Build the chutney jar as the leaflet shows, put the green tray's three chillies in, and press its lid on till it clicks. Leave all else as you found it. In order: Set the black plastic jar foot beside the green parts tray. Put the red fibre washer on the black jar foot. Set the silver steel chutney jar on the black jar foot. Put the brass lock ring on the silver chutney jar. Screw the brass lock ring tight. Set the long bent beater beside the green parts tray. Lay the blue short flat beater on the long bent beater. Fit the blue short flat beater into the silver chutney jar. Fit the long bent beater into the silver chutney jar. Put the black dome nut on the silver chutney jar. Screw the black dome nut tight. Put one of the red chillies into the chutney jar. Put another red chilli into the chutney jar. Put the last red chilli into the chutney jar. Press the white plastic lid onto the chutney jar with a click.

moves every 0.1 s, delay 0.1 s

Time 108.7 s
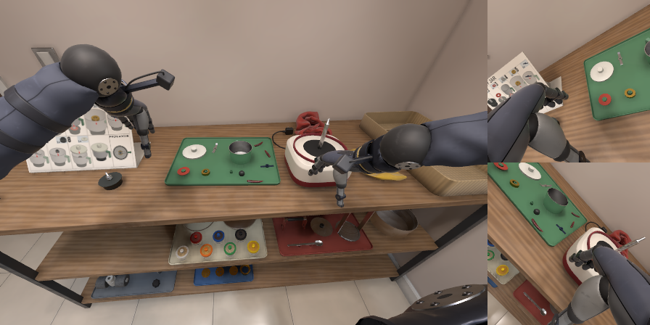C540 R554593338500600500469500595096t515488623i521606624m504606625r487607622l472604602e612503268 L436568357500600500531500405096t515512623i521394624m504394625r487393622l472396602e389552282

hold
R500498500 L500498500
R500492500e500492500 L500492500e500492500
R500484500e500484501 L500484500e500484500
R500477500e500478500 L500477499e500478500
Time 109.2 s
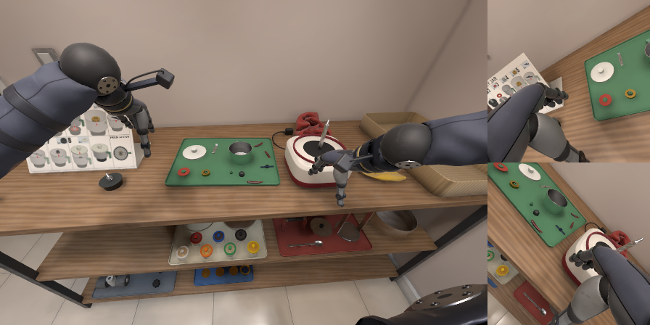C540 R554592338500600500469500595096t515488623i521606624m504606625r487607622l472604602e612503268 L436568357500600500531500405096t515512623i521394624m504394625r487393622l472396602e389551282

R500473499e498475497 L500473499e501476501
R500474500e498475497 L500474500e501476501
R500477500e498477498 L500477500e500477500
R500481500e500480500 L500481500e500480500
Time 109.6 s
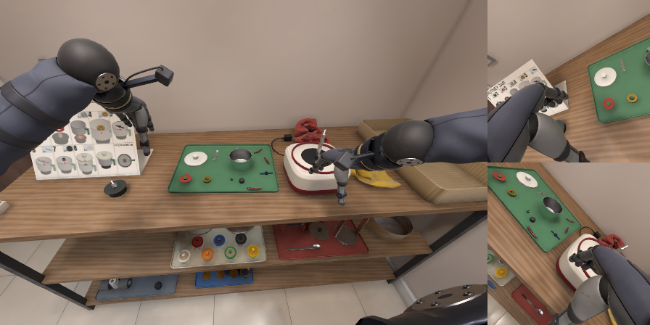C540 R554591338500600500469500595096t515488623i521606624m504606625r487607622l472604602e611501267 L436566357500600500531500405096t515512623i521394624m504394625r487393622l472396602e390551283

R500481500e501480500 L500481500e500481500
R500480500e501480501 L500481500e500481500
R500479500e500479500 L500479500e500479500
R500480500e501480501 L500480499e500480500
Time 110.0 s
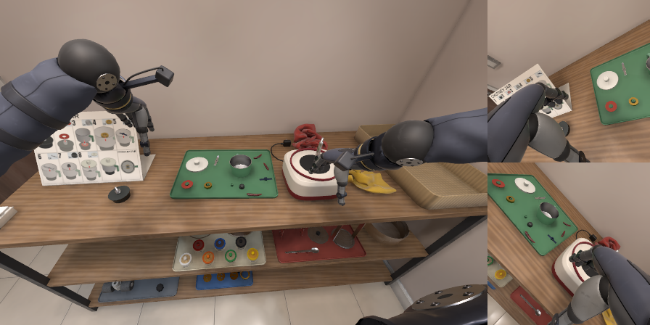C540 R554591338500600500469500595096t515488623i521606624m504606625r487607622l472604602e611502267 L436566357500600500531500405096t515512623i521394624m504394625r487393622l472396602e390551283

R500485499e503484504 L500484499e499482499
R500492499e503491504 L500492500e499489499
R500498500
hold
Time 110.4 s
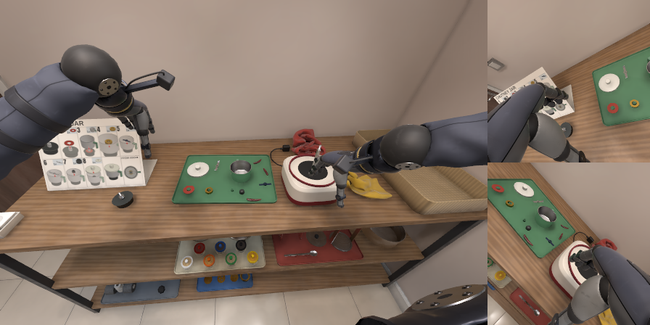C540 R554593338500600500469500595096t515488623i521606624m504606625r487607622l472604602e612503268 L436568357500600500531500405096t515512623i521394624m504394625r487393622l472396602e389552282

hold
hold
hold
B502500505
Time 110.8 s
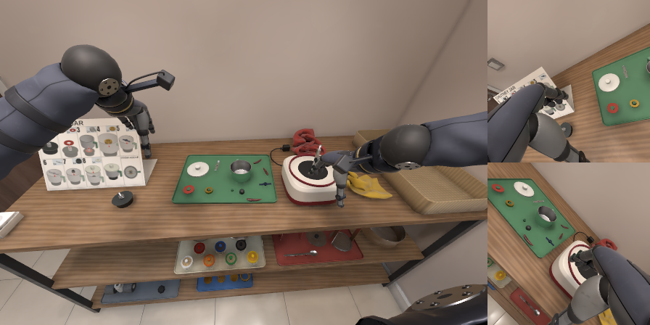C540 R554593338500600500469500595096t515488623i521606624m504606625r487607622l472604602e612503268 L436568357500600500531500405096t515512623i521394624m504394625r487393622l472396602e389552283

B507500518
R499500501 L498500501 B513500535
L496501502 B519501549
R496500503 L495502502 B524501561
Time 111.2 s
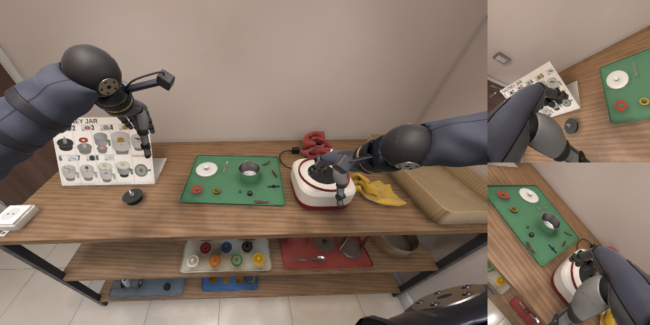C540 R553593338500600500469500595096t515488623i521606624m504606625r487607622l472604602e611503269 L435568358500600500531500405096t515512623i521394624m504394625r487393622l472396602e388552283

R496500502 B527502568
B528502571
B528502569
L500499498 B526502564
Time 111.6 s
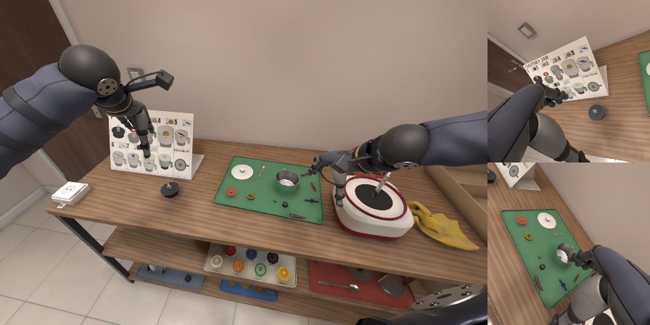C540 R553593338500600500469500595096t515488623i521606624m504606625r487607622l472604602e612503268 L435568357500600500531500405096t515512623i521394624m504394625r487393622l472396602e389552282

B522501556
B517501544
R502499498 B512500529
L503498498 B506500513
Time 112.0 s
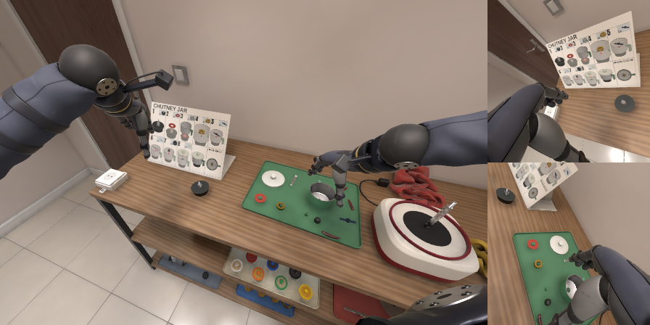C540 R554593338500600499469501595096t515488623i521606624m504606625r487607622l472604602e613503268 L435568357500600500531500405096t515512623i521394624m504394625r487393622l472396602e390552282

R503499498 L504498499
hold
hold
hold
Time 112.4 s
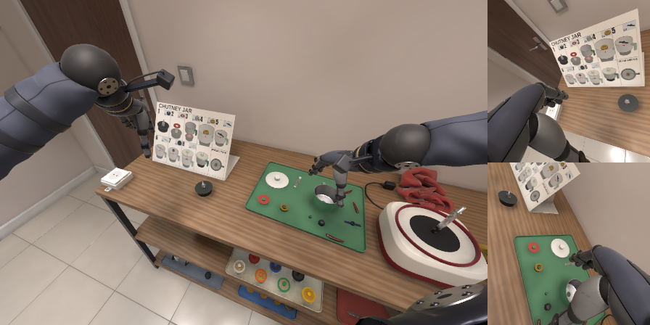C540 R553593338500600500469500595096t515488623i521606624m504606625r487607622l472604602e611503268 L436568358500600500531500405096t515512623i521394624m504394625r487393622l472396602e389552283

hold
hold
Ri501500500r500494501l500499500
Ri502500500m501500500r500467498l502482507
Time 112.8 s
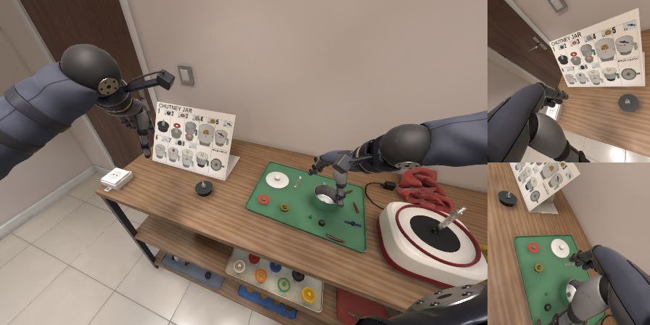C540 R554593338500600500469500595096t515488623i521606624m504606625r487605622l472604602e612503268 L436568357500600500531500405096t515512623i521394624m504394625r487393622l472396602e390552282

Rm502500500r502439474l505451500
Ri502500500m502500500r502446453l507438474
Rr504472453l505458452
Rr501494474l503486463
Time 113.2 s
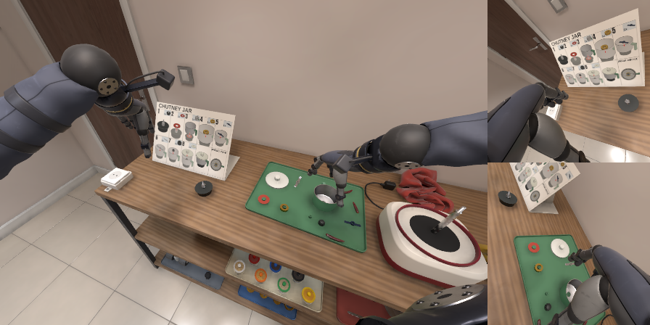C540 R554593338500600500470500595096t515488623i524605624m506606625r490540578l478538578e612503268 L436568357500600500531500405096t515512623i521394624m504394625r487393622l472396602e390552282

Rr500499492l500502483
Rr500500498l500501496
Rr500501496l501500497e505506500
Re515519500
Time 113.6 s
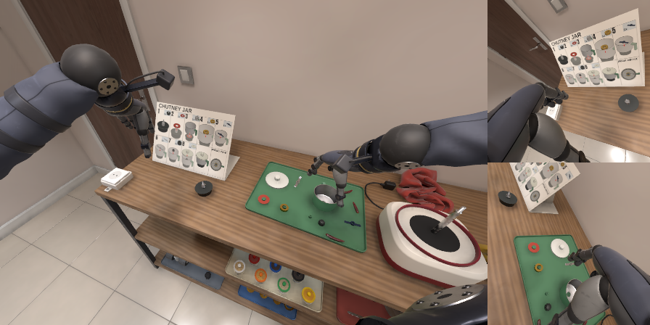C540 R554593338500600500470500595096t515488623i524605624m506606625r490540568l479539561e613504268 L436568357500600500531500405096t515512623i521394624m504394625r487393622l472396602e390552282

Rr500500498e522530500
Rr500500499e522535501
Re520536501
Re518536502
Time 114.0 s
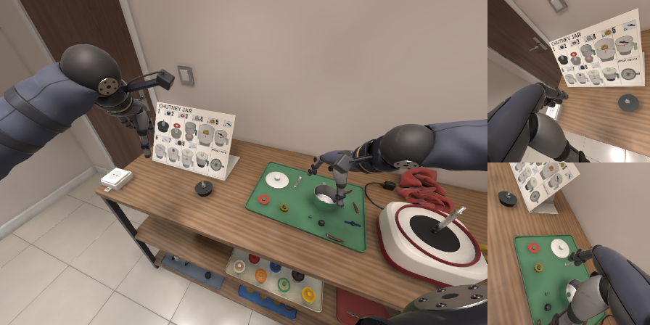C540 R554592338500600500469500595096t515488623i524605624m506606625r490540566l479539560e622518268 L436568357500600500531500405096t515512623i521394624m504394625r487393622l472396602e389552282

Re515535503
Re513533503
Re509531504
Re507528504
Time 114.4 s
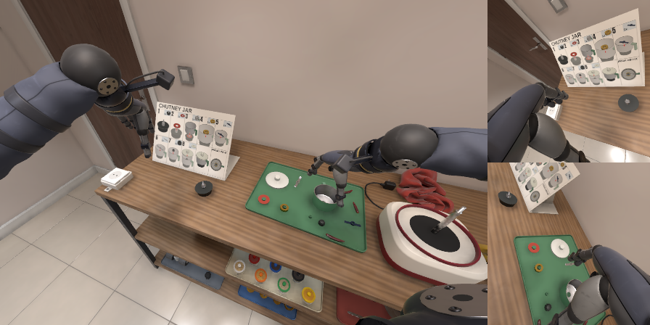C540 R554592338500600500469500595096t515488623i524605624m506606625r490540566l479539560e627532269 L436568357500600500531500405096t515512623i521394624m504394625r487393622l472396602e389552282

Re506524503
Re504520503
Re503519503
Re503519503
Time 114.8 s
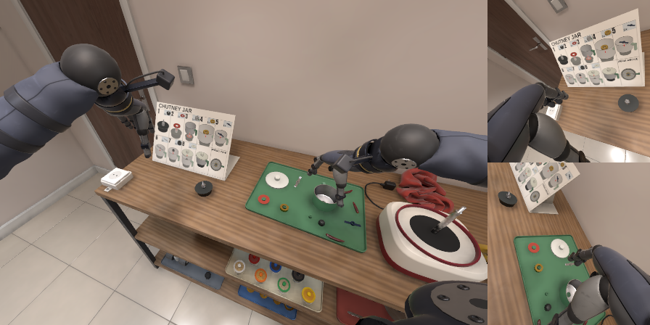C540 R554592338500600500470500595096t515488623i524605624m506606625r490540566l479539560e629541271 L436568357500600500531500405096t515512623i521394624m504394625r487393622l472396602e389552282

R497501502t500501500i500497501m500499500 L497500498
R488505506t500508502i499493502m500496500r500500499l500501499 L489500493
R476511512t500501501i500497501m500498500r500500499 L478500488
R464515518t500508502i500497501m500497500 L465500482500499500500
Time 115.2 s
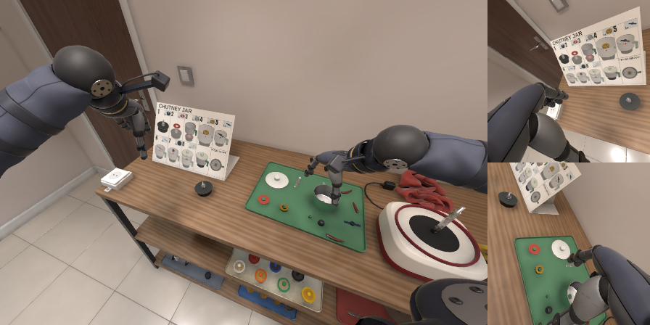C540 R548595341500600500469500595095t515492624i524600626m506604625r490540566l479539559e627551280 L431568355500600500531500405096t515512623i521394624m504394625r487393622l472396602e385553279

R456518523500499500500t500501500i500501500m500498500r500500501 L457501478
R453520524t500501500l500500501e462550556 L454500476500499500500
R452520524e458542550 L454500474
R453520524t500499500 L455499473499499500500
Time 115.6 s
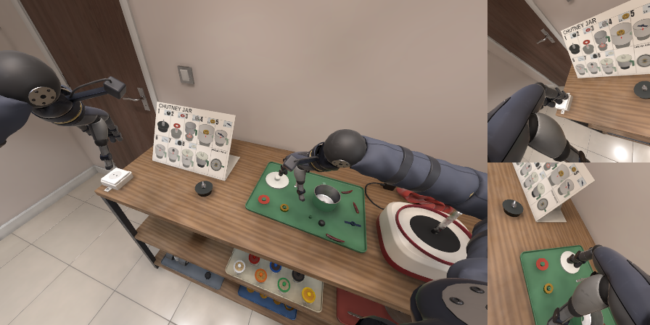C540 R527604353500600499469501595094t515493624i524601626m506602625r490540567l479539560e613572303 L410568343500600500532500405096t515512623i521394624m504394625r487393622l472396602e374555265

R453520523 L455499474499499500500e477501460
R453520524501499500500 L454500475500499500500
R453520524 L455500475500499500500
R453521524 L457500476
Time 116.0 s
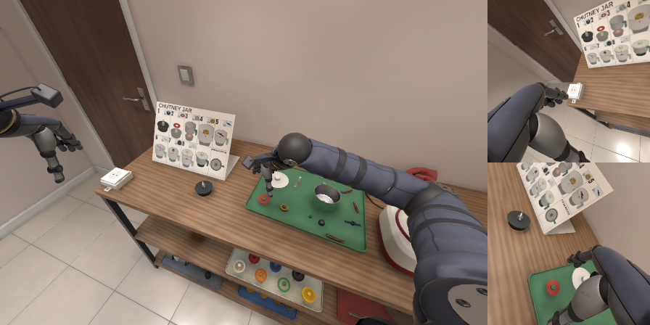C540 R510611362500600499468501595094t515493624i524601626m506602625r490540567l479539560e593583317 L393568334500600500533500406096t515512623i521394624m504394625r487393622l472396602e365556248

R453521524 L462499479500499500500
R454520525501499500500 L472500484
R454520525 L483500490
R454521525 L492500496
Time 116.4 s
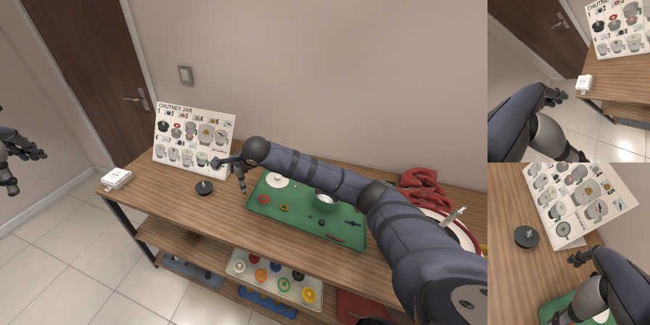C540 R487621374501600499467501594094t515493624i524601626m506602625r490540567l479539560e573589325 L380568327500600500534500406096t515512623i521394624m504394625r487393622l472396602e362557238

R454521525 L498500499
R454521525501499501500e453500507
R455520525
R456519525
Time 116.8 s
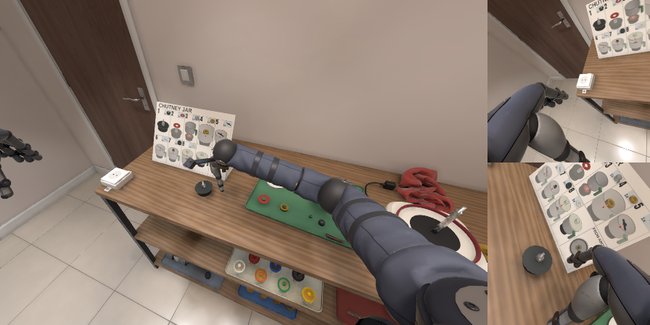C540 R469629383501600499466501594094t515493624i524601626m506602625r490540567l479539560e551590328 L380568327500600500534500406096t515512623i521394624m504394625r487393622l472396602e362557237

R461518521
R471513516e465491500
R483508511
R494503507501500501500
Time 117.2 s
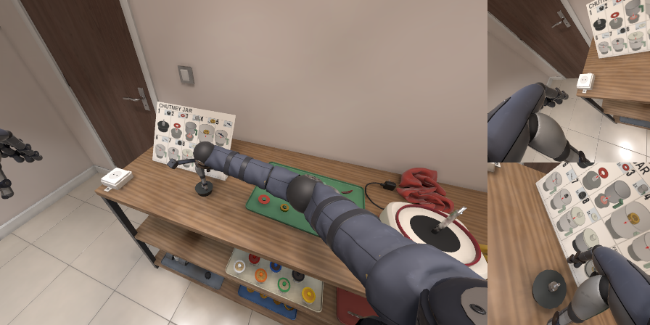C540 R456635390501600500466501594094t515493624i524601626m506602625r490540567l479539560e536587328 L380568327500600500534500406096t515512623i521394624m504394625r487393622l472396602e362557237

R500501502
hold
R501500500500500500500
R500504500
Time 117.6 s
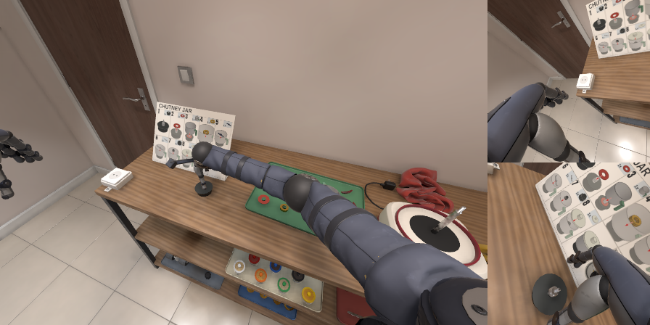C540 R456636391500600500466500594094t515493624i524601626m506602625r490540567l479539560e535587328 L380568327500600500534500406096t515512623i521394624m504394625r487393622l472396602e362557237

R500514501
R501525501
R501531500
R500530500
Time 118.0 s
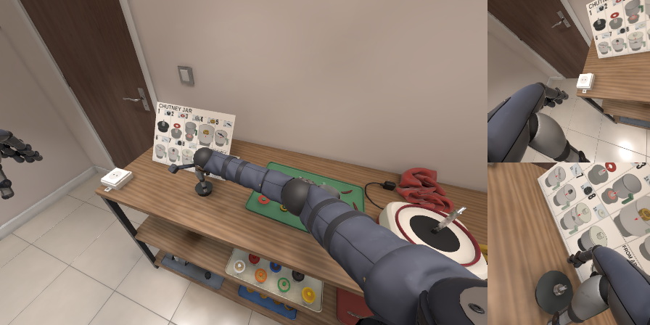C540 R456646391500600500466501594094t515493624i524601626m506602625r490540567l479539560e533591326 L380568327500600500534500406096t515512623i521394624m504394625r487393622l472396602e362557237

R500524500
R500514500
R500506500
R501501500
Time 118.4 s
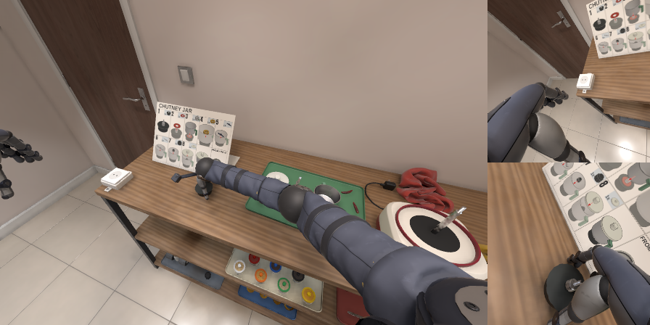C540 R456652391500600500466500594094t515493624i524601626m506602625r490540567l479539560e532593324 L380568327500600500534500406096t515512623i521394624m504394625r487393622l472396602e362557237

hold
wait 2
Rt500502500m500497500
Rt500510500i500492500m500489500
Rt500511500i500491500m500488500
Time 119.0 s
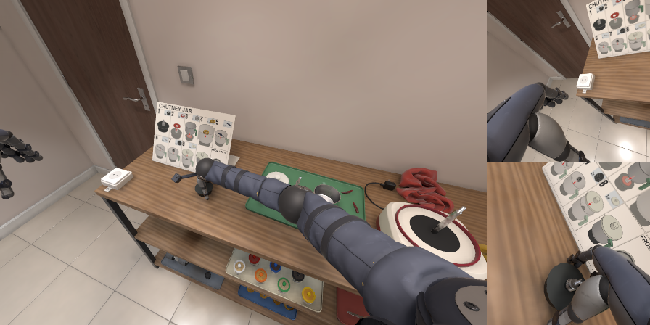C540 R456652391500600500466500594091t515494625i524601626m506600625r490540567l479539560e532594324 L380568327500600500534500406096t515512623i521394624m504394625r487393622l472396602e362557237

Rt500510500i500492499m500488500
Rt500510500i500492499m500488500
Rt500497500i500490500m500495500
Rt500501500i500499500m500499500
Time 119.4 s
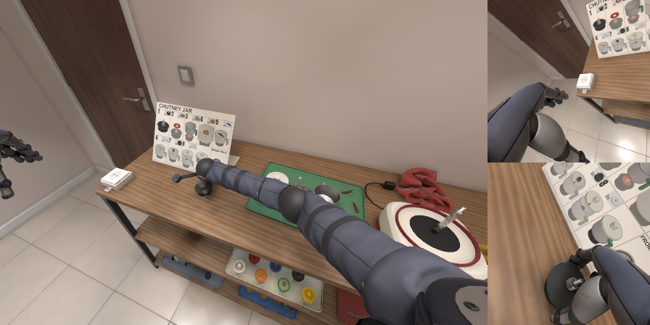C540 R456652391500600500466500594067t515505625i523588625m506586626r490540567l479539560e532594324 L380568327500600500534500406096t515512623i521394624m504394625r487393622l472396602e362557237

Rt500515500i500498500m500495499r500500498l500500498
Rt501529498i499494500m500490498r500500497
Rt502531496i499488500m500486497r500500497l501500497
R500499500500499500500t502527496i499487500m500485497r500500497
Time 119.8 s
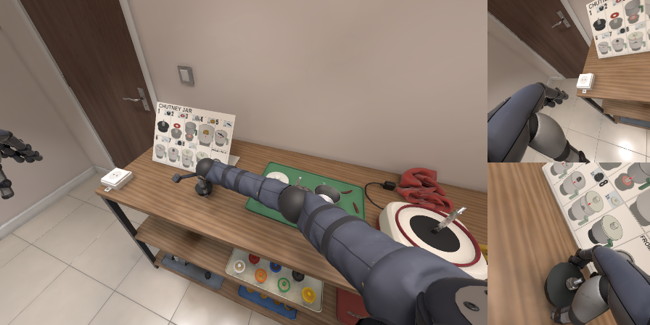C540 R456652391500600500466500594063t515509625i524588625m506586625r490540564l478539558e532594324 L380568327500600500534500406096t515512623i521394624m504394625r487393622l472396602e362557237

R500493500t501527496i499484499m500482496r500500497l501501498
R501484499500499500500r500500497l501500498
R510480491500496500500r500500497l500500498
R523481481500494500500e542502506
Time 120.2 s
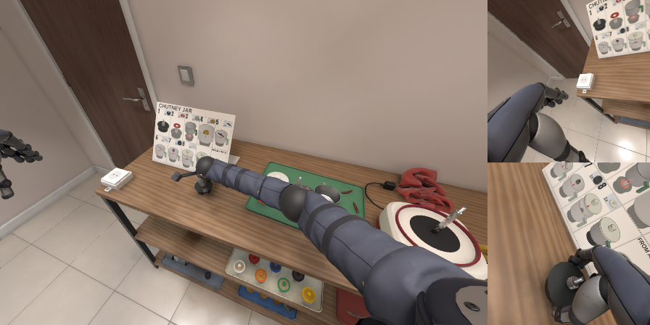C540 R458647390500600500463500593061t515509624i524586625m506585625r490540561l479540555e536593325 L380568327500600500534500406096t515512623i521394624m504394625r487393622l472396602e362557237

R535488472500493500500i499486500m500483497r500501497l500500498e555506503
R541494466500494500500e559507497
R544499462499494500500r500501498l500501498e559507492
R544500462499493500500e557504489
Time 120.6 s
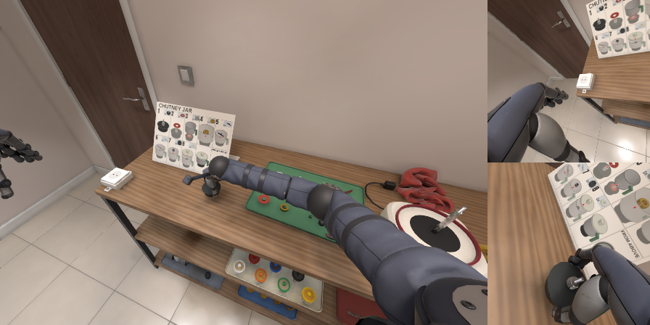C540 R471643378500600501455499590062t515509624i524587625m506585625r490541558l479540553e560596324 L380568327500600500534500406096t515512623i521394624m504394625r487393622l472396602e362557237

R543501463499493500500e555501486
R543501463499493500500t502527496r499501499l500501499e553497484
R544502463499493500500
R544503463499493500500
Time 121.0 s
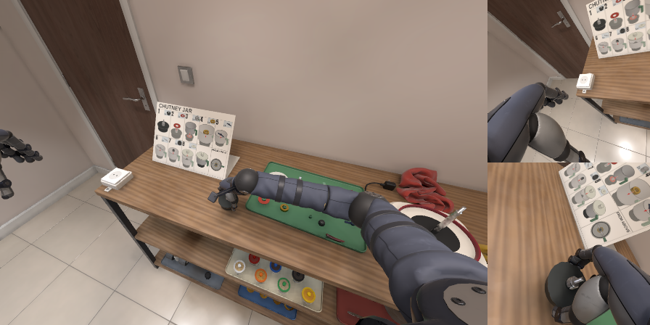C540 R492644360500600501446499584062t515509624i524587625m506585625r490542557l478542551e583595317 L380568327500600500534500406096t515512623i521394624m504394625r487393622l472396602e362557237

R540507466499493500500r500501499
R534513471499493499500
R521517481499495499500
R509519492499497500500
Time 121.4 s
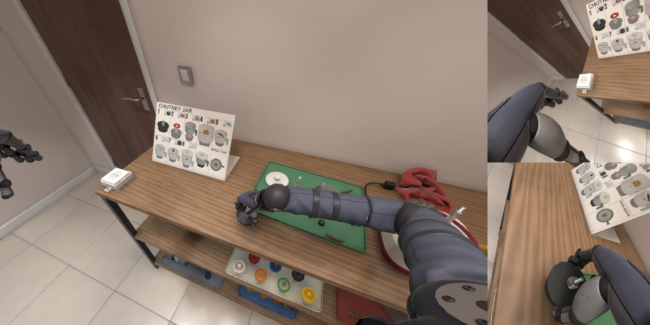C540 R505648349500600501438500579061t515509624i524587625m506585625r490543556l478542551e598592309 L380568327500600500534500406096t515512623i521394624m504394625r487393622l472396602e361557237

R502514499
hold
hold
hold
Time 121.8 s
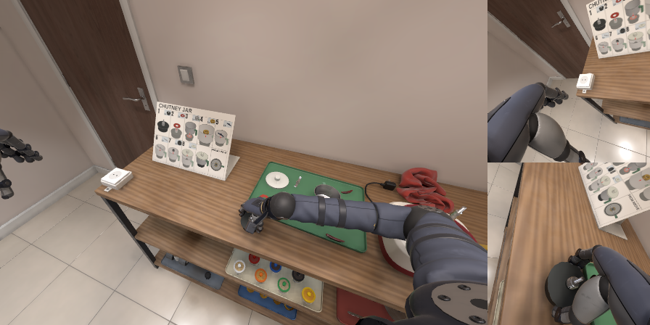C540 R506652348500600500437500578061t515509624i524587625m506585625r490543556l478542551e599593307 L380568327500600500534500406096t515512623i521394624m504394625r487393622l472396602e362557237

R500500499t501517499i499491500m500490498
Rt500503500i500498500m500498500
Rt500499500i500501500m500501500
R500500500t500498500i500502500m500502500
Rt500498500i500503500m500503500
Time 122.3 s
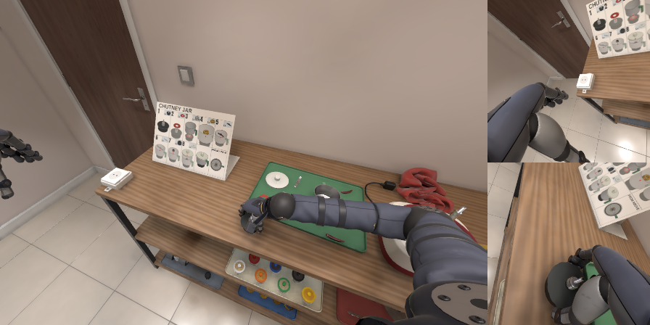C540 R506652348500600500437500578066t515506624i524588625m506587625r490543556l478542551e599593307 L380568327500600500534500406096t515512623i521394624m504394625r487393622l472396602e362557237

Rt500494500i500506500m500506500r500499501l500499501
Rt500487500i499510500m500511500r500497503l500500503
Rt500490500i499507500r500498506l500499504
Rt500495500m500505500
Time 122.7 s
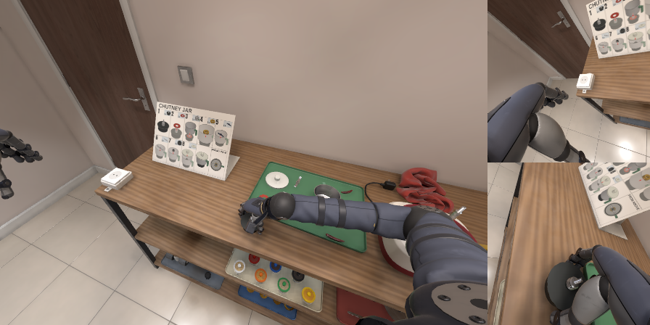C540 R506652348500600500437500578085t515496624i524598625m506596625r490540558l478541553e599593307 L380568327500600500534500406096t515512623i521394624m504394625r487393622l472396602e362557237

Rt500501500r500500503l501498504
Rr500500502
Rr500500502l501499503
Rr500500502
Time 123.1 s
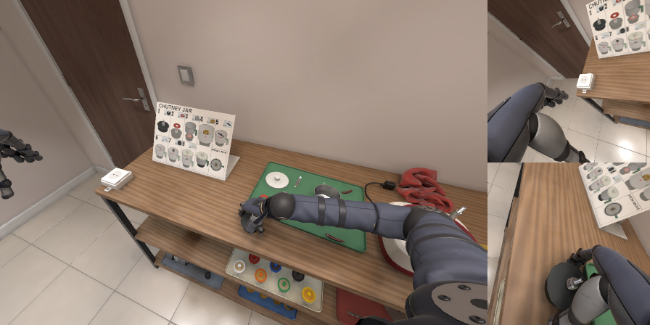C540 R506652348500600500437500578088t515496624i523599625m506599625r490540564l479539558e599593307 L380568327500600500534500406096t515512623i521394624m504394625r487393622l472396602e362557237

Rr500500502l500500502
R500497500r500500502
R500491500
R500484500
R500478500
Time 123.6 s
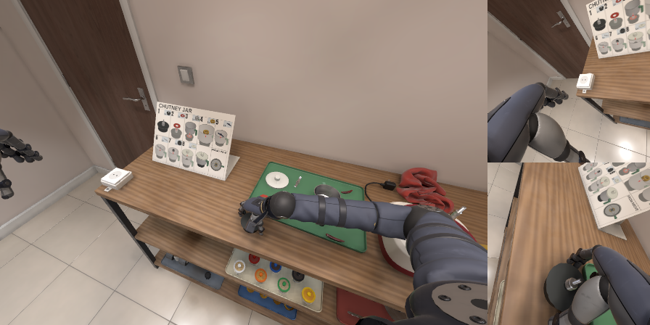C540 R506650348500600500437500578088t515496624i523599625m506599625r490540566l478539560e599592308 L380568327500600500534500406096t515512623i521394624m504394625r487393622l472396602e362557237

R500476500e502488506
R500480499
R500486500
hold
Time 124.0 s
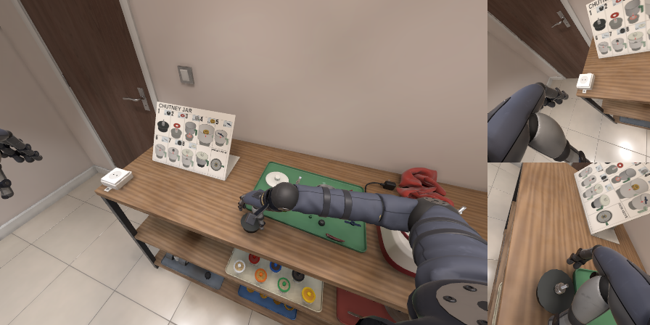C540 R506640348500600500437500578088t515496624i523599625m506599625r490540566l478539560e600588310 L380568327500600500534500406096t515512623i521394624m504394625r487393622l472396602e362557237

hold
hold
R505500509500503500500t500508500i500493500m500494500
R510499520500506500500t500513500i500488500m500488500
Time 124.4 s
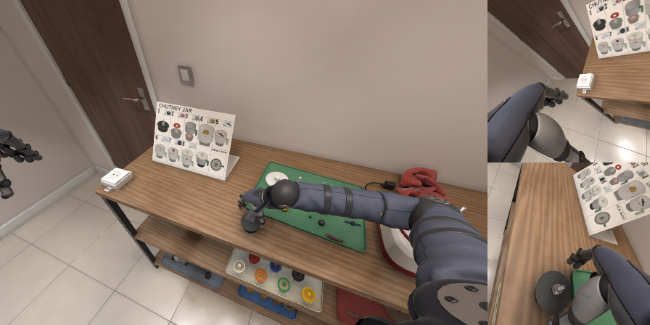C540 R506640350500600500439500579084t515498624i523597625m506597625r490540566l478539560e600588310 L380568327500600500534500406096t515512623i521394624m504394625r487393622l472396602e362557237

R516499533500510500500i500488500m500488500
R520499541500513500500i500495500m500495500
R521499545500515500500
R520499542501514500500t500507500i500497500m500497499r500500499l501500499
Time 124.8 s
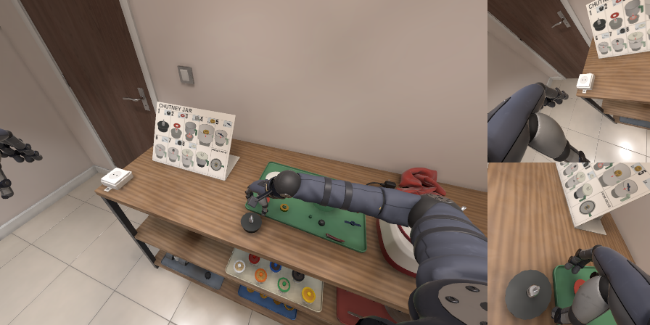C540 R513639363500600500451500587063t515508624i523586625m506587625r490540566l478539560e600587311 L380568327500600500534500406096t515512623i521394624m504394625r487393622l472396602e362557237

R516499533501511500500t500501500i500498500m500498500r500501500l501500500
R511499522501508500500t500504500i500498500m500498500l500500499
R506499511t500497500i501500500r500500501l500500501
R502499504t500498500l500500501
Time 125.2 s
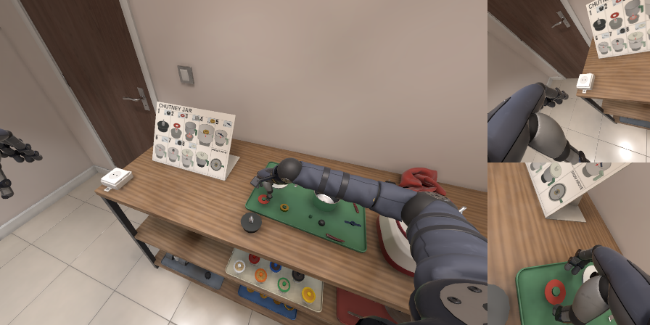C540 R520639376500600500465500593057t515512624i524584625m506585625r490541566l479539559e598587312 L380568327500600500534500406096t515512623i521394624m504394625r487393622l472396602e362557237

R500500501500500499500l501500500
R500500500
R500500499500500500500i499500500
R500501499
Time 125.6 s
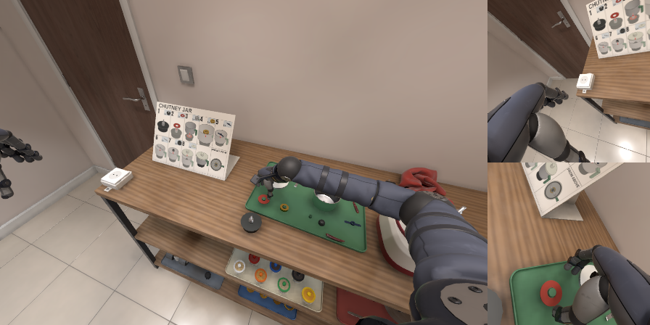C540 R520639376500600500465500594059t515510624i524584625m506584625r490540566l479539560e598587312 L380568327500600500534500406096t515512623i521394624m504394625r487393622l472396602e362557237

R500508499
R500517500
R500523499
R500525499e497507498
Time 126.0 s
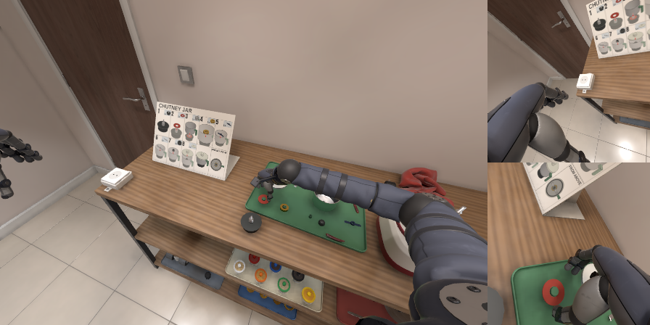C540 R520644376500600500465500594059t515510624i523584625m506584625r490540566l479539560e597589311 L380568327500600500534500406096t515512623i521394624m504394625r487393622l472396602e362557237

R500520500e498504499
R501514500
hold
R500502499
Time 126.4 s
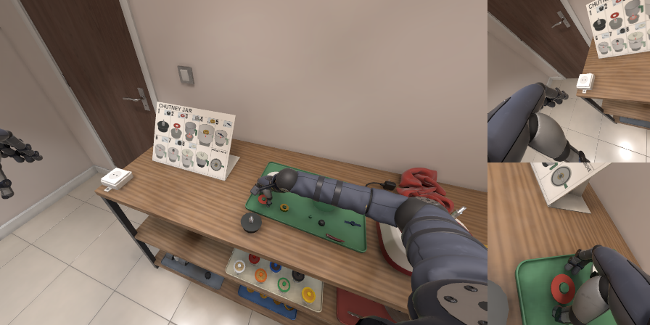C540 R520652376500600500465500594059t515510624i523584625m506584625r490540566l479539560e597591311 L380568327500600500534500406096t515512623i521394624m504394625r487393622l472396602e362557237

hold
hold
Rt500509500i500492500m500492500
Rt500512500i500488500m500488500
Rt500512500i500488500m500488500
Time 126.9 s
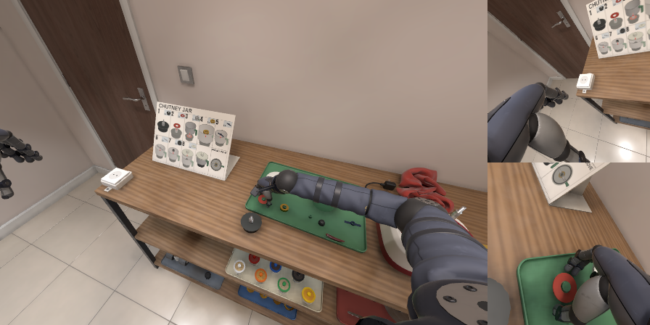C540 R520652376500600500465500594043t515517624i523576626m506576625r490540566l479539560e597591311 L380568327500600500534500406096t515512623i521394624m504394625r487393622l472396602e362557237

Rt501503500i500499500m500499500r500500499l500500499
Rt501505499m500501499r500500497l500500498
Rl500500497
R500495500t500506499i500496499m500496499r500500497
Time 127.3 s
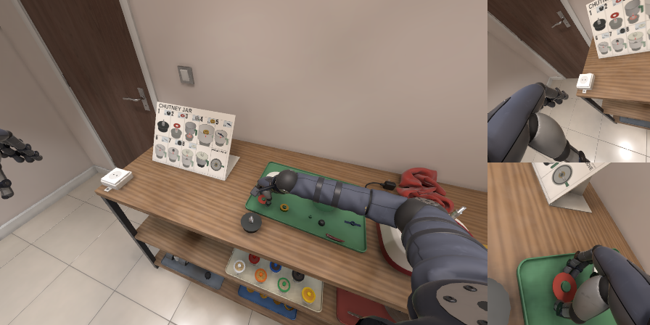C540 R520652376500600500465500594044t515518624i524577626m506577625r490540564l479539558e597591311 L380568327500600500534500406096t515512623i521394624m504394625r487393622l472396602e362557237

R500487500i500494499r500500497l500500497
R498478496500501500500r500500497
R495470489500502500500i499496500r500501498l500501498
R489470477500502500500
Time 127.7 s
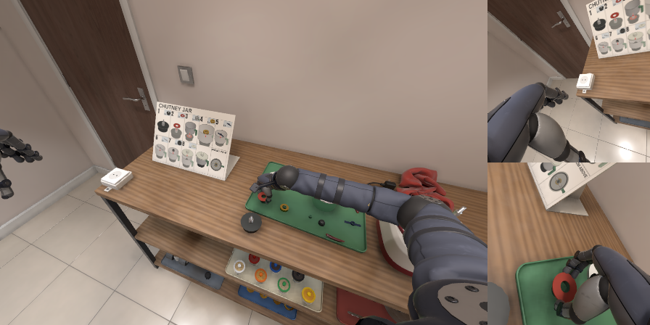C540 R518641373500600501466499594043t515518624i524576625m506575625r490540560l479540554e598588311 L380568327500600500534500406096t515512623i521394624m504394625r487393622l472396602e362557237

R482479463500502500500
R478490454m500498500r500501499l500501499
R477497453499501500500
R480501460499501500500
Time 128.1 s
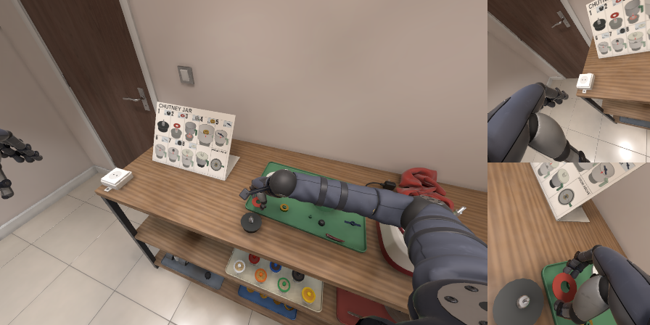C540 R510637356500600500468499595043t515518624i523576626m506576625r490541559l478541554e597590311 L380568327500600500534500406096t515512623i521394624m504394625r487393622l472396602e362557237

R486503471499501500500e491508502
R492503483500501500500e494504502
hold
hold
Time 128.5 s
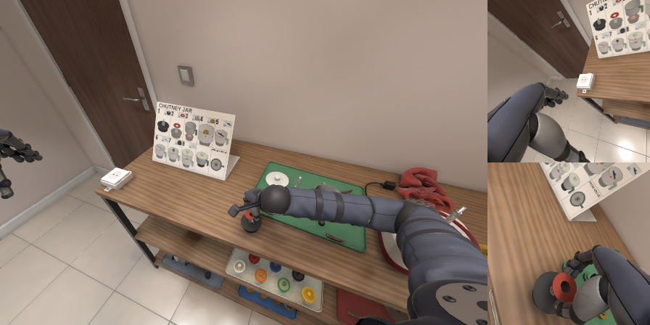C540 R506638348500600501470499595043t515518624i523576626m506576625r490541559l478541553e594593311 L380568327500600500534500406096t515512623i521394624m504394625r487393622l472396602e362557237

R500500500499500500500
hold
hold
R499505500
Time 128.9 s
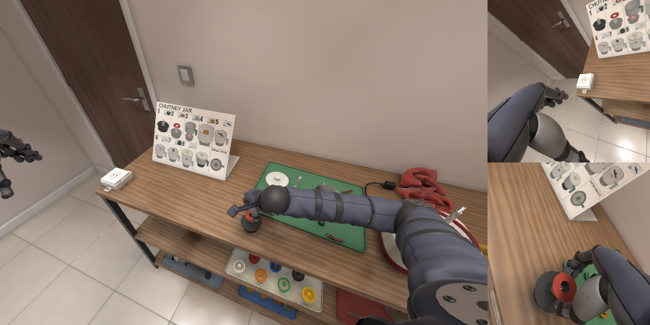C540 R506638348500600500470500595043t515518624i523576626m506576625r490541559l478541553e594593312 L380568327500600500534500406096t515512623i521394624m504394625r487393622l472396602e362557237

R498511499
R498513498
R499512499
R500508500
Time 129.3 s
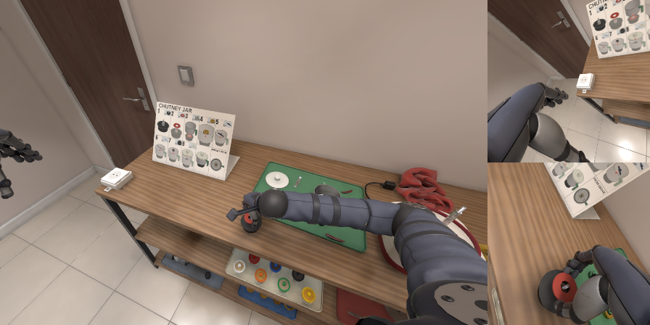C540 R505643348500600500470500595043t515518624i523576626m506576625r490541559l478541553e593595311 L380568327500600500534500406096t515512623i521394624m504394625r487393622l472396602e362557237

R501504501
R501503501
R501503501
R501502501
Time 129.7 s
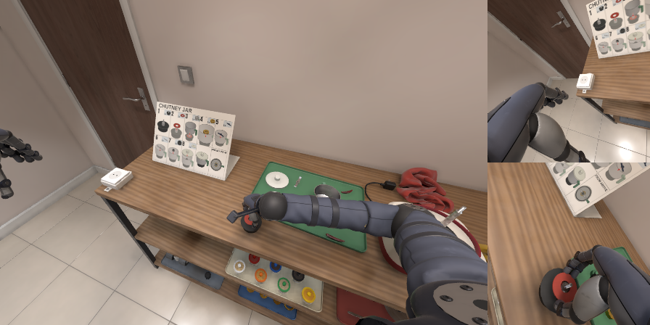C540 R505645348500600500470500595043t515518624i523576626m506576625r490541559l478541553e593595310 L380568327500600500534500406096t515512623i521394624m504394625r487393622l472396602e362557237

R501502501
R500504500
R500505500
R500503500
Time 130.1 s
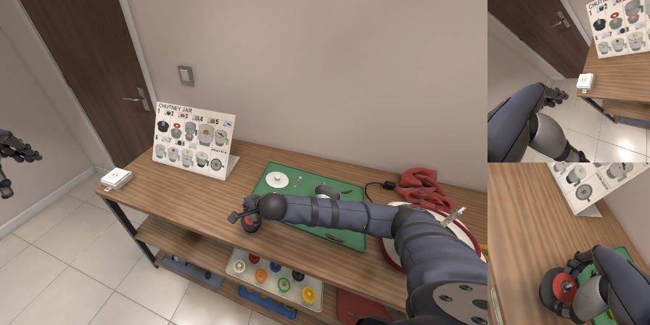C540 R506646348500600500470500595043t515518624i523576626m506576625r490541559l478541553e593596310 L380568327500600500534500406096t515512623i521394624m504394625r487393622l472396602e362557237

R500501500
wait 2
Rt500503500i500498500m500499500
Rt500499500i500499500m500499500
Rt500499500i500502500m500502500
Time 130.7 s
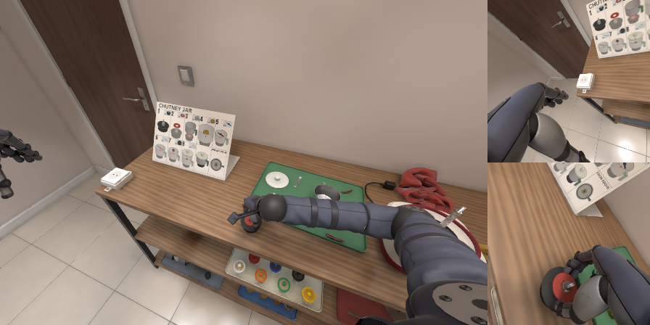C540 R506646348500600500470500595044t515516624i523576626m506576625r490541559l478541553e593596310 L380568327500600500534500406096t515512623i521394624m504394625r487393622l472396602e362557237

Rt500498500i500503500m500503500
Rt500497500i500505500m500505500
Rt500492500i500509500m500509500r500500502l500500501
R500500500t500485500i500518499m500518499r500499504l500499504
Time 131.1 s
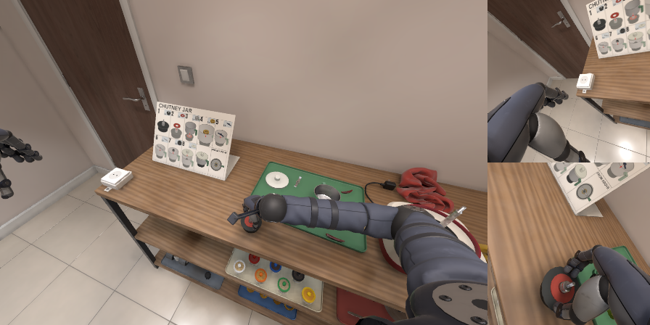C540 R506646348500600500470500595054t515513624i523582626m506581625r490541560l478541554e593596310 L380568327500600500534500406096t515512623i521394624m504394625r487393622l472396602e362557237

Rt500479500i500521499m500528498r500499505
Rt501480499i500516500m500527498r500499503l501498503
Rm500511500r500500502l501499503
Ri500504499m500500501r500500502l500500502
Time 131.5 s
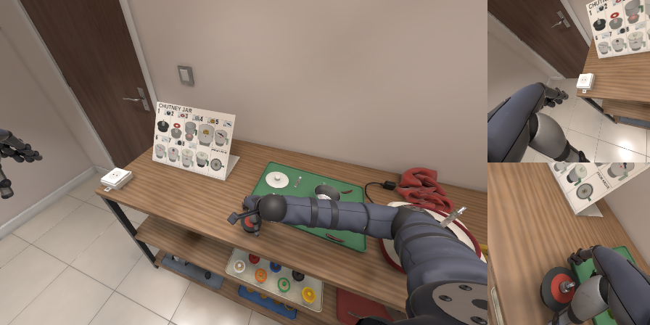C540 R506646348500600500470500595096t515490624i524603625m506611624r490540564l479539558e593596310 L380568327500600500534500406096t515512623i521394624m504394625r487393622l472396602e362557237

Rm500496501l500500501
hold
hold
Rm500499500
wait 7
R500494500
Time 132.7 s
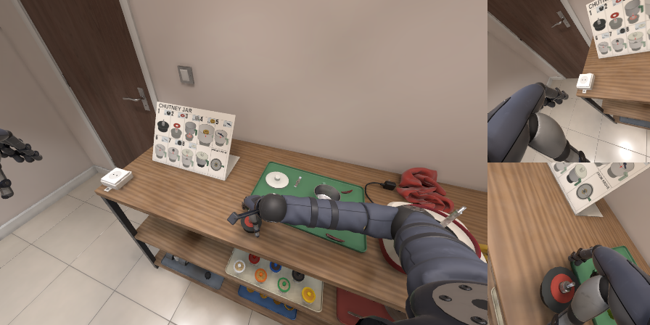C540 R505646348500600500470500595096t516488623i524606624m506606625r490540566l479539559e593596310 L380568327500600500534500406096t515512623i521394624m504394625r487393622l472396602e362557237

R500484500
R505475502500505500500
R515470504500513500500
R528473509500518500500
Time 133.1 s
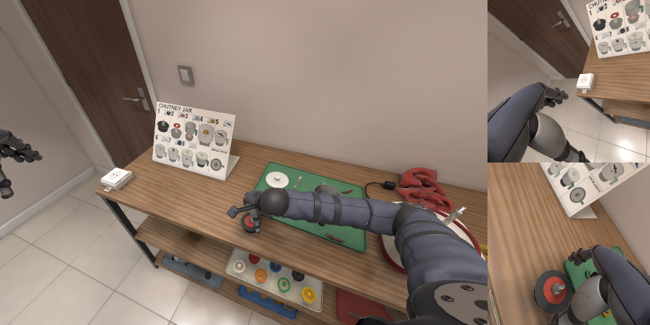C540 R510635349499600500481500598096t516488623i524606624m506606625r490540566l479539559e594593311 L380568327500600500534500406096t515512623i521394624m504394625r487393622l472396602e362557237

R541482513500518500500e521481494
R549491516500518500500
R552495517500518499500
R553498517500519499500
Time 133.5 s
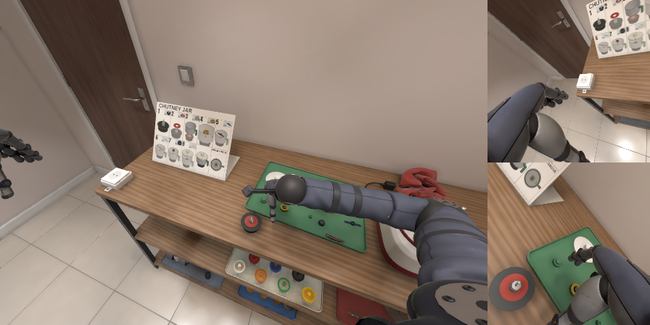C540 R528632355500600500505500600096t516488623i524606624m506606625r490540566l479539559e604586307 L380568327500600500534500406096t515512623i521394624m504394625r487393622l472396602e362557237

R552497518500520500500
R551497517500520500500
R552497517500519499500
R552497517500519499500
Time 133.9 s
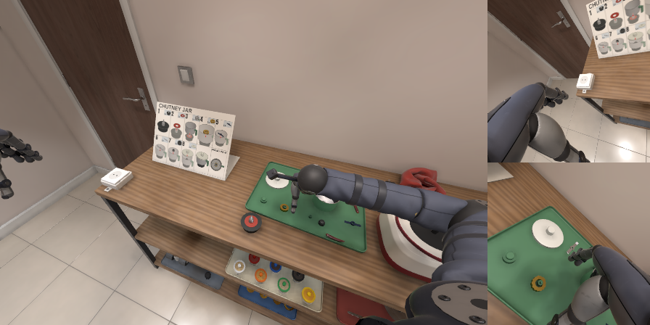C540 R550631362500600500534500594096t516488623i524606624m506606625r490540566l479539559e613579300 L380568327500600500534500406096t515512623i521394624m504394625r487393622l472396602e362557237

R552497517500520500500
R551497517500519500500e511483491
R549497516500518500500
R541497514500516500500
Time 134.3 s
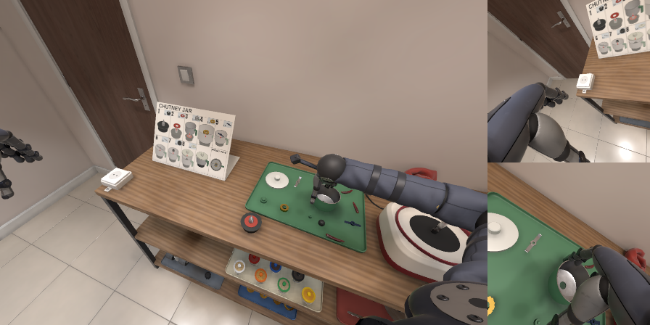C540 R574629370499600500561500579096t516488623i524606624m506606625r490540566l479539559e618572295 L380568327500600500534500406096t515512623i521394624m504394625r487393622l472396602e362557237

R530498510500512499500
R518499506500507499500
R507499502
hold
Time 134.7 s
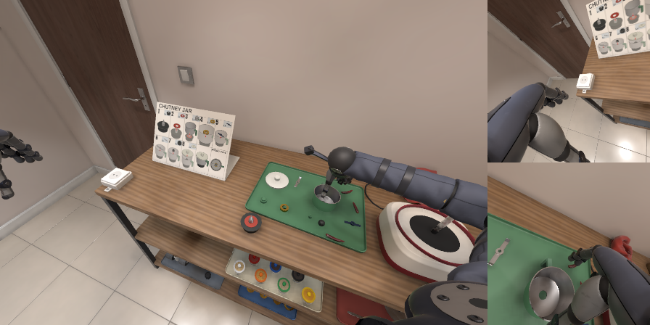C540 R581629372500600500568500573096t516488623i524606624m506606625r490540566l479539559e619571295 L380568327500600500534500406096t515512623i521394624m504394625r487393622l472396602e362557237

hold
hold
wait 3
R500500500
R500503500
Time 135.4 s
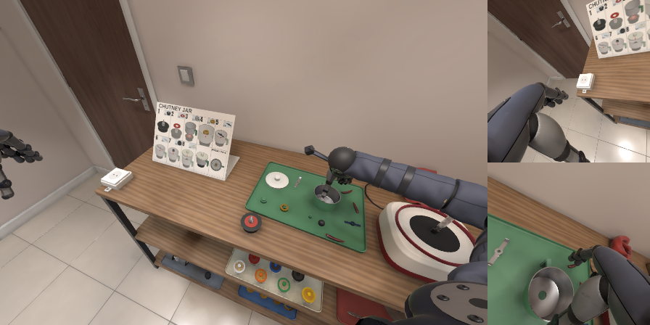C540 R581629372500600500568500573096t516488623i524606624m506606625r490540566l479539559e619571295 L380568327500600500534500406096t515512623i521394624m504394625r487393622l472396602e362557237

R500511500
R500519500
R500524500
R500524500
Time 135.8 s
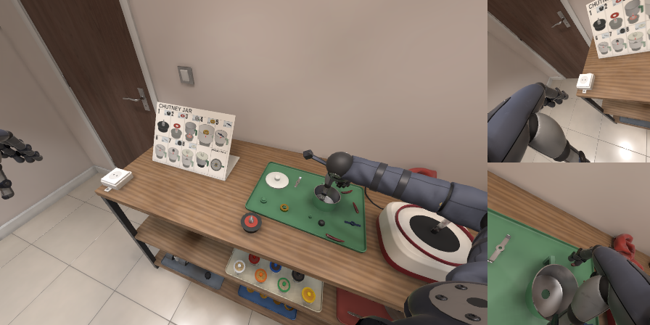C540 R581636372500600500568500574096t516488623i524606624m506606625r490540566l479539559e618574295 L380568327500600500534500406096t515512623i521394624m504394625r487393622l472396602e362557237

R500518500
R500511500
R500505500
hold
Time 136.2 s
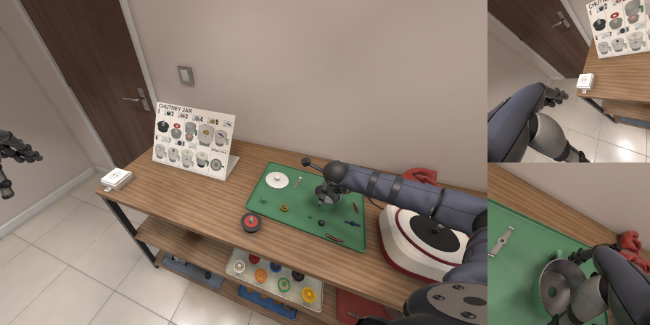C540 R581642372500600500568500574096t516488623i524606624m506606625r490540566l479539559e617576295 L380568327500600500534500406096t515512623i521394624m504394625r487393622l472396602e362557237

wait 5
Rt499508501i500494501m500496500
Rt499509501i500490501m500488500
Rt500504501
Rt501508502i500496502m500500501
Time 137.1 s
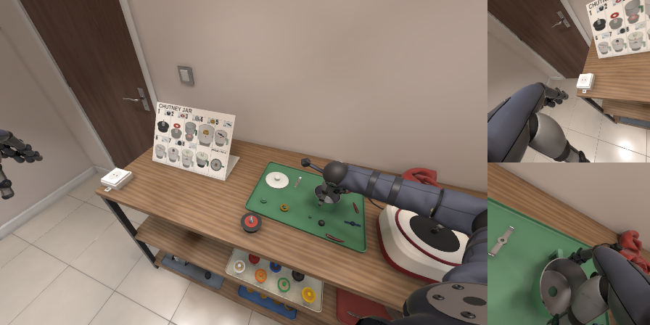C540 R581642372500600500568500573094t515491623i524600624m506600625r490540566l479539559e617576295 L380568327500600500534500406096t515512623i521394624m504394625r487393622l472396602e362557237

Rt501517503i500495502m500500501r500500497l500501498
Rt501525504i499492502m500496501l501500497
R500499500t500521503i499488502m500493500r500500497l501501497
R500493500t500518503r500500497l501501498
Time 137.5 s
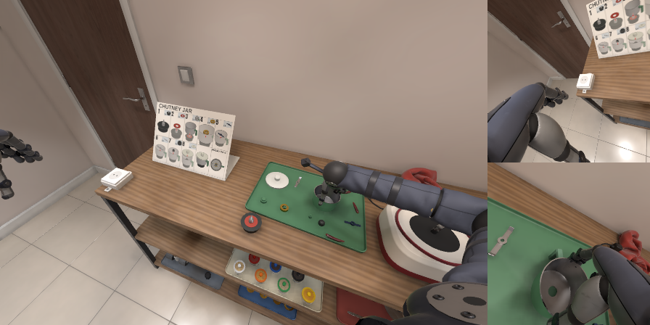C540 R581642372500600500568500573093t515494625i524602625m506602625r491540563l479539557e617576295 L380568327500600500534500406096t515512623i521394624m504394625r487393622l472396602e362557237

R500484500500498500500l500500498
R498473499501492500500m500493501r500500497l500500498
R493465498500486500500
R482462494500480500500t501520503r499500497l500501498
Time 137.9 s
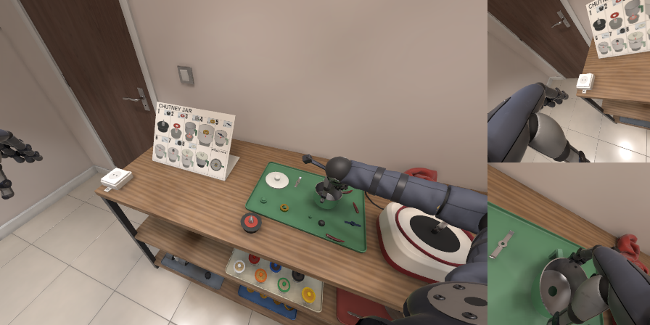C540 R579632372500600500559500580093t515493624i524602625m506601626r491540560l479540554e620571293 L380568327500600500534500406096t515512623i521394624m504394625r487393622l472396602e362557237

R469465489500476500500
R459477486500476500500
R453489485500478500500r500501498l500501498
R449497484500479500500
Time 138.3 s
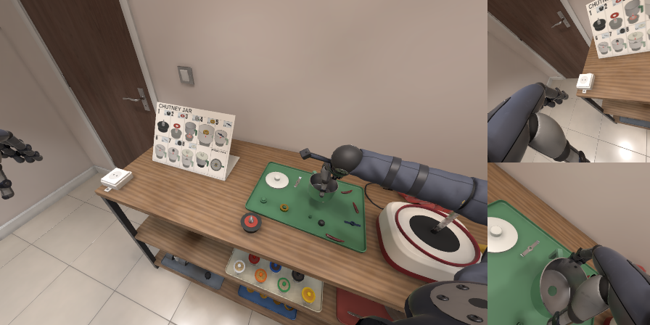C540 R563621367500600500529500596093t515493625i524602625m506601626r490540557l478541552e620569293 L380568327500600500534500406096t515512623i521394624m504394625r487393622l472396602e362557237

R449499483500480500500e489511514
R450500483500480501500t502519502r500502499
R450499483500480501500
R449500483499481500500
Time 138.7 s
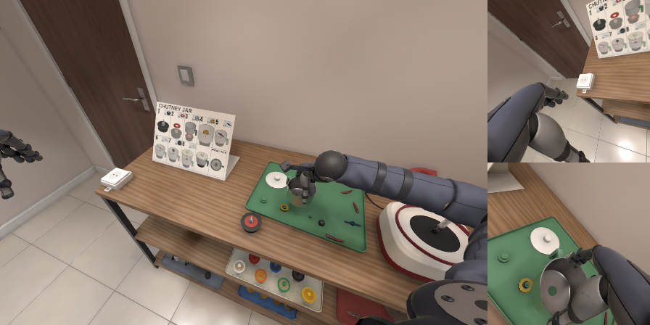C540 R541621360500600500499500600093t516494624i524602625m506601626r490542556l478542551e615574299 L380568327500600500534500406096t515512623i521394624m504394625r487393622l472396602e362557237

R450500483500481500500
R450500483500481500500
R450500483500482501500
R452503484500483501500
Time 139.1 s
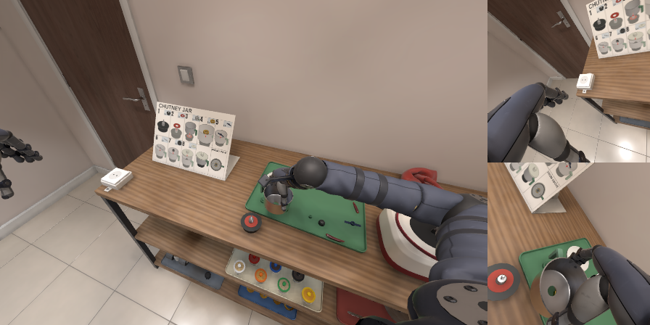C540 R522621354501600500475500597093t516494624i524602625m506601626r490543556l478542551e605583308 L380568327500600500534500406096t515512623i521394624m504394625r487393622l472396602e362557237

R456506485500483500500e475514516
R468509489500484500500e484508510
R482512494500486501500
R493509498500491501500
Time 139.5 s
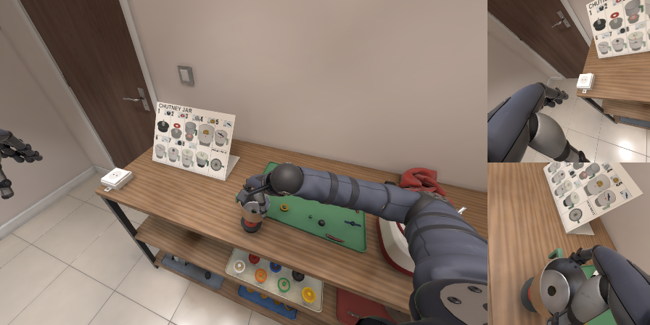C540 R506625348500600500450500587093t516494624i524602625m506601626r490543556l478542551e597587312 L380568327500600500534500406096t515512623i521394624m504394625r487393622l472396602e362557237

hold
hold
R501499499500500500500
R500500499t500519502
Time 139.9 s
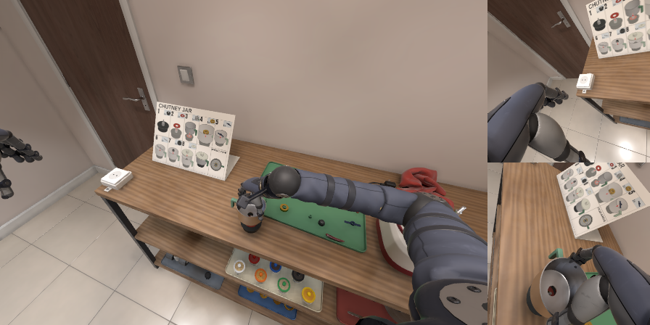C540 R505626348500600500447500585093t516494624i524602625m506601626r490543556l478542551e597587312 L380568327500600500534500406096t515512623i521394624m504394625r487393622l472396602e362557237

R500504499
R501509498501500499500
R502512498
R501511498500500499500
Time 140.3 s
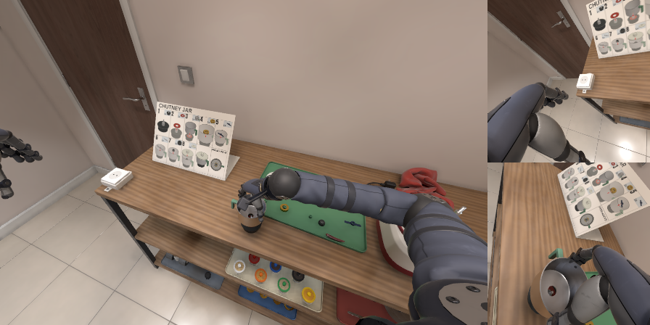C540 R505629348501600501447500585092t516494624i524602625m506601626r490543556l478542551e598589311 L380568327500600500534500406096t515512623i521394624m504394625r487393622l472396602e362557237

R500507500
R500504500
R500502501
R501502501
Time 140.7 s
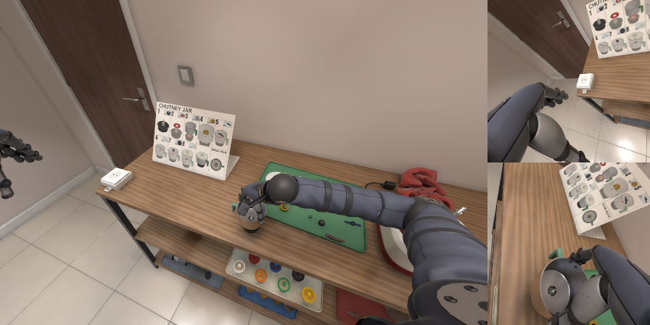C540 R506632348502600501447500585092t516494624i524602625m506601626r490543556l478542551e597590311 L380568327500600500534500406096t515512623i521394624m504394625r487393622l472396602e362557237

R501502501
R501502501
R500504500i498487502m501493500
R500506499
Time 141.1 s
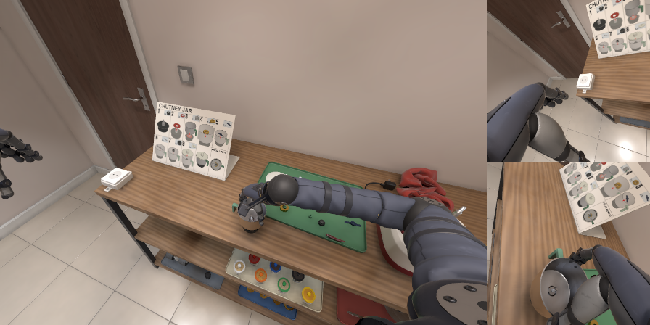C540 R506633348502600501447500585092t516494624i524602625m506601626r490543556l478542551e597590310 L380568327500600500534500406096t515512623i521394624m504394625r487393622l472396602e362557237

R500507499
R500506500
R500504500
hold
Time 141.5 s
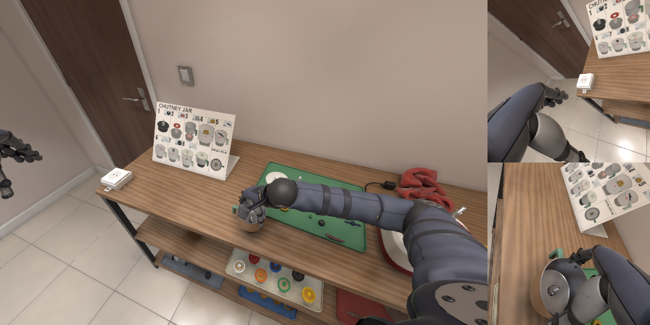C540 R506636348502600501447500585092t516493624i523601625m507601625r490543556l478542551e597591310 L380568327500600500534500406096t515512623i521394624m504394625r487393622l472396602e362557237

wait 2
Rt500510502i500494502m500497501
Rt500501500i500499500m500499500
Rt500499500i500501500m500501500
Rt500498500i500502500m500503500
Rt500497500i499501501m500504500
Rt500496499i499503500r500499502l500499501
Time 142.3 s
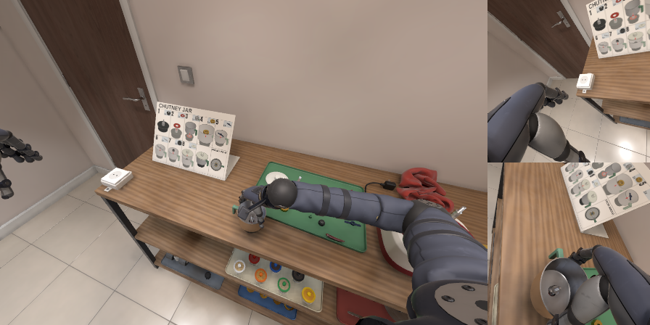C540 R506636348502600501447500585096t515490624i524605624m506603626r490543556l478542551e598591310 L380568327500600500534500406096t515512623i521394624m504394625r487393622l472396602e362557237

Ri500502499m500502500r500499504l500498504
Rl500499503
R500496500t500501500r500499506l501499505
R500487499l501499504
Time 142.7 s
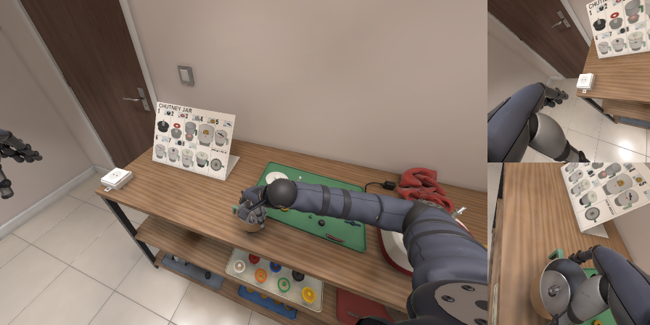C540 R506636348502600501447500585096t515487623i523605624m506606626r490541560l478540554e598591310 L380568327500600500534500406096t515512623i521394624m504394625r487393622l472396602e362557237

R500480499t500501500r500500503l501499504
R500478500i501503499r500500502
R500482500i501503499r500500502
Rl500500501
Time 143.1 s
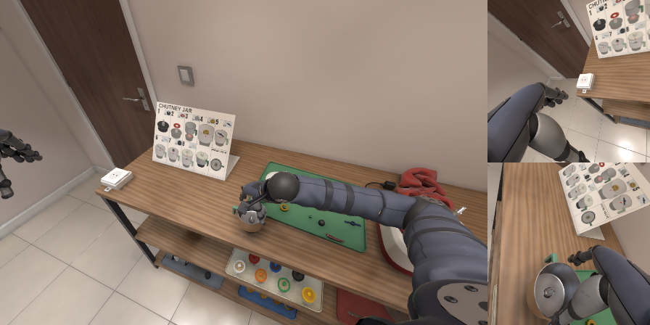C540 R506628348502600501447500585096t515488623i524604625m506606626r490541564l479539559e597588312 L380568327500600500534500406096t515512623i521394624m504394625r487393622l472396602e362557237

hold
hold
Ri500501499r500499501
Ri498501499m499486500
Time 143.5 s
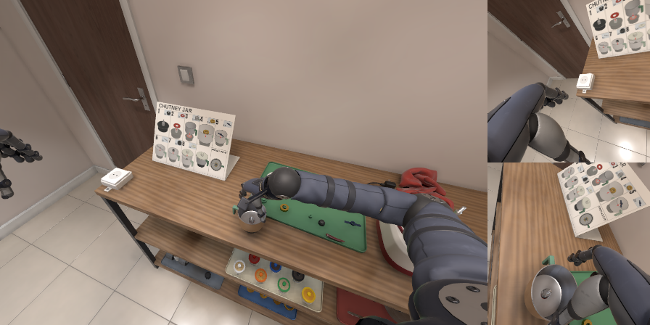C540 R506627348502600501447500585096t515488623i524604625m506606626r490541566l479539560e597588312 L380568327500600500534500406096t515512623i521394624m504394625r487393622l472396602e362557237

R500499500i495502499m498459489
Ri493503498m499444466
Ri494504498m501457453
Rm501481464
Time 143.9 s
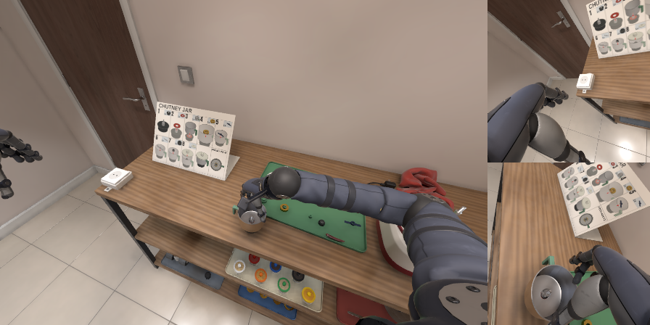C540 R506626348502600501447500585071t515488623i516603625m506545585r490540566l479539560e597588312 L380568327500600500534500406096t515512623i521394624m504394625r487393622l472396602e362557237

Rm501496483
Rm500499494
hold
Rm500500499
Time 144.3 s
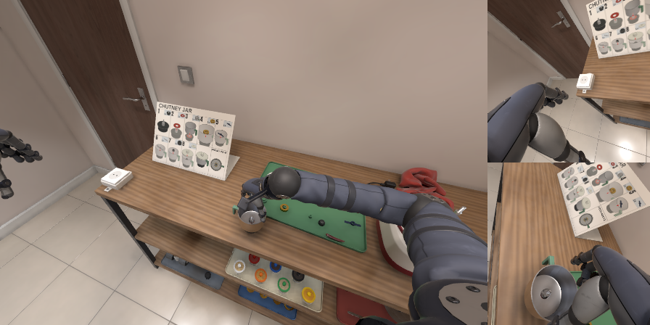C540 R506626348502600501447500585070t515488623i515603625m506543574r490540566l479539560e597588312 L380568327500600500534500406096t515512623i521394624m504394625r487393622l472396602e362557237

Ri500502499
hold
R501500501500501500500t500508502i500497501
R509501505500507500500t500518502i500490501
R519502510501514500500i500490500
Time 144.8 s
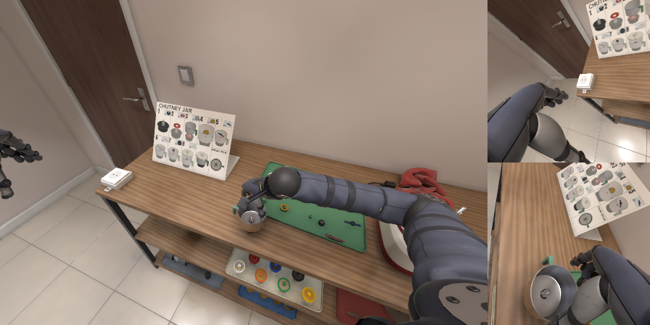C540 R507627349502600501451500587059t515496624i515597626m506544574r490540566l479539560e598588311 L380568327500600500534500406096t515512623i521394624m504394625r487393622l472396602e362557237

R532504517501523500500t500512500e512495493
R541505522501530500500t500510500i500497498
R547506526501533500500t500510500i500493499
R547508526501534499500t500504500i500489500
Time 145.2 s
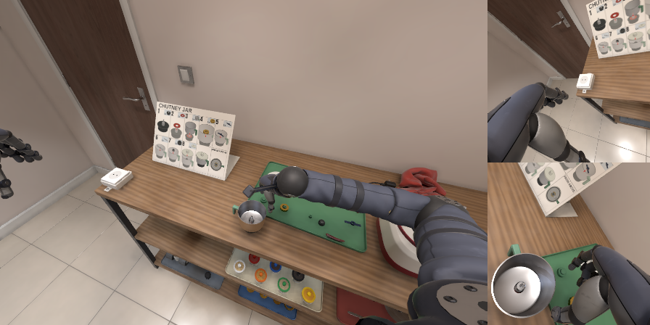C540 R526629359502600501495499600036t515513625i516585625m506544574r490540566l479539560e603586308 L380568327500600500534500406096t515512623i521394624m504394625r487393622l472396602e362557237

R543515524501536499500t500502500i500490500
R536521520501538499500t500502500i500495500
R523522513501532499500
R510519506500523499500t500500499i500498500e484512506
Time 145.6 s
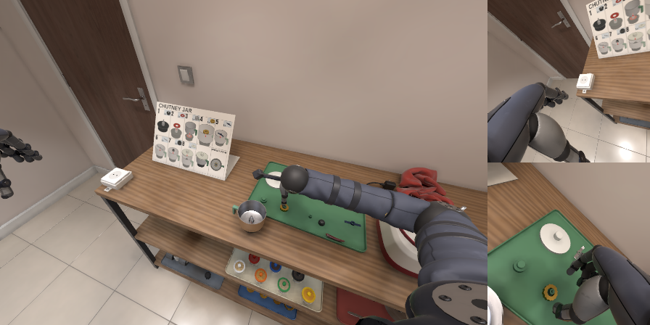C540 R539636366503600501539498592031t515515625i516578626m506544574r490540566l479539560e601591307 L380568327500600500534500406096t515512623i521394624m504394625r487393622l472396602e362557237

R502512501500513499500t500506499i500492499m500500498r500501498l500500499
Rt500501500i499500500m501500500r500501500l501500500
Rm500500501
Rm500500501r500500501l500500501
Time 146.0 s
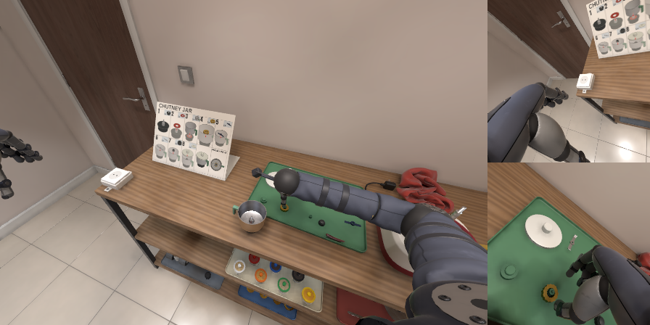C540 R540639366504600501550497587028t515517624i515577625m507544574r490541566l479539559e598593308 L380568327500600500534500406096t515512623i521394624m504394625r487393622l472396602e362557237

R500501500i500501500
R500508500
R500516499500500499500
R500522499
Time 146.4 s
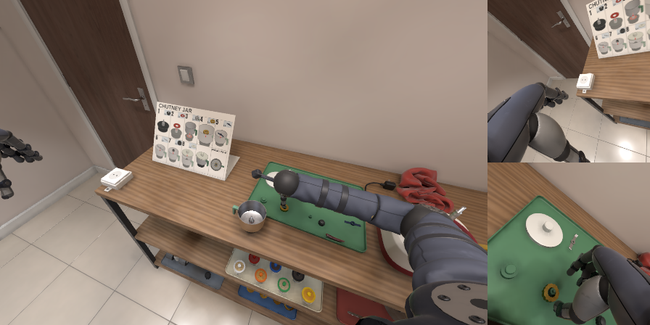C540 R540643366505600501550497587029t515516625i515577625m506544574r490541566l479539560e598594308 L380568327500600500534500406096t515512623i521394624m504394625r487393622l472396602e362557237

R500524500
R500521500
R500515500
R500507500
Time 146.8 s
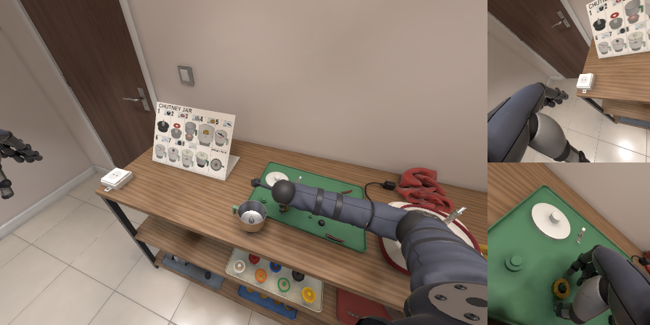C540 R540651366505600501550497587029t515516625i515577625m506544574r490541566l479539560e597597306 L380568327500600500534500406096t515512623i521394624m504394625r487393622l472396602e362557237

hold
hold
Rt500508500i500492500
Rt500512500i500488500
Rt500512500i500488500
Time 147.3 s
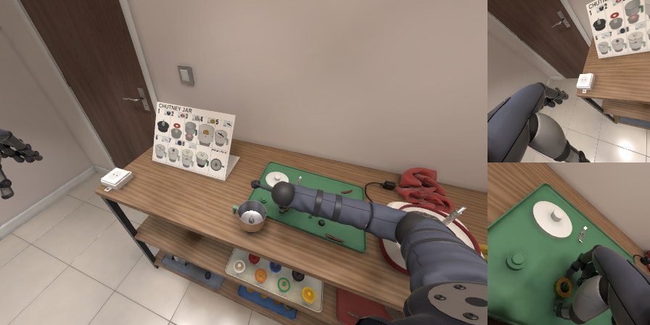C540 R540652366505600501550497587024t515520625i515573626m506544574r490541566l479539560e597597306 L380568327500600500534500406096t515512623i521394624m504394625r487393622l472396602e362557237

Rt500504499i500495499m500500499r500500499l500500499
Rt500506498i501493498m500500497r500500497l501500497
R500501500m500500497
R500497500t501509498i501492498m500500497r500500497l501500497
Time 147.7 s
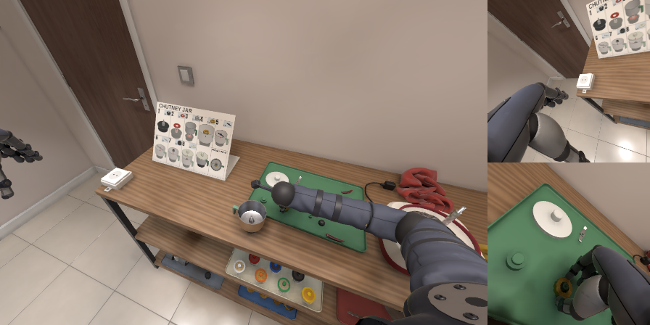C540 R540652366505600501550497587017t515524624i515568625m506544572r490541564l479539558e597597306 L380568327500600500534500406096t515512623i521394624m504394625r487393622l472396602e362557237

R500489499m500500497r500500497l500500497
R500479500500497500500m500500497
R499473500500490500500m500500497r500500497l500501498
R497467498500479500500
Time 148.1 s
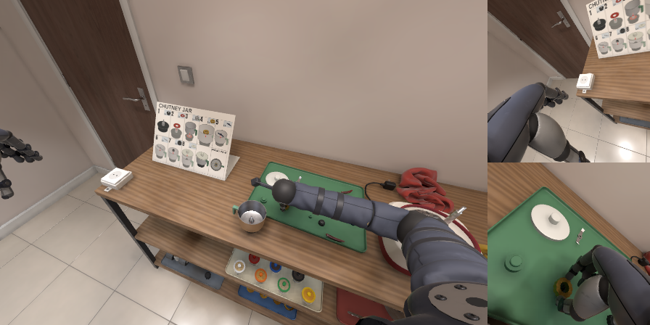C540 R540644366505600501544497590016t515524624i515568625m507544568r491540561l479539555e599594307 L380568327500600500534500406096t515512623i521394624m504394625r487393622l472396602e362557237

R491459494499465500500m500500497r499501498l500501498e527467495
R481459489499456500500e526466494
R469467483500453500500e518476495
R459479478500454501500m500501499r500501499l500501499e507487499
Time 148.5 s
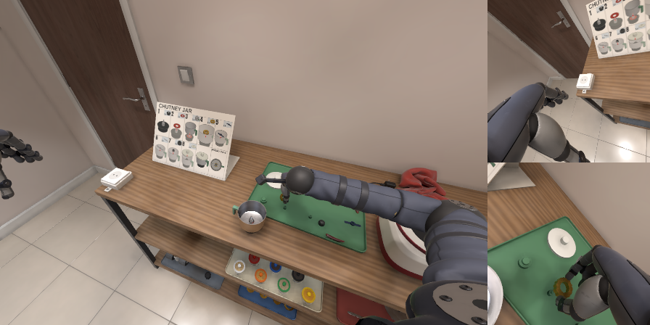C540 R534630363505600503495497600016t515524624i515568625m507544565r490541559l479540553e608582305 L380568327500600500534500406096t515512623i521394624m504394625r487393622l472396602e361557237

R453490475499459501500e496497506
R451499474499463501500e489505510
R453504475500464501500e485508511
R462505480500467501500e487505510
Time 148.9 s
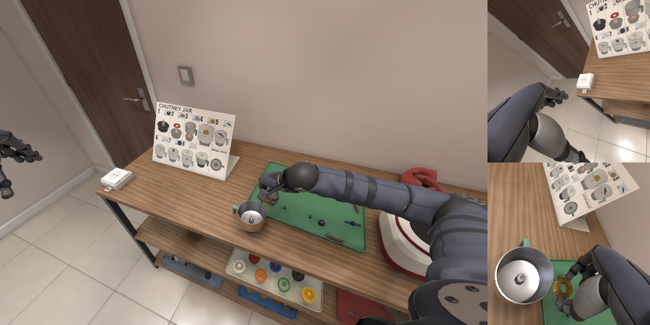C540 R512627351502600505435498576017t515524624i515568625m507545564r490542558l478541552e605583308 L380568327500600500534500406096t515512623i521394624m504394625r487393622l472396602e362557237

R478506488500474501500
R491506495499482501500
R498503499
R500501499500498500500
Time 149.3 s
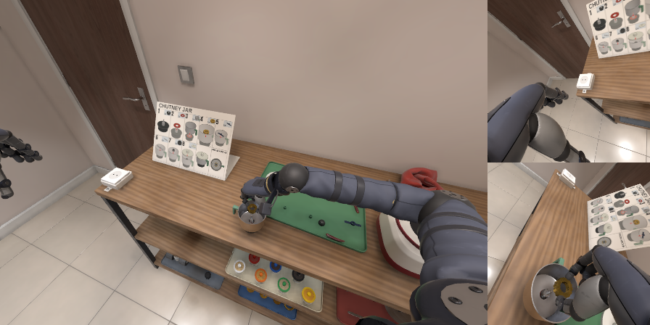C540 R506629348500600504417498555017t515524624i515568625m507545564r490542558l478541552e603583310 L380568327500600500534500406096t515512623i521394624m504394625r487393622l472396602e362557237

R500500499
hold
R499505500
R500515499
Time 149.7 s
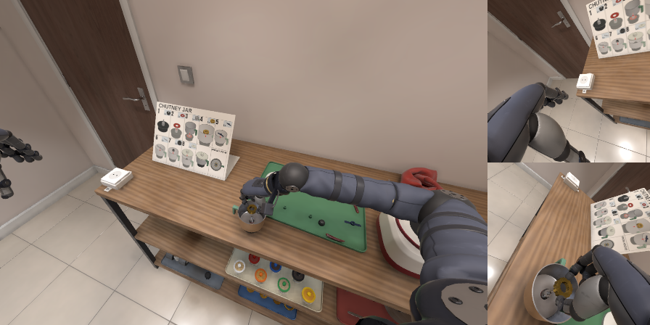C540 R505629348500600505416498555017t515524624i515568625m507545564r490542558l478541552e603583310 L380568327500600500534500406096t515512623i521394624m504394625r487393622l472396602e362557237

R500523499
R500525499
R500522500
R500517500
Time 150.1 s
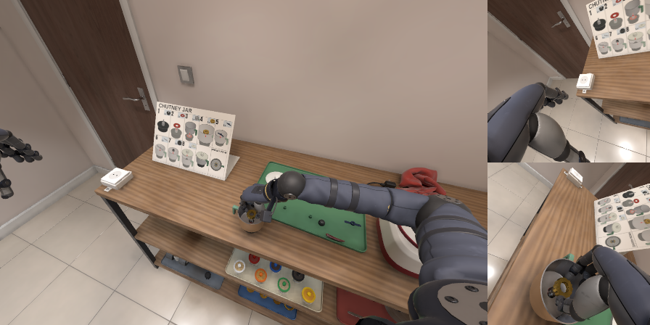C540 R505639348500600504416498555017t515524624i515568625m507545564r490542558l478541552e602587308 L380568327500600500534500406096t515512623i521394624m504394625r487393622l472396602e362557237

R500511500
R500505499
hold
hold
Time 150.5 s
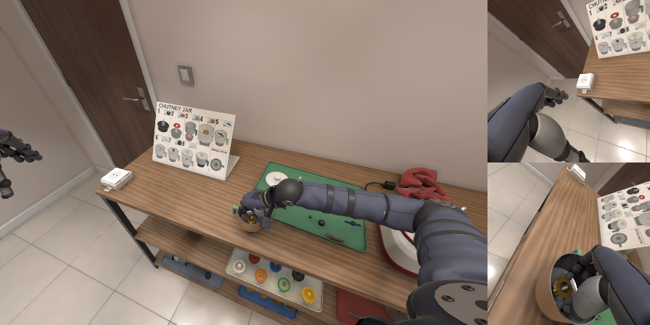C540 R505642348500600505416498555017t515524624i515568625m507545564r490542558l478541552e602588308 L380568327500600500534500406096t515512623i521394624m504394625r487393622l472396602e362557237

Rt500507499i501494499
Rt500503500i500498500
Rt500499500i500501500
Rt500498500i500502500
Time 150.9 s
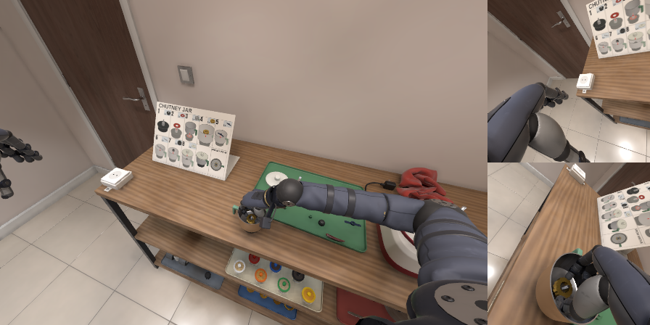C540 R505642348500600505416498555018t515524624i515569626m507545564r490542558l478541552e602588308 L380568327500600500534500406096t515512623i521394624m504394625r487393622l472396602e362557237

Rt500498500
Ri500502500
Rm500500502r500500501l500499501
R500499500
R500497500l500500501
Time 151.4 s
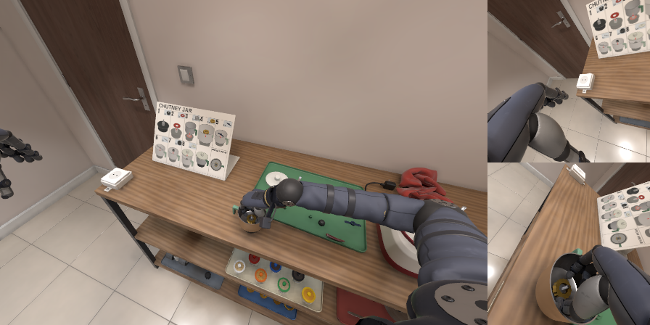C540 R505642348500600505417498555021t515522624i515571625m507545566r490542559l478540553e602588308 L380568327500600500534500406096t515512623i521394624m504394625r487393622l472396602e362557237

R500495500
R500495500m500499503r500499503l500500502
R500497500m500499505r500499505l500500503
Rm500500505l501499505
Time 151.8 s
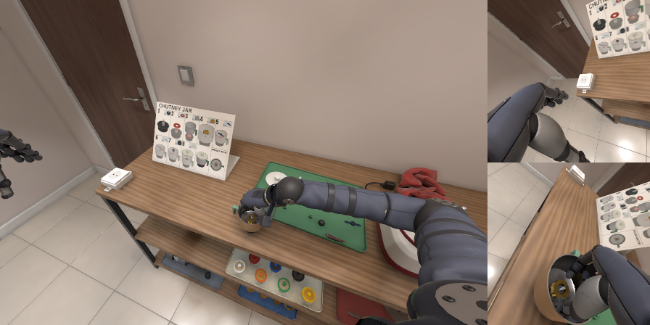C540 R505640348500600505417498555021t515522624i515572625m507544569r490541562l478541555e602588308 L380568327500600500534500406096t515512623i521394624m504394625r487393622l472396602e362557237

Rm500500502r500499503l501498503
Rm500500502r500500502l501499503
Rt500504500i500496500m500500503r500500502
Rt500505500i500494500
Rt500505500i500494500
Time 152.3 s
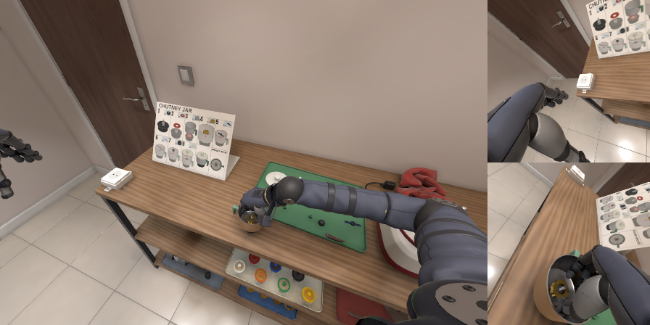C540 R505640348500600505417498555018t515524624i515570626m507543573r490541566l479539559e602588308 L380568327500600500534500406096t515512623i521394624m504394625r487393622l472396602e362557237

Rt500505500i500494500
Rt500504500
Rt500506498i501493498m500500499
Rt500502500i500499500m499500500
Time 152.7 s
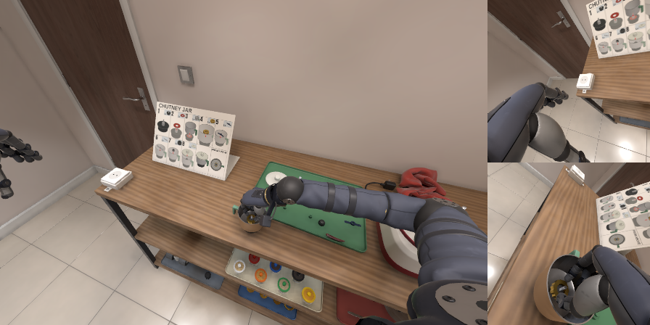C540 R505640348500600505417498555009t515530624i515563626m507544574r490541566l479539559e602588308 L380568327500600500534500406096t515512623i521394624m504394625r487393622l472396602e362557237

R499501499503500497500
R499502499505500494500
R499506499504500495500
R500509500502502497500
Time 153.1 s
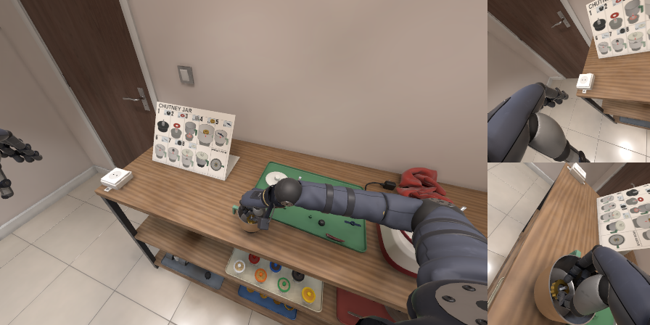C540 R505641348505599509416500555007t515531624i515562626m506544574r490541566l479539559e600589309 L380568327500600500534500406096t515512623i521394624m504394625r487393622l472396602e362557237

R500507500501512499500
R501505500500526499500i500501500
R501506500499540500500
R501506501499551500500i500501500e465530504
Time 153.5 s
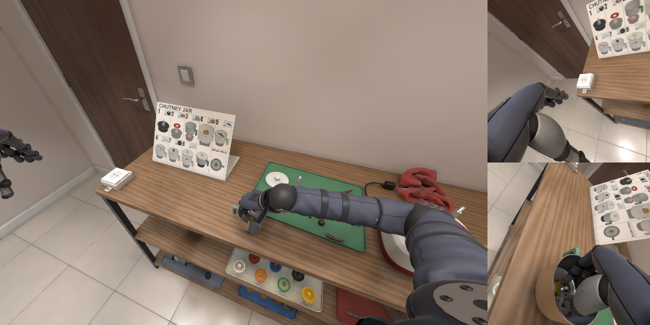C540 R505642348509599509433499574007t515531624i515563625m506544574r490541566l479539559e595596309 L380568327500600500534500406096t515512623i521394624m504394625r487393622l472396602e362557238

R501505501499555499500t501499500
R501505501499555499500
R502505500499543499500
R502505499499529499500i499501500
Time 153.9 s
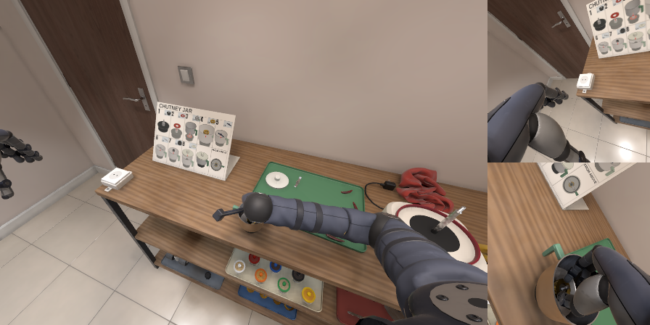C540 R505642349511599499509500600007t515531624i516563625m506544574r490541566l479539559e577608311 L380568327500600500534500406096t515512623i521394624m504394625r487393622l472396602e362557237

R502505499499521499500
R501505498499519499500e482503504
R500505498499518499500e490476524
R500505499498519499500t500501500i500498500e493454538
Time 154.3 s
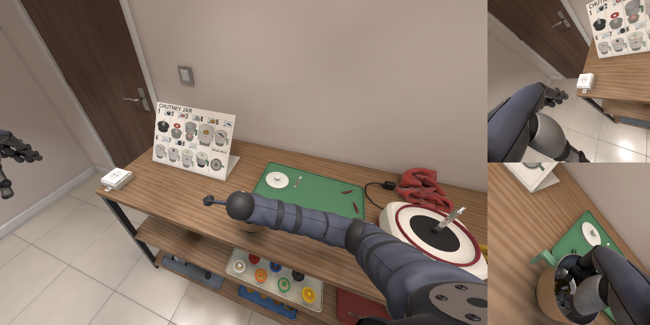C540 R505642348511599497534499594008t515532624i515565625m506544574r490541566l479539559e569606315 L380568327500600500534500406096t515512623i521394624m504394625r487393622l472396602e362557237

R502506500498526500500t500506498i501492498m500500498r500500498l500500499e486442541
R503506499498534500500i501492498m500500497r500500497l500500497e478445535
R503505499498540499500t500505499m500500497r500500497e474456525
R503505498498546499500m500500497r500500497l501500497e472466517
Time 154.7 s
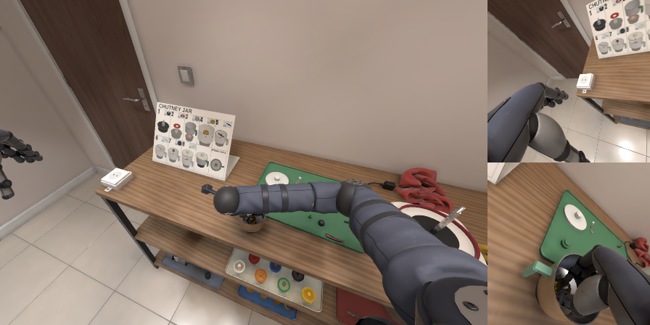C540 R505642349508599492575499567006t516533624i515564625m506544572r490541563l479539557e561584330 L380568327500600500534500406096t515512623i521394624m504394625r487393622l472396602e362557237

R503505498498551500500m500500497l500501498e474475511
R503505497498547500500m500500497r500501498e481484506
R502504497498537500500t500507498i501492498m500500497r500501498l500501499e489485504
R501499497499521501500t500508498i501491498m500500497r500501498l500501498e494485504
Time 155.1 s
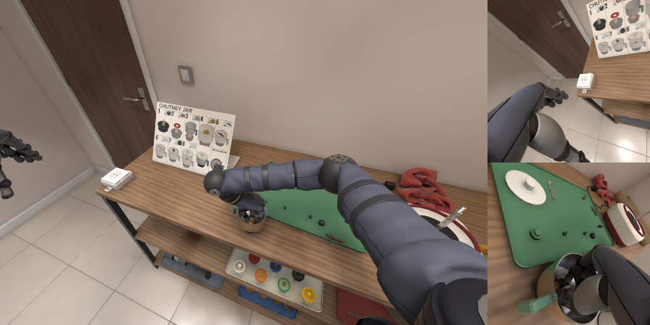C540 R506642348502599489599499513006t516532624i515563625m506544569r490541561l478540555e553574334 L380568327500600500534500406096t515512623i521394624m504394625r487393622l472396602e362557237

R500494498499504501500t500509497i501490497m500500497r500501497e498483504
R499492499499478500500t500508498i501492498m500500497l500501498e495466506
R499494500500455500500t500505499i501496499r500501498e500462505
R500497500500445500500t499492502i499507502m500499506r500499505l500498504e509471502
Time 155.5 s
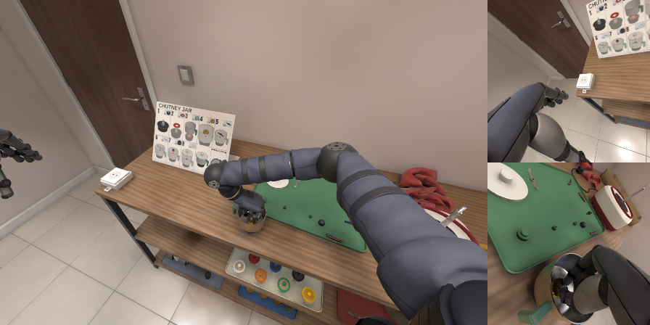C540 R506640348504599489594500534000t516538623i516556623m506544564r490542558l478542552e552563335 L380568327500600500534500406096t515512623i521394624m504394625r487393622l472396602e362557237

R500499499500443500500t499490502i498509502
R500500499500443500500i499506502
R500500499500443500500t500498500i500501500m500500502r500500502l501500502
R499500499500443500500m500500502r500500502l501500502
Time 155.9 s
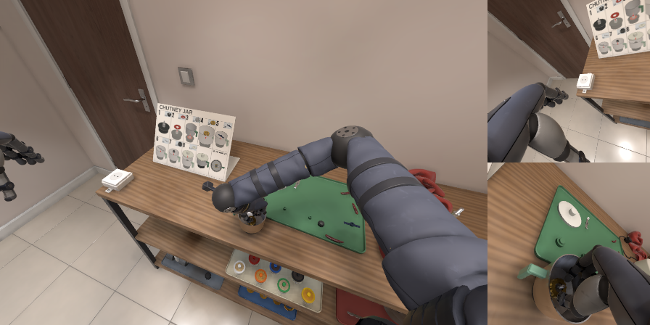C540 R506642348512599495536500593009t515529624i515564626m506543571r490541563l478539557e562557335 L380570327500600500534500406096t515512623i521394624m504394625r487393622l472396602e361557237

R499500499500443501500t500501500m500500502
R500500498500443501500m500500502r500500502l500500502e552495485
R501500498500443501500t500501500m500500502r500499501e557503480 Le500503501
R502501500500443501500m500501502r500499501
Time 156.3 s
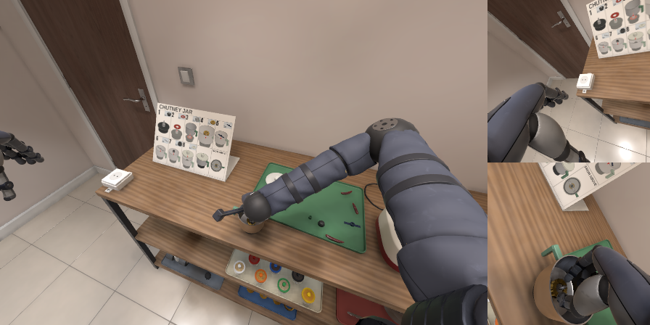C540 R505640348512599504463501593008t515530624i516563625m506543573r490541565l479539559e582552329 L380568327500600500534500406096t515512623i521394624m504394625r487393622l472396602e362557237

R502502501500447501500
R501502501500467501500
R499500501500488501500
hold
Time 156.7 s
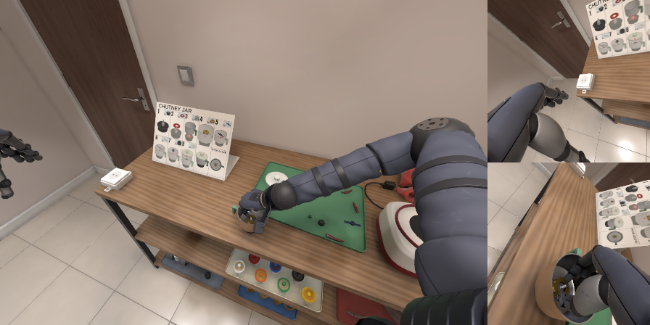C540 R505641348507599510416500554008t515531624i516563625m506544575r490540566l479539560e590549325 L380568327500600500534500406096t515512623i521394624m504394625r487393622l472396602e362556237

hold
R501500501
hold
hold
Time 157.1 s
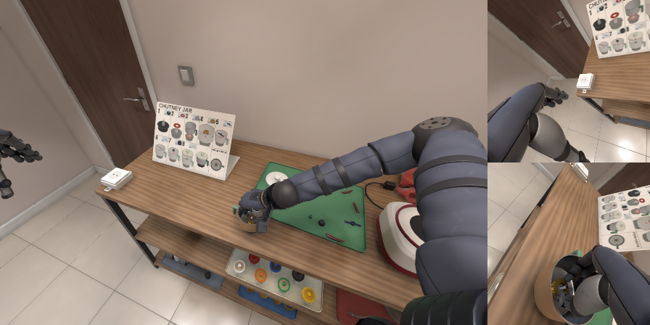C540 R505641348507599510416500555008t515531624i516563625m506544575r490540566l479539560e590549325 L380568327500600500534500406096t515512623i521394624m504394625r487393622l472396602e361556237

R500500501
hold
R501500500
hold
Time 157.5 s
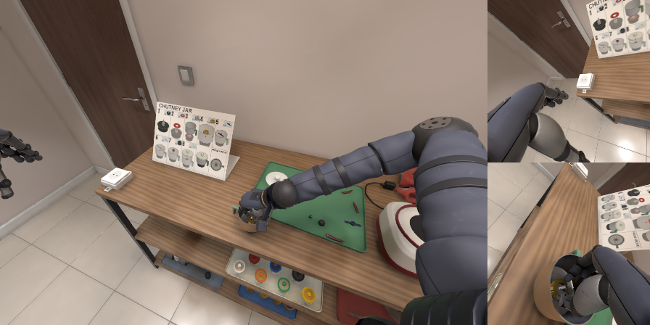C540 R506641348507599510416500555008t515531624i516563625m506544575r490540566l479539560e590549325 L380568327500600500534500406096t515512623i521394624m504394625r487393622l472396602e362556237

hold
R499505500
R499509500500502500500
R500507500500514500500e502521501
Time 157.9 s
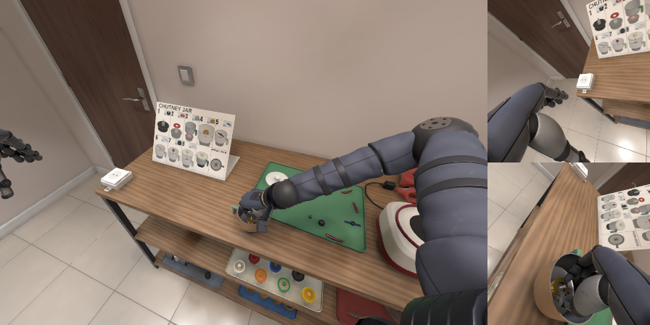C540 R505642348507599510416500555008t515531624i516563625m506544575r490540566l479539560e590550325 L380568327500600500534500406096t515512623i521394624m504394625r487393622l472396602e362556237

R501505500499528500500e496525502
R501505500499542500500i499500501e483526508
R501505501500551499500e469524514
R501505501500555499500t502500501e459522516
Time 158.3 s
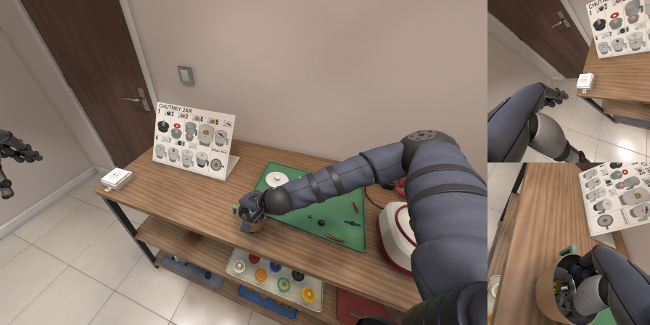C540 R505643348510599505459500591007t514531624i515562625m506544575r490540566l479539560e584560329 L380568327500600500534500406096t515512623i521394624m504394625r487393622l472396602e361557237

R502506501499556499500e454522514
R502506500499557499500e454517512
R503506499499557499500t502500500e456518508
R502506499499551499500e465518504
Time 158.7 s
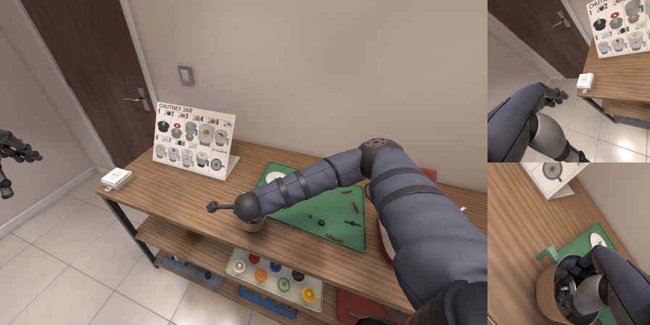C540 R505643349511599497529500596007t515531625i515562626m506544575r490540566l479539560e566567334 L380568327500600500534500406096t515512623i521394624m504394625r487393622l472396602e362557237

R502506499499530499500i500501500
R502505498499511499500
R502505498t501499500
hold
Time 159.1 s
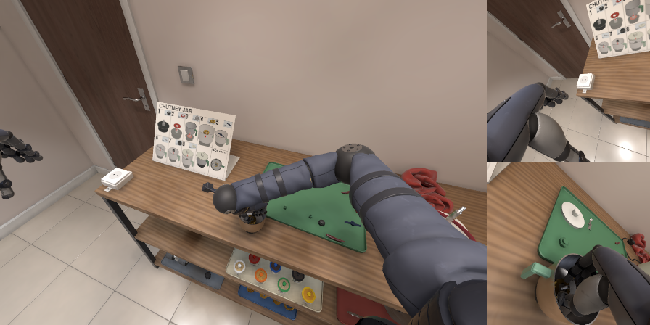C540 R506643349509599493562499578007t516532624i516563625m506544575r490540566l479539560e561570334 L380568327500600500534500406096t515512623i521394624m504394625r487393622l472396602e362557237

R500500500500500500500
Rt501499500
Ri499501500
Rt500499500
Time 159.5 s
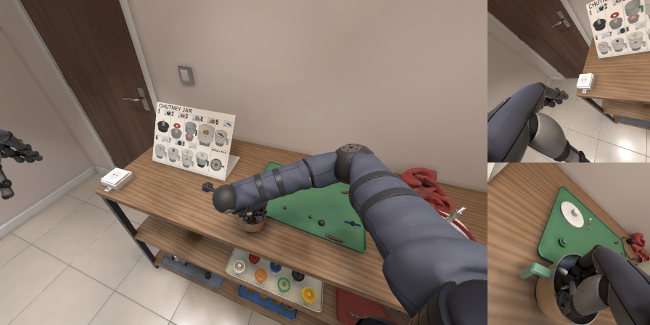C540 R505642348509599493562499578008t516531624i515563625m506544575r490540566l479539560e561570334 L380568327500600500534500406096t515512623i521394624m504394625r487393622l472396602e362557237

hold
hold
R501497499t499500500
R501493498499497500500
R500493499499479500500i500500501
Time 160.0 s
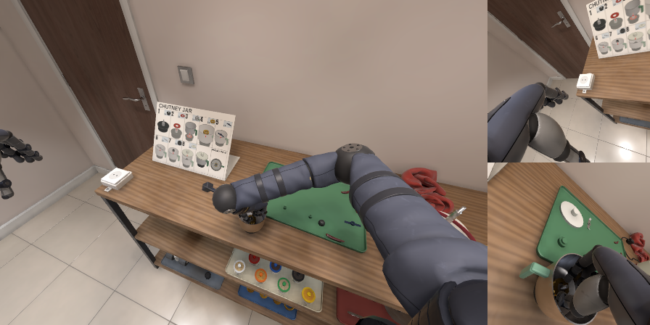C540 R506641348510599493558500581008t515531624i515563625m506544575r490540566l479539560e562569334 L380568327500600500534500406096t515512623i521394624m504394625r487393622l472396602e362556237

R500497499499458500500i500499500e526482498
R500499499500447500500i500499500
R501499499500444500500e541482490
R501499499500444501500e546480486
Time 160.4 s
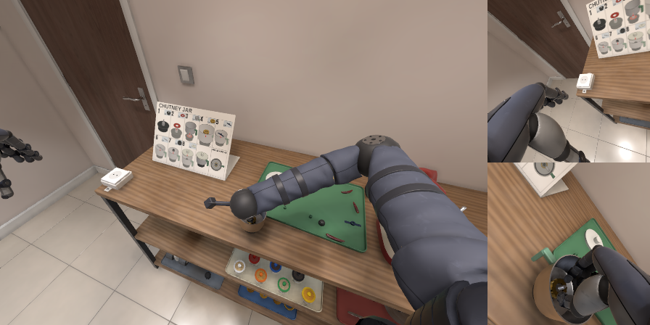C540 R506640348513599501485501599008t515531624i515563626m506544575r490540566l479539560e575562331 L380568327500600500534500406096t515512623i521394624m504394625r487393622l472396602e362557237

R500500499500444501500
R500502498500444501500e540482483
R501504499500446501500
R501506500500464501500
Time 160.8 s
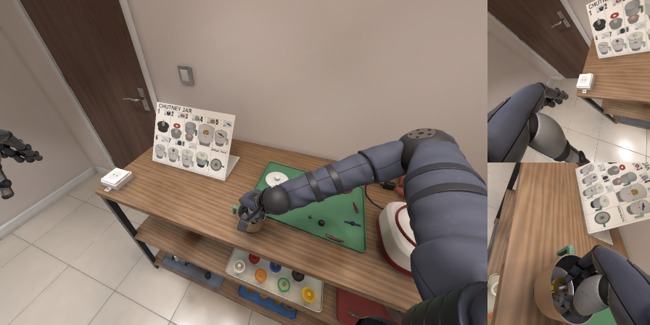C540 R505641348509599509424501565008t515531624i515563626m506544575r490540566l479539560e590554325 L380568327500600500534500406096t515512623i521394624m504394625r487393622l472396602e361557237

R500508501500487501500
R500507501500510501500e503519498 Le500500499
R501505500500527500500
R502505500499541500500
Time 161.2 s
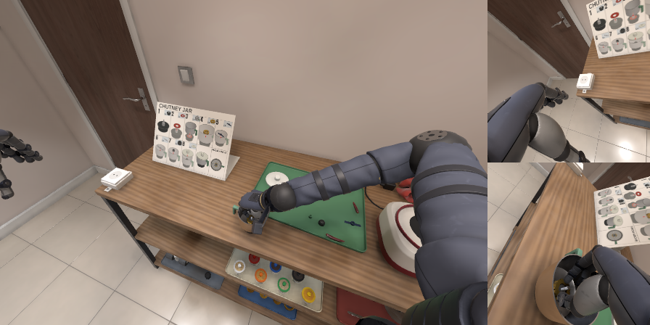C540 R505642348508599509428500569007t514531624i515562626m506544575r490540566l479539560e592558325 L380568327500600500534500406096t515512623i521394624m504394625r487393622l472396602e362556237

R501505502499551500500i500501500e468523514
R501505502499556499500e458521517
R502505501499557499500e454521515
R502505500499557499500e453519512
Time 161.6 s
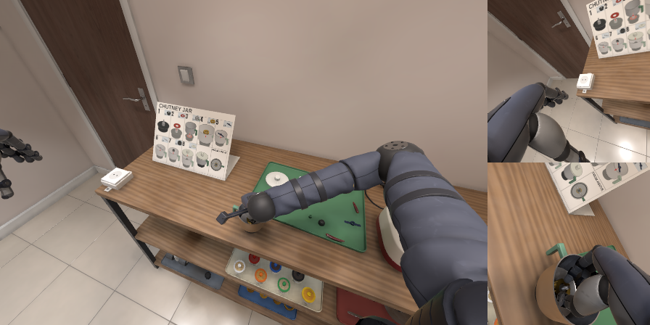C540 R505642349511599501496500600007t515531624i516562625m506544575r490540566l479539560e577567331 L380568327500600500534500406096t515512623i521394624m504394625r487393622l472396602e362556237

R503505500499557499500t501500501e455516509
R503505499499557499500e459514506
R503506498499557499500e460501506
R502506498499557499500e460485507
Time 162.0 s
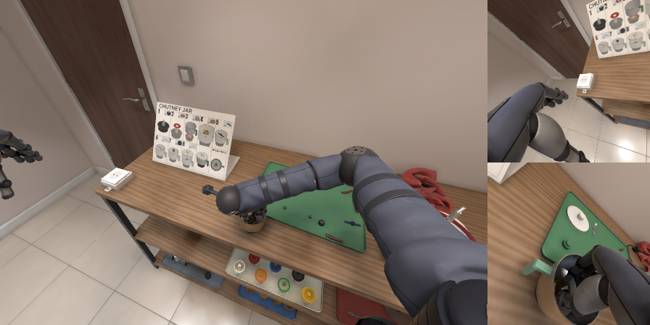C540 R505643349507599492571500571007t515531625i516563625m506544575r490540566l479539560e560570334 L380568327500600500534500406096t515512623i521394624m504394625r487393622l472396602e362556237

R502506498499556499500t500499500i499501500e467483505
R502505498498548499500e476486503
R502505498498538499500e485488501
R501500499499523500500t500499500e491489501
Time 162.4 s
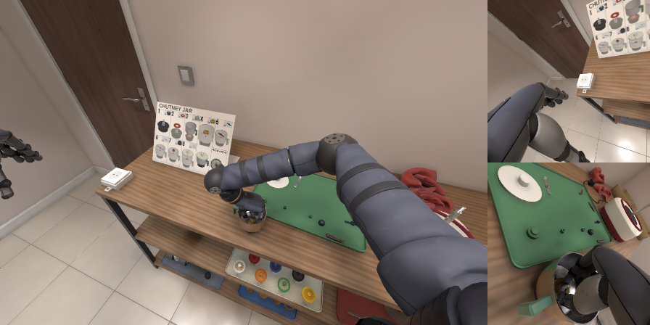C540 R506643348501599488600500505007t515531625i515563625m506544575r490540566l479539560e550563336 L380568327500600500534500406096t515512623i521394624m504394625r487393622l472396602e362557237

R501494499500507500500
R500493499500481500500
R499494500500457500500i500500501
R499497499500446500500i500499500
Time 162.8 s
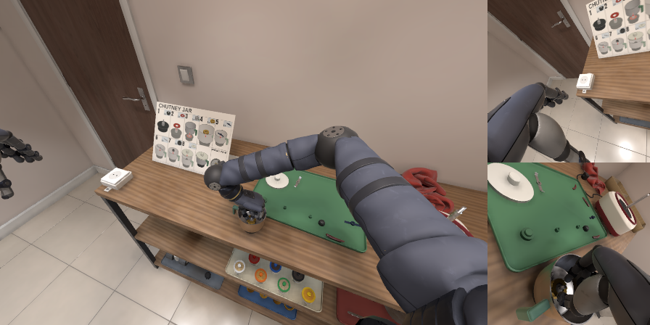C540 R506641348504599488595500533008t515531625i515564626m506544575r490540566l479539560e550558336 L380568327500600500534500406096t515512623i521394624m504394625r487393622l472396602e362556237

R499499499500443500500i500499500
R499500499500443500500
R500500500501443500500e525483497
R500500499500443500500e537488495
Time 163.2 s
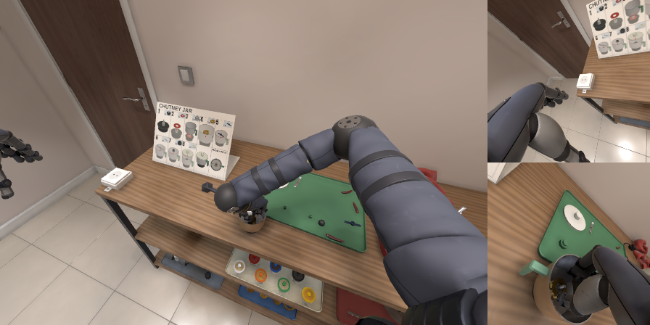C540 R506640348511599495538500592008t515531625i515563626m506544575r490540566l479539560e559551335 L380568327500600500534500406096t515512623i521394624m504394625r487393622l472396602e362556237

R500500498500443500500e552502491
R500500498500443501500e561511485 Le500500500
R501501499500443501500
R502502500500443501500
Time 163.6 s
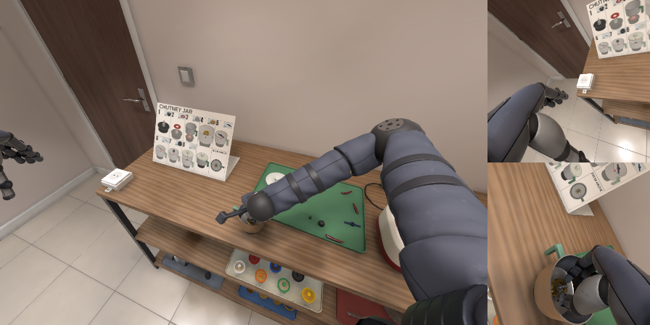C540 R505641348512599505456501590008t515531625i515563626m506544575r490540566l479539560e581552330 L380568327500600500534500406096t515512623i521394624m504394625r487393622l472396602e361557237

R501502501500446501500
R501502501500465501500
R500500501500487502500
hold
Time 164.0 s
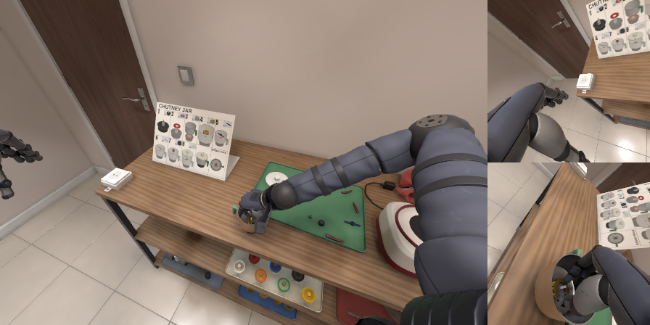C540 R505641348507599510416500555008t515531625i515563626m506544575r490540566l479539560e589548325 L380568327500600500534500406096t515512623i521394624m504394625r487393622l472396602e362557237

hold
R500505501500500500500
R500509501500502500500
R500507501500514500500e505526499
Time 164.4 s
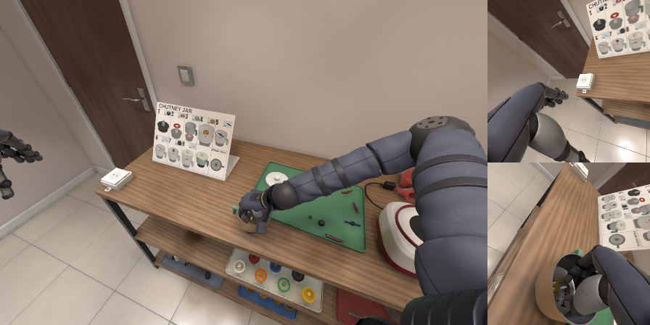C540 R505643348506599511417499555008t515530625i515562625m506544575r490540566l479539560e589550326 L380568327500600500534500406096t515512623i521394624m504394625r487393622l472396602e362557237

R501505500499528500500i500501500e501535499
R502505501499542500500t501501500e487531506
R501505501499551499500e468524514
R501505501499556499500e459522516
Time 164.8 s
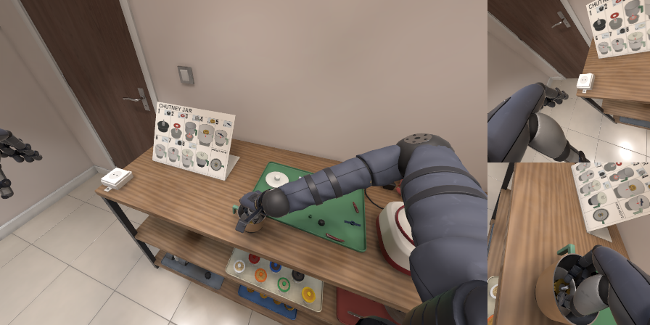C540 R505643348510599505458500591008t514531624i516563625m506544575r490540566l479539560e584561328 L380568327500600500534500406096t515512623i521394624m504394625r487393622l472396602e361557237

R501505501499557499500e455523514
R502505500499557499500e454517512
R502505500500557499500e456519508
R502505499499556499500e461519504
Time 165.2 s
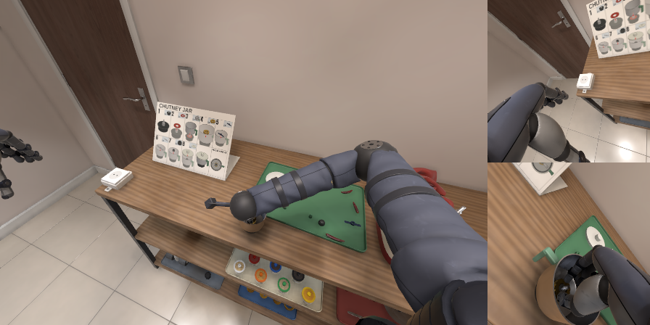C540 R505643349510599495548500588007t514531624i516562625m506544575r490540566l479539560e567568333 L380568327500600500534500406096t515512623i521394624m504394625r487393622l472396602e362557237

R502506498498556499500t501500500e462503505
R502506498499556499500t501500500e465492505
R502505498499555499500t501500500e470487504
R502505498498548499500i499501501e476484503
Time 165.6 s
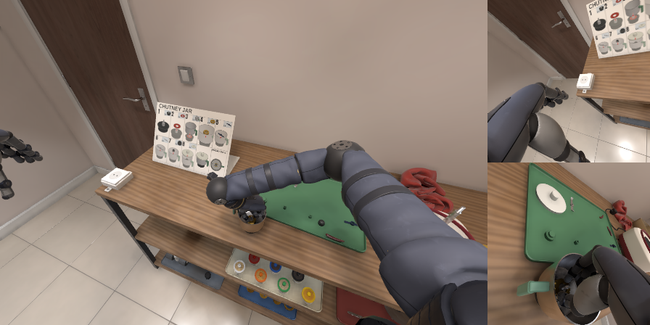C540 R506643349503599489596500527007t516531624i516563625m506544575r490540566l479539560e553566335 L380568327500600500534500406096t515512623i521394624m504394625r487393622l472396602e362557237

R501504498499537500500t501499500e483488502
R501499498499521500500t500499500e493491501
R500494498499504500500e496487501
R500493500500478500500e498480501
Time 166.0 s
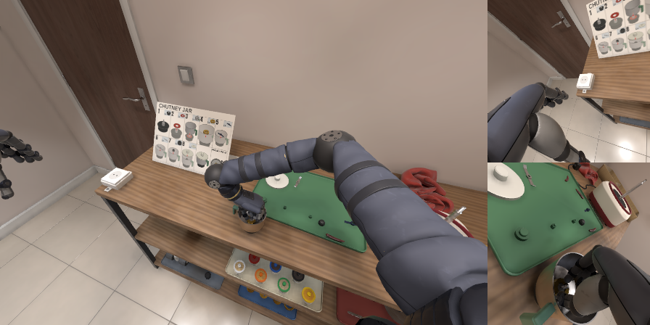C540 R506642348501599488600500504008t516531624i515564626m506544575r490540566l479539560e549560336 L380568327500600500534500406096t515512623i521394624m504394625r487393622l472396602e362557237

R499495500500456500500t499500500i500500499e502477501
R499498499500445500500i500499499e511485501
R500499499500443500500
R500499499500443500500e523482499
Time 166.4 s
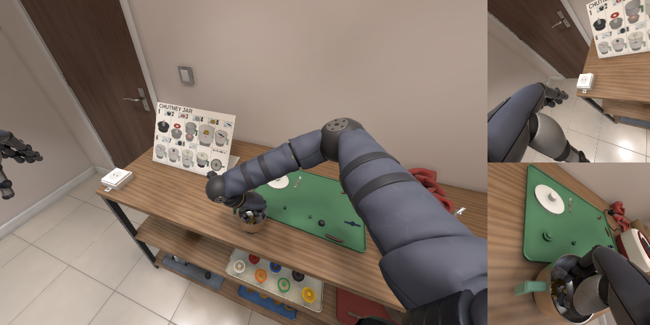C540 R506641348510599492564500577008t515531624i515562625m506544575r490540566l479539560e553554336 L380569327500600500534500406096t515512623i521394624m504394625r487393622l472396602e362557237

R500500499500443500500
R499500499500443500500e543500494
R499500498500443501500e557510490 Le500502502
R501500499500443501500e563513484
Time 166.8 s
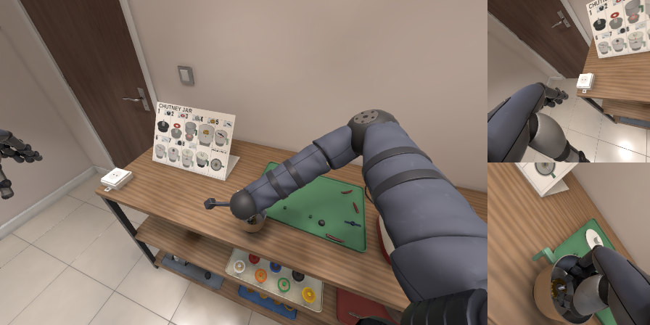C540 R506640348513599500494501600008t515531624i515562625m506544575r490540566l479539560e570550333 L380568327500600500534500406096t515512623i521394624m504394625r487393622l472396602e362556237

R502499500500443501500e561508479
R502503499500444501500
R501503500500447501500e530486485
R500506501500467501500
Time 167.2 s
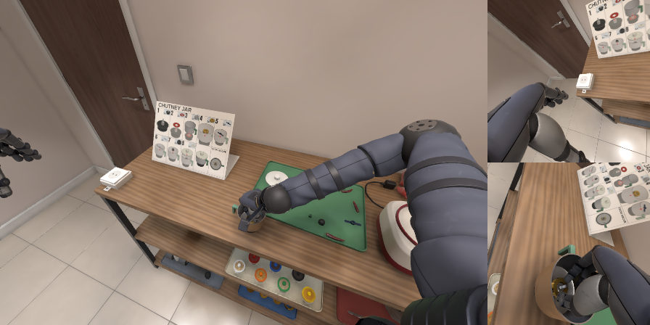C540 R505641348508599510419501558008t515531624i515562625m506544575r490540566l479539560e588550326 L380568327500600500534500406096t515512623i521394624m504394625r487393622l472396602e361557237

R500509502500490501500e507508497
R500509501500512501500e506526498 Le500500498
R502505501499529501500e499529500
R502505502499543500500e483526508
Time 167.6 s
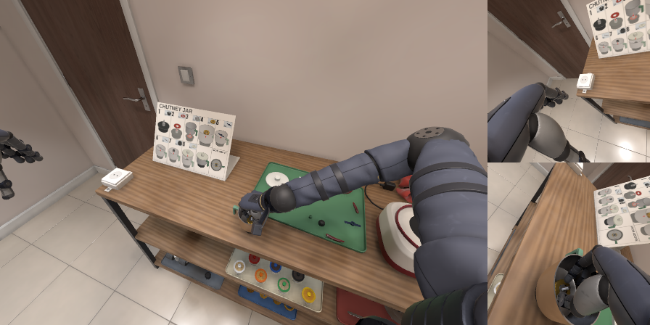C540 R505644348509599508434500575007t514531624i515563625m506544575r490540566l479539560e590558326 L380569327500600500534500406096t515512623i521394624m504394625r487393622l472396602e361557237

R502505503499552499500e468523514
R501505502499556499500t501500500e461524515
R502505501499557499500e456521514
R502505500500558499500i500501501e453516513
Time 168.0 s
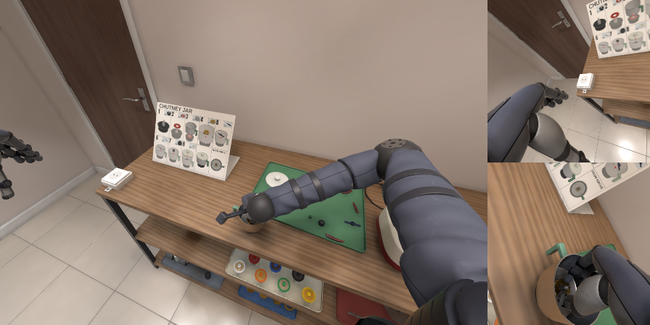C540 R505643349511599500497500600007t514531624i515562625m506544575r490540566l479539560e576566331 L380568327500600500534500406096t515512623i521394624m504394625r487393622l472396602e362557237

R503505500500558499500e456516509
R503505500499557499500e462519504
R503506499498557499500t501500501e465506504
R503506498498557499500e465492505
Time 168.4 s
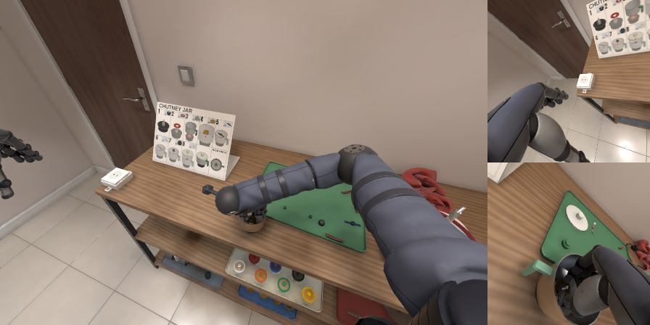C540 R506643349508599492572500570007t515531624i516562625m506544575r490540566l479539560e559570334 L380568327500600500534500406096t515512623i521394624m504394625r487393622l472396602e362556237

R502506498499555499500e470486504
R502505498499548499500t500499500e479489502
R501504498499538500500e484488502
R501499498499522500500i499502500e493489501
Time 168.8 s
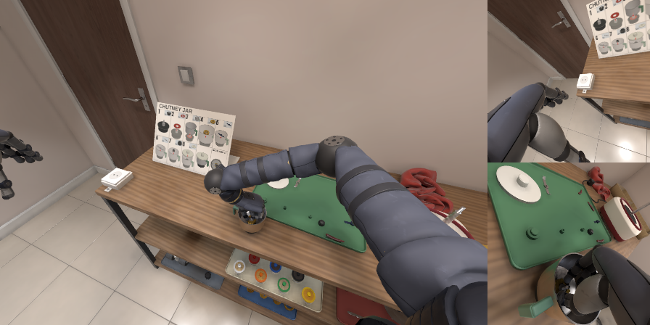C540 R506643349501599489600500508007t516531625i516562626m506544575r490540566l479539560e550563336 L380568327500600500534500406096t515512623i521394624m504394625r487393622l472396602e362556237

R500494498499504500500e495484501
R500493499499479500500e498477501
R499495500500456500500t499500500i500499500e502478501
R499497499500445500500i500499500e511486501
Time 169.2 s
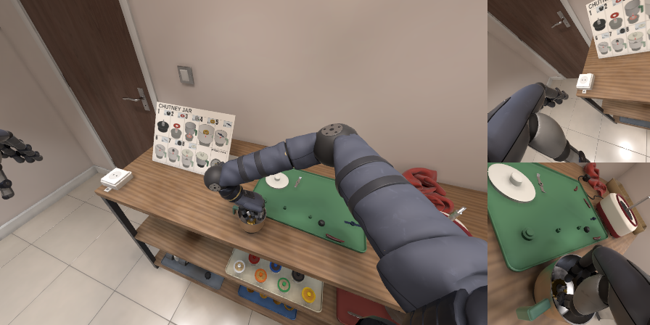C540 R506641348505599489590500544008t515531625i515563626m506544575r490540566l479539560e549556336 L380568327500600500534500406096t515512623i521394624m504394625r487393622l472396602e362556237

R499499499500443500500
R500500500500443500500e522482499
R500500499500443500500
R499500498500443501500e543499494
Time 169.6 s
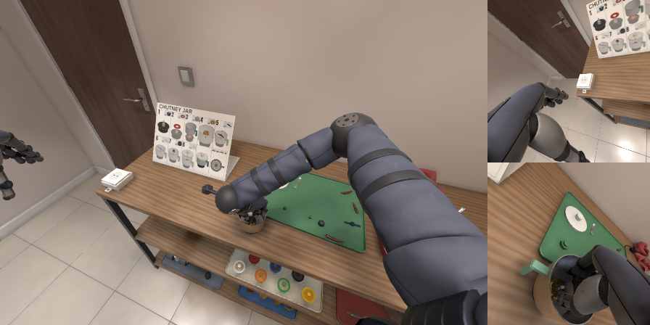C540 R506642348512599495536500593008t515531625i515563626m506544575r490540566l479539560e558550335 L380569327500600500534500406096t515512623i521394624m504394625r487393622l472396602e361557236

R499500498500444501500e559513490
R501500499500444501500e564516484 Le500501501
R502500500500443501500e558506480
R502503499500443501500
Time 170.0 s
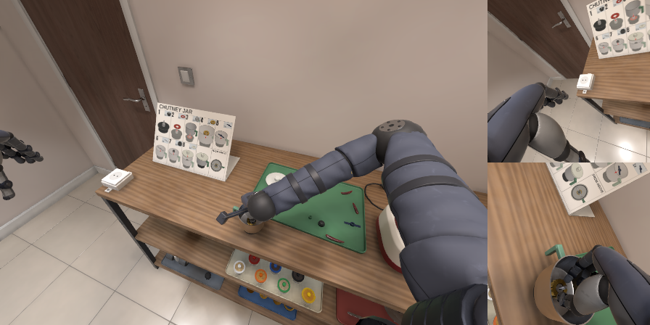C540 R505641348512599504454501589008t515531625i515563626m506544575r490540566l479539560e582553329 L380568327500600500534500406096t515512623i521394624m504394625r487393622l472396602e361557237

R501502501501447501500
R501502501501467501500
R500500502500488502500
hold
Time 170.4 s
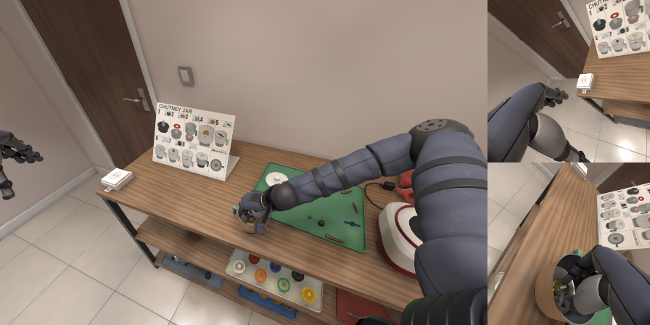C540 R505642348506599511416500554008t515531625i515563626m506544575r490540566l479539560e590550325 L380569327500600500534500406096t515512623i521394624m504394625r487393622l472396602e362557237

hold
R500505501
R500509501500503500500
R499507501500514500500e500520501
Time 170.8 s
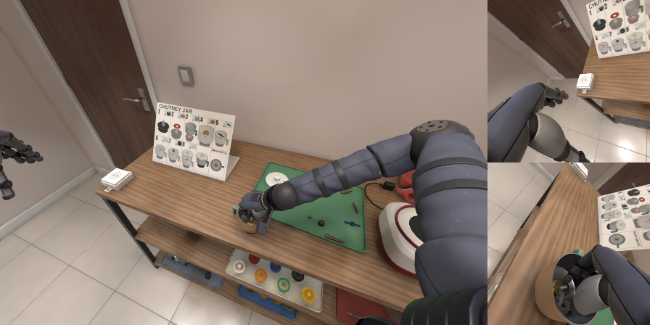C540 R505643348506599510418499558008t514530625i515562625m506544575r490540566l479539560e590551326 L380568327500600500534500406096t515512623i521394624m504394625r487393622l472396602e362557237

R500505500499528499500e495523503
R501505501499541499500e483525508
R501505502499551500500t502500500i500501500e469524513
R501505501500556500500e460523515
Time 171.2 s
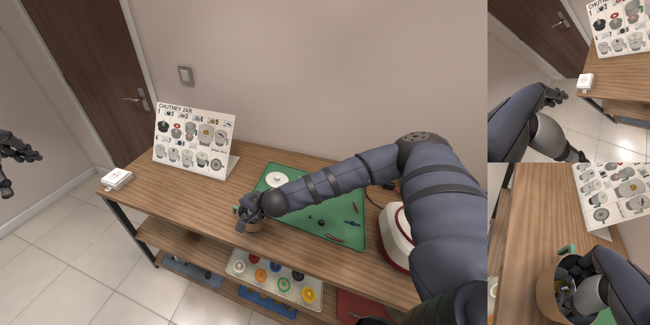C540 R505643349510599504468500595007t514530625i516561625m506544575r490540566l479539560e584560329 L380568327500600500534500406096t515512623i521394624m504394625r487393622l472396602e361556237

R501505501500557499500t503501500i500502501e456523514
R501505500499557499500e453517512
R502505500499557499500t503501500i499503501e456515509
R502505500499556499500e462519504
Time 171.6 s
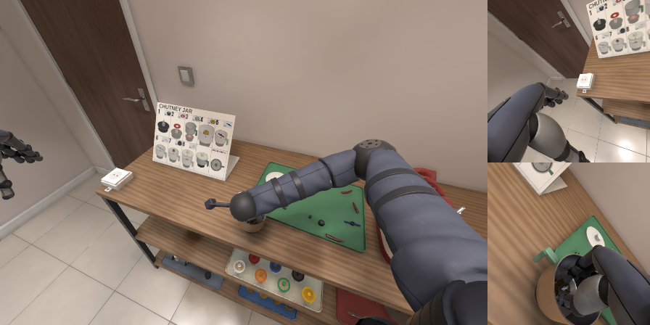C540 R505643349510599495548500588007t515531624i515562625m506544575r490540566l479539560e566567334 L380568327500600500534500406096t515512623i521394624m504394625r487393622l472396602e362556237

R502506499499556499500e465511503
R502506499499556499500e465497504
R502506499499555499500e470487504
R502505499499548500500e477485503
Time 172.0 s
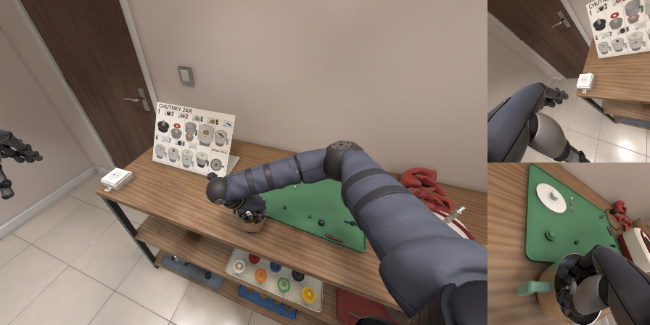C540 R506643349504599489593500535007t516532624i515562625m506544575r490540566l479539560e553566336 L380568327500600500534500406096t515512623i521394624m504394625r487393622l472396602e362557237

R501504499499537500500t500499500e487490501
R501499499499521500500e492491501
R500494498499504500500
R500493499499478500500e500483501
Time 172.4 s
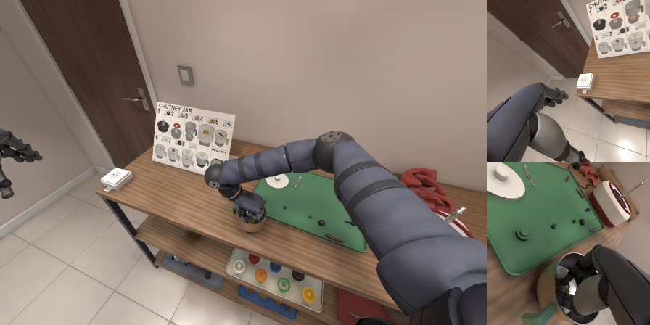C540 R506642348501599488600500504008t516531624i515564626m506544575r490540566l479539560e549561336 L380568327500600500534500406096t515512623i521394624m504394625r487393622l472396602e362557237

R499495500500456500500t499500500i500500499
R499497499500445500500i500499499
R500499499500443500500i500499500
R500500500500443500500
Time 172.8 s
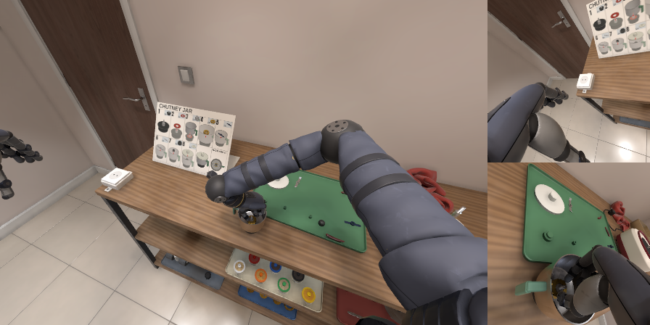C540 R506641348509599491571500570008t515531624i515563625m506544575r490540566l479539560e553554336 L380568327500600500534500406096t515512623i521394624m504394625r487393622l472396602e362557237

R500500499500443501500
R499500499500443501500e540494494
R499500498500443500500e553506490 Le501500499
R500500498500443500500e561511485
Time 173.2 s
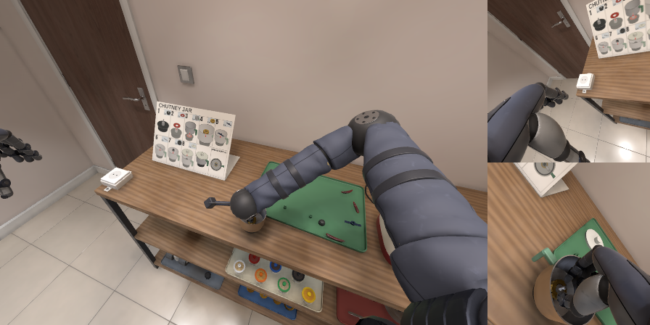C540 R505640348513599500494501600007t515531624i515563626m506544575r490540566l479539560e570551333 L380567327500600500534500406096t515512623i521394624m504394625r487393622l472396602e362556237

R502500499500443501500e562510479
R502503500500443501500
R501504500500447501500
R500506501500467502500
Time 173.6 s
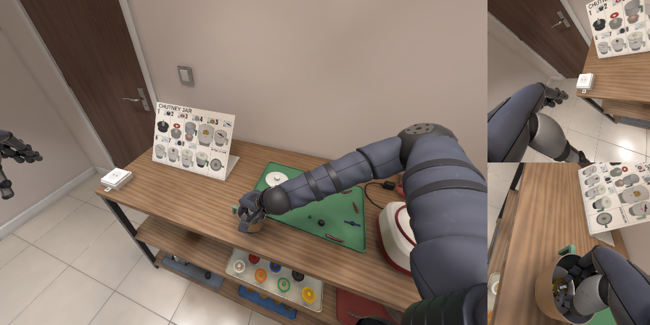C540 R505642348509599509423501563007t515531624i515563626m506544575r490540566l479539560e588552326 L379568327500600500534500406096t515512623i521394624m504394625r487393622l472396602e361556237

R500509502500490502500
R500507501499512501500
R501505501499529500500
R501505502499543500500
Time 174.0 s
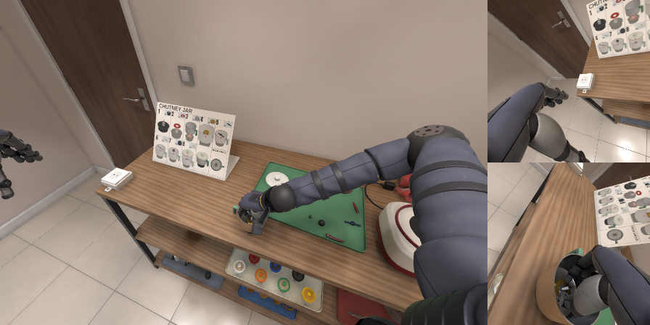C540 R505643348508599509428500570007t514531624i515562625m506544575r490540566l479539560e589556326 L380568327500600500534500406096t515512623i521394624m504394625r487393622l472396602e362557237

R502505502499552500500i500501500e471523513
R502505502499556499500i500502500e459523515
R502505502499558499500e455522514
R502505501499558499500t501500500e455522511
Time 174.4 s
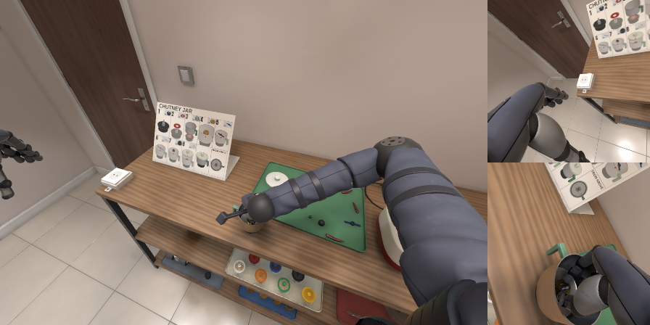C540 R505643349511599500498500600007t514531624i516562625m506544575r490540566l479539560e575565331 L380568327500600500534500406096t515512623i521394624m504394625r487393622l472396602e362557237

R502505500499557499500e458523507
R502505500499557499500i499502501e462521504
R502505499499557499500t502499501e463507504
R502505499499557499500e464492505
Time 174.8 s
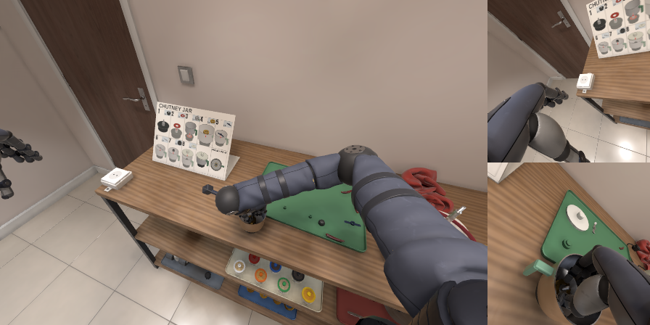C540 R505643349507599491578500562007t515531624i515563625m506544575r490540566l479539560e559571334 L380568327500600500534500406096t515512623i521394624m504394625r487393622l472396602e362557237

R502505498499556499500e467483505
R502505498499548499500t501499500e476486503
R501504498498537500500e487492501
R501499498499522500500t500498500e492491501
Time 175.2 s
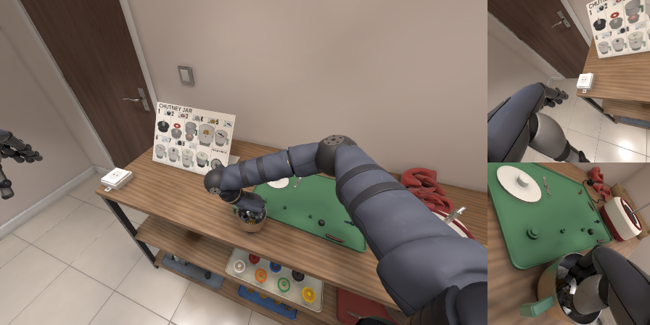C540 R506643349501599488600500509007t516532624i515563625m506544575r490540566l479539560e550564336 L380568327500600500534500406096t515512623i521394624m504394625r487393622l472396602e362557237

R500494498499505500500
R500493499500479500500e501486501
R499494500500456500500t499500500i500499500e505481501
R499497499500445500500e508480501
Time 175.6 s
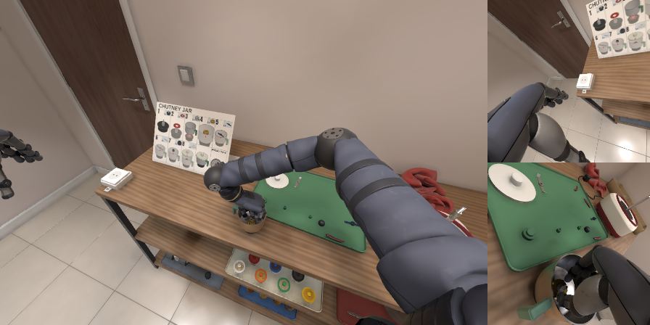C540 R506642348504599489594500534009t516530624i515564626m506544575r490540566l479539560e550558336 L380568327500600500534500406096t515512623i521394624m504394625r487393622l472396602e362557237

R499499499500443500500
R500500500500443500500
R500500500500444500500
R500500499500444500500e541492495
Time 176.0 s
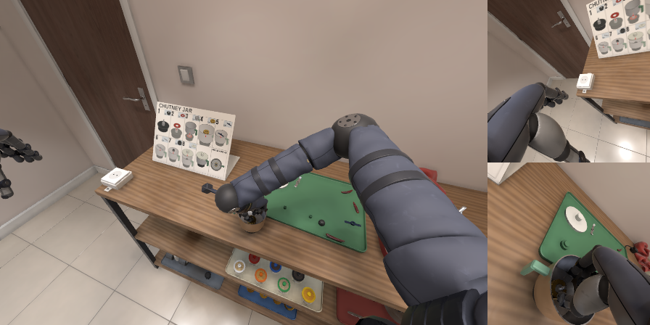C540 R506641348512599495536500593008t515530624i515563626m506544575r490540566l479539560e559551335 L380568327500600500534500406096t515512623i521394624m504394625r487393622l472396602e362556237

R499500498500443501500e553505490
R500501498500443501500e561513484
R501501499500443501500
R501501501500443501500
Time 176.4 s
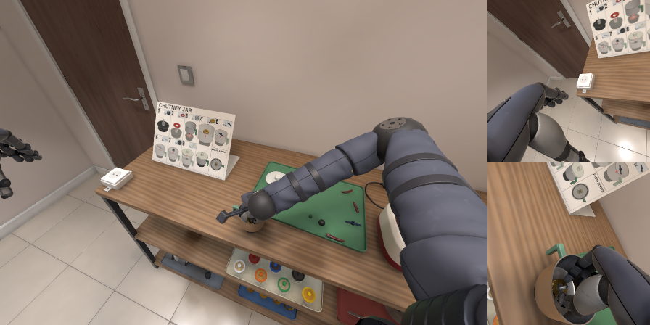C540 R505640348511599506445501583008t515530624i515563626m506544575r490540566l479539560e581551329 L380567327500600500534500406096t515512623i521394624m504394625r487393622l472396602e361556237

R501502501500447501500e529482486
R501502501501467501500
R500500501500488501500
hold
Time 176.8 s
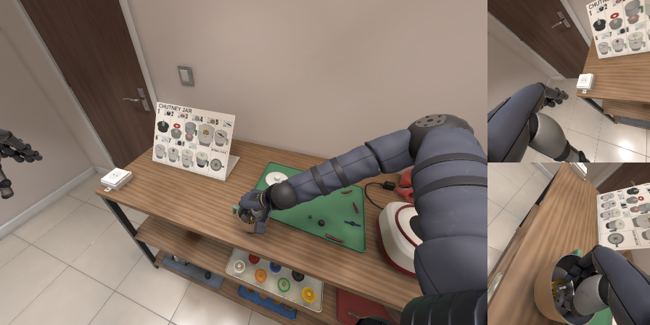C540 R505642348507599510416500554008t515530624i515563626m506544575r490540566l479539560e589548326 L380568327500600500534500406096t515512623i521394624m504394625r487393622l472396602e362557237

hold
R501505501
R500509500500503500500e503514500
R499507500500514500500e506527499
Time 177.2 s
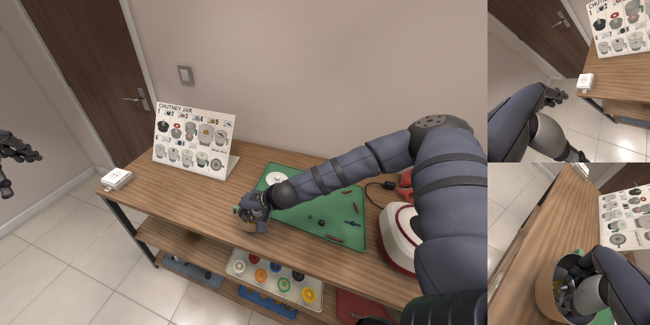C540 R505643348507599510417500556008t515530624i515562625m506544575r490540566l479539560e589550326 L380568327500600500534500406096t515512623i521394624m504394625r487393622l472396602e362557237

R500505500500528500500i500501500e501533500 Le501501501
R501505501499542500500t501501500i500502500e487530506
R501505502499551500500e471526512
R501505502500555499500e459524515
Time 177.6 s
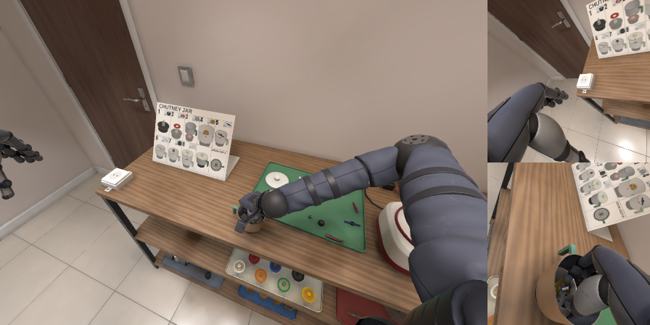C540 R505643349510599505459500591007t514531624i516561625m506544575r490540566l479539560e584562328 L380568327500600500534500406096t515512623i521394624m504394625r487393622l472396602e362557237

R501505501500557499500t502501500i499503501e455523514
R502505500499557499500e453516512
R502505500499556499500e457516508
R502505500499556499500t502500500e461519504
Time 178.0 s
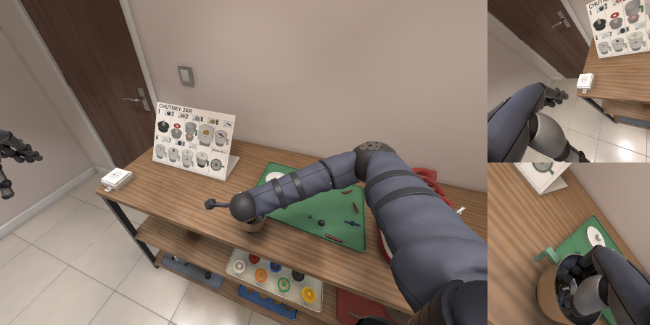C540 R505644349510599496538500592007t515531624i515562625m506544575r490540566l479539560e567569333 L380568327500600500534500406096t515512623i521394624m504394625r487393622l472396602e362557237

R502505499499557499500e464507504
R502505499499557499500e465493505
R502505499499555499500e468483505
R501505498499547500500e478486503
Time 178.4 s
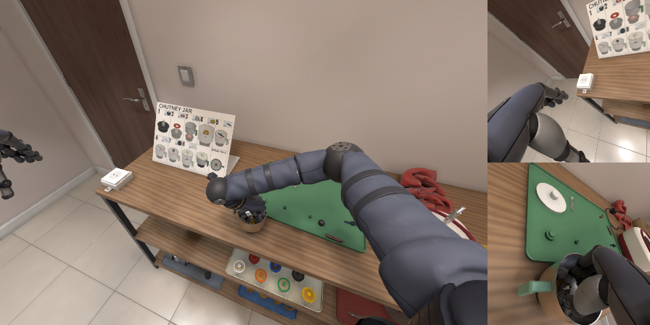C540 R506643349504599489594500535007t516532624i515563625m506544575r490540566l479539560e553566335 L380568327500600500534500406096t515512623i521394624m504394625r487393622l472396602e362557237

R501504498499536500500e487490501
R501499498499521500500t500499500i499502500e492489501
R500494499499504500500t500498500e496484501
R500493500500479500500t499499500e499479501
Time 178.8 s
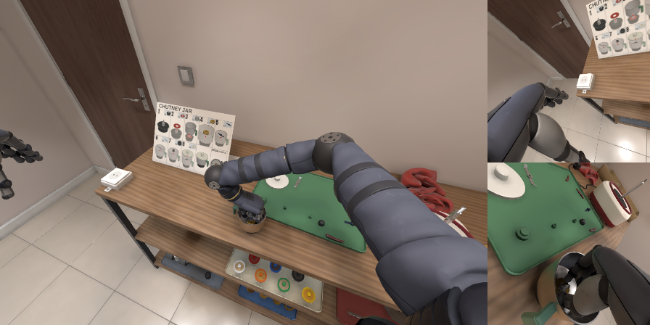C540 R506642348501599488600500508009t516531624i515564625m506544575r490540566l479539560e548561335 L380568327500600500534500406096t515512623i521394624m504394625r487393622l472396602e362557237

R499494500500456500500i500499500e502476502
R499497499500445500500e511484501
R499499499500443500500
R499499500500443500500i500499500e522483499
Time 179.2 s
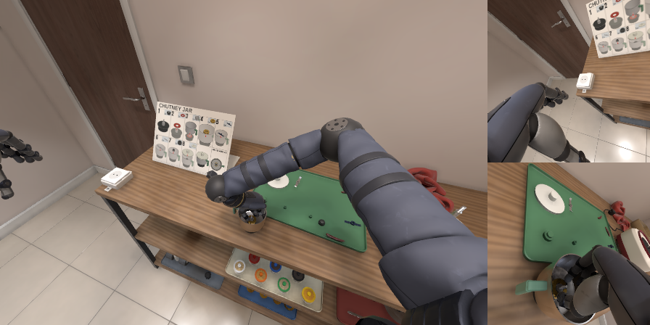C540 R506641348508599491572500570008t515530624i515563626m506544575r490540566l479539560e553554336 L380568327500600500534500406096t515512623i521394624m504394625r487393622l472396602e362557237

R500501499500443500500
R500500498500443500500e545497495
R500500498500443501500e558508490
R501501499500443501500e563514484
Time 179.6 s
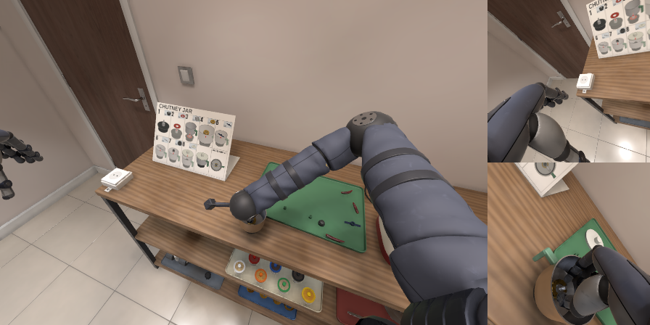C540 R505641348513599500495501600008t515530624i515563626m506544575r490540566l479539560e570552334 L380569327500600500534500406096t515512623i521394624m504394625r487393622l472396602e362557237

R501501499500443501500e559509480
R501501500500443501500
R501504500500447501500
R501507501500467501500
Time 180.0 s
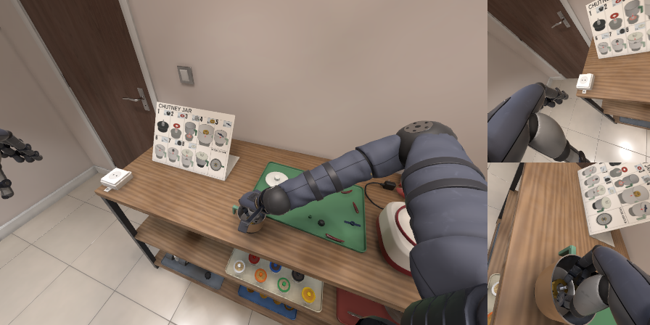C540 R505642348509599509423501563008t515530624i515563626m506544575r490540566l479539560e588551326 L380568327500600500534500406096t515512623i521394624m504394625r487393622l472396602e361557237

R500509502500490501500e507507497
R500507502500512501500e505524498 Le500500499
R501505501499529500500e498528501
R502505501499543500500i500502500e484528507
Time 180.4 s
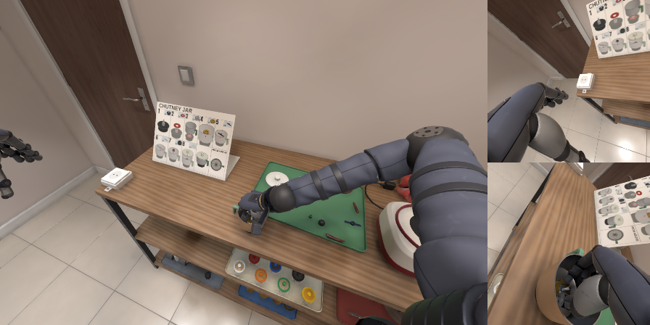C540 R505643348508599509428500570007t514530624i515562625m506544575r490540566l479539560e590557326 L380568327500600500534500406096t515512623i521394624m504394625r487393622l472396602e362556237

R501505502499552500500t501501500i500502500e470524513
R501505502499557500500e460523515
R502505502499558499500e455522514
R502505501499557499500e454517512
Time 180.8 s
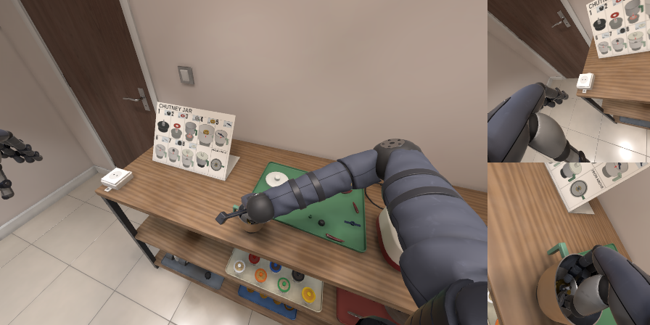C540 R505644349511599500498500600007t514531624i516562625m506544575r490540566l479539560e576566331 L380568327500600500534500406096t515512623i521394624m504394625r487393622l472396602e362557237

R502505500499557499500t502500501i499502501e456517508
R503505500499557499500e461518504
R503505499499557499500e463507504
R503505498499557499500i499501501e464494505
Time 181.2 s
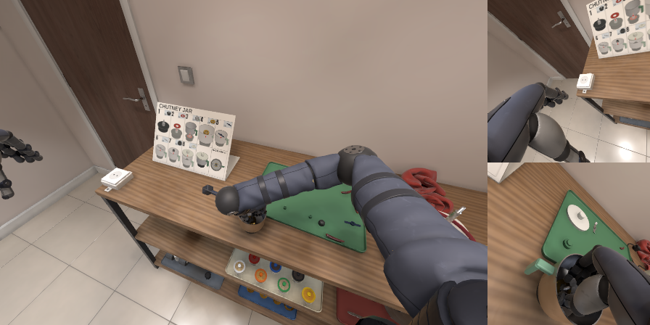C540 R505643349507599492572501570007t514531625i515563625m506544575r490540566l479539560e559570334 L380568327500600500534500406096t515512623i521394624m504394625r487393622l472396602e362557237

R502506498498556499500e467484505
R502505498498548499500e476486503
R501504498499538499500e485491501
R501500498499522500500t502499500e491491501
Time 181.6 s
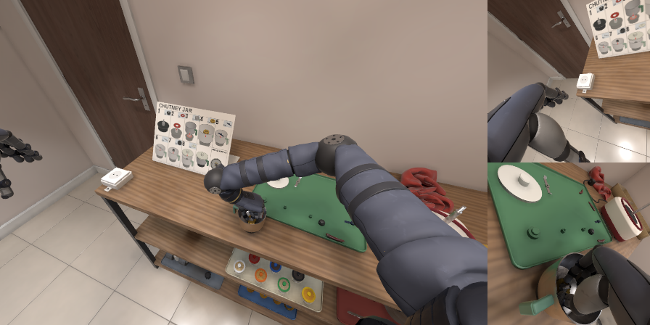C540 R506643349501599489600500505007t515531625i515563626m506544575r490540566l479539560e550564336 L380568327500600500534500406096t515512623i521394624m504394625r487393622l472396602e362556237

R500495498499505500500e495485501
R500493499500479500500e499479501
R499494500500456500500t499500499e502478501
R499498499500445500500i500499499e511485501
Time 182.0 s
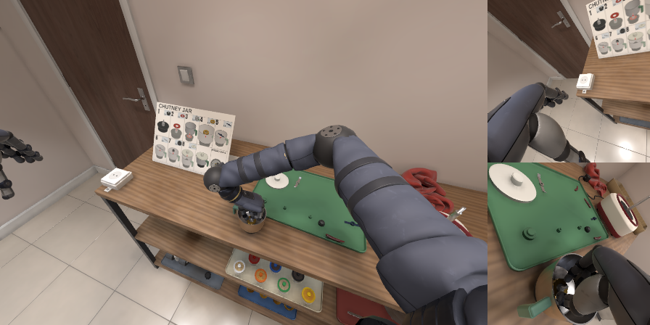C540 R506642348504599489594500535008t516531625i515564626m506544575r490540566l479539560e549557336 L380569327500600500534500406096t515512623i521394624m504394625r487393622l472396602e362557237

R499499499500444500500t499500500
R500499500500444500500
R500500500500443500500
R500501498500443500500e543495495
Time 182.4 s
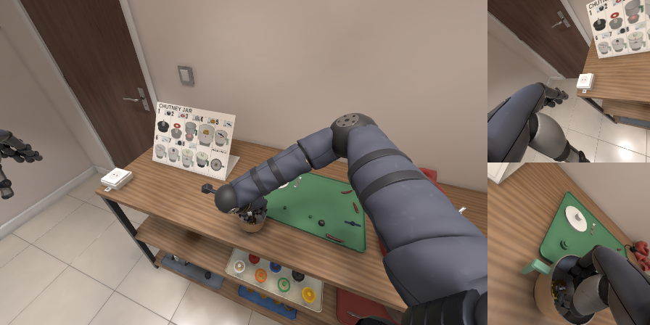C540 R505641348512599496526500597008t515530625i515562625m506544575r490540566l479539560e558551335 L380568327500600500534500406096t515512623i521394624m504394625r487393622l472396602e362556237

R500500498500443501500e555506490
R500500498500443501500e563514484
R501500500500443501500e559509480
R502502501500443501500
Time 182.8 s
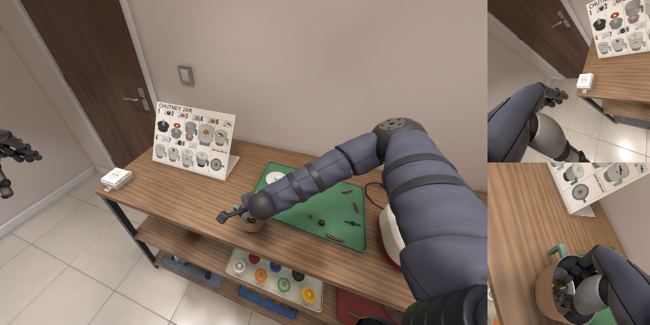C540 R505641348512599505454501589008t515530625i515562625m506544575r490540566l479539560e582553329 L380568327500600500534500406096t515512623i521394624m504394625r487393622l472396602e361556237

R501503500500447501500
R501502500501467501500
R500500502500488501500
hold
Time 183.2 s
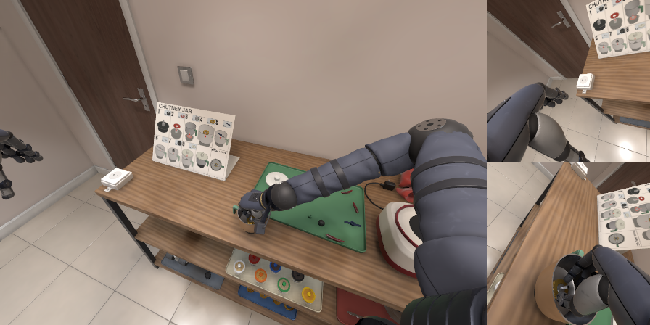C540 R505642348507599510416500554008t515531625i515562625m506544575r490540566l479539560e590550325 L380568327500600500534500406096t515512623i521394624m504394625r487393622l472396602e362557237

hold
R501505500
R501509500500503501500
R500507501500514500500e502522500
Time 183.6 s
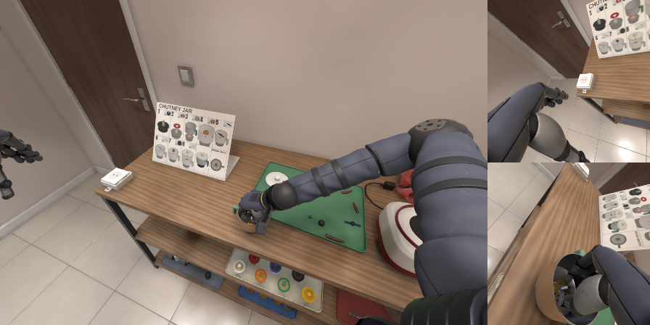C540 R505644348506599510417500556008t515530625i515562625m506544575r490540566l479539560e590551326 L380568327500600500534500406096t515512623i521394624m504394625r487393622l472396602e362557237

R500505501500528499500e496525502 Le500502502
R501505501499542500500t501501500e483524508
R501505501499551500500i500501501e468523513
R501505501500556499500i500502501e460524515
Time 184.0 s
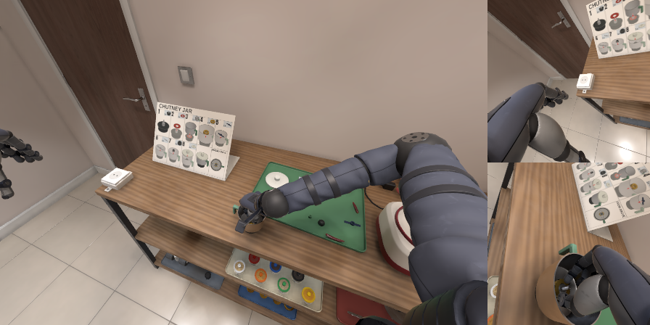C540 R505644349511599504468500595007t514531624i516562625m506544575r490540566l479539560e584560329 L380568327500600500534500406096t515512623i521394624m504394625r487393622l472396602e362557237

R501505501500557499500t502500500e455523514
R502505500499557499500e454519511
R502505500499557499500i499503501e456517508
R503506499499556499500t502500500e462518504
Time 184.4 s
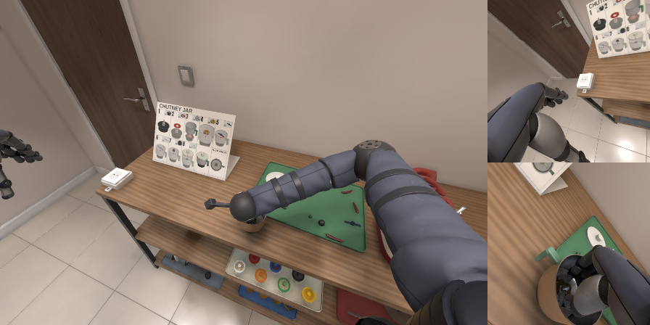C540 R505644349510599496539500592007t515531624i516562625m506544575r490540566l479539560e566568333 L380568327500600500534500406096t515512623i521394624m504394625r487393622l472396602e362557237

R503506498499556499500e466511503
R503506498498556499500e466498504
R502506498498555499500e470487504
R502506497498548499500i499503500e475485503
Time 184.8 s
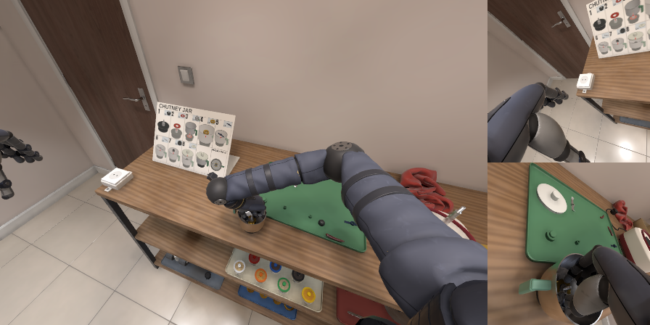C540 R506643349503599489596500527007t516531624i516563626m506544575r490540566l479539560e553567335 L380568327500600500534500406096t515512623i521394624m504394625r487393622l472396602e362557237

R501505497498537500500e486491501
R500499497499521500500e492491501
R500494498499504500500i499502501
R500493500500479500500e502486501
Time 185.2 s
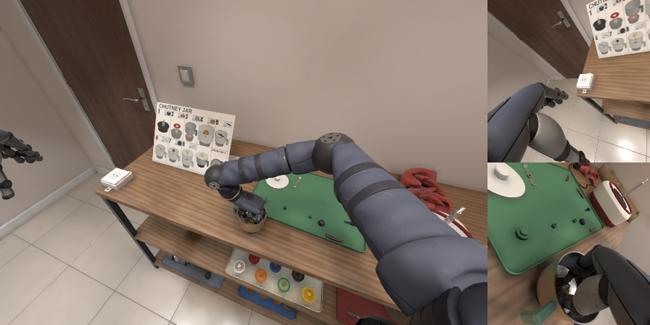C540 R505642348501599488600500504008t516531624i515565626m506544575r490540566l479539560e549562336 L380568327500600500534500406096t515512623i521394624m504394625r487393622l472396602e362557237

R500495500500456500500t499500500i500499500e506481501
R499498499500445500500i500498499e509480501
R499499499500443500500
R499499499500443500500i500499500
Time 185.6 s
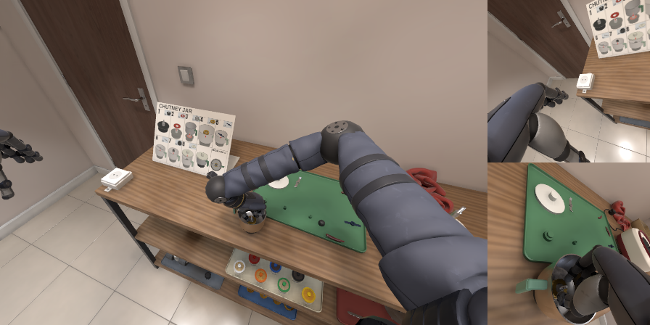C540 R506641348509599491572500570008t515531624i515563625m506544575r490540566l479539560e553554336 L380568327500600500534500406096t515512623i521394624m504394625r487393622l472396602e362557237

R500500500500443500500
R500500499500443500500e540491495
R500500498500443501500e553505490
R500500498500443501500e562512484 Le500499498
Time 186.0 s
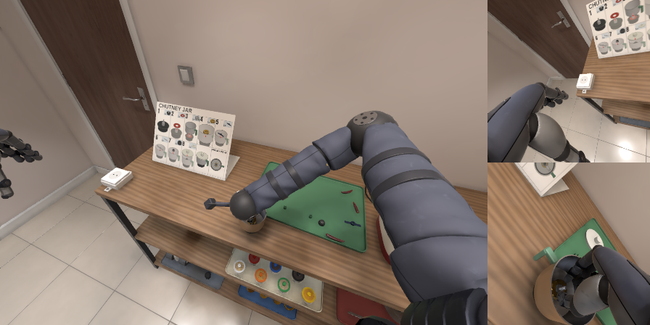C540 R505642348512599501484501599007t515531624i515563626m506544575r490540566l479539560e569552334 L380568327500600500534500406096t515512623i521394624m504394625r487393622l472396602e362557237

R501501499500443501500
R501502500500443501500
R501504500500447501500
R501509501500467501500
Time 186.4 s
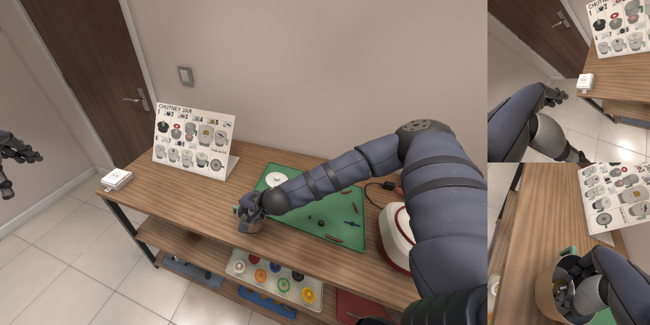C540 R505643348508599510419500558007t515531624i515563626m506544575r490540566l479539560e587550327 L380568327500600500534500406096t515512623i521394624m504394625r487393622l472396602e361557237

R500512502500490501500e509515496
R500510501499512501500
R502509500499529500500
R502509502499543500500i500502500
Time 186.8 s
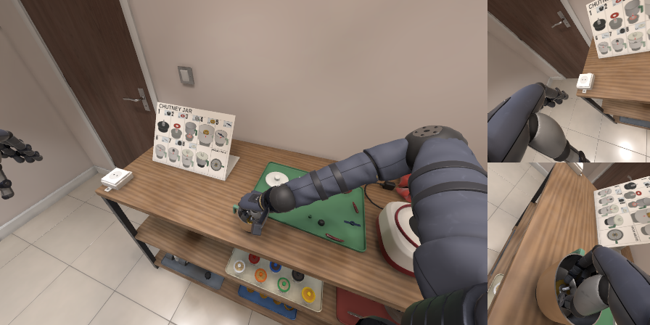C540 R504644348508599510428499569007t514531624i515562625m506544575r490540566l479539560e589556327 L380568327500600500534500406096t515512623i521394624m504394625r487393622l472396602e361557238

R502509503498553500500e469525513
R502509502498557499500t503501500e457522516
R503509501499558499500t504501500i499503501e454523514
R503508501499558499500t505500500e457524510
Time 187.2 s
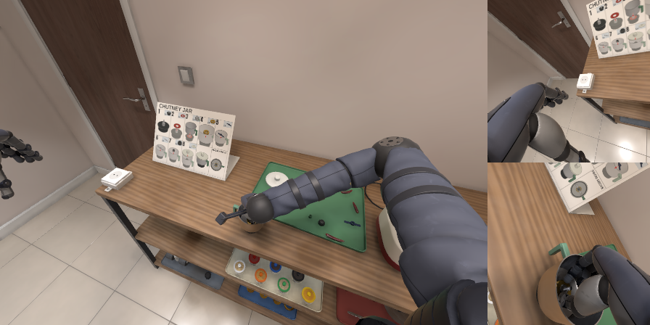C540 R505644349511599501498499600007t512531624i516562625m506544575r490540566l479539560e575565332 L380568327500600500534500406096t515512623i521394624m504394625r487393622l472396602e362557238

R504509500498558499500e460527505
R504509499498557499500t505501500e463522503
R504509499498557499500t505500501i499502501e464511503
R504509498498557499500e466498504
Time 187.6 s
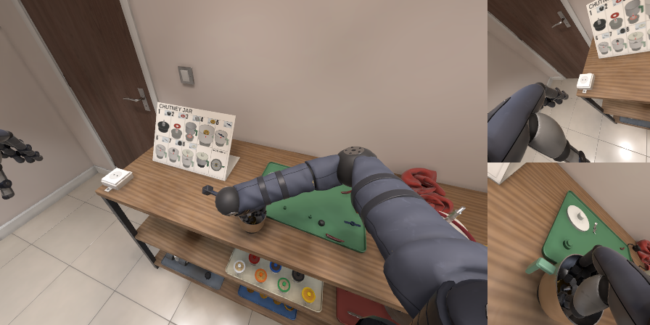C540 R505644349507599493571500570007t516531624i516563625m506544575r490540566l479539560e560571334 L380568327500600500534500406096t515512623i521394624m504394625r487393622l472396602e362557238

R503509497498556499500e467485505
R502509497498549499500e475486503
R501508497498538500500e485492501
R501501497498522500500i499502501e492490501
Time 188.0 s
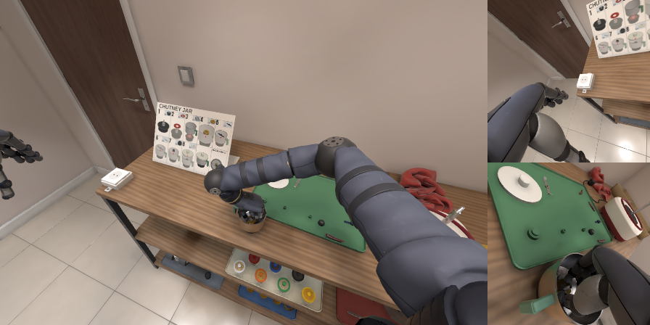C540 R506644349501599489600500509007t516532624i515563625m506544575r490540566l479539560e550565336 L380569327500600500534500406096t515512623i521394624m504394625r487393622l472396602e362557237

R500493498
R500484499499503500500t501499500e500482501
R500477499500500500500t498500500i500499500e498474502
R500476499500488500500t497500500i500498499e500473501 Le500500501
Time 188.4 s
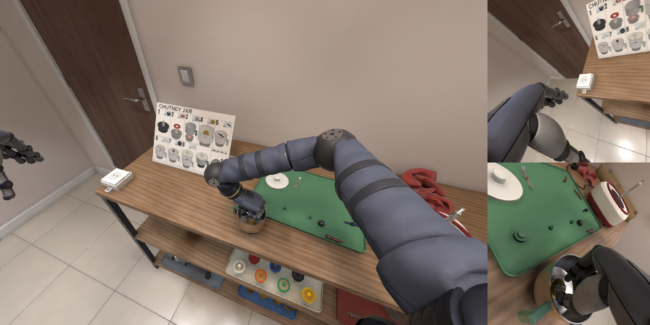C540 R506636348501599488600500505008t517531625i515564626m506544575r490540566l479539560e549556336 L380568327500600500534500406096t515512623i521394624m504394625r487393622l472396602e362556237

R500477499500477500500
R500481501500477500500
R500489500500482500500
R500494500500490500500
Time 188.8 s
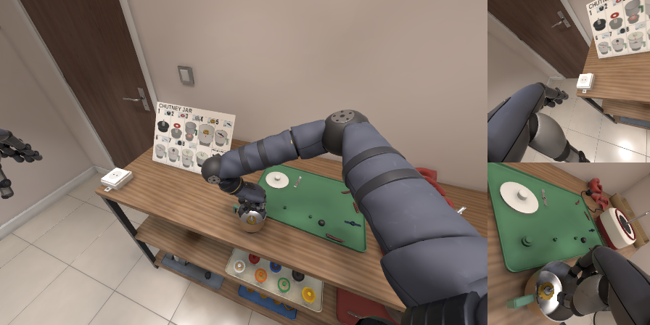C540 R506630348504599489595500533008t515531625i515563625m506544575r490540566l479539560e551549336 L380568327500600500534500406096t515512623i521394624m504394625r487393622l472396602e362556237

hold
hold
R503490501500496501500t500496500i500504500
R510480502500492502500t500488500i500512500
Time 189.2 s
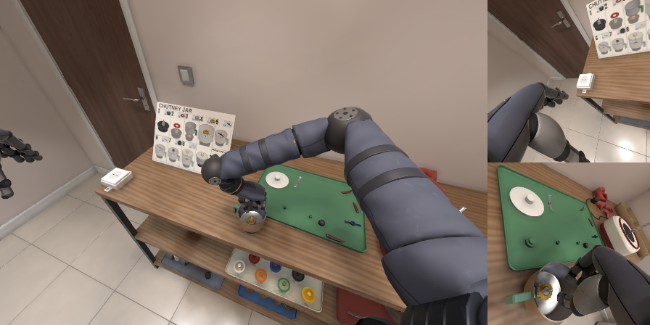C540 R506628348504599489593501538009t515530625i515564625m506544575r490540566l479539560e553548335 L380568327500600500534500406096t515512623i521394624m504394625r487393622l472396602e362556237

R526478505500489503500t500484500i500516500
R542483507500487504500e553481490
R552490509500487504500
R555496508500487504500
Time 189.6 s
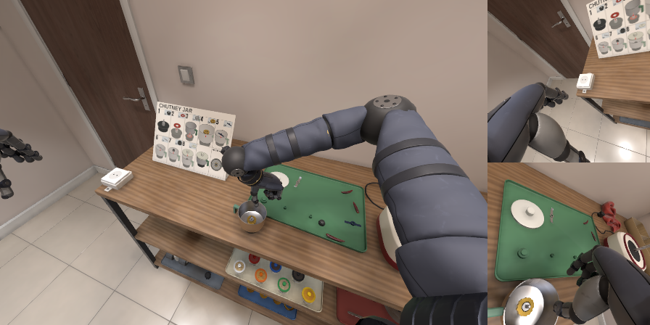C540 R521620351500599489584505553032t515515625i515579625m506544575r490540566l479539560e573541331 L380568327500600500534500406096t515512623i521394624m504394625r487393622l472396602e362556237

R555499504500487504500
R555499498500487504500e565501466
R553498489499487503500e564506459
R551498480499486503500e565519449
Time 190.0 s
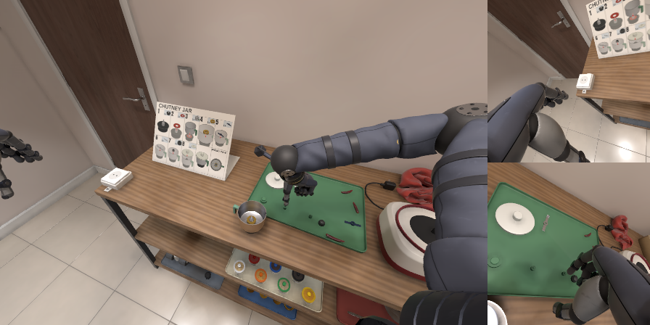C540 R547620349496599488570511571033t515514625i515579625m506544575r490540566l479539560e601542317 L380568327500600500534500406096t515512623i521394624m504394625r487393622l472396602e362556237

R547498472499486504500
R544497466499487504500
R540498462499489503500
R536502461499490502500
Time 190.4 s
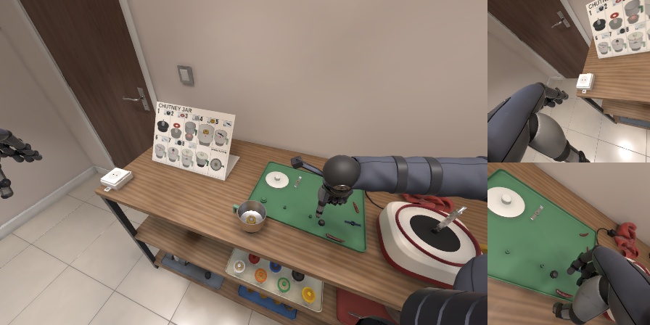C540 R565619334493599486555516582033t515514625i515579625m506544575r490540566l479539560e624554288 L380568327500600500534500406096t515512623i521394624m504394625r487393622l472396602e361556237

R530513466498489503500
R523525475498488503500
R514532486498492502500
R505534496e502491498
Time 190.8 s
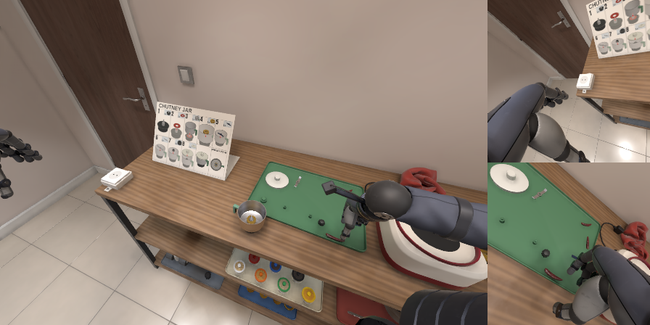C540 R573627325492598483543519588033t515514625i515579625m506544575r490540566l479539560e631563264 L380567327500600500534500406096t515512623i521394624m504394625r487393622l472396602e361556237

R500530501e499486515
R499522501e498490515
R500511500e499495508
R500503499501500500500
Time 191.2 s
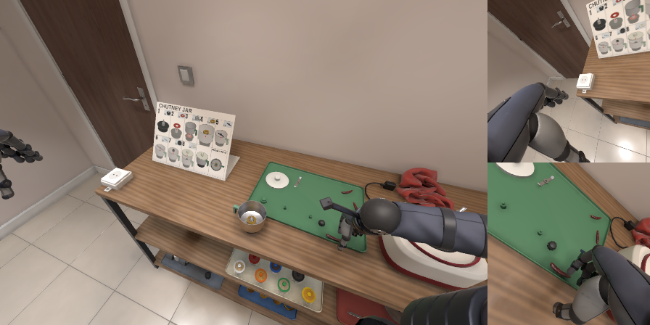C540 R573637324492598482543520588033t515514625i515579625m506544575r490540566l479539560e631559268 L380568327500600500534500406096t515512623i521394624m504394625r487393622l472396602e362556237

hold
hold
hold
hold
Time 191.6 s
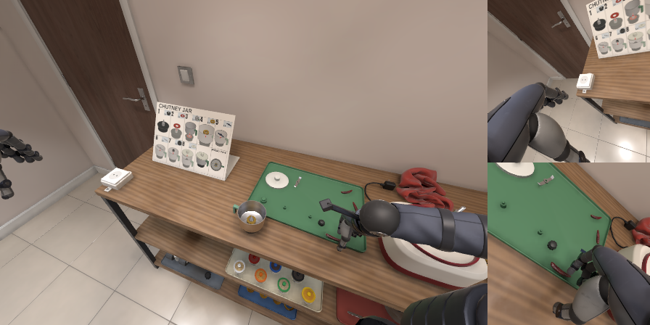C540 R573638325492598483542519589033t515514625i515579625m506544575r490540566l479539560e631559268 L380568327500600500534500406096t515512623i521394624m504394625r487393622l472396602e362556237

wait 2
R499499500
hold
R500500500
hold
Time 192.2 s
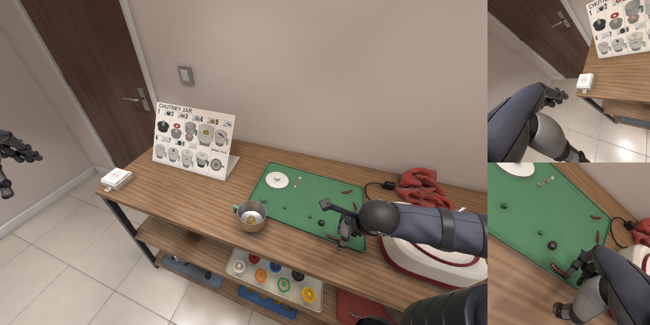C540 R573637325492598483542519589033t515514625i515579625m506544575r490540566l479539560e631559268 L380568327500600500534500406096t515512623i521394624m504394625r487393622l472396602e362556237

R500505500
R499513500
R499520500
R499522500e497496518
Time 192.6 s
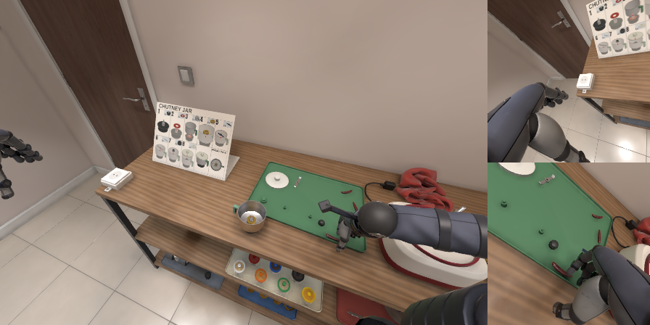C540 R573642325492598483542519589033t515514625i515579625m506544575r490540566l479539560e630558272 L380568327500600500534500406096t515512623i521394624m504394625r487393622l472396602e362556237

R500519500e496497516
R500514500
R500508501
R501504501
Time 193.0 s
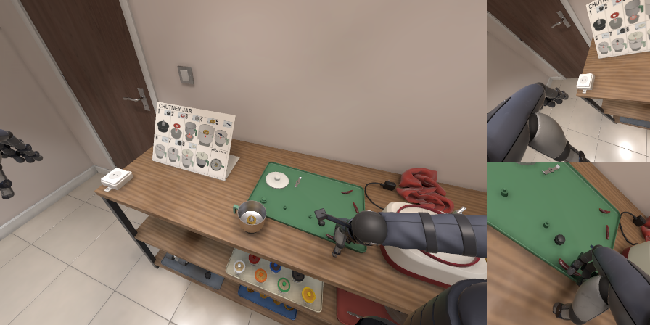C540 R572648325492598483542519589033t515514625i515579625m506544575r490540566l479539560e629558277 L380568327500600500534500406096t515512623i521394624m504394625r487393622l472396602e362556237

R502502503
R502501505
R503500508
R506500512
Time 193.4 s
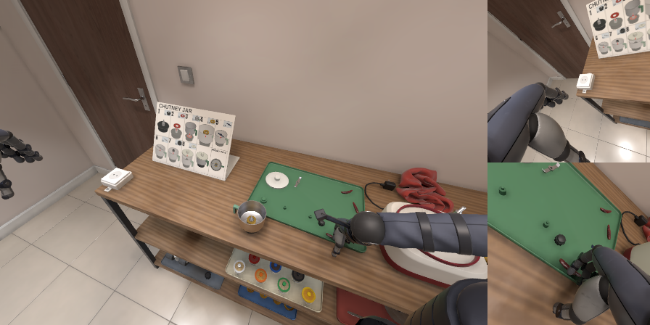C540 R573649326492598483542519589033t515514625i515579625m506544575r490540566l479539560e628558278 L380568327500600500534500406096t515512623i521394624m504394625r487393622l472396602e362556237

R508500515
R509500516
R508499516
R508499515
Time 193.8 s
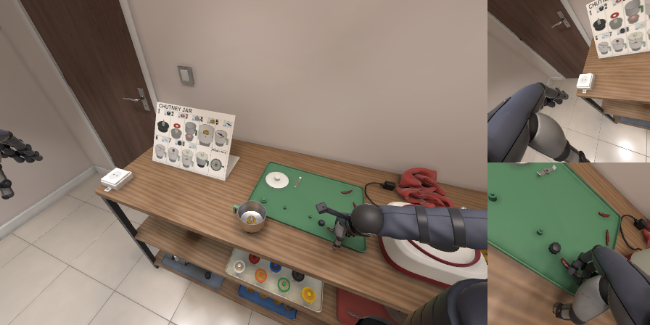C540 R577649333492598483542519588033t515514625i515579625m506544575r490540566l479539560e628558278 L380568327500600500534500406096t515512623i521394624m504394625r487393622l472396602e362556237

R505497510
R502491502
R500484497
R499479497
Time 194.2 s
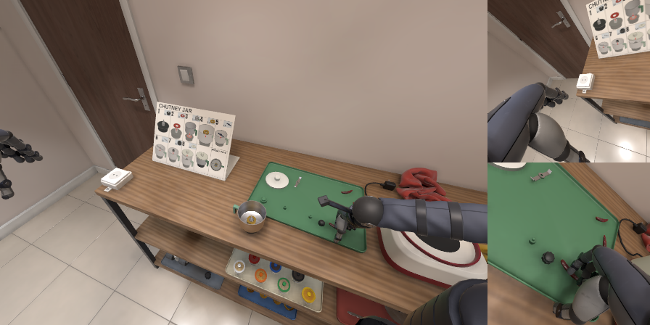C540 R579647336492598483542519589033t515514625i515579625m506544575r490540566l479539560e629557276 L380568327500600500534500406096t515512623i521394624m504394625r487393622l472396602e362556237

R499479498
R499482499
R500489500
R500495500
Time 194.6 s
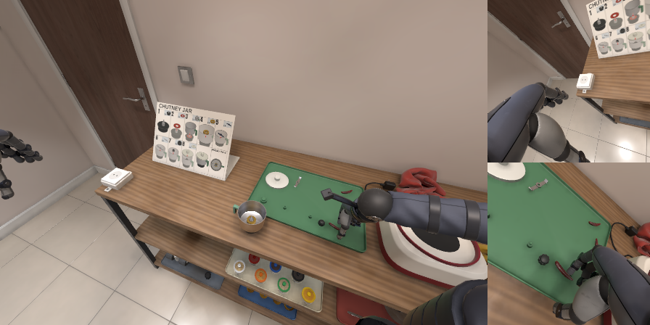C540 R578638335492598483543519589033t515514625i515579625m506544575r490540566l479539560e630557272 L380568327500600500534500406096t515512623i521394624m504394625r487393622l472396602e362556237

hold
hold
hold
R508500507501509499500t500511500i500492500
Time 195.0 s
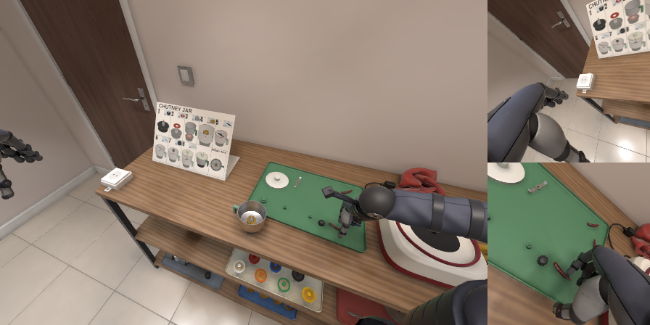C540 R578638335492598483542519589033t515514625i515579625m506544575r490540566l479539560e630557272 L380568327500600500534500406096t515512623i521394624m504394625r487393622l472396602e362556237

R518500516503519498500t500514500i500488500
R528501525504530497500t500513499i500488500
R535501531505539495500t500505499i500495500
R538500535505544494500t500503500i500495500
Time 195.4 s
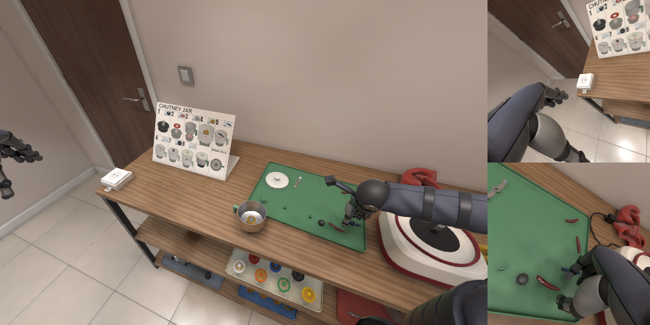C540 R589638345491599492575512565012t515528624i515567625m506544575r490540566l479539560e628557279 L380568327500600500534500406096t515512623i521394624m504394625r487393622l472396602e361556237

R539500536504545493500t500506498i501493498m500500499r500500499l500500499
R538500536502544492500t500501500i500497500r499500500l501500500
R535500534501541492500t501506498i501493498l500500499e477499543
R527500527501532494500t501514496i502486495m500500497r500500497l500500497
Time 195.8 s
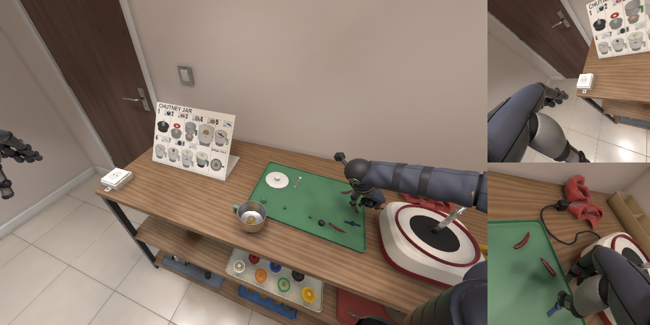C540 R606639360499600499600501506006t515532623i516562625m506544574r490540566l479539559e620557296 L380568327500600500534500406096t515512623i521394624m504394625r487393622l472396602e362556237

R519499519501522495500t500501500i500499500m500500501r501500500l500499500
R510500508500511497500t500503500i500497500m500500499r500501499l501500499
Rt499490503i498510503m500500502r500500502l500500502
hold
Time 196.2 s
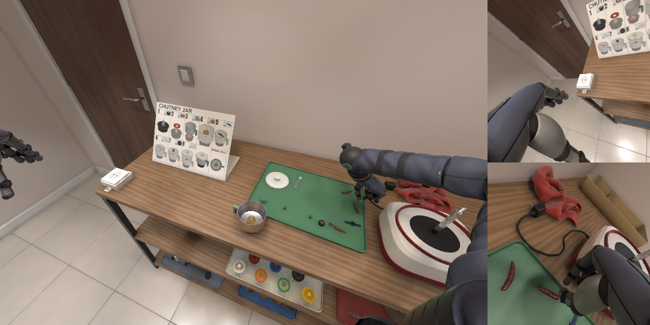C540 R611639365503600499599497486000t516536623i516557624m506544573r490540565l479539558e616558302 L380568327500600500534500406096t515512623i521394624m504394625r487393622l472396602e362556237

R500500500500500500500
hold
hold
R500509500
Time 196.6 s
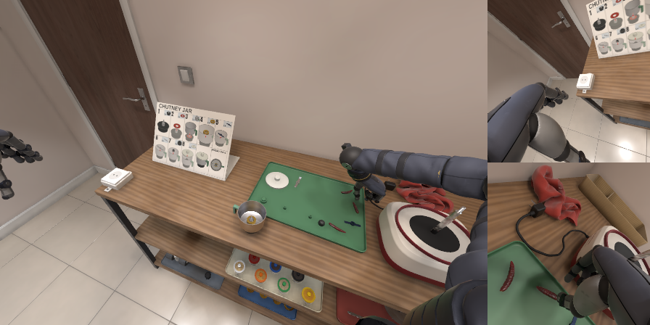C540 R611639365503600499599497486009t515530624i515563625m506544574r490540566l478539560e616558303 L380568327500600500534500406096t515512623i521394624m504394625r487393622l472396602e362556237

R500519500500499500500
R500525501
R500526501
R500521501
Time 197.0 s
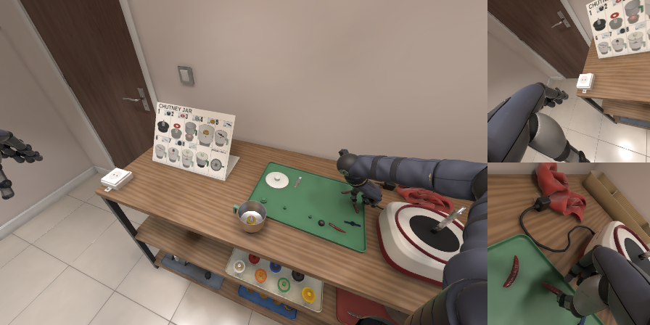C540 R611649365503600499599497487009t515530624i515563625m506544574r490540566l478539560e613561305 L380568327500600500534500406096t515512623i521394624m504394625r487393622l472396602e362556237

R500515500
R500507499
R500502499
hold
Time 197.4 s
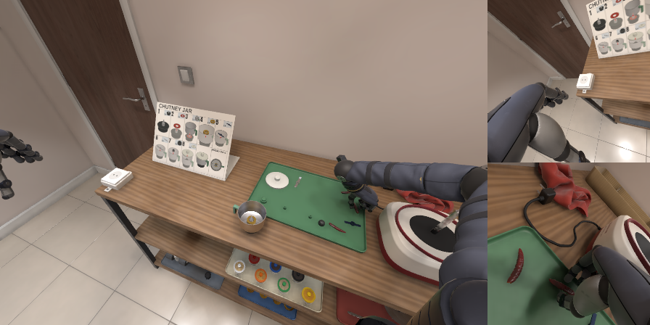C540 R611652365503600499599497487009t515530624i515563625m506544574r490540566l478539560e612562307 L380568327500600500534500406096t515512623i521394624m504394625r487393622l472396602e362556237

hold
hold
Rt500505500i500497500
hold
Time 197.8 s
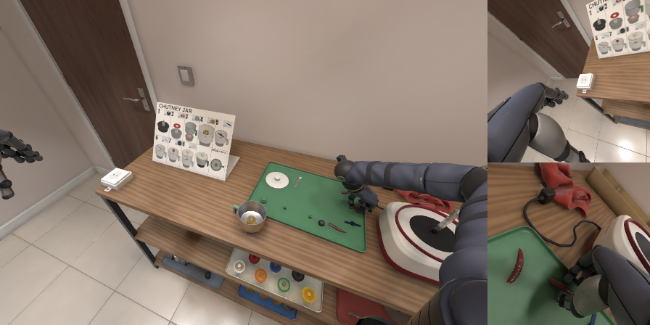C540 R611652365503600499599497487006t515532625i515562625m506544574r490540566l478539560e612562307 L380568327500600500534500406096t515512623i521394624m504394625r487393622l472396602e362556237

Ri500496500
Rt500504499i500497499m500500499r500500499l501500499
Rt500504499i500497499m500500497r500500498l501500498
Rt500504499i500497499r500500497l501500497
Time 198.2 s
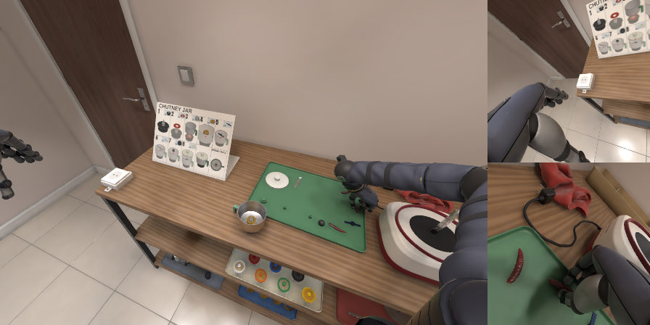C540 R611652365503600499599497487000t515536624i516558624m506544573r490540565l479539559e612562307 L380568327500600500534500406096t515512623i521394624m504394625r487393622l472396602e362556237

Rm500500497r500500497
Rm500500497l500501498
R499500500m500500497r500501498
R494500502l500501499
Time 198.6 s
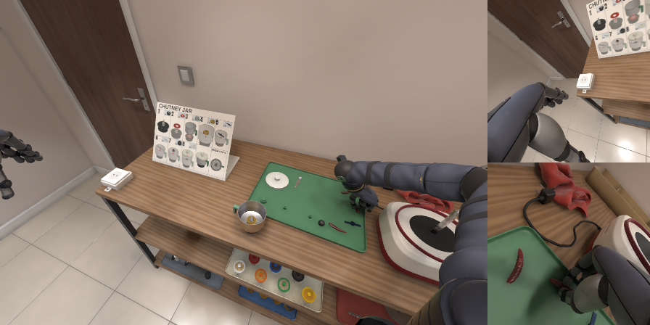C540 R611652365503600499599497487000t515538624i516557624m507544569r490540562l479540556e612562307 L380568327500600500534500406096t515512623i521394624m504394625r487393622l472396602e362556237

R488500504
R485500504e492498509
R485500504
R485500504
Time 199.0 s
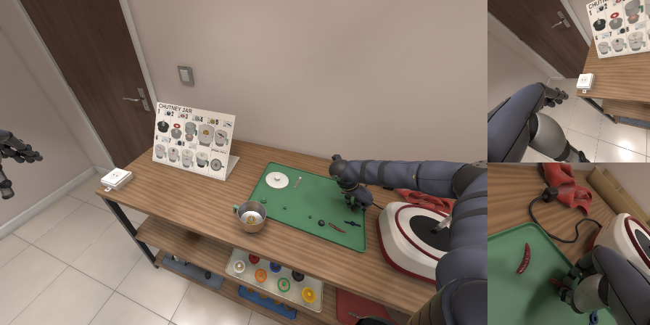C540 R605652367503600500599497487000t515538624i516557624m507544569r490541561l479540555e609562310 L380568327500600500534500406096t515512623i521394624m504394625r487393622l472396602e362556237

R487500503
R492500502
hold
hold
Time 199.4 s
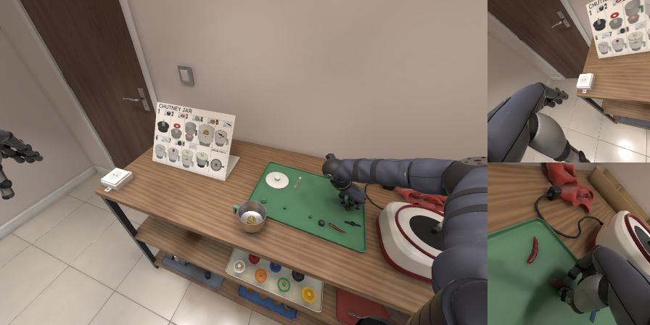C540 R602652368503600499599497487000t515538624i516557624m507544569r490541561l479540555e607562312 L380568327500600500534500406096t515512623i521394624m504394625r487393622l472396602e362556237

R500493500
R500484500
R500476500t500494500i499505500m500500501r500500501l500500501
R500473500t500493501i499506501m500499503r500500502l500499502
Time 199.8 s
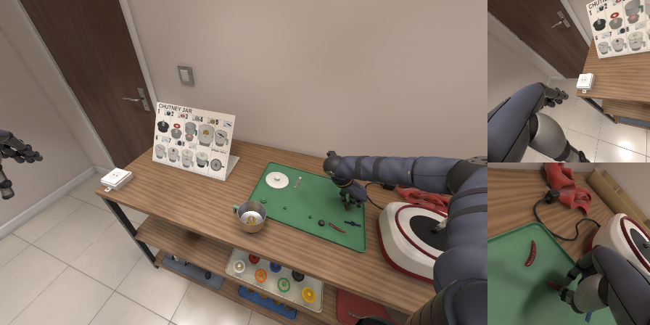C540 R602646368503600500599497487000t515537623i516557624m507544569r490541561l479540555e609560310 L380568327500600500534500406096t515512623i521394624m504394625r487393622l472396602e362556237

R500476500t500493501i499506501m500499504r500499503l500499503
R500482500r500500502
R500491500m500500502r500500502l500500502
Rr500500502
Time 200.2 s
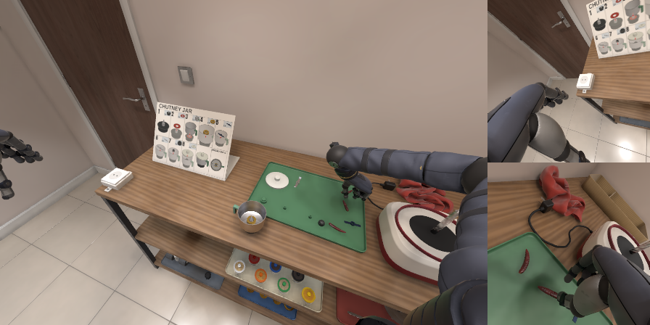C540 R602639368503600500599497487007t515531624i515563625m507543573r490540564l478539559e611558308 L380568327500600500534500406096t515512623i521394624m504394625r487393622l472396602e362556237

R500500500m500500501
Ri500501500
hold
Rt500495501i499507502
Rt500483503i499520503
Rt500469501i500530501
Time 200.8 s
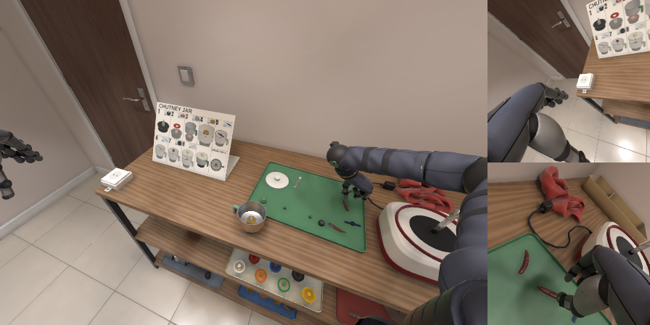C540 R602639368503600499599497487019t515524626i514572627m507543574r490540566l478540559e611558308 L380568327500600500534500406096t515512623i521394624m504394625r487393622l472396602e362556237

Rt500465498i500532497
Rt500475496i501522496
Rt500487497
hold
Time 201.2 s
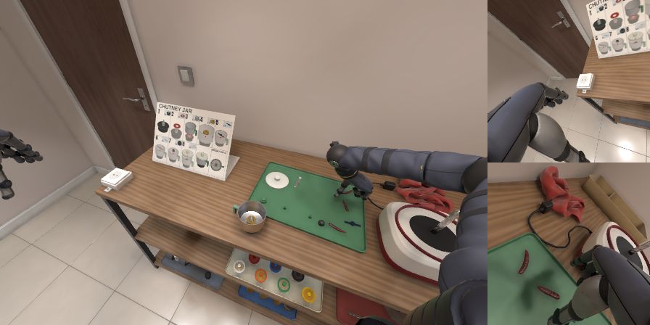C540 R602639368503600499599497487070t515489624i515605624m507543574r490540566l478540559e611558308 L380568327500600500534500406096t515512623i521394624m504394625r487393622l472396602e362556237

hold
R496500504500491500500t500504501i500497501
R490501508500481500500t500511501i500489501
R484502513500471500500t500514501i500485501e503496497
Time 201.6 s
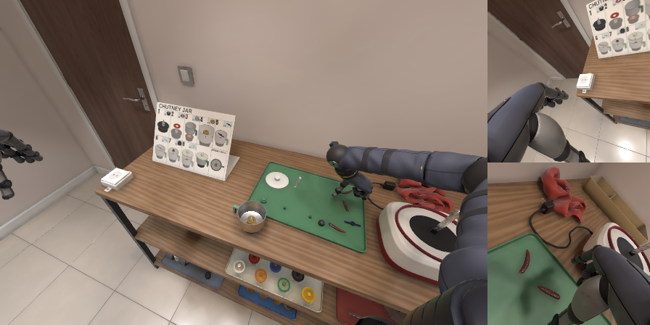C540 R601639369503600500600497496068t515491624i515603624m507543574r490540566l478540559e612558308 L380568327500600500534500406096t515512623i521394624m504394625r487393622l472396602e361556237

R479502517500463501500t500512497i500487495e504495496
R476502519500458501500t500510492i500487486
R476503519500455500500t501512484i501488484
R476503520501455500500t501510486i501490489
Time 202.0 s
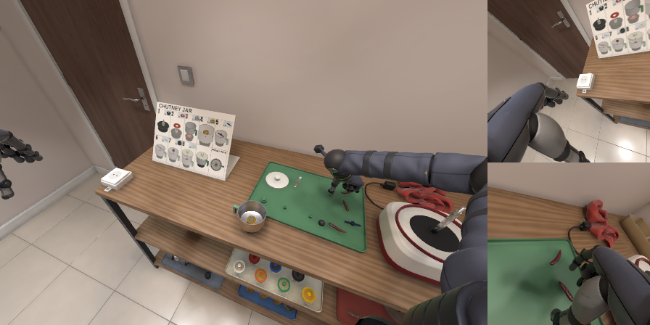C540 R590640378502600500583498556036t516510616i516580612m507543574r490540566l478540559e613557306 L380568327500600500534500406096t515512623i521394624m504394625r487393622l472396602e362556237

R476503520500455501500t501511490i501490495
R475503520500455501500t501511496i501491499e504497496
R476502521500455501500t501511499i501495500
R475502521500454501500t501509500i501495500
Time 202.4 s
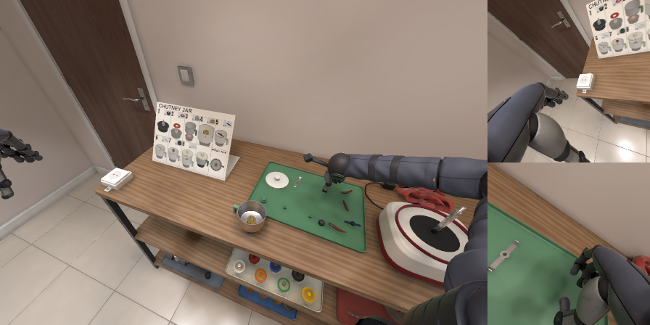C540 R580641387501600500530499595017t517524607i517569608m507543574r490540566l478540559e614556304 L380568327500600500534500406096t515512623i521394624m504394625r487393622l472396602e361556237

R476503519500456501500t499500500i500498499e493496509
R481502516500464501500t499502498i501491497m500500498r500500498l501500499e490494513
R485501514501472501500t500500499i500498500m499500500r499500500l501500500e489495512 Le499499499
R488501512501476501500t501502500r500500501e491502510
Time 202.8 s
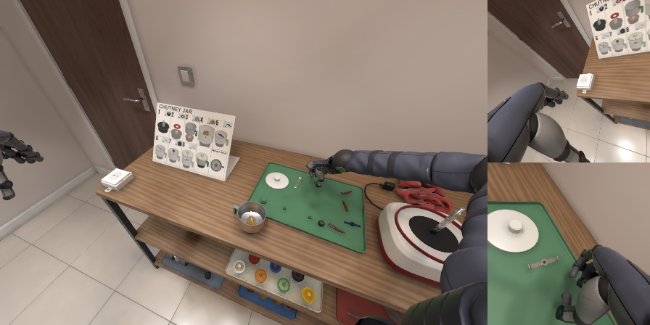C540 R571643394500600500476500597010t517528606i518562606m506543573r490540565l479540559e610555309 L380569327500600500534500406096t515512623i521394624m504394625r487393622l472396602e361556236

R488500512500477500500t501505499i501495499m500501500r500500499l500500499
R487500512500477500500t500500501i500500501m500500501r500500501l500500501e492519507 Le499500501
R487501511500476500500t500500501i499502501m500500501e491526507
R488502510500475500500i499504501r500500501e488527508 Le500503501
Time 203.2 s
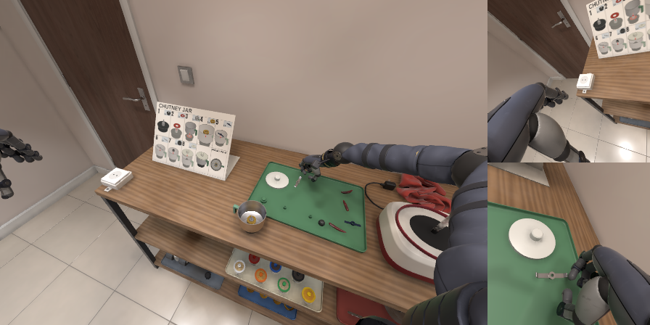C540 R566642399500600499445501583008t517530606i518563608m506543574r490540566l479539560e607561312 L380568327500600500534500406096t515512623i521394624m504394625r487393622l472396602e361555236

R488501510501477500500e485521509
R490502508501481500500e484516511
R493501505500489500500
R497500501500496500500
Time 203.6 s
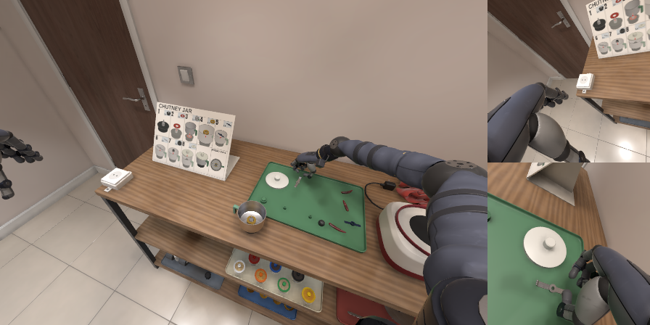C540 R562643402500600500425500566009t517530607i517565608m506543574r490540566l479539560e601568317 L380568327500600500534500406096t515512623i521394624m504394625r487393622l472396602e362557237

hold
hold
hold
hold
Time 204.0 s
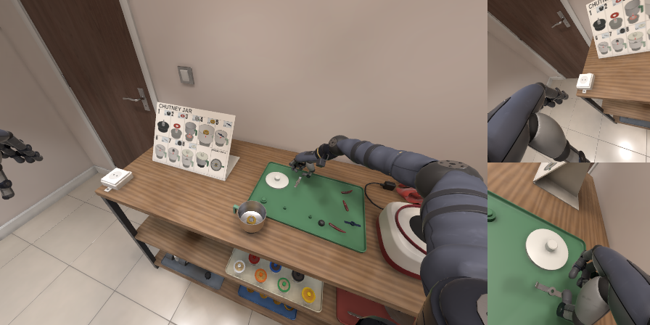C540 R562643402500600500424500565009t517530607i517565608m506543574r490540566l479539560e600568317 L380568327500600500534500406096t515512623i521394624m504394625r487393622l472396602e361557237

R500510500
R500520500
R500527499500499500500
R501528500
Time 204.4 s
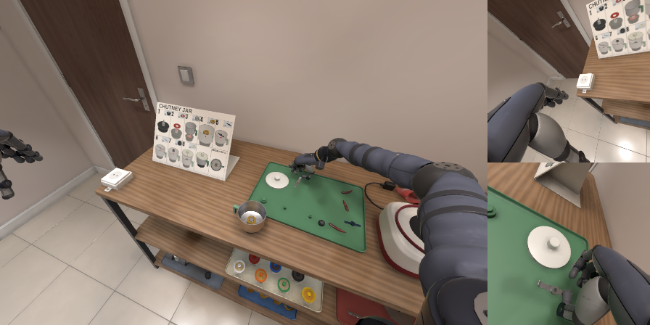C540 R562649402500600500424500565009t517530607i517565608m506543574r490540566l479539560e598572318 L380568327500600500534500406096t515512623i521394624m504394625r487393622l472396602e362557237

R500523500
R500515500
R500507499
hold
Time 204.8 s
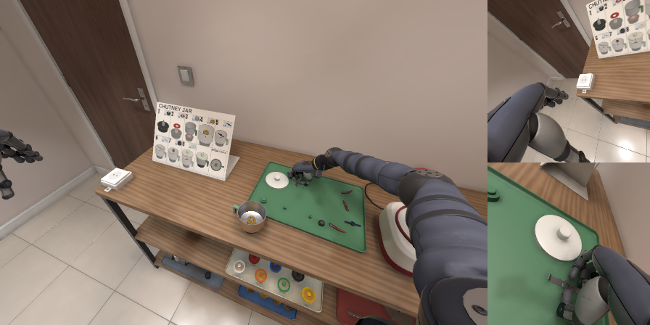C540 R562657402500600500424500565009t517530607i518565607m506543574r490540566l479539560e596577318 L380568327500600500534500406096t515512623i521394624m504394625r487393622l472396602e362557237

hold
hold
Rt500504500i500496501
R500501500t500505500
Ri501495500
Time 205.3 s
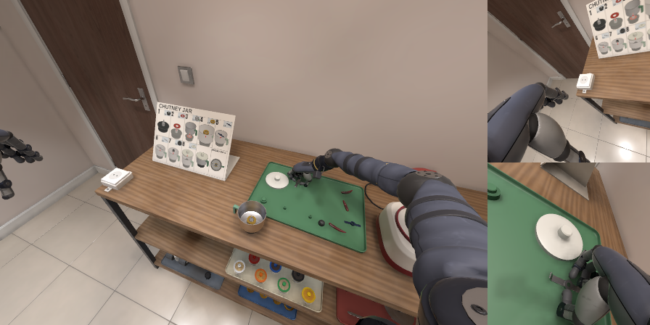C540 R562657402500600500424500565006t517532607i518563608m506543574r490540566l479539560e596577318 L380568327500600500534500406096t515512623i521394624m504394625r487393622l472396602e362557237

Ri501495500
Rt500497500i500499500
Rt500499499i500498499m500500499r500500498l500500499
R501500500t500501498m500500497r500500497l500500497
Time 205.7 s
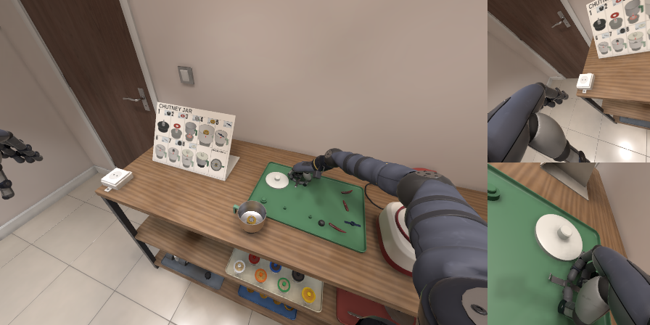C540 R562657402500600500424500565004t517532606i518560608m506543574r490540566l479540560e596577318 L380568327500600500534500406096t515512623i521394624m504394625r487393622l472396602e362557237

R500493500500502500500t500503499i500497499r500500497
R499485499500505500500m500500497r500500497l501500497
R492483496500511500500i500497499m500500497r500500497e512476498
R486485491500516499500m500500497l500500498
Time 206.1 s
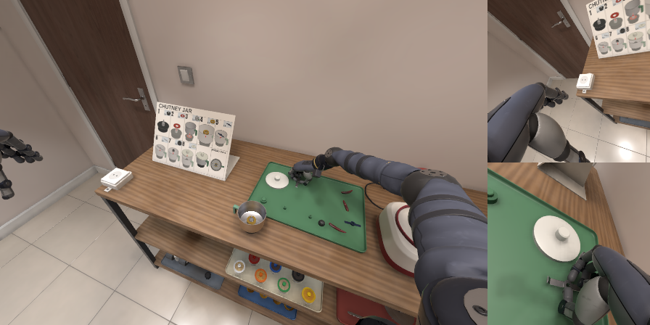C540 R561653402500600500428500569003t517533606i518559607m506543570r490540562l479540556e599571317 L380568327500600500534500406096t515512623i521394624m504394625r487393622l472396602e361557237

R483487488500518500500t501503499m500500497r500501498l500501498
R480490487500517501500
R477494485500514501500m500501498
R475496484499513500500r499501499l500500499e498487503
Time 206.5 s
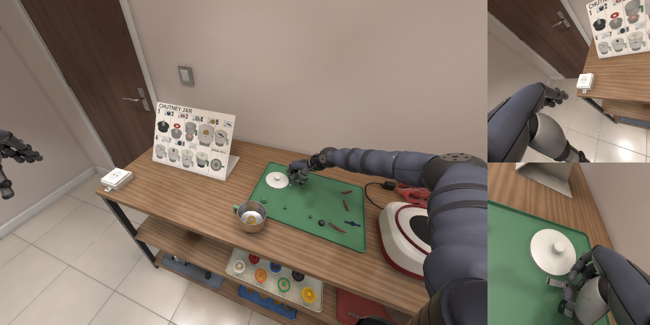C540 R553649397500600500446500584003t518533607i518558607m506543567r490541560l479541554e602560317 L380568327500600500534500406096t515512623i521394624m504394625r487393622l472396602e362557237

R474497483499513500500e500499500
R470497480499516500500e501511498
R465497477500520500500e497515501
R461496476501524500500
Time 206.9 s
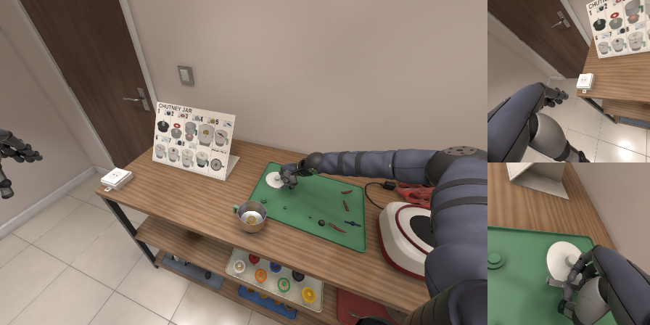C540 R541648388500600499465501594003t518533607i518558607m506544566r490541559l478541553e601563317 L380568327500600500534500406096t515512623i521394624m504394625r487393622l472396602e362557237

R457495475501526500500
R459496476500524500500
R469498480500519500500
R481499487500512500500
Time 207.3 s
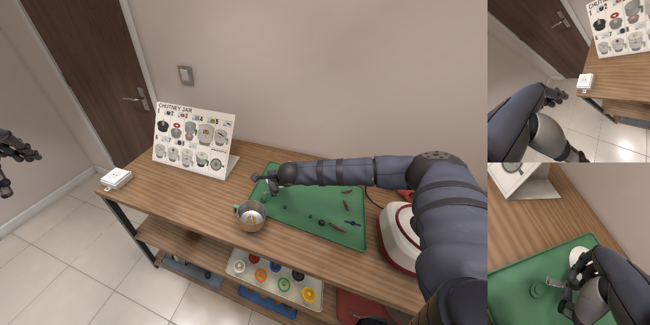C540 R524645378500600500500500600003t518533607i518558607m506544566r490541559l478541553e592567323 L380568327500600500534500406096t515512623i521394624m504394625r487393622l472396602e362556237

R491499494500506500500
Rt500503498
Rm500500501
Rr500500501l501500501
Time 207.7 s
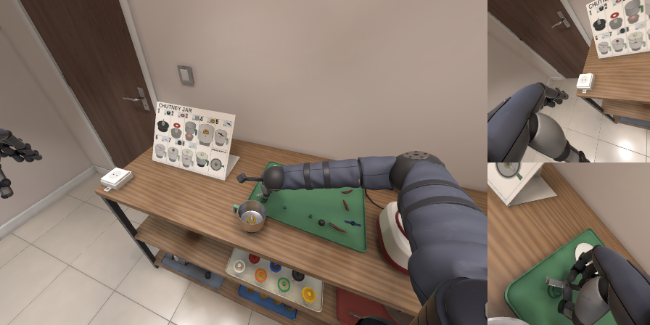C540 R520645376500600500508500600003t518533606i518559608m506544566r490541559l478541553e590568324 L380568327500600500534500406096t515512623i521394624m504394625r487393622l472396602e362556237

R501504500t500502499
R502512501m500500501
R502518501
R501517500e496504501
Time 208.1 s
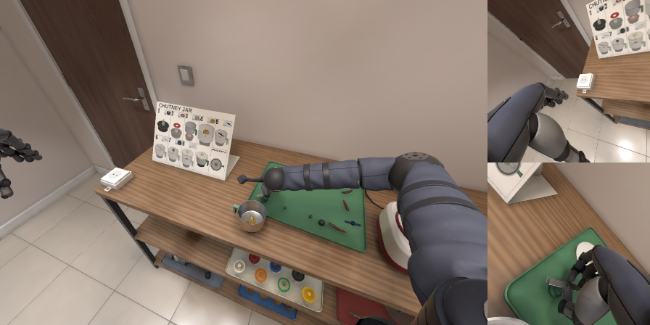C540 R521648376500600500508500600003t518533606i518559608m506544567r490541560l479541554e589570324 L380568327500600500534500406096t515512623i521394624m504394625r487393622l472396602e362556237

R501512500
R500505500
hold
hold
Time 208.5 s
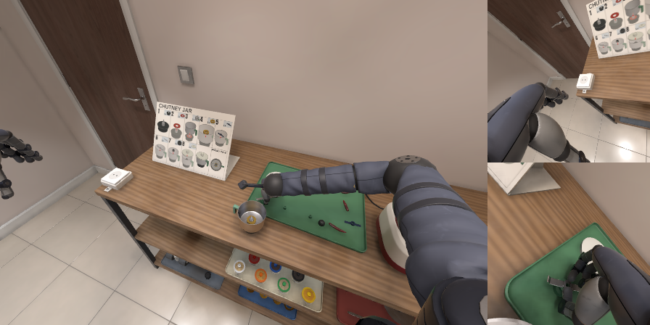C540 R521653377500600500508500600003t518533606i518559607m506544567r490541560l479541554e588571324 L380568327500600500534500406096t515512623i521394624m504394625r487393622l472396602e362556237

hold
Ri500498500
Rt500501500i500499500
Rt500499500i500501500
Rt500497501i500503500
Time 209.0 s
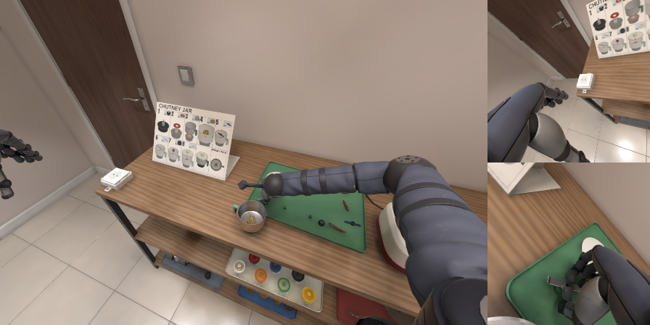C540 R521653376500600500508500600003t518533606i518559608m506544567r490541560l479541554e588571324 L380568327500600500534500406096t515512623i521394624m504394625r487393622l472396602e362556237

Rt500495500i499504500
Rt500494500i499507500m500500501r500500501l500500501
Ri499506500m500499504r500500502l500500502
Rm500499505
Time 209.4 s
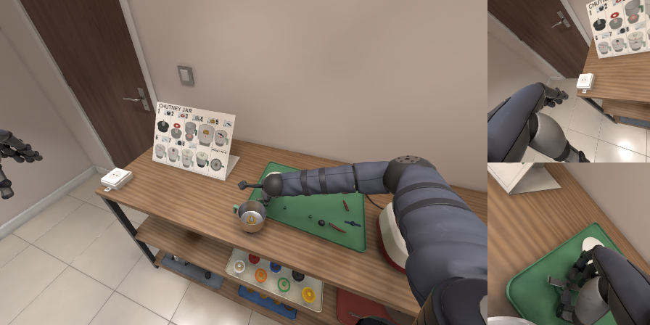C540 R521653376500600500508500600013t518527606i517566608m506544569r490541561l478540555e588571324 L380568327500600500534500406096t515512623i521394624m504394625r487393622l472396602e362556237

Rm500500504r500500502l500500502
Rm500500503r500500502
Rt499500500r500500502l500500502
Rr500500502
R500495500
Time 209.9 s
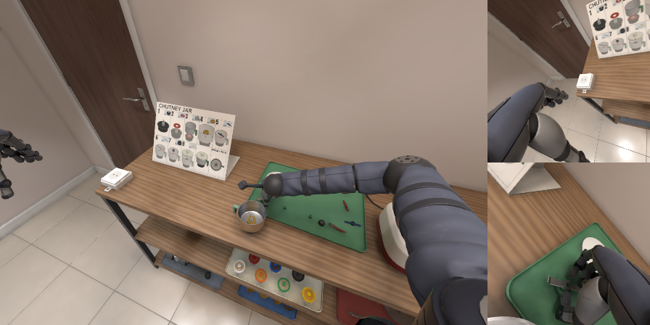C540 R521653376500600500508500600014t517526606i517568608m506543574r490541564l478540558e588571324 L380568327500600500534500406096t515512623i521394624m504394625r487393622l472396602e362556237

R501486500500501500500r500499501l501499501
R509479497500502500500r500499501
R526480491500504500500
R542485486500505500500
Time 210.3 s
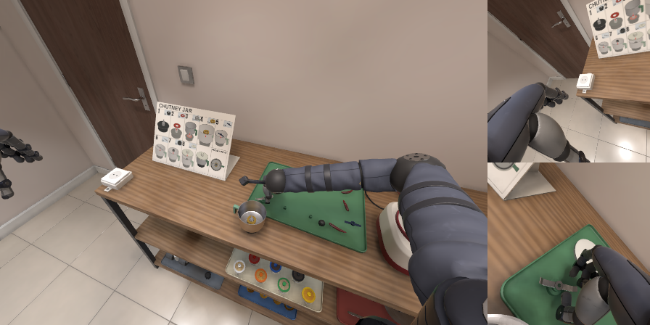C540 R529645374500600500512500599014t517526606i517568608m506543574r490540566l479539559e594568322 L380568327500600500534500406096t515512623i521394624m504394625r487393622l472396602e362556237

R550492483500505500500
R552497482500504500500e538488470
R551499482499504500500
R551499483499505500500
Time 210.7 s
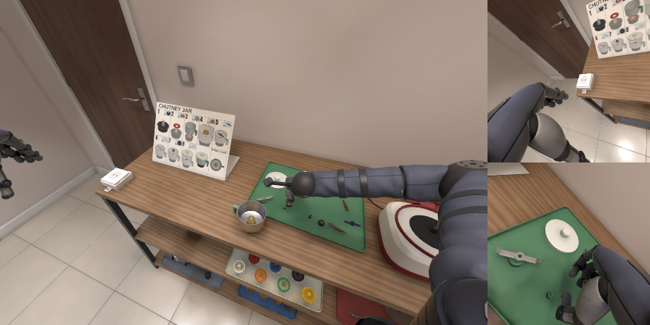C540 R547644367500600500518500598014t517526606i517568608m506543574r490540566l479539559e610564309 L380568327500600500534500406096t515512623i521394624m504394625r487393622l472396602e361557237

R551500483499505500500
R552500483500505500500
R552500482500505500500
R552500482500504500500
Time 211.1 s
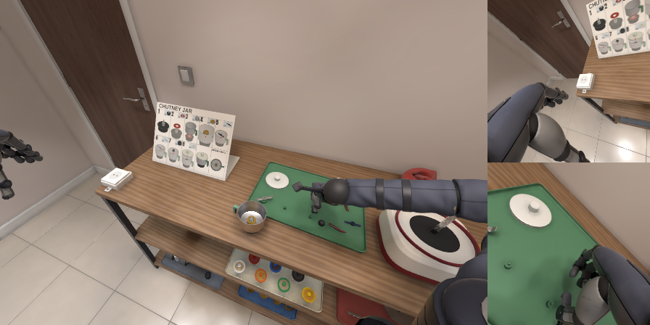C540 R570644359500600500525500597014t517526606i517568608m506543574r490540566l479539559e622560292 L380568327500600500534500406096t515512623i521394624m504394625r487393622l472396602e361557237

R551499482500504500500
R551499483500505500500
R549500483500505500500
R543500486500504500500e510493468
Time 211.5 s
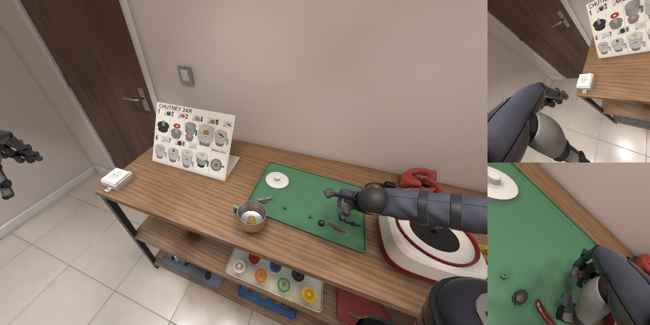C540 R591643352500600500531500595014t517526606i517568608m506543574r490540566l479539559e629555275 L380568327500600500534500406096t515512623i521394624m504394625r487393622l472396602e362557237

R532500489499503500500
R521500493
R509500497500501499500
hold
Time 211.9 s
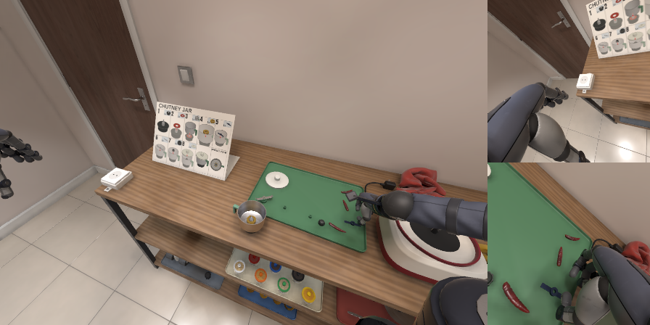C540 R601643348500600500534500594014t517526606i517568608m506543574r490540566l479539559e631553267 L380568327500600500534500406096t515512623i521394624m504394625r487393622l472396602e361556237

R499499500500500500500
R500499500
hold
R500504500
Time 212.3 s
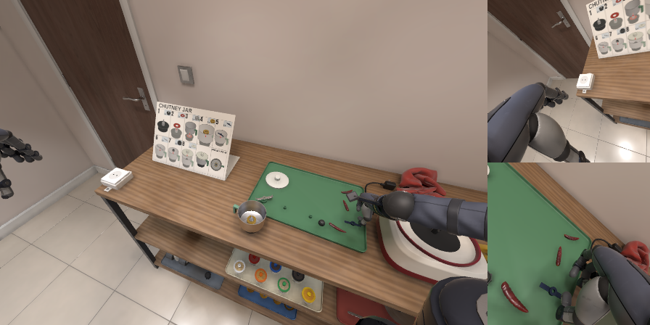C540 R601643348500600500534500594014t517526606i517568608m506543574r490540566l479539559e631553267 L380568327500600500534500406096t515512623i521394624m504394625r487393622l472396602e362556237

R500512500
R500521500
R501527499
R501527499
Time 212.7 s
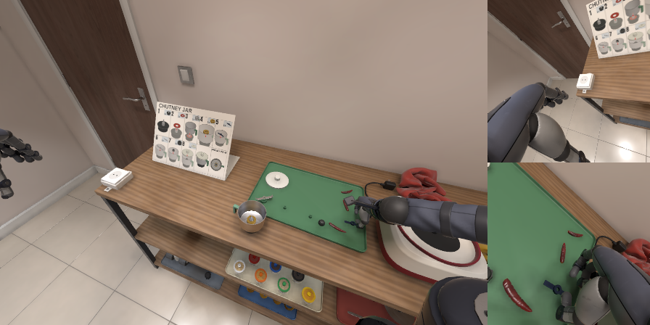C540 R601651348500600500534500594014t517526606i517568608m506543574r490540566l479539559e630554272 L380568327500600500534500406096t515512623i521394624m504394625r487393622l472396602e362556237

R500520500
R499512500
R500505499
hold
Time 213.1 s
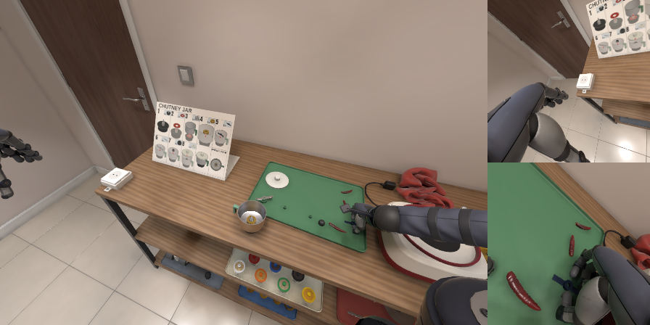C540 R601657348500600500534500594014t517527606i517567607m506543574r490540566l479539559e629556276 L380568327500600500534500406096t515512623i521394624m504394625r487393622l472396602e362556237

hold
hold
Rt501505500i501496501
hold
Ri500495501
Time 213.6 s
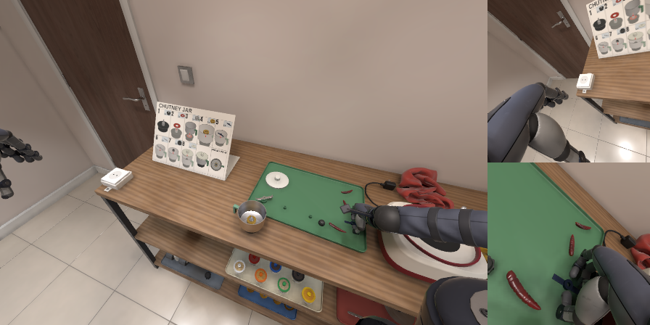C540 R601657348500600500534500594009t518530607i518564608m506543574r490540566l479539559e629556275 L380568327500600500534500406096t515512623i521394624m504394625r487393622l472396602e362556237

R499501500500499500500t500502500i500495500
Ri500495500
R500501500500500500500t500502500i501495500
Rt500499500i500499500
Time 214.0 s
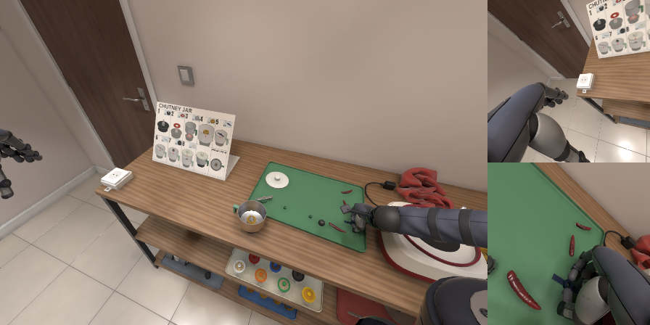C540 R601657348500600500534500594004t518532607i518559608m506543574r490540566l479539559e629556275 L380568327500600500534500406096t515512623i521394624m504394625r487393622l472396602e362556237

Rt500501499i500498499m500500498r500500498l500500499
R500498500t500501498m500500497r500500497l500500497
R500490500500499500500t500503498i500497499m500500497r500500497
R493482502500496500500t500502499m500500497r500500497l501500498
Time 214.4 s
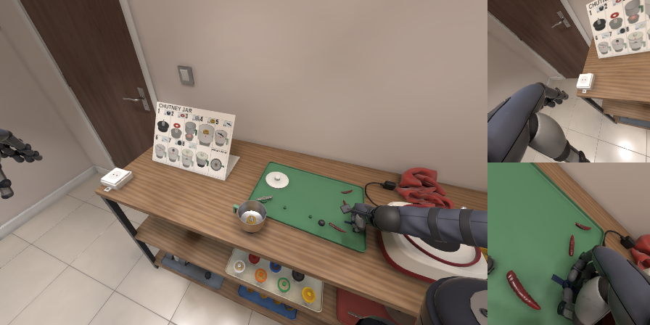C540 R601655348500600500533500594004t518532606i518559607m506543571r490540563l479539557e629555274 L380568327500600500534500406096t515512623i521394624m504394625r487393622l472396602e362556237

R479479507500493500500m500500497r500501498l500501498
R465482512500490500500t500501500r500501498
R454489516500490500500
R448494518500491500500
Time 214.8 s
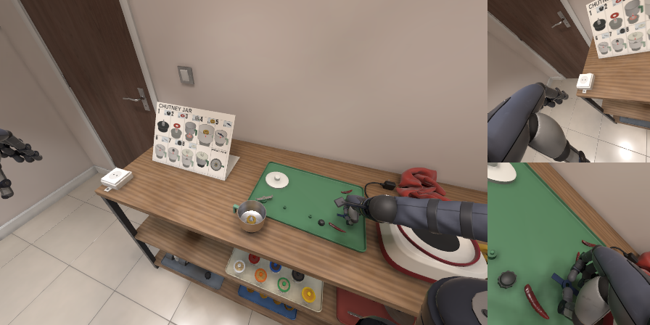C540 R588648353500600500521500598003t518533606i518559608m506543568r490541561l478540555e628556278 L380568327500600500534500406096t515512623i521394624m504394625r487393622l472396602e362556237

R446496519500491500500
R446496518500490500500e483509538
R446496518500490500500e480508538
R447496518500490500500e477507538
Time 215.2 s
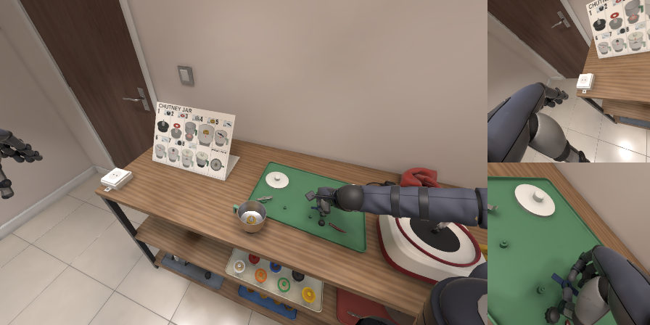C540 R562646362500600500505500600003t518533607i518559608m506543568r490541561l478541555e621561294 L380568327500600500534500406096t515512623i521394624m504394625r487393622l472396602e361556237

R447498517500490500500e474508537
R447497518501490501500e471507536
R446497518501490501500e470506534
R447496517500490500500e467505533
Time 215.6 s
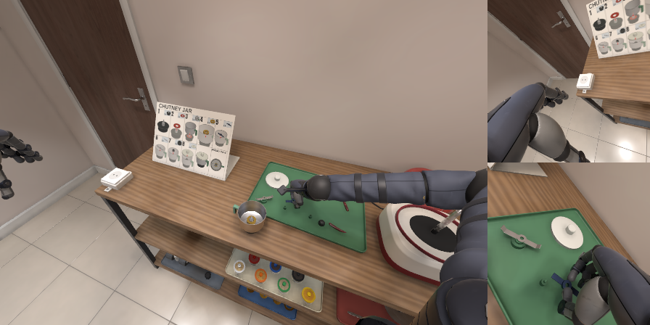C540 R542645369500600500492500600003t518533607i518559608m506543568r490541561l478541555e609563309 L380568327500600500534500406096t515512623i521394624m504394625r487393622l472396602e362556237

R449496517500490500500e465503531
R455497515500491500500
R466498511500493500500
R479498507501496501500
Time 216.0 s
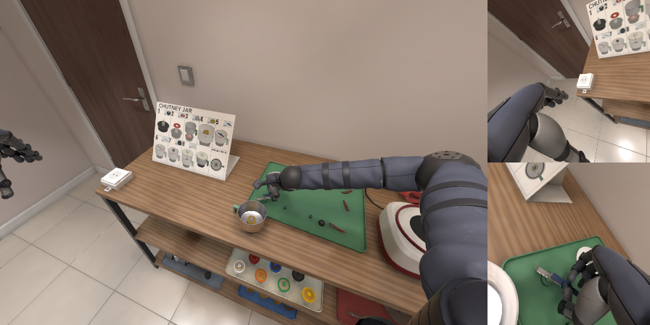C540 R522644376500600500479500598003t518533607i518559608m506543568r490541561l478541555e597565320 L380568327500600500534500406096t515512623i521394624m504394625r487393622l472396602e362556237

R491499503501498501500
R498500500
hold
hold
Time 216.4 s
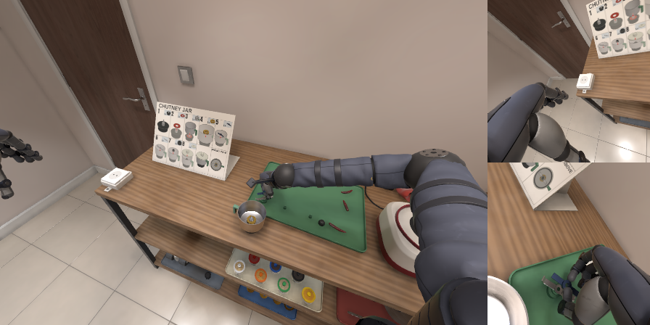C540 R520644376500600500478500597003t518533607i518559608m506543568r490541561l478541555e595565322 L380568327500600500534500406096t515512623i521394624m504394625r487393622l472396602e361556237

R501509501
R503517502
R503518502
R501514501
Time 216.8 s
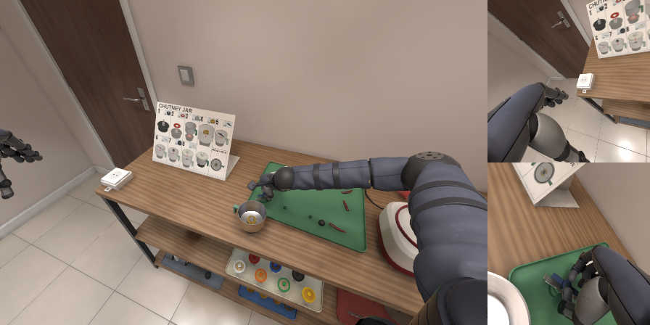C540 R521649377500600500478500597003t518533607i518559608m506543568r490541561l478541555e594567322 L380568327500600500534500406096t515512623i521394624m504394625r487393622l472396602e362556237

R500508500
hold
hold
hold
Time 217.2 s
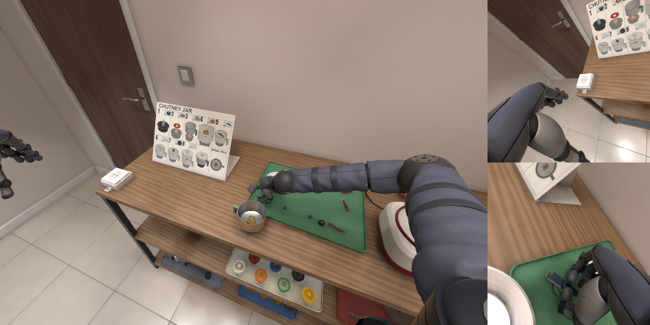C540 R521651377500600500478500597003t518533606i518559608m506543568r490541561l478541555e594569322 L380568327500600500534500406096t515512623i521394624m504394625r487393622l472396602e362556237

hold
Ri500498499
Ri500499500
Rt500499500i500501500
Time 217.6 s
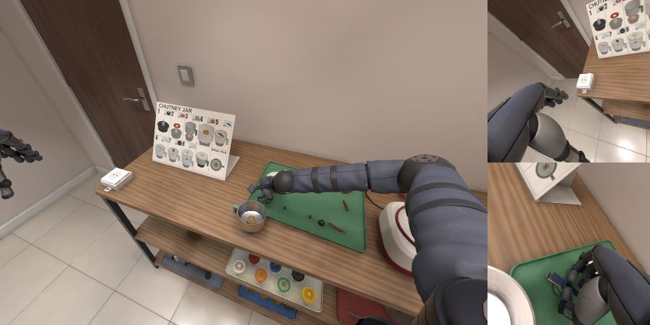C540 R521651377500600500478500597003t518533606i518559608m506543568r490541561l478541555e594569322 L380568327500600500534500406096t515512623i521394624m504394625r487393622l472396602e362556237

Rt500497501i500502500
Rt500496500i500504499
Rt500495501i499505500
Rt500496500i499506500m500500503r500500502l500500502
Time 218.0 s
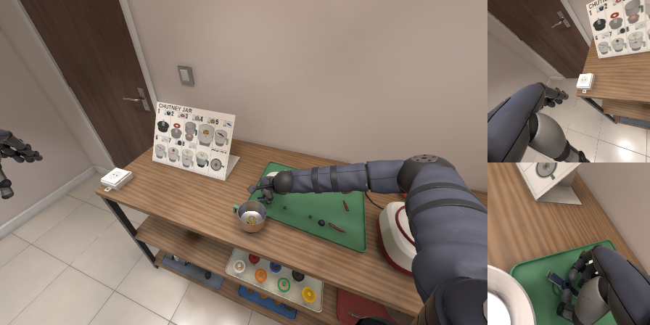C540 R521652377500600500478500597009t518529606i518563607m506543568r490541561l478541555e594569322 L380568327500600500534500406096t515512623i521394624m504394625r487393622l472396602e362556237

Rm500500504l501499503
Rm500500504r500500502
Rm500500503r500500502l501499503
Rr500500502l500500502
Rr500500502
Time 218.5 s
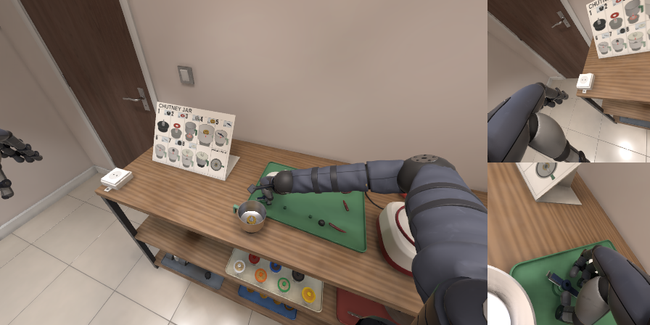C540 R521652377500600500478500597014t518526606i517567608m506543574r490541564l479539559e594569322 L380568327500600500534500406096t515512623i521394624m504394625r487393622l472396602e362556237

R500498500r500500502l500500501
R500493500
R500486500
R500478500
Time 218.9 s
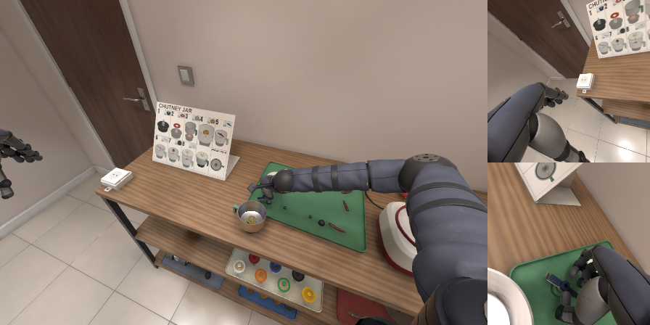C540 R521649377499600500478500597014t518526606i517567608m506543574r490541566l479539560e594567321 L380568327500600500534500406096t515512623i521394624m504394625r487393622l472396602e362556237

R501474500e505485499
R500477499
R500483500
R500491500
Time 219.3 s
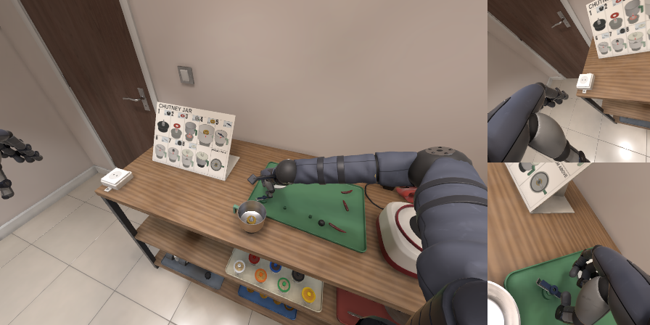C540 R521639377500600501478499597014t518526606i517567608m506543574r490541566l479539560e596563321 L380568327500600500534500406096t515512623i521394624m504394625r487393622l472396602e362556237

hold
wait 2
Rt500499501i500501502m500500501
Rt500494509i500509511m499501512
Rt500481517i500523517m498511532
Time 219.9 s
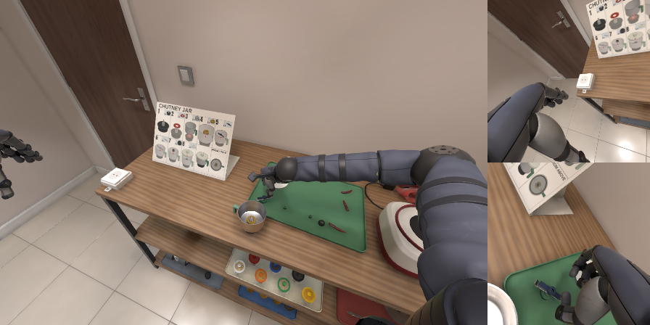C540 R521638377500600500478500597015t518526607i517569610m506543575r490541566l479539560e596562321 L380568327500600500534500406096t515512623i521394624m504394625r487393622l472396602e362556237

Rt499470515i504532513m499539546
Rt498470507i506523505m501559536
Rt498481500i506510500m502544516
Ri503505498m502525501
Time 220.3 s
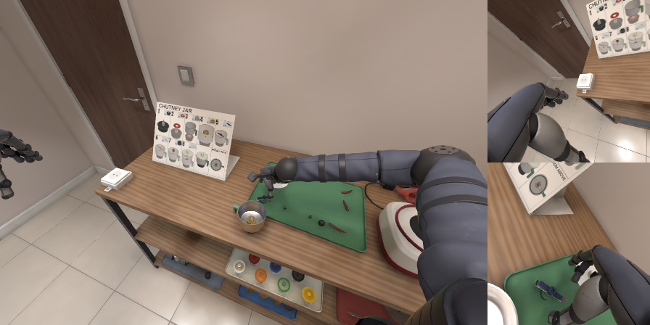C540 R521639377500600500478500597094t516490624i522603625m506596626r490541566l479539560e596562321 L380568327500600500534500406096t515512623i521394624m504394625r487393622l472396602e362556237

Rm500510499
Ri501503499m500506500
R499498498501503500500t499509501i501493500m500488500
R497494496503508500500t499511501i500490500m500487500
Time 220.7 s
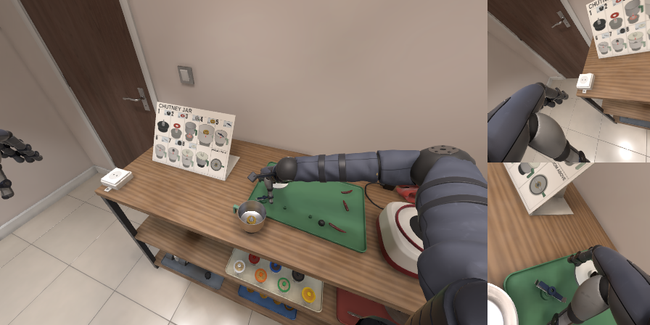C540 R521638377500600500478499598096t516489623i524603625m506605625r490541566l479539560e596562321 L380568327500600500534500406096t515512623i521394624m504394625r487393622l472396602e362556237

R496493496503509500500t500514501i500489500m500488500
R497495498502505500500t500512500i500490500m500488500
Rt500511500i500489500m500488500
Rt500512500i500489500m500488500
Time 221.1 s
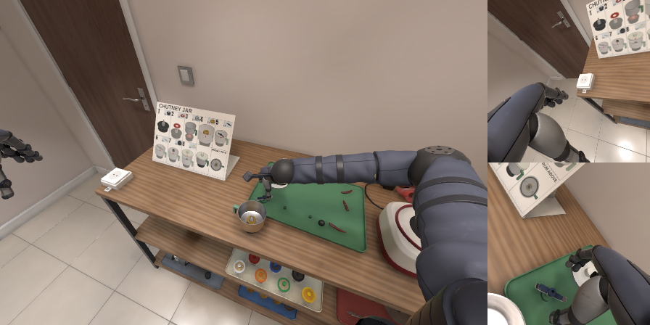C540 R520636376500600504487496599066t515506625i524588626m506586625r490541566l479539560e595563322 L380568327500600500534500406096t515512623i521394624m504394625r487393622l472396602e362556237

Rt500511500i500489500m500488500
Rt500510500i500488500m500488500
Rt500509500i500489500m500493500
Rt500509500i500494500m500495500
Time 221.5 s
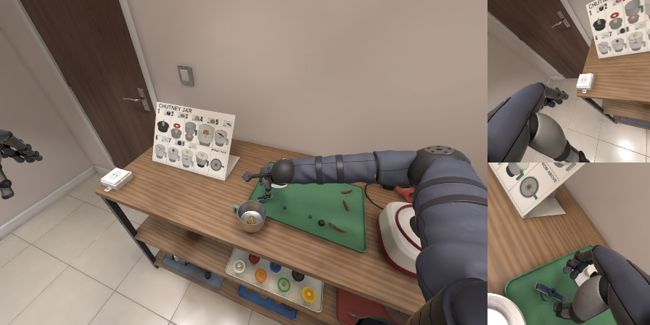C540 R520636376500600504487496599035t515520625i524571626m506570625r490541566l479539560e595563322 L380568327500600500534500406096t515512623i521394624m504394625r487393622l472396602e362556237

Rt500504499i500496499m500496499l500500499
Rt501516495i499490497m500490497r500500498l500500497
Rt500502500i500498500m500499500r500499500l501500500
Rt501508499i500497500m500498500r500500499l501500499
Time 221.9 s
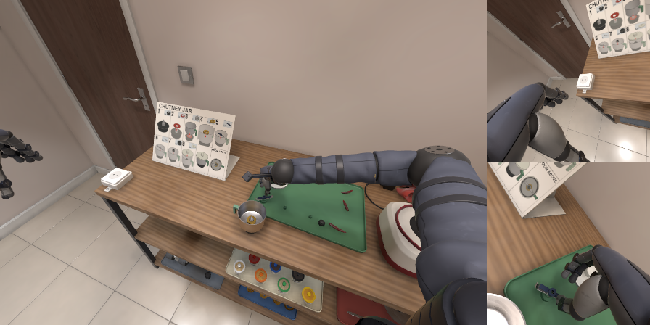C540 R520636376500600504487496599016t515532622i523563624m506563623r490541565l478539558e595563322 L380568327500600500534500406096t515512623i521394624m504394625r487393622l472396602e362556237

R501502499t499494502i501505501m500504502r500500501l500500501
R501510499t500495501l500500501
R500518500
R500524500500499500500m500501500
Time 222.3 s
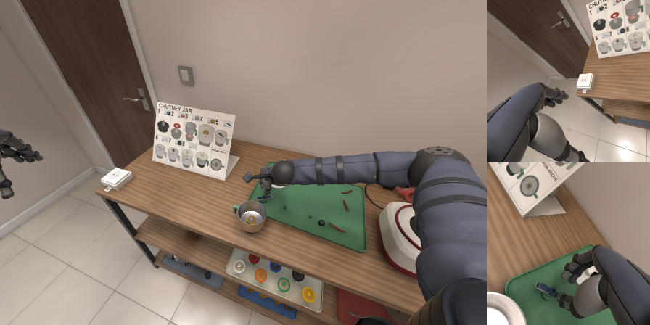C540 R520639376500600504487496599024t515528624i524567625m506567625r490540566l479539559e595565322 L380568327500600500534500406096t515512623i521394624m504394625r487393622l472396602e362556237

R500524500
R500519500
R500512500e498502501
hold
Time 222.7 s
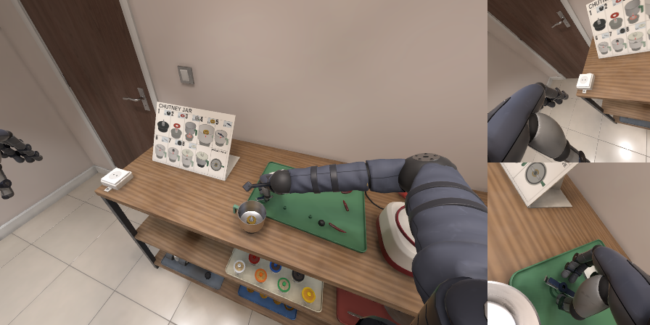C540 R520649376500600504486496599026t515526624i524567625m506567625r490540566l479539560e593568322 L380568327500600500534500406096t515512623i521394624m504394625r487393622l472396602e362556237

hold
hold
Rt500505500i500496500m500495500
hold
Rt500505500i500496500m500495500
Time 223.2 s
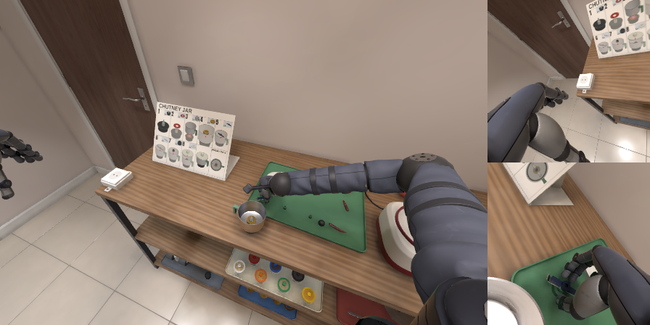C540 R520649376500600504486496599019t515530624i524565625m506563625r490540566l479539560e593568322 L380568327500600500534500406096t515512623i521394624m504394625r487393622l472396602e362557237

Rt500504500i500496500m500495500
Rt500504500i500496500m500495500
Rt500504500i500495500m500495500
Rt500499500i500495500m500499500
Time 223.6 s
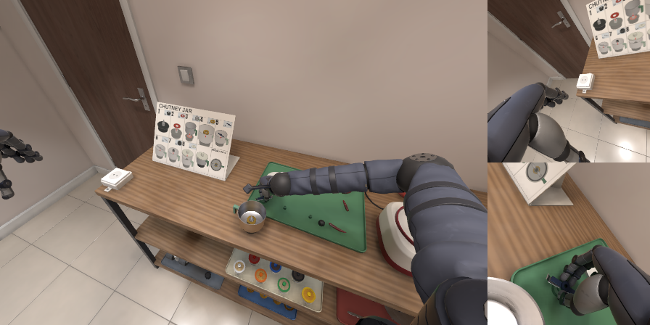C540 R520649376500600504486496599011t515533624i524560625m506559626r490540566l479539560e593568322 L380568327500600500534500406096t515512623i521394624m504394625r487393622l472396602e362557237

Rt500501500i500499500m500499499
Rt500506498i499499499m500497498r500500499l500500499
Rt500509497m500496498r500500497l500500497
R500498500t500506498m500497499
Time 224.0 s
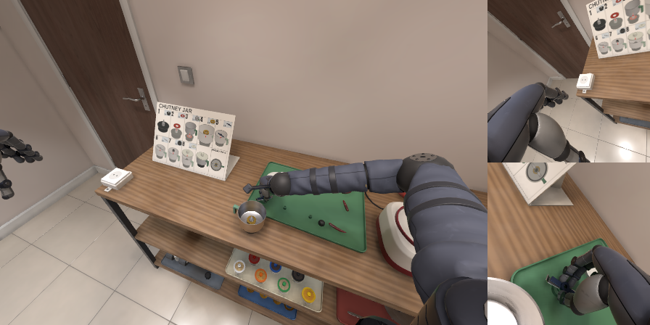C540 R520649376500600504486496599010t515534624i524559625m506558625r490540565l479539559e593568322 L380568327500600500534500406096t515512623i521394624m504394625r487393622l472396602e362557237

R500491500500501500500t500505499i499497499r500500497l501500497
R500482499500503500500r500500497
R499473497500508500500r500500497l500501498
R496466493500515500500t500506498l500501498
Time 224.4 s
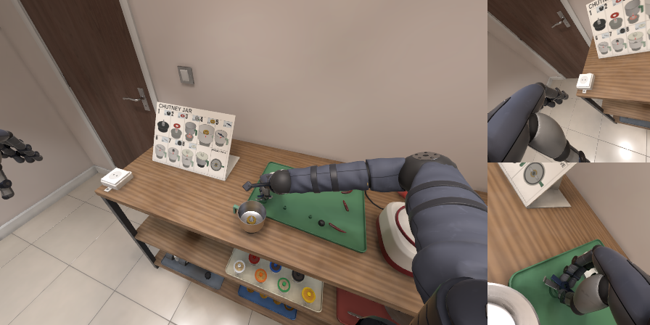C540 R520644375500600504490496599009t515534624i523560625m506557625r490540561l479539555e594566322 L380568327500600500534500406096t515512623i521394624m504394625r487393622l472396602e362557237

R490464482500521500500t500507498i500496499m500497499r500501498e488488509
R484468471500523500500t500508498m500496499r500501498l500501498
R479479462500522500500r500501498
R477491457500520499500r499501498l500501498
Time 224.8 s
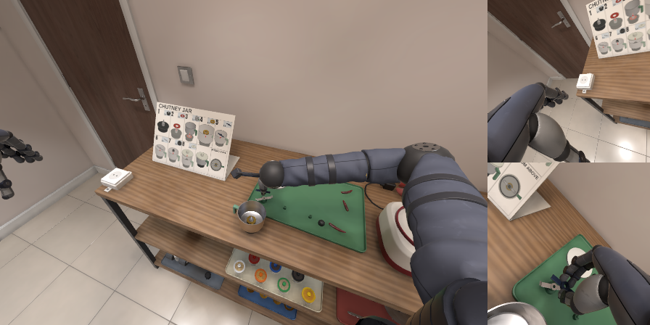C540 R515630366500600505520496598008t515535624i524559625m507557626r490541559l479541553e586563327 L380568327500600500534500406096t515512623i521394624m504394625r487393622l472396602e362557237

R478500457499518499500m499496498r499501498
R481505463499516500500
R486509474500515500500e468511508
R492509485500513499500e475503507
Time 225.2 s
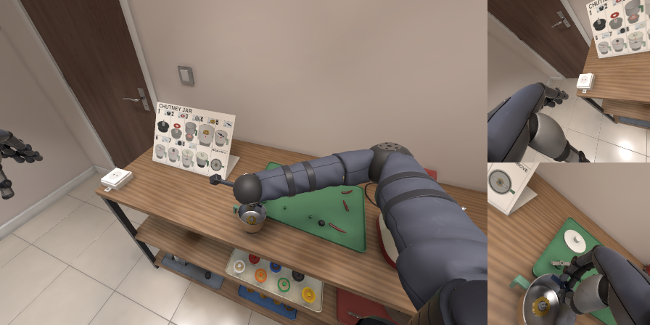C540 R507630350501600504544496590008t515535624i524559625m506557625r490542557l478542551e573568331 L380568327500600500534500406096t515512623i521394624m504394625r487393622l472396602e362556237

R497505493
R499501498499502500500
R500500500r500501499l500500499
hold
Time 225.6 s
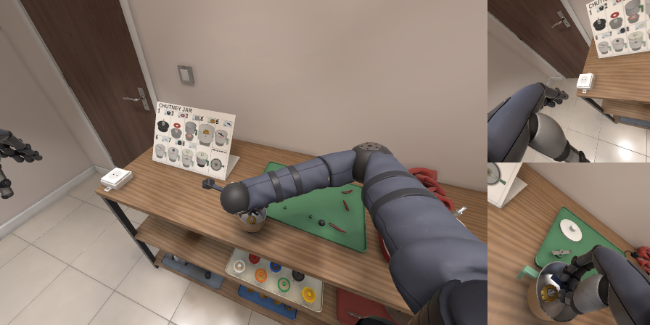C540 R505631348502600504552496585008t515535624i524559625m506557625r490542557l478542551e569568332 L380568327500600500534500406096t515512623i521394624m504394625r487393622l472396602e362556237

hold
R499507500
R499514500
R499517500
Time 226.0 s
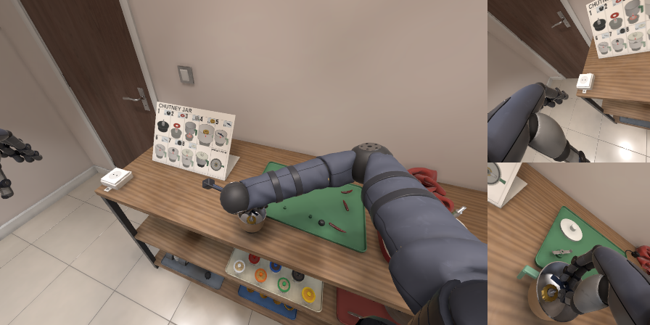C540 R505634348502600503552496585008t515535624i524559625m506557625r490543556l478542551e569570332 L380568327500600500534500406096t515512623i521394624m504394625r487393622l472396602e362556237

R500515500
R501510500
R501505500
R501502500
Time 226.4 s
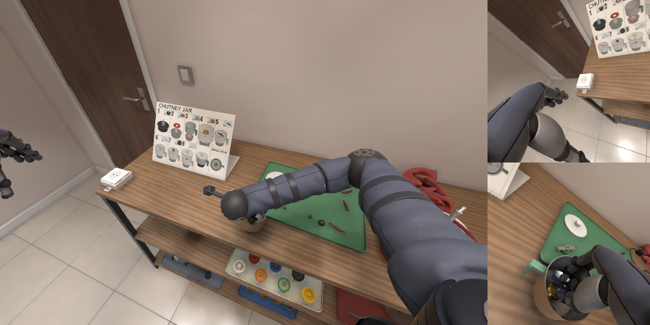C540 R505639348502600503552496585008t515535624i524559625m506557625r490543556l478542551e568572332 L380568327500600500534500406096t515512623i521394624m504394625r487393622l472396602e362556237

R502502500
R502502500
R501502500
R500505500
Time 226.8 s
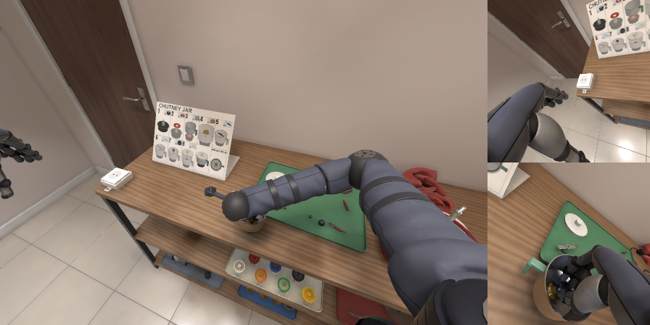C540 R506640348502600503552496585008t515535624i524559625m506557625r490543556l478542551e569573332 L380568327500600500534500406096t515512623i521394624m504394625r487393622l472396602e362556237

R500507500
R500505500
Ri499495498m500497499
hold
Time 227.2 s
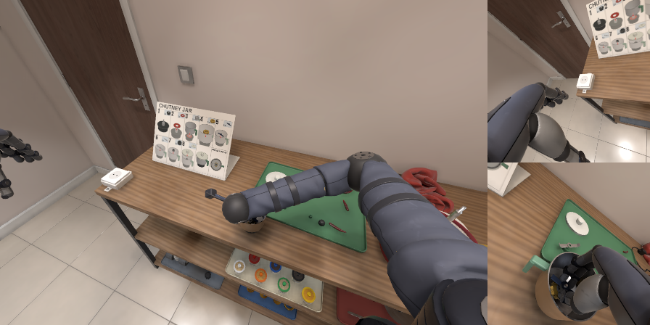C540 R506642348502600504552496585008t515535624i524559625m506557625r490543556l478542551e569574332 L380568327500600500534500406096t515512623i521394624m504394625r487393622l472396602e362556237

hold
Rt501504499i499498500m500499500
Rt500501500i500500501m500500499
Rt500499500i500502500m500501500
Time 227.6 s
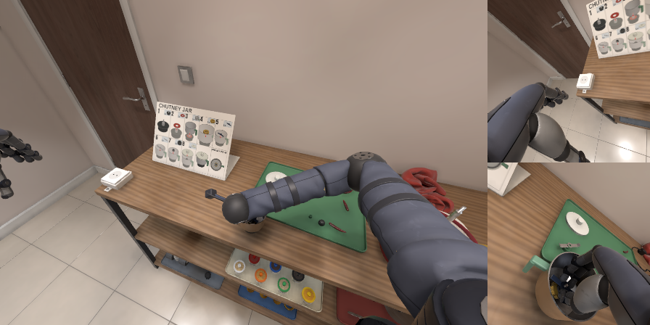C540 R506642348502600504552496585009t515535624i524560625m506557626r490543556l478542551e569574331 L380568327500600500534500406096t515512623i521394624m504394625r487393622l472396602e362556237

Rt500497500i500503500m500503500
Rt500496500i500504500m500504500
R500500500t500496500i500503500m500505500
Ri500501500
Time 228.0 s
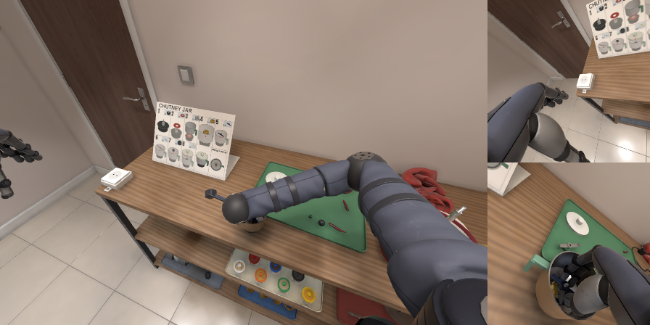C540 R506642348502600504552496585016t515531625i524564626m506560625r490543556l478542551e569574331 L380568327500600500534500406096t515512623i521394624m504394625r487393622l472396602e362556237

Rm500503500
hold
Rt500498500m500504500
R500496500
R500490500e501491502
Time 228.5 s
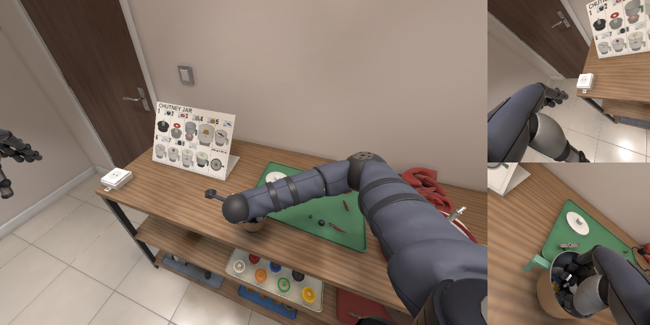C540 R506641348502600504552496585018t515530624i524564626m506562625r490543556l478542551e569574332 L380568327500600500534500406096t515512623i521394624m504394625r487393622l472396602e362556237

R501482500
R501476500m500503501r500500501l500500501
R500476500m500500501r500498504l500499503
R500480500m500499500r500499503l501497504e500486502
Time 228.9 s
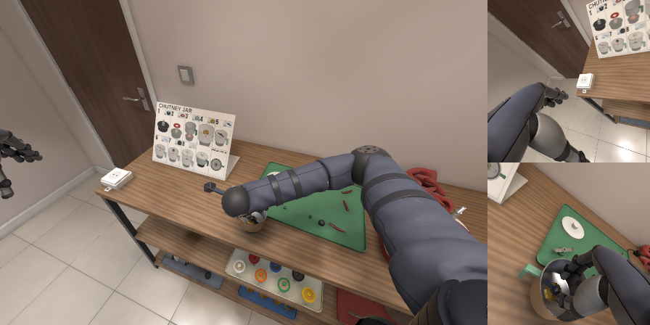C540 R506631348502600504552496585021t515529624i524564626m506565626r490541558l478541553e569569332 L380568327500600500534500406096t515512623i521394624m504394625r487393622l472396602e362556237

R500488500r500498506l501499504e499487502
R500495500
R500499500r500500504l500500502
Rr500500502l500500502
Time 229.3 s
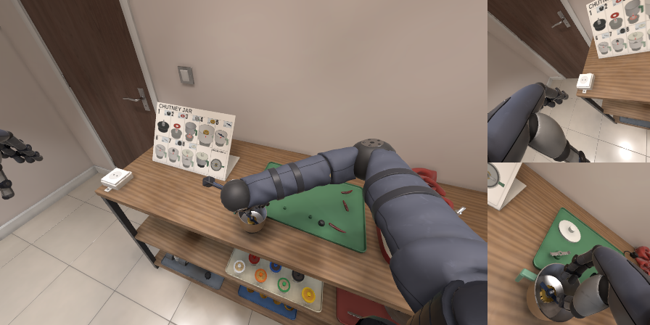C540 R506630348502600503552496585020t515529624i524564626m506564625r490540563l478540556e570566333 L380568327500600500534500406096t515512623i521394624m504394625r487393622l472396602e362557237

Rr500500502
R502497503500496500500t500497500i500503500m500503500r500500502l500500502
R504492508500489500500
R510490518500483500500t500498500r500500501
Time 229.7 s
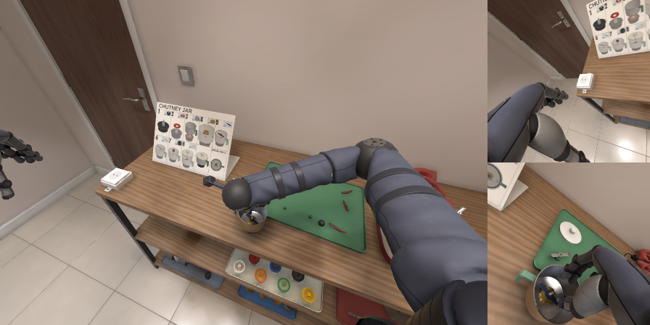C540 R507628349502600504545496589025t515527624i524566626m506567625r490540566l478540558e573564332 L380568327500600500534500406096t515512623i521394624m504394625r487393622l472396602e362557237

R517492531500481500500l501500501
R521496540500480500500
R523502544501479501500e539490483
R522510542501476501500e533495483
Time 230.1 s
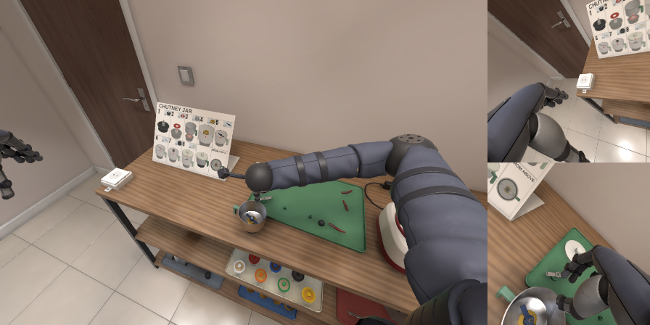C540 R514627365501600504517496598026t515526624i524567626m506567625r490540566l479540559e587560326 L380568327500600500534500406096t515512623i521394624m504394625r487393622l472396602e361557237

R518521534500474500500e527500485
R512526523500476500500
R506523512501482501500
R502517503501489501500
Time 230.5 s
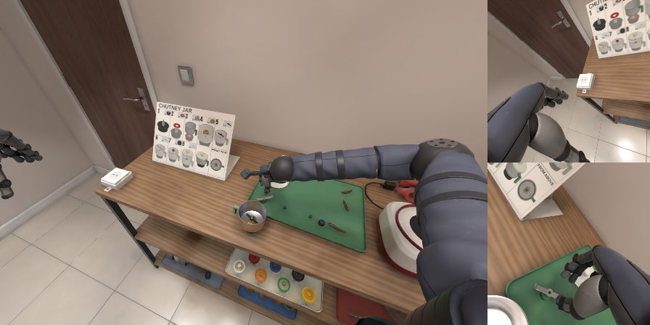C540 R520635375500600504484496599026t515526624i524567626m506567625r490540566l479540559e595560322 L380568327500600500534500406096t515512623i521394624m504394625r487393622l472396602e361556237

hold
R500502500
hold
hold
R500509500
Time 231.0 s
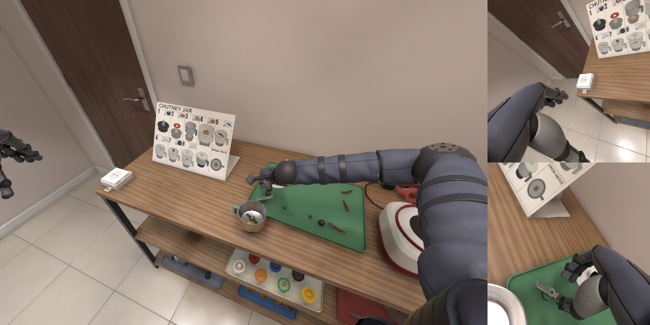C540 R520637376499600505480495598026t515526624i524567626m506567625r490540566l479540559e596561321 L380568327500600500534500406096t515512623i521394624m504394625r487393622l472396602e362556237

R499517499
R499523499
R500524500
R500521500
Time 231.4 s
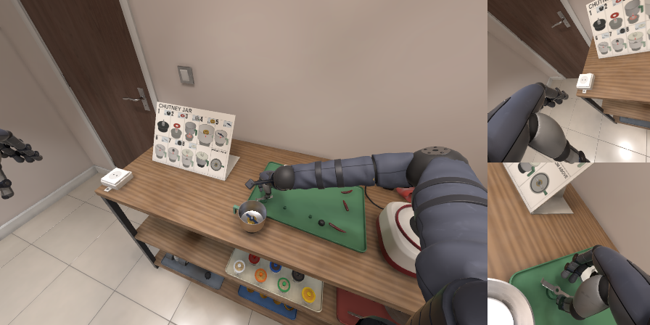C540 R520645375499600504480495598026t515526624i524567626m506567625r490540566l479540559e594566322 L380568327500600500534500406096t515512623i521394624m504394625r487393622l472396602e362556237

R500514500
hold
R500501500
hold
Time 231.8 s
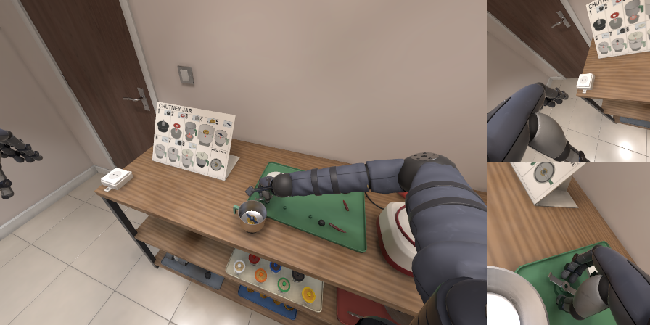C540 R520650376499600505480495598026t515526624i524567626m506567625r490540566l479540559e593568322 L380568327500600500534500406096t515512623i521394624m504394625r487393622l472396602e362556237

hold
Rt500504500i500495500m500496500
Rt500505500i500494500m500495500
Rt500505500i500493500m500495500
Rt500504500i500493500m500495500
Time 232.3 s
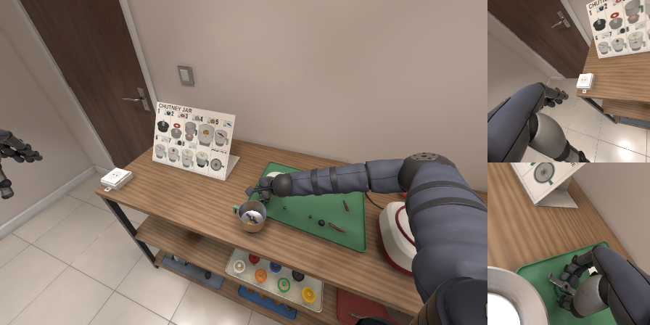C540 R520650376499600505480495598015t515531624i524560626m506562625r490540566l479540559e593568322 L380568327500600500534500406096t515512623i521394624m504394625r487393622l472396602e362556237

Rt500504500i500493500m500495500
Rt500504500i499498499m500495500
Rt500500499m500497500
Rt500504499i499495499m500498499r500500499
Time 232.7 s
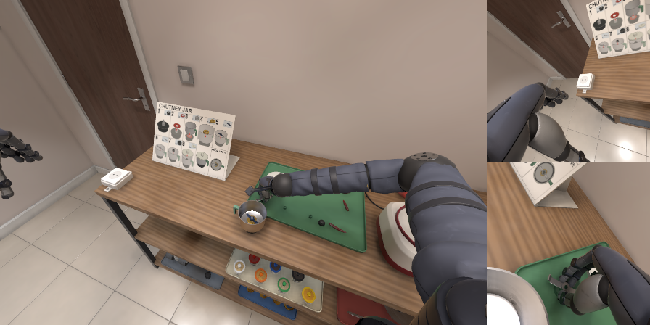C540 R520650376499600505480495598011t515533625i524558626m506559626r490540566l479540559e593568322 L380568327500600500534500406096t515512623i521394624m504394625r487393622l472396602e362556237

Rt501508498i499493499m500497498r500500497l500500498
Rt500506499
R501499499499501500500t500506498r500500497l501500497
R501493499t500507498m500496498r500500497e500493501
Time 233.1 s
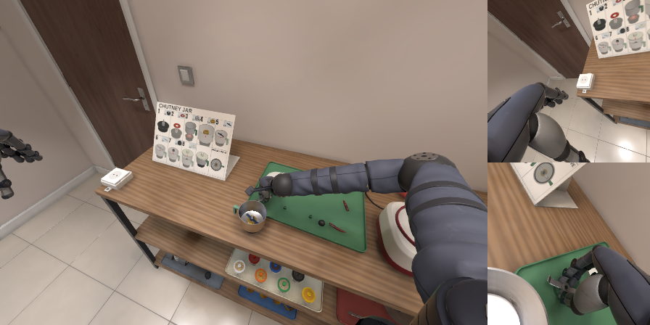C540 R520649375499600504481496598009t515534624i524556626m506559625r490540563l479540557e593567322 L380568327500600500534500406096t515512623i521394624m504394625r487393622l472396602e362556237

R500484500500502500500i499495498r500500497l501501498
R499471499500508500500t501508498r500500497l500500498
R498463496500514500500t501506499i500498499m500498499r500500497l500500498
R493459487500520500500t501506498m500497499r500501498l500500498e493486506
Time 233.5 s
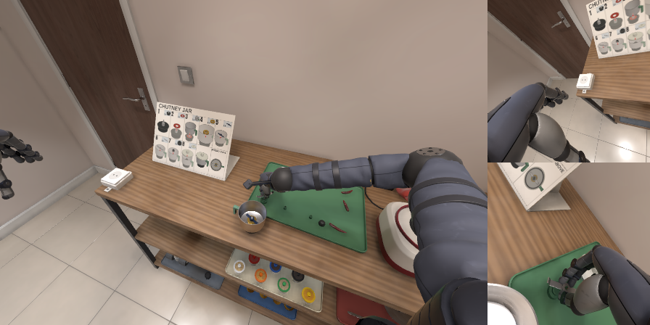C540 R520637374499600504496496600009t515533624i524555626m506559625r490540559l479540554e594563322 L380568327500600500534500406096t515512623i521394624m504394625r487393622l472396602e361557237

R487460477500524500500t501507498i499497499e484486511
R481471465500524499500t501508498i499496499r500501499l500501499
R476486457500523499500t501508498m499495498r500501498l500501499
R476499455499521499500l500501499
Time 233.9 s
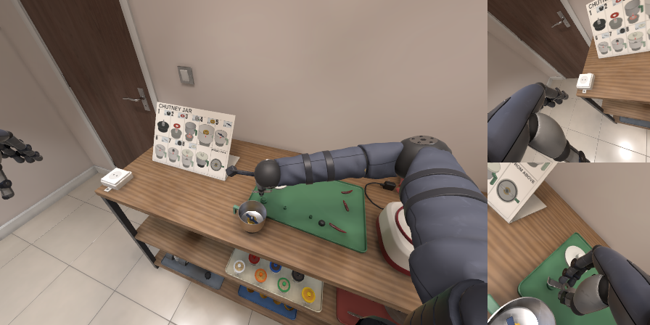C540 R513627361501600505526495596008t515534624i524556626m506559625r490541558l478541553e584561328 L380568327500600500534500406096t515512623i521394624m504394625r487393622l472396602e362557237

R478506459499519500500r499501498l500501499
R484511471500517500500r499501499l500501499
R491513483500514499500e473512506
R496510493499509499500
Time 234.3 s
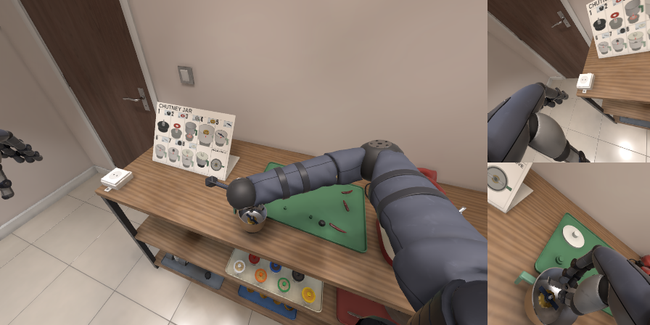C540 R506631348503600504551495586008t515534624i524556626m506559625r490542556l478542551e571567332 L380568327500600500534500406096t515512623i521394624m504394625r487393622l472396602e362557237

Rt501505499i499497499m500497499
Rr500500501l501499501
hold
R500500500t501506498r500500502
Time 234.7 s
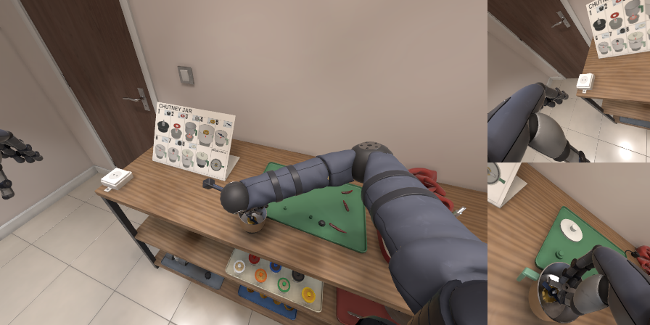C540 R505632348503600503552496585009t515533625i524556626m506559626r490542557l478541552e569568333 L380568327500600500534500406096t515512623i521394624m504394625r487393622l472396602e362557237

R500507500500500502500
R500514501499500503500
R500516501
R500514501500500501500
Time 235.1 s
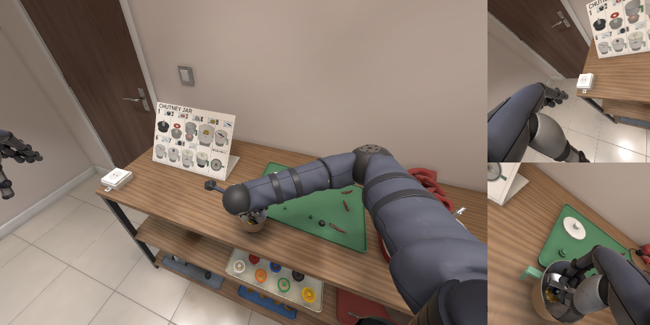C540 R505637348500600502552498585009t515534624i524556626m506559626r490542558l479541552e570570332 L380568327500600500534500406096t515512623i521394624m504394625r487393622l472396602e362557237

R500509500
R501505500
R502502500
R502502500
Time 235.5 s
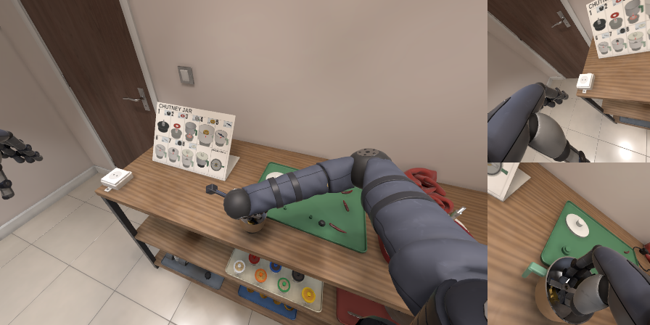C540 R506639349499600503552498585009t515534624i524556626m506559626r490542558l479541552e570572332 L380568327500600500534500406096t515512623i521394624m504394625r487393622l472396602e362557237

R502502500
R502503500
R501504500
R500506500
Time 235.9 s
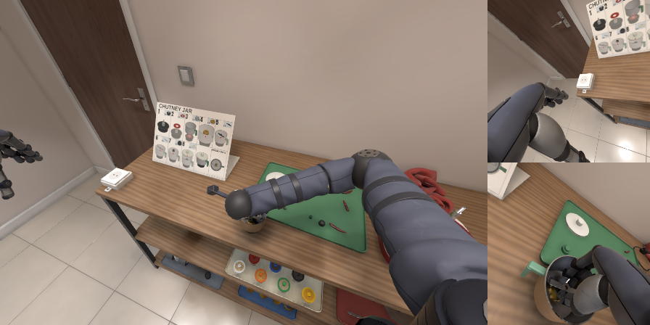C540 R506641349500600503552498585009t515533624i524556626m506558626r490542558l479541552e571572331 L380568327500600500534500406096t515512623i521394624m504394625r487393622l472396602e362557237

hold
hold
Rt500506498i500497499m500497498
Rt500507498m500496498r500500499
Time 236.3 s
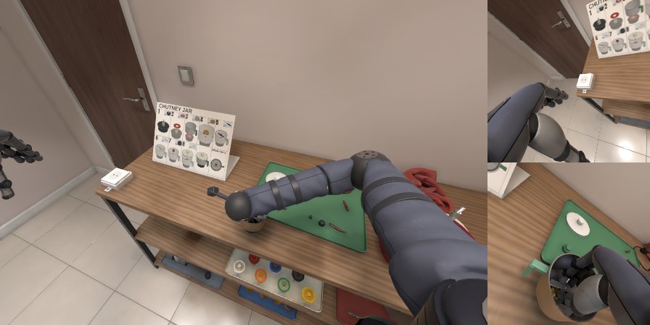C540 R506641349500600503552497585008t515534624i524556626m506559626r490542558l479541552e570573331 L380568327500600500534500406096t515512623i521394624m504394625r487393622l472396602e362557237

Rt500505499m500497498
Rt500502500i499499500m500499500
R500501500t500499500i499501500m500501500r500500501
Rt500498500i499502500m500502500
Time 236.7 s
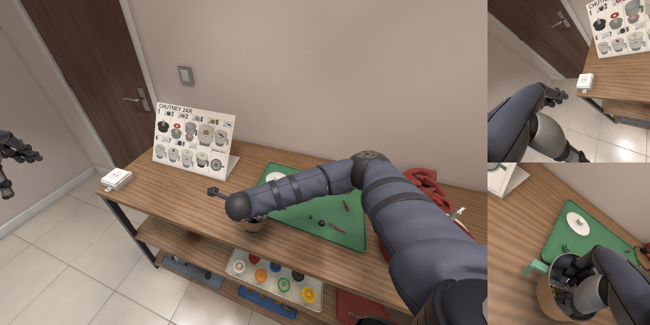C540 R506642349500600503552497585011t515533624i524557626m506560626r490542558l479541552e570573331 L380568327500600500534500406096t515512623i521394624m504394625r487393622l472396602e362557237

Rt500496500i500503500m500503500
Rt500495500i500504500m500504500
Rt500498500i500507499m500504500r500499503l500498502
Ri500505499m500504499r500498503l501497503
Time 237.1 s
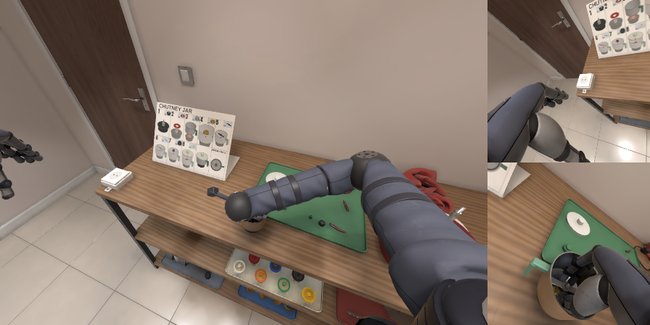C540 R506642349500600503552498585016t515531624i524562626m506562625r490542559l479541553e570573331 L380568327500600500534500406096t515512623i521394624m504394625r487393622l472396602e362557237

Rm500505500r500498504l500499505
Rt501497501m500505500r500499503l500500504
R500500501i500499500
R500494501t501496501m500505501r500500502l500500502
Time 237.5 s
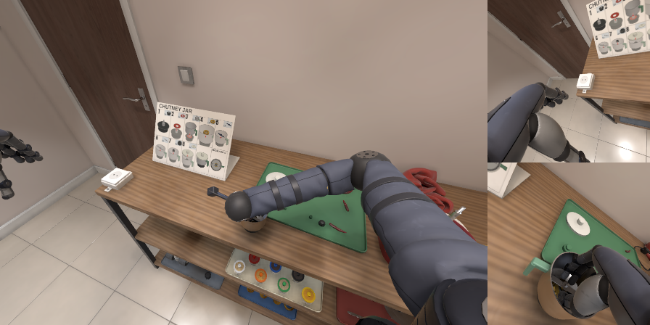C540 R506641349500600503552498585018t515531624i524565625m506563624r490540564l478539558e570573331 L380568327500600500534500406096t515512623i521394624m504394625r487393622l472396602e362557237

R500487500t500496501r500500502e502490502
R500479500t500499500
R501475500
R500478500t500501499m500499500
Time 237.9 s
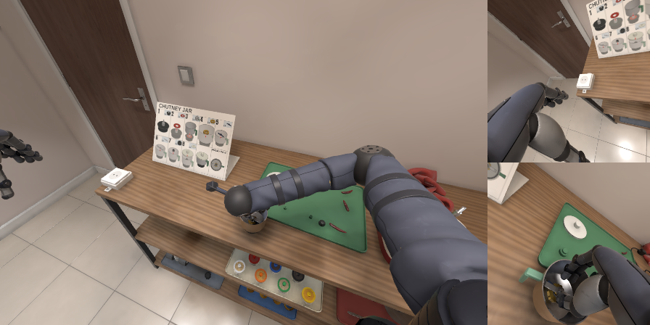C540 R506633349499600503552498585022t515528625i524564625m506568625r490540566l478539559e571568332 L380568327500600500534500406096t515512623i521394624m504394625r487393622l472396602e362556237

R500484500m500497500
R500491500
hold
hold
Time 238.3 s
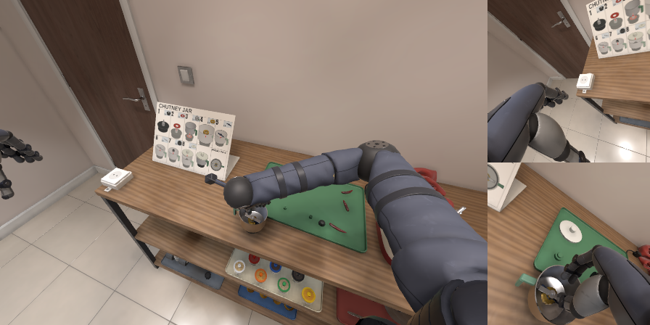C540 R506629349499600503552498585020t515529624i524564625m506565625r490540566l478539559e572566332 L380568327500600500534500406096t515512623i521394624m504394625r487393622l472396602e362556237

hold
R509498500500499500500t500494500i500506500m500506500
R520496500
R533497501500499500500i500505500e534490490
R542498501m500501500
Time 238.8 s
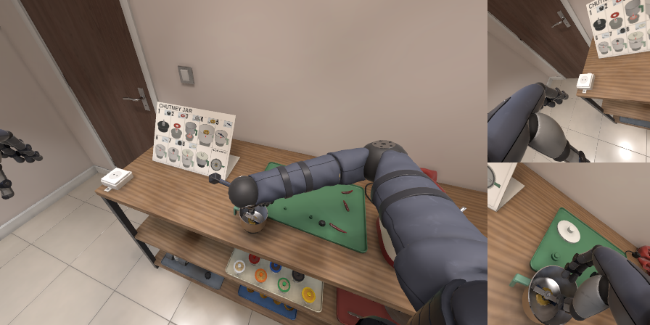C540 R512628348499600503551498586030t515524624i524569625m506570625r490540566l478539559e580564330 L380568327500600500534500406096t515512623i521394624m504394625r487393622l472396602e362557237

R548499501500499500500
R550500500500498500500
R551500500499498499500
R551500500
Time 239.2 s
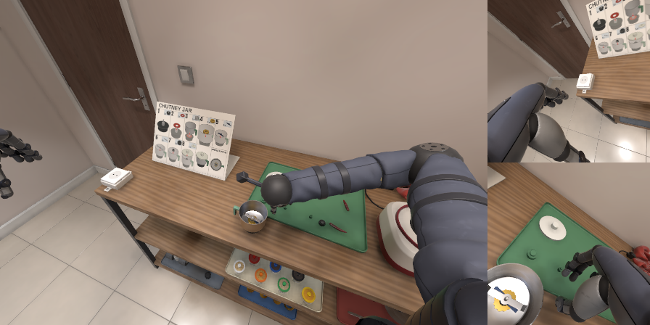C540 R532627349499600503549498587032t515523624i524570625m506570625r490540566l478539559e601561318 L380568327500600500534500406096t515512623i521394624m504394625r487393622l472396602e362556237

R551500501500499499500e544492460
R551501501500498500500e539490457
R550503501500498500500
R548507500
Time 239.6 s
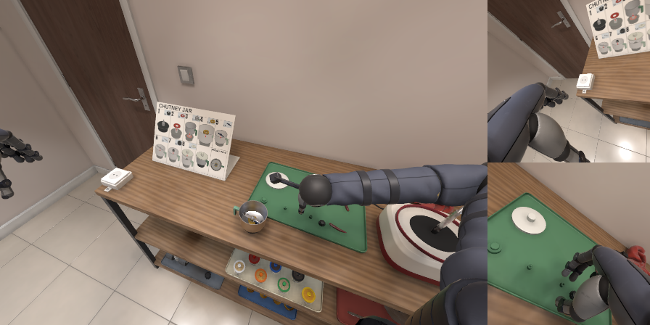C540 R554628349500600502547498588032t515523624i524570625m506570625r490540566l478539559e618558299 L380568327500600500534500406096t515512623i521394624m504394625r487393622l472396602e362556237

R541516500500499499500
R532524501500498499500
R519525501
R507520500
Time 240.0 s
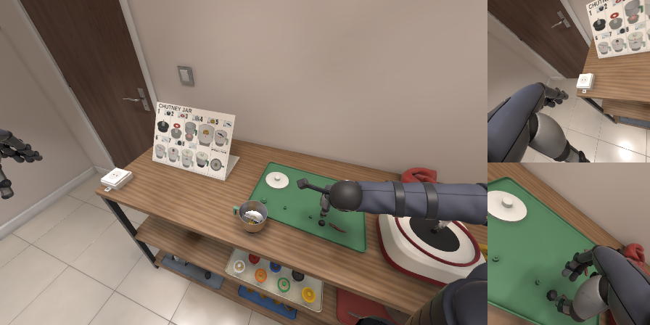C540 R570636349501600501545498589032t515523624i524570625m506570625r490540566l478539559e624558289 L380568327500600500534500406096t515512623i521394624m504394625r487393622l472396602e361556237

R501511500
hold
hold
hold
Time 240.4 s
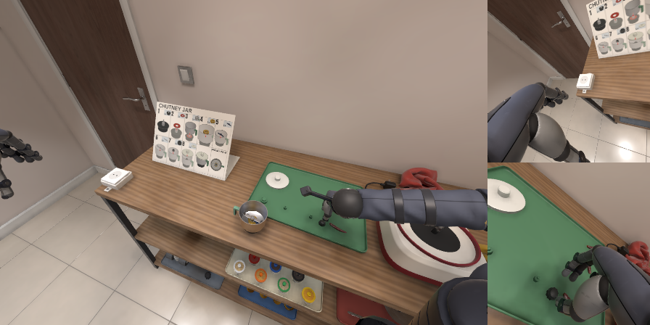C540 R571640349501600502545498589032t515523624i524570625m506570625r490540566l478539559e624559289 L380568327500600500534500406096t515512623i521394624m504394625r487393622l472396602e362556237

R500508499
R501517498501500500500
R501523498
R501524499
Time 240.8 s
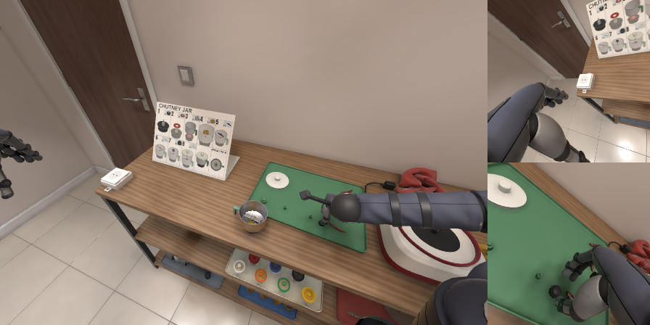C540 R571646348501600503545497589032t515523624i524570625m506570625r490540566l478539559e623560291 L380568327500600500534500406096t515512623i521394624m504394625r487393622l472396602e362556237

R500519499
R500513500
R500506500
hold
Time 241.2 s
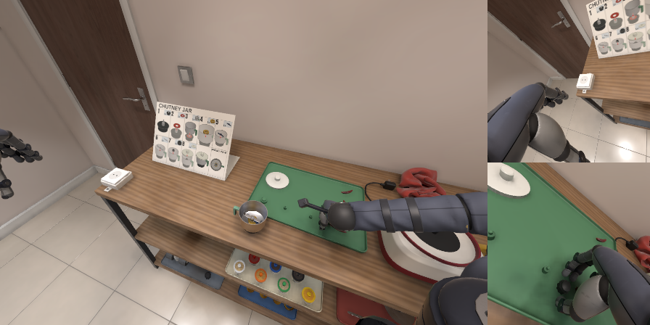C540 R571652348501600503545497589032t515523624i524570625m506570625r490540566l478539559e621562294 L380568327500600500534500406096t515512623i521394624m504394625r487393622l472396602e362556237

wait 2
Rt500504501i500495500m500495500
hold
Rt500505500i500495500m500495500
Rt500507500i500495500m500495500
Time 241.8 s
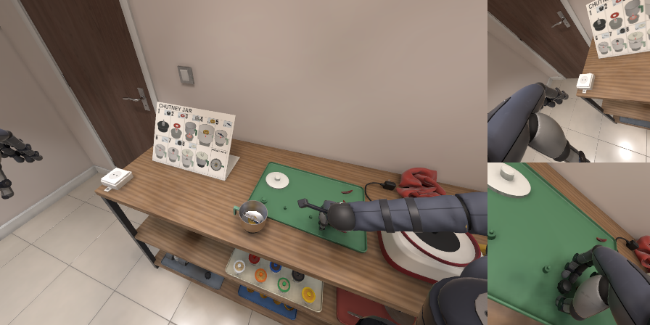C540 R571652348501600503545497589024t515526625i524565625m506565626r490540566l478539559e621562294 L380568327500600500534500406096t515512623i521394624m504394625r487393622l472396602e362556237

Ri500495500m500495500
Rt500505500i500494500m500494500
Rt500503499i500499499m500499499
Rt501510497i499497499m500497498
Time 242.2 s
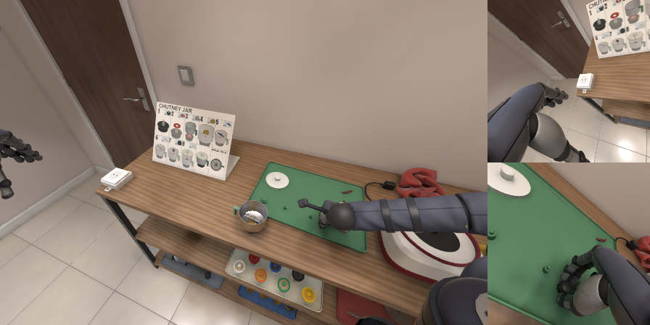C540 R571652348501600503545497589018t515529625i524561626m506562626r490540566l478539559e621562294 L380568327500600500534500406096t515512623i521394624m504394625r487393622l472396602e362556237

Rt501516495i499494498m500494497r500500497l501500497
Rt502519494i498491497m500491496
R500496500r500500497
R500489500500499500500r500500497l501501498
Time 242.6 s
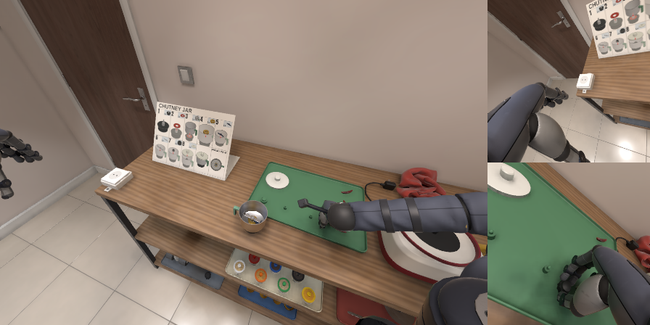C540 R571652348501600503545497589016t515531624i524562625m507562625r490540563l479539557e621562293 L380568327500600500534500406096t515512623i521394624m504394625r487393622l472396602e362556237

R500477500500494500500l501501498
R500466500500487500500r500500497l500501498
R494459499500479500500
R485455499500472500500t501518494r500501497l500500498
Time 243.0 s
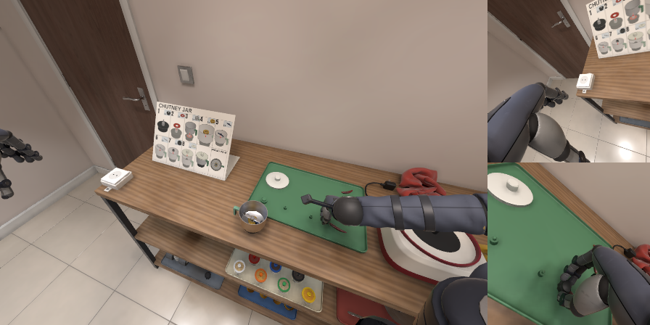C540 R570638348501600502528497596016t515531624i523561625m507562625r490540559l479540554e626558284 L380568327500600500534500406096t515512623i521394624m504394625r487393622l472396602e362556237

R472460500500469500500
R459472500500468500500l500501498
R450486500500470500500
R446495500500473500500r500501499l500501499
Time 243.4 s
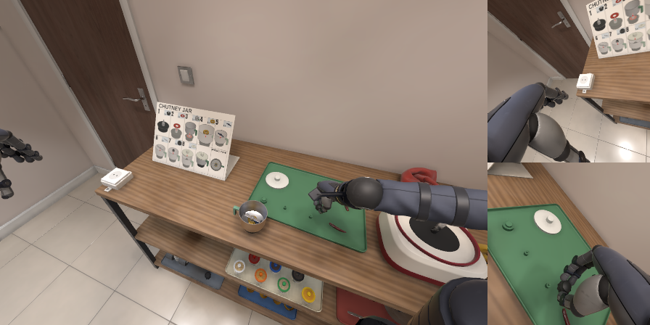C540 R557626348500600503488497599016t515531624i523561625m507562625r490541557l478541552e626557284 L380568327500600500534500406096t515512623i521394624m504394625r487393622l472396602e361556237

R446499499500474500500e485503535
R446500499500475501500e480501537
R446499499500476501500r499501499e477500538
R446500498500477500500e474501538
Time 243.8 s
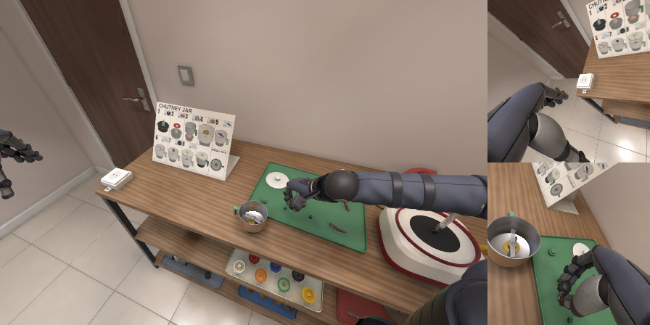C540 R531626348499600502448498585016t515531624i523561625m507562625r490542556l478541551e618558299 L380568327500600500534500406096t515512623i521394624m504394625r487393622l472396602e361556237

R448501499500478500500e471500537
R450503499500479501500
R460505500501480501500
R474508499500482500500
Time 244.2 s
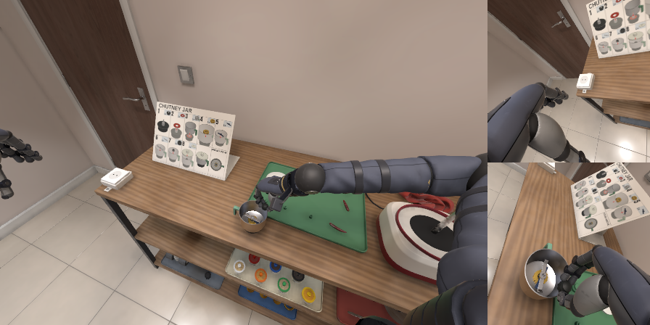C540 R512626348498600502426497567016t515531624i523561625m507562625r490542556l478541551e606558314 L380568327500600500534500406096t515512623i521394624m504394625r487393622l472396602e362556237

R488508499500487500500
R497503500500493501500
hold
R501500500
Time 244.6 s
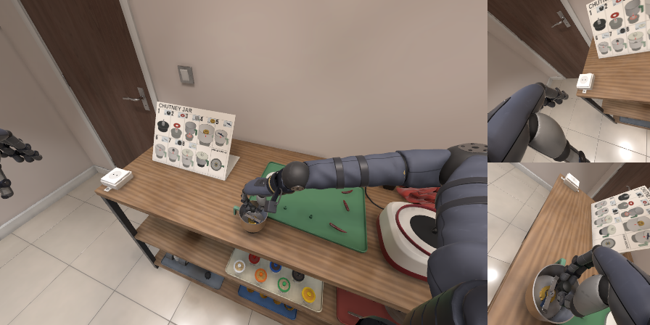C540 R507629348498600501416497554016t515531624i523561625m507562625r490542556l478541551e603558316 L380568327500600500534500406096t515512623i521394624m504394625r487393622l472396602e362556237

hold
hold
R500508499
R500516497
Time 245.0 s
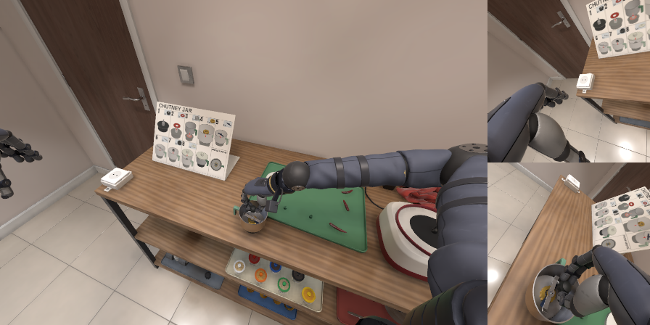C540 R507630348498600502416497554016t515531624i523561625m507562625r490542556l478541551e603558316 L380568327500600500534500406096t515512623i521394624m504394625r487393622l472396602e362556237

R499519497
R499517499
R500511500
R500505501
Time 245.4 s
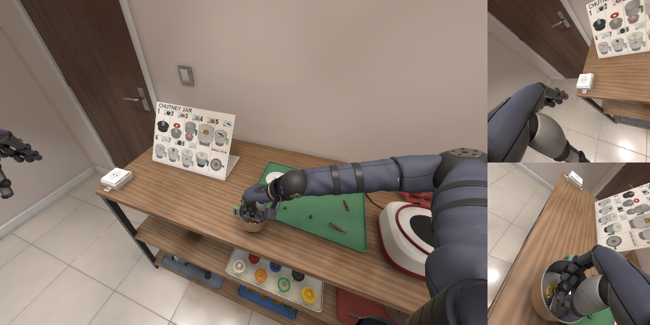C540 R506637347498600501416497554016t515531624i523561625m507562625r490542556l478541551e602562317 L380568327500600500534500406096t515512623i521394624m504394625r487393622l472396602e362556237

R500503501
R500502501
R500502502
R500502502
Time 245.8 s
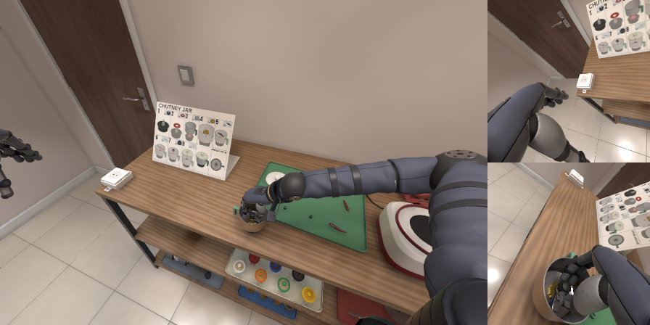C540 R506638348498600501416497554016t515531624i523561625m507562625r490542556l478541551e602562317 L380568327500600500534500406096t515512623i521394624m504394625r487393622l472396602e362556237

R500503500
R500503499
hold
hold
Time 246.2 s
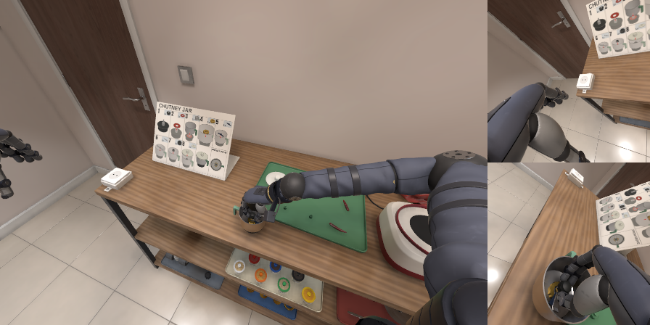C540 R506639348498600501416497554016t515531624i523561625m507562625r490542556l478541551e601563317 L380568327500600500534500406096t515512623i521394624m504394625r487393622l472396602e362556237

Rt502515496i500493498m499492497r500501500
Rt502513496i500494498m499493497
Rt502513497i499495499
R500501500m500493498
R500503500500502500500
R501503500500511500500t502514496i499494498
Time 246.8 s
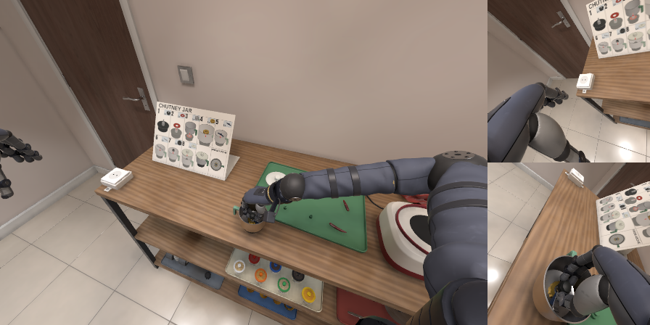C540 R506639348498600502417497555016t515530625i524561625m506562625r490543556l478541551e601563317 L380568327500600500534500406096t515512623i521394624m504394625r487393622l472396602e362556237

R501504500500522499500t503516495m499492497
R500504500500535499500t503518494i499493497m499491496e490517505
R500503500500545500500e480518511
R500503501500549500500
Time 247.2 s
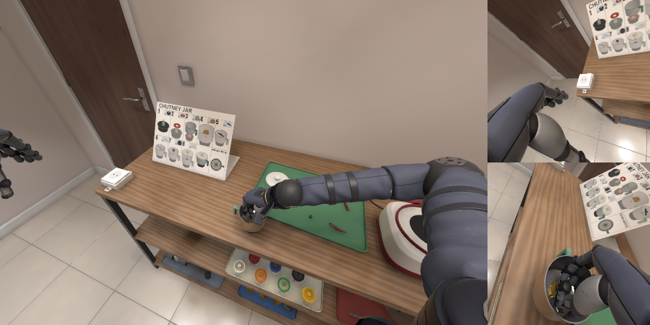C540 R506639348499600502443497582015t515531624i524561625m506562625r490543556l478541551e597570319 L380568327500600500534500406096t515512623i521394624m504394625r487393622l472396602e362556237

R500503501500550500500i499492498
R500503500500550500500
R500503500500550500500e455522515
R500503500499549499500
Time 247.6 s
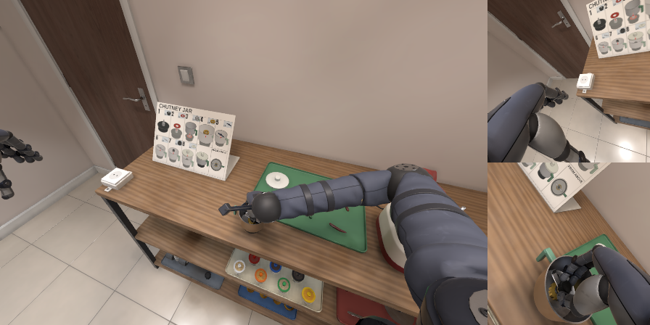C540 R506639348500600503520497598015t515531624i524560625m506562625r490543556l478541551e581579326 L380568327500600500534500406096t515512623i521394624m504394625r487393622l472396602e362557237

R500503500499549499500e455515510
R500503499499550499500e457501512
R500503499500549499500e459483515
R500502500500549499500e463475514
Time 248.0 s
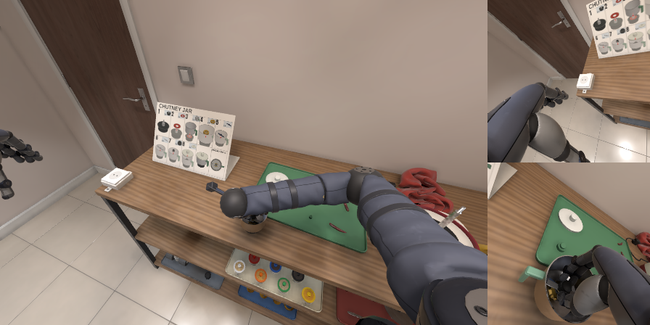C540 R506640348501600502574498567015t515531624i525560625m506562625r490543556l478541551e564579331 L380568327500600500534500406096t515512623i521394624m504394625r487393622l472396602e362557237

R501502500499548500500e470480509
R501502499499540500500e479488505
R500502500499525500500
R500502500499511500500
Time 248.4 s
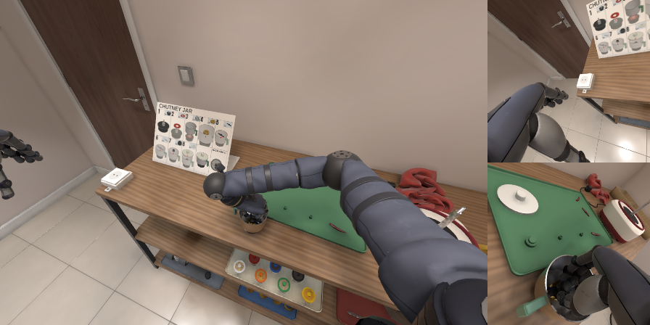C540 R506639348503600501599497510015t515531624i525560625m506562625r490543556l478541551e555573334 L380568327500600500534500406096t515512623i521394624m504394625r487393622l472396602e362556237

hold
hold
hold
R500502499500499500500t501509498i499496499m500495498e499496501
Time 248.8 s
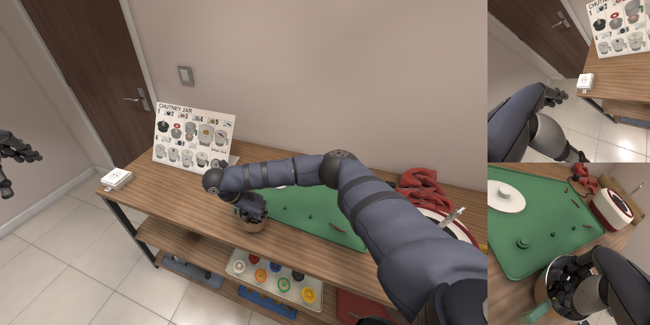C540 R506639348503600500600497507015t515531624i525560625m506562625r490543556l478541551e554574334 L380568327500600500534500406096t515512623i521394624m504394625r487393622l472396602e362556237

R501502499500498500500t500499500i500499500m500499500e499492502
R501501499499498500500t500499500i500501500m500501500e498491502
R500500499499498500500t500498500i500503500m500503500e498491502
R500495499500495500500e500489502
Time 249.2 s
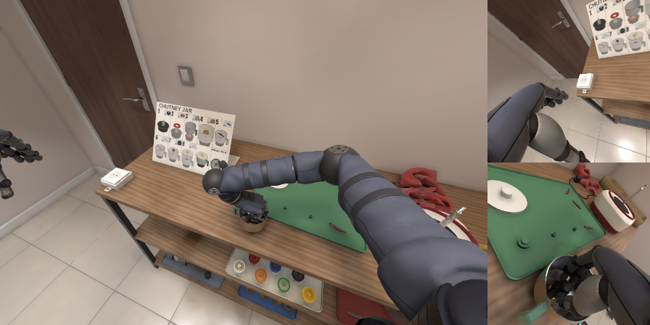C540 R506639348503600500599497510019t516529625i525562625m506564625r490543556l478541551e554570334 L380568327500600500534500406096t515512623i521394624m504394625r487393622l472396602e362556237

R500489499500489500500e501482503
R500487500500473500500e502464504
R500491499500457500500i500501500r500499502l500499501e510461503
R501495499500448500500i499501500r500498506l501497503e520471500 Le500499499
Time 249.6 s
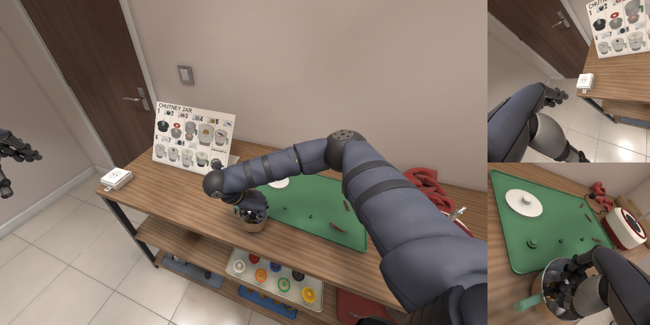C540 R506634348502600501588497547021t515528625i525564625m506565625r490542557l478541552e556557336 L380567327500600500534500406096t515512623i521394624m504394625r487393622l472396602e362556237

R501498499500446500500i499501500r500499505l501498505e531485497
R501498500500447501500
R502501499500447500500r500500502l500500503
R501500500500447500500r500500502e545485488
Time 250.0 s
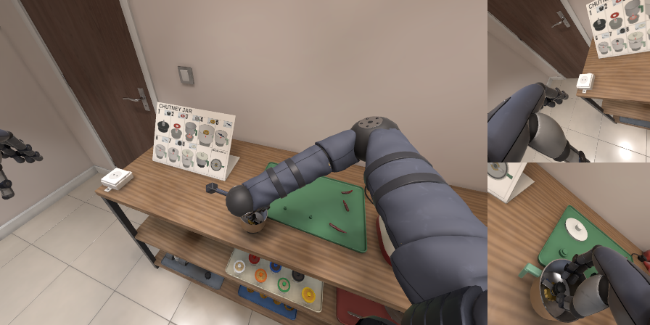C540 R506635348501600502528498596022t515528625i524565625m506565625r490541562l479539557e570552333 L380568327500600500534500406096t515512623i521394624m504394625r487393622l472396602e361557237

R500500500500446501500m501500500r500500502l500500502e553496481
R500500500500446501500r500500502e558506476
R502501500500447501500l501500502
R502500502500447501500
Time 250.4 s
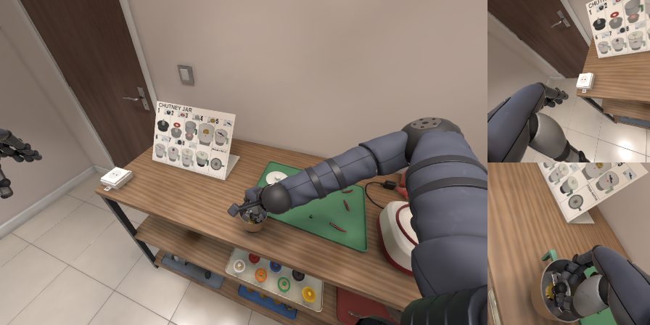C540 R506635347500600502451498587022t515528625i524565625m507565625r490541565l479539559e591550324 L380567327500600500534500406096t515512623i521394624m504394625r487393622l472396602e362556237

R502502502500450501500r500499501
R500500503500469502500
R499499503500489501500r500499501
hold
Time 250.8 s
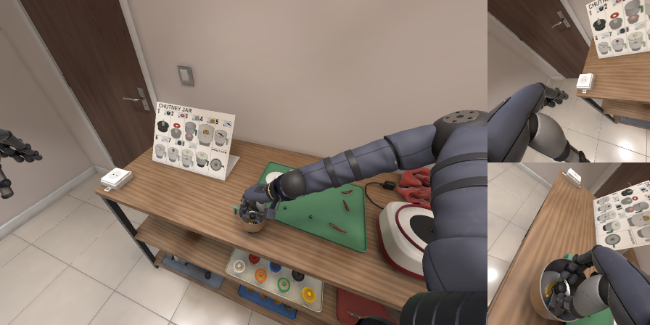C540 R507635348498600502416498555022t515528625i524565625m507565625r490540566l479539560e595544322 L380568327500600500534500406096t515512623i521394624m504394625r487393622l472396602e362556237

hold
hold
hold
Rt500505500i500495500m500495500
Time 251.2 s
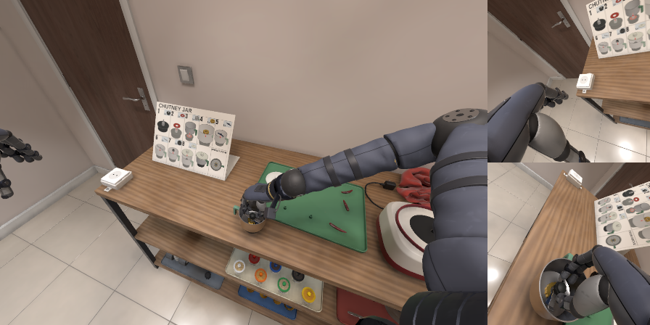C540 R507635348498600501416498555021t515528625i524565625m507565625r490540566l479539560e594544322 L380568327500600500534500406096t515512623i521394624m504394625r487393622l472396602e361556237

hold
Rt500505500i500495500m500495500
Rt500508498i499496499m499496499r500500499l500500499
Rt499502500i500499500m500499500r500501500l500501500
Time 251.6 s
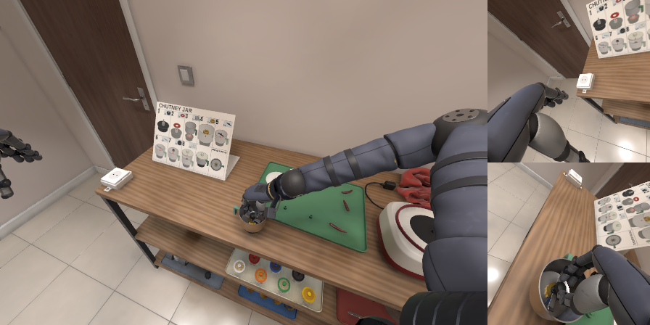C540 R507635348498600501417498555009t515535624i524559625m506559625r490540566l479539559e594544322 L380568327500600500534500406096t515512623i521394624m504394625r487393622l472396602e362556237

Rr500500501l500501500
Rr500500501l500500501
R500502500t500499500
R500505499
R500509499e503513500
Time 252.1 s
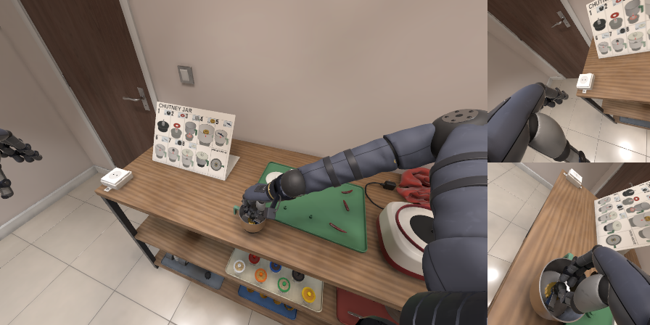C540 R507636348498600501417498555009t515535624i524559626m507559625r490540566l479539560e594544322 L380568327500600500534500406096t515512623i521394624m504394625r487393622l472396602e362556237

R500509500500507500500e507524498
R501507499500519500500e509532497
R502507499499533500500e502532500 Le500499498
R502507499499544500500t501502500e486527508
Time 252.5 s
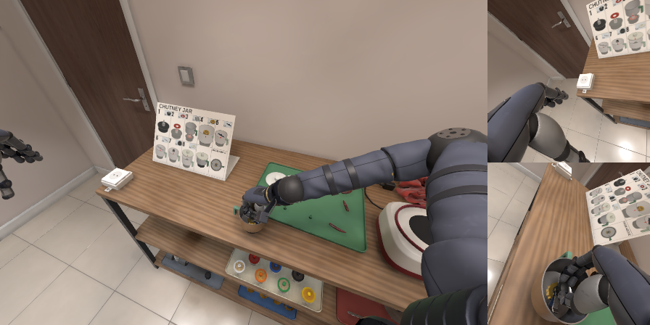C540 R506637348498600502433497575011t514533624i524559626m507560624r490540566l479539560e596555322 L380568327500600500534500406096t515512623i521394624m504394625r487393622l472396602e361556237

R501506499499550499500t501502500m499499501 Le501502502
R500506499499553500500
R500506500499553500500t501502500
R501506499499553499500m500499502e450518518
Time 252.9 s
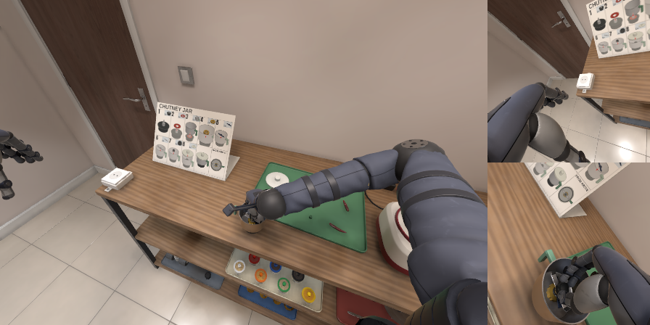C540 R506637348499600503502497600011t514533625i524559626m506559624r490540566l479539560e583565328 L380568327500600500534500406096t515512623i521394624m504394625r487393622l472396602e362557237

R501506499499553499500t501503499e449515515
R500507499499553499500t501504499e454518510
R500507498498553499500e459517506
R500507498498552500500e461502506
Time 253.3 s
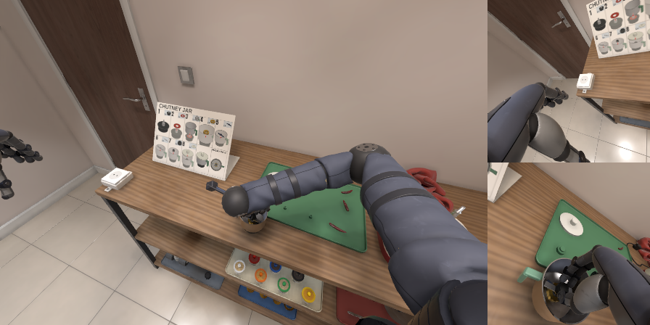C540 R506637348502600502578497562010t516534625i524559626m506558625r490540566l479539560e565570334 L380568327500600500534500406096t515512623i521394624m504394625r487393622l472396602e362557237

R499507499499547500500t501504499m500500502e466488506
R499507499499540500500t500504499e471483505
R499504499499527500500t500505499m500501502e479480504
R499498499499513500500e489481502 Le499500500
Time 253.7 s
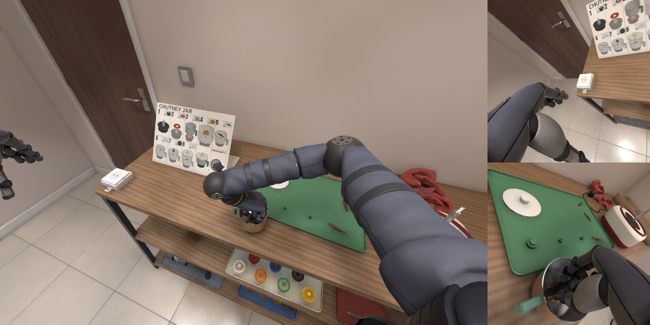C540 R506636348503600501598497518009t516535625i524559626m506559626r490540566l479539560e553562336 L380567327500600500534500406096t515512623i521394624m504394625r487393622l472396602e362556238

R500495499499492500500e500482501
R501495500500467500500e509479501
R501496499500451501500t499498500m500499499e518480500
R501497498500447500500e526485498
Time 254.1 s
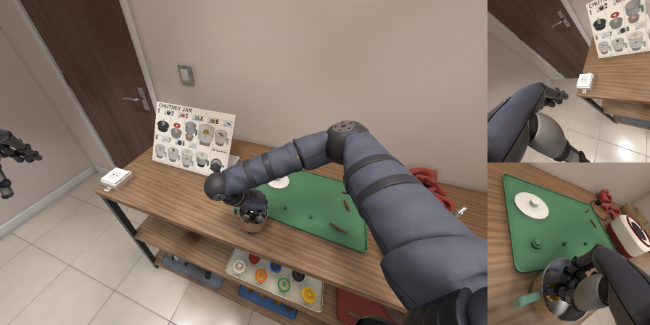C540 R506635348502600501583497555006t516538624i524559626m506559627r490540566l479539560e556555336 L380568327500600500534500406096t515512623i521394624m504394625r487393622l472396602e362557237

R501499499500447500500t499497501m500500499
R501501499500447500500
R501500500500446501500t500499500
R501500500500446501500e554497484
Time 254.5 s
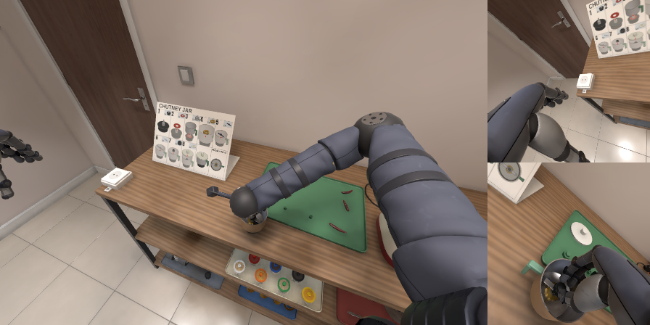C540 R506636347501600502519498598009t515535625i524559626m506559626r490540566l479539560e572550333 L380568327500600500534500406096t515512623i521394624m504394625r487393622l472396602e362557237

R501499499500447501500e560507478
R502500500500447501500e557511474
R502501501500446501500
R502503502500446501500
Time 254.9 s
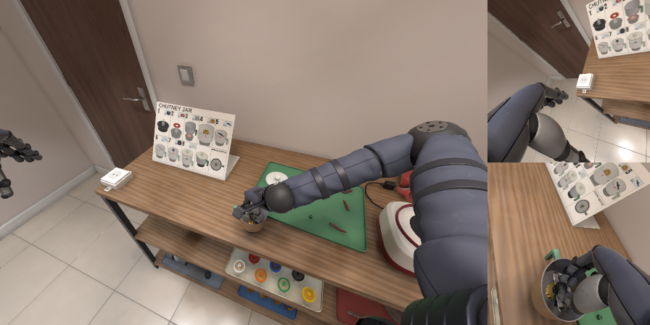C540 R506636347499600501443499582009t515535624i524559626m506559626r490540566l479539560e593551323 L380568327500600500534500406096t515512623i521394624m504394625r487393622l472396602e361557237

R500503502500459501500e504478495
R500501502500480501500
hold
hold
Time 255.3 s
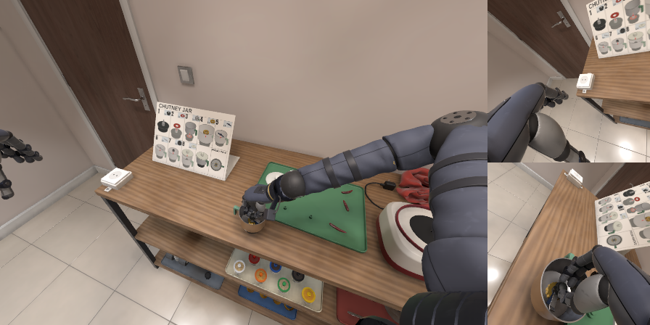C540 R507636347498600501416498554009t515535624i524559626m506559626r490540566l479539560e595544322 L380568327500600500534500406096t515512623i521394624m504394625r487393622l472396602e362557237

hold
hold
R500505500
R499510500500502500500e503515500
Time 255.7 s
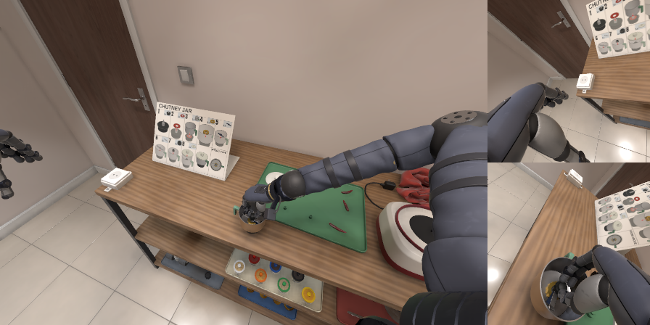C540 R507637348498600501416498555010t515535624i524559626m506559626r490540566l479539560e594545322 L380568327500600500534500406096t515512623i521394624m504394625r487393622l472396602e361557237

R499508499500513500500e507526498
R501506499499526500500e505530499
R501506499499539500500t501502500e494529505 Le501499500
R501507499499548500500t502503500e479526512
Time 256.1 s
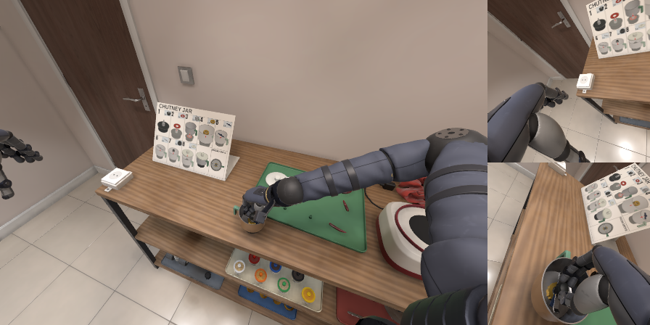C540 R506637348498600502440497580011t514533625i524559626m506559624r490540566l479539560e595555322 L380568327500600500534500406096t515512623i521394624m504394625r487393622l472396602e361556237

R500506499499552500500e467522518
R500506499499553499500e457522520
R500506499499553499500m501501502e452521519
R500507499499553499500t502504499e450515517
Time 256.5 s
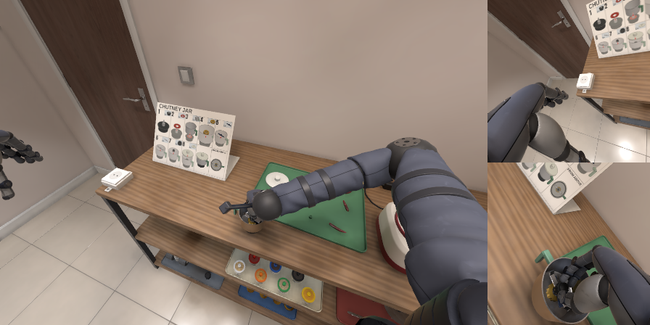C540 R506638348500600503521497598011t514533625i524559626m507559625r490540566l479539560e580564330 L380568327500600500534500406096t515512623i521394624m504394625r487393622l472396602e362556237

R499506499499553500500e452517512
R499506499499553500500e458520507
R499507499499553499500t502504499m500501502e460510506
R499507499498551499500t502504499e462494506
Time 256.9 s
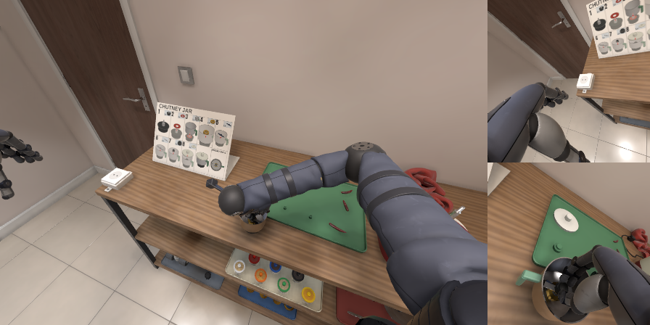C540 R506637348502600502578497563010t515534625i524559626m507559625r490540566l479539560e562568334 L380568327500600500534500406096t515512623i521394624m504394625r487393622l472396602e361556237

R499507500499544500500e469484505
R499506500499534500500t501504499e475480504
R499500500499520500500e485482502
R500495500499504501500t501504499m499500502e494481501 Le500503502
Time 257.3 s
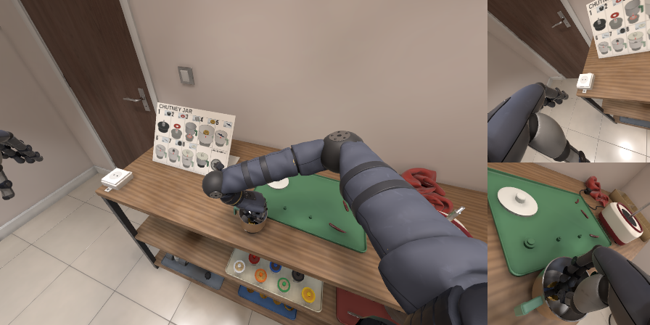C540 R506638348503600500598497518008t516536624i524559626m507560627r490540566l479539560e552561336 L380569327500600500534500406096t515512623i521394624m504394625r487393622l472396602e362557237

R501495500500480501500e503479501
R501495499500458500500t500499500m500499499e512480500
R501496498500448500500t499497501e524484499
R501499498500446500500m500500499
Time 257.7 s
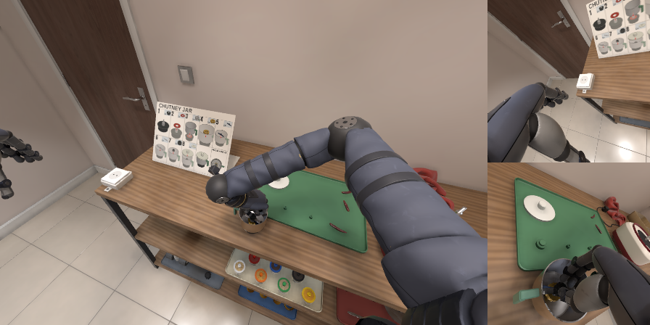C540 R506636348502600501577498563008t516536624i524559626m506559626r490540566l479539560e557553336 L380569327500600500534500406096t515512623i521394624m504394625r487393622l472396602e362557237

R501500499500447500500
R501501500500447500500
R501500500500446501500e553499486
R501500499500446501500e563510480
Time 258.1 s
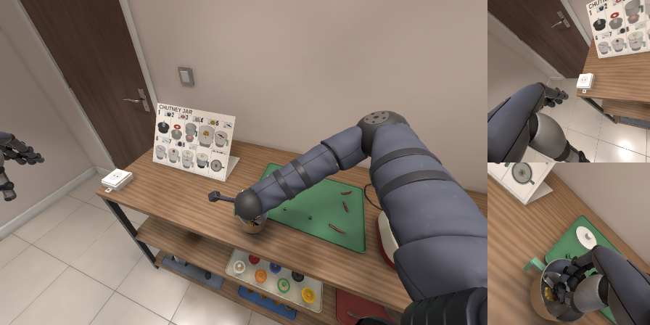C540 R507636347501600502499498600010t515535625i524559626m506559626r490540566l479539560e574548332 L380568327500600500534500406096t515512623i521394624m504394625r487393622l472396602e362556237

R502499500500447501500e563512475
R502499501500447501500
R501502501500446501500e530485482
R500504501500450501500
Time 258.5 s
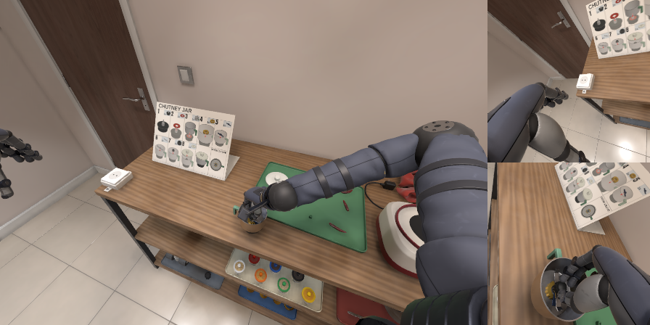C540 R506636347500600502435499576010t515535625i524559626m506559625r490540566l479539560e593548323 L379568327500600500534500406096t515512623i521394624m504394625r487393622l472396602e361557237

R500507502500469502500
R500510501500491501500e501505500
R500508500499511500500e509528497
R502507500499526500500e507535498
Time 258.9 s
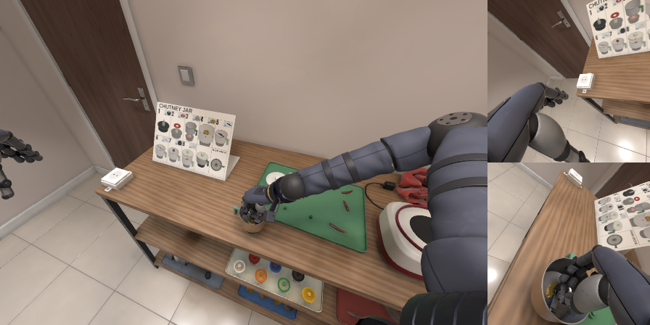C540 R506637348498600502423497564011t514533625i524559626m506559625r490540566l479539560e595548322 L380568327500600500534500406096t515512623i521394624m504394625r487393622l472396602e362557238

R502507500499540500500t501502499m501501501e496531504 Le500499499
R501507500499550500500t501503499e481527512
R501506500499554500500e467523518
R501506500499554500500e456521520
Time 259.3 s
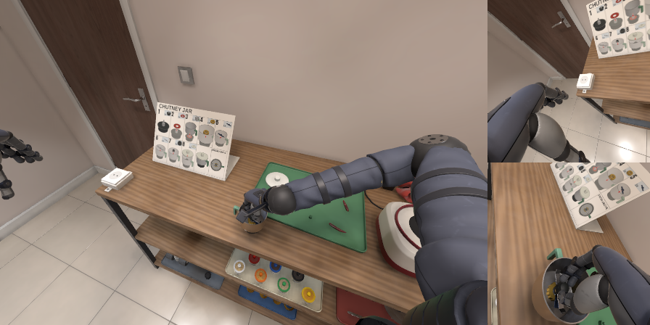C540 R506638348499600503473496596011t515533625i524559626m507560624r490540566l479539560e589560326 L380568327500600500534500406096t515512623i521394624m504394625r487393622l472396602e362557237

R500506500499554500500m500499502e454520519
R500506499498554500500t501503499e452521515
R500506499498554500500t501504499e455524510
R500507499499554499500e459525506
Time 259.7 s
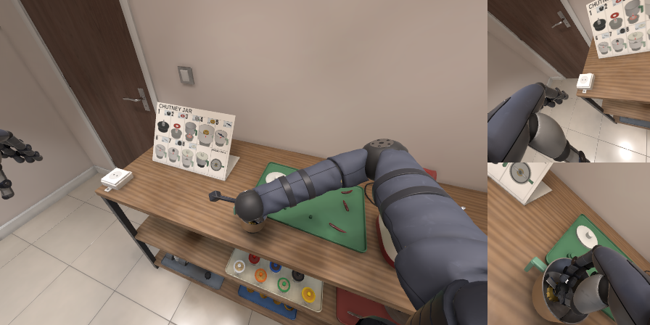C540 R506637348500600503548497588011t515533624i524559626m507559625r490540566l479539560e570567333 L380568327500600500534500406096t515512623i521394624m504394625r487393622l472396602e362557237

R500507498498553499500e460511506
R500507498498552500500t501505500m499500502e461492507
R499507499499545500500t501505499e467483506
R499506499499535500500e476485503
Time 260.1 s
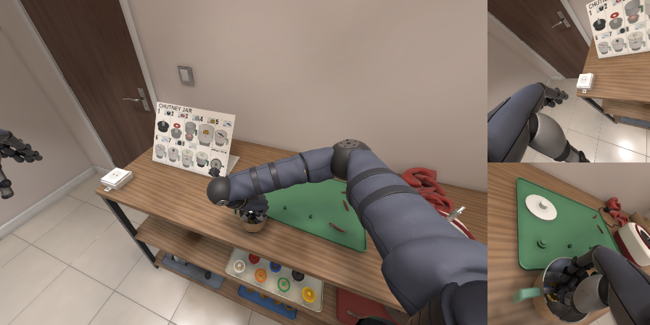C540 R506637349503600501596497529010t516535625i524559626m506559625r490540566l479539560e556565336 L380568327500600500534500406096t515512623i521394624m504394625r487393622l472396602e362557237

R500501499499520500500e486485502
R500496499499504500500t500504499e491478502
R500495499500480500500e500473502
R500495499500459501500t499502500m500500499e511475500
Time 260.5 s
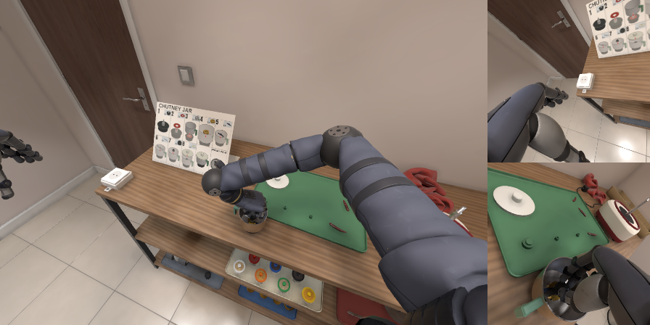C540 R506636348503600501592497539006t516538624i524559626m506559627r490540566l479539560e552556336 L380568327500600500534500406096t515512623i521394624m504394625r487393622l472396602e362557237

R501497498500449500500t499498501e524484499
R502498499500447500500t499497501
R502500500500447500500t500497500
R501500500500447500500t500498500
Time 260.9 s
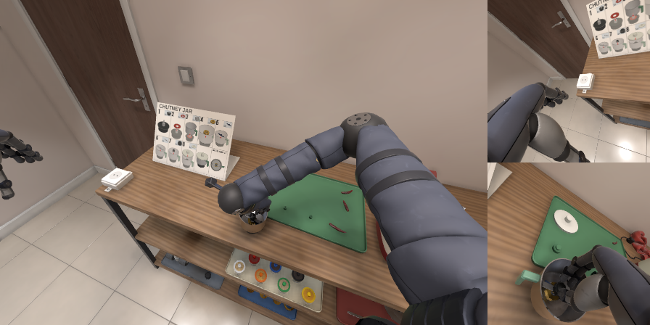C540 R506636348501600502538498593008t515536624i524559626m506559626r490540566l479539560e564550335 L380568327500600500534500406096t515512623i521394624m504394625r487393622l472396602e361557237

R500500499500447501500e551498487
R501499499500447501500e560507481
R502500500500447501500e560510476
R502500501500446501500
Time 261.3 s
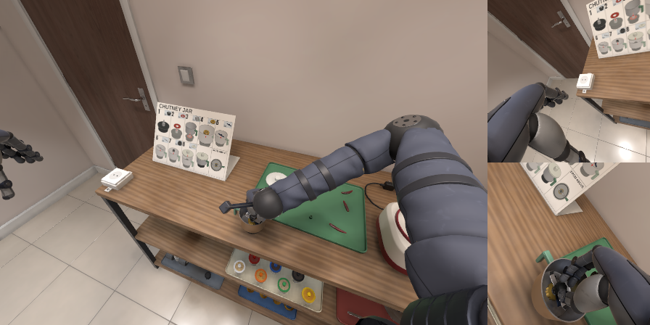C540 R506636347500600501460499592009t515535624i524559626m506559626r490540566l479539560e586551327 L379568327500600500534500406096t515512623i521394624m504394625r487393622l472396602e361557237

R502502502500446501500
R500503502500450501500
R500502502500469501500
R500501502500489501500m501501500
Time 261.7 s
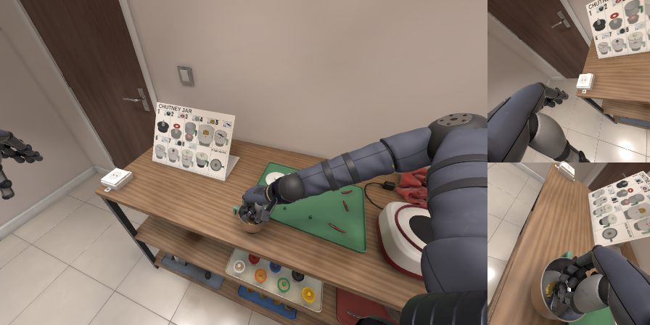C540 R507637347498600501416498555009t515535624i524559626m506559625r490540566l479539560e594544322 L380568327500600500534500406096t515512623i521394624m504394625r487393622l472396602e362557237

hold
R501500501
hold
hold
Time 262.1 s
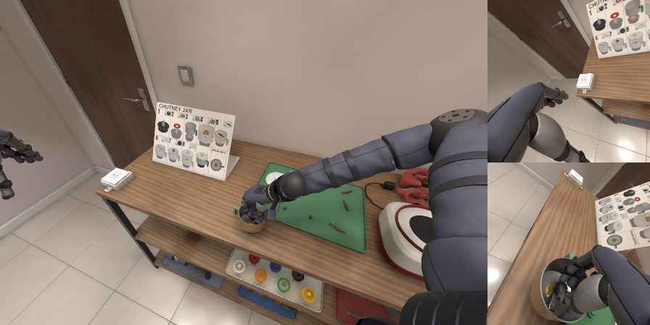C540 R507637348498600501416498555009t515535624i524559626m507559625r490540566l479539560e594544322 L380568327500600500534500406096t515512623i521394624m504394625r487393622l472396602e361557237

R500505500
R499509500500502500500
R499508499500513500500e510528497
R501506499499526500500e511539496
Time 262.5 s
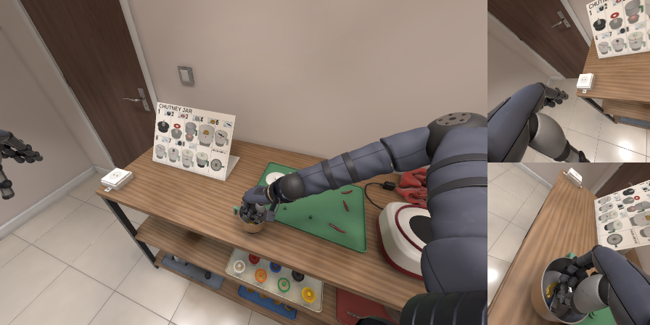C540 R506638348498600502421497561011t514533625i524559626m507558624r490540566l479539560e595549322 L380568327500600500534500406096t515512623i521394624m504394625r487393622l472396602e362557237

R502506499499539500500e498535502 Le501502501
R501506500499548499500t502503500m499499502e481526512
R500506500499553500500e467523518
R500506499499553500500t501503499e458523519
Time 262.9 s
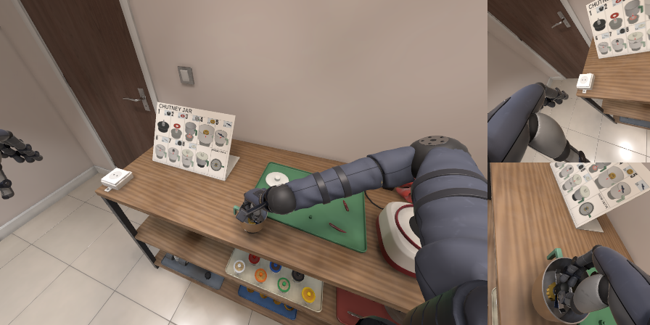C540 R506638348499600503483497599011t515533625i524559626m506558625r490540566l479539560e589560326 L380568327500600500534500406096t515512623i521394624m504394625r487393622l472396602e362557238

R501507499499553499500t501504499e452520519
R501507499499553499500e450515517
R500507498499553499500t501505499m501501502e453518512
R500507498499553499500t501505498e458520507
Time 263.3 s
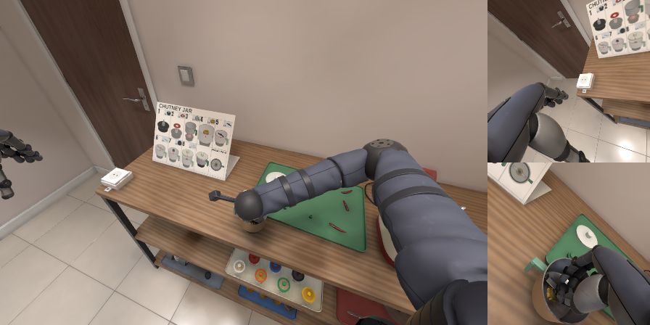C540 R506637348501600503557497582011t515533625i524559626m506559625r490540566l479539560e570567333 L380568327500600500534500406096t515512623i521394624m504394625r487393622l472396602e362557238

R500507498498553500500t501506498m501501502e461512505
R500507499498551500500e463494506
R499507499499544500500m500501502e467483506
R499506499499534500500e476482504
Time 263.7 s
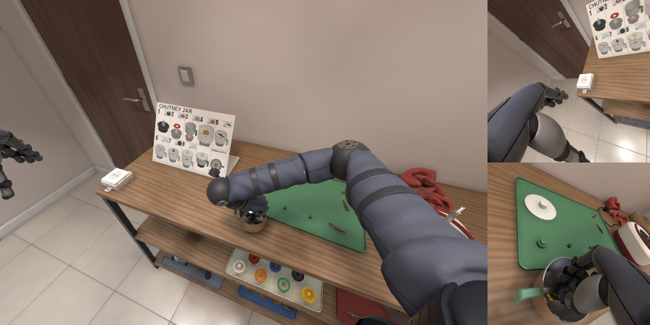C540 R506637348503600502594497534010t516534624i524559626m507559625r490540566l479539560e555565336 L380568327500600500534500406096t515512623i521394624m504394625r487393622l472396602e362557238

R499501499499520500500t500505499e487483502
R500496499499504501500e495482501
R501495499500479501500e503479501
R501495499500458500500t500499500m499499499e512479501
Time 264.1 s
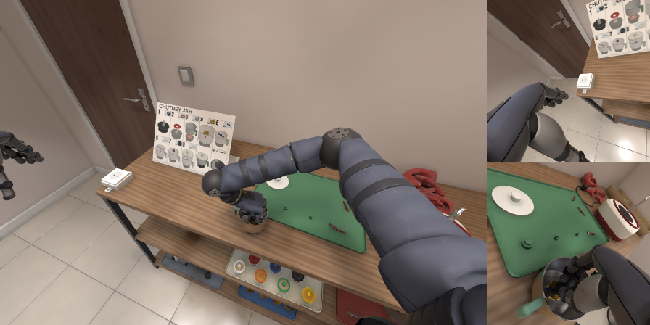C540 R506637348502600501595498530006t516539623i524559626m507560627r490540566l479539560e552558336 L380569327500600500534500406096t515512623i521394624m504394625r487393622l472396602e362557237

R501497498500448500500t499497501e523484499
R501498500500447500500m500499499
R501501500500447500500t500498501
R501500500500446500500t500499500
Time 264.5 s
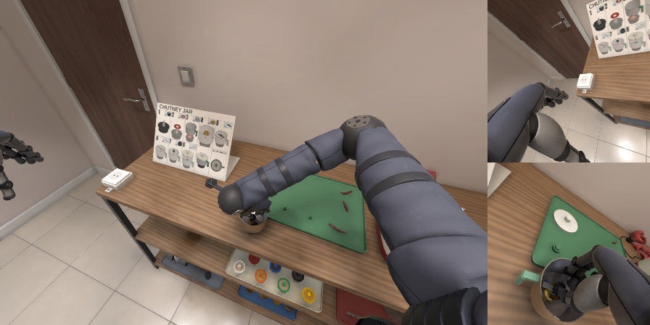C540 R506637348502600502547497588008t515536624i524559626m506559626r490540566l479539560e564552335 L380569327500600500534500406096t515512623i521394624m504394625r487393622l472396602e362557237

R501500499500446500500e551495487
R501500499500447501500e560505481
R501499500500447501500e563513475
R502499501500446501500
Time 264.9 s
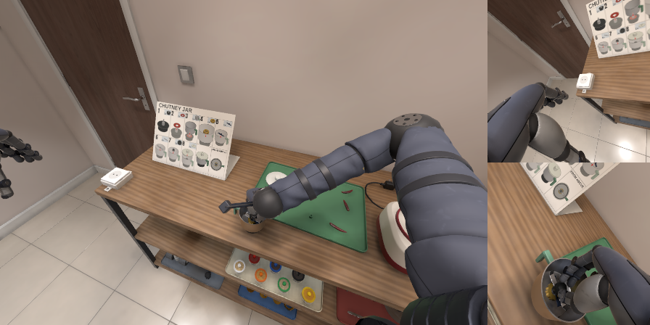C540 R506635347500600502470498595009t515535624i524559626m506559626r490540566l479539560e587551327 L380568327500600500534500406096t515512623i521394624m504394625r487393622l472396602e362557237

R502503501500446501500
R501504501500450501500e511475491
R500507501500469501500e501484498
R499510501499491501500m500501500e501506500
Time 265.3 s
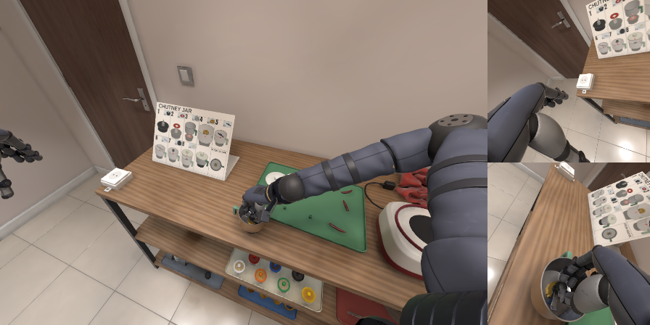C540 R507637348498600503417497556008t515535624i524559626m506557625r490540566l479539560e594545322 L380568327500600500534500406096t515512623i521394624m504394625r487393622l472396602e362557237

R500510499498512501500e509528497
R502509498498527500500m500504503
R503509499499540500500m501505503
R501507500499549500500m500502502e481526512
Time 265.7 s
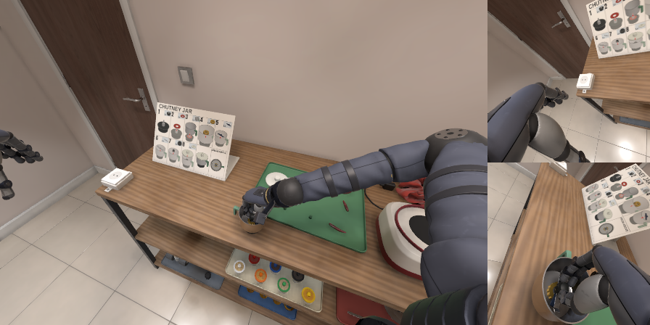C540 R506638348498600503439497579010t514534624i524559626m506560625r490540566l479539560e595556322 L379568327500600500534500406096t515512623i521394624m504394625r487393622l472396602e361557237

R500507500498554500500t501501500m500501502e465521519
R500506500498554500500t501501500
R500506500499554500500
R501507499499554499500t502502500e449516517
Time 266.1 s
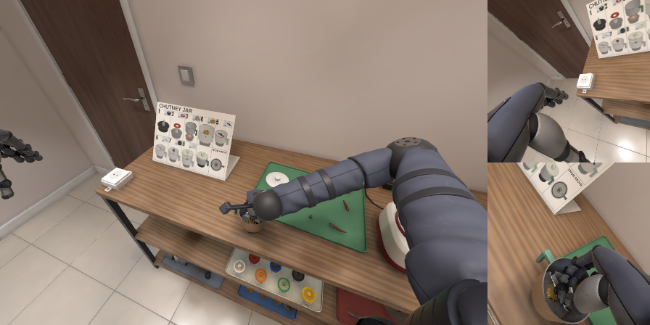C540 R506637348499600504511497599011t514533625i524559626m506559625r490540566l479539560e580564330 L380568327500600500534500406096t515512623i521394624m504394625r487393622l472396602e362557237

R500507499498554499500e451514513
R500507499498554499500t502503500e458520507
R500507499499554500500e461513505
R500507499499552500500e463495506
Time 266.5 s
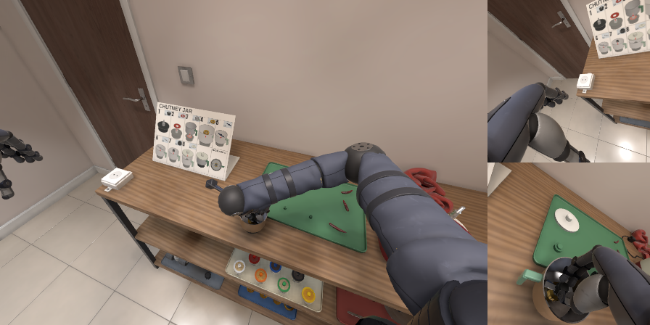C540 R506638348502600502583497556010t515534625i524559626m506559625r490540566l479539560e562569334 L380568327500600500534500406096t515512623i521394624m504394625r487393622l472396602e362557238

R500507499499545500500t501503499m501501503e467482506
R500506499499535500500e474481504
R500500499499521500500e485484502
R500496500499505500500t500503499m500501502e494484501
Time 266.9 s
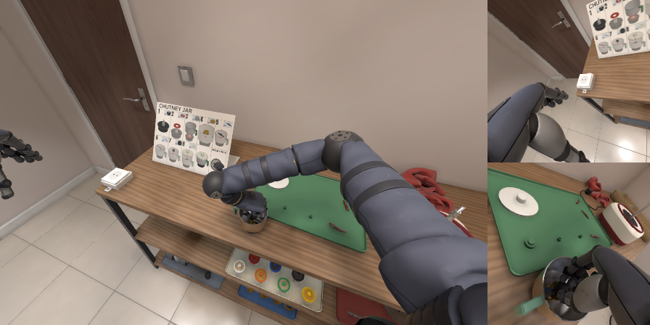C540 R506637348503600501598497519009t516535624i524559626m507560627r490540566l479539560e552561336 L380568327500600500534500406096t515512623i521394624m504394625r487393622l472396602e362557238

R500495500499481500500e502480501
R500495499500459500500t499499500e511480500
R501497498500449500500m499499499e523485499 Le500499500
R501498499500447501500m499499498
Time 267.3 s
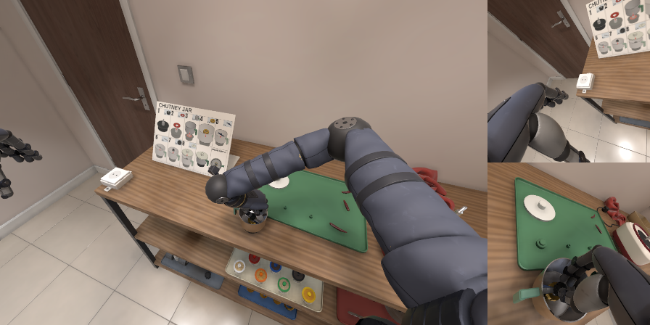C540 R506636348502600501571497570009t515536624i524559626m506559627r490540566l479539560e557553336 L380568327500600500534500406096t515512623i521394624m504394625r487393622l472396602e362557237

R501500500500446501500
R502501499500446500500m500500499
R501500499500447500500e551498487
R501500500500447501500e559505481
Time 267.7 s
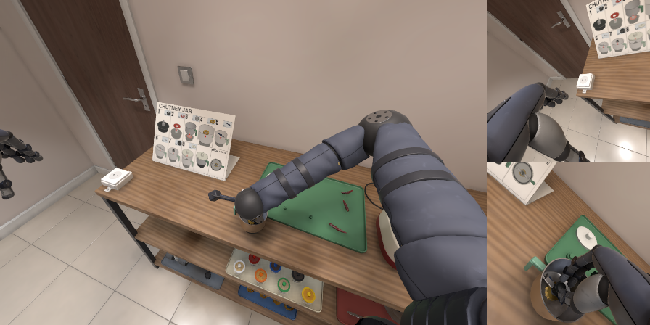C540 R506636347501600502509498600009t515535624i524559626m506559625r490540566l479539560e574549332 L380568327500600500534500406096t515512623i521394624m504394625r487393622l472396602e362557237

R502500500500447501500e559509476
R502500501500446501500
R502502501500446501500
R501503502500450501500
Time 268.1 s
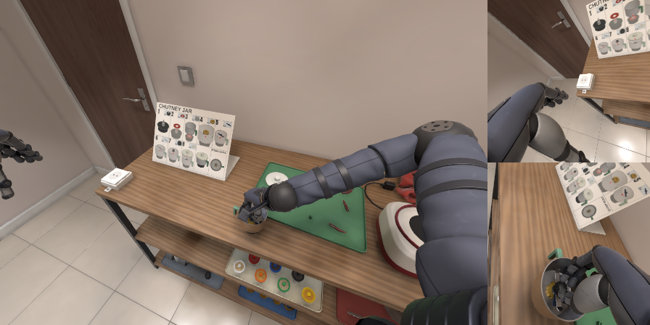C540 R506636347500600501435499576009t515535624i524559626m506559625r490540566l479539560e593549323 L379568327500600500534500406096t515512623i521394624m504394625r487393622l472396602e361557237

R500502503500469502500
hold
R500500501500499500500
hold
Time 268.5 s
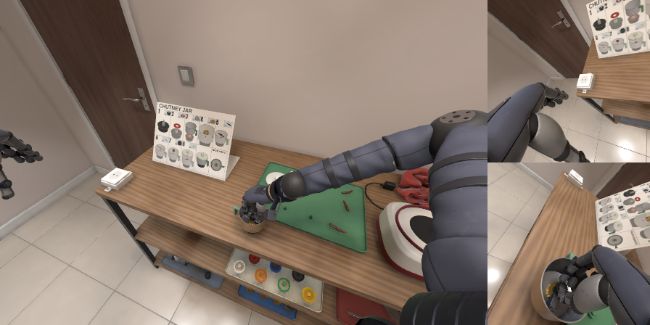C540 R507637347498600501416498555009t515535624i524559626m506559625r490540566l479539560e594544322 L380568327500600500534500406096t515512623i521394624m504394625r487393622l472396602e362557237

hold
R500505500
R499510500500502500500
R499508500500513500500e509530497
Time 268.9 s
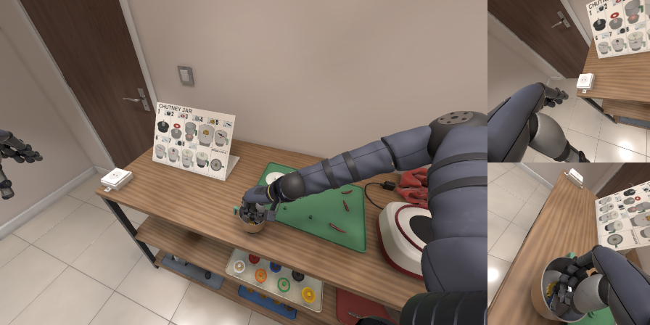C540 R506638348498600502417497556010t515534624i524559626m506559624r490540566l479539560e594546322 L380568327500600500534500406096t515512623i521394624m504394625r487393622l472396602e362557237

R501506499499526500500e510538496 Le500500499
R502506499499539500500e497535502 Le501500500
R501506499499548500500m501500502e479526512
R500506499499553500500t501503500
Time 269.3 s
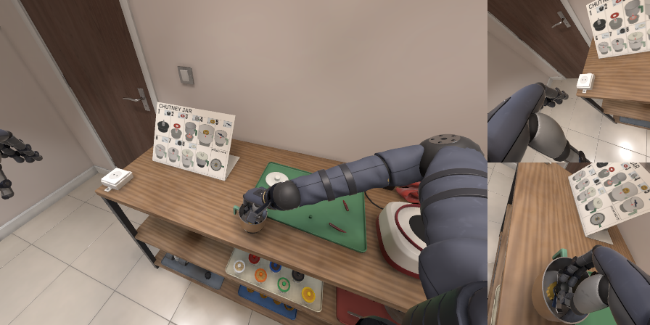C540 R506638348498600503455497589011t515533625i524559626m506559624r490540566l479539560e593559324 L380568327500600500534500406096t515512623i521394624m504394625r487393622l472396602e361557238

R500506499499553500500m500500502
R500507499499553499500e453520519
R500507499499553499500t501504499e449515517
R500507498499553499500e452517512
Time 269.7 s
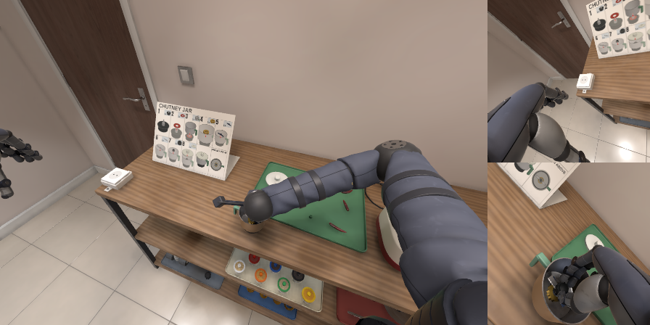C540 R506638348500600503531497595011t514533625i524559626m506558625r490540566l479539560e575566332 L380568327500600500534500406096t515512623i521394624m504394625r487393622l472396602e362557238

R500507499499553499500t501505499e459520507
R500507499498553500500e461512505
R499507499498551500500t502505499e463495506
R499507499499544500500m500500502e468483506
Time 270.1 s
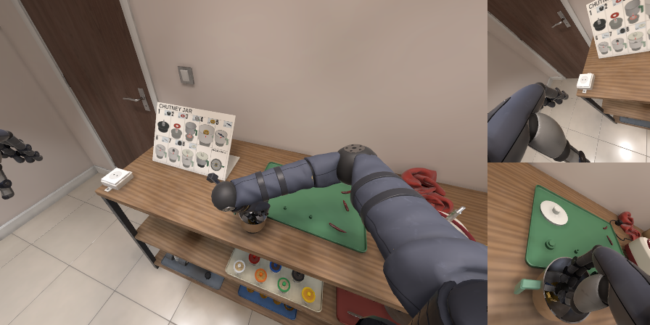C540 R506638348502600502588497547010t515534625i524559626m506559625r490540566l479539560e558569335 L380568327500600500534500406096t515512623i521394624m504394625r487393622l472396602e362557237

R499506499499534500500m500500502e477482504
R499500499499520500500e485480503
R500495500499504500500t501504498m500500502e493480502 Le500498498
R501495500500479501500e503480501
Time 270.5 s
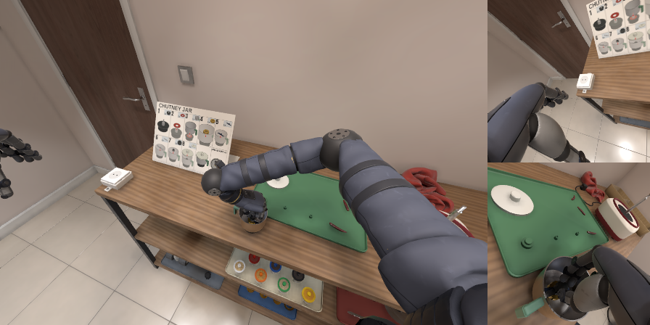C540 R506636348503600500598497519007t516537624i524559626m506560627r490540566l479539560e552559336 L380568327500600500534500406096t515512623i521394624m504394625r487393622l472396602e362556237

R501495499500458501500t499500500m500499500e513479500
R502498497500448500500t499497501m500499499e523483499
R501498499500447500500t499497501m500500498
R501501500500447500500
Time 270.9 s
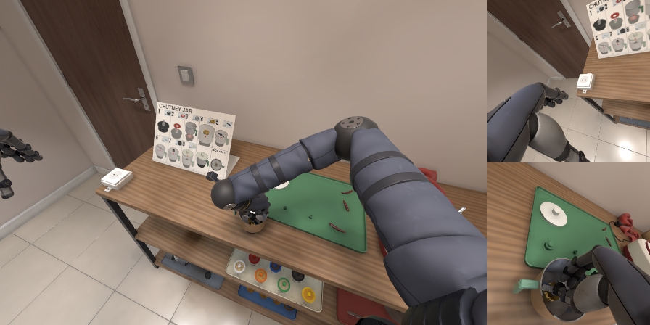C540 R506637348502600502563498577008t516536624i524559626m506559626r490540566l479539560e560553336 L380569327500600500534500406096t515512623i521394624m504394625r487393622l472396602e362557237

R501500500500447500500
R501500499500446501500e552495487
R501500499500446501500e561507481 Le499503501
R502500500500447501500e562512475
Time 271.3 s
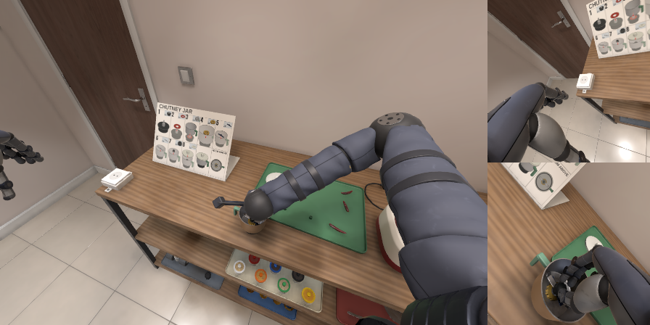C540 R506636347500600502479498598009t515535624i524559626m506559625r490540566l479539560e580550330 L380568327500600500534500406096t515512623i521394624m504394625r487393622l472396602e362556237

R502500501500447501500
R501501502500446501500
R500503502500450501500
R500506502500469502500
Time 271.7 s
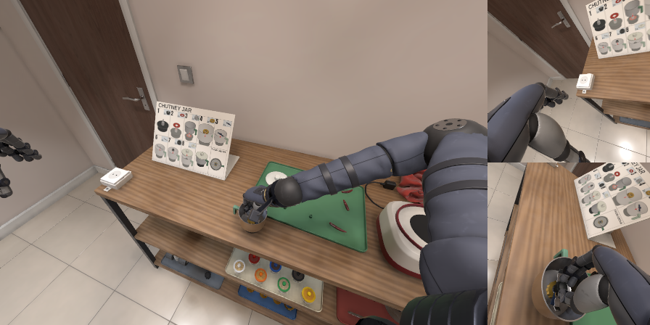C540 R506636347499600502419498558009t515535624i524559626m506559625r490540566l479539560e594546322 L380567327500600500534500406096t515512623i521394624m504394625r487393622l472396602e361556237

R500510501500491501500m500500501
R500508500500511500500e507526498
R502506500499526500500t500501500
R502507500499540500500
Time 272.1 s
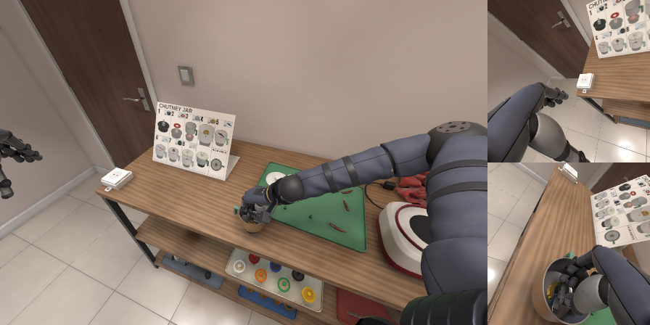C540 R506638348498600502427497569011t515533624i524559626m506559625r490540566l479539560e596554322 L380568327500600500534500406096t515512623i521394624m504394625r487393622l472396602e362557237

R502507501499549500500e481528511
R501507500499553500500t500502500e467522518
R501506500499554500500e458520520
R501506500499554499500m500499502e452521519
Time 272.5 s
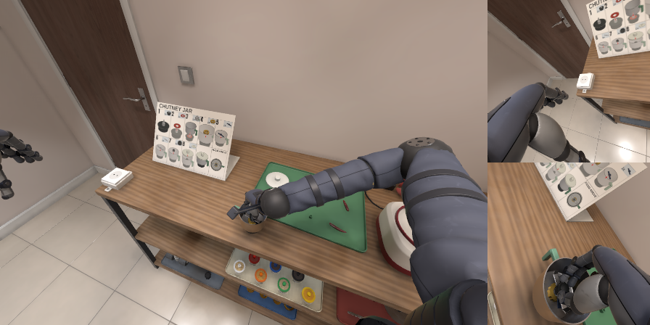C540 R506638348499600503491497600011t515533625i524559626m506559624r490540566l479539560e585562328 L380568327500600500534500406096t515512623i521394624m504394625r487393622l472396602e362557237

R501507499499554499500t500503499e450519516
R501506499499554499500e453517512
R501507499499554500500t500504499m500500502e458519507
R500507498499554500500e461513505
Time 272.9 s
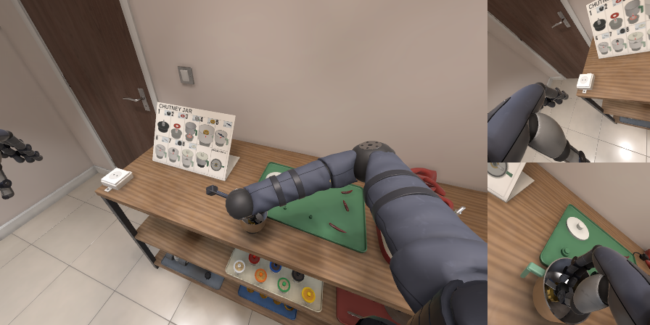C540 R506638349501600503571497570011t515533625i524559626m506559625r490540566l479539560e566569333 L380568327500600500534500406096t515512623i521394624m504394625r487393622l472396602e362557237

R500507498498552500500t500504499e462495506
R500507498498544500500t500504499e467483506
R500506498499535500500e475482504
R500501498499521500500e485484502
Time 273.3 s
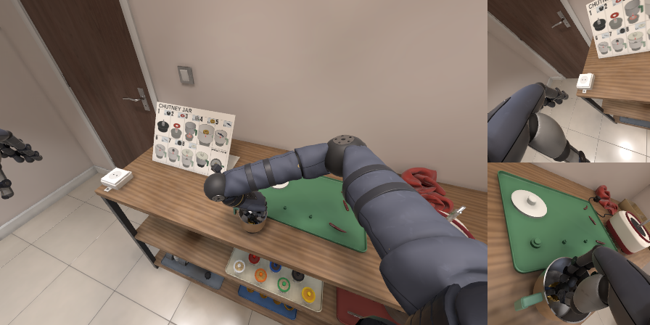C540 R506637348503600501597497524010t515534625i524559626m506559625r490540566l479539560e553562336 L380568327500600500534500406096t515512623i521394624m504394625r487393622l472396602e362556237

R500496498499504500500e494484501
R500495499500480500500t499503499e503480501
R501495499500459501500e511480500
R501497499500449500500t500498501m500500499e523486499
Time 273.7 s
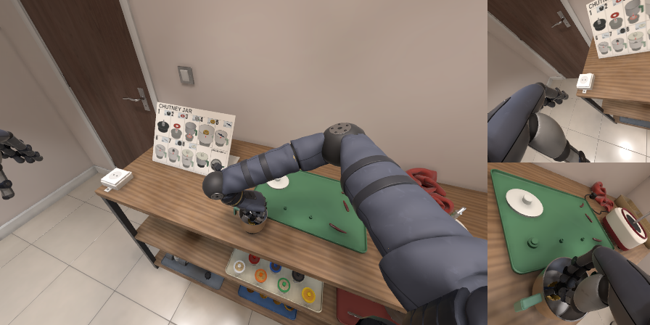C540 R506636348502600501588498547006t515538624i524559626m506559627r490540566l479539560e554555336 L380568327500600500534500406096t515512623i521394624m504394625r487393622l472396602e362556237

R501498499500447500500t500497501
R501500500500446500500m500500499
R501500500500446501500e540482492
R501500499500447501500e549491488
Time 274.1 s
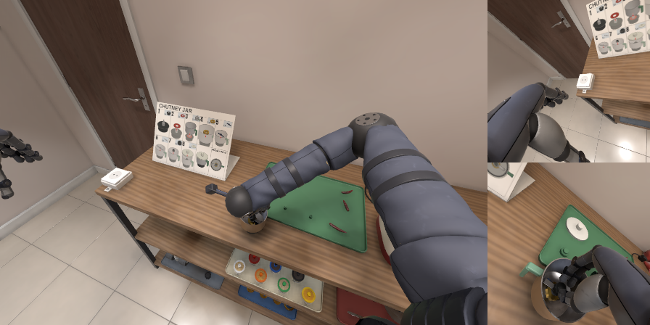C540 R506636347501600502518498598009t515535625i524559626m506559626r490540566l479539560e568549334 L380568327500600500534500406096t515512623i521394624m504394625r487393622l472396602e362557237

R501499499500447501500e559507481
R502500500500447501500e562515475
R502500502501446501500
R502501502501446501500
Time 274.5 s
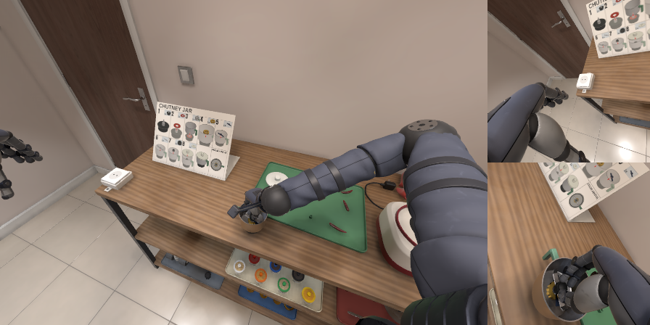C540 R506636347500600502442498582009t515535625i524559626m506559626r490540566l479539560e591551325 L379568327500600500534500406096t515512623i521394624m504394625r487393622l472396602e361557237

R501503502500450501500e511475491
R500502502500469501500
R500501502500489501500
hold
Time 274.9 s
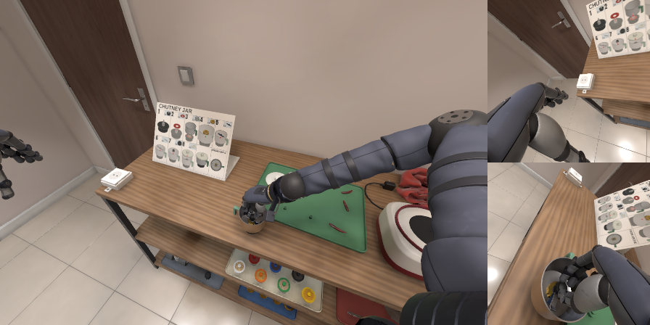C540 R507637347498600502416498554009t515535625i524559626m506559626r490540566l479539560e594544322 L380568327500600500534500406096t515512623i521394624m504394625r487393622l472396602e362557237

hold
hold
hold
R499505500
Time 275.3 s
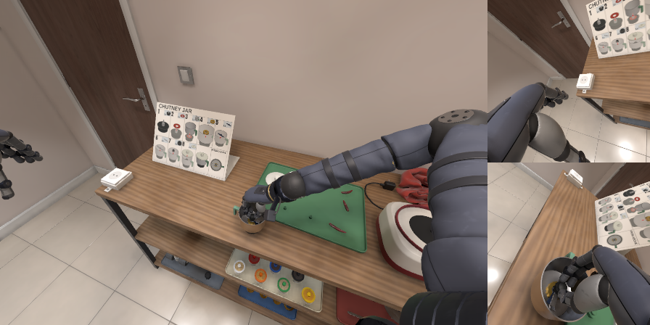C540 R507637348498600502416497555009t515535625i524559626m506559626r490540566l479539560e593544322 L380568327500600500534500406096t515512623i521394624m504394625r487393622l472396602e361557237

R499509500500502500500e503515500
R500508499500513500500e511531496
R501507499499526500500e510539496 Le501500500
R502506499499539500500m500501501e497534502
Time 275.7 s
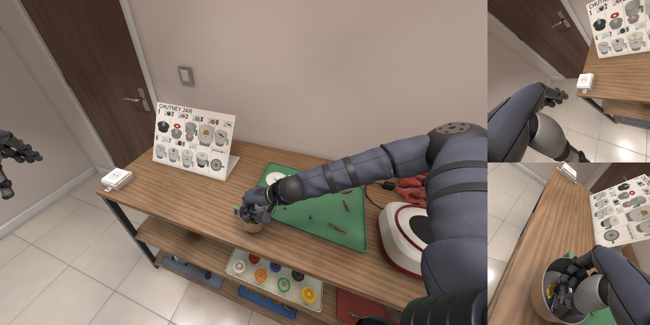C540 R506638348498600502433497574011t514533625i524559626m506559624r490540566l479539560e596554322 L380568327500600500534500406096t515512623i521394624m504394625r487393622l472396602e361556237

R501506499499548500500t502503499e479529511
R500506499499552500500e467525517
R500506499499553500500t502503499e457521520
R500506499499553499500t502504499m500501502e453521519
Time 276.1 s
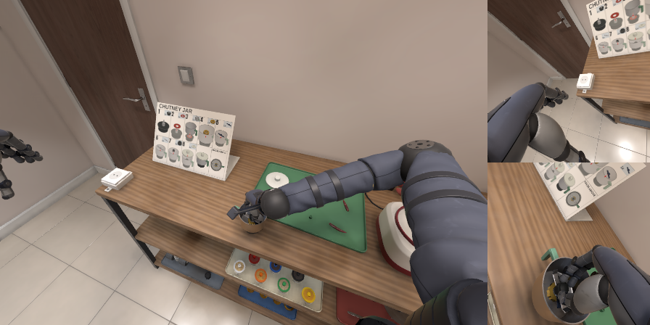C540 R506638348499600503492497600011t514533624i524559626m506559624r490540566l479539560e585563328 L380568327500600500534500406096t515512623i521394624m504394625r487393622l472396602e362557237

R500506499499553499500e450516517
R500506499499553500500e453516512
R499506499499553500500t501505499e458519507
R499507499498553500500e461512505
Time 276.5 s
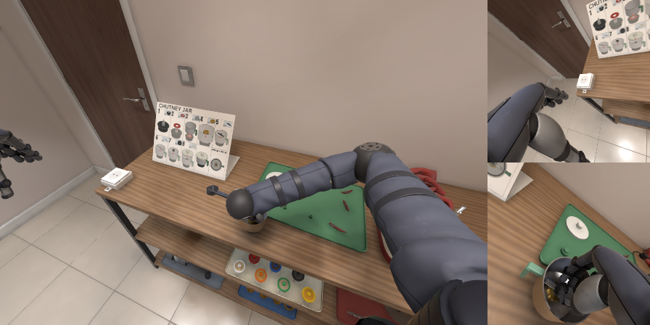C540 R506638348501600503564497577011t515533624i524559626m506559624r490540566l479539560e567570333 L380568327500600500534500406096t515512623i521394624m504394625r487393622l472396602e362556237

R499507499498551500500m500501503e463495506
R499506499499544500500e468484506
R499505499499534500500e477483504
R500501500499520500500t501505499e485481503
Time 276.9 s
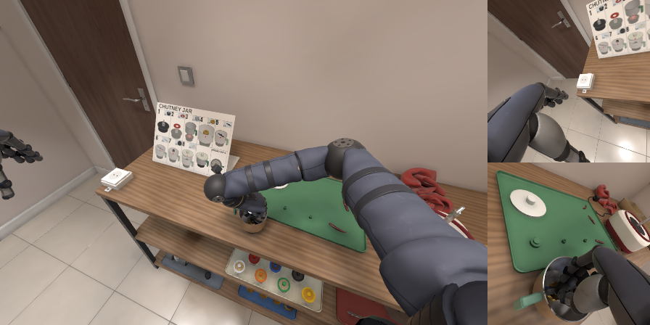C540 R506638348503600501598497520009t515535624i524559626m506559626r490540566l479539560e554565336 L380568327500600500534500406096t515512623i521394624m504394625r487393622l472396602e362557237

R500496500499504500500e493481502
R500495499500479501500t501503500e503481501
R501496499500458501500t500499500m500500499e513478501
R502498498500448500500t499497501m500499498e521483499
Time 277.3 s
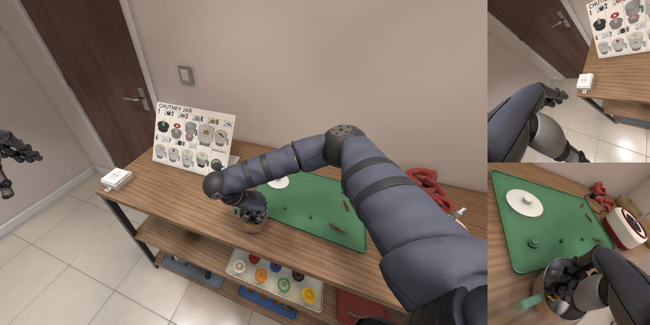C540 R506636348502600501588498547006t516538624i524559626m506560627r490540566l479539560e555556336 L380568327500600500534500406096t515512623i521394624m504394625r487393622l472396602e362556237

R501498499500447500500t499497501
R501499500500447500500t499498500
R501500500500447500500
R501500499500446500500e551495487
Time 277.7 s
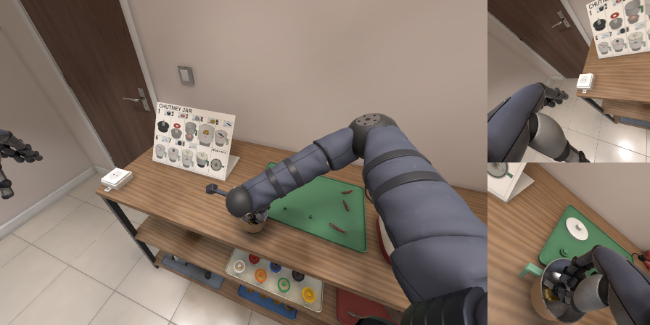C540 R506636348501600502529498596009t515535624i524559626m506559625r490540566l479539560e569550334 L380568327500600500534500406096t515512623i521394624m504394625r487393622l472396602e362556237

R501500499500446501500e558503481
R502500500500447501500e559508476
R502500501500447501500e551503475
R502502501500446501500
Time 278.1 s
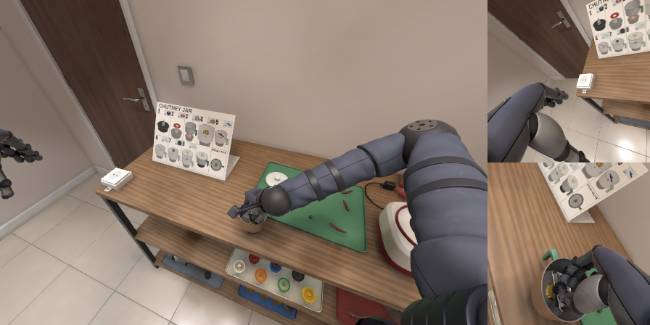C540 R506637347500600502452498587009t515535624i524559626m506559625r490540566l479539560e591552325 L380568327500600500534500406096t515512623i521394624m504394625r487393622l472396602e361557237

R501504501500450501500
R500507502500469501500
R499510502500491501500e500506500
R500510500499511500500e508527497
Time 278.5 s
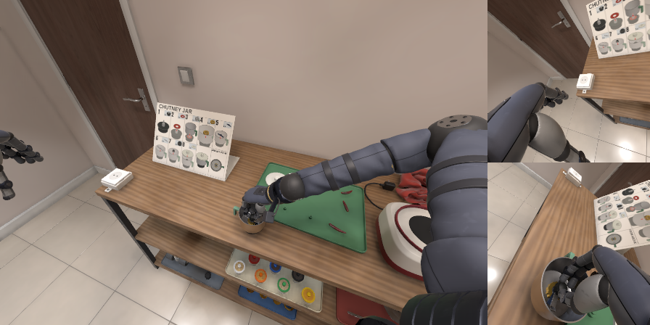C540 R506638348498600503417497555007t515535624i524559626m506555622r490540566l479539560e595547322 L380569327500600500534500406096t515512623i521394624m504394625r487393622l472396602e362557237

R502509499498527500500m501505504
R502509499498540500500m501506504
R502509499498549500500m501506504e479527512
R500506499499553500500e466523518
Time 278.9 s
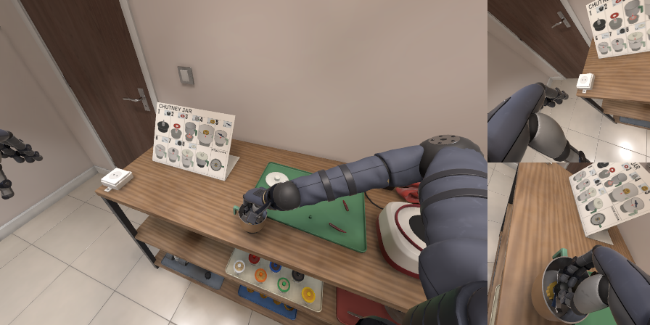C540 R506638348499600503463497593010t514534624i524559626m507559625r490540566l479539560e593559324 L380568327500600500534500406096t515512623i521394624m504394625r487393622l472396602e361557237

R500507500499554500500t502501501e457521520
R500507500499554500500e452523518
R500507500499554500500t502502500e450519516
R500507499499554500500m500502503e452518512
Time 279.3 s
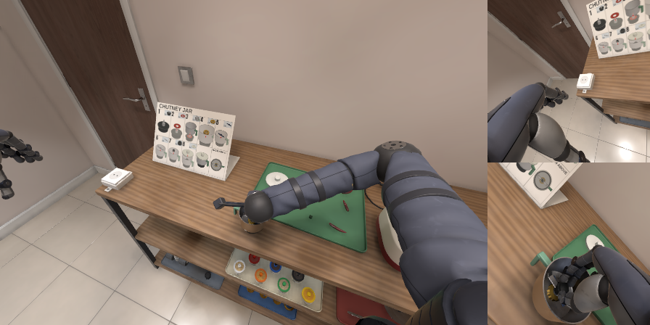C540 R506638348500600503529497596011t514533625i524559626m507559625r490540566l479539560e575566331 L380568327500600500534500406096t515512623i521394624m504394625r487393622l472396602e362557237

R500507500499554499500t502503499m499502503e457521507
R500507499498554499500e460510506
R500507499498553500500e461492507
R500507499499545500500e467483506
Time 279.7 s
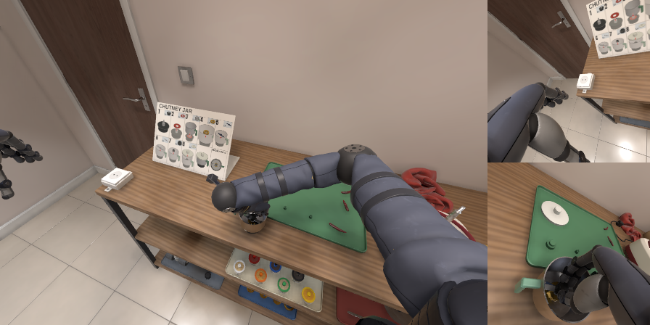C540 R506638348502600502588497548010t515534625i524559626m506559625r490540566l479539560e559568335 L380568327500600500534500406096t515512623i521394624m504394625r487393622l472396602e362556237

R500506499499535500500t501503499e475483504
R500501499499521500500e487485502
R500495499499505500500t501503499e495484501
R500494500500480500500t500503499m501502502e503481501 Le500500500
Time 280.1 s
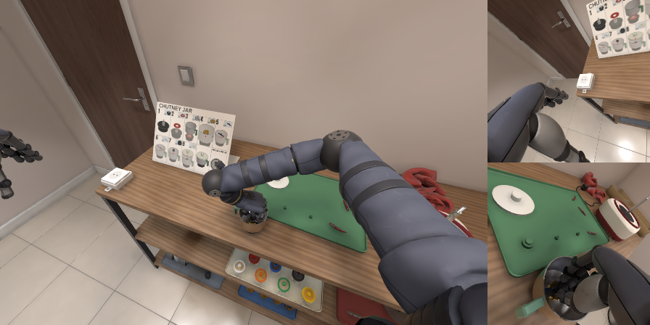C540 R506638348503600500598497520009t516536624i524559626m506561627r490540566l479539560e552561336 L380569327500600500534500406096t515512623i521394624m504394625r487393622l472396602e362557237

R501496499500459501500t499500500m501499499e511479501
R501498498500449500500t499498501m500498498e523484499 Le500502500
R501498499500447500500
R501500500500447500500
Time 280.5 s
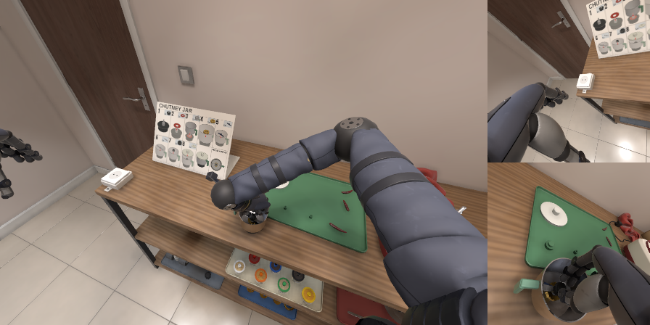C540 R506636348502600502563497577009t515535625i524559626m506559626r490540566l479539560e560553335 L380568327500600500534500406096t515512623i521394624m504394625r487393622l472396602e362556237

R501500500500447500500e538484492
R501500499500447500500e549492488
R501499499500446501500e559505481
R502500500500446501500e563511475
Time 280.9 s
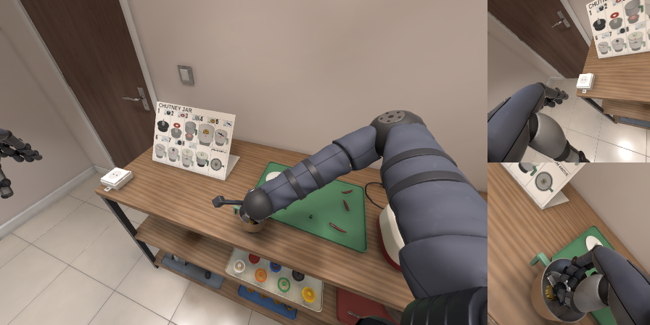C540 R506637347500600502489498599010t515535625i524559626m506559626r490540566l479539560e580551330 L380569327500600500534500406096t515512623i521394624m504394625r487393622l472396602e362556237

R503501501500447501500
R502502502500447501500
R500502502500450501500
R499502502500469501500
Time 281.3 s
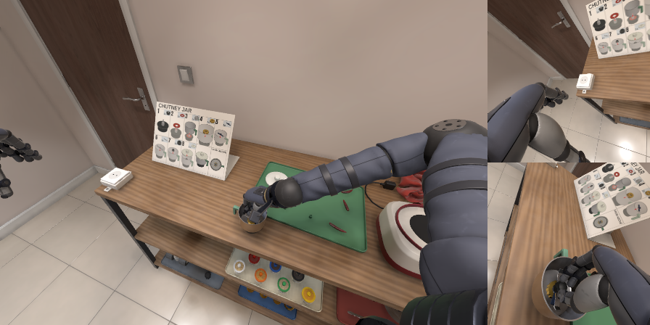C540 R507636347499600502422498563009t515535625i524559626m506559625r490540566l479539560e594546322 L380567327500600500534500406096t515512623i521394624m504394625r487393622l472396602e361556237

R499501502500489501500
hold
hold
hold
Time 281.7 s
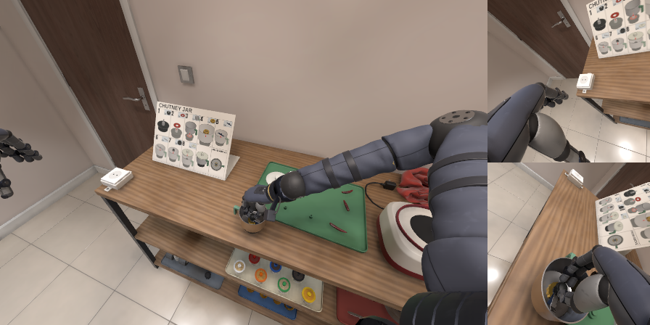C540 R507637347498600502416497555010t515535625i524559626m506559626r490540566l479539560e594544322 L380568327500600500534500406096t515512623i521394624m504394625r487393622l472396602e362556237

hold
R500505500
R500509500500502500500e503513500
R500508500499513500500e508523498
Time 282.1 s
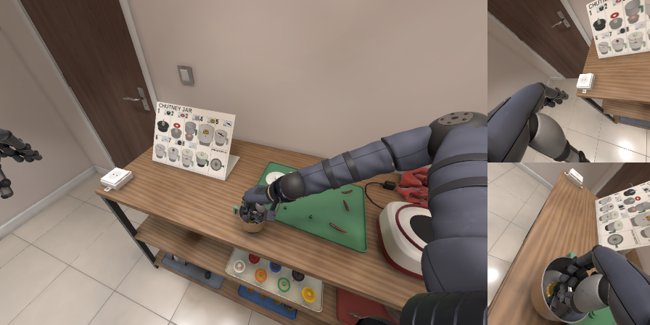C540 R506638348498600502417497556010t515533625i524559626m506558625r490540566l479539560e595547322 L380568327500600500534500406096t515512623i521394624m504394625r487393622l472396602e362556237

R501507499499526500500e505530499
R501506499499539499500t500503499e494529504 Le500501500
R501506500499548499500e480526512
R501506500499552500500e467523517
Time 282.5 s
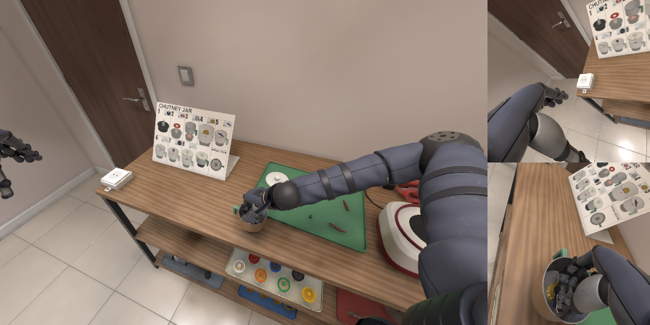C540 R506638348499600502455497589011t515533625i524559626m506559624r490540566l479539560e592558324 L380568327500600500534500406096t515512623i521394624m504394625r487393622l472396602e361557237

R501506499500553500500t500503499e458522519
R500506499499554499500t501504499e452521519
R500506499499553499500m501501502e450515517
R500506499499553499500t501504499e453516512
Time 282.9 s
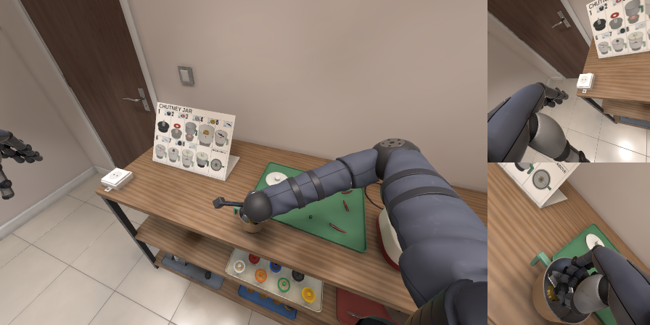C540 R506638348501600503539497592011t514533625i524559626m507559624r490540566l479539560e574564332 L380568327500600500534500406096t515512623i521394624m504394625r487393622l472396602e362556237

R500506499499553500500t501505499e459521506
R500507499499553500500e463516504
R500507499499551500500m500500502e464499505
R499507499498544500500t501505499e470488505
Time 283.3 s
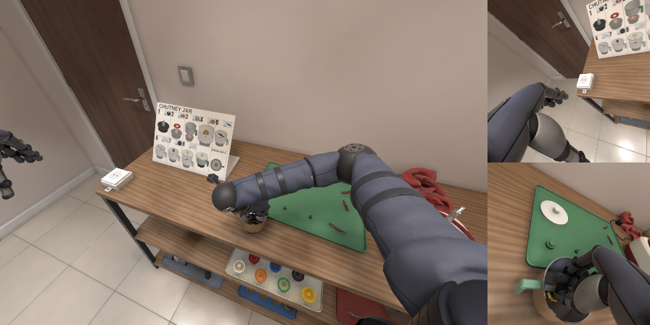C540 R506638348502600502592497540011t515534625i524559626m507559625r490540566l479539560e558568335 L380568327500600500534500406096t515512623i521394624m504394625r487393622l472396602e362557237

R499505499498534500500m499500503e476483504
R499500499499520500500t501505499e484480503
R500496499500504500500e492479502
R500495499500479500500t501503499e501477501
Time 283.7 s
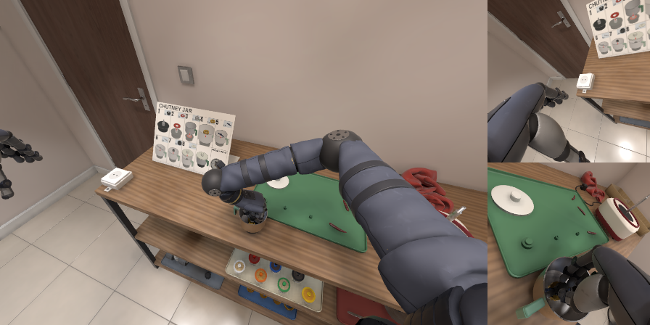C540 R506637348503600501598497519007t515538624i524559626m506560627r490540566l479539560e552560336 L380568327500600500534500406096t515512623i521394624m504394625r487393622l472396602e362556237

R501495499500458500500t500499500m500499499e511475500
R501497498500448500500t500497501m500499498e522483499
R501499498499447500500m500500498
R501500500499447500500e533485495
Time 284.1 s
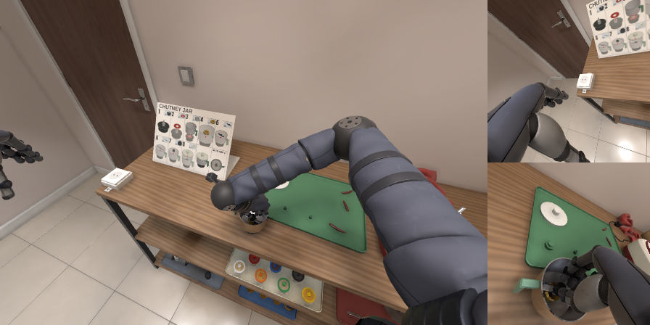C540 R506636348502600502563497577008t515536624i524559626m506558626r490540566l479539560e560552336 L380568327500600500534500406096t515512623i521394624m504394625r487393622l472396602e362556237

R501500501500446501500t500499500
R501500499500446501500e553498487
R501500498500447501500e562511481
R502500500500447501500e560512476
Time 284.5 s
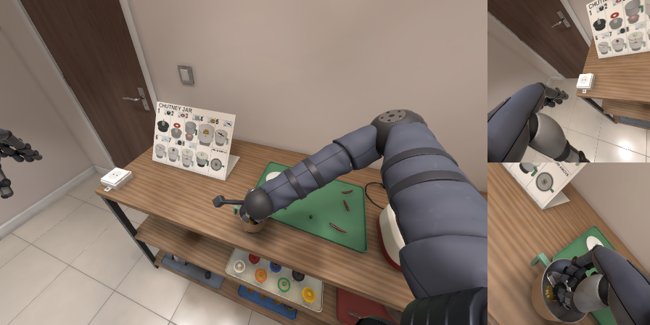C540 R506636347500600502489498599009t515535624i524559626m506559625r490540566l479539560e580550330 L380568327500600500534500406096t515512623i521394624m504394625r487393622l472396602e362556237

R503500501500447501500
R502502502500446501500
R500505501500450501500e509476492
R499506502501469501500e499484499
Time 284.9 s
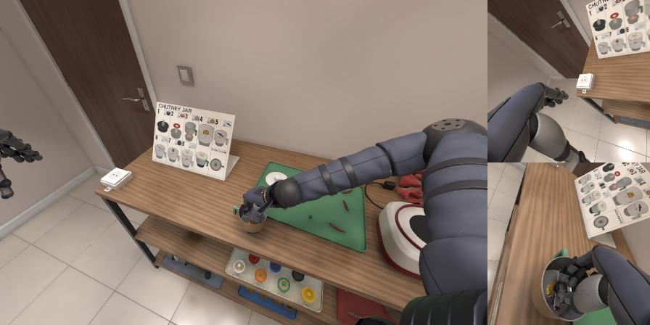C540 R506637347499600502422498563009t515535624i524559626m506558625r490540566l479539560e593546323 L379568327500600500534500406096t515512623i521394624m504394625r487393622l472396602e361556237

R500510501500491501500e501505500
R500509500499511501500e509527497
R502506500499526500500e509535497
R502506500499540500500e496533503 Le501501501
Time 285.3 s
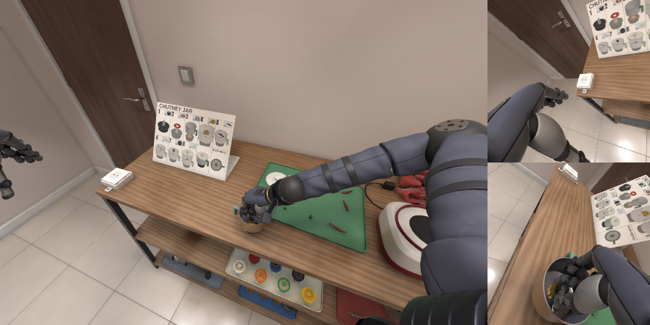C540 R506638348498600502427497568011t515533625i524559626m506559624r490540566l479539560e596552322 L380568327500600500534500406096t515512623i521394624m504394625r487393622l472396602e361557237

R502506501499550500500t500503500e479526512
R501506501499554500500e465523518
R501506500499554499500t500503499m500499502e457522520
R502506500499554499500e454522518
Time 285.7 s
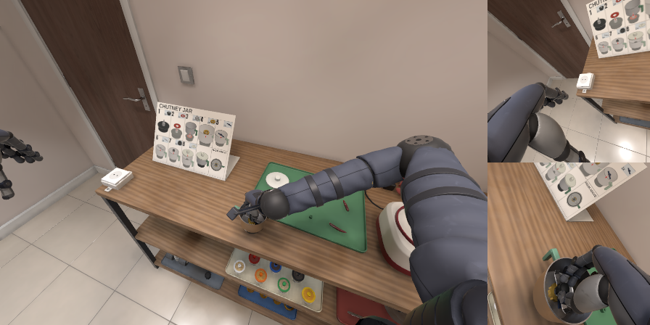C540 R506638348499600503491497600012t514533625i524559626m506560625r490540566l479539560e584561328 L380568327500600500534500406096t515512623i521394624m504394625r487393622l472396602e362557238

R502507500499554500500e453523514
R501506500499554500500t501503499m500497500e456522510
R501504500499554499500t502503499m500496499e459523506
R500504500499554499500e460510506
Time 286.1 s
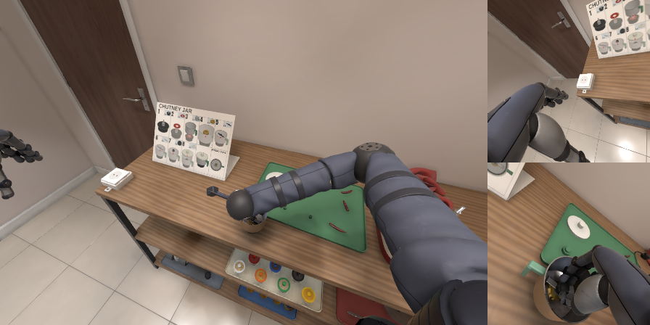C540 R506639348501600502564498577012t512534624i524559626m507562627r490540566l479539560e566570333 L380568327500600500534500406096t515512623i521394624m504394625r487393622l472396602e362557238

R499504500499552499500t504504500m499494498e461492507
R499504500499545499500t505504500e467483506
R500502499500535499500t506504500i499499500m500493497e476481504
R501497499500521500500e484480503
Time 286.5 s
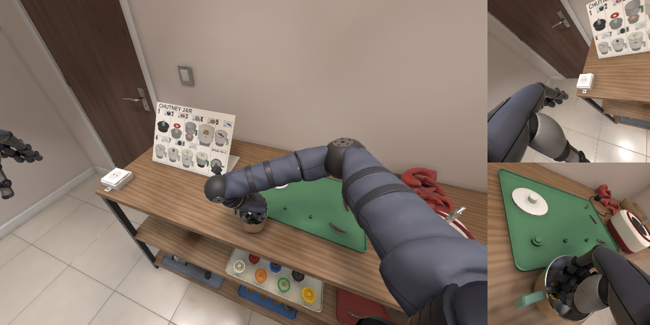C540 R506639348503600501597497524011t512534624i524559625m506562627r490540566l479539560e554564335 L380568327500600500534500406096t515512623i521394624m504394625r487393622l472396602e362557237

R500493500499505500500t506504500m500492496e493478502
R500492500500481500500t505504499e500474502
R500494500500459500500m499494496e509476500 Le500496500
R501497499500448500500t498499500m499499499e523483499
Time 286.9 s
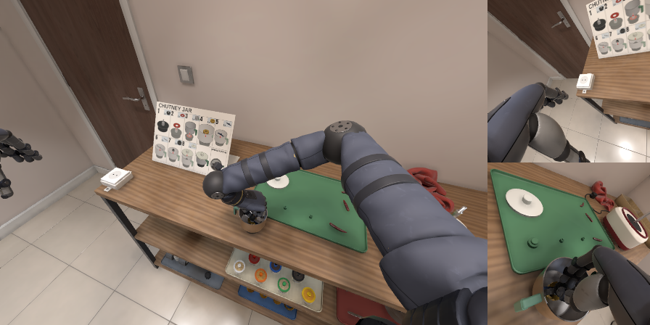C540 R506636348502600501588498547004t519538624i523558626m506555623r490540566l479539560e554554336 L380568327500600500534500406096t515512623i521394624m504394625r487393622l472396602e362556237

R501499499500447500500t496497501i501501500m500503502 Le500498500
R502500499500447500500m500504503
R501500500500447500500
R500499500500446501500m500502500e551496487
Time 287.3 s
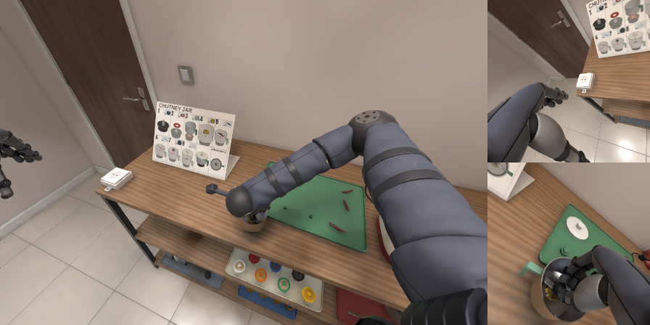C540 R506636348501600502529498596009t515535625i524559626m506558626r490540566l479539560e568549334 L380567327500600500534500406096t515512623i521394624m504394625r487393622l472396602e362556237

R501500499500446501500e559508481
R502500500500447501500e562511476
R503500501501447501500
R502502501501446501500e530485482
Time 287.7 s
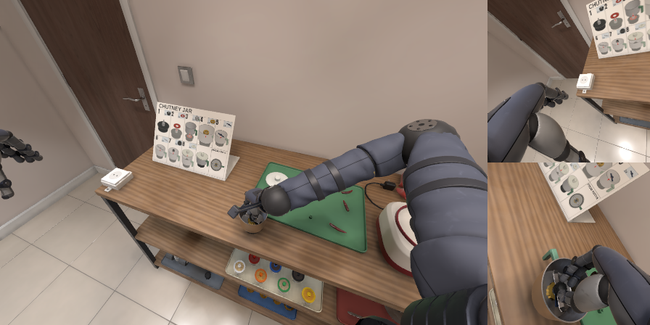C540 R506637347500600502451498587009t515535625i524559626m506559625r490540566l479539560e590551325 L380568327500600500534500406096t515512623i521394624m504394625r487393622l472396602e361556237

R500503501500450501500
R500501503500469501500
hold
hold
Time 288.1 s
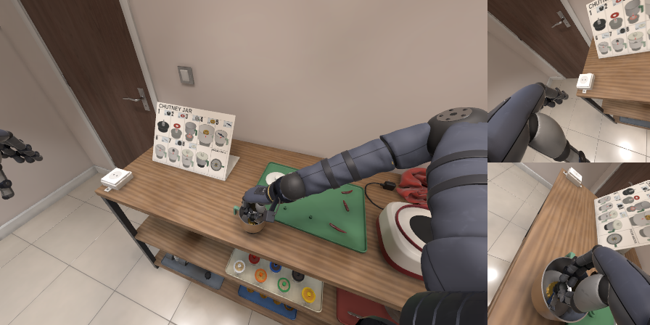C540 R507637347498600502416497555009t515535625i524559626m506559625r490540566l479539560e593543323 L380568327500600500534500406096t515512623i521394624m504394625r487393622l472396602e362556237

hold
hold
R500500500500500500500
R499503500
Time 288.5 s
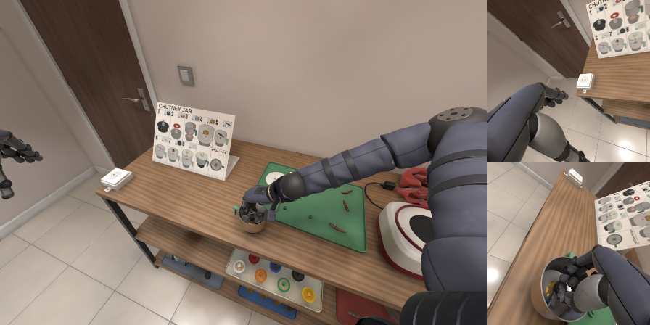C540 R507637348498600502416497555009t515535625i524559626m506559625r490540566l479539560e593543323 L380568327500600500534500406096t515512623i521394624m504394625r487393622l472396602e362556237

R499508500e501510501
R500509500500507500500e508523498
R501506499499519500500t500501499e513535495
R501506499499533500500t501502499
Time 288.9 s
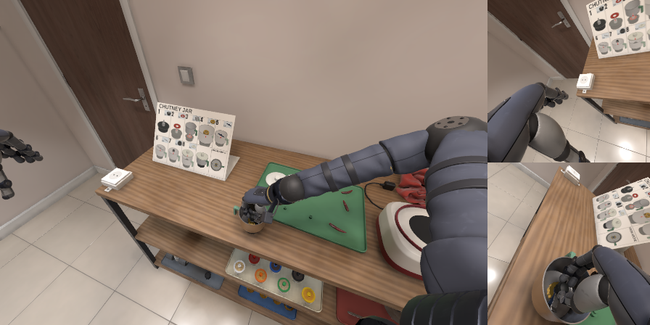C540 R506639348498600502424497565011t514533625i524559626m506559624r490540566l479539560e596551322 L380568327500600500534500406096t515512623i521394624m504394625r487393622l472396602e362556237

R501506500499544500500m500500501
R502506500499551499500t502503499m500499502e472525515
R502506500499553499500e460519520
R500504500500553500500m500497500e454521519
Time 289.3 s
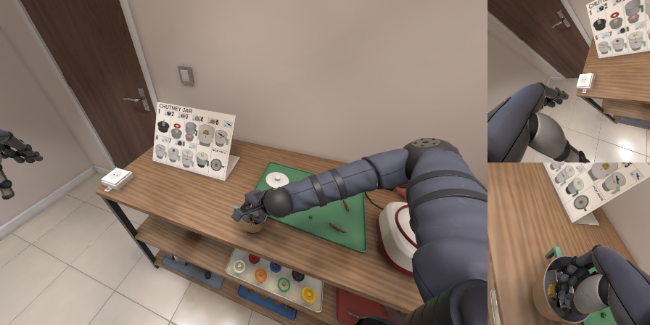C540 R507639348499600502492498600012t512533624i524559626m506562627r490540566l479539560e587562327 L380568327500600500534500406096t515512623i521394624m504394625r487393622l472396602e362556237

R499504499500553500500t503503500i499499500m500496499e451517518
R499504499500553499500t505504500e450515515
R499503500499553498500t505504500m500495498e454520509
R499503500499553499500t506505499e460516506
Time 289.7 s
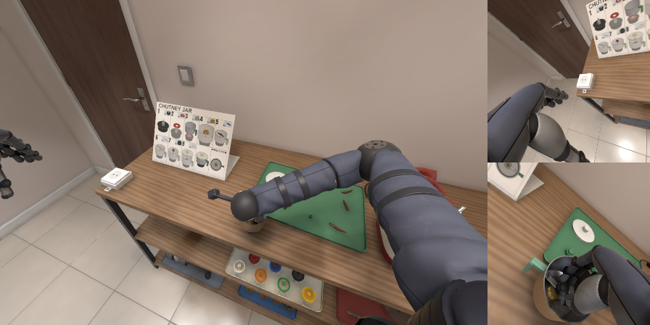C540 R506639348501600502556498583012t512533625i524559626m507562627r490540566l479539560e568569333 L380568327500600500534500406096t515512623i521394624m504394625r487393622l472396602e362556237

R500504499499553499500m500494497e460501506
R500504499500548499500t507505499m499493497e463485507
R499504500500540499500t506505499m499493497e471481505
R499500500499528500500m499493497e481483503
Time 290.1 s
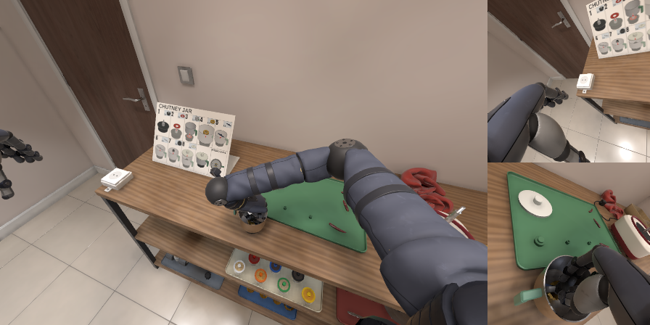C540 R506639348503600501596497528011t514534624i524559625m506561626r490540566l479539560e554565335 L380568327500600500534500406096t515512623i521394624m504394625r487393622l472396602e362556237

R500495500499513500500t506506499e490481502
R501492500500492500500i499499499m500492496e496478502
R500493500500468500500t501504499e507478501 Le501501502
R500496499500452500500t498500500i500501500m500497498
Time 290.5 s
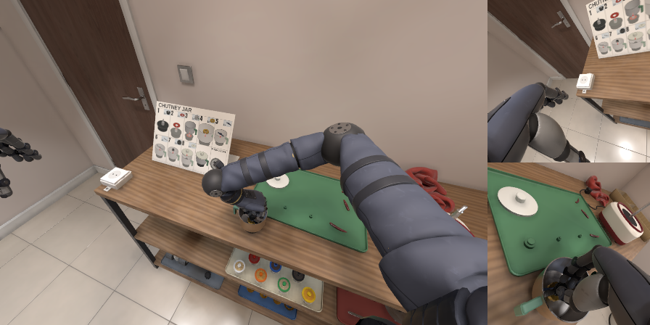C540 R506635348502600501592497538002t520539624i523558625m506554623r490540566l479539560e553555336 L380567327500600500534500406096t515512623i521394624m504394625r487393622l472396602e362556237

R500498498500447500500t496497501i501501501m500503502
R502501498500447500500t496496501m500505503
R501499500500447500500
R501500500500446500500e549492490
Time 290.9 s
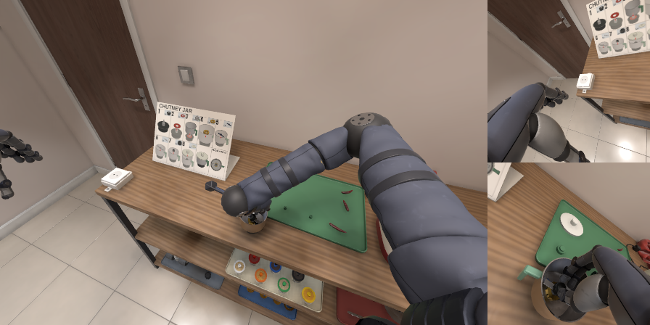C540 R506636347501600502529498596008t515535624i524559626m506558625r490540566l479539560e565550334 L380568327500600500534500406096t515512623i521394624m504394625r487393622l472396602e362557237

R501500499500446501500m500501500e556501484
R502500499500446501500e561508478
R502500500500447501500e556507475
R502501501500447501500
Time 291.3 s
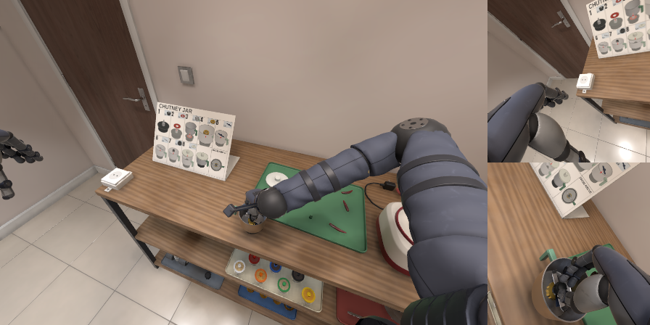C540 R506637347500600502460498592009t515535625i524559626m506559625r490540566l479539560e588552326 L380569327500600500534500406096t515512623i521394624m504394625r487393622l472396602e361557237

R501504501500446501500
R500502503500458501500
R500501502500480501500
hold
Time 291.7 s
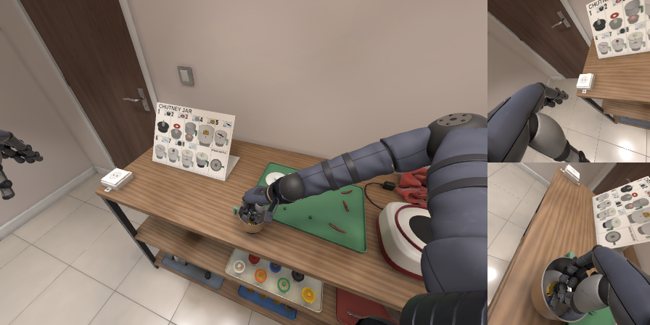C540 R507637347498600502416498555009t515535625i524559626m506559625r490540566l479539560e594545322 L380568327500600500534500406096t515512623i521394624m504394625r487393622l472396602e362557237

hold
hold
hold
Rt500497500i500503500m500503500
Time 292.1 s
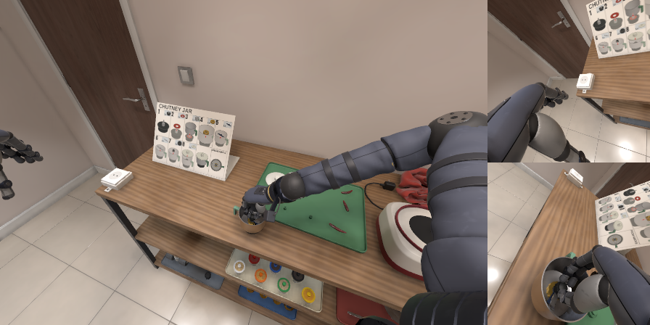C540 R507637347498600501417498555009t515535625i524559626m506559625r490540566l479539560e594545322 L380568327500600500534500406096t515512623i521394624m504394625r487393622l472396602e361557237

hold
R500499500
hold
hold
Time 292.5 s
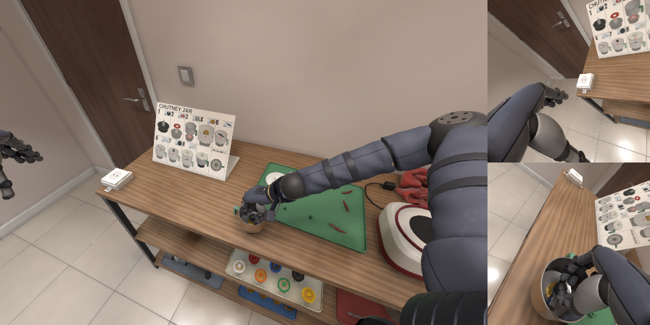C540 R507637347498600501417498555015t515532625i524562626m506562625r490540566l479539560e594545322 L380568327500600500534500406096t515512623i521394624m504394625r487393622l472396602e362557237

R500503500e503507499
R500506501e504510499
R500507501e504512499
R500506500
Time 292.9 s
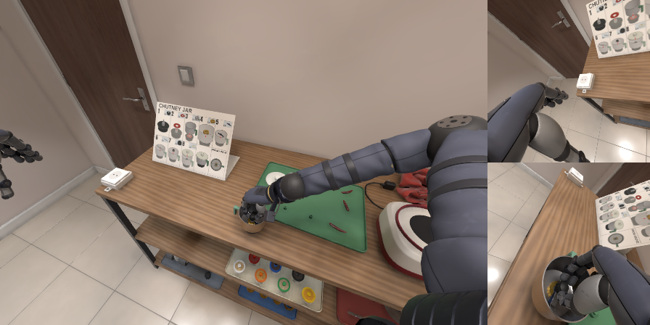C540 R507639348498600501417498555015t515532625i524562626m506562625r490540566l479539560e595548322 L380568327500600500534500406096t515512623i521394624m504394625r487393622l472396602e362557237

hold
R500504500
R500503500
hold
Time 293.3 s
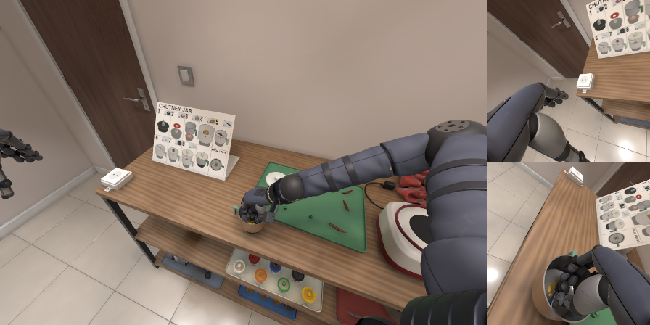C540 R507639348498600502417497555017t515530625i524562626m506562625r490540566l479539560e595549322 L380568327500600500534500406096t515512623i521394624m504394625r487393622l472396602e362557237

Rt501509498i499495499m500498499r500500499l500500499
R500504500t503523492i498488496m500491496r500500497l500500498
R500506500500501500500t504536484i497482493m499485493l501500497e503510499
R500506499500509500500t506539481i497480492m499483492r500500497e507520497
R500506499499519500500r500500497l501501497
R500507499499529500500t508532485i496484494m500485493r500500497
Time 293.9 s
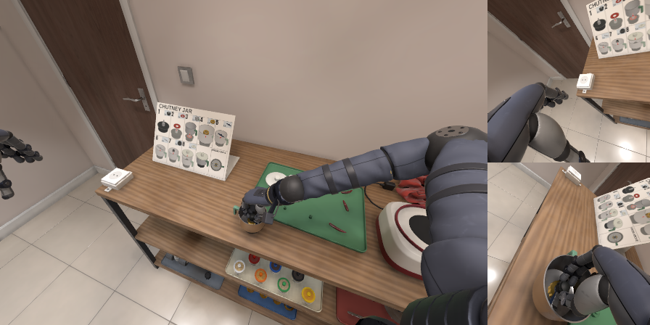C540 R506639348498600502422496562008t511536623i524557624m506561625r490540563l479539557e597555321 L380568327500600500534500406096t515512623i521394624m504394625r487393622l472396602e361557238

R500508500499537499500t508532485m499484492r500500497l500500498
R500508500499541499500t510533484r500500497l500500498e478522512
R501508500499541499500e472518515
R502508501499535499500t512533484i498487494m499483492r500501498l500501498e472514514
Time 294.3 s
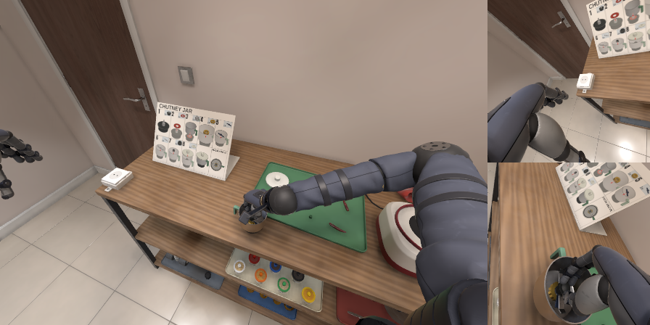C540 R506639348498600503471496596005t505539622i523555624m506562625r490540559l479540554e591563325 L380568327500600500534500406096t515512623i521394624m504394625r487393622l472396602e362557238

R503508501499527499500e478512510
R503505501499519499500e484507507
R503503501499516499500m499481491r500501498l500501499e486504506
R503502501499524499500
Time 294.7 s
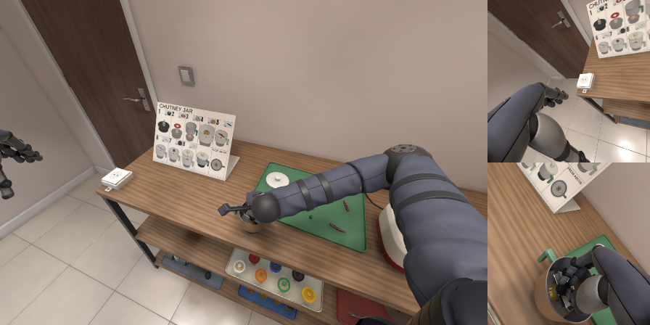C540 R506639348499600504499496600001t504542620i524554624m506562625r490541558l478541552e583566329 L380568327500600500534500406096t515512623i521394624m504394625r487393622l472396602e362557237

R502503500498535500500e468509510
R500502499499538500500r499501499l500500499
R500502498499534499500e471510507
R500502498499521500500
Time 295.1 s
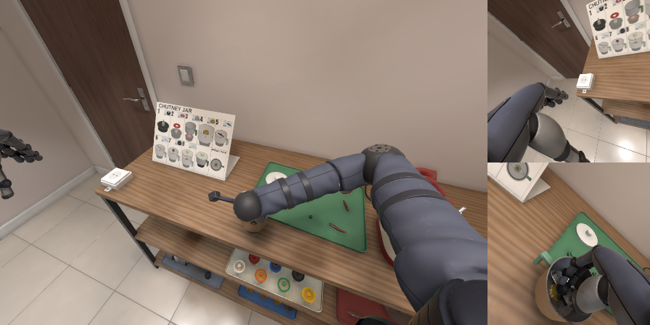C540 R506639348501600503544497590000t503543620i524553623m506563626r490542556l478542551e570570332 L380568327500600500534500406096t515512623i521394624m504394625r487393622l472396602e362557237

hold
hold
R501501499500500500500t516526488r500501500
Rt514518493i497494497m500486493r500500502l501500501
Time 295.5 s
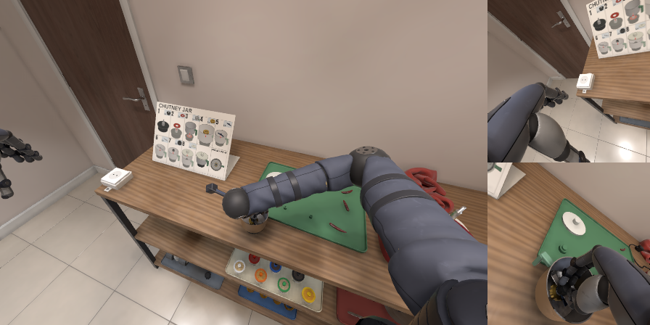C540 R506638348501600502555497584000t503543620i524553623m506563626r490542556l478541551e569570332 L380568327500600500534500406096t515512623i521394624m504394625r487393622l472396602e362557237

R500500499t510500501i499504500m500495497r500499506l501498505
R500499499t508487504i501511502m500502500r500498508
R500494499t508484504i501511502m500502500l501498506
R500488500t510482504i500508501m500503500r500499505l500499504
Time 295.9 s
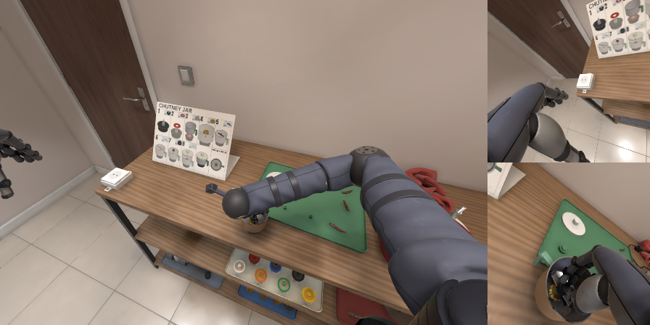C540 R506638348501600502555497584009t509538622i524561625m506564625r490541563l479539556e569570332 L380568327500600500534500406096t515512623i521394624m504394625r487393622l472396602e362557237

R500481501t506492501m500502500r500500502l500500503
R499479500t503499500r500500501
R500481499t500502500e500485502
R501485500e499484502
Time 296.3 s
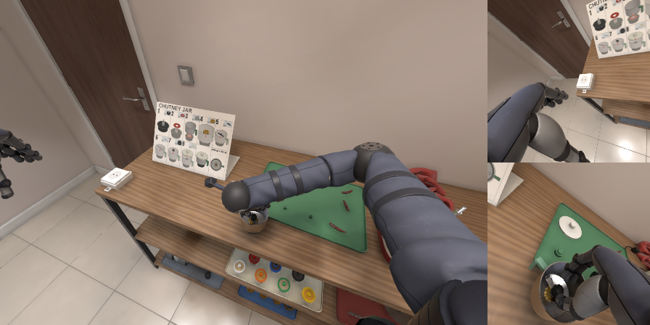C540 R506630347501600502555497584024t516527624i524566625m506566625r490540566l478539559e570565333 L380568327500600500534500406096t515512623i521394624m504394625r487393622l472396602e362557237

R500492500i500499500
R500498500
hold
hold
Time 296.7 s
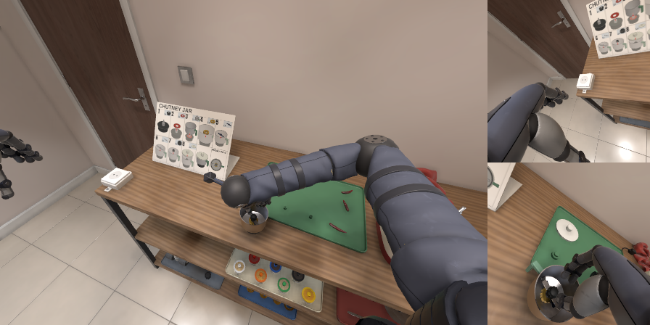C540 R506628348501600502555497584022t515528624i524565625m506566625r490540566l478539559e570563333 L380568327500600500534500406096t515512623i521394624m504394625r487393622l472396602e362557237

Rt500499500i500502501m500499500
Rt499491502i499512503m499493496
Rt499476502i496526502m499481478
Rt500467499i493533498m500480461
Rt501470497i494527496m501488462
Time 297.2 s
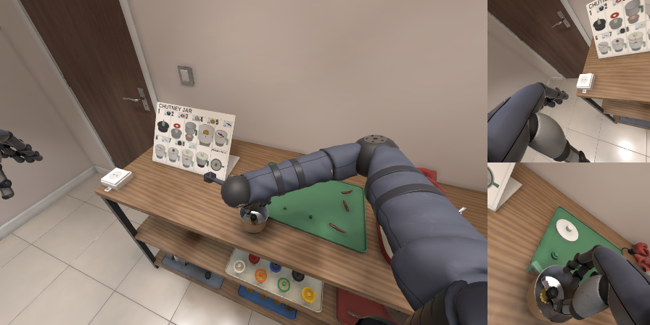C540 R506627348501600502555497584048t515506626i520591627m505546601r490540566l478539559e570563333 L380568327500600500534500406096t515512623i521394624m504394625r487393622l472396602e362557237

Ri495515496m501498478
Rt500492498m500499491
Rm500499494
Rm500500495
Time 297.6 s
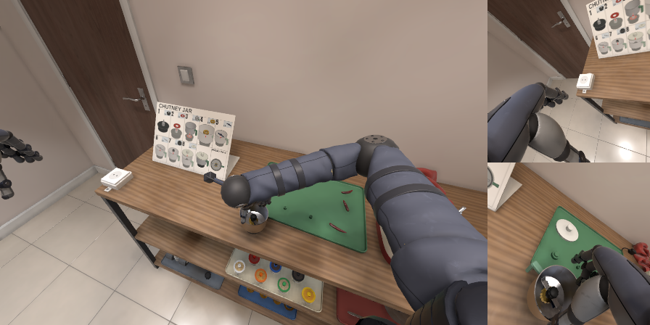C540 R506628348501600502555497584071t515488623i515606624m506543577r490540566l478539559e570563333 L380568327500600500534500406096t515512623i521394624m504394625r487393622l472396602e362557237

hold
hold
hold
R508497504500501500500t500504501i500495501
R518494508t500515502i500484502
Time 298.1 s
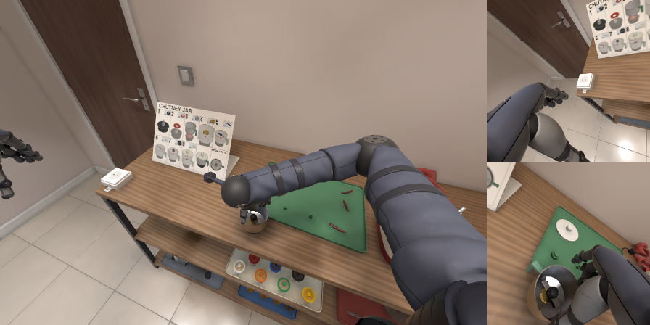C540 R507627348501600502555497584072t515488623i515606624m506544574r490540566l478539559e571563333 L380568327500600500534500406096t515512623i521394624m504394625r487393622l472396602e362557237

R530494513500501500500t500516499i500483497
R540497518499502500500t500513496i500487492e537492487
R545499520t500509490i501487483e542491483
R547500520500502501500t501511484i501489486e543494479
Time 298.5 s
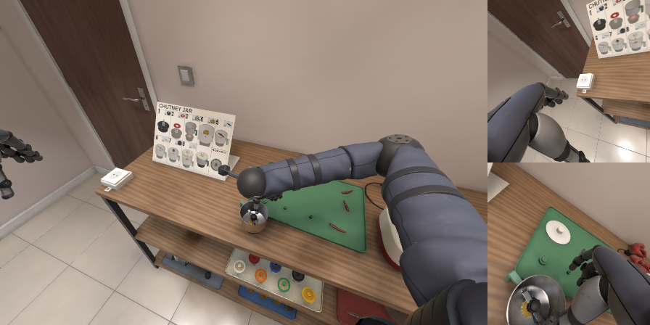C540 R523625355501600501557498582040t515508620i516582616m506544574r490540566l478539559e586560327 L380568327500600500534500406096t515512623i521394624m504394625r487393622l472396602e362557237

R548500517t501510487i501490492e542494476
R550500512500502500500t501512492i501491498
R551499505500502500500t501510497i501495500
R551500498500502500500t500504499i500495500
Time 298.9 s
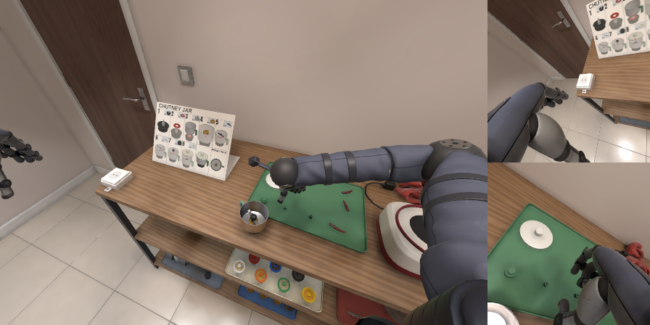C540 R541625360501600501559499581022t517520607i517570607m506544574r490540566l478539559e604558315 L380568327500600500534500406096t515512623i521394624m504394625r487393622l472396602e362557237

R550500491500502500500i500497500
R549500485500502500500t500499500
R547500479500502500500t500503500
R545502476499502500500t500504500
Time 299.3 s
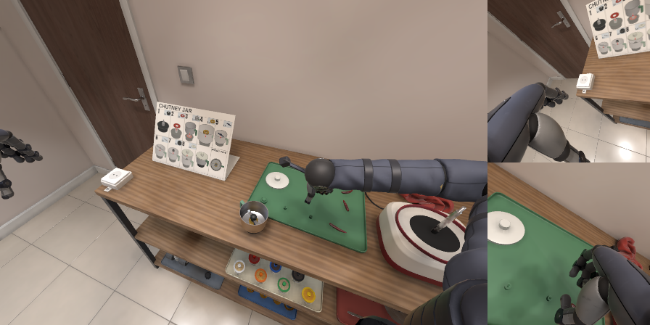C540 R565626354500600501561499579017t517523606i517567608m506544574r490540566l478539559e619557297 L380568327500600500534500406096t515512623i521394624m504394625r487393622l472396602e362557237

R542510476499502500500t500501500i500499500
R538519478500502500500t500503499i501495499m500500499r500500499l501500499
R529529483500502500500t500501500i500499500m500500501r500500501l501500500
R518535489499502500500t501504499i501496499m500500499r500500499l500500499
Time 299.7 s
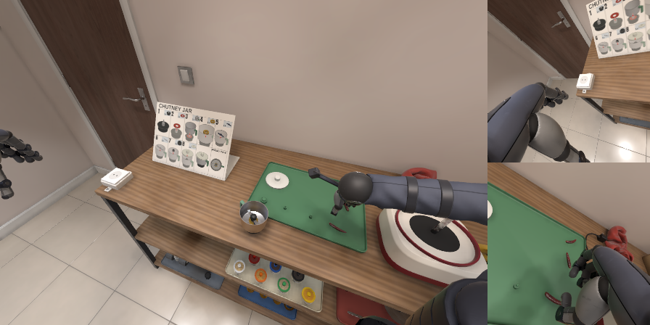C540 R580631345500600500563500577013t517527606i518565607m506544573r490540565l479539559e627557281 L380568327500600500534500406096t515512623i521394624m504394625r487393622l472396602e361557237

R509532495499502500500t501500501i500502501m500500501r500500501l500500501
R503523499
R500512500
hold
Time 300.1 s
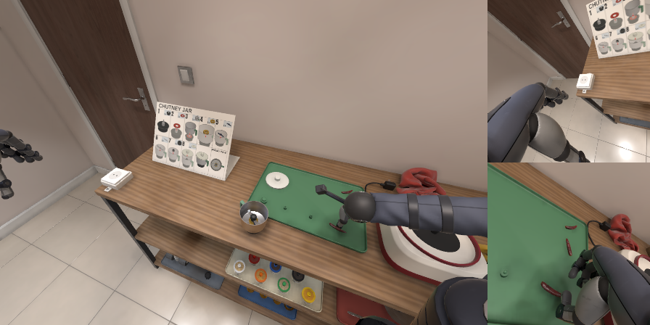C540 R583643343500600499565500576012t518527607i518566608m506543574r490540566l479539560e626558283 L380568327500600500534500406096t515512623i521394624m504394625r487393622l472396602e362557237

R500500499
hold
R501501500
R501509500
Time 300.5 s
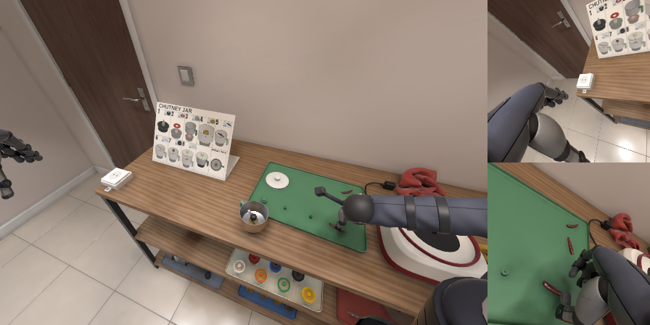C540 R583643343500600500565500576013t518527607i518566608m506543574r490540566l479539560e626558283 L380568327500600500534500406096t515512623i521394624m504394625r487393622l472396602e362557237

R501518499500501500500
R500525499
R500527500
R500523500501500500500
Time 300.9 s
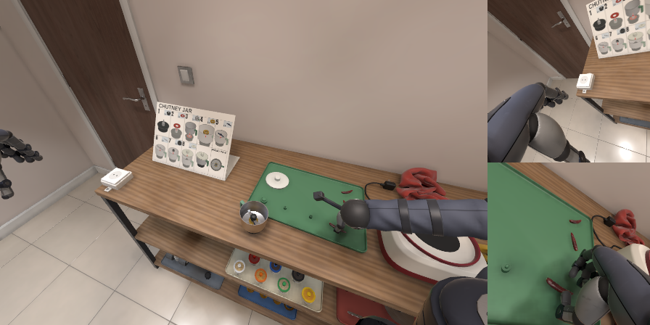C540 R584652343500600499566500575013t518527607i518566608m506543574r490540566l479539560e624560288 L380568327500600500534500406096t515512623i521394624m504394625r487393622l472396602e362557237

R500515500e495503510
R500507500
hold
Ri499501500
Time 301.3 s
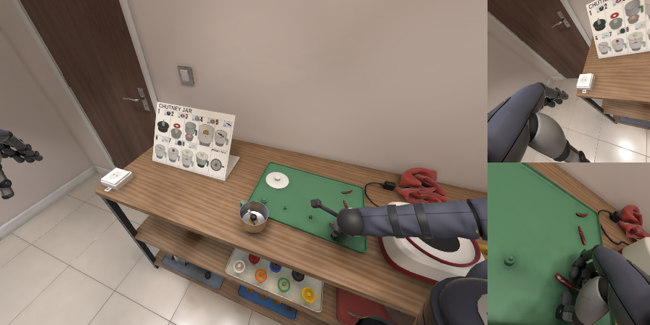C540 R584657343500600501566499575012t518527606i518566607m506543574r490540566l479539560e623561291 L380568327500600500534500406096t515512623i521394624m504394625r487393622l472396602e362557237

hold
Rt500504500i500496501
Rt500505500
Ri500496501
Ri500495500
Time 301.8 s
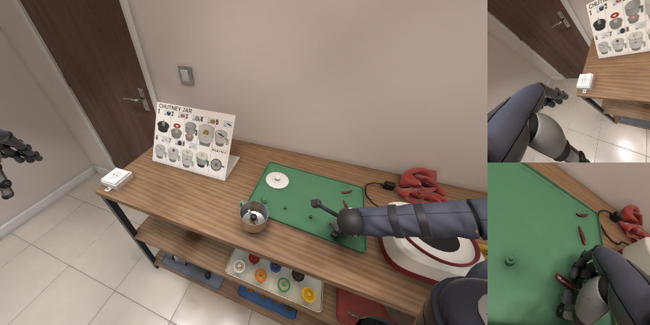C540 R584657343500600501566500575007t517531606i518563608m506543574r490540566l479539560e623561291 L380568327500600500534500406096t515512623i521394624m504394625r487393622l472396602e362557237

Rt500502500
Ri500495500
Rt500503500i500496500
Rt500503500i500496500
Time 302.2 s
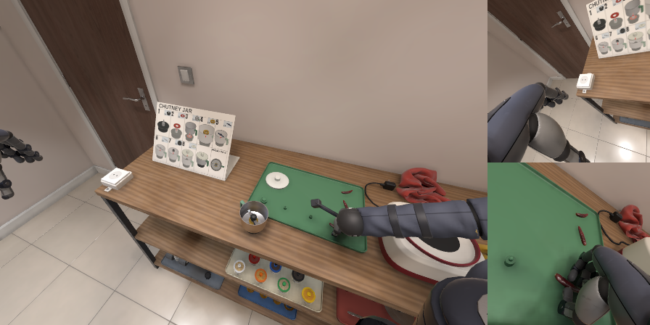C540 R584657343500600501566499575002t517533606i518558607m506543574r490540566l479539560e623561291 L380568327500600500534500406096t515512623i521394624m504394625r487393622l472396602e362557237

Rt500500499i500499500
Rt501501498i501497498m500500498r500500497l500500498
R500501499t501502498m500500497l501500497
R500496499t500503499m500500497r500500497
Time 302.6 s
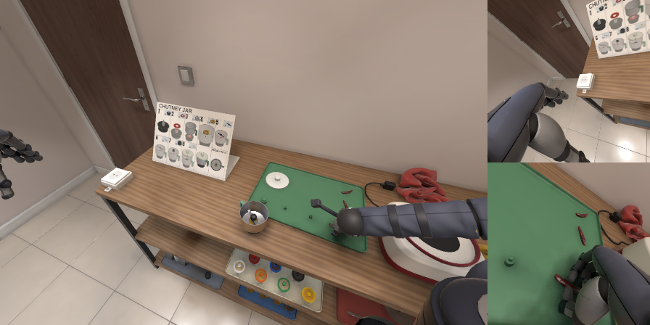C540 R584657343500600501566499575001t518534605i519557607m506543573r490540565l479539559e623561291 L380568327500600500534500406096t515512623i521394624m504394625r487393622l472396602e362557237

R500490499i500497499m500500497r500500497l501501497
R499483500500502500500m500500497r500500497
R495478500500504500500t500503499i500496499m500500497r500500497l500500498
R485473501500506500500m500500497r500500497l500500498
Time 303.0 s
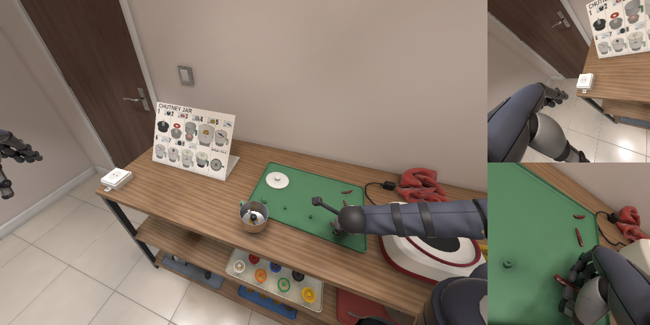C540 R583652343500600500567500574001t518535606i519557607m506544569r490540561l479540555e624560288 L380568327500600500534500406096t515512623i521394624m504394625r487393622l472396602e362557237

R473470502500507500500
R461474503499507500500t500503499i501496498m500500497r500501498l500501498
R454481504499507500500e473503542
R450487504500507500500e466503547
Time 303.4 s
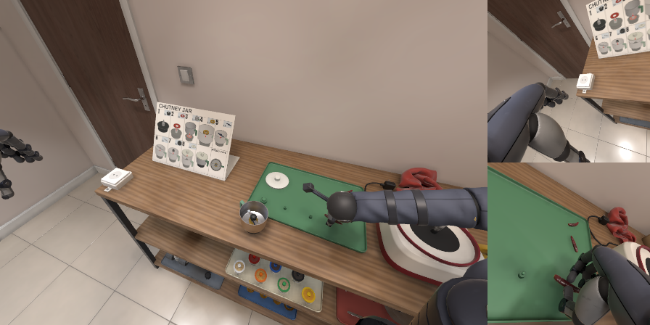C540 R568640344500600500575500566000t518535605i519556608m506544565r490541558l479541553e618560299 L380568327500600500534500406096t515512623i521394624m504394625r487393622l472396602e362557237

R450489504500507500500m500501499r500501499
R450491503499507500500
R450491503499507500500
R449490503500507500500e451504536
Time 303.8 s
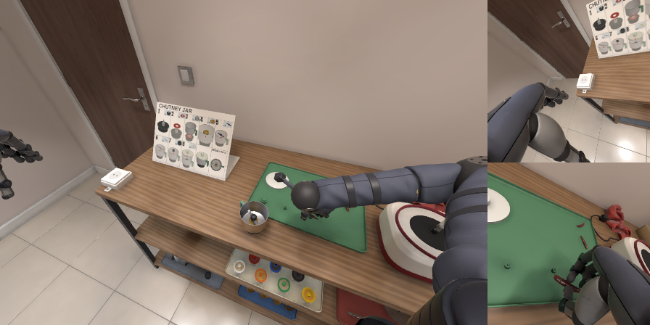C540 R546636346500600500582500558000t518535605i519556608m506544564r490542558l479541552e601563318 L380568327500600500534500406096t515512623i521394624m504394625r487393622l472396602e362557237

R449490503500507500500
R449490504500506500500
R450492503500506500500e448499523
R452496502500507500500e446486521
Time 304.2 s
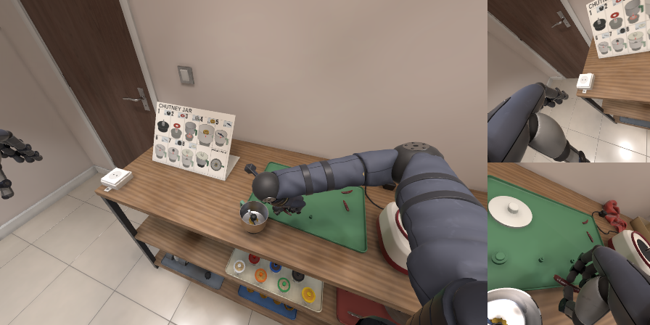C540 R527632347500600500586500551000t518535605i519556608m506544564r490542557l479541552e579564330 L380568327500600500534500406096t515512623i521394624m504394625r487393622l472396602e362557237

R458501503500507500500e449481516
R473508502500505500500e464487509
R488513501500504501500e480496504
R498510500e494502501 Le500500499
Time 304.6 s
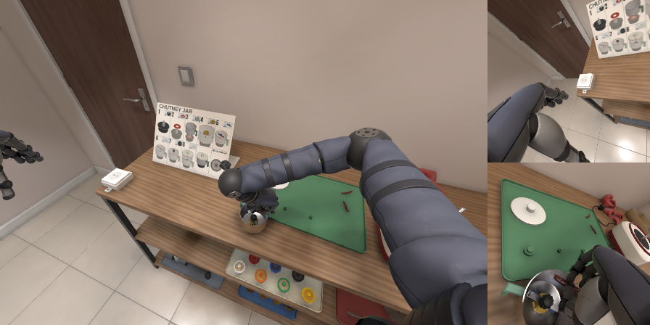C540 R512634349500600500591500542000t518535605i519556608m506544564r490542557l479541552e563558335 L380568327500600500534500406096t515512623i521394624m504394625r487393622l472396602e362557237

hold
hold
Rt500503500i500495497l500501500
hold
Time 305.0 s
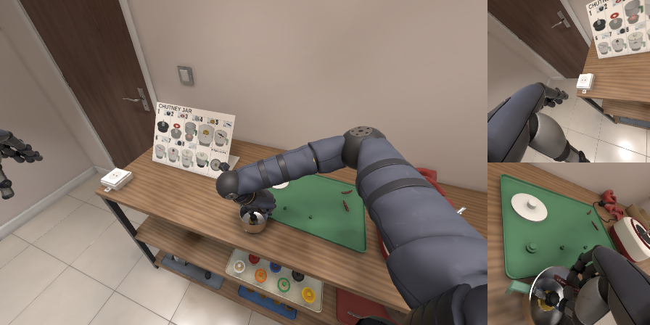C540 R512635349500600500591500541000t518535605i519556608m506544564r490542557l479541552e562559335 L380568327500600500534500406096t515512623i521394624m504394625r487393622l472396602e361556237

hold
Rt500501500i500497499
Rt500500499i500499500l500499500
Rt500499500i500502500
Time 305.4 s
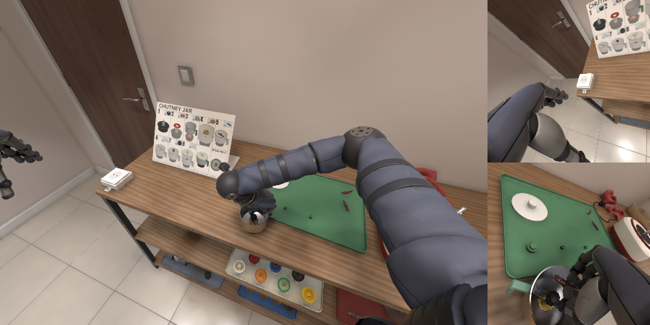C540 R512635349500600500591500541001t518535606i518557608m506544564r490542557l478541552e563559335 L380568327500600500534500406096t515512623i521394624m504394625r487393622l472396602e361556237

Rt500497500i500503499
Rt500496500i499504499
Rt500493501i499508500m500499502r500500502l501500502
R500500500t500495500m500499506l501498503
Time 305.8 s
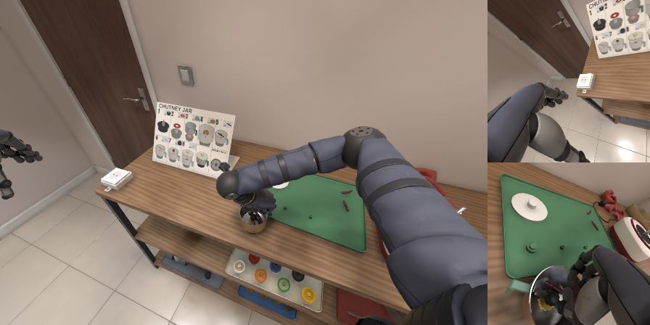C540 R512635349500600500591500541006t518531606i518560608m506544564r490542557l478541552e563559335 L380568327500600500534500406096t515512623i521394624m504394625r487393622l472396602e362556237

Rm500500506r500499506l501499505
Rm500500506
Rm500500504r500499505l500500503
Rm500500503r500500502
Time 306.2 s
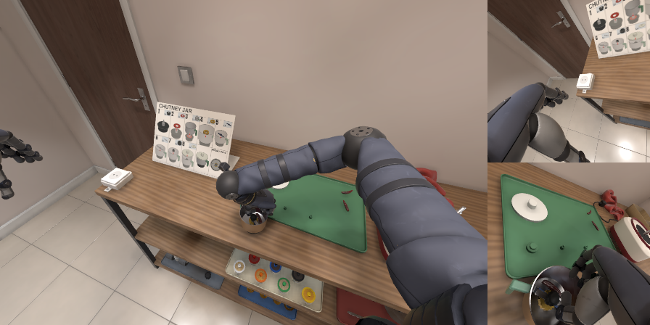C540 R512635349499600500591500541013t518527606i517566608m506544572r490541563l479539557e563559335 L380568327500600500534500406096t515512623i521394624m504394625r487393622l472396602e362556237

Rr500500502l500500502
R502495500500501499500
R504486501500503499500
R515484503500505500500
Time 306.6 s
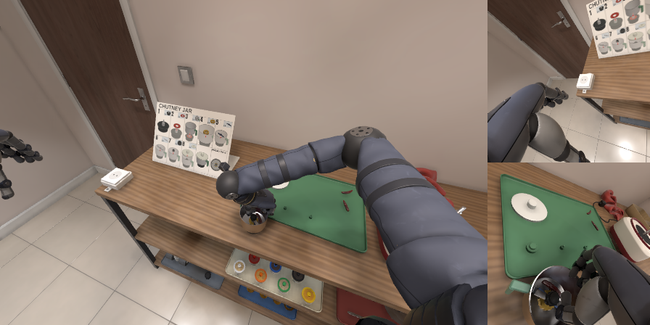C540 R512634349500600500591500541013t518527606i517566608m506544574r490541566l479539560e563558335 L380568327500600500534500406096t515512623i521394624m504394625r487393622l472396602e362556237

R532490507500507500500
R545497510500508500500
R551504511500508500500e540496488
R551507511500507500500
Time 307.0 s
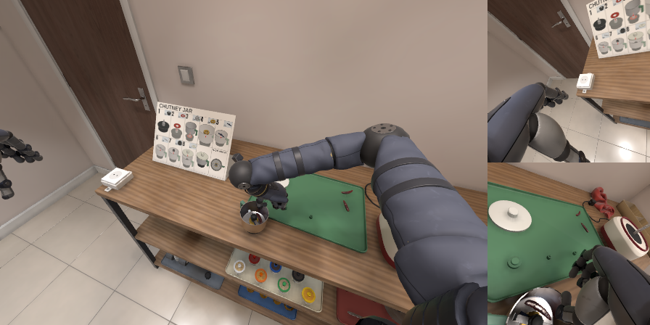C540 R527630352500600500595500531013t518527606i517566608m506544574r490541566l479539560e578556331 L380568327500600500534500406096t515512623i521394624m504394625r487393622l472396602e362556237

R550508510500507500500
R550508510500508500500
R551509511500508500500
R551509511500508500500e529498482
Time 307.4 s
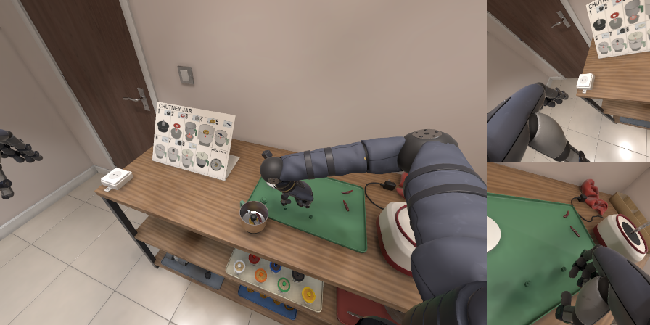C540 R549634356500600500598500520013t518527606i517566608m506544574r490541566l479539560e594557323 L380568327500600500534500406096t515512623i521394624m504394625r487393622l472396602e362556237

R551509510500508499500
R550508511500508499500
R550508511500508500500
R550508511500508500500
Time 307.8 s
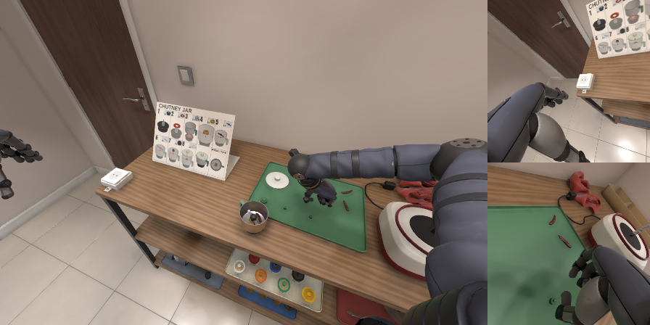C540 R570638361500600500600500508013t518527606i517566608m506544574r490541566l479539560e605557315 L380568327500600500534500406096t515512623i521394624m504394625r487393622l472396602e362556237

R550508510500508499500
R549508510500507499500e514499486
R547507510501507500500e510499490
R539506509501506500500
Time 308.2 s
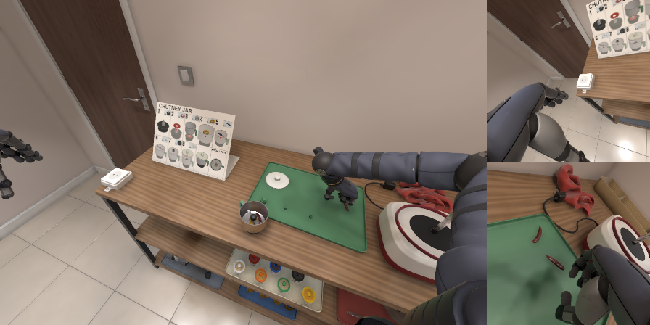C540 R592642365500600499600500497013t518527606i517566608m506544574r490541566l479539560e610557309 L380568327500600500534500406096t515512623i521394624m504394625r487393622l472396602e361556237

R528504506500504500500
R517502503500503499500
R507501501
hold
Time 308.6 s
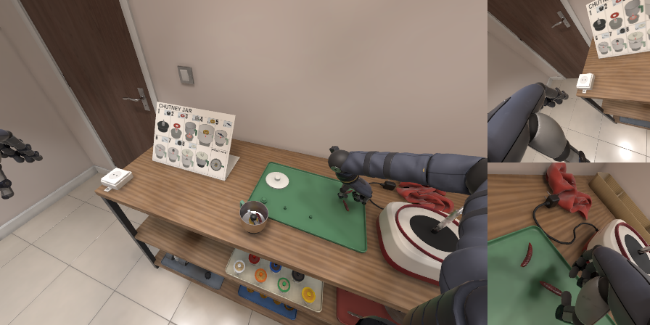C540 R603643367500600499600500491013t518527606i517566608m506544574r490541566l479539560e612558307 L380568327500600500534500406096t515512623i521394624m504394625r487393622l472396602e361556237

hold
hold
hold
R500509501
R499519501500499501500
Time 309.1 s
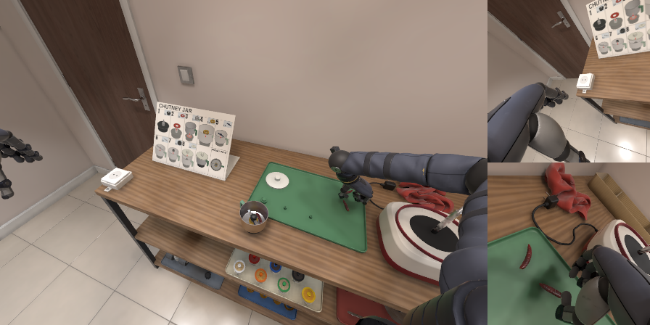C540 R602644367501600500600499491013t518527606i517566608m506544574r490541566l479539560e611558308 L380568327500600500534500406096t515512623i521394624m504394625r487393622l472396602e361556237

R500527500
R500528500500499500500
R500523500
R500515500
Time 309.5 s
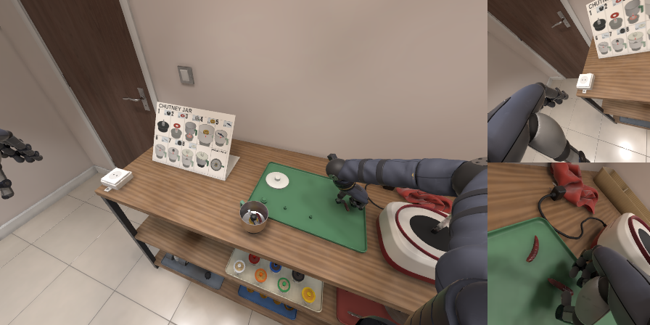C540 R602654367500600499600500492013t518527606i517566608m506544574r490541566l479539560e608562311 L380568327500600500534500406096t515512623i521394624m504394625r487393622l472396602e362556237

R499507500
hold
R500501500
hold
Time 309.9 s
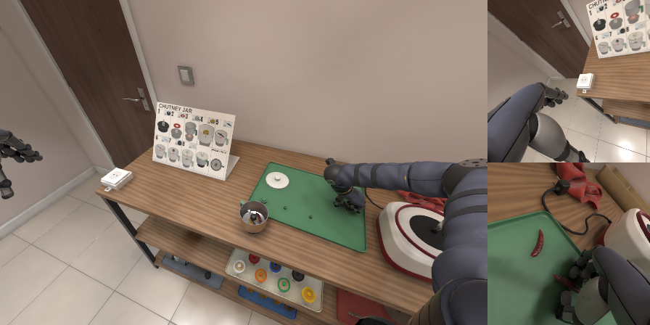C540 R602657367500600500600500492013t518527606i518566607m506544574r490541566l479539560e608563311 L380568327500600500534500406096t515512623i521394624m504394625r487393622l472396602e362556237

Rt500504501i500497501
Ri500496501
Rt500504500i501496500
Ri501495500
Rt500502500i501495501
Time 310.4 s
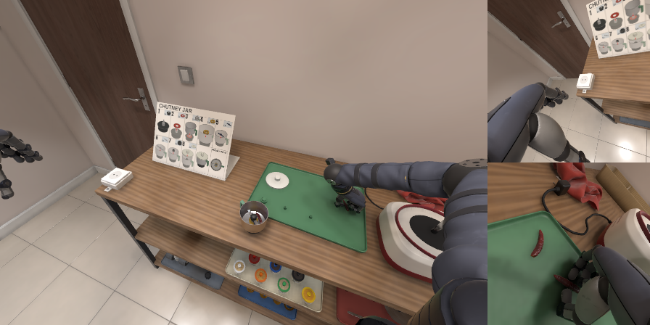C540 R602657368500600500600500492006t518531606i518561607m506544574r490541566l479539560e608563311 L380568327500600500534500406096t515512623i521394624m504394625r487393622l472396602e362556237

Rt500502500i500496501
Rt500503500i500496500
Rt500503500i500495500
Rt500503500i500495500
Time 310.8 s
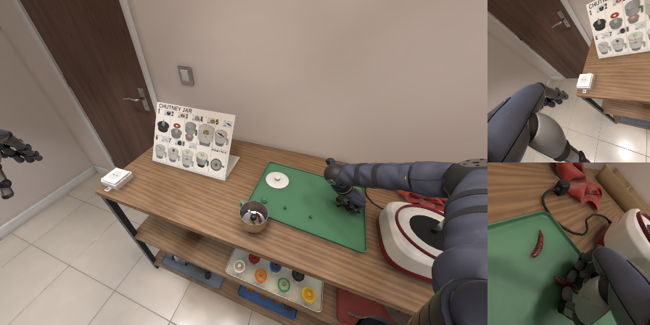C540 R603657368500600500600500492001t518534607i519556608m506544574r490541566l479539560e608563311 L380568327500600500534500406096t515512623i521394624m504394625r487393622l472396602e362556237

Rt500500499i500499500
Rt500502498i500498498m500500498r500500498l500500498
Rm500500497r500500497l501500497
R500500500t501504498i501496498m500500497
R500495500i501497499m500500497r500500497l501501497
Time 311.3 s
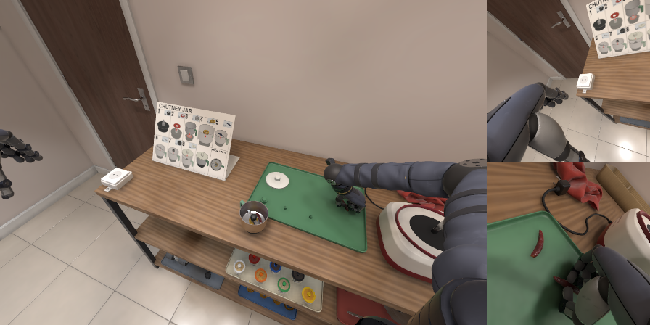C540 R602657367500600500600500492000t517535606i519556607m506544571r490541564l479539557e608563311 L380568327500600500534500406096t515512623i521394624m504394625r487393622l472396602e362556237

R500489500m500500497r500500497
R499481499500498500500t500503499m500500497l500500498e506489495
R495475498500496500500i500496499m500500497r500500497l500500498
R485468496500494500500
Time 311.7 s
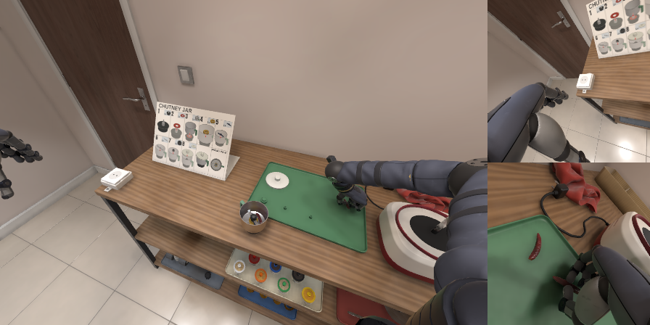C540 R601650367500600500600500495000t518536605i519555608m506544567r491540560l479540554e610560309 L380568327500600500534500406096t515512623i521394624m504394625r487393622l472396602e361556237

R473466493500493500500i500496498m500500497r499501498l500501498
R460472491500493500500
R452483489500493500500
R448490488500493500500t500503499i501496497m500501500r500501499e486495516
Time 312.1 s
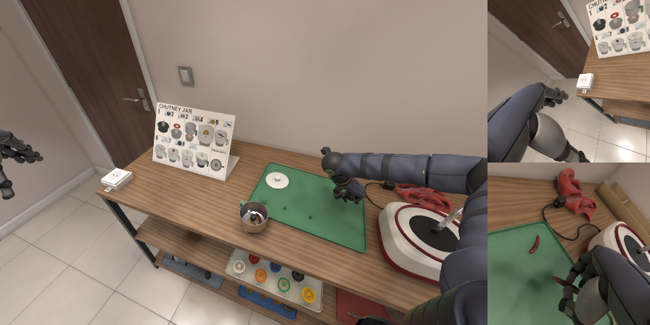C540 R589639364500600500600500504000t518535605i519555608m507544565r490541558l479541552e610557309 L380568327500600500534500406096t515512623i521394624m504394625r487393622l472396602e361556237

R447493487500494500500
R447494487499494500500
R447495487499493500500
R447495487500493501500
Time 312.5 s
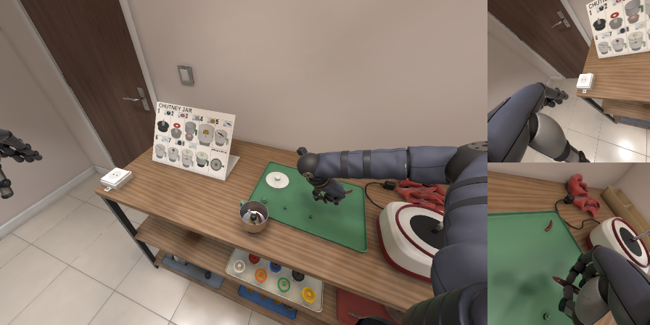C540 R563635358501600500599499515000t518535605i519555608m507545565r490542558l479541552e601556318 L380568327500600500534500406096t515512623i521394624m504394625r487393622l472396602e362556237

R447494487500493501500e469497522
R447494487499494500500
R447494488499494500500
R447494487500493500500
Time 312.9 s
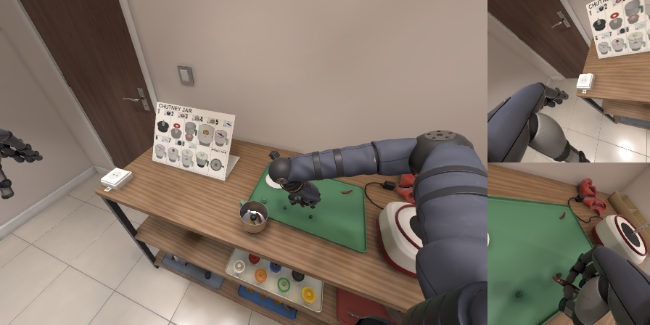C540 R540633353500600500597500525000t518535605i519555608m507545565r490542558l479541552e587556327 L380568327500600500534500406096t515512623i521394624m504394625r487393622l472396602e362556237

R448494487500493501500e458500517
R448495487500494501500
R448495488500494500500e452494514
R449498488499494500500e450493511
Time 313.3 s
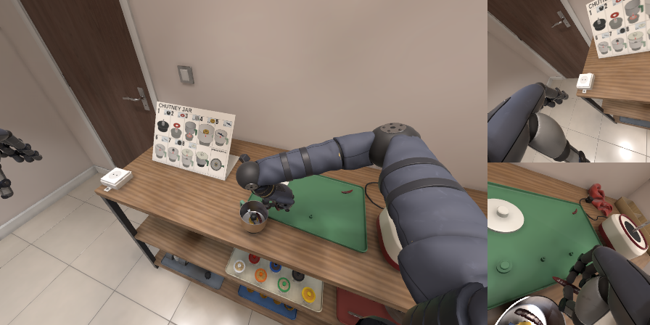C540 R521630349500600500594500533000t518535605i519555608m507545565r490542558l479541552e567555334 L380568327500600500534500406096t515512623i521394624m504394625r487393622l472396602e362556237

R454503489500494500500e455497507
R470511492500495500500
R487515496500496501500
R498511499
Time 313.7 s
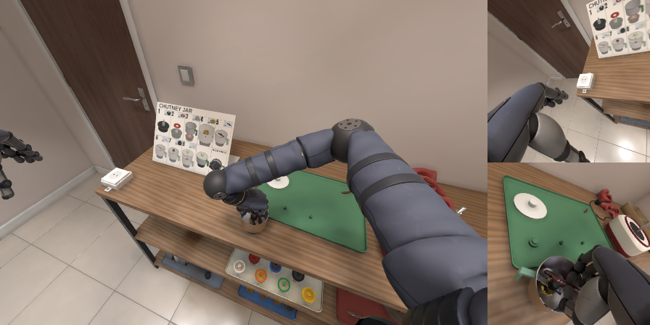C540 R505633345501600500591499540000t518535605i519555608m507545565r490542558l479541552e554557336 L380568327500600500534500406096t515512623i521394624m504394625r487393622l472396602e362556237

R501504500t500503500i501495497
hold
hold
Rt500502500i501496498
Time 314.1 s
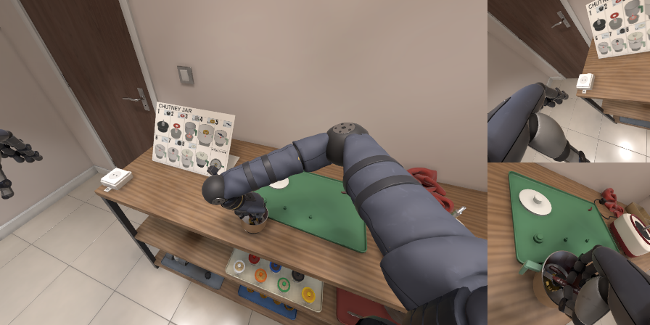C540 R504635345500600500591500541000t518535606i519555608m507545565r490542558l479541552e554557336 L380568327500600500534500406096t515512623i521394624m504394625r487393622l472396602e362556237

Rt500501500i500499499
Rt500499500i500501500
Rt500498500i500502500
Rt500496500i500503500
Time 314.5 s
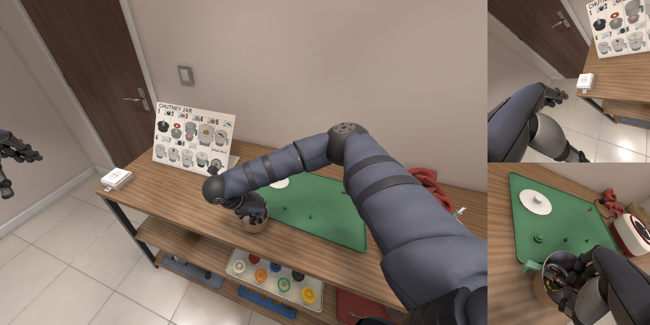C540 R504635345500600500591500541001t518535606i519556608m507545565r490542558l479541552e554557336 L380568327500600500534500406096t515512623i521394624m504394625r487393622l472396602e361556237

Rt500495501i499504500
Rt500493500i499510500m500499504r500498503l500499503
Rt500496500m500499507r500497504l500499504
Rm500499507r500499506l500499502
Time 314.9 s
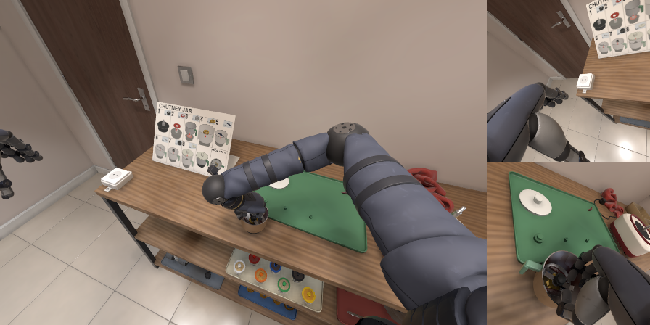C540 R504635345500600500591500541011t518528607i518564608m507544567r490541559l478540554e554557336 L380568327500600500534500406096t515512623i521394624m504394625r487393622l472396602e362556237

Rm500500505l500500502
Rr500501503
Rt499500500r500500502l500500502
R501498500500499500500m500500501r500500502
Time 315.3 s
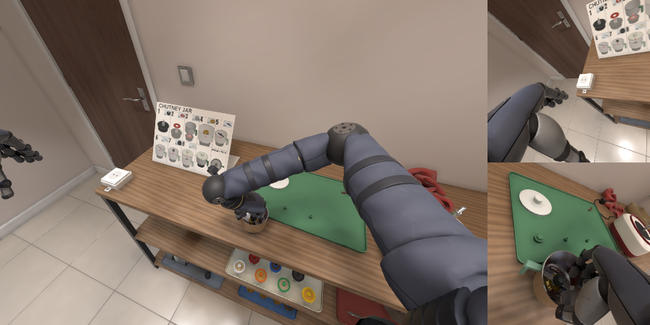C540 R504635345500600500591500541013t518527607i518567608m507544574r490540565l478540557e554557336 L380568327500600500534500406096t515512623i521394624m504394625r487393622l472396602e362556237

R504490502500495500500l500500502
R510483504500491500500
R526486510500488500500l501500501
R543493517500486500500e547485492
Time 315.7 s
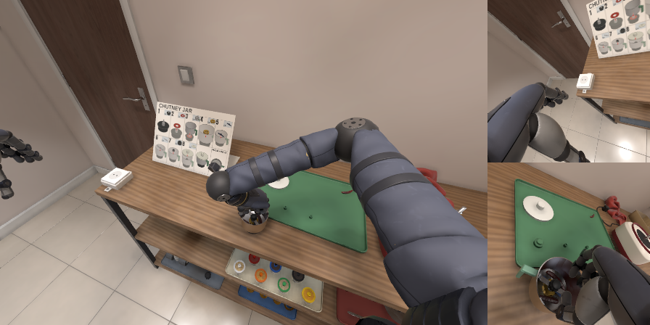C540 R510630347500600500586500552013t517527607i518567608m507544574r490540566l478540559e562553335 L380568327500600500534500406096t515512623i521394624m504394625r487393622l472396602e362556237

R552501520500485500500l501499501e556488487
R553505521500485500500e555492483
R553507520500485500500 Le500503500
R552507520500485500500
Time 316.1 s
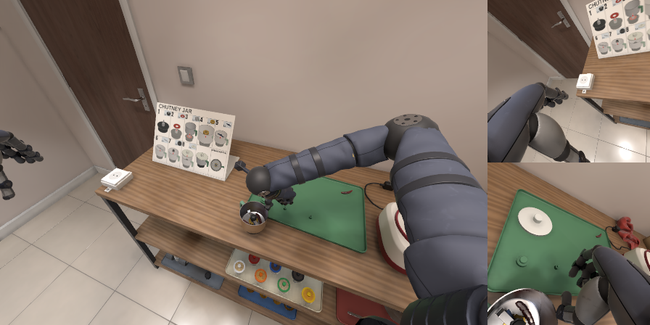C540 R531632356499600500572501570013t517527607i518567608m507544574r490540566l479539560e585550327 L379568327500600500534500406096t515512623i521394624m504394625r487393622l472396602e361557236

R552508520500485500500
R552507521501485500500e551509464
R553507521501485500500e549513460
R553507520500485499500e544513459
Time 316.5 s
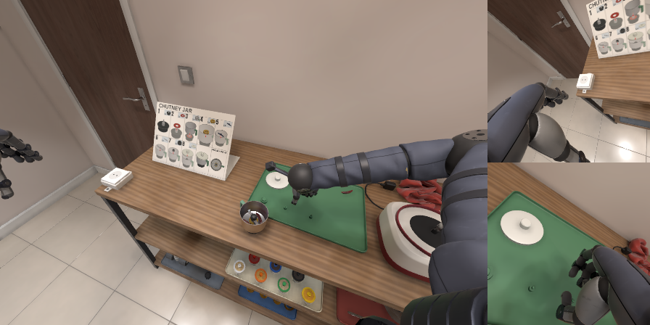C540 R554635364499600499554501584013t517527607i518567608m507544574r490540566l479539560e607553312 L380568327500600500534500406096t515512623i521394624m504394625r487393622l472396602e362557237

R553507521501484499500e535508461
R552508521501484500500e528505464
R552507521501485500500e522503468
R553507521500485500500
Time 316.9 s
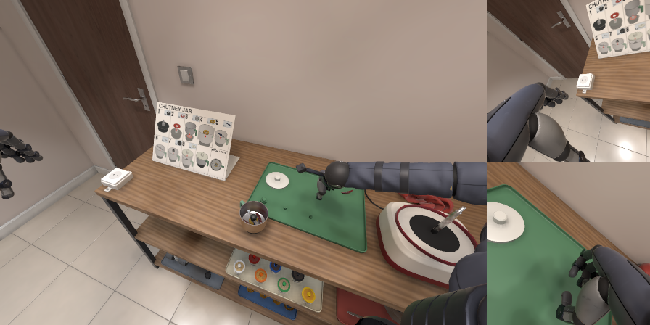C540 R580639374501600500531500595013t517527607i518567608m507544574r490540566l479539560e620556297 L380568327500600500534500406096t515512623i521394624m504394625r487393622l472396602e362557237

R553507521500485500500
R552508521500485501500
R551507520500485501500
R548506519501486500500
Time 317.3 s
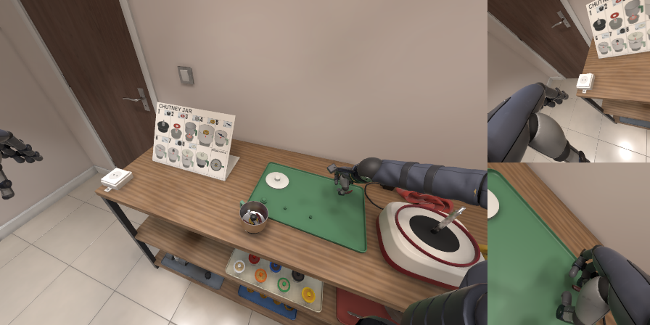C540 R599642381500600498512502599013t517527607i518567608m507544574r490540566l479539560e623557291 L380568327500600500534500406096t515512623i521394624m504394625r487393622l472396602e361557237

R537504515501489499500
R525503511501492499500
R513501506
hold
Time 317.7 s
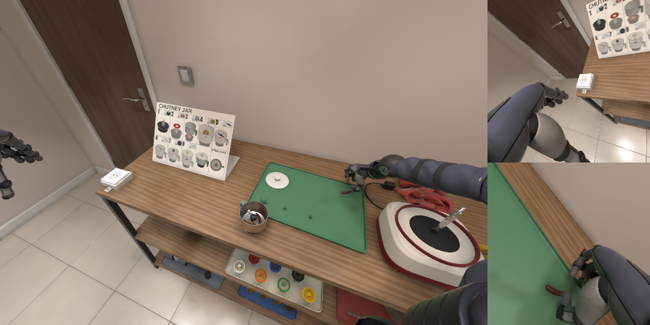C540 R611643386500600500500500600013t517527607i518567608m507544574r490540566l479539560e622557292 L380568327500600500534500406096t515512623i521394624m504394625r487393622l472396602e361557237

hold
hold
hold
R500509499500499500500
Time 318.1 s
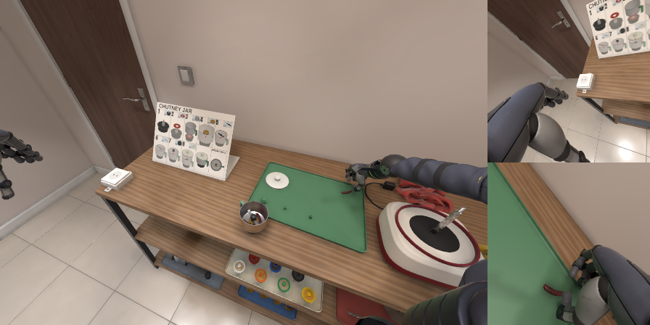C540 R611643386500600500500500600013t517527607i518567608m507544574r490540566l479539560e622557292 L380568327500600500534500406096t515512623i521394624m504394625r487393622l472396602e362557237

R501519499
R501527499
R500529499
R500523500
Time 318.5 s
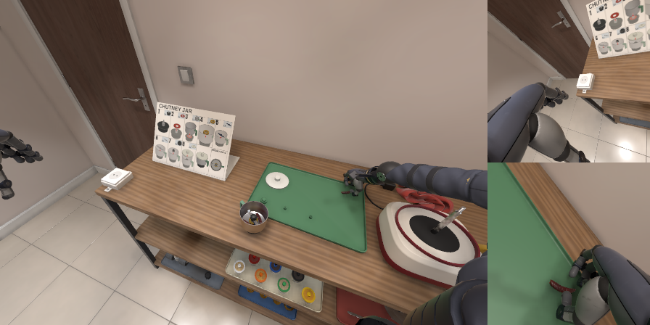C540 R611655385500600499499501600013t517527607i518567608m507544574r490540566l479539560e620559297 L380568327500600500534500406096t515512623i521394624m504394625r487393622l472396602e362557237

R500515500
R500507500
hold
Ri499500500
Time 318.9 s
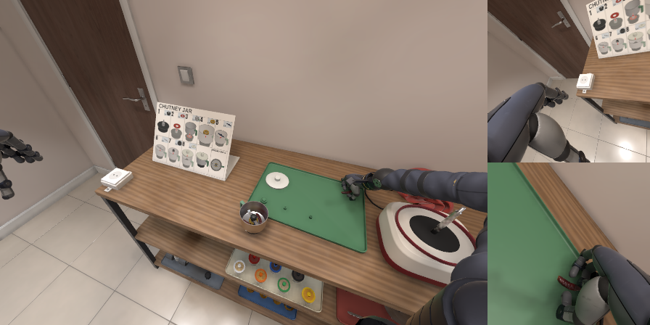C540 R611657386500600500499500600013t517527607i518567608m507544574r490540566l479539560e618561299 L380568327500600500534500406096t515512623i521394624m504394625r487393622l472396602e362557237

hold
Rt501504500i500496500
Rt501505500
Ri500496501
Ri500496501
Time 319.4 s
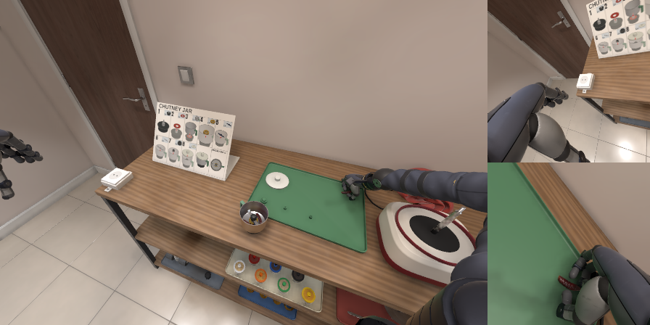C540 R611657386500600500499500600007t518531607i518563607m507544574r490540566l479539560e618561299 L380568327500600500534500406096t515512623i521394624m504394625r487393622l472396602e362557237

Ri501495501
Rt500502500i501495500
R501501499t500503500i501495500
Ri500495500
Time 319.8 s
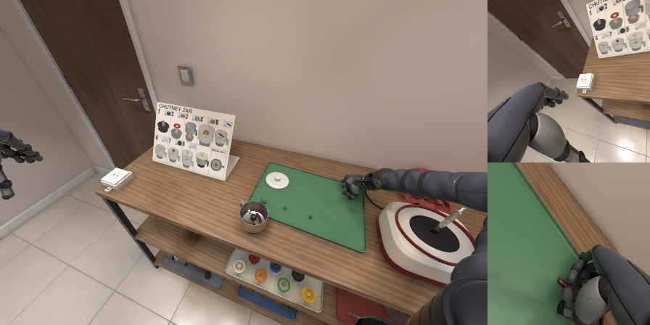C540 R611657386500600500499500600002t518534607i519558608m507544574r490540566l479539560e618561299 L380568327500600500534500406096t515512623i521394624m504394625r487393622l472396602e362557237

Rt500500499i500499499
R500502499500500500500t500502498i500497498m500500497r500500497l500500498
R500501500
R500495500t500504498m500500497r500500497l501500497
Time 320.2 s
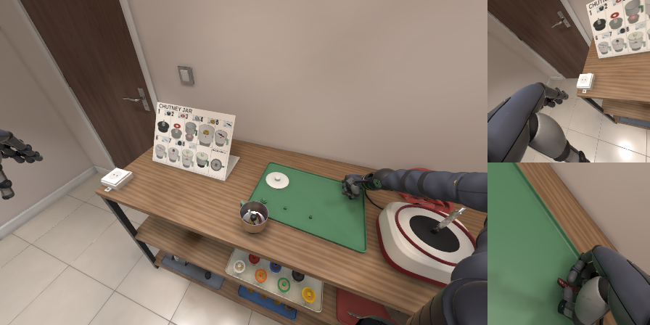C540 R611657386500600500499500600002t518534606i519557607m507544573r490540565l479539559e618561299 L380568327500600500534500406096t515512623i521394624m504394625r487393622l472396602e362557237

R499489499500501500500m500500497r500500497
R494484498500505501500i501496498m500500497r500500497l501501497
R487481495500510501500m500500497r500500497
R473480490500513500500
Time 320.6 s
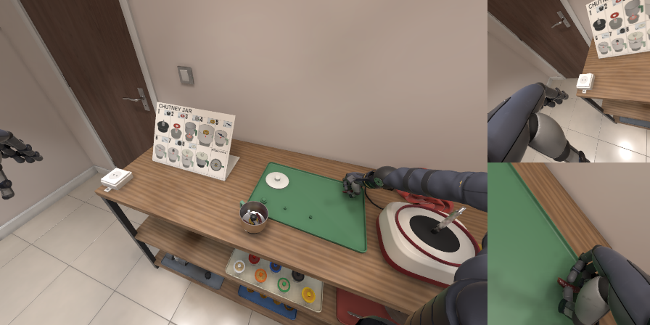C540 R608651384499600500506500600001t518534606i519557608m507544568r490540561l479540555e621559295 L380568327500600500534500406096t515512623i521394624m504394625r487393622l472396602e361557237

R461482485500514500500m500500497r500501498l500500498
R453485483500514500500
R451488482500514500500
R449490482500514500500m500501499r499501499l500501499
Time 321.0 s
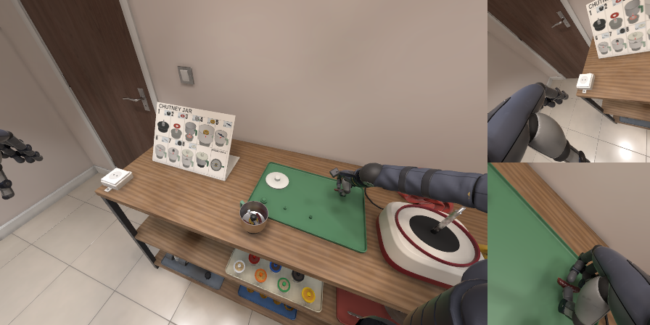C540 R593645379500600501524500597001t518534606i519557608m507544566r490541559l479540553e622558293 L380568327500600500534500406096t515512623i521394624m504394625r487393622l472396602e362557237

R449490481499515500500
R449490481499516500500
R449490481499516500500e479499530
R449491481499515500500e474500533
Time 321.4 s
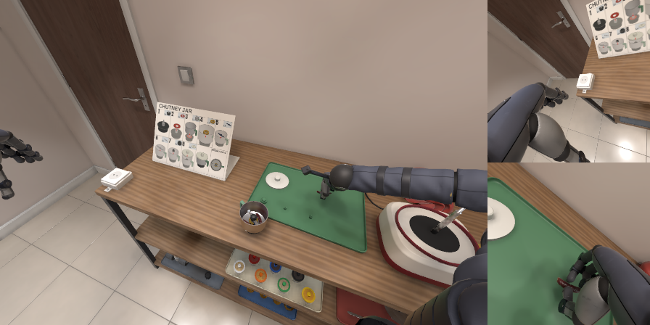C540 R568640370500600501548499588002t518534606i519557608m507545565r490541558l479541552e615558303 L380568327500600500534500406096t515512623i521394624m504394625r487393622l472396602e362557237

R449491481499515500500e469501535
R449491480499515500500e464501536
R449490481499515500500e459500536
R449490481499516500500
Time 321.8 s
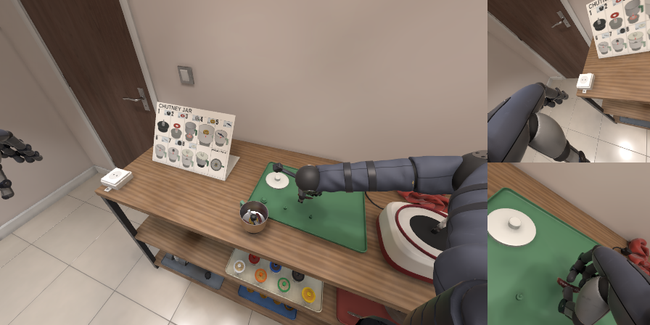C540 R547635362500600501566499575002t518534606i519557608m507545565r490541558l479541552e601558317 L380568327500600500534500406096t515512623i521394624m504394625r487393622l472396602e362557237

R449491481499516500500
R449491481499514500500
R450492480499513500500e447505524
R451495481499514500500e447504520
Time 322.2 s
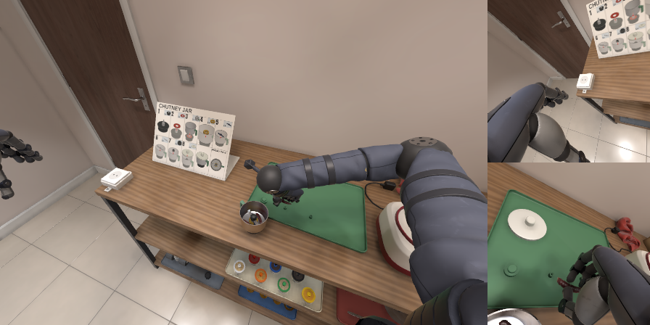C540 R525631354500600501581500559002t518534606i519557608m507545565r490541558l479541552e580561330 L380568327500600500534500406096t515512623i521394624m504394625r487393622l472396602e362557237

R455499483499515500500e447499516
R470508489499513500500e463503509
R487514495500509500500e481508503
R497511499500505501500e493505501
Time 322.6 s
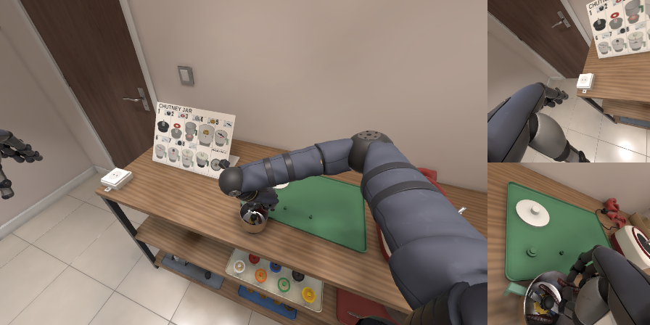C540 R512634349500600500590499543002t518534606i519557608m507545565r490541558l479541552e565563334 L380569327500600500534500406096t515512623i521394624m504394625r487393622l472396602e362557237

R501505500e499502500
hold
hold
Rt500502499i500497499r500501499
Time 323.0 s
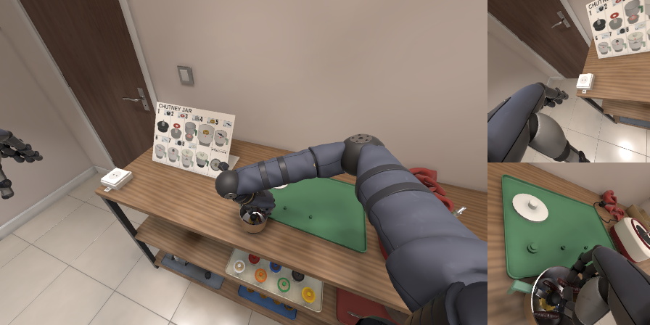C540 R511635349500600500591500542002t518534606i519557608m507545565r490541558l479541552e564564334 L380568327500600500534500406096t515512623i521394624m504394625r487393622l472396602e361557237

Rt500501500i500499500
Rt500499500i500501500r500499500
Rt500497500i500502499r500499501
Rt500496500i500504499
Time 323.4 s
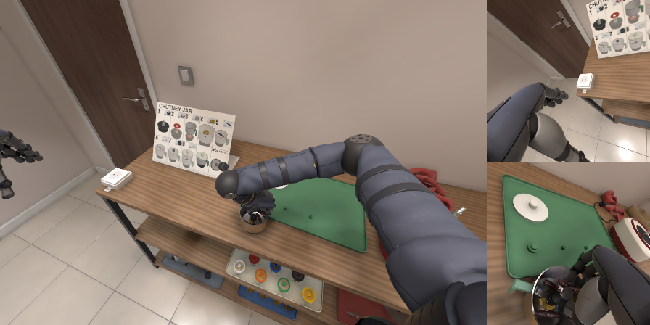C540 R512635349500600500591500542003t518533606i519558608m507545565r490541558l479541552e564564334 L380568327500600500534500406096t515512623i521394624m504394625r487393622l472396602e362557237

Rt500494500i499508500m500500502r500500502l500499501
Rt500496500m500499505r500499504l500499504
Rm500500506r500499504l500499503
Rm500500505r500500504
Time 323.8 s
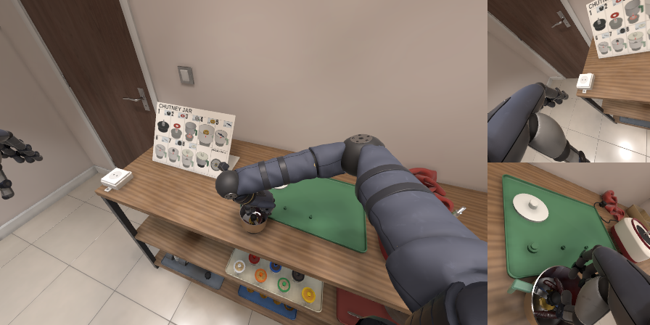C540 R512635349500600500591500542012t518527606i518565608m507544568r490540561l478540555e564564334 L380568327500600500534500406096t515512623i521394624m504394625r487393622l472396602e362557237

Rm500500504r500501503l500500502
R500498500r500500502
R500492500m499499502r500500502e500490501
R500486500l501500502e498480502
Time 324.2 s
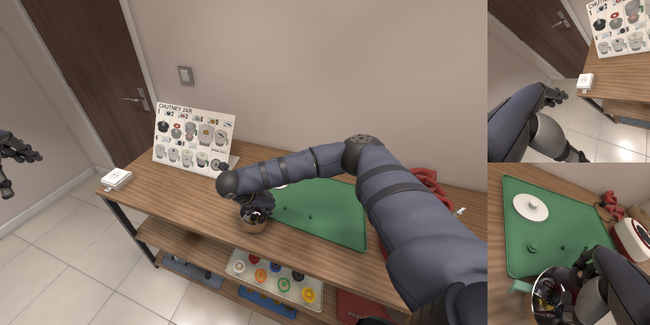C540 R512635349500600500591500542013t518527606i518566608m507544573r490541565l478540557e564562334 L380568327500600500534500406096t515512623i521394624m504394625r487393622l472396602e362557237

R500484500m500500501r500500501e496475502
R500485500e497477501 Le500501500
R500490500l500500501e499487500
Re499496500 Le500499500
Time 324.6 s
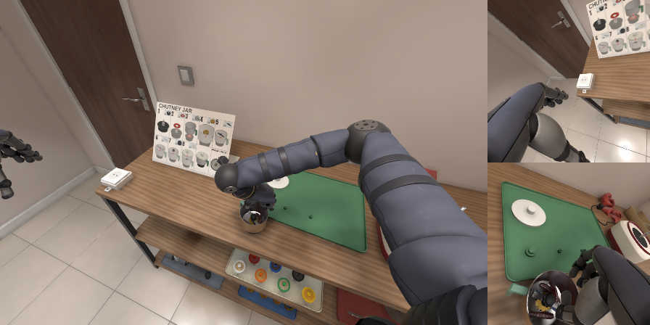C540 R512628349499600500591500542013t518527606i518566608m506544574r490540566l479539559e563554335 L380568327500600500534500406096t515512623i521394624m504394625r487393622l472396602e362558237

hold
hold
hold
hold
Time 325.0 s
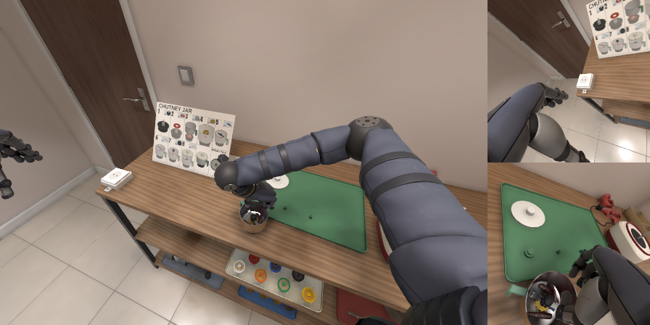C540 R512628349500600500591500542013t518527606i518566608m506544574r490540566l478539559e563553335 L380568327500600500534500406096t515512623i521394624m504394625r487393622l472396602e362557237

Rt500499501i499502502
Rt500494509i499509511m499501511
Rt500481517i500524517m498514535
Rt499469515i504532513m499537546
Rt498471507i507526504m501557535
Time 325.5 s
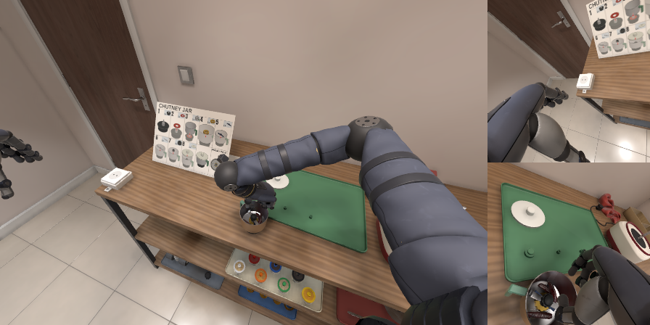C540 R512628349500600500591500542038t518514620i517585624m505550601r490540566l478539559e563553335 L380568327500600500534500406096t515512623i521394624m504394625r487393622l472396602e362557237

Rt498480500i506511500m502541516
Ri503505499m501525502
Rt499496499m500511499
hold
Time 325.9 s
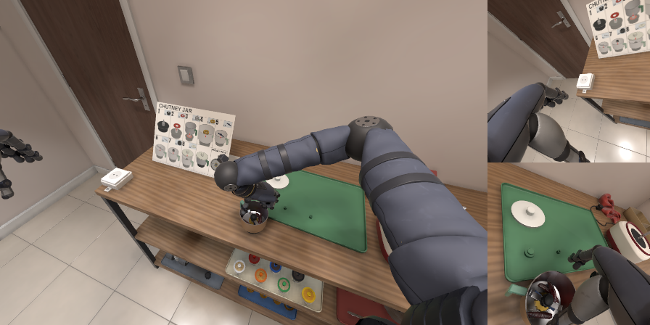C540 R512628349500600500591500542096t515488623i523605625m506602626r490540566l478539559e563553335 L380568327500600500534500406096t515512623i521394624m504394625r487393622l472396602e362557237

hold
R504496508500498500500t500512501i500492501m500491500
R509492519500496500500i500488501m500488500
R515492533500496500500t500514501i500487500m500488500
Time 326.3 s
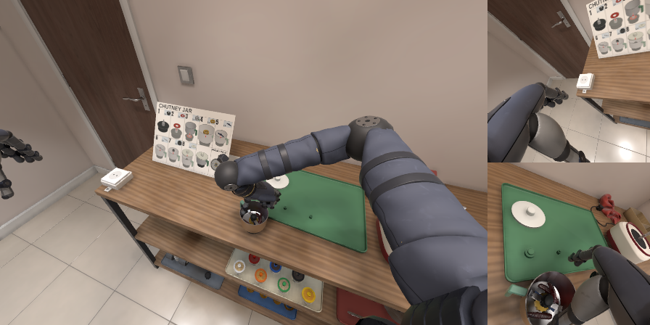C540 R513627351500600500590500544090t515495624i523600626m506600625r490540566l478539559e565552334 L380568327500600500534500406096t515512623i521394624m504394625r487393622l472396602e362557237

R520496543500496500500t500513500i500489500m500488500
R523499549500496500500t500513500i500488500m500488500
R524499551500495500500t500512500i500488500m500488500e511494497
R524499551501495500500t500511500i500489500m500488500
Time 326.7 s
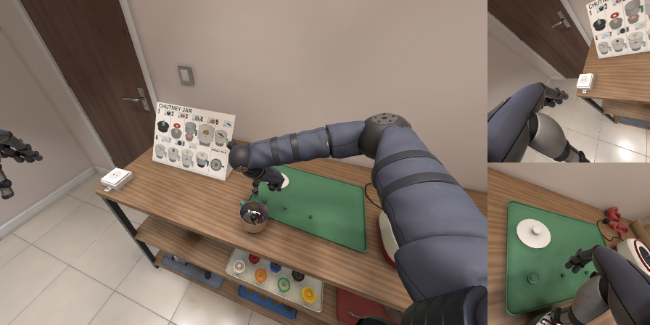C540 R521625370500600499587501549058t515511624i523584626m506585625r490540566l478539559e571550333 L380568327500600500534500406096t515512623i521394624m504394625r487393622l472396602e362557237

R523499550501495500500t500503500i500499500m500498500
R524502550501495499500t501515497i500493499m500493498r500500498l501500498
R524505550501495500500t500502500i500496500m500496500r500499500l501500500
R521515544501495500500t500504500i500496500m500496500r500500501
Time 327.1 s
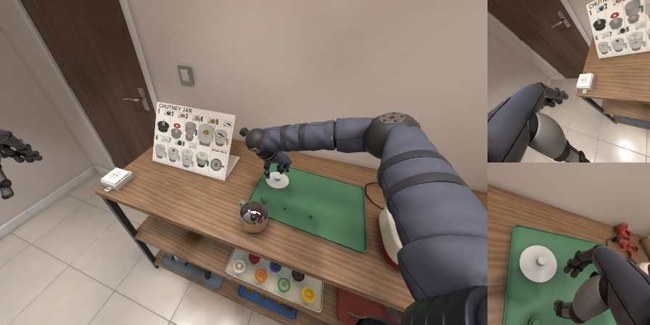C540 R533626394500600499583500556034t516524623i523574625m506574624r490540565l479539558e572552333 L380568327500600500534500406096t515512623i521394624m504394625r487393622l472396602e362557237

R517524536501494500500t501515497i499491499m500491498r500500498l500500499
R510527522501495500500t500498500i501500500m501500500r500500501l500500501e492514502
R503523509501497500500i501502500m500502501r500500501e492509502
R500514502e497506500
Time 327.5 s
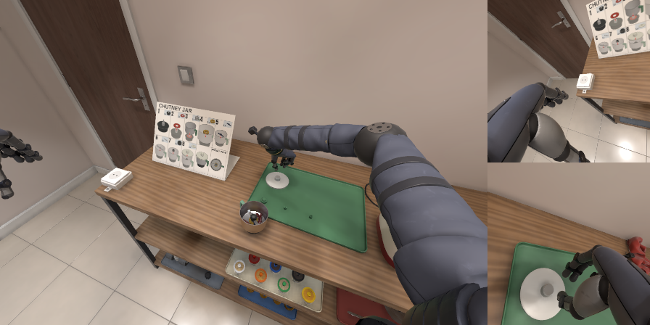C540 R538635404500600499579500561028t516528623i523570625m506571624r490540566l479539559e569557333 L380568327500600500534500406096t515512623i521394624m504394625r487393622l472396602e362557237

hold
hold
hold
R499508500500499500500
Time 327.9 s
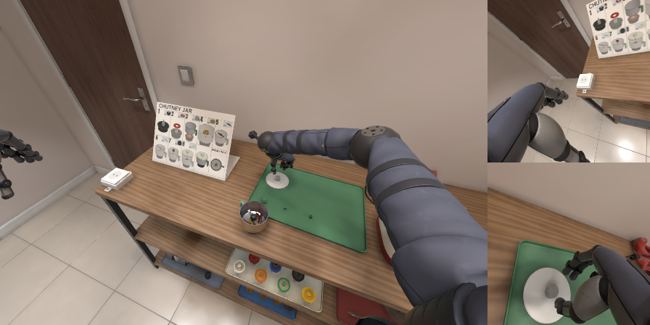C540 R538637405500600500579500562037t515521624i524573625m506573625r490540566l479539560e569558334 L380568327500600500534500406096t515512623i521394624m504394625r487393622l472396602e362557237

R499517499
R499524499
R500524500
R500520500
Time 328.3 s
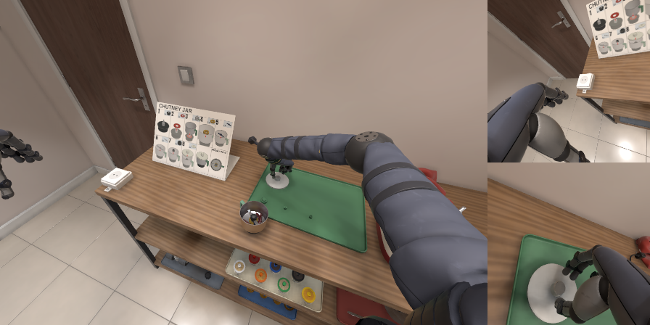C540 R538646404500600500578500562037t515521624i524573625m506573625r490540566l479539560e567563334 L380568327500600500534500406096t515512623i521394624m504394625r487393622l472396602e362557237

R500513500
R500506500
R500502499
hold
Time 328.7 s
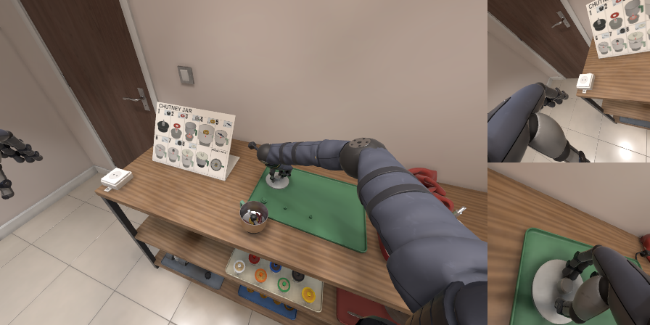C540 R538650404500600500578500562037t515521624i524573625m506573625r490540566l479539560e566566334 L380568327500600500534500406096t515512623i521394624m504394625r487393622l472396602e362557237

R500500500
hold
Rt500504500i500497500m500496500
Rt500511500i500489500m500488500
Rt500511500i500489500m500488500
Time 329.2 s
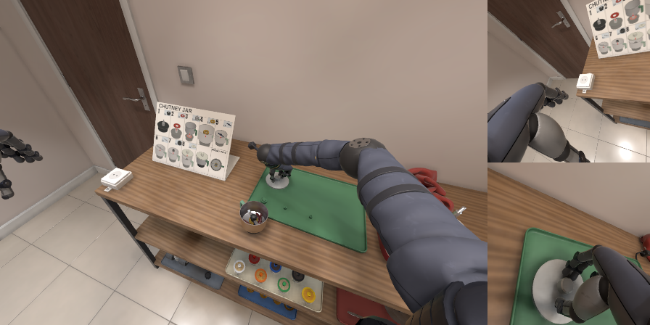C540 R538650404500600500578500562028t515525624i524569625m506568626r490540566l479539560e566566334 L380568327500600500534500406096t515512623i521394624m504394625r487393622l472396602e362557237

Rt500510500i500489500
Rt500499500i499500500m500499499
Rt500507498i499498499m500496498r500500498l500500499
Rt501516494i498494497m500492496r500500497l500500497
Rt502521493i499491497m500490496r500500497
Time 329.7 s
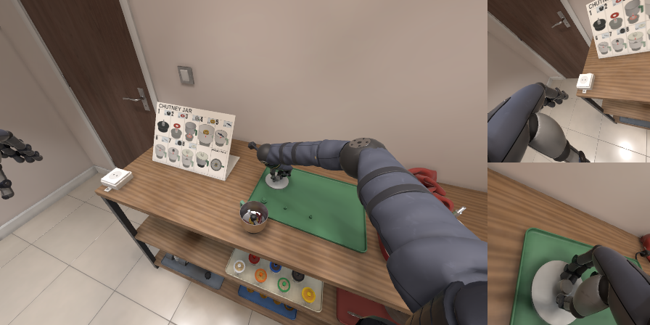C540 R538650404500600500578500562019t515529624i524563625m506563625r490540565l479539559e566566334 L380568327500600500534500406096t515512623i521394624m504394625r487393622l472396602e362557237

R500498500r500500497l501500497
R500491500t502520494i498489497m499488496r500500497
R500482499500499500500r500500497l501501498e506486500
R498471495500495500500i498490497r500500497l500500498e513477499
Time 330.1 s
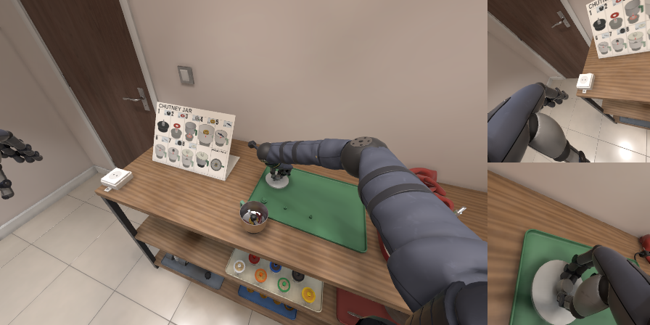C540 R538646404500600500578500563018t516530624i524563625m505562626r490540561l479540555e567563334 L380568327500600500534500406096t515512623i521394624m504394625r487393622l472396602e362557237

R494463488500492500500
R488463475500490500500t501520493m500490495r500501497l500500498
R481468463499489500500
R477477456499490500500
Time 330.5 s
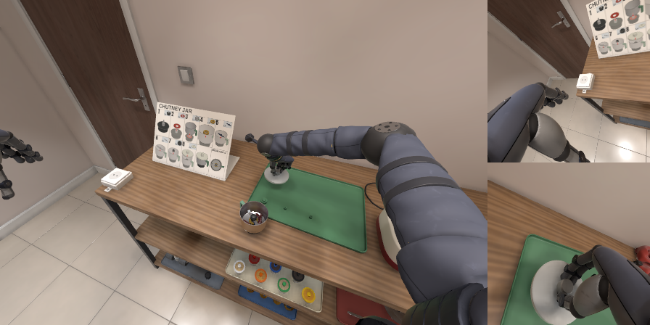C540 R532632395500600500568500573018t516530624i524563625m505562625r490541558l479540553e576553332 L380568327500600500534500406096t515512623i521394624m504394625r487393622l472396602e361557237

R475485452500491500500r500501498l500501498e510488496
R475490451500491500500e506489497
R474491450499490500500e501492499
R474490450499490500500r499502499l500501499e495494501
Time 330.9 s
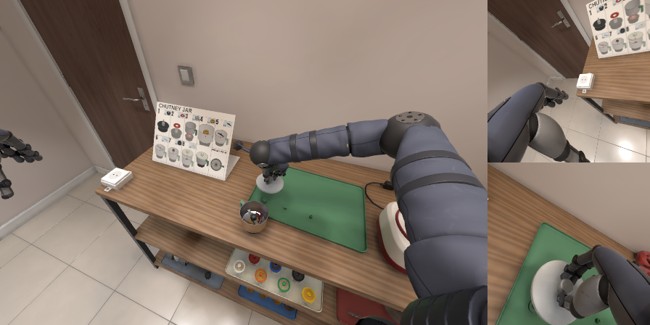C540 R520625371500600501556499583018t516530624i524563625m505562625r490542556l478541551e579548330 L380568327500600500534500406096t515512623i521394624m504394625r487393622l472396602e362557237

R474490451499491500500e493492502
R475490452499491500500
R476491455499491499500
R481493465499493500500
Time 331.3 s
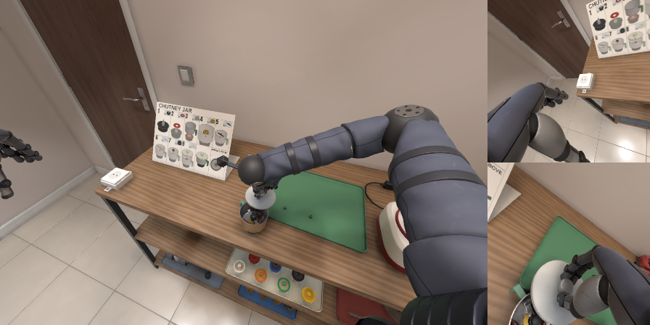C540 R511621354500600501546499589018t516530624i524563625m505562625r490543555l478542550e575545331 L380568327500600500534500406096t515512623i521394624m504394625r487393622l472396602e362557237

R487496476499496500500
R494498488499498500500
hold
hold
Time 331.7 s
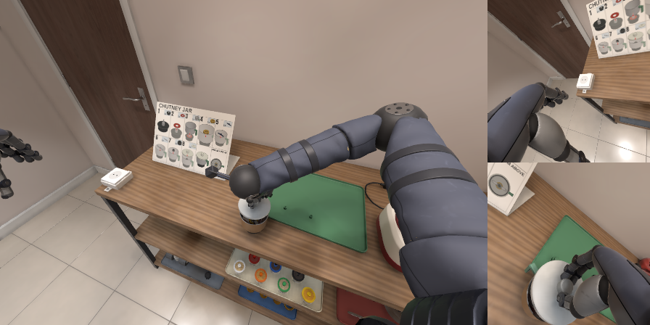C540 R507620347500600500542500591018t516530624i524563625m505562625r490543555l478542550e572545332 L380568327500600500534500406096t515512623i521394624m504394625r487393622l472396602e362557237

hold
R500511500501500500500
R500521499e495508503
R500522499501500500500
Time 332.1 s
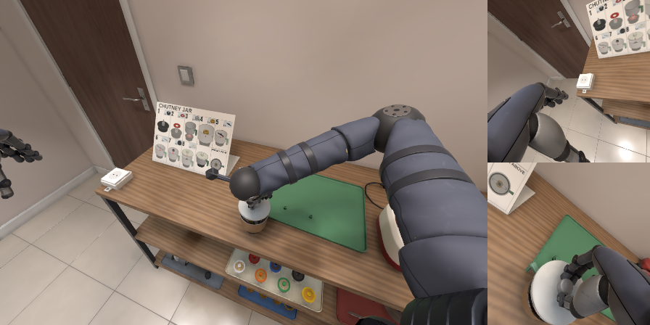C540 R507626347500600501542499591018t516530624i524563625m505562625r490543555l478542550e571548333 L380569327500600500534500406096t515512623i521394624m504394625r487393622l472396602e362557237

R500518500
R500515499t500520494
R500511500
R501510500
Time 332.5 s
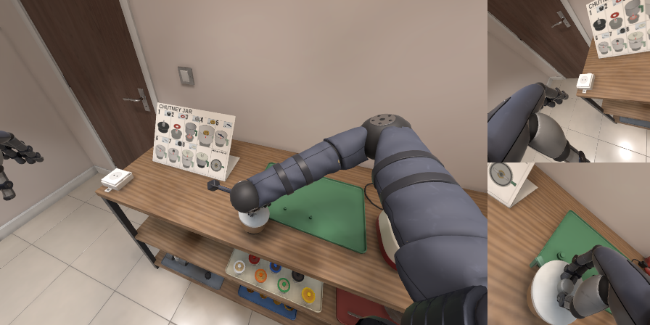C540 R507631348500600502542498591017t515530624i524563625m505562625r490543555l478542550e570552334 L380569327500600500534500406096t515512623i521394624m504394625r487393622l472396602e362557237

R501513500
R501513500t502520494
hold
hold
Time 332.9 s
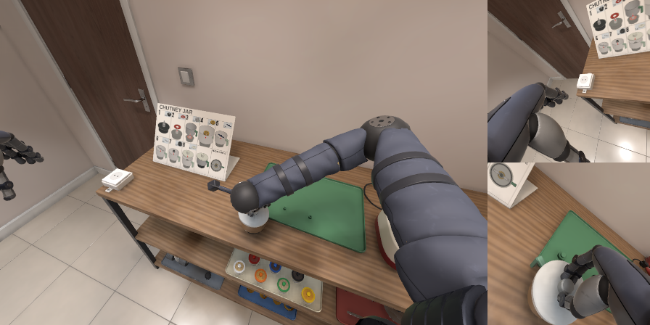C540 R507631348499600502542498591017t515530624i524563625m505563625r490543555l478542550e570552334 L380569327500600500534500406096t515512623i521394624m504394625r487393622l472396602e361557238

hold
hold
R501507500
R501501500
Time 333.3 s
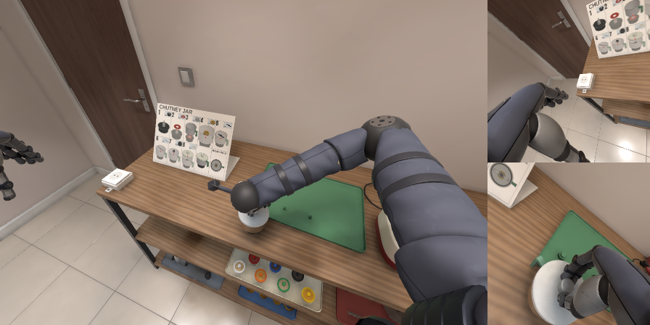C540 R507631348499600502542499591017t515530624i524563625m505563625r490543555l478542550e570552334 L380569327500600500534500406096t515512623i521394624m504394625r487393622l472396602e361557237

R501496501
R501491500
R500491500
R500494499
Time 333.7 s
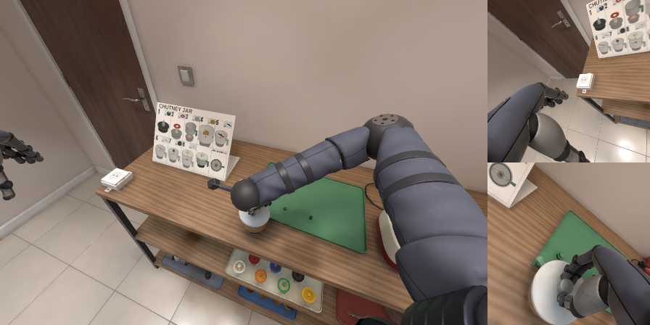C540 R507629347500600501542499591018t515530624i524563625m505563625r490543555l478542550e571551333 L380569327500600500534500406096t515512623i521394624m504394625r487393622l472396602e362557236

hold
hold
hold
hold
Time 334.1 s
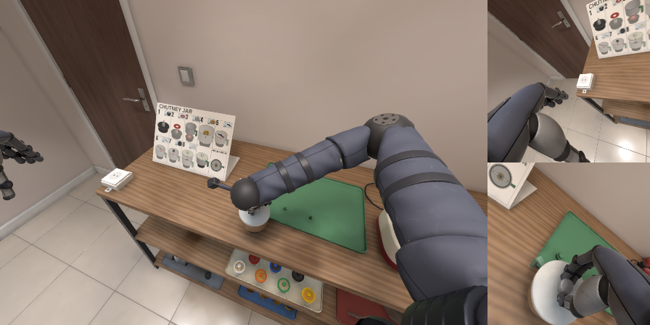C540 R508629347500600501542499591018t515530624i524563625m505563625r490543555l478542550e571551333 L380569327500600500534500406096t515512623i521394624m504394625r487393622l472396602e362557236

hold
hold
hold
hold
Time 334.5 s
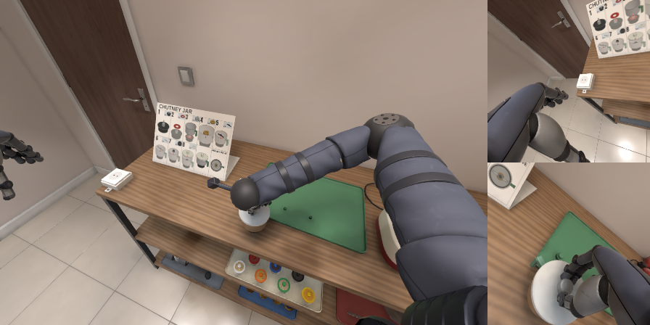C540 R507629347500600501542499591018t515530624i524563625m505563625r490543555l478542550e571551333 L380569327500600500534500406096t515512623i521394624m504394625r487393622l472396602e362557237

R500501500
R500504500e498500500
R500505499e496501500
R500503499e498501500 Le501499500
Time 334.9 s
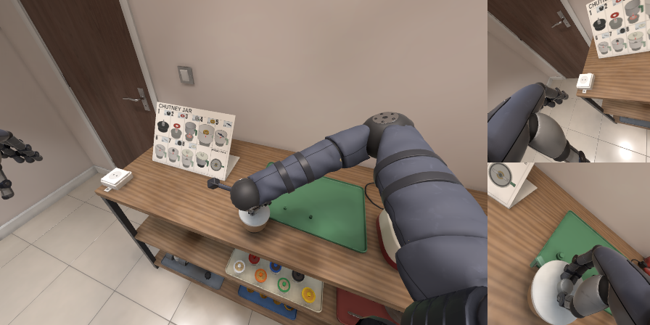C540 R507629347500600501542499591018t515530624i524563625m505563625r490543555l478542550e570549333 L380567327500600500534500406096t515512623i521394624m504394625r487393622l472396602e362556237

R500501500
hold
R500501499
hold
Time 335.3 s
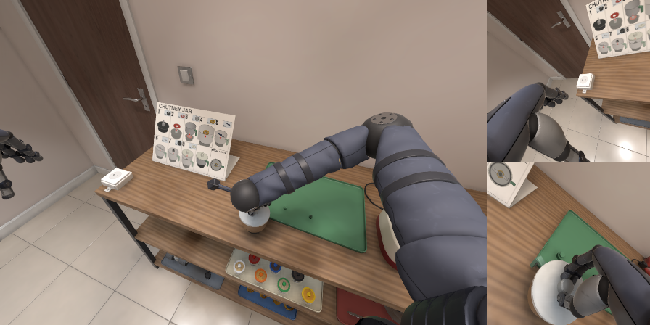C540 R507630348500600502542499591018t515530624i524563625m505563625r490543555l478542550e570551333 L380568327500600500534500406096t515512623i521394624m504394625r487393622l472396602e361557237

Rt501515495i499492498m500491497
Rt500505499i500497499m500497499
Rt500499500i500501500m500501500
Rt500498500i500502500m500502500
Rt500497500i500503500m500503500
Rt500496500i500504500m500504500
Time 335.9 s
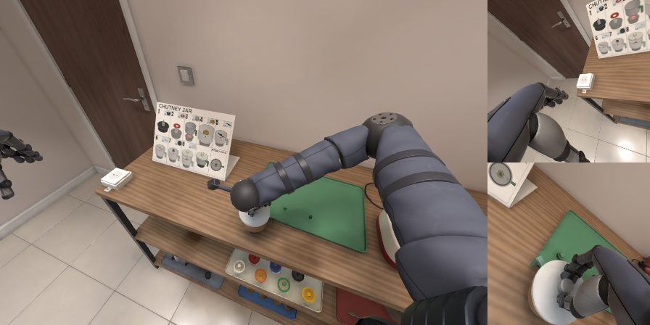C540 R507630347500600501542499591022t515528624i524565626m505565626r490543555l478542550e570551333 L380568327500600500534500406096t515512623i521394624m504394625r487393622l472396602e361557237

Rt500488500i500511500m500512500r500498504l500498504
Rt500479500i500517500m501521499r500499503l500499503
Rt501478499m501515499r500498506l501498505
Rt501483499m501506500l501499503
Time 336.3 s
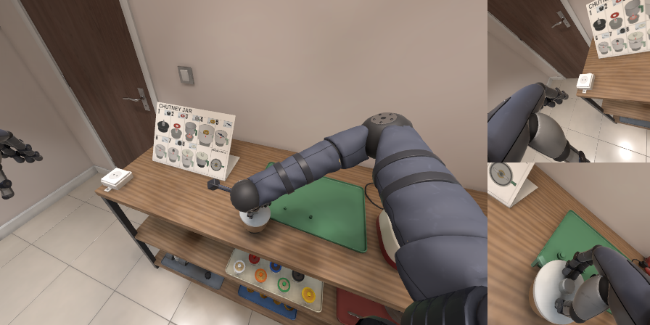C540 R507630347500600501542499591060t515509624i524582626m506585625r490541559l478540554e570551333 L380568327500600500534500406096t515512623i521394624m504394625r487393622l472396602e362557237

Rt500498500
Rt499505501r500500502l500500502
Rr500500502
Rt500504500r500500502
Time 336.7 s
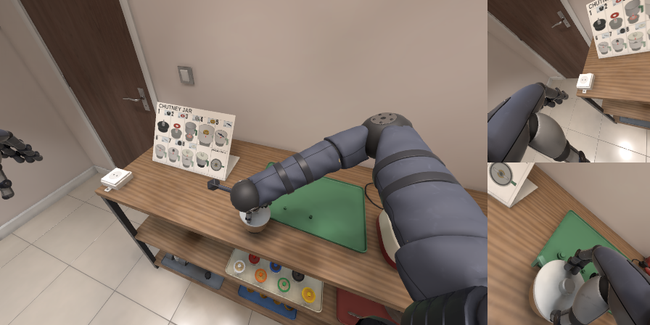C540 R507630347500600501542499591062t515507624i524584625m506585626r490540563l478539557e570551333 L380568327500600500534500406096t515512623i521394624m504394625r487393622l472396602e362557237

Rr500500502l501500502
Rr500500502
R500499500
R500492500
R500482499
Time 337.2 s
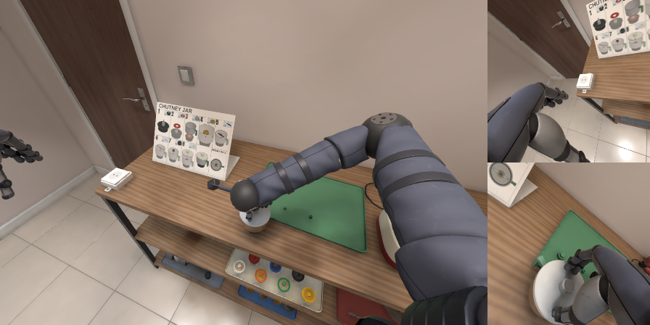C540 R507628347500600501542499591060t515509624i524584625m506584626r490540566l479539559e570550333 L380568327500600500534500406096t515512623i521394624m504394625r487393622l472396602e362557237

R501473497
R503466495e509480496
R506460488e511476494
R509457480e513476492
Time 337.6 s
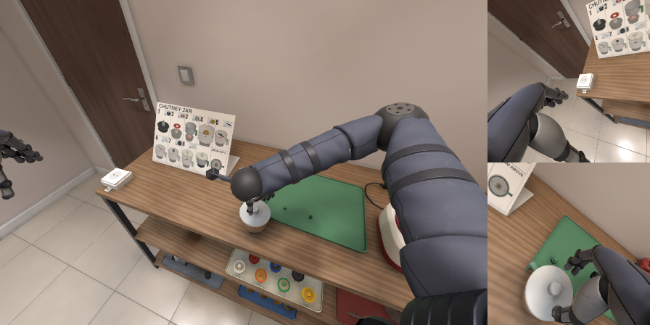C540 R509615345500600502542499591060t515509624i524584625m506584626r490540566l479539559e574543331 L380568327500600500534500406096t515512623i521394624m504394625r487393622l472396602e362557237

R512461473499500500500e514479491
R513466471
R511476476
R508485483499500499500e506486495
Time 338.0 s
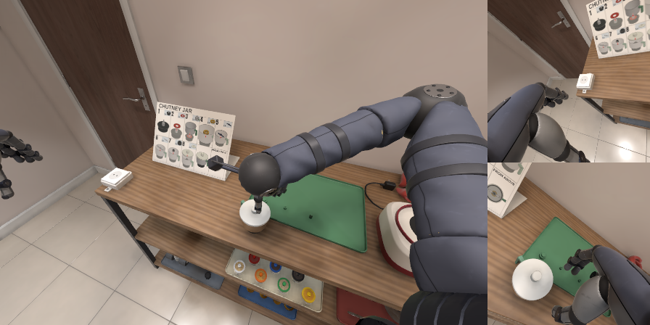C540 R513601334500600501542499591060t515509624i524584625m506584626r490540566l479539559e579535328 L380568327500600500534500406096t515512623i521394624m504394625r487393622l472396602e362557237

R504493492e501487496
R501498497499500500500e501494498
R500500499
hold
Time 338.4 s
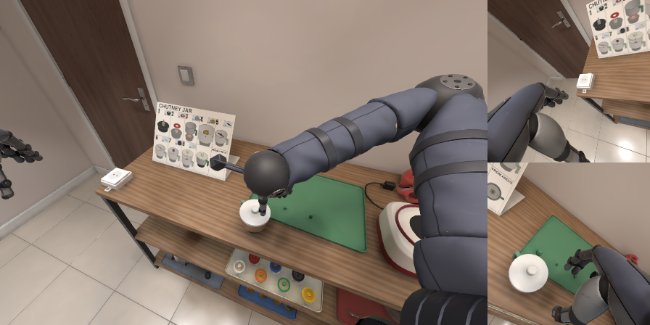C540 R515599331500600500542500591060t515509624i524584625m506584626r490540566l479539559e580532327 L380568327500600500534500406096t515512623i521394624m504394625r487393622l472396602e362557237

hold
hold
hold
hold
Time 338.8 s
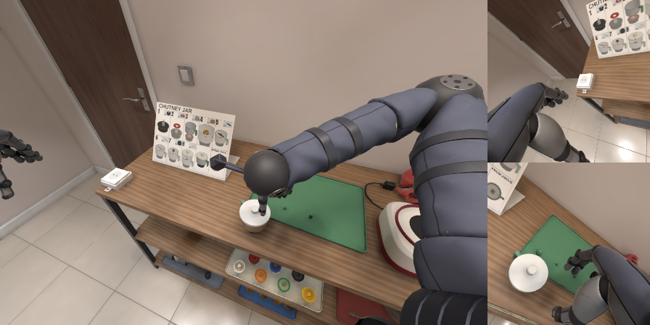C540 R515599331500600500542500591060t515509624i524584625m506584626r490540566l479539559e580532327 L380568327500600500534500406096t515512623i521394624m504394625r487393622l472396602e362557237

hold
hold
hold
hold
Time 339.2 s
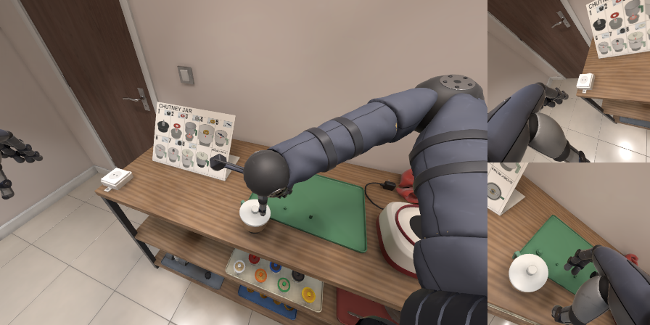C540 R515599331500600500542500591060t515509624i524584625m506584626r490540566l479539559e580532327 L380568327500600500534500406096t515512623i521394624m504394625r487393622l472396602e362557237

done
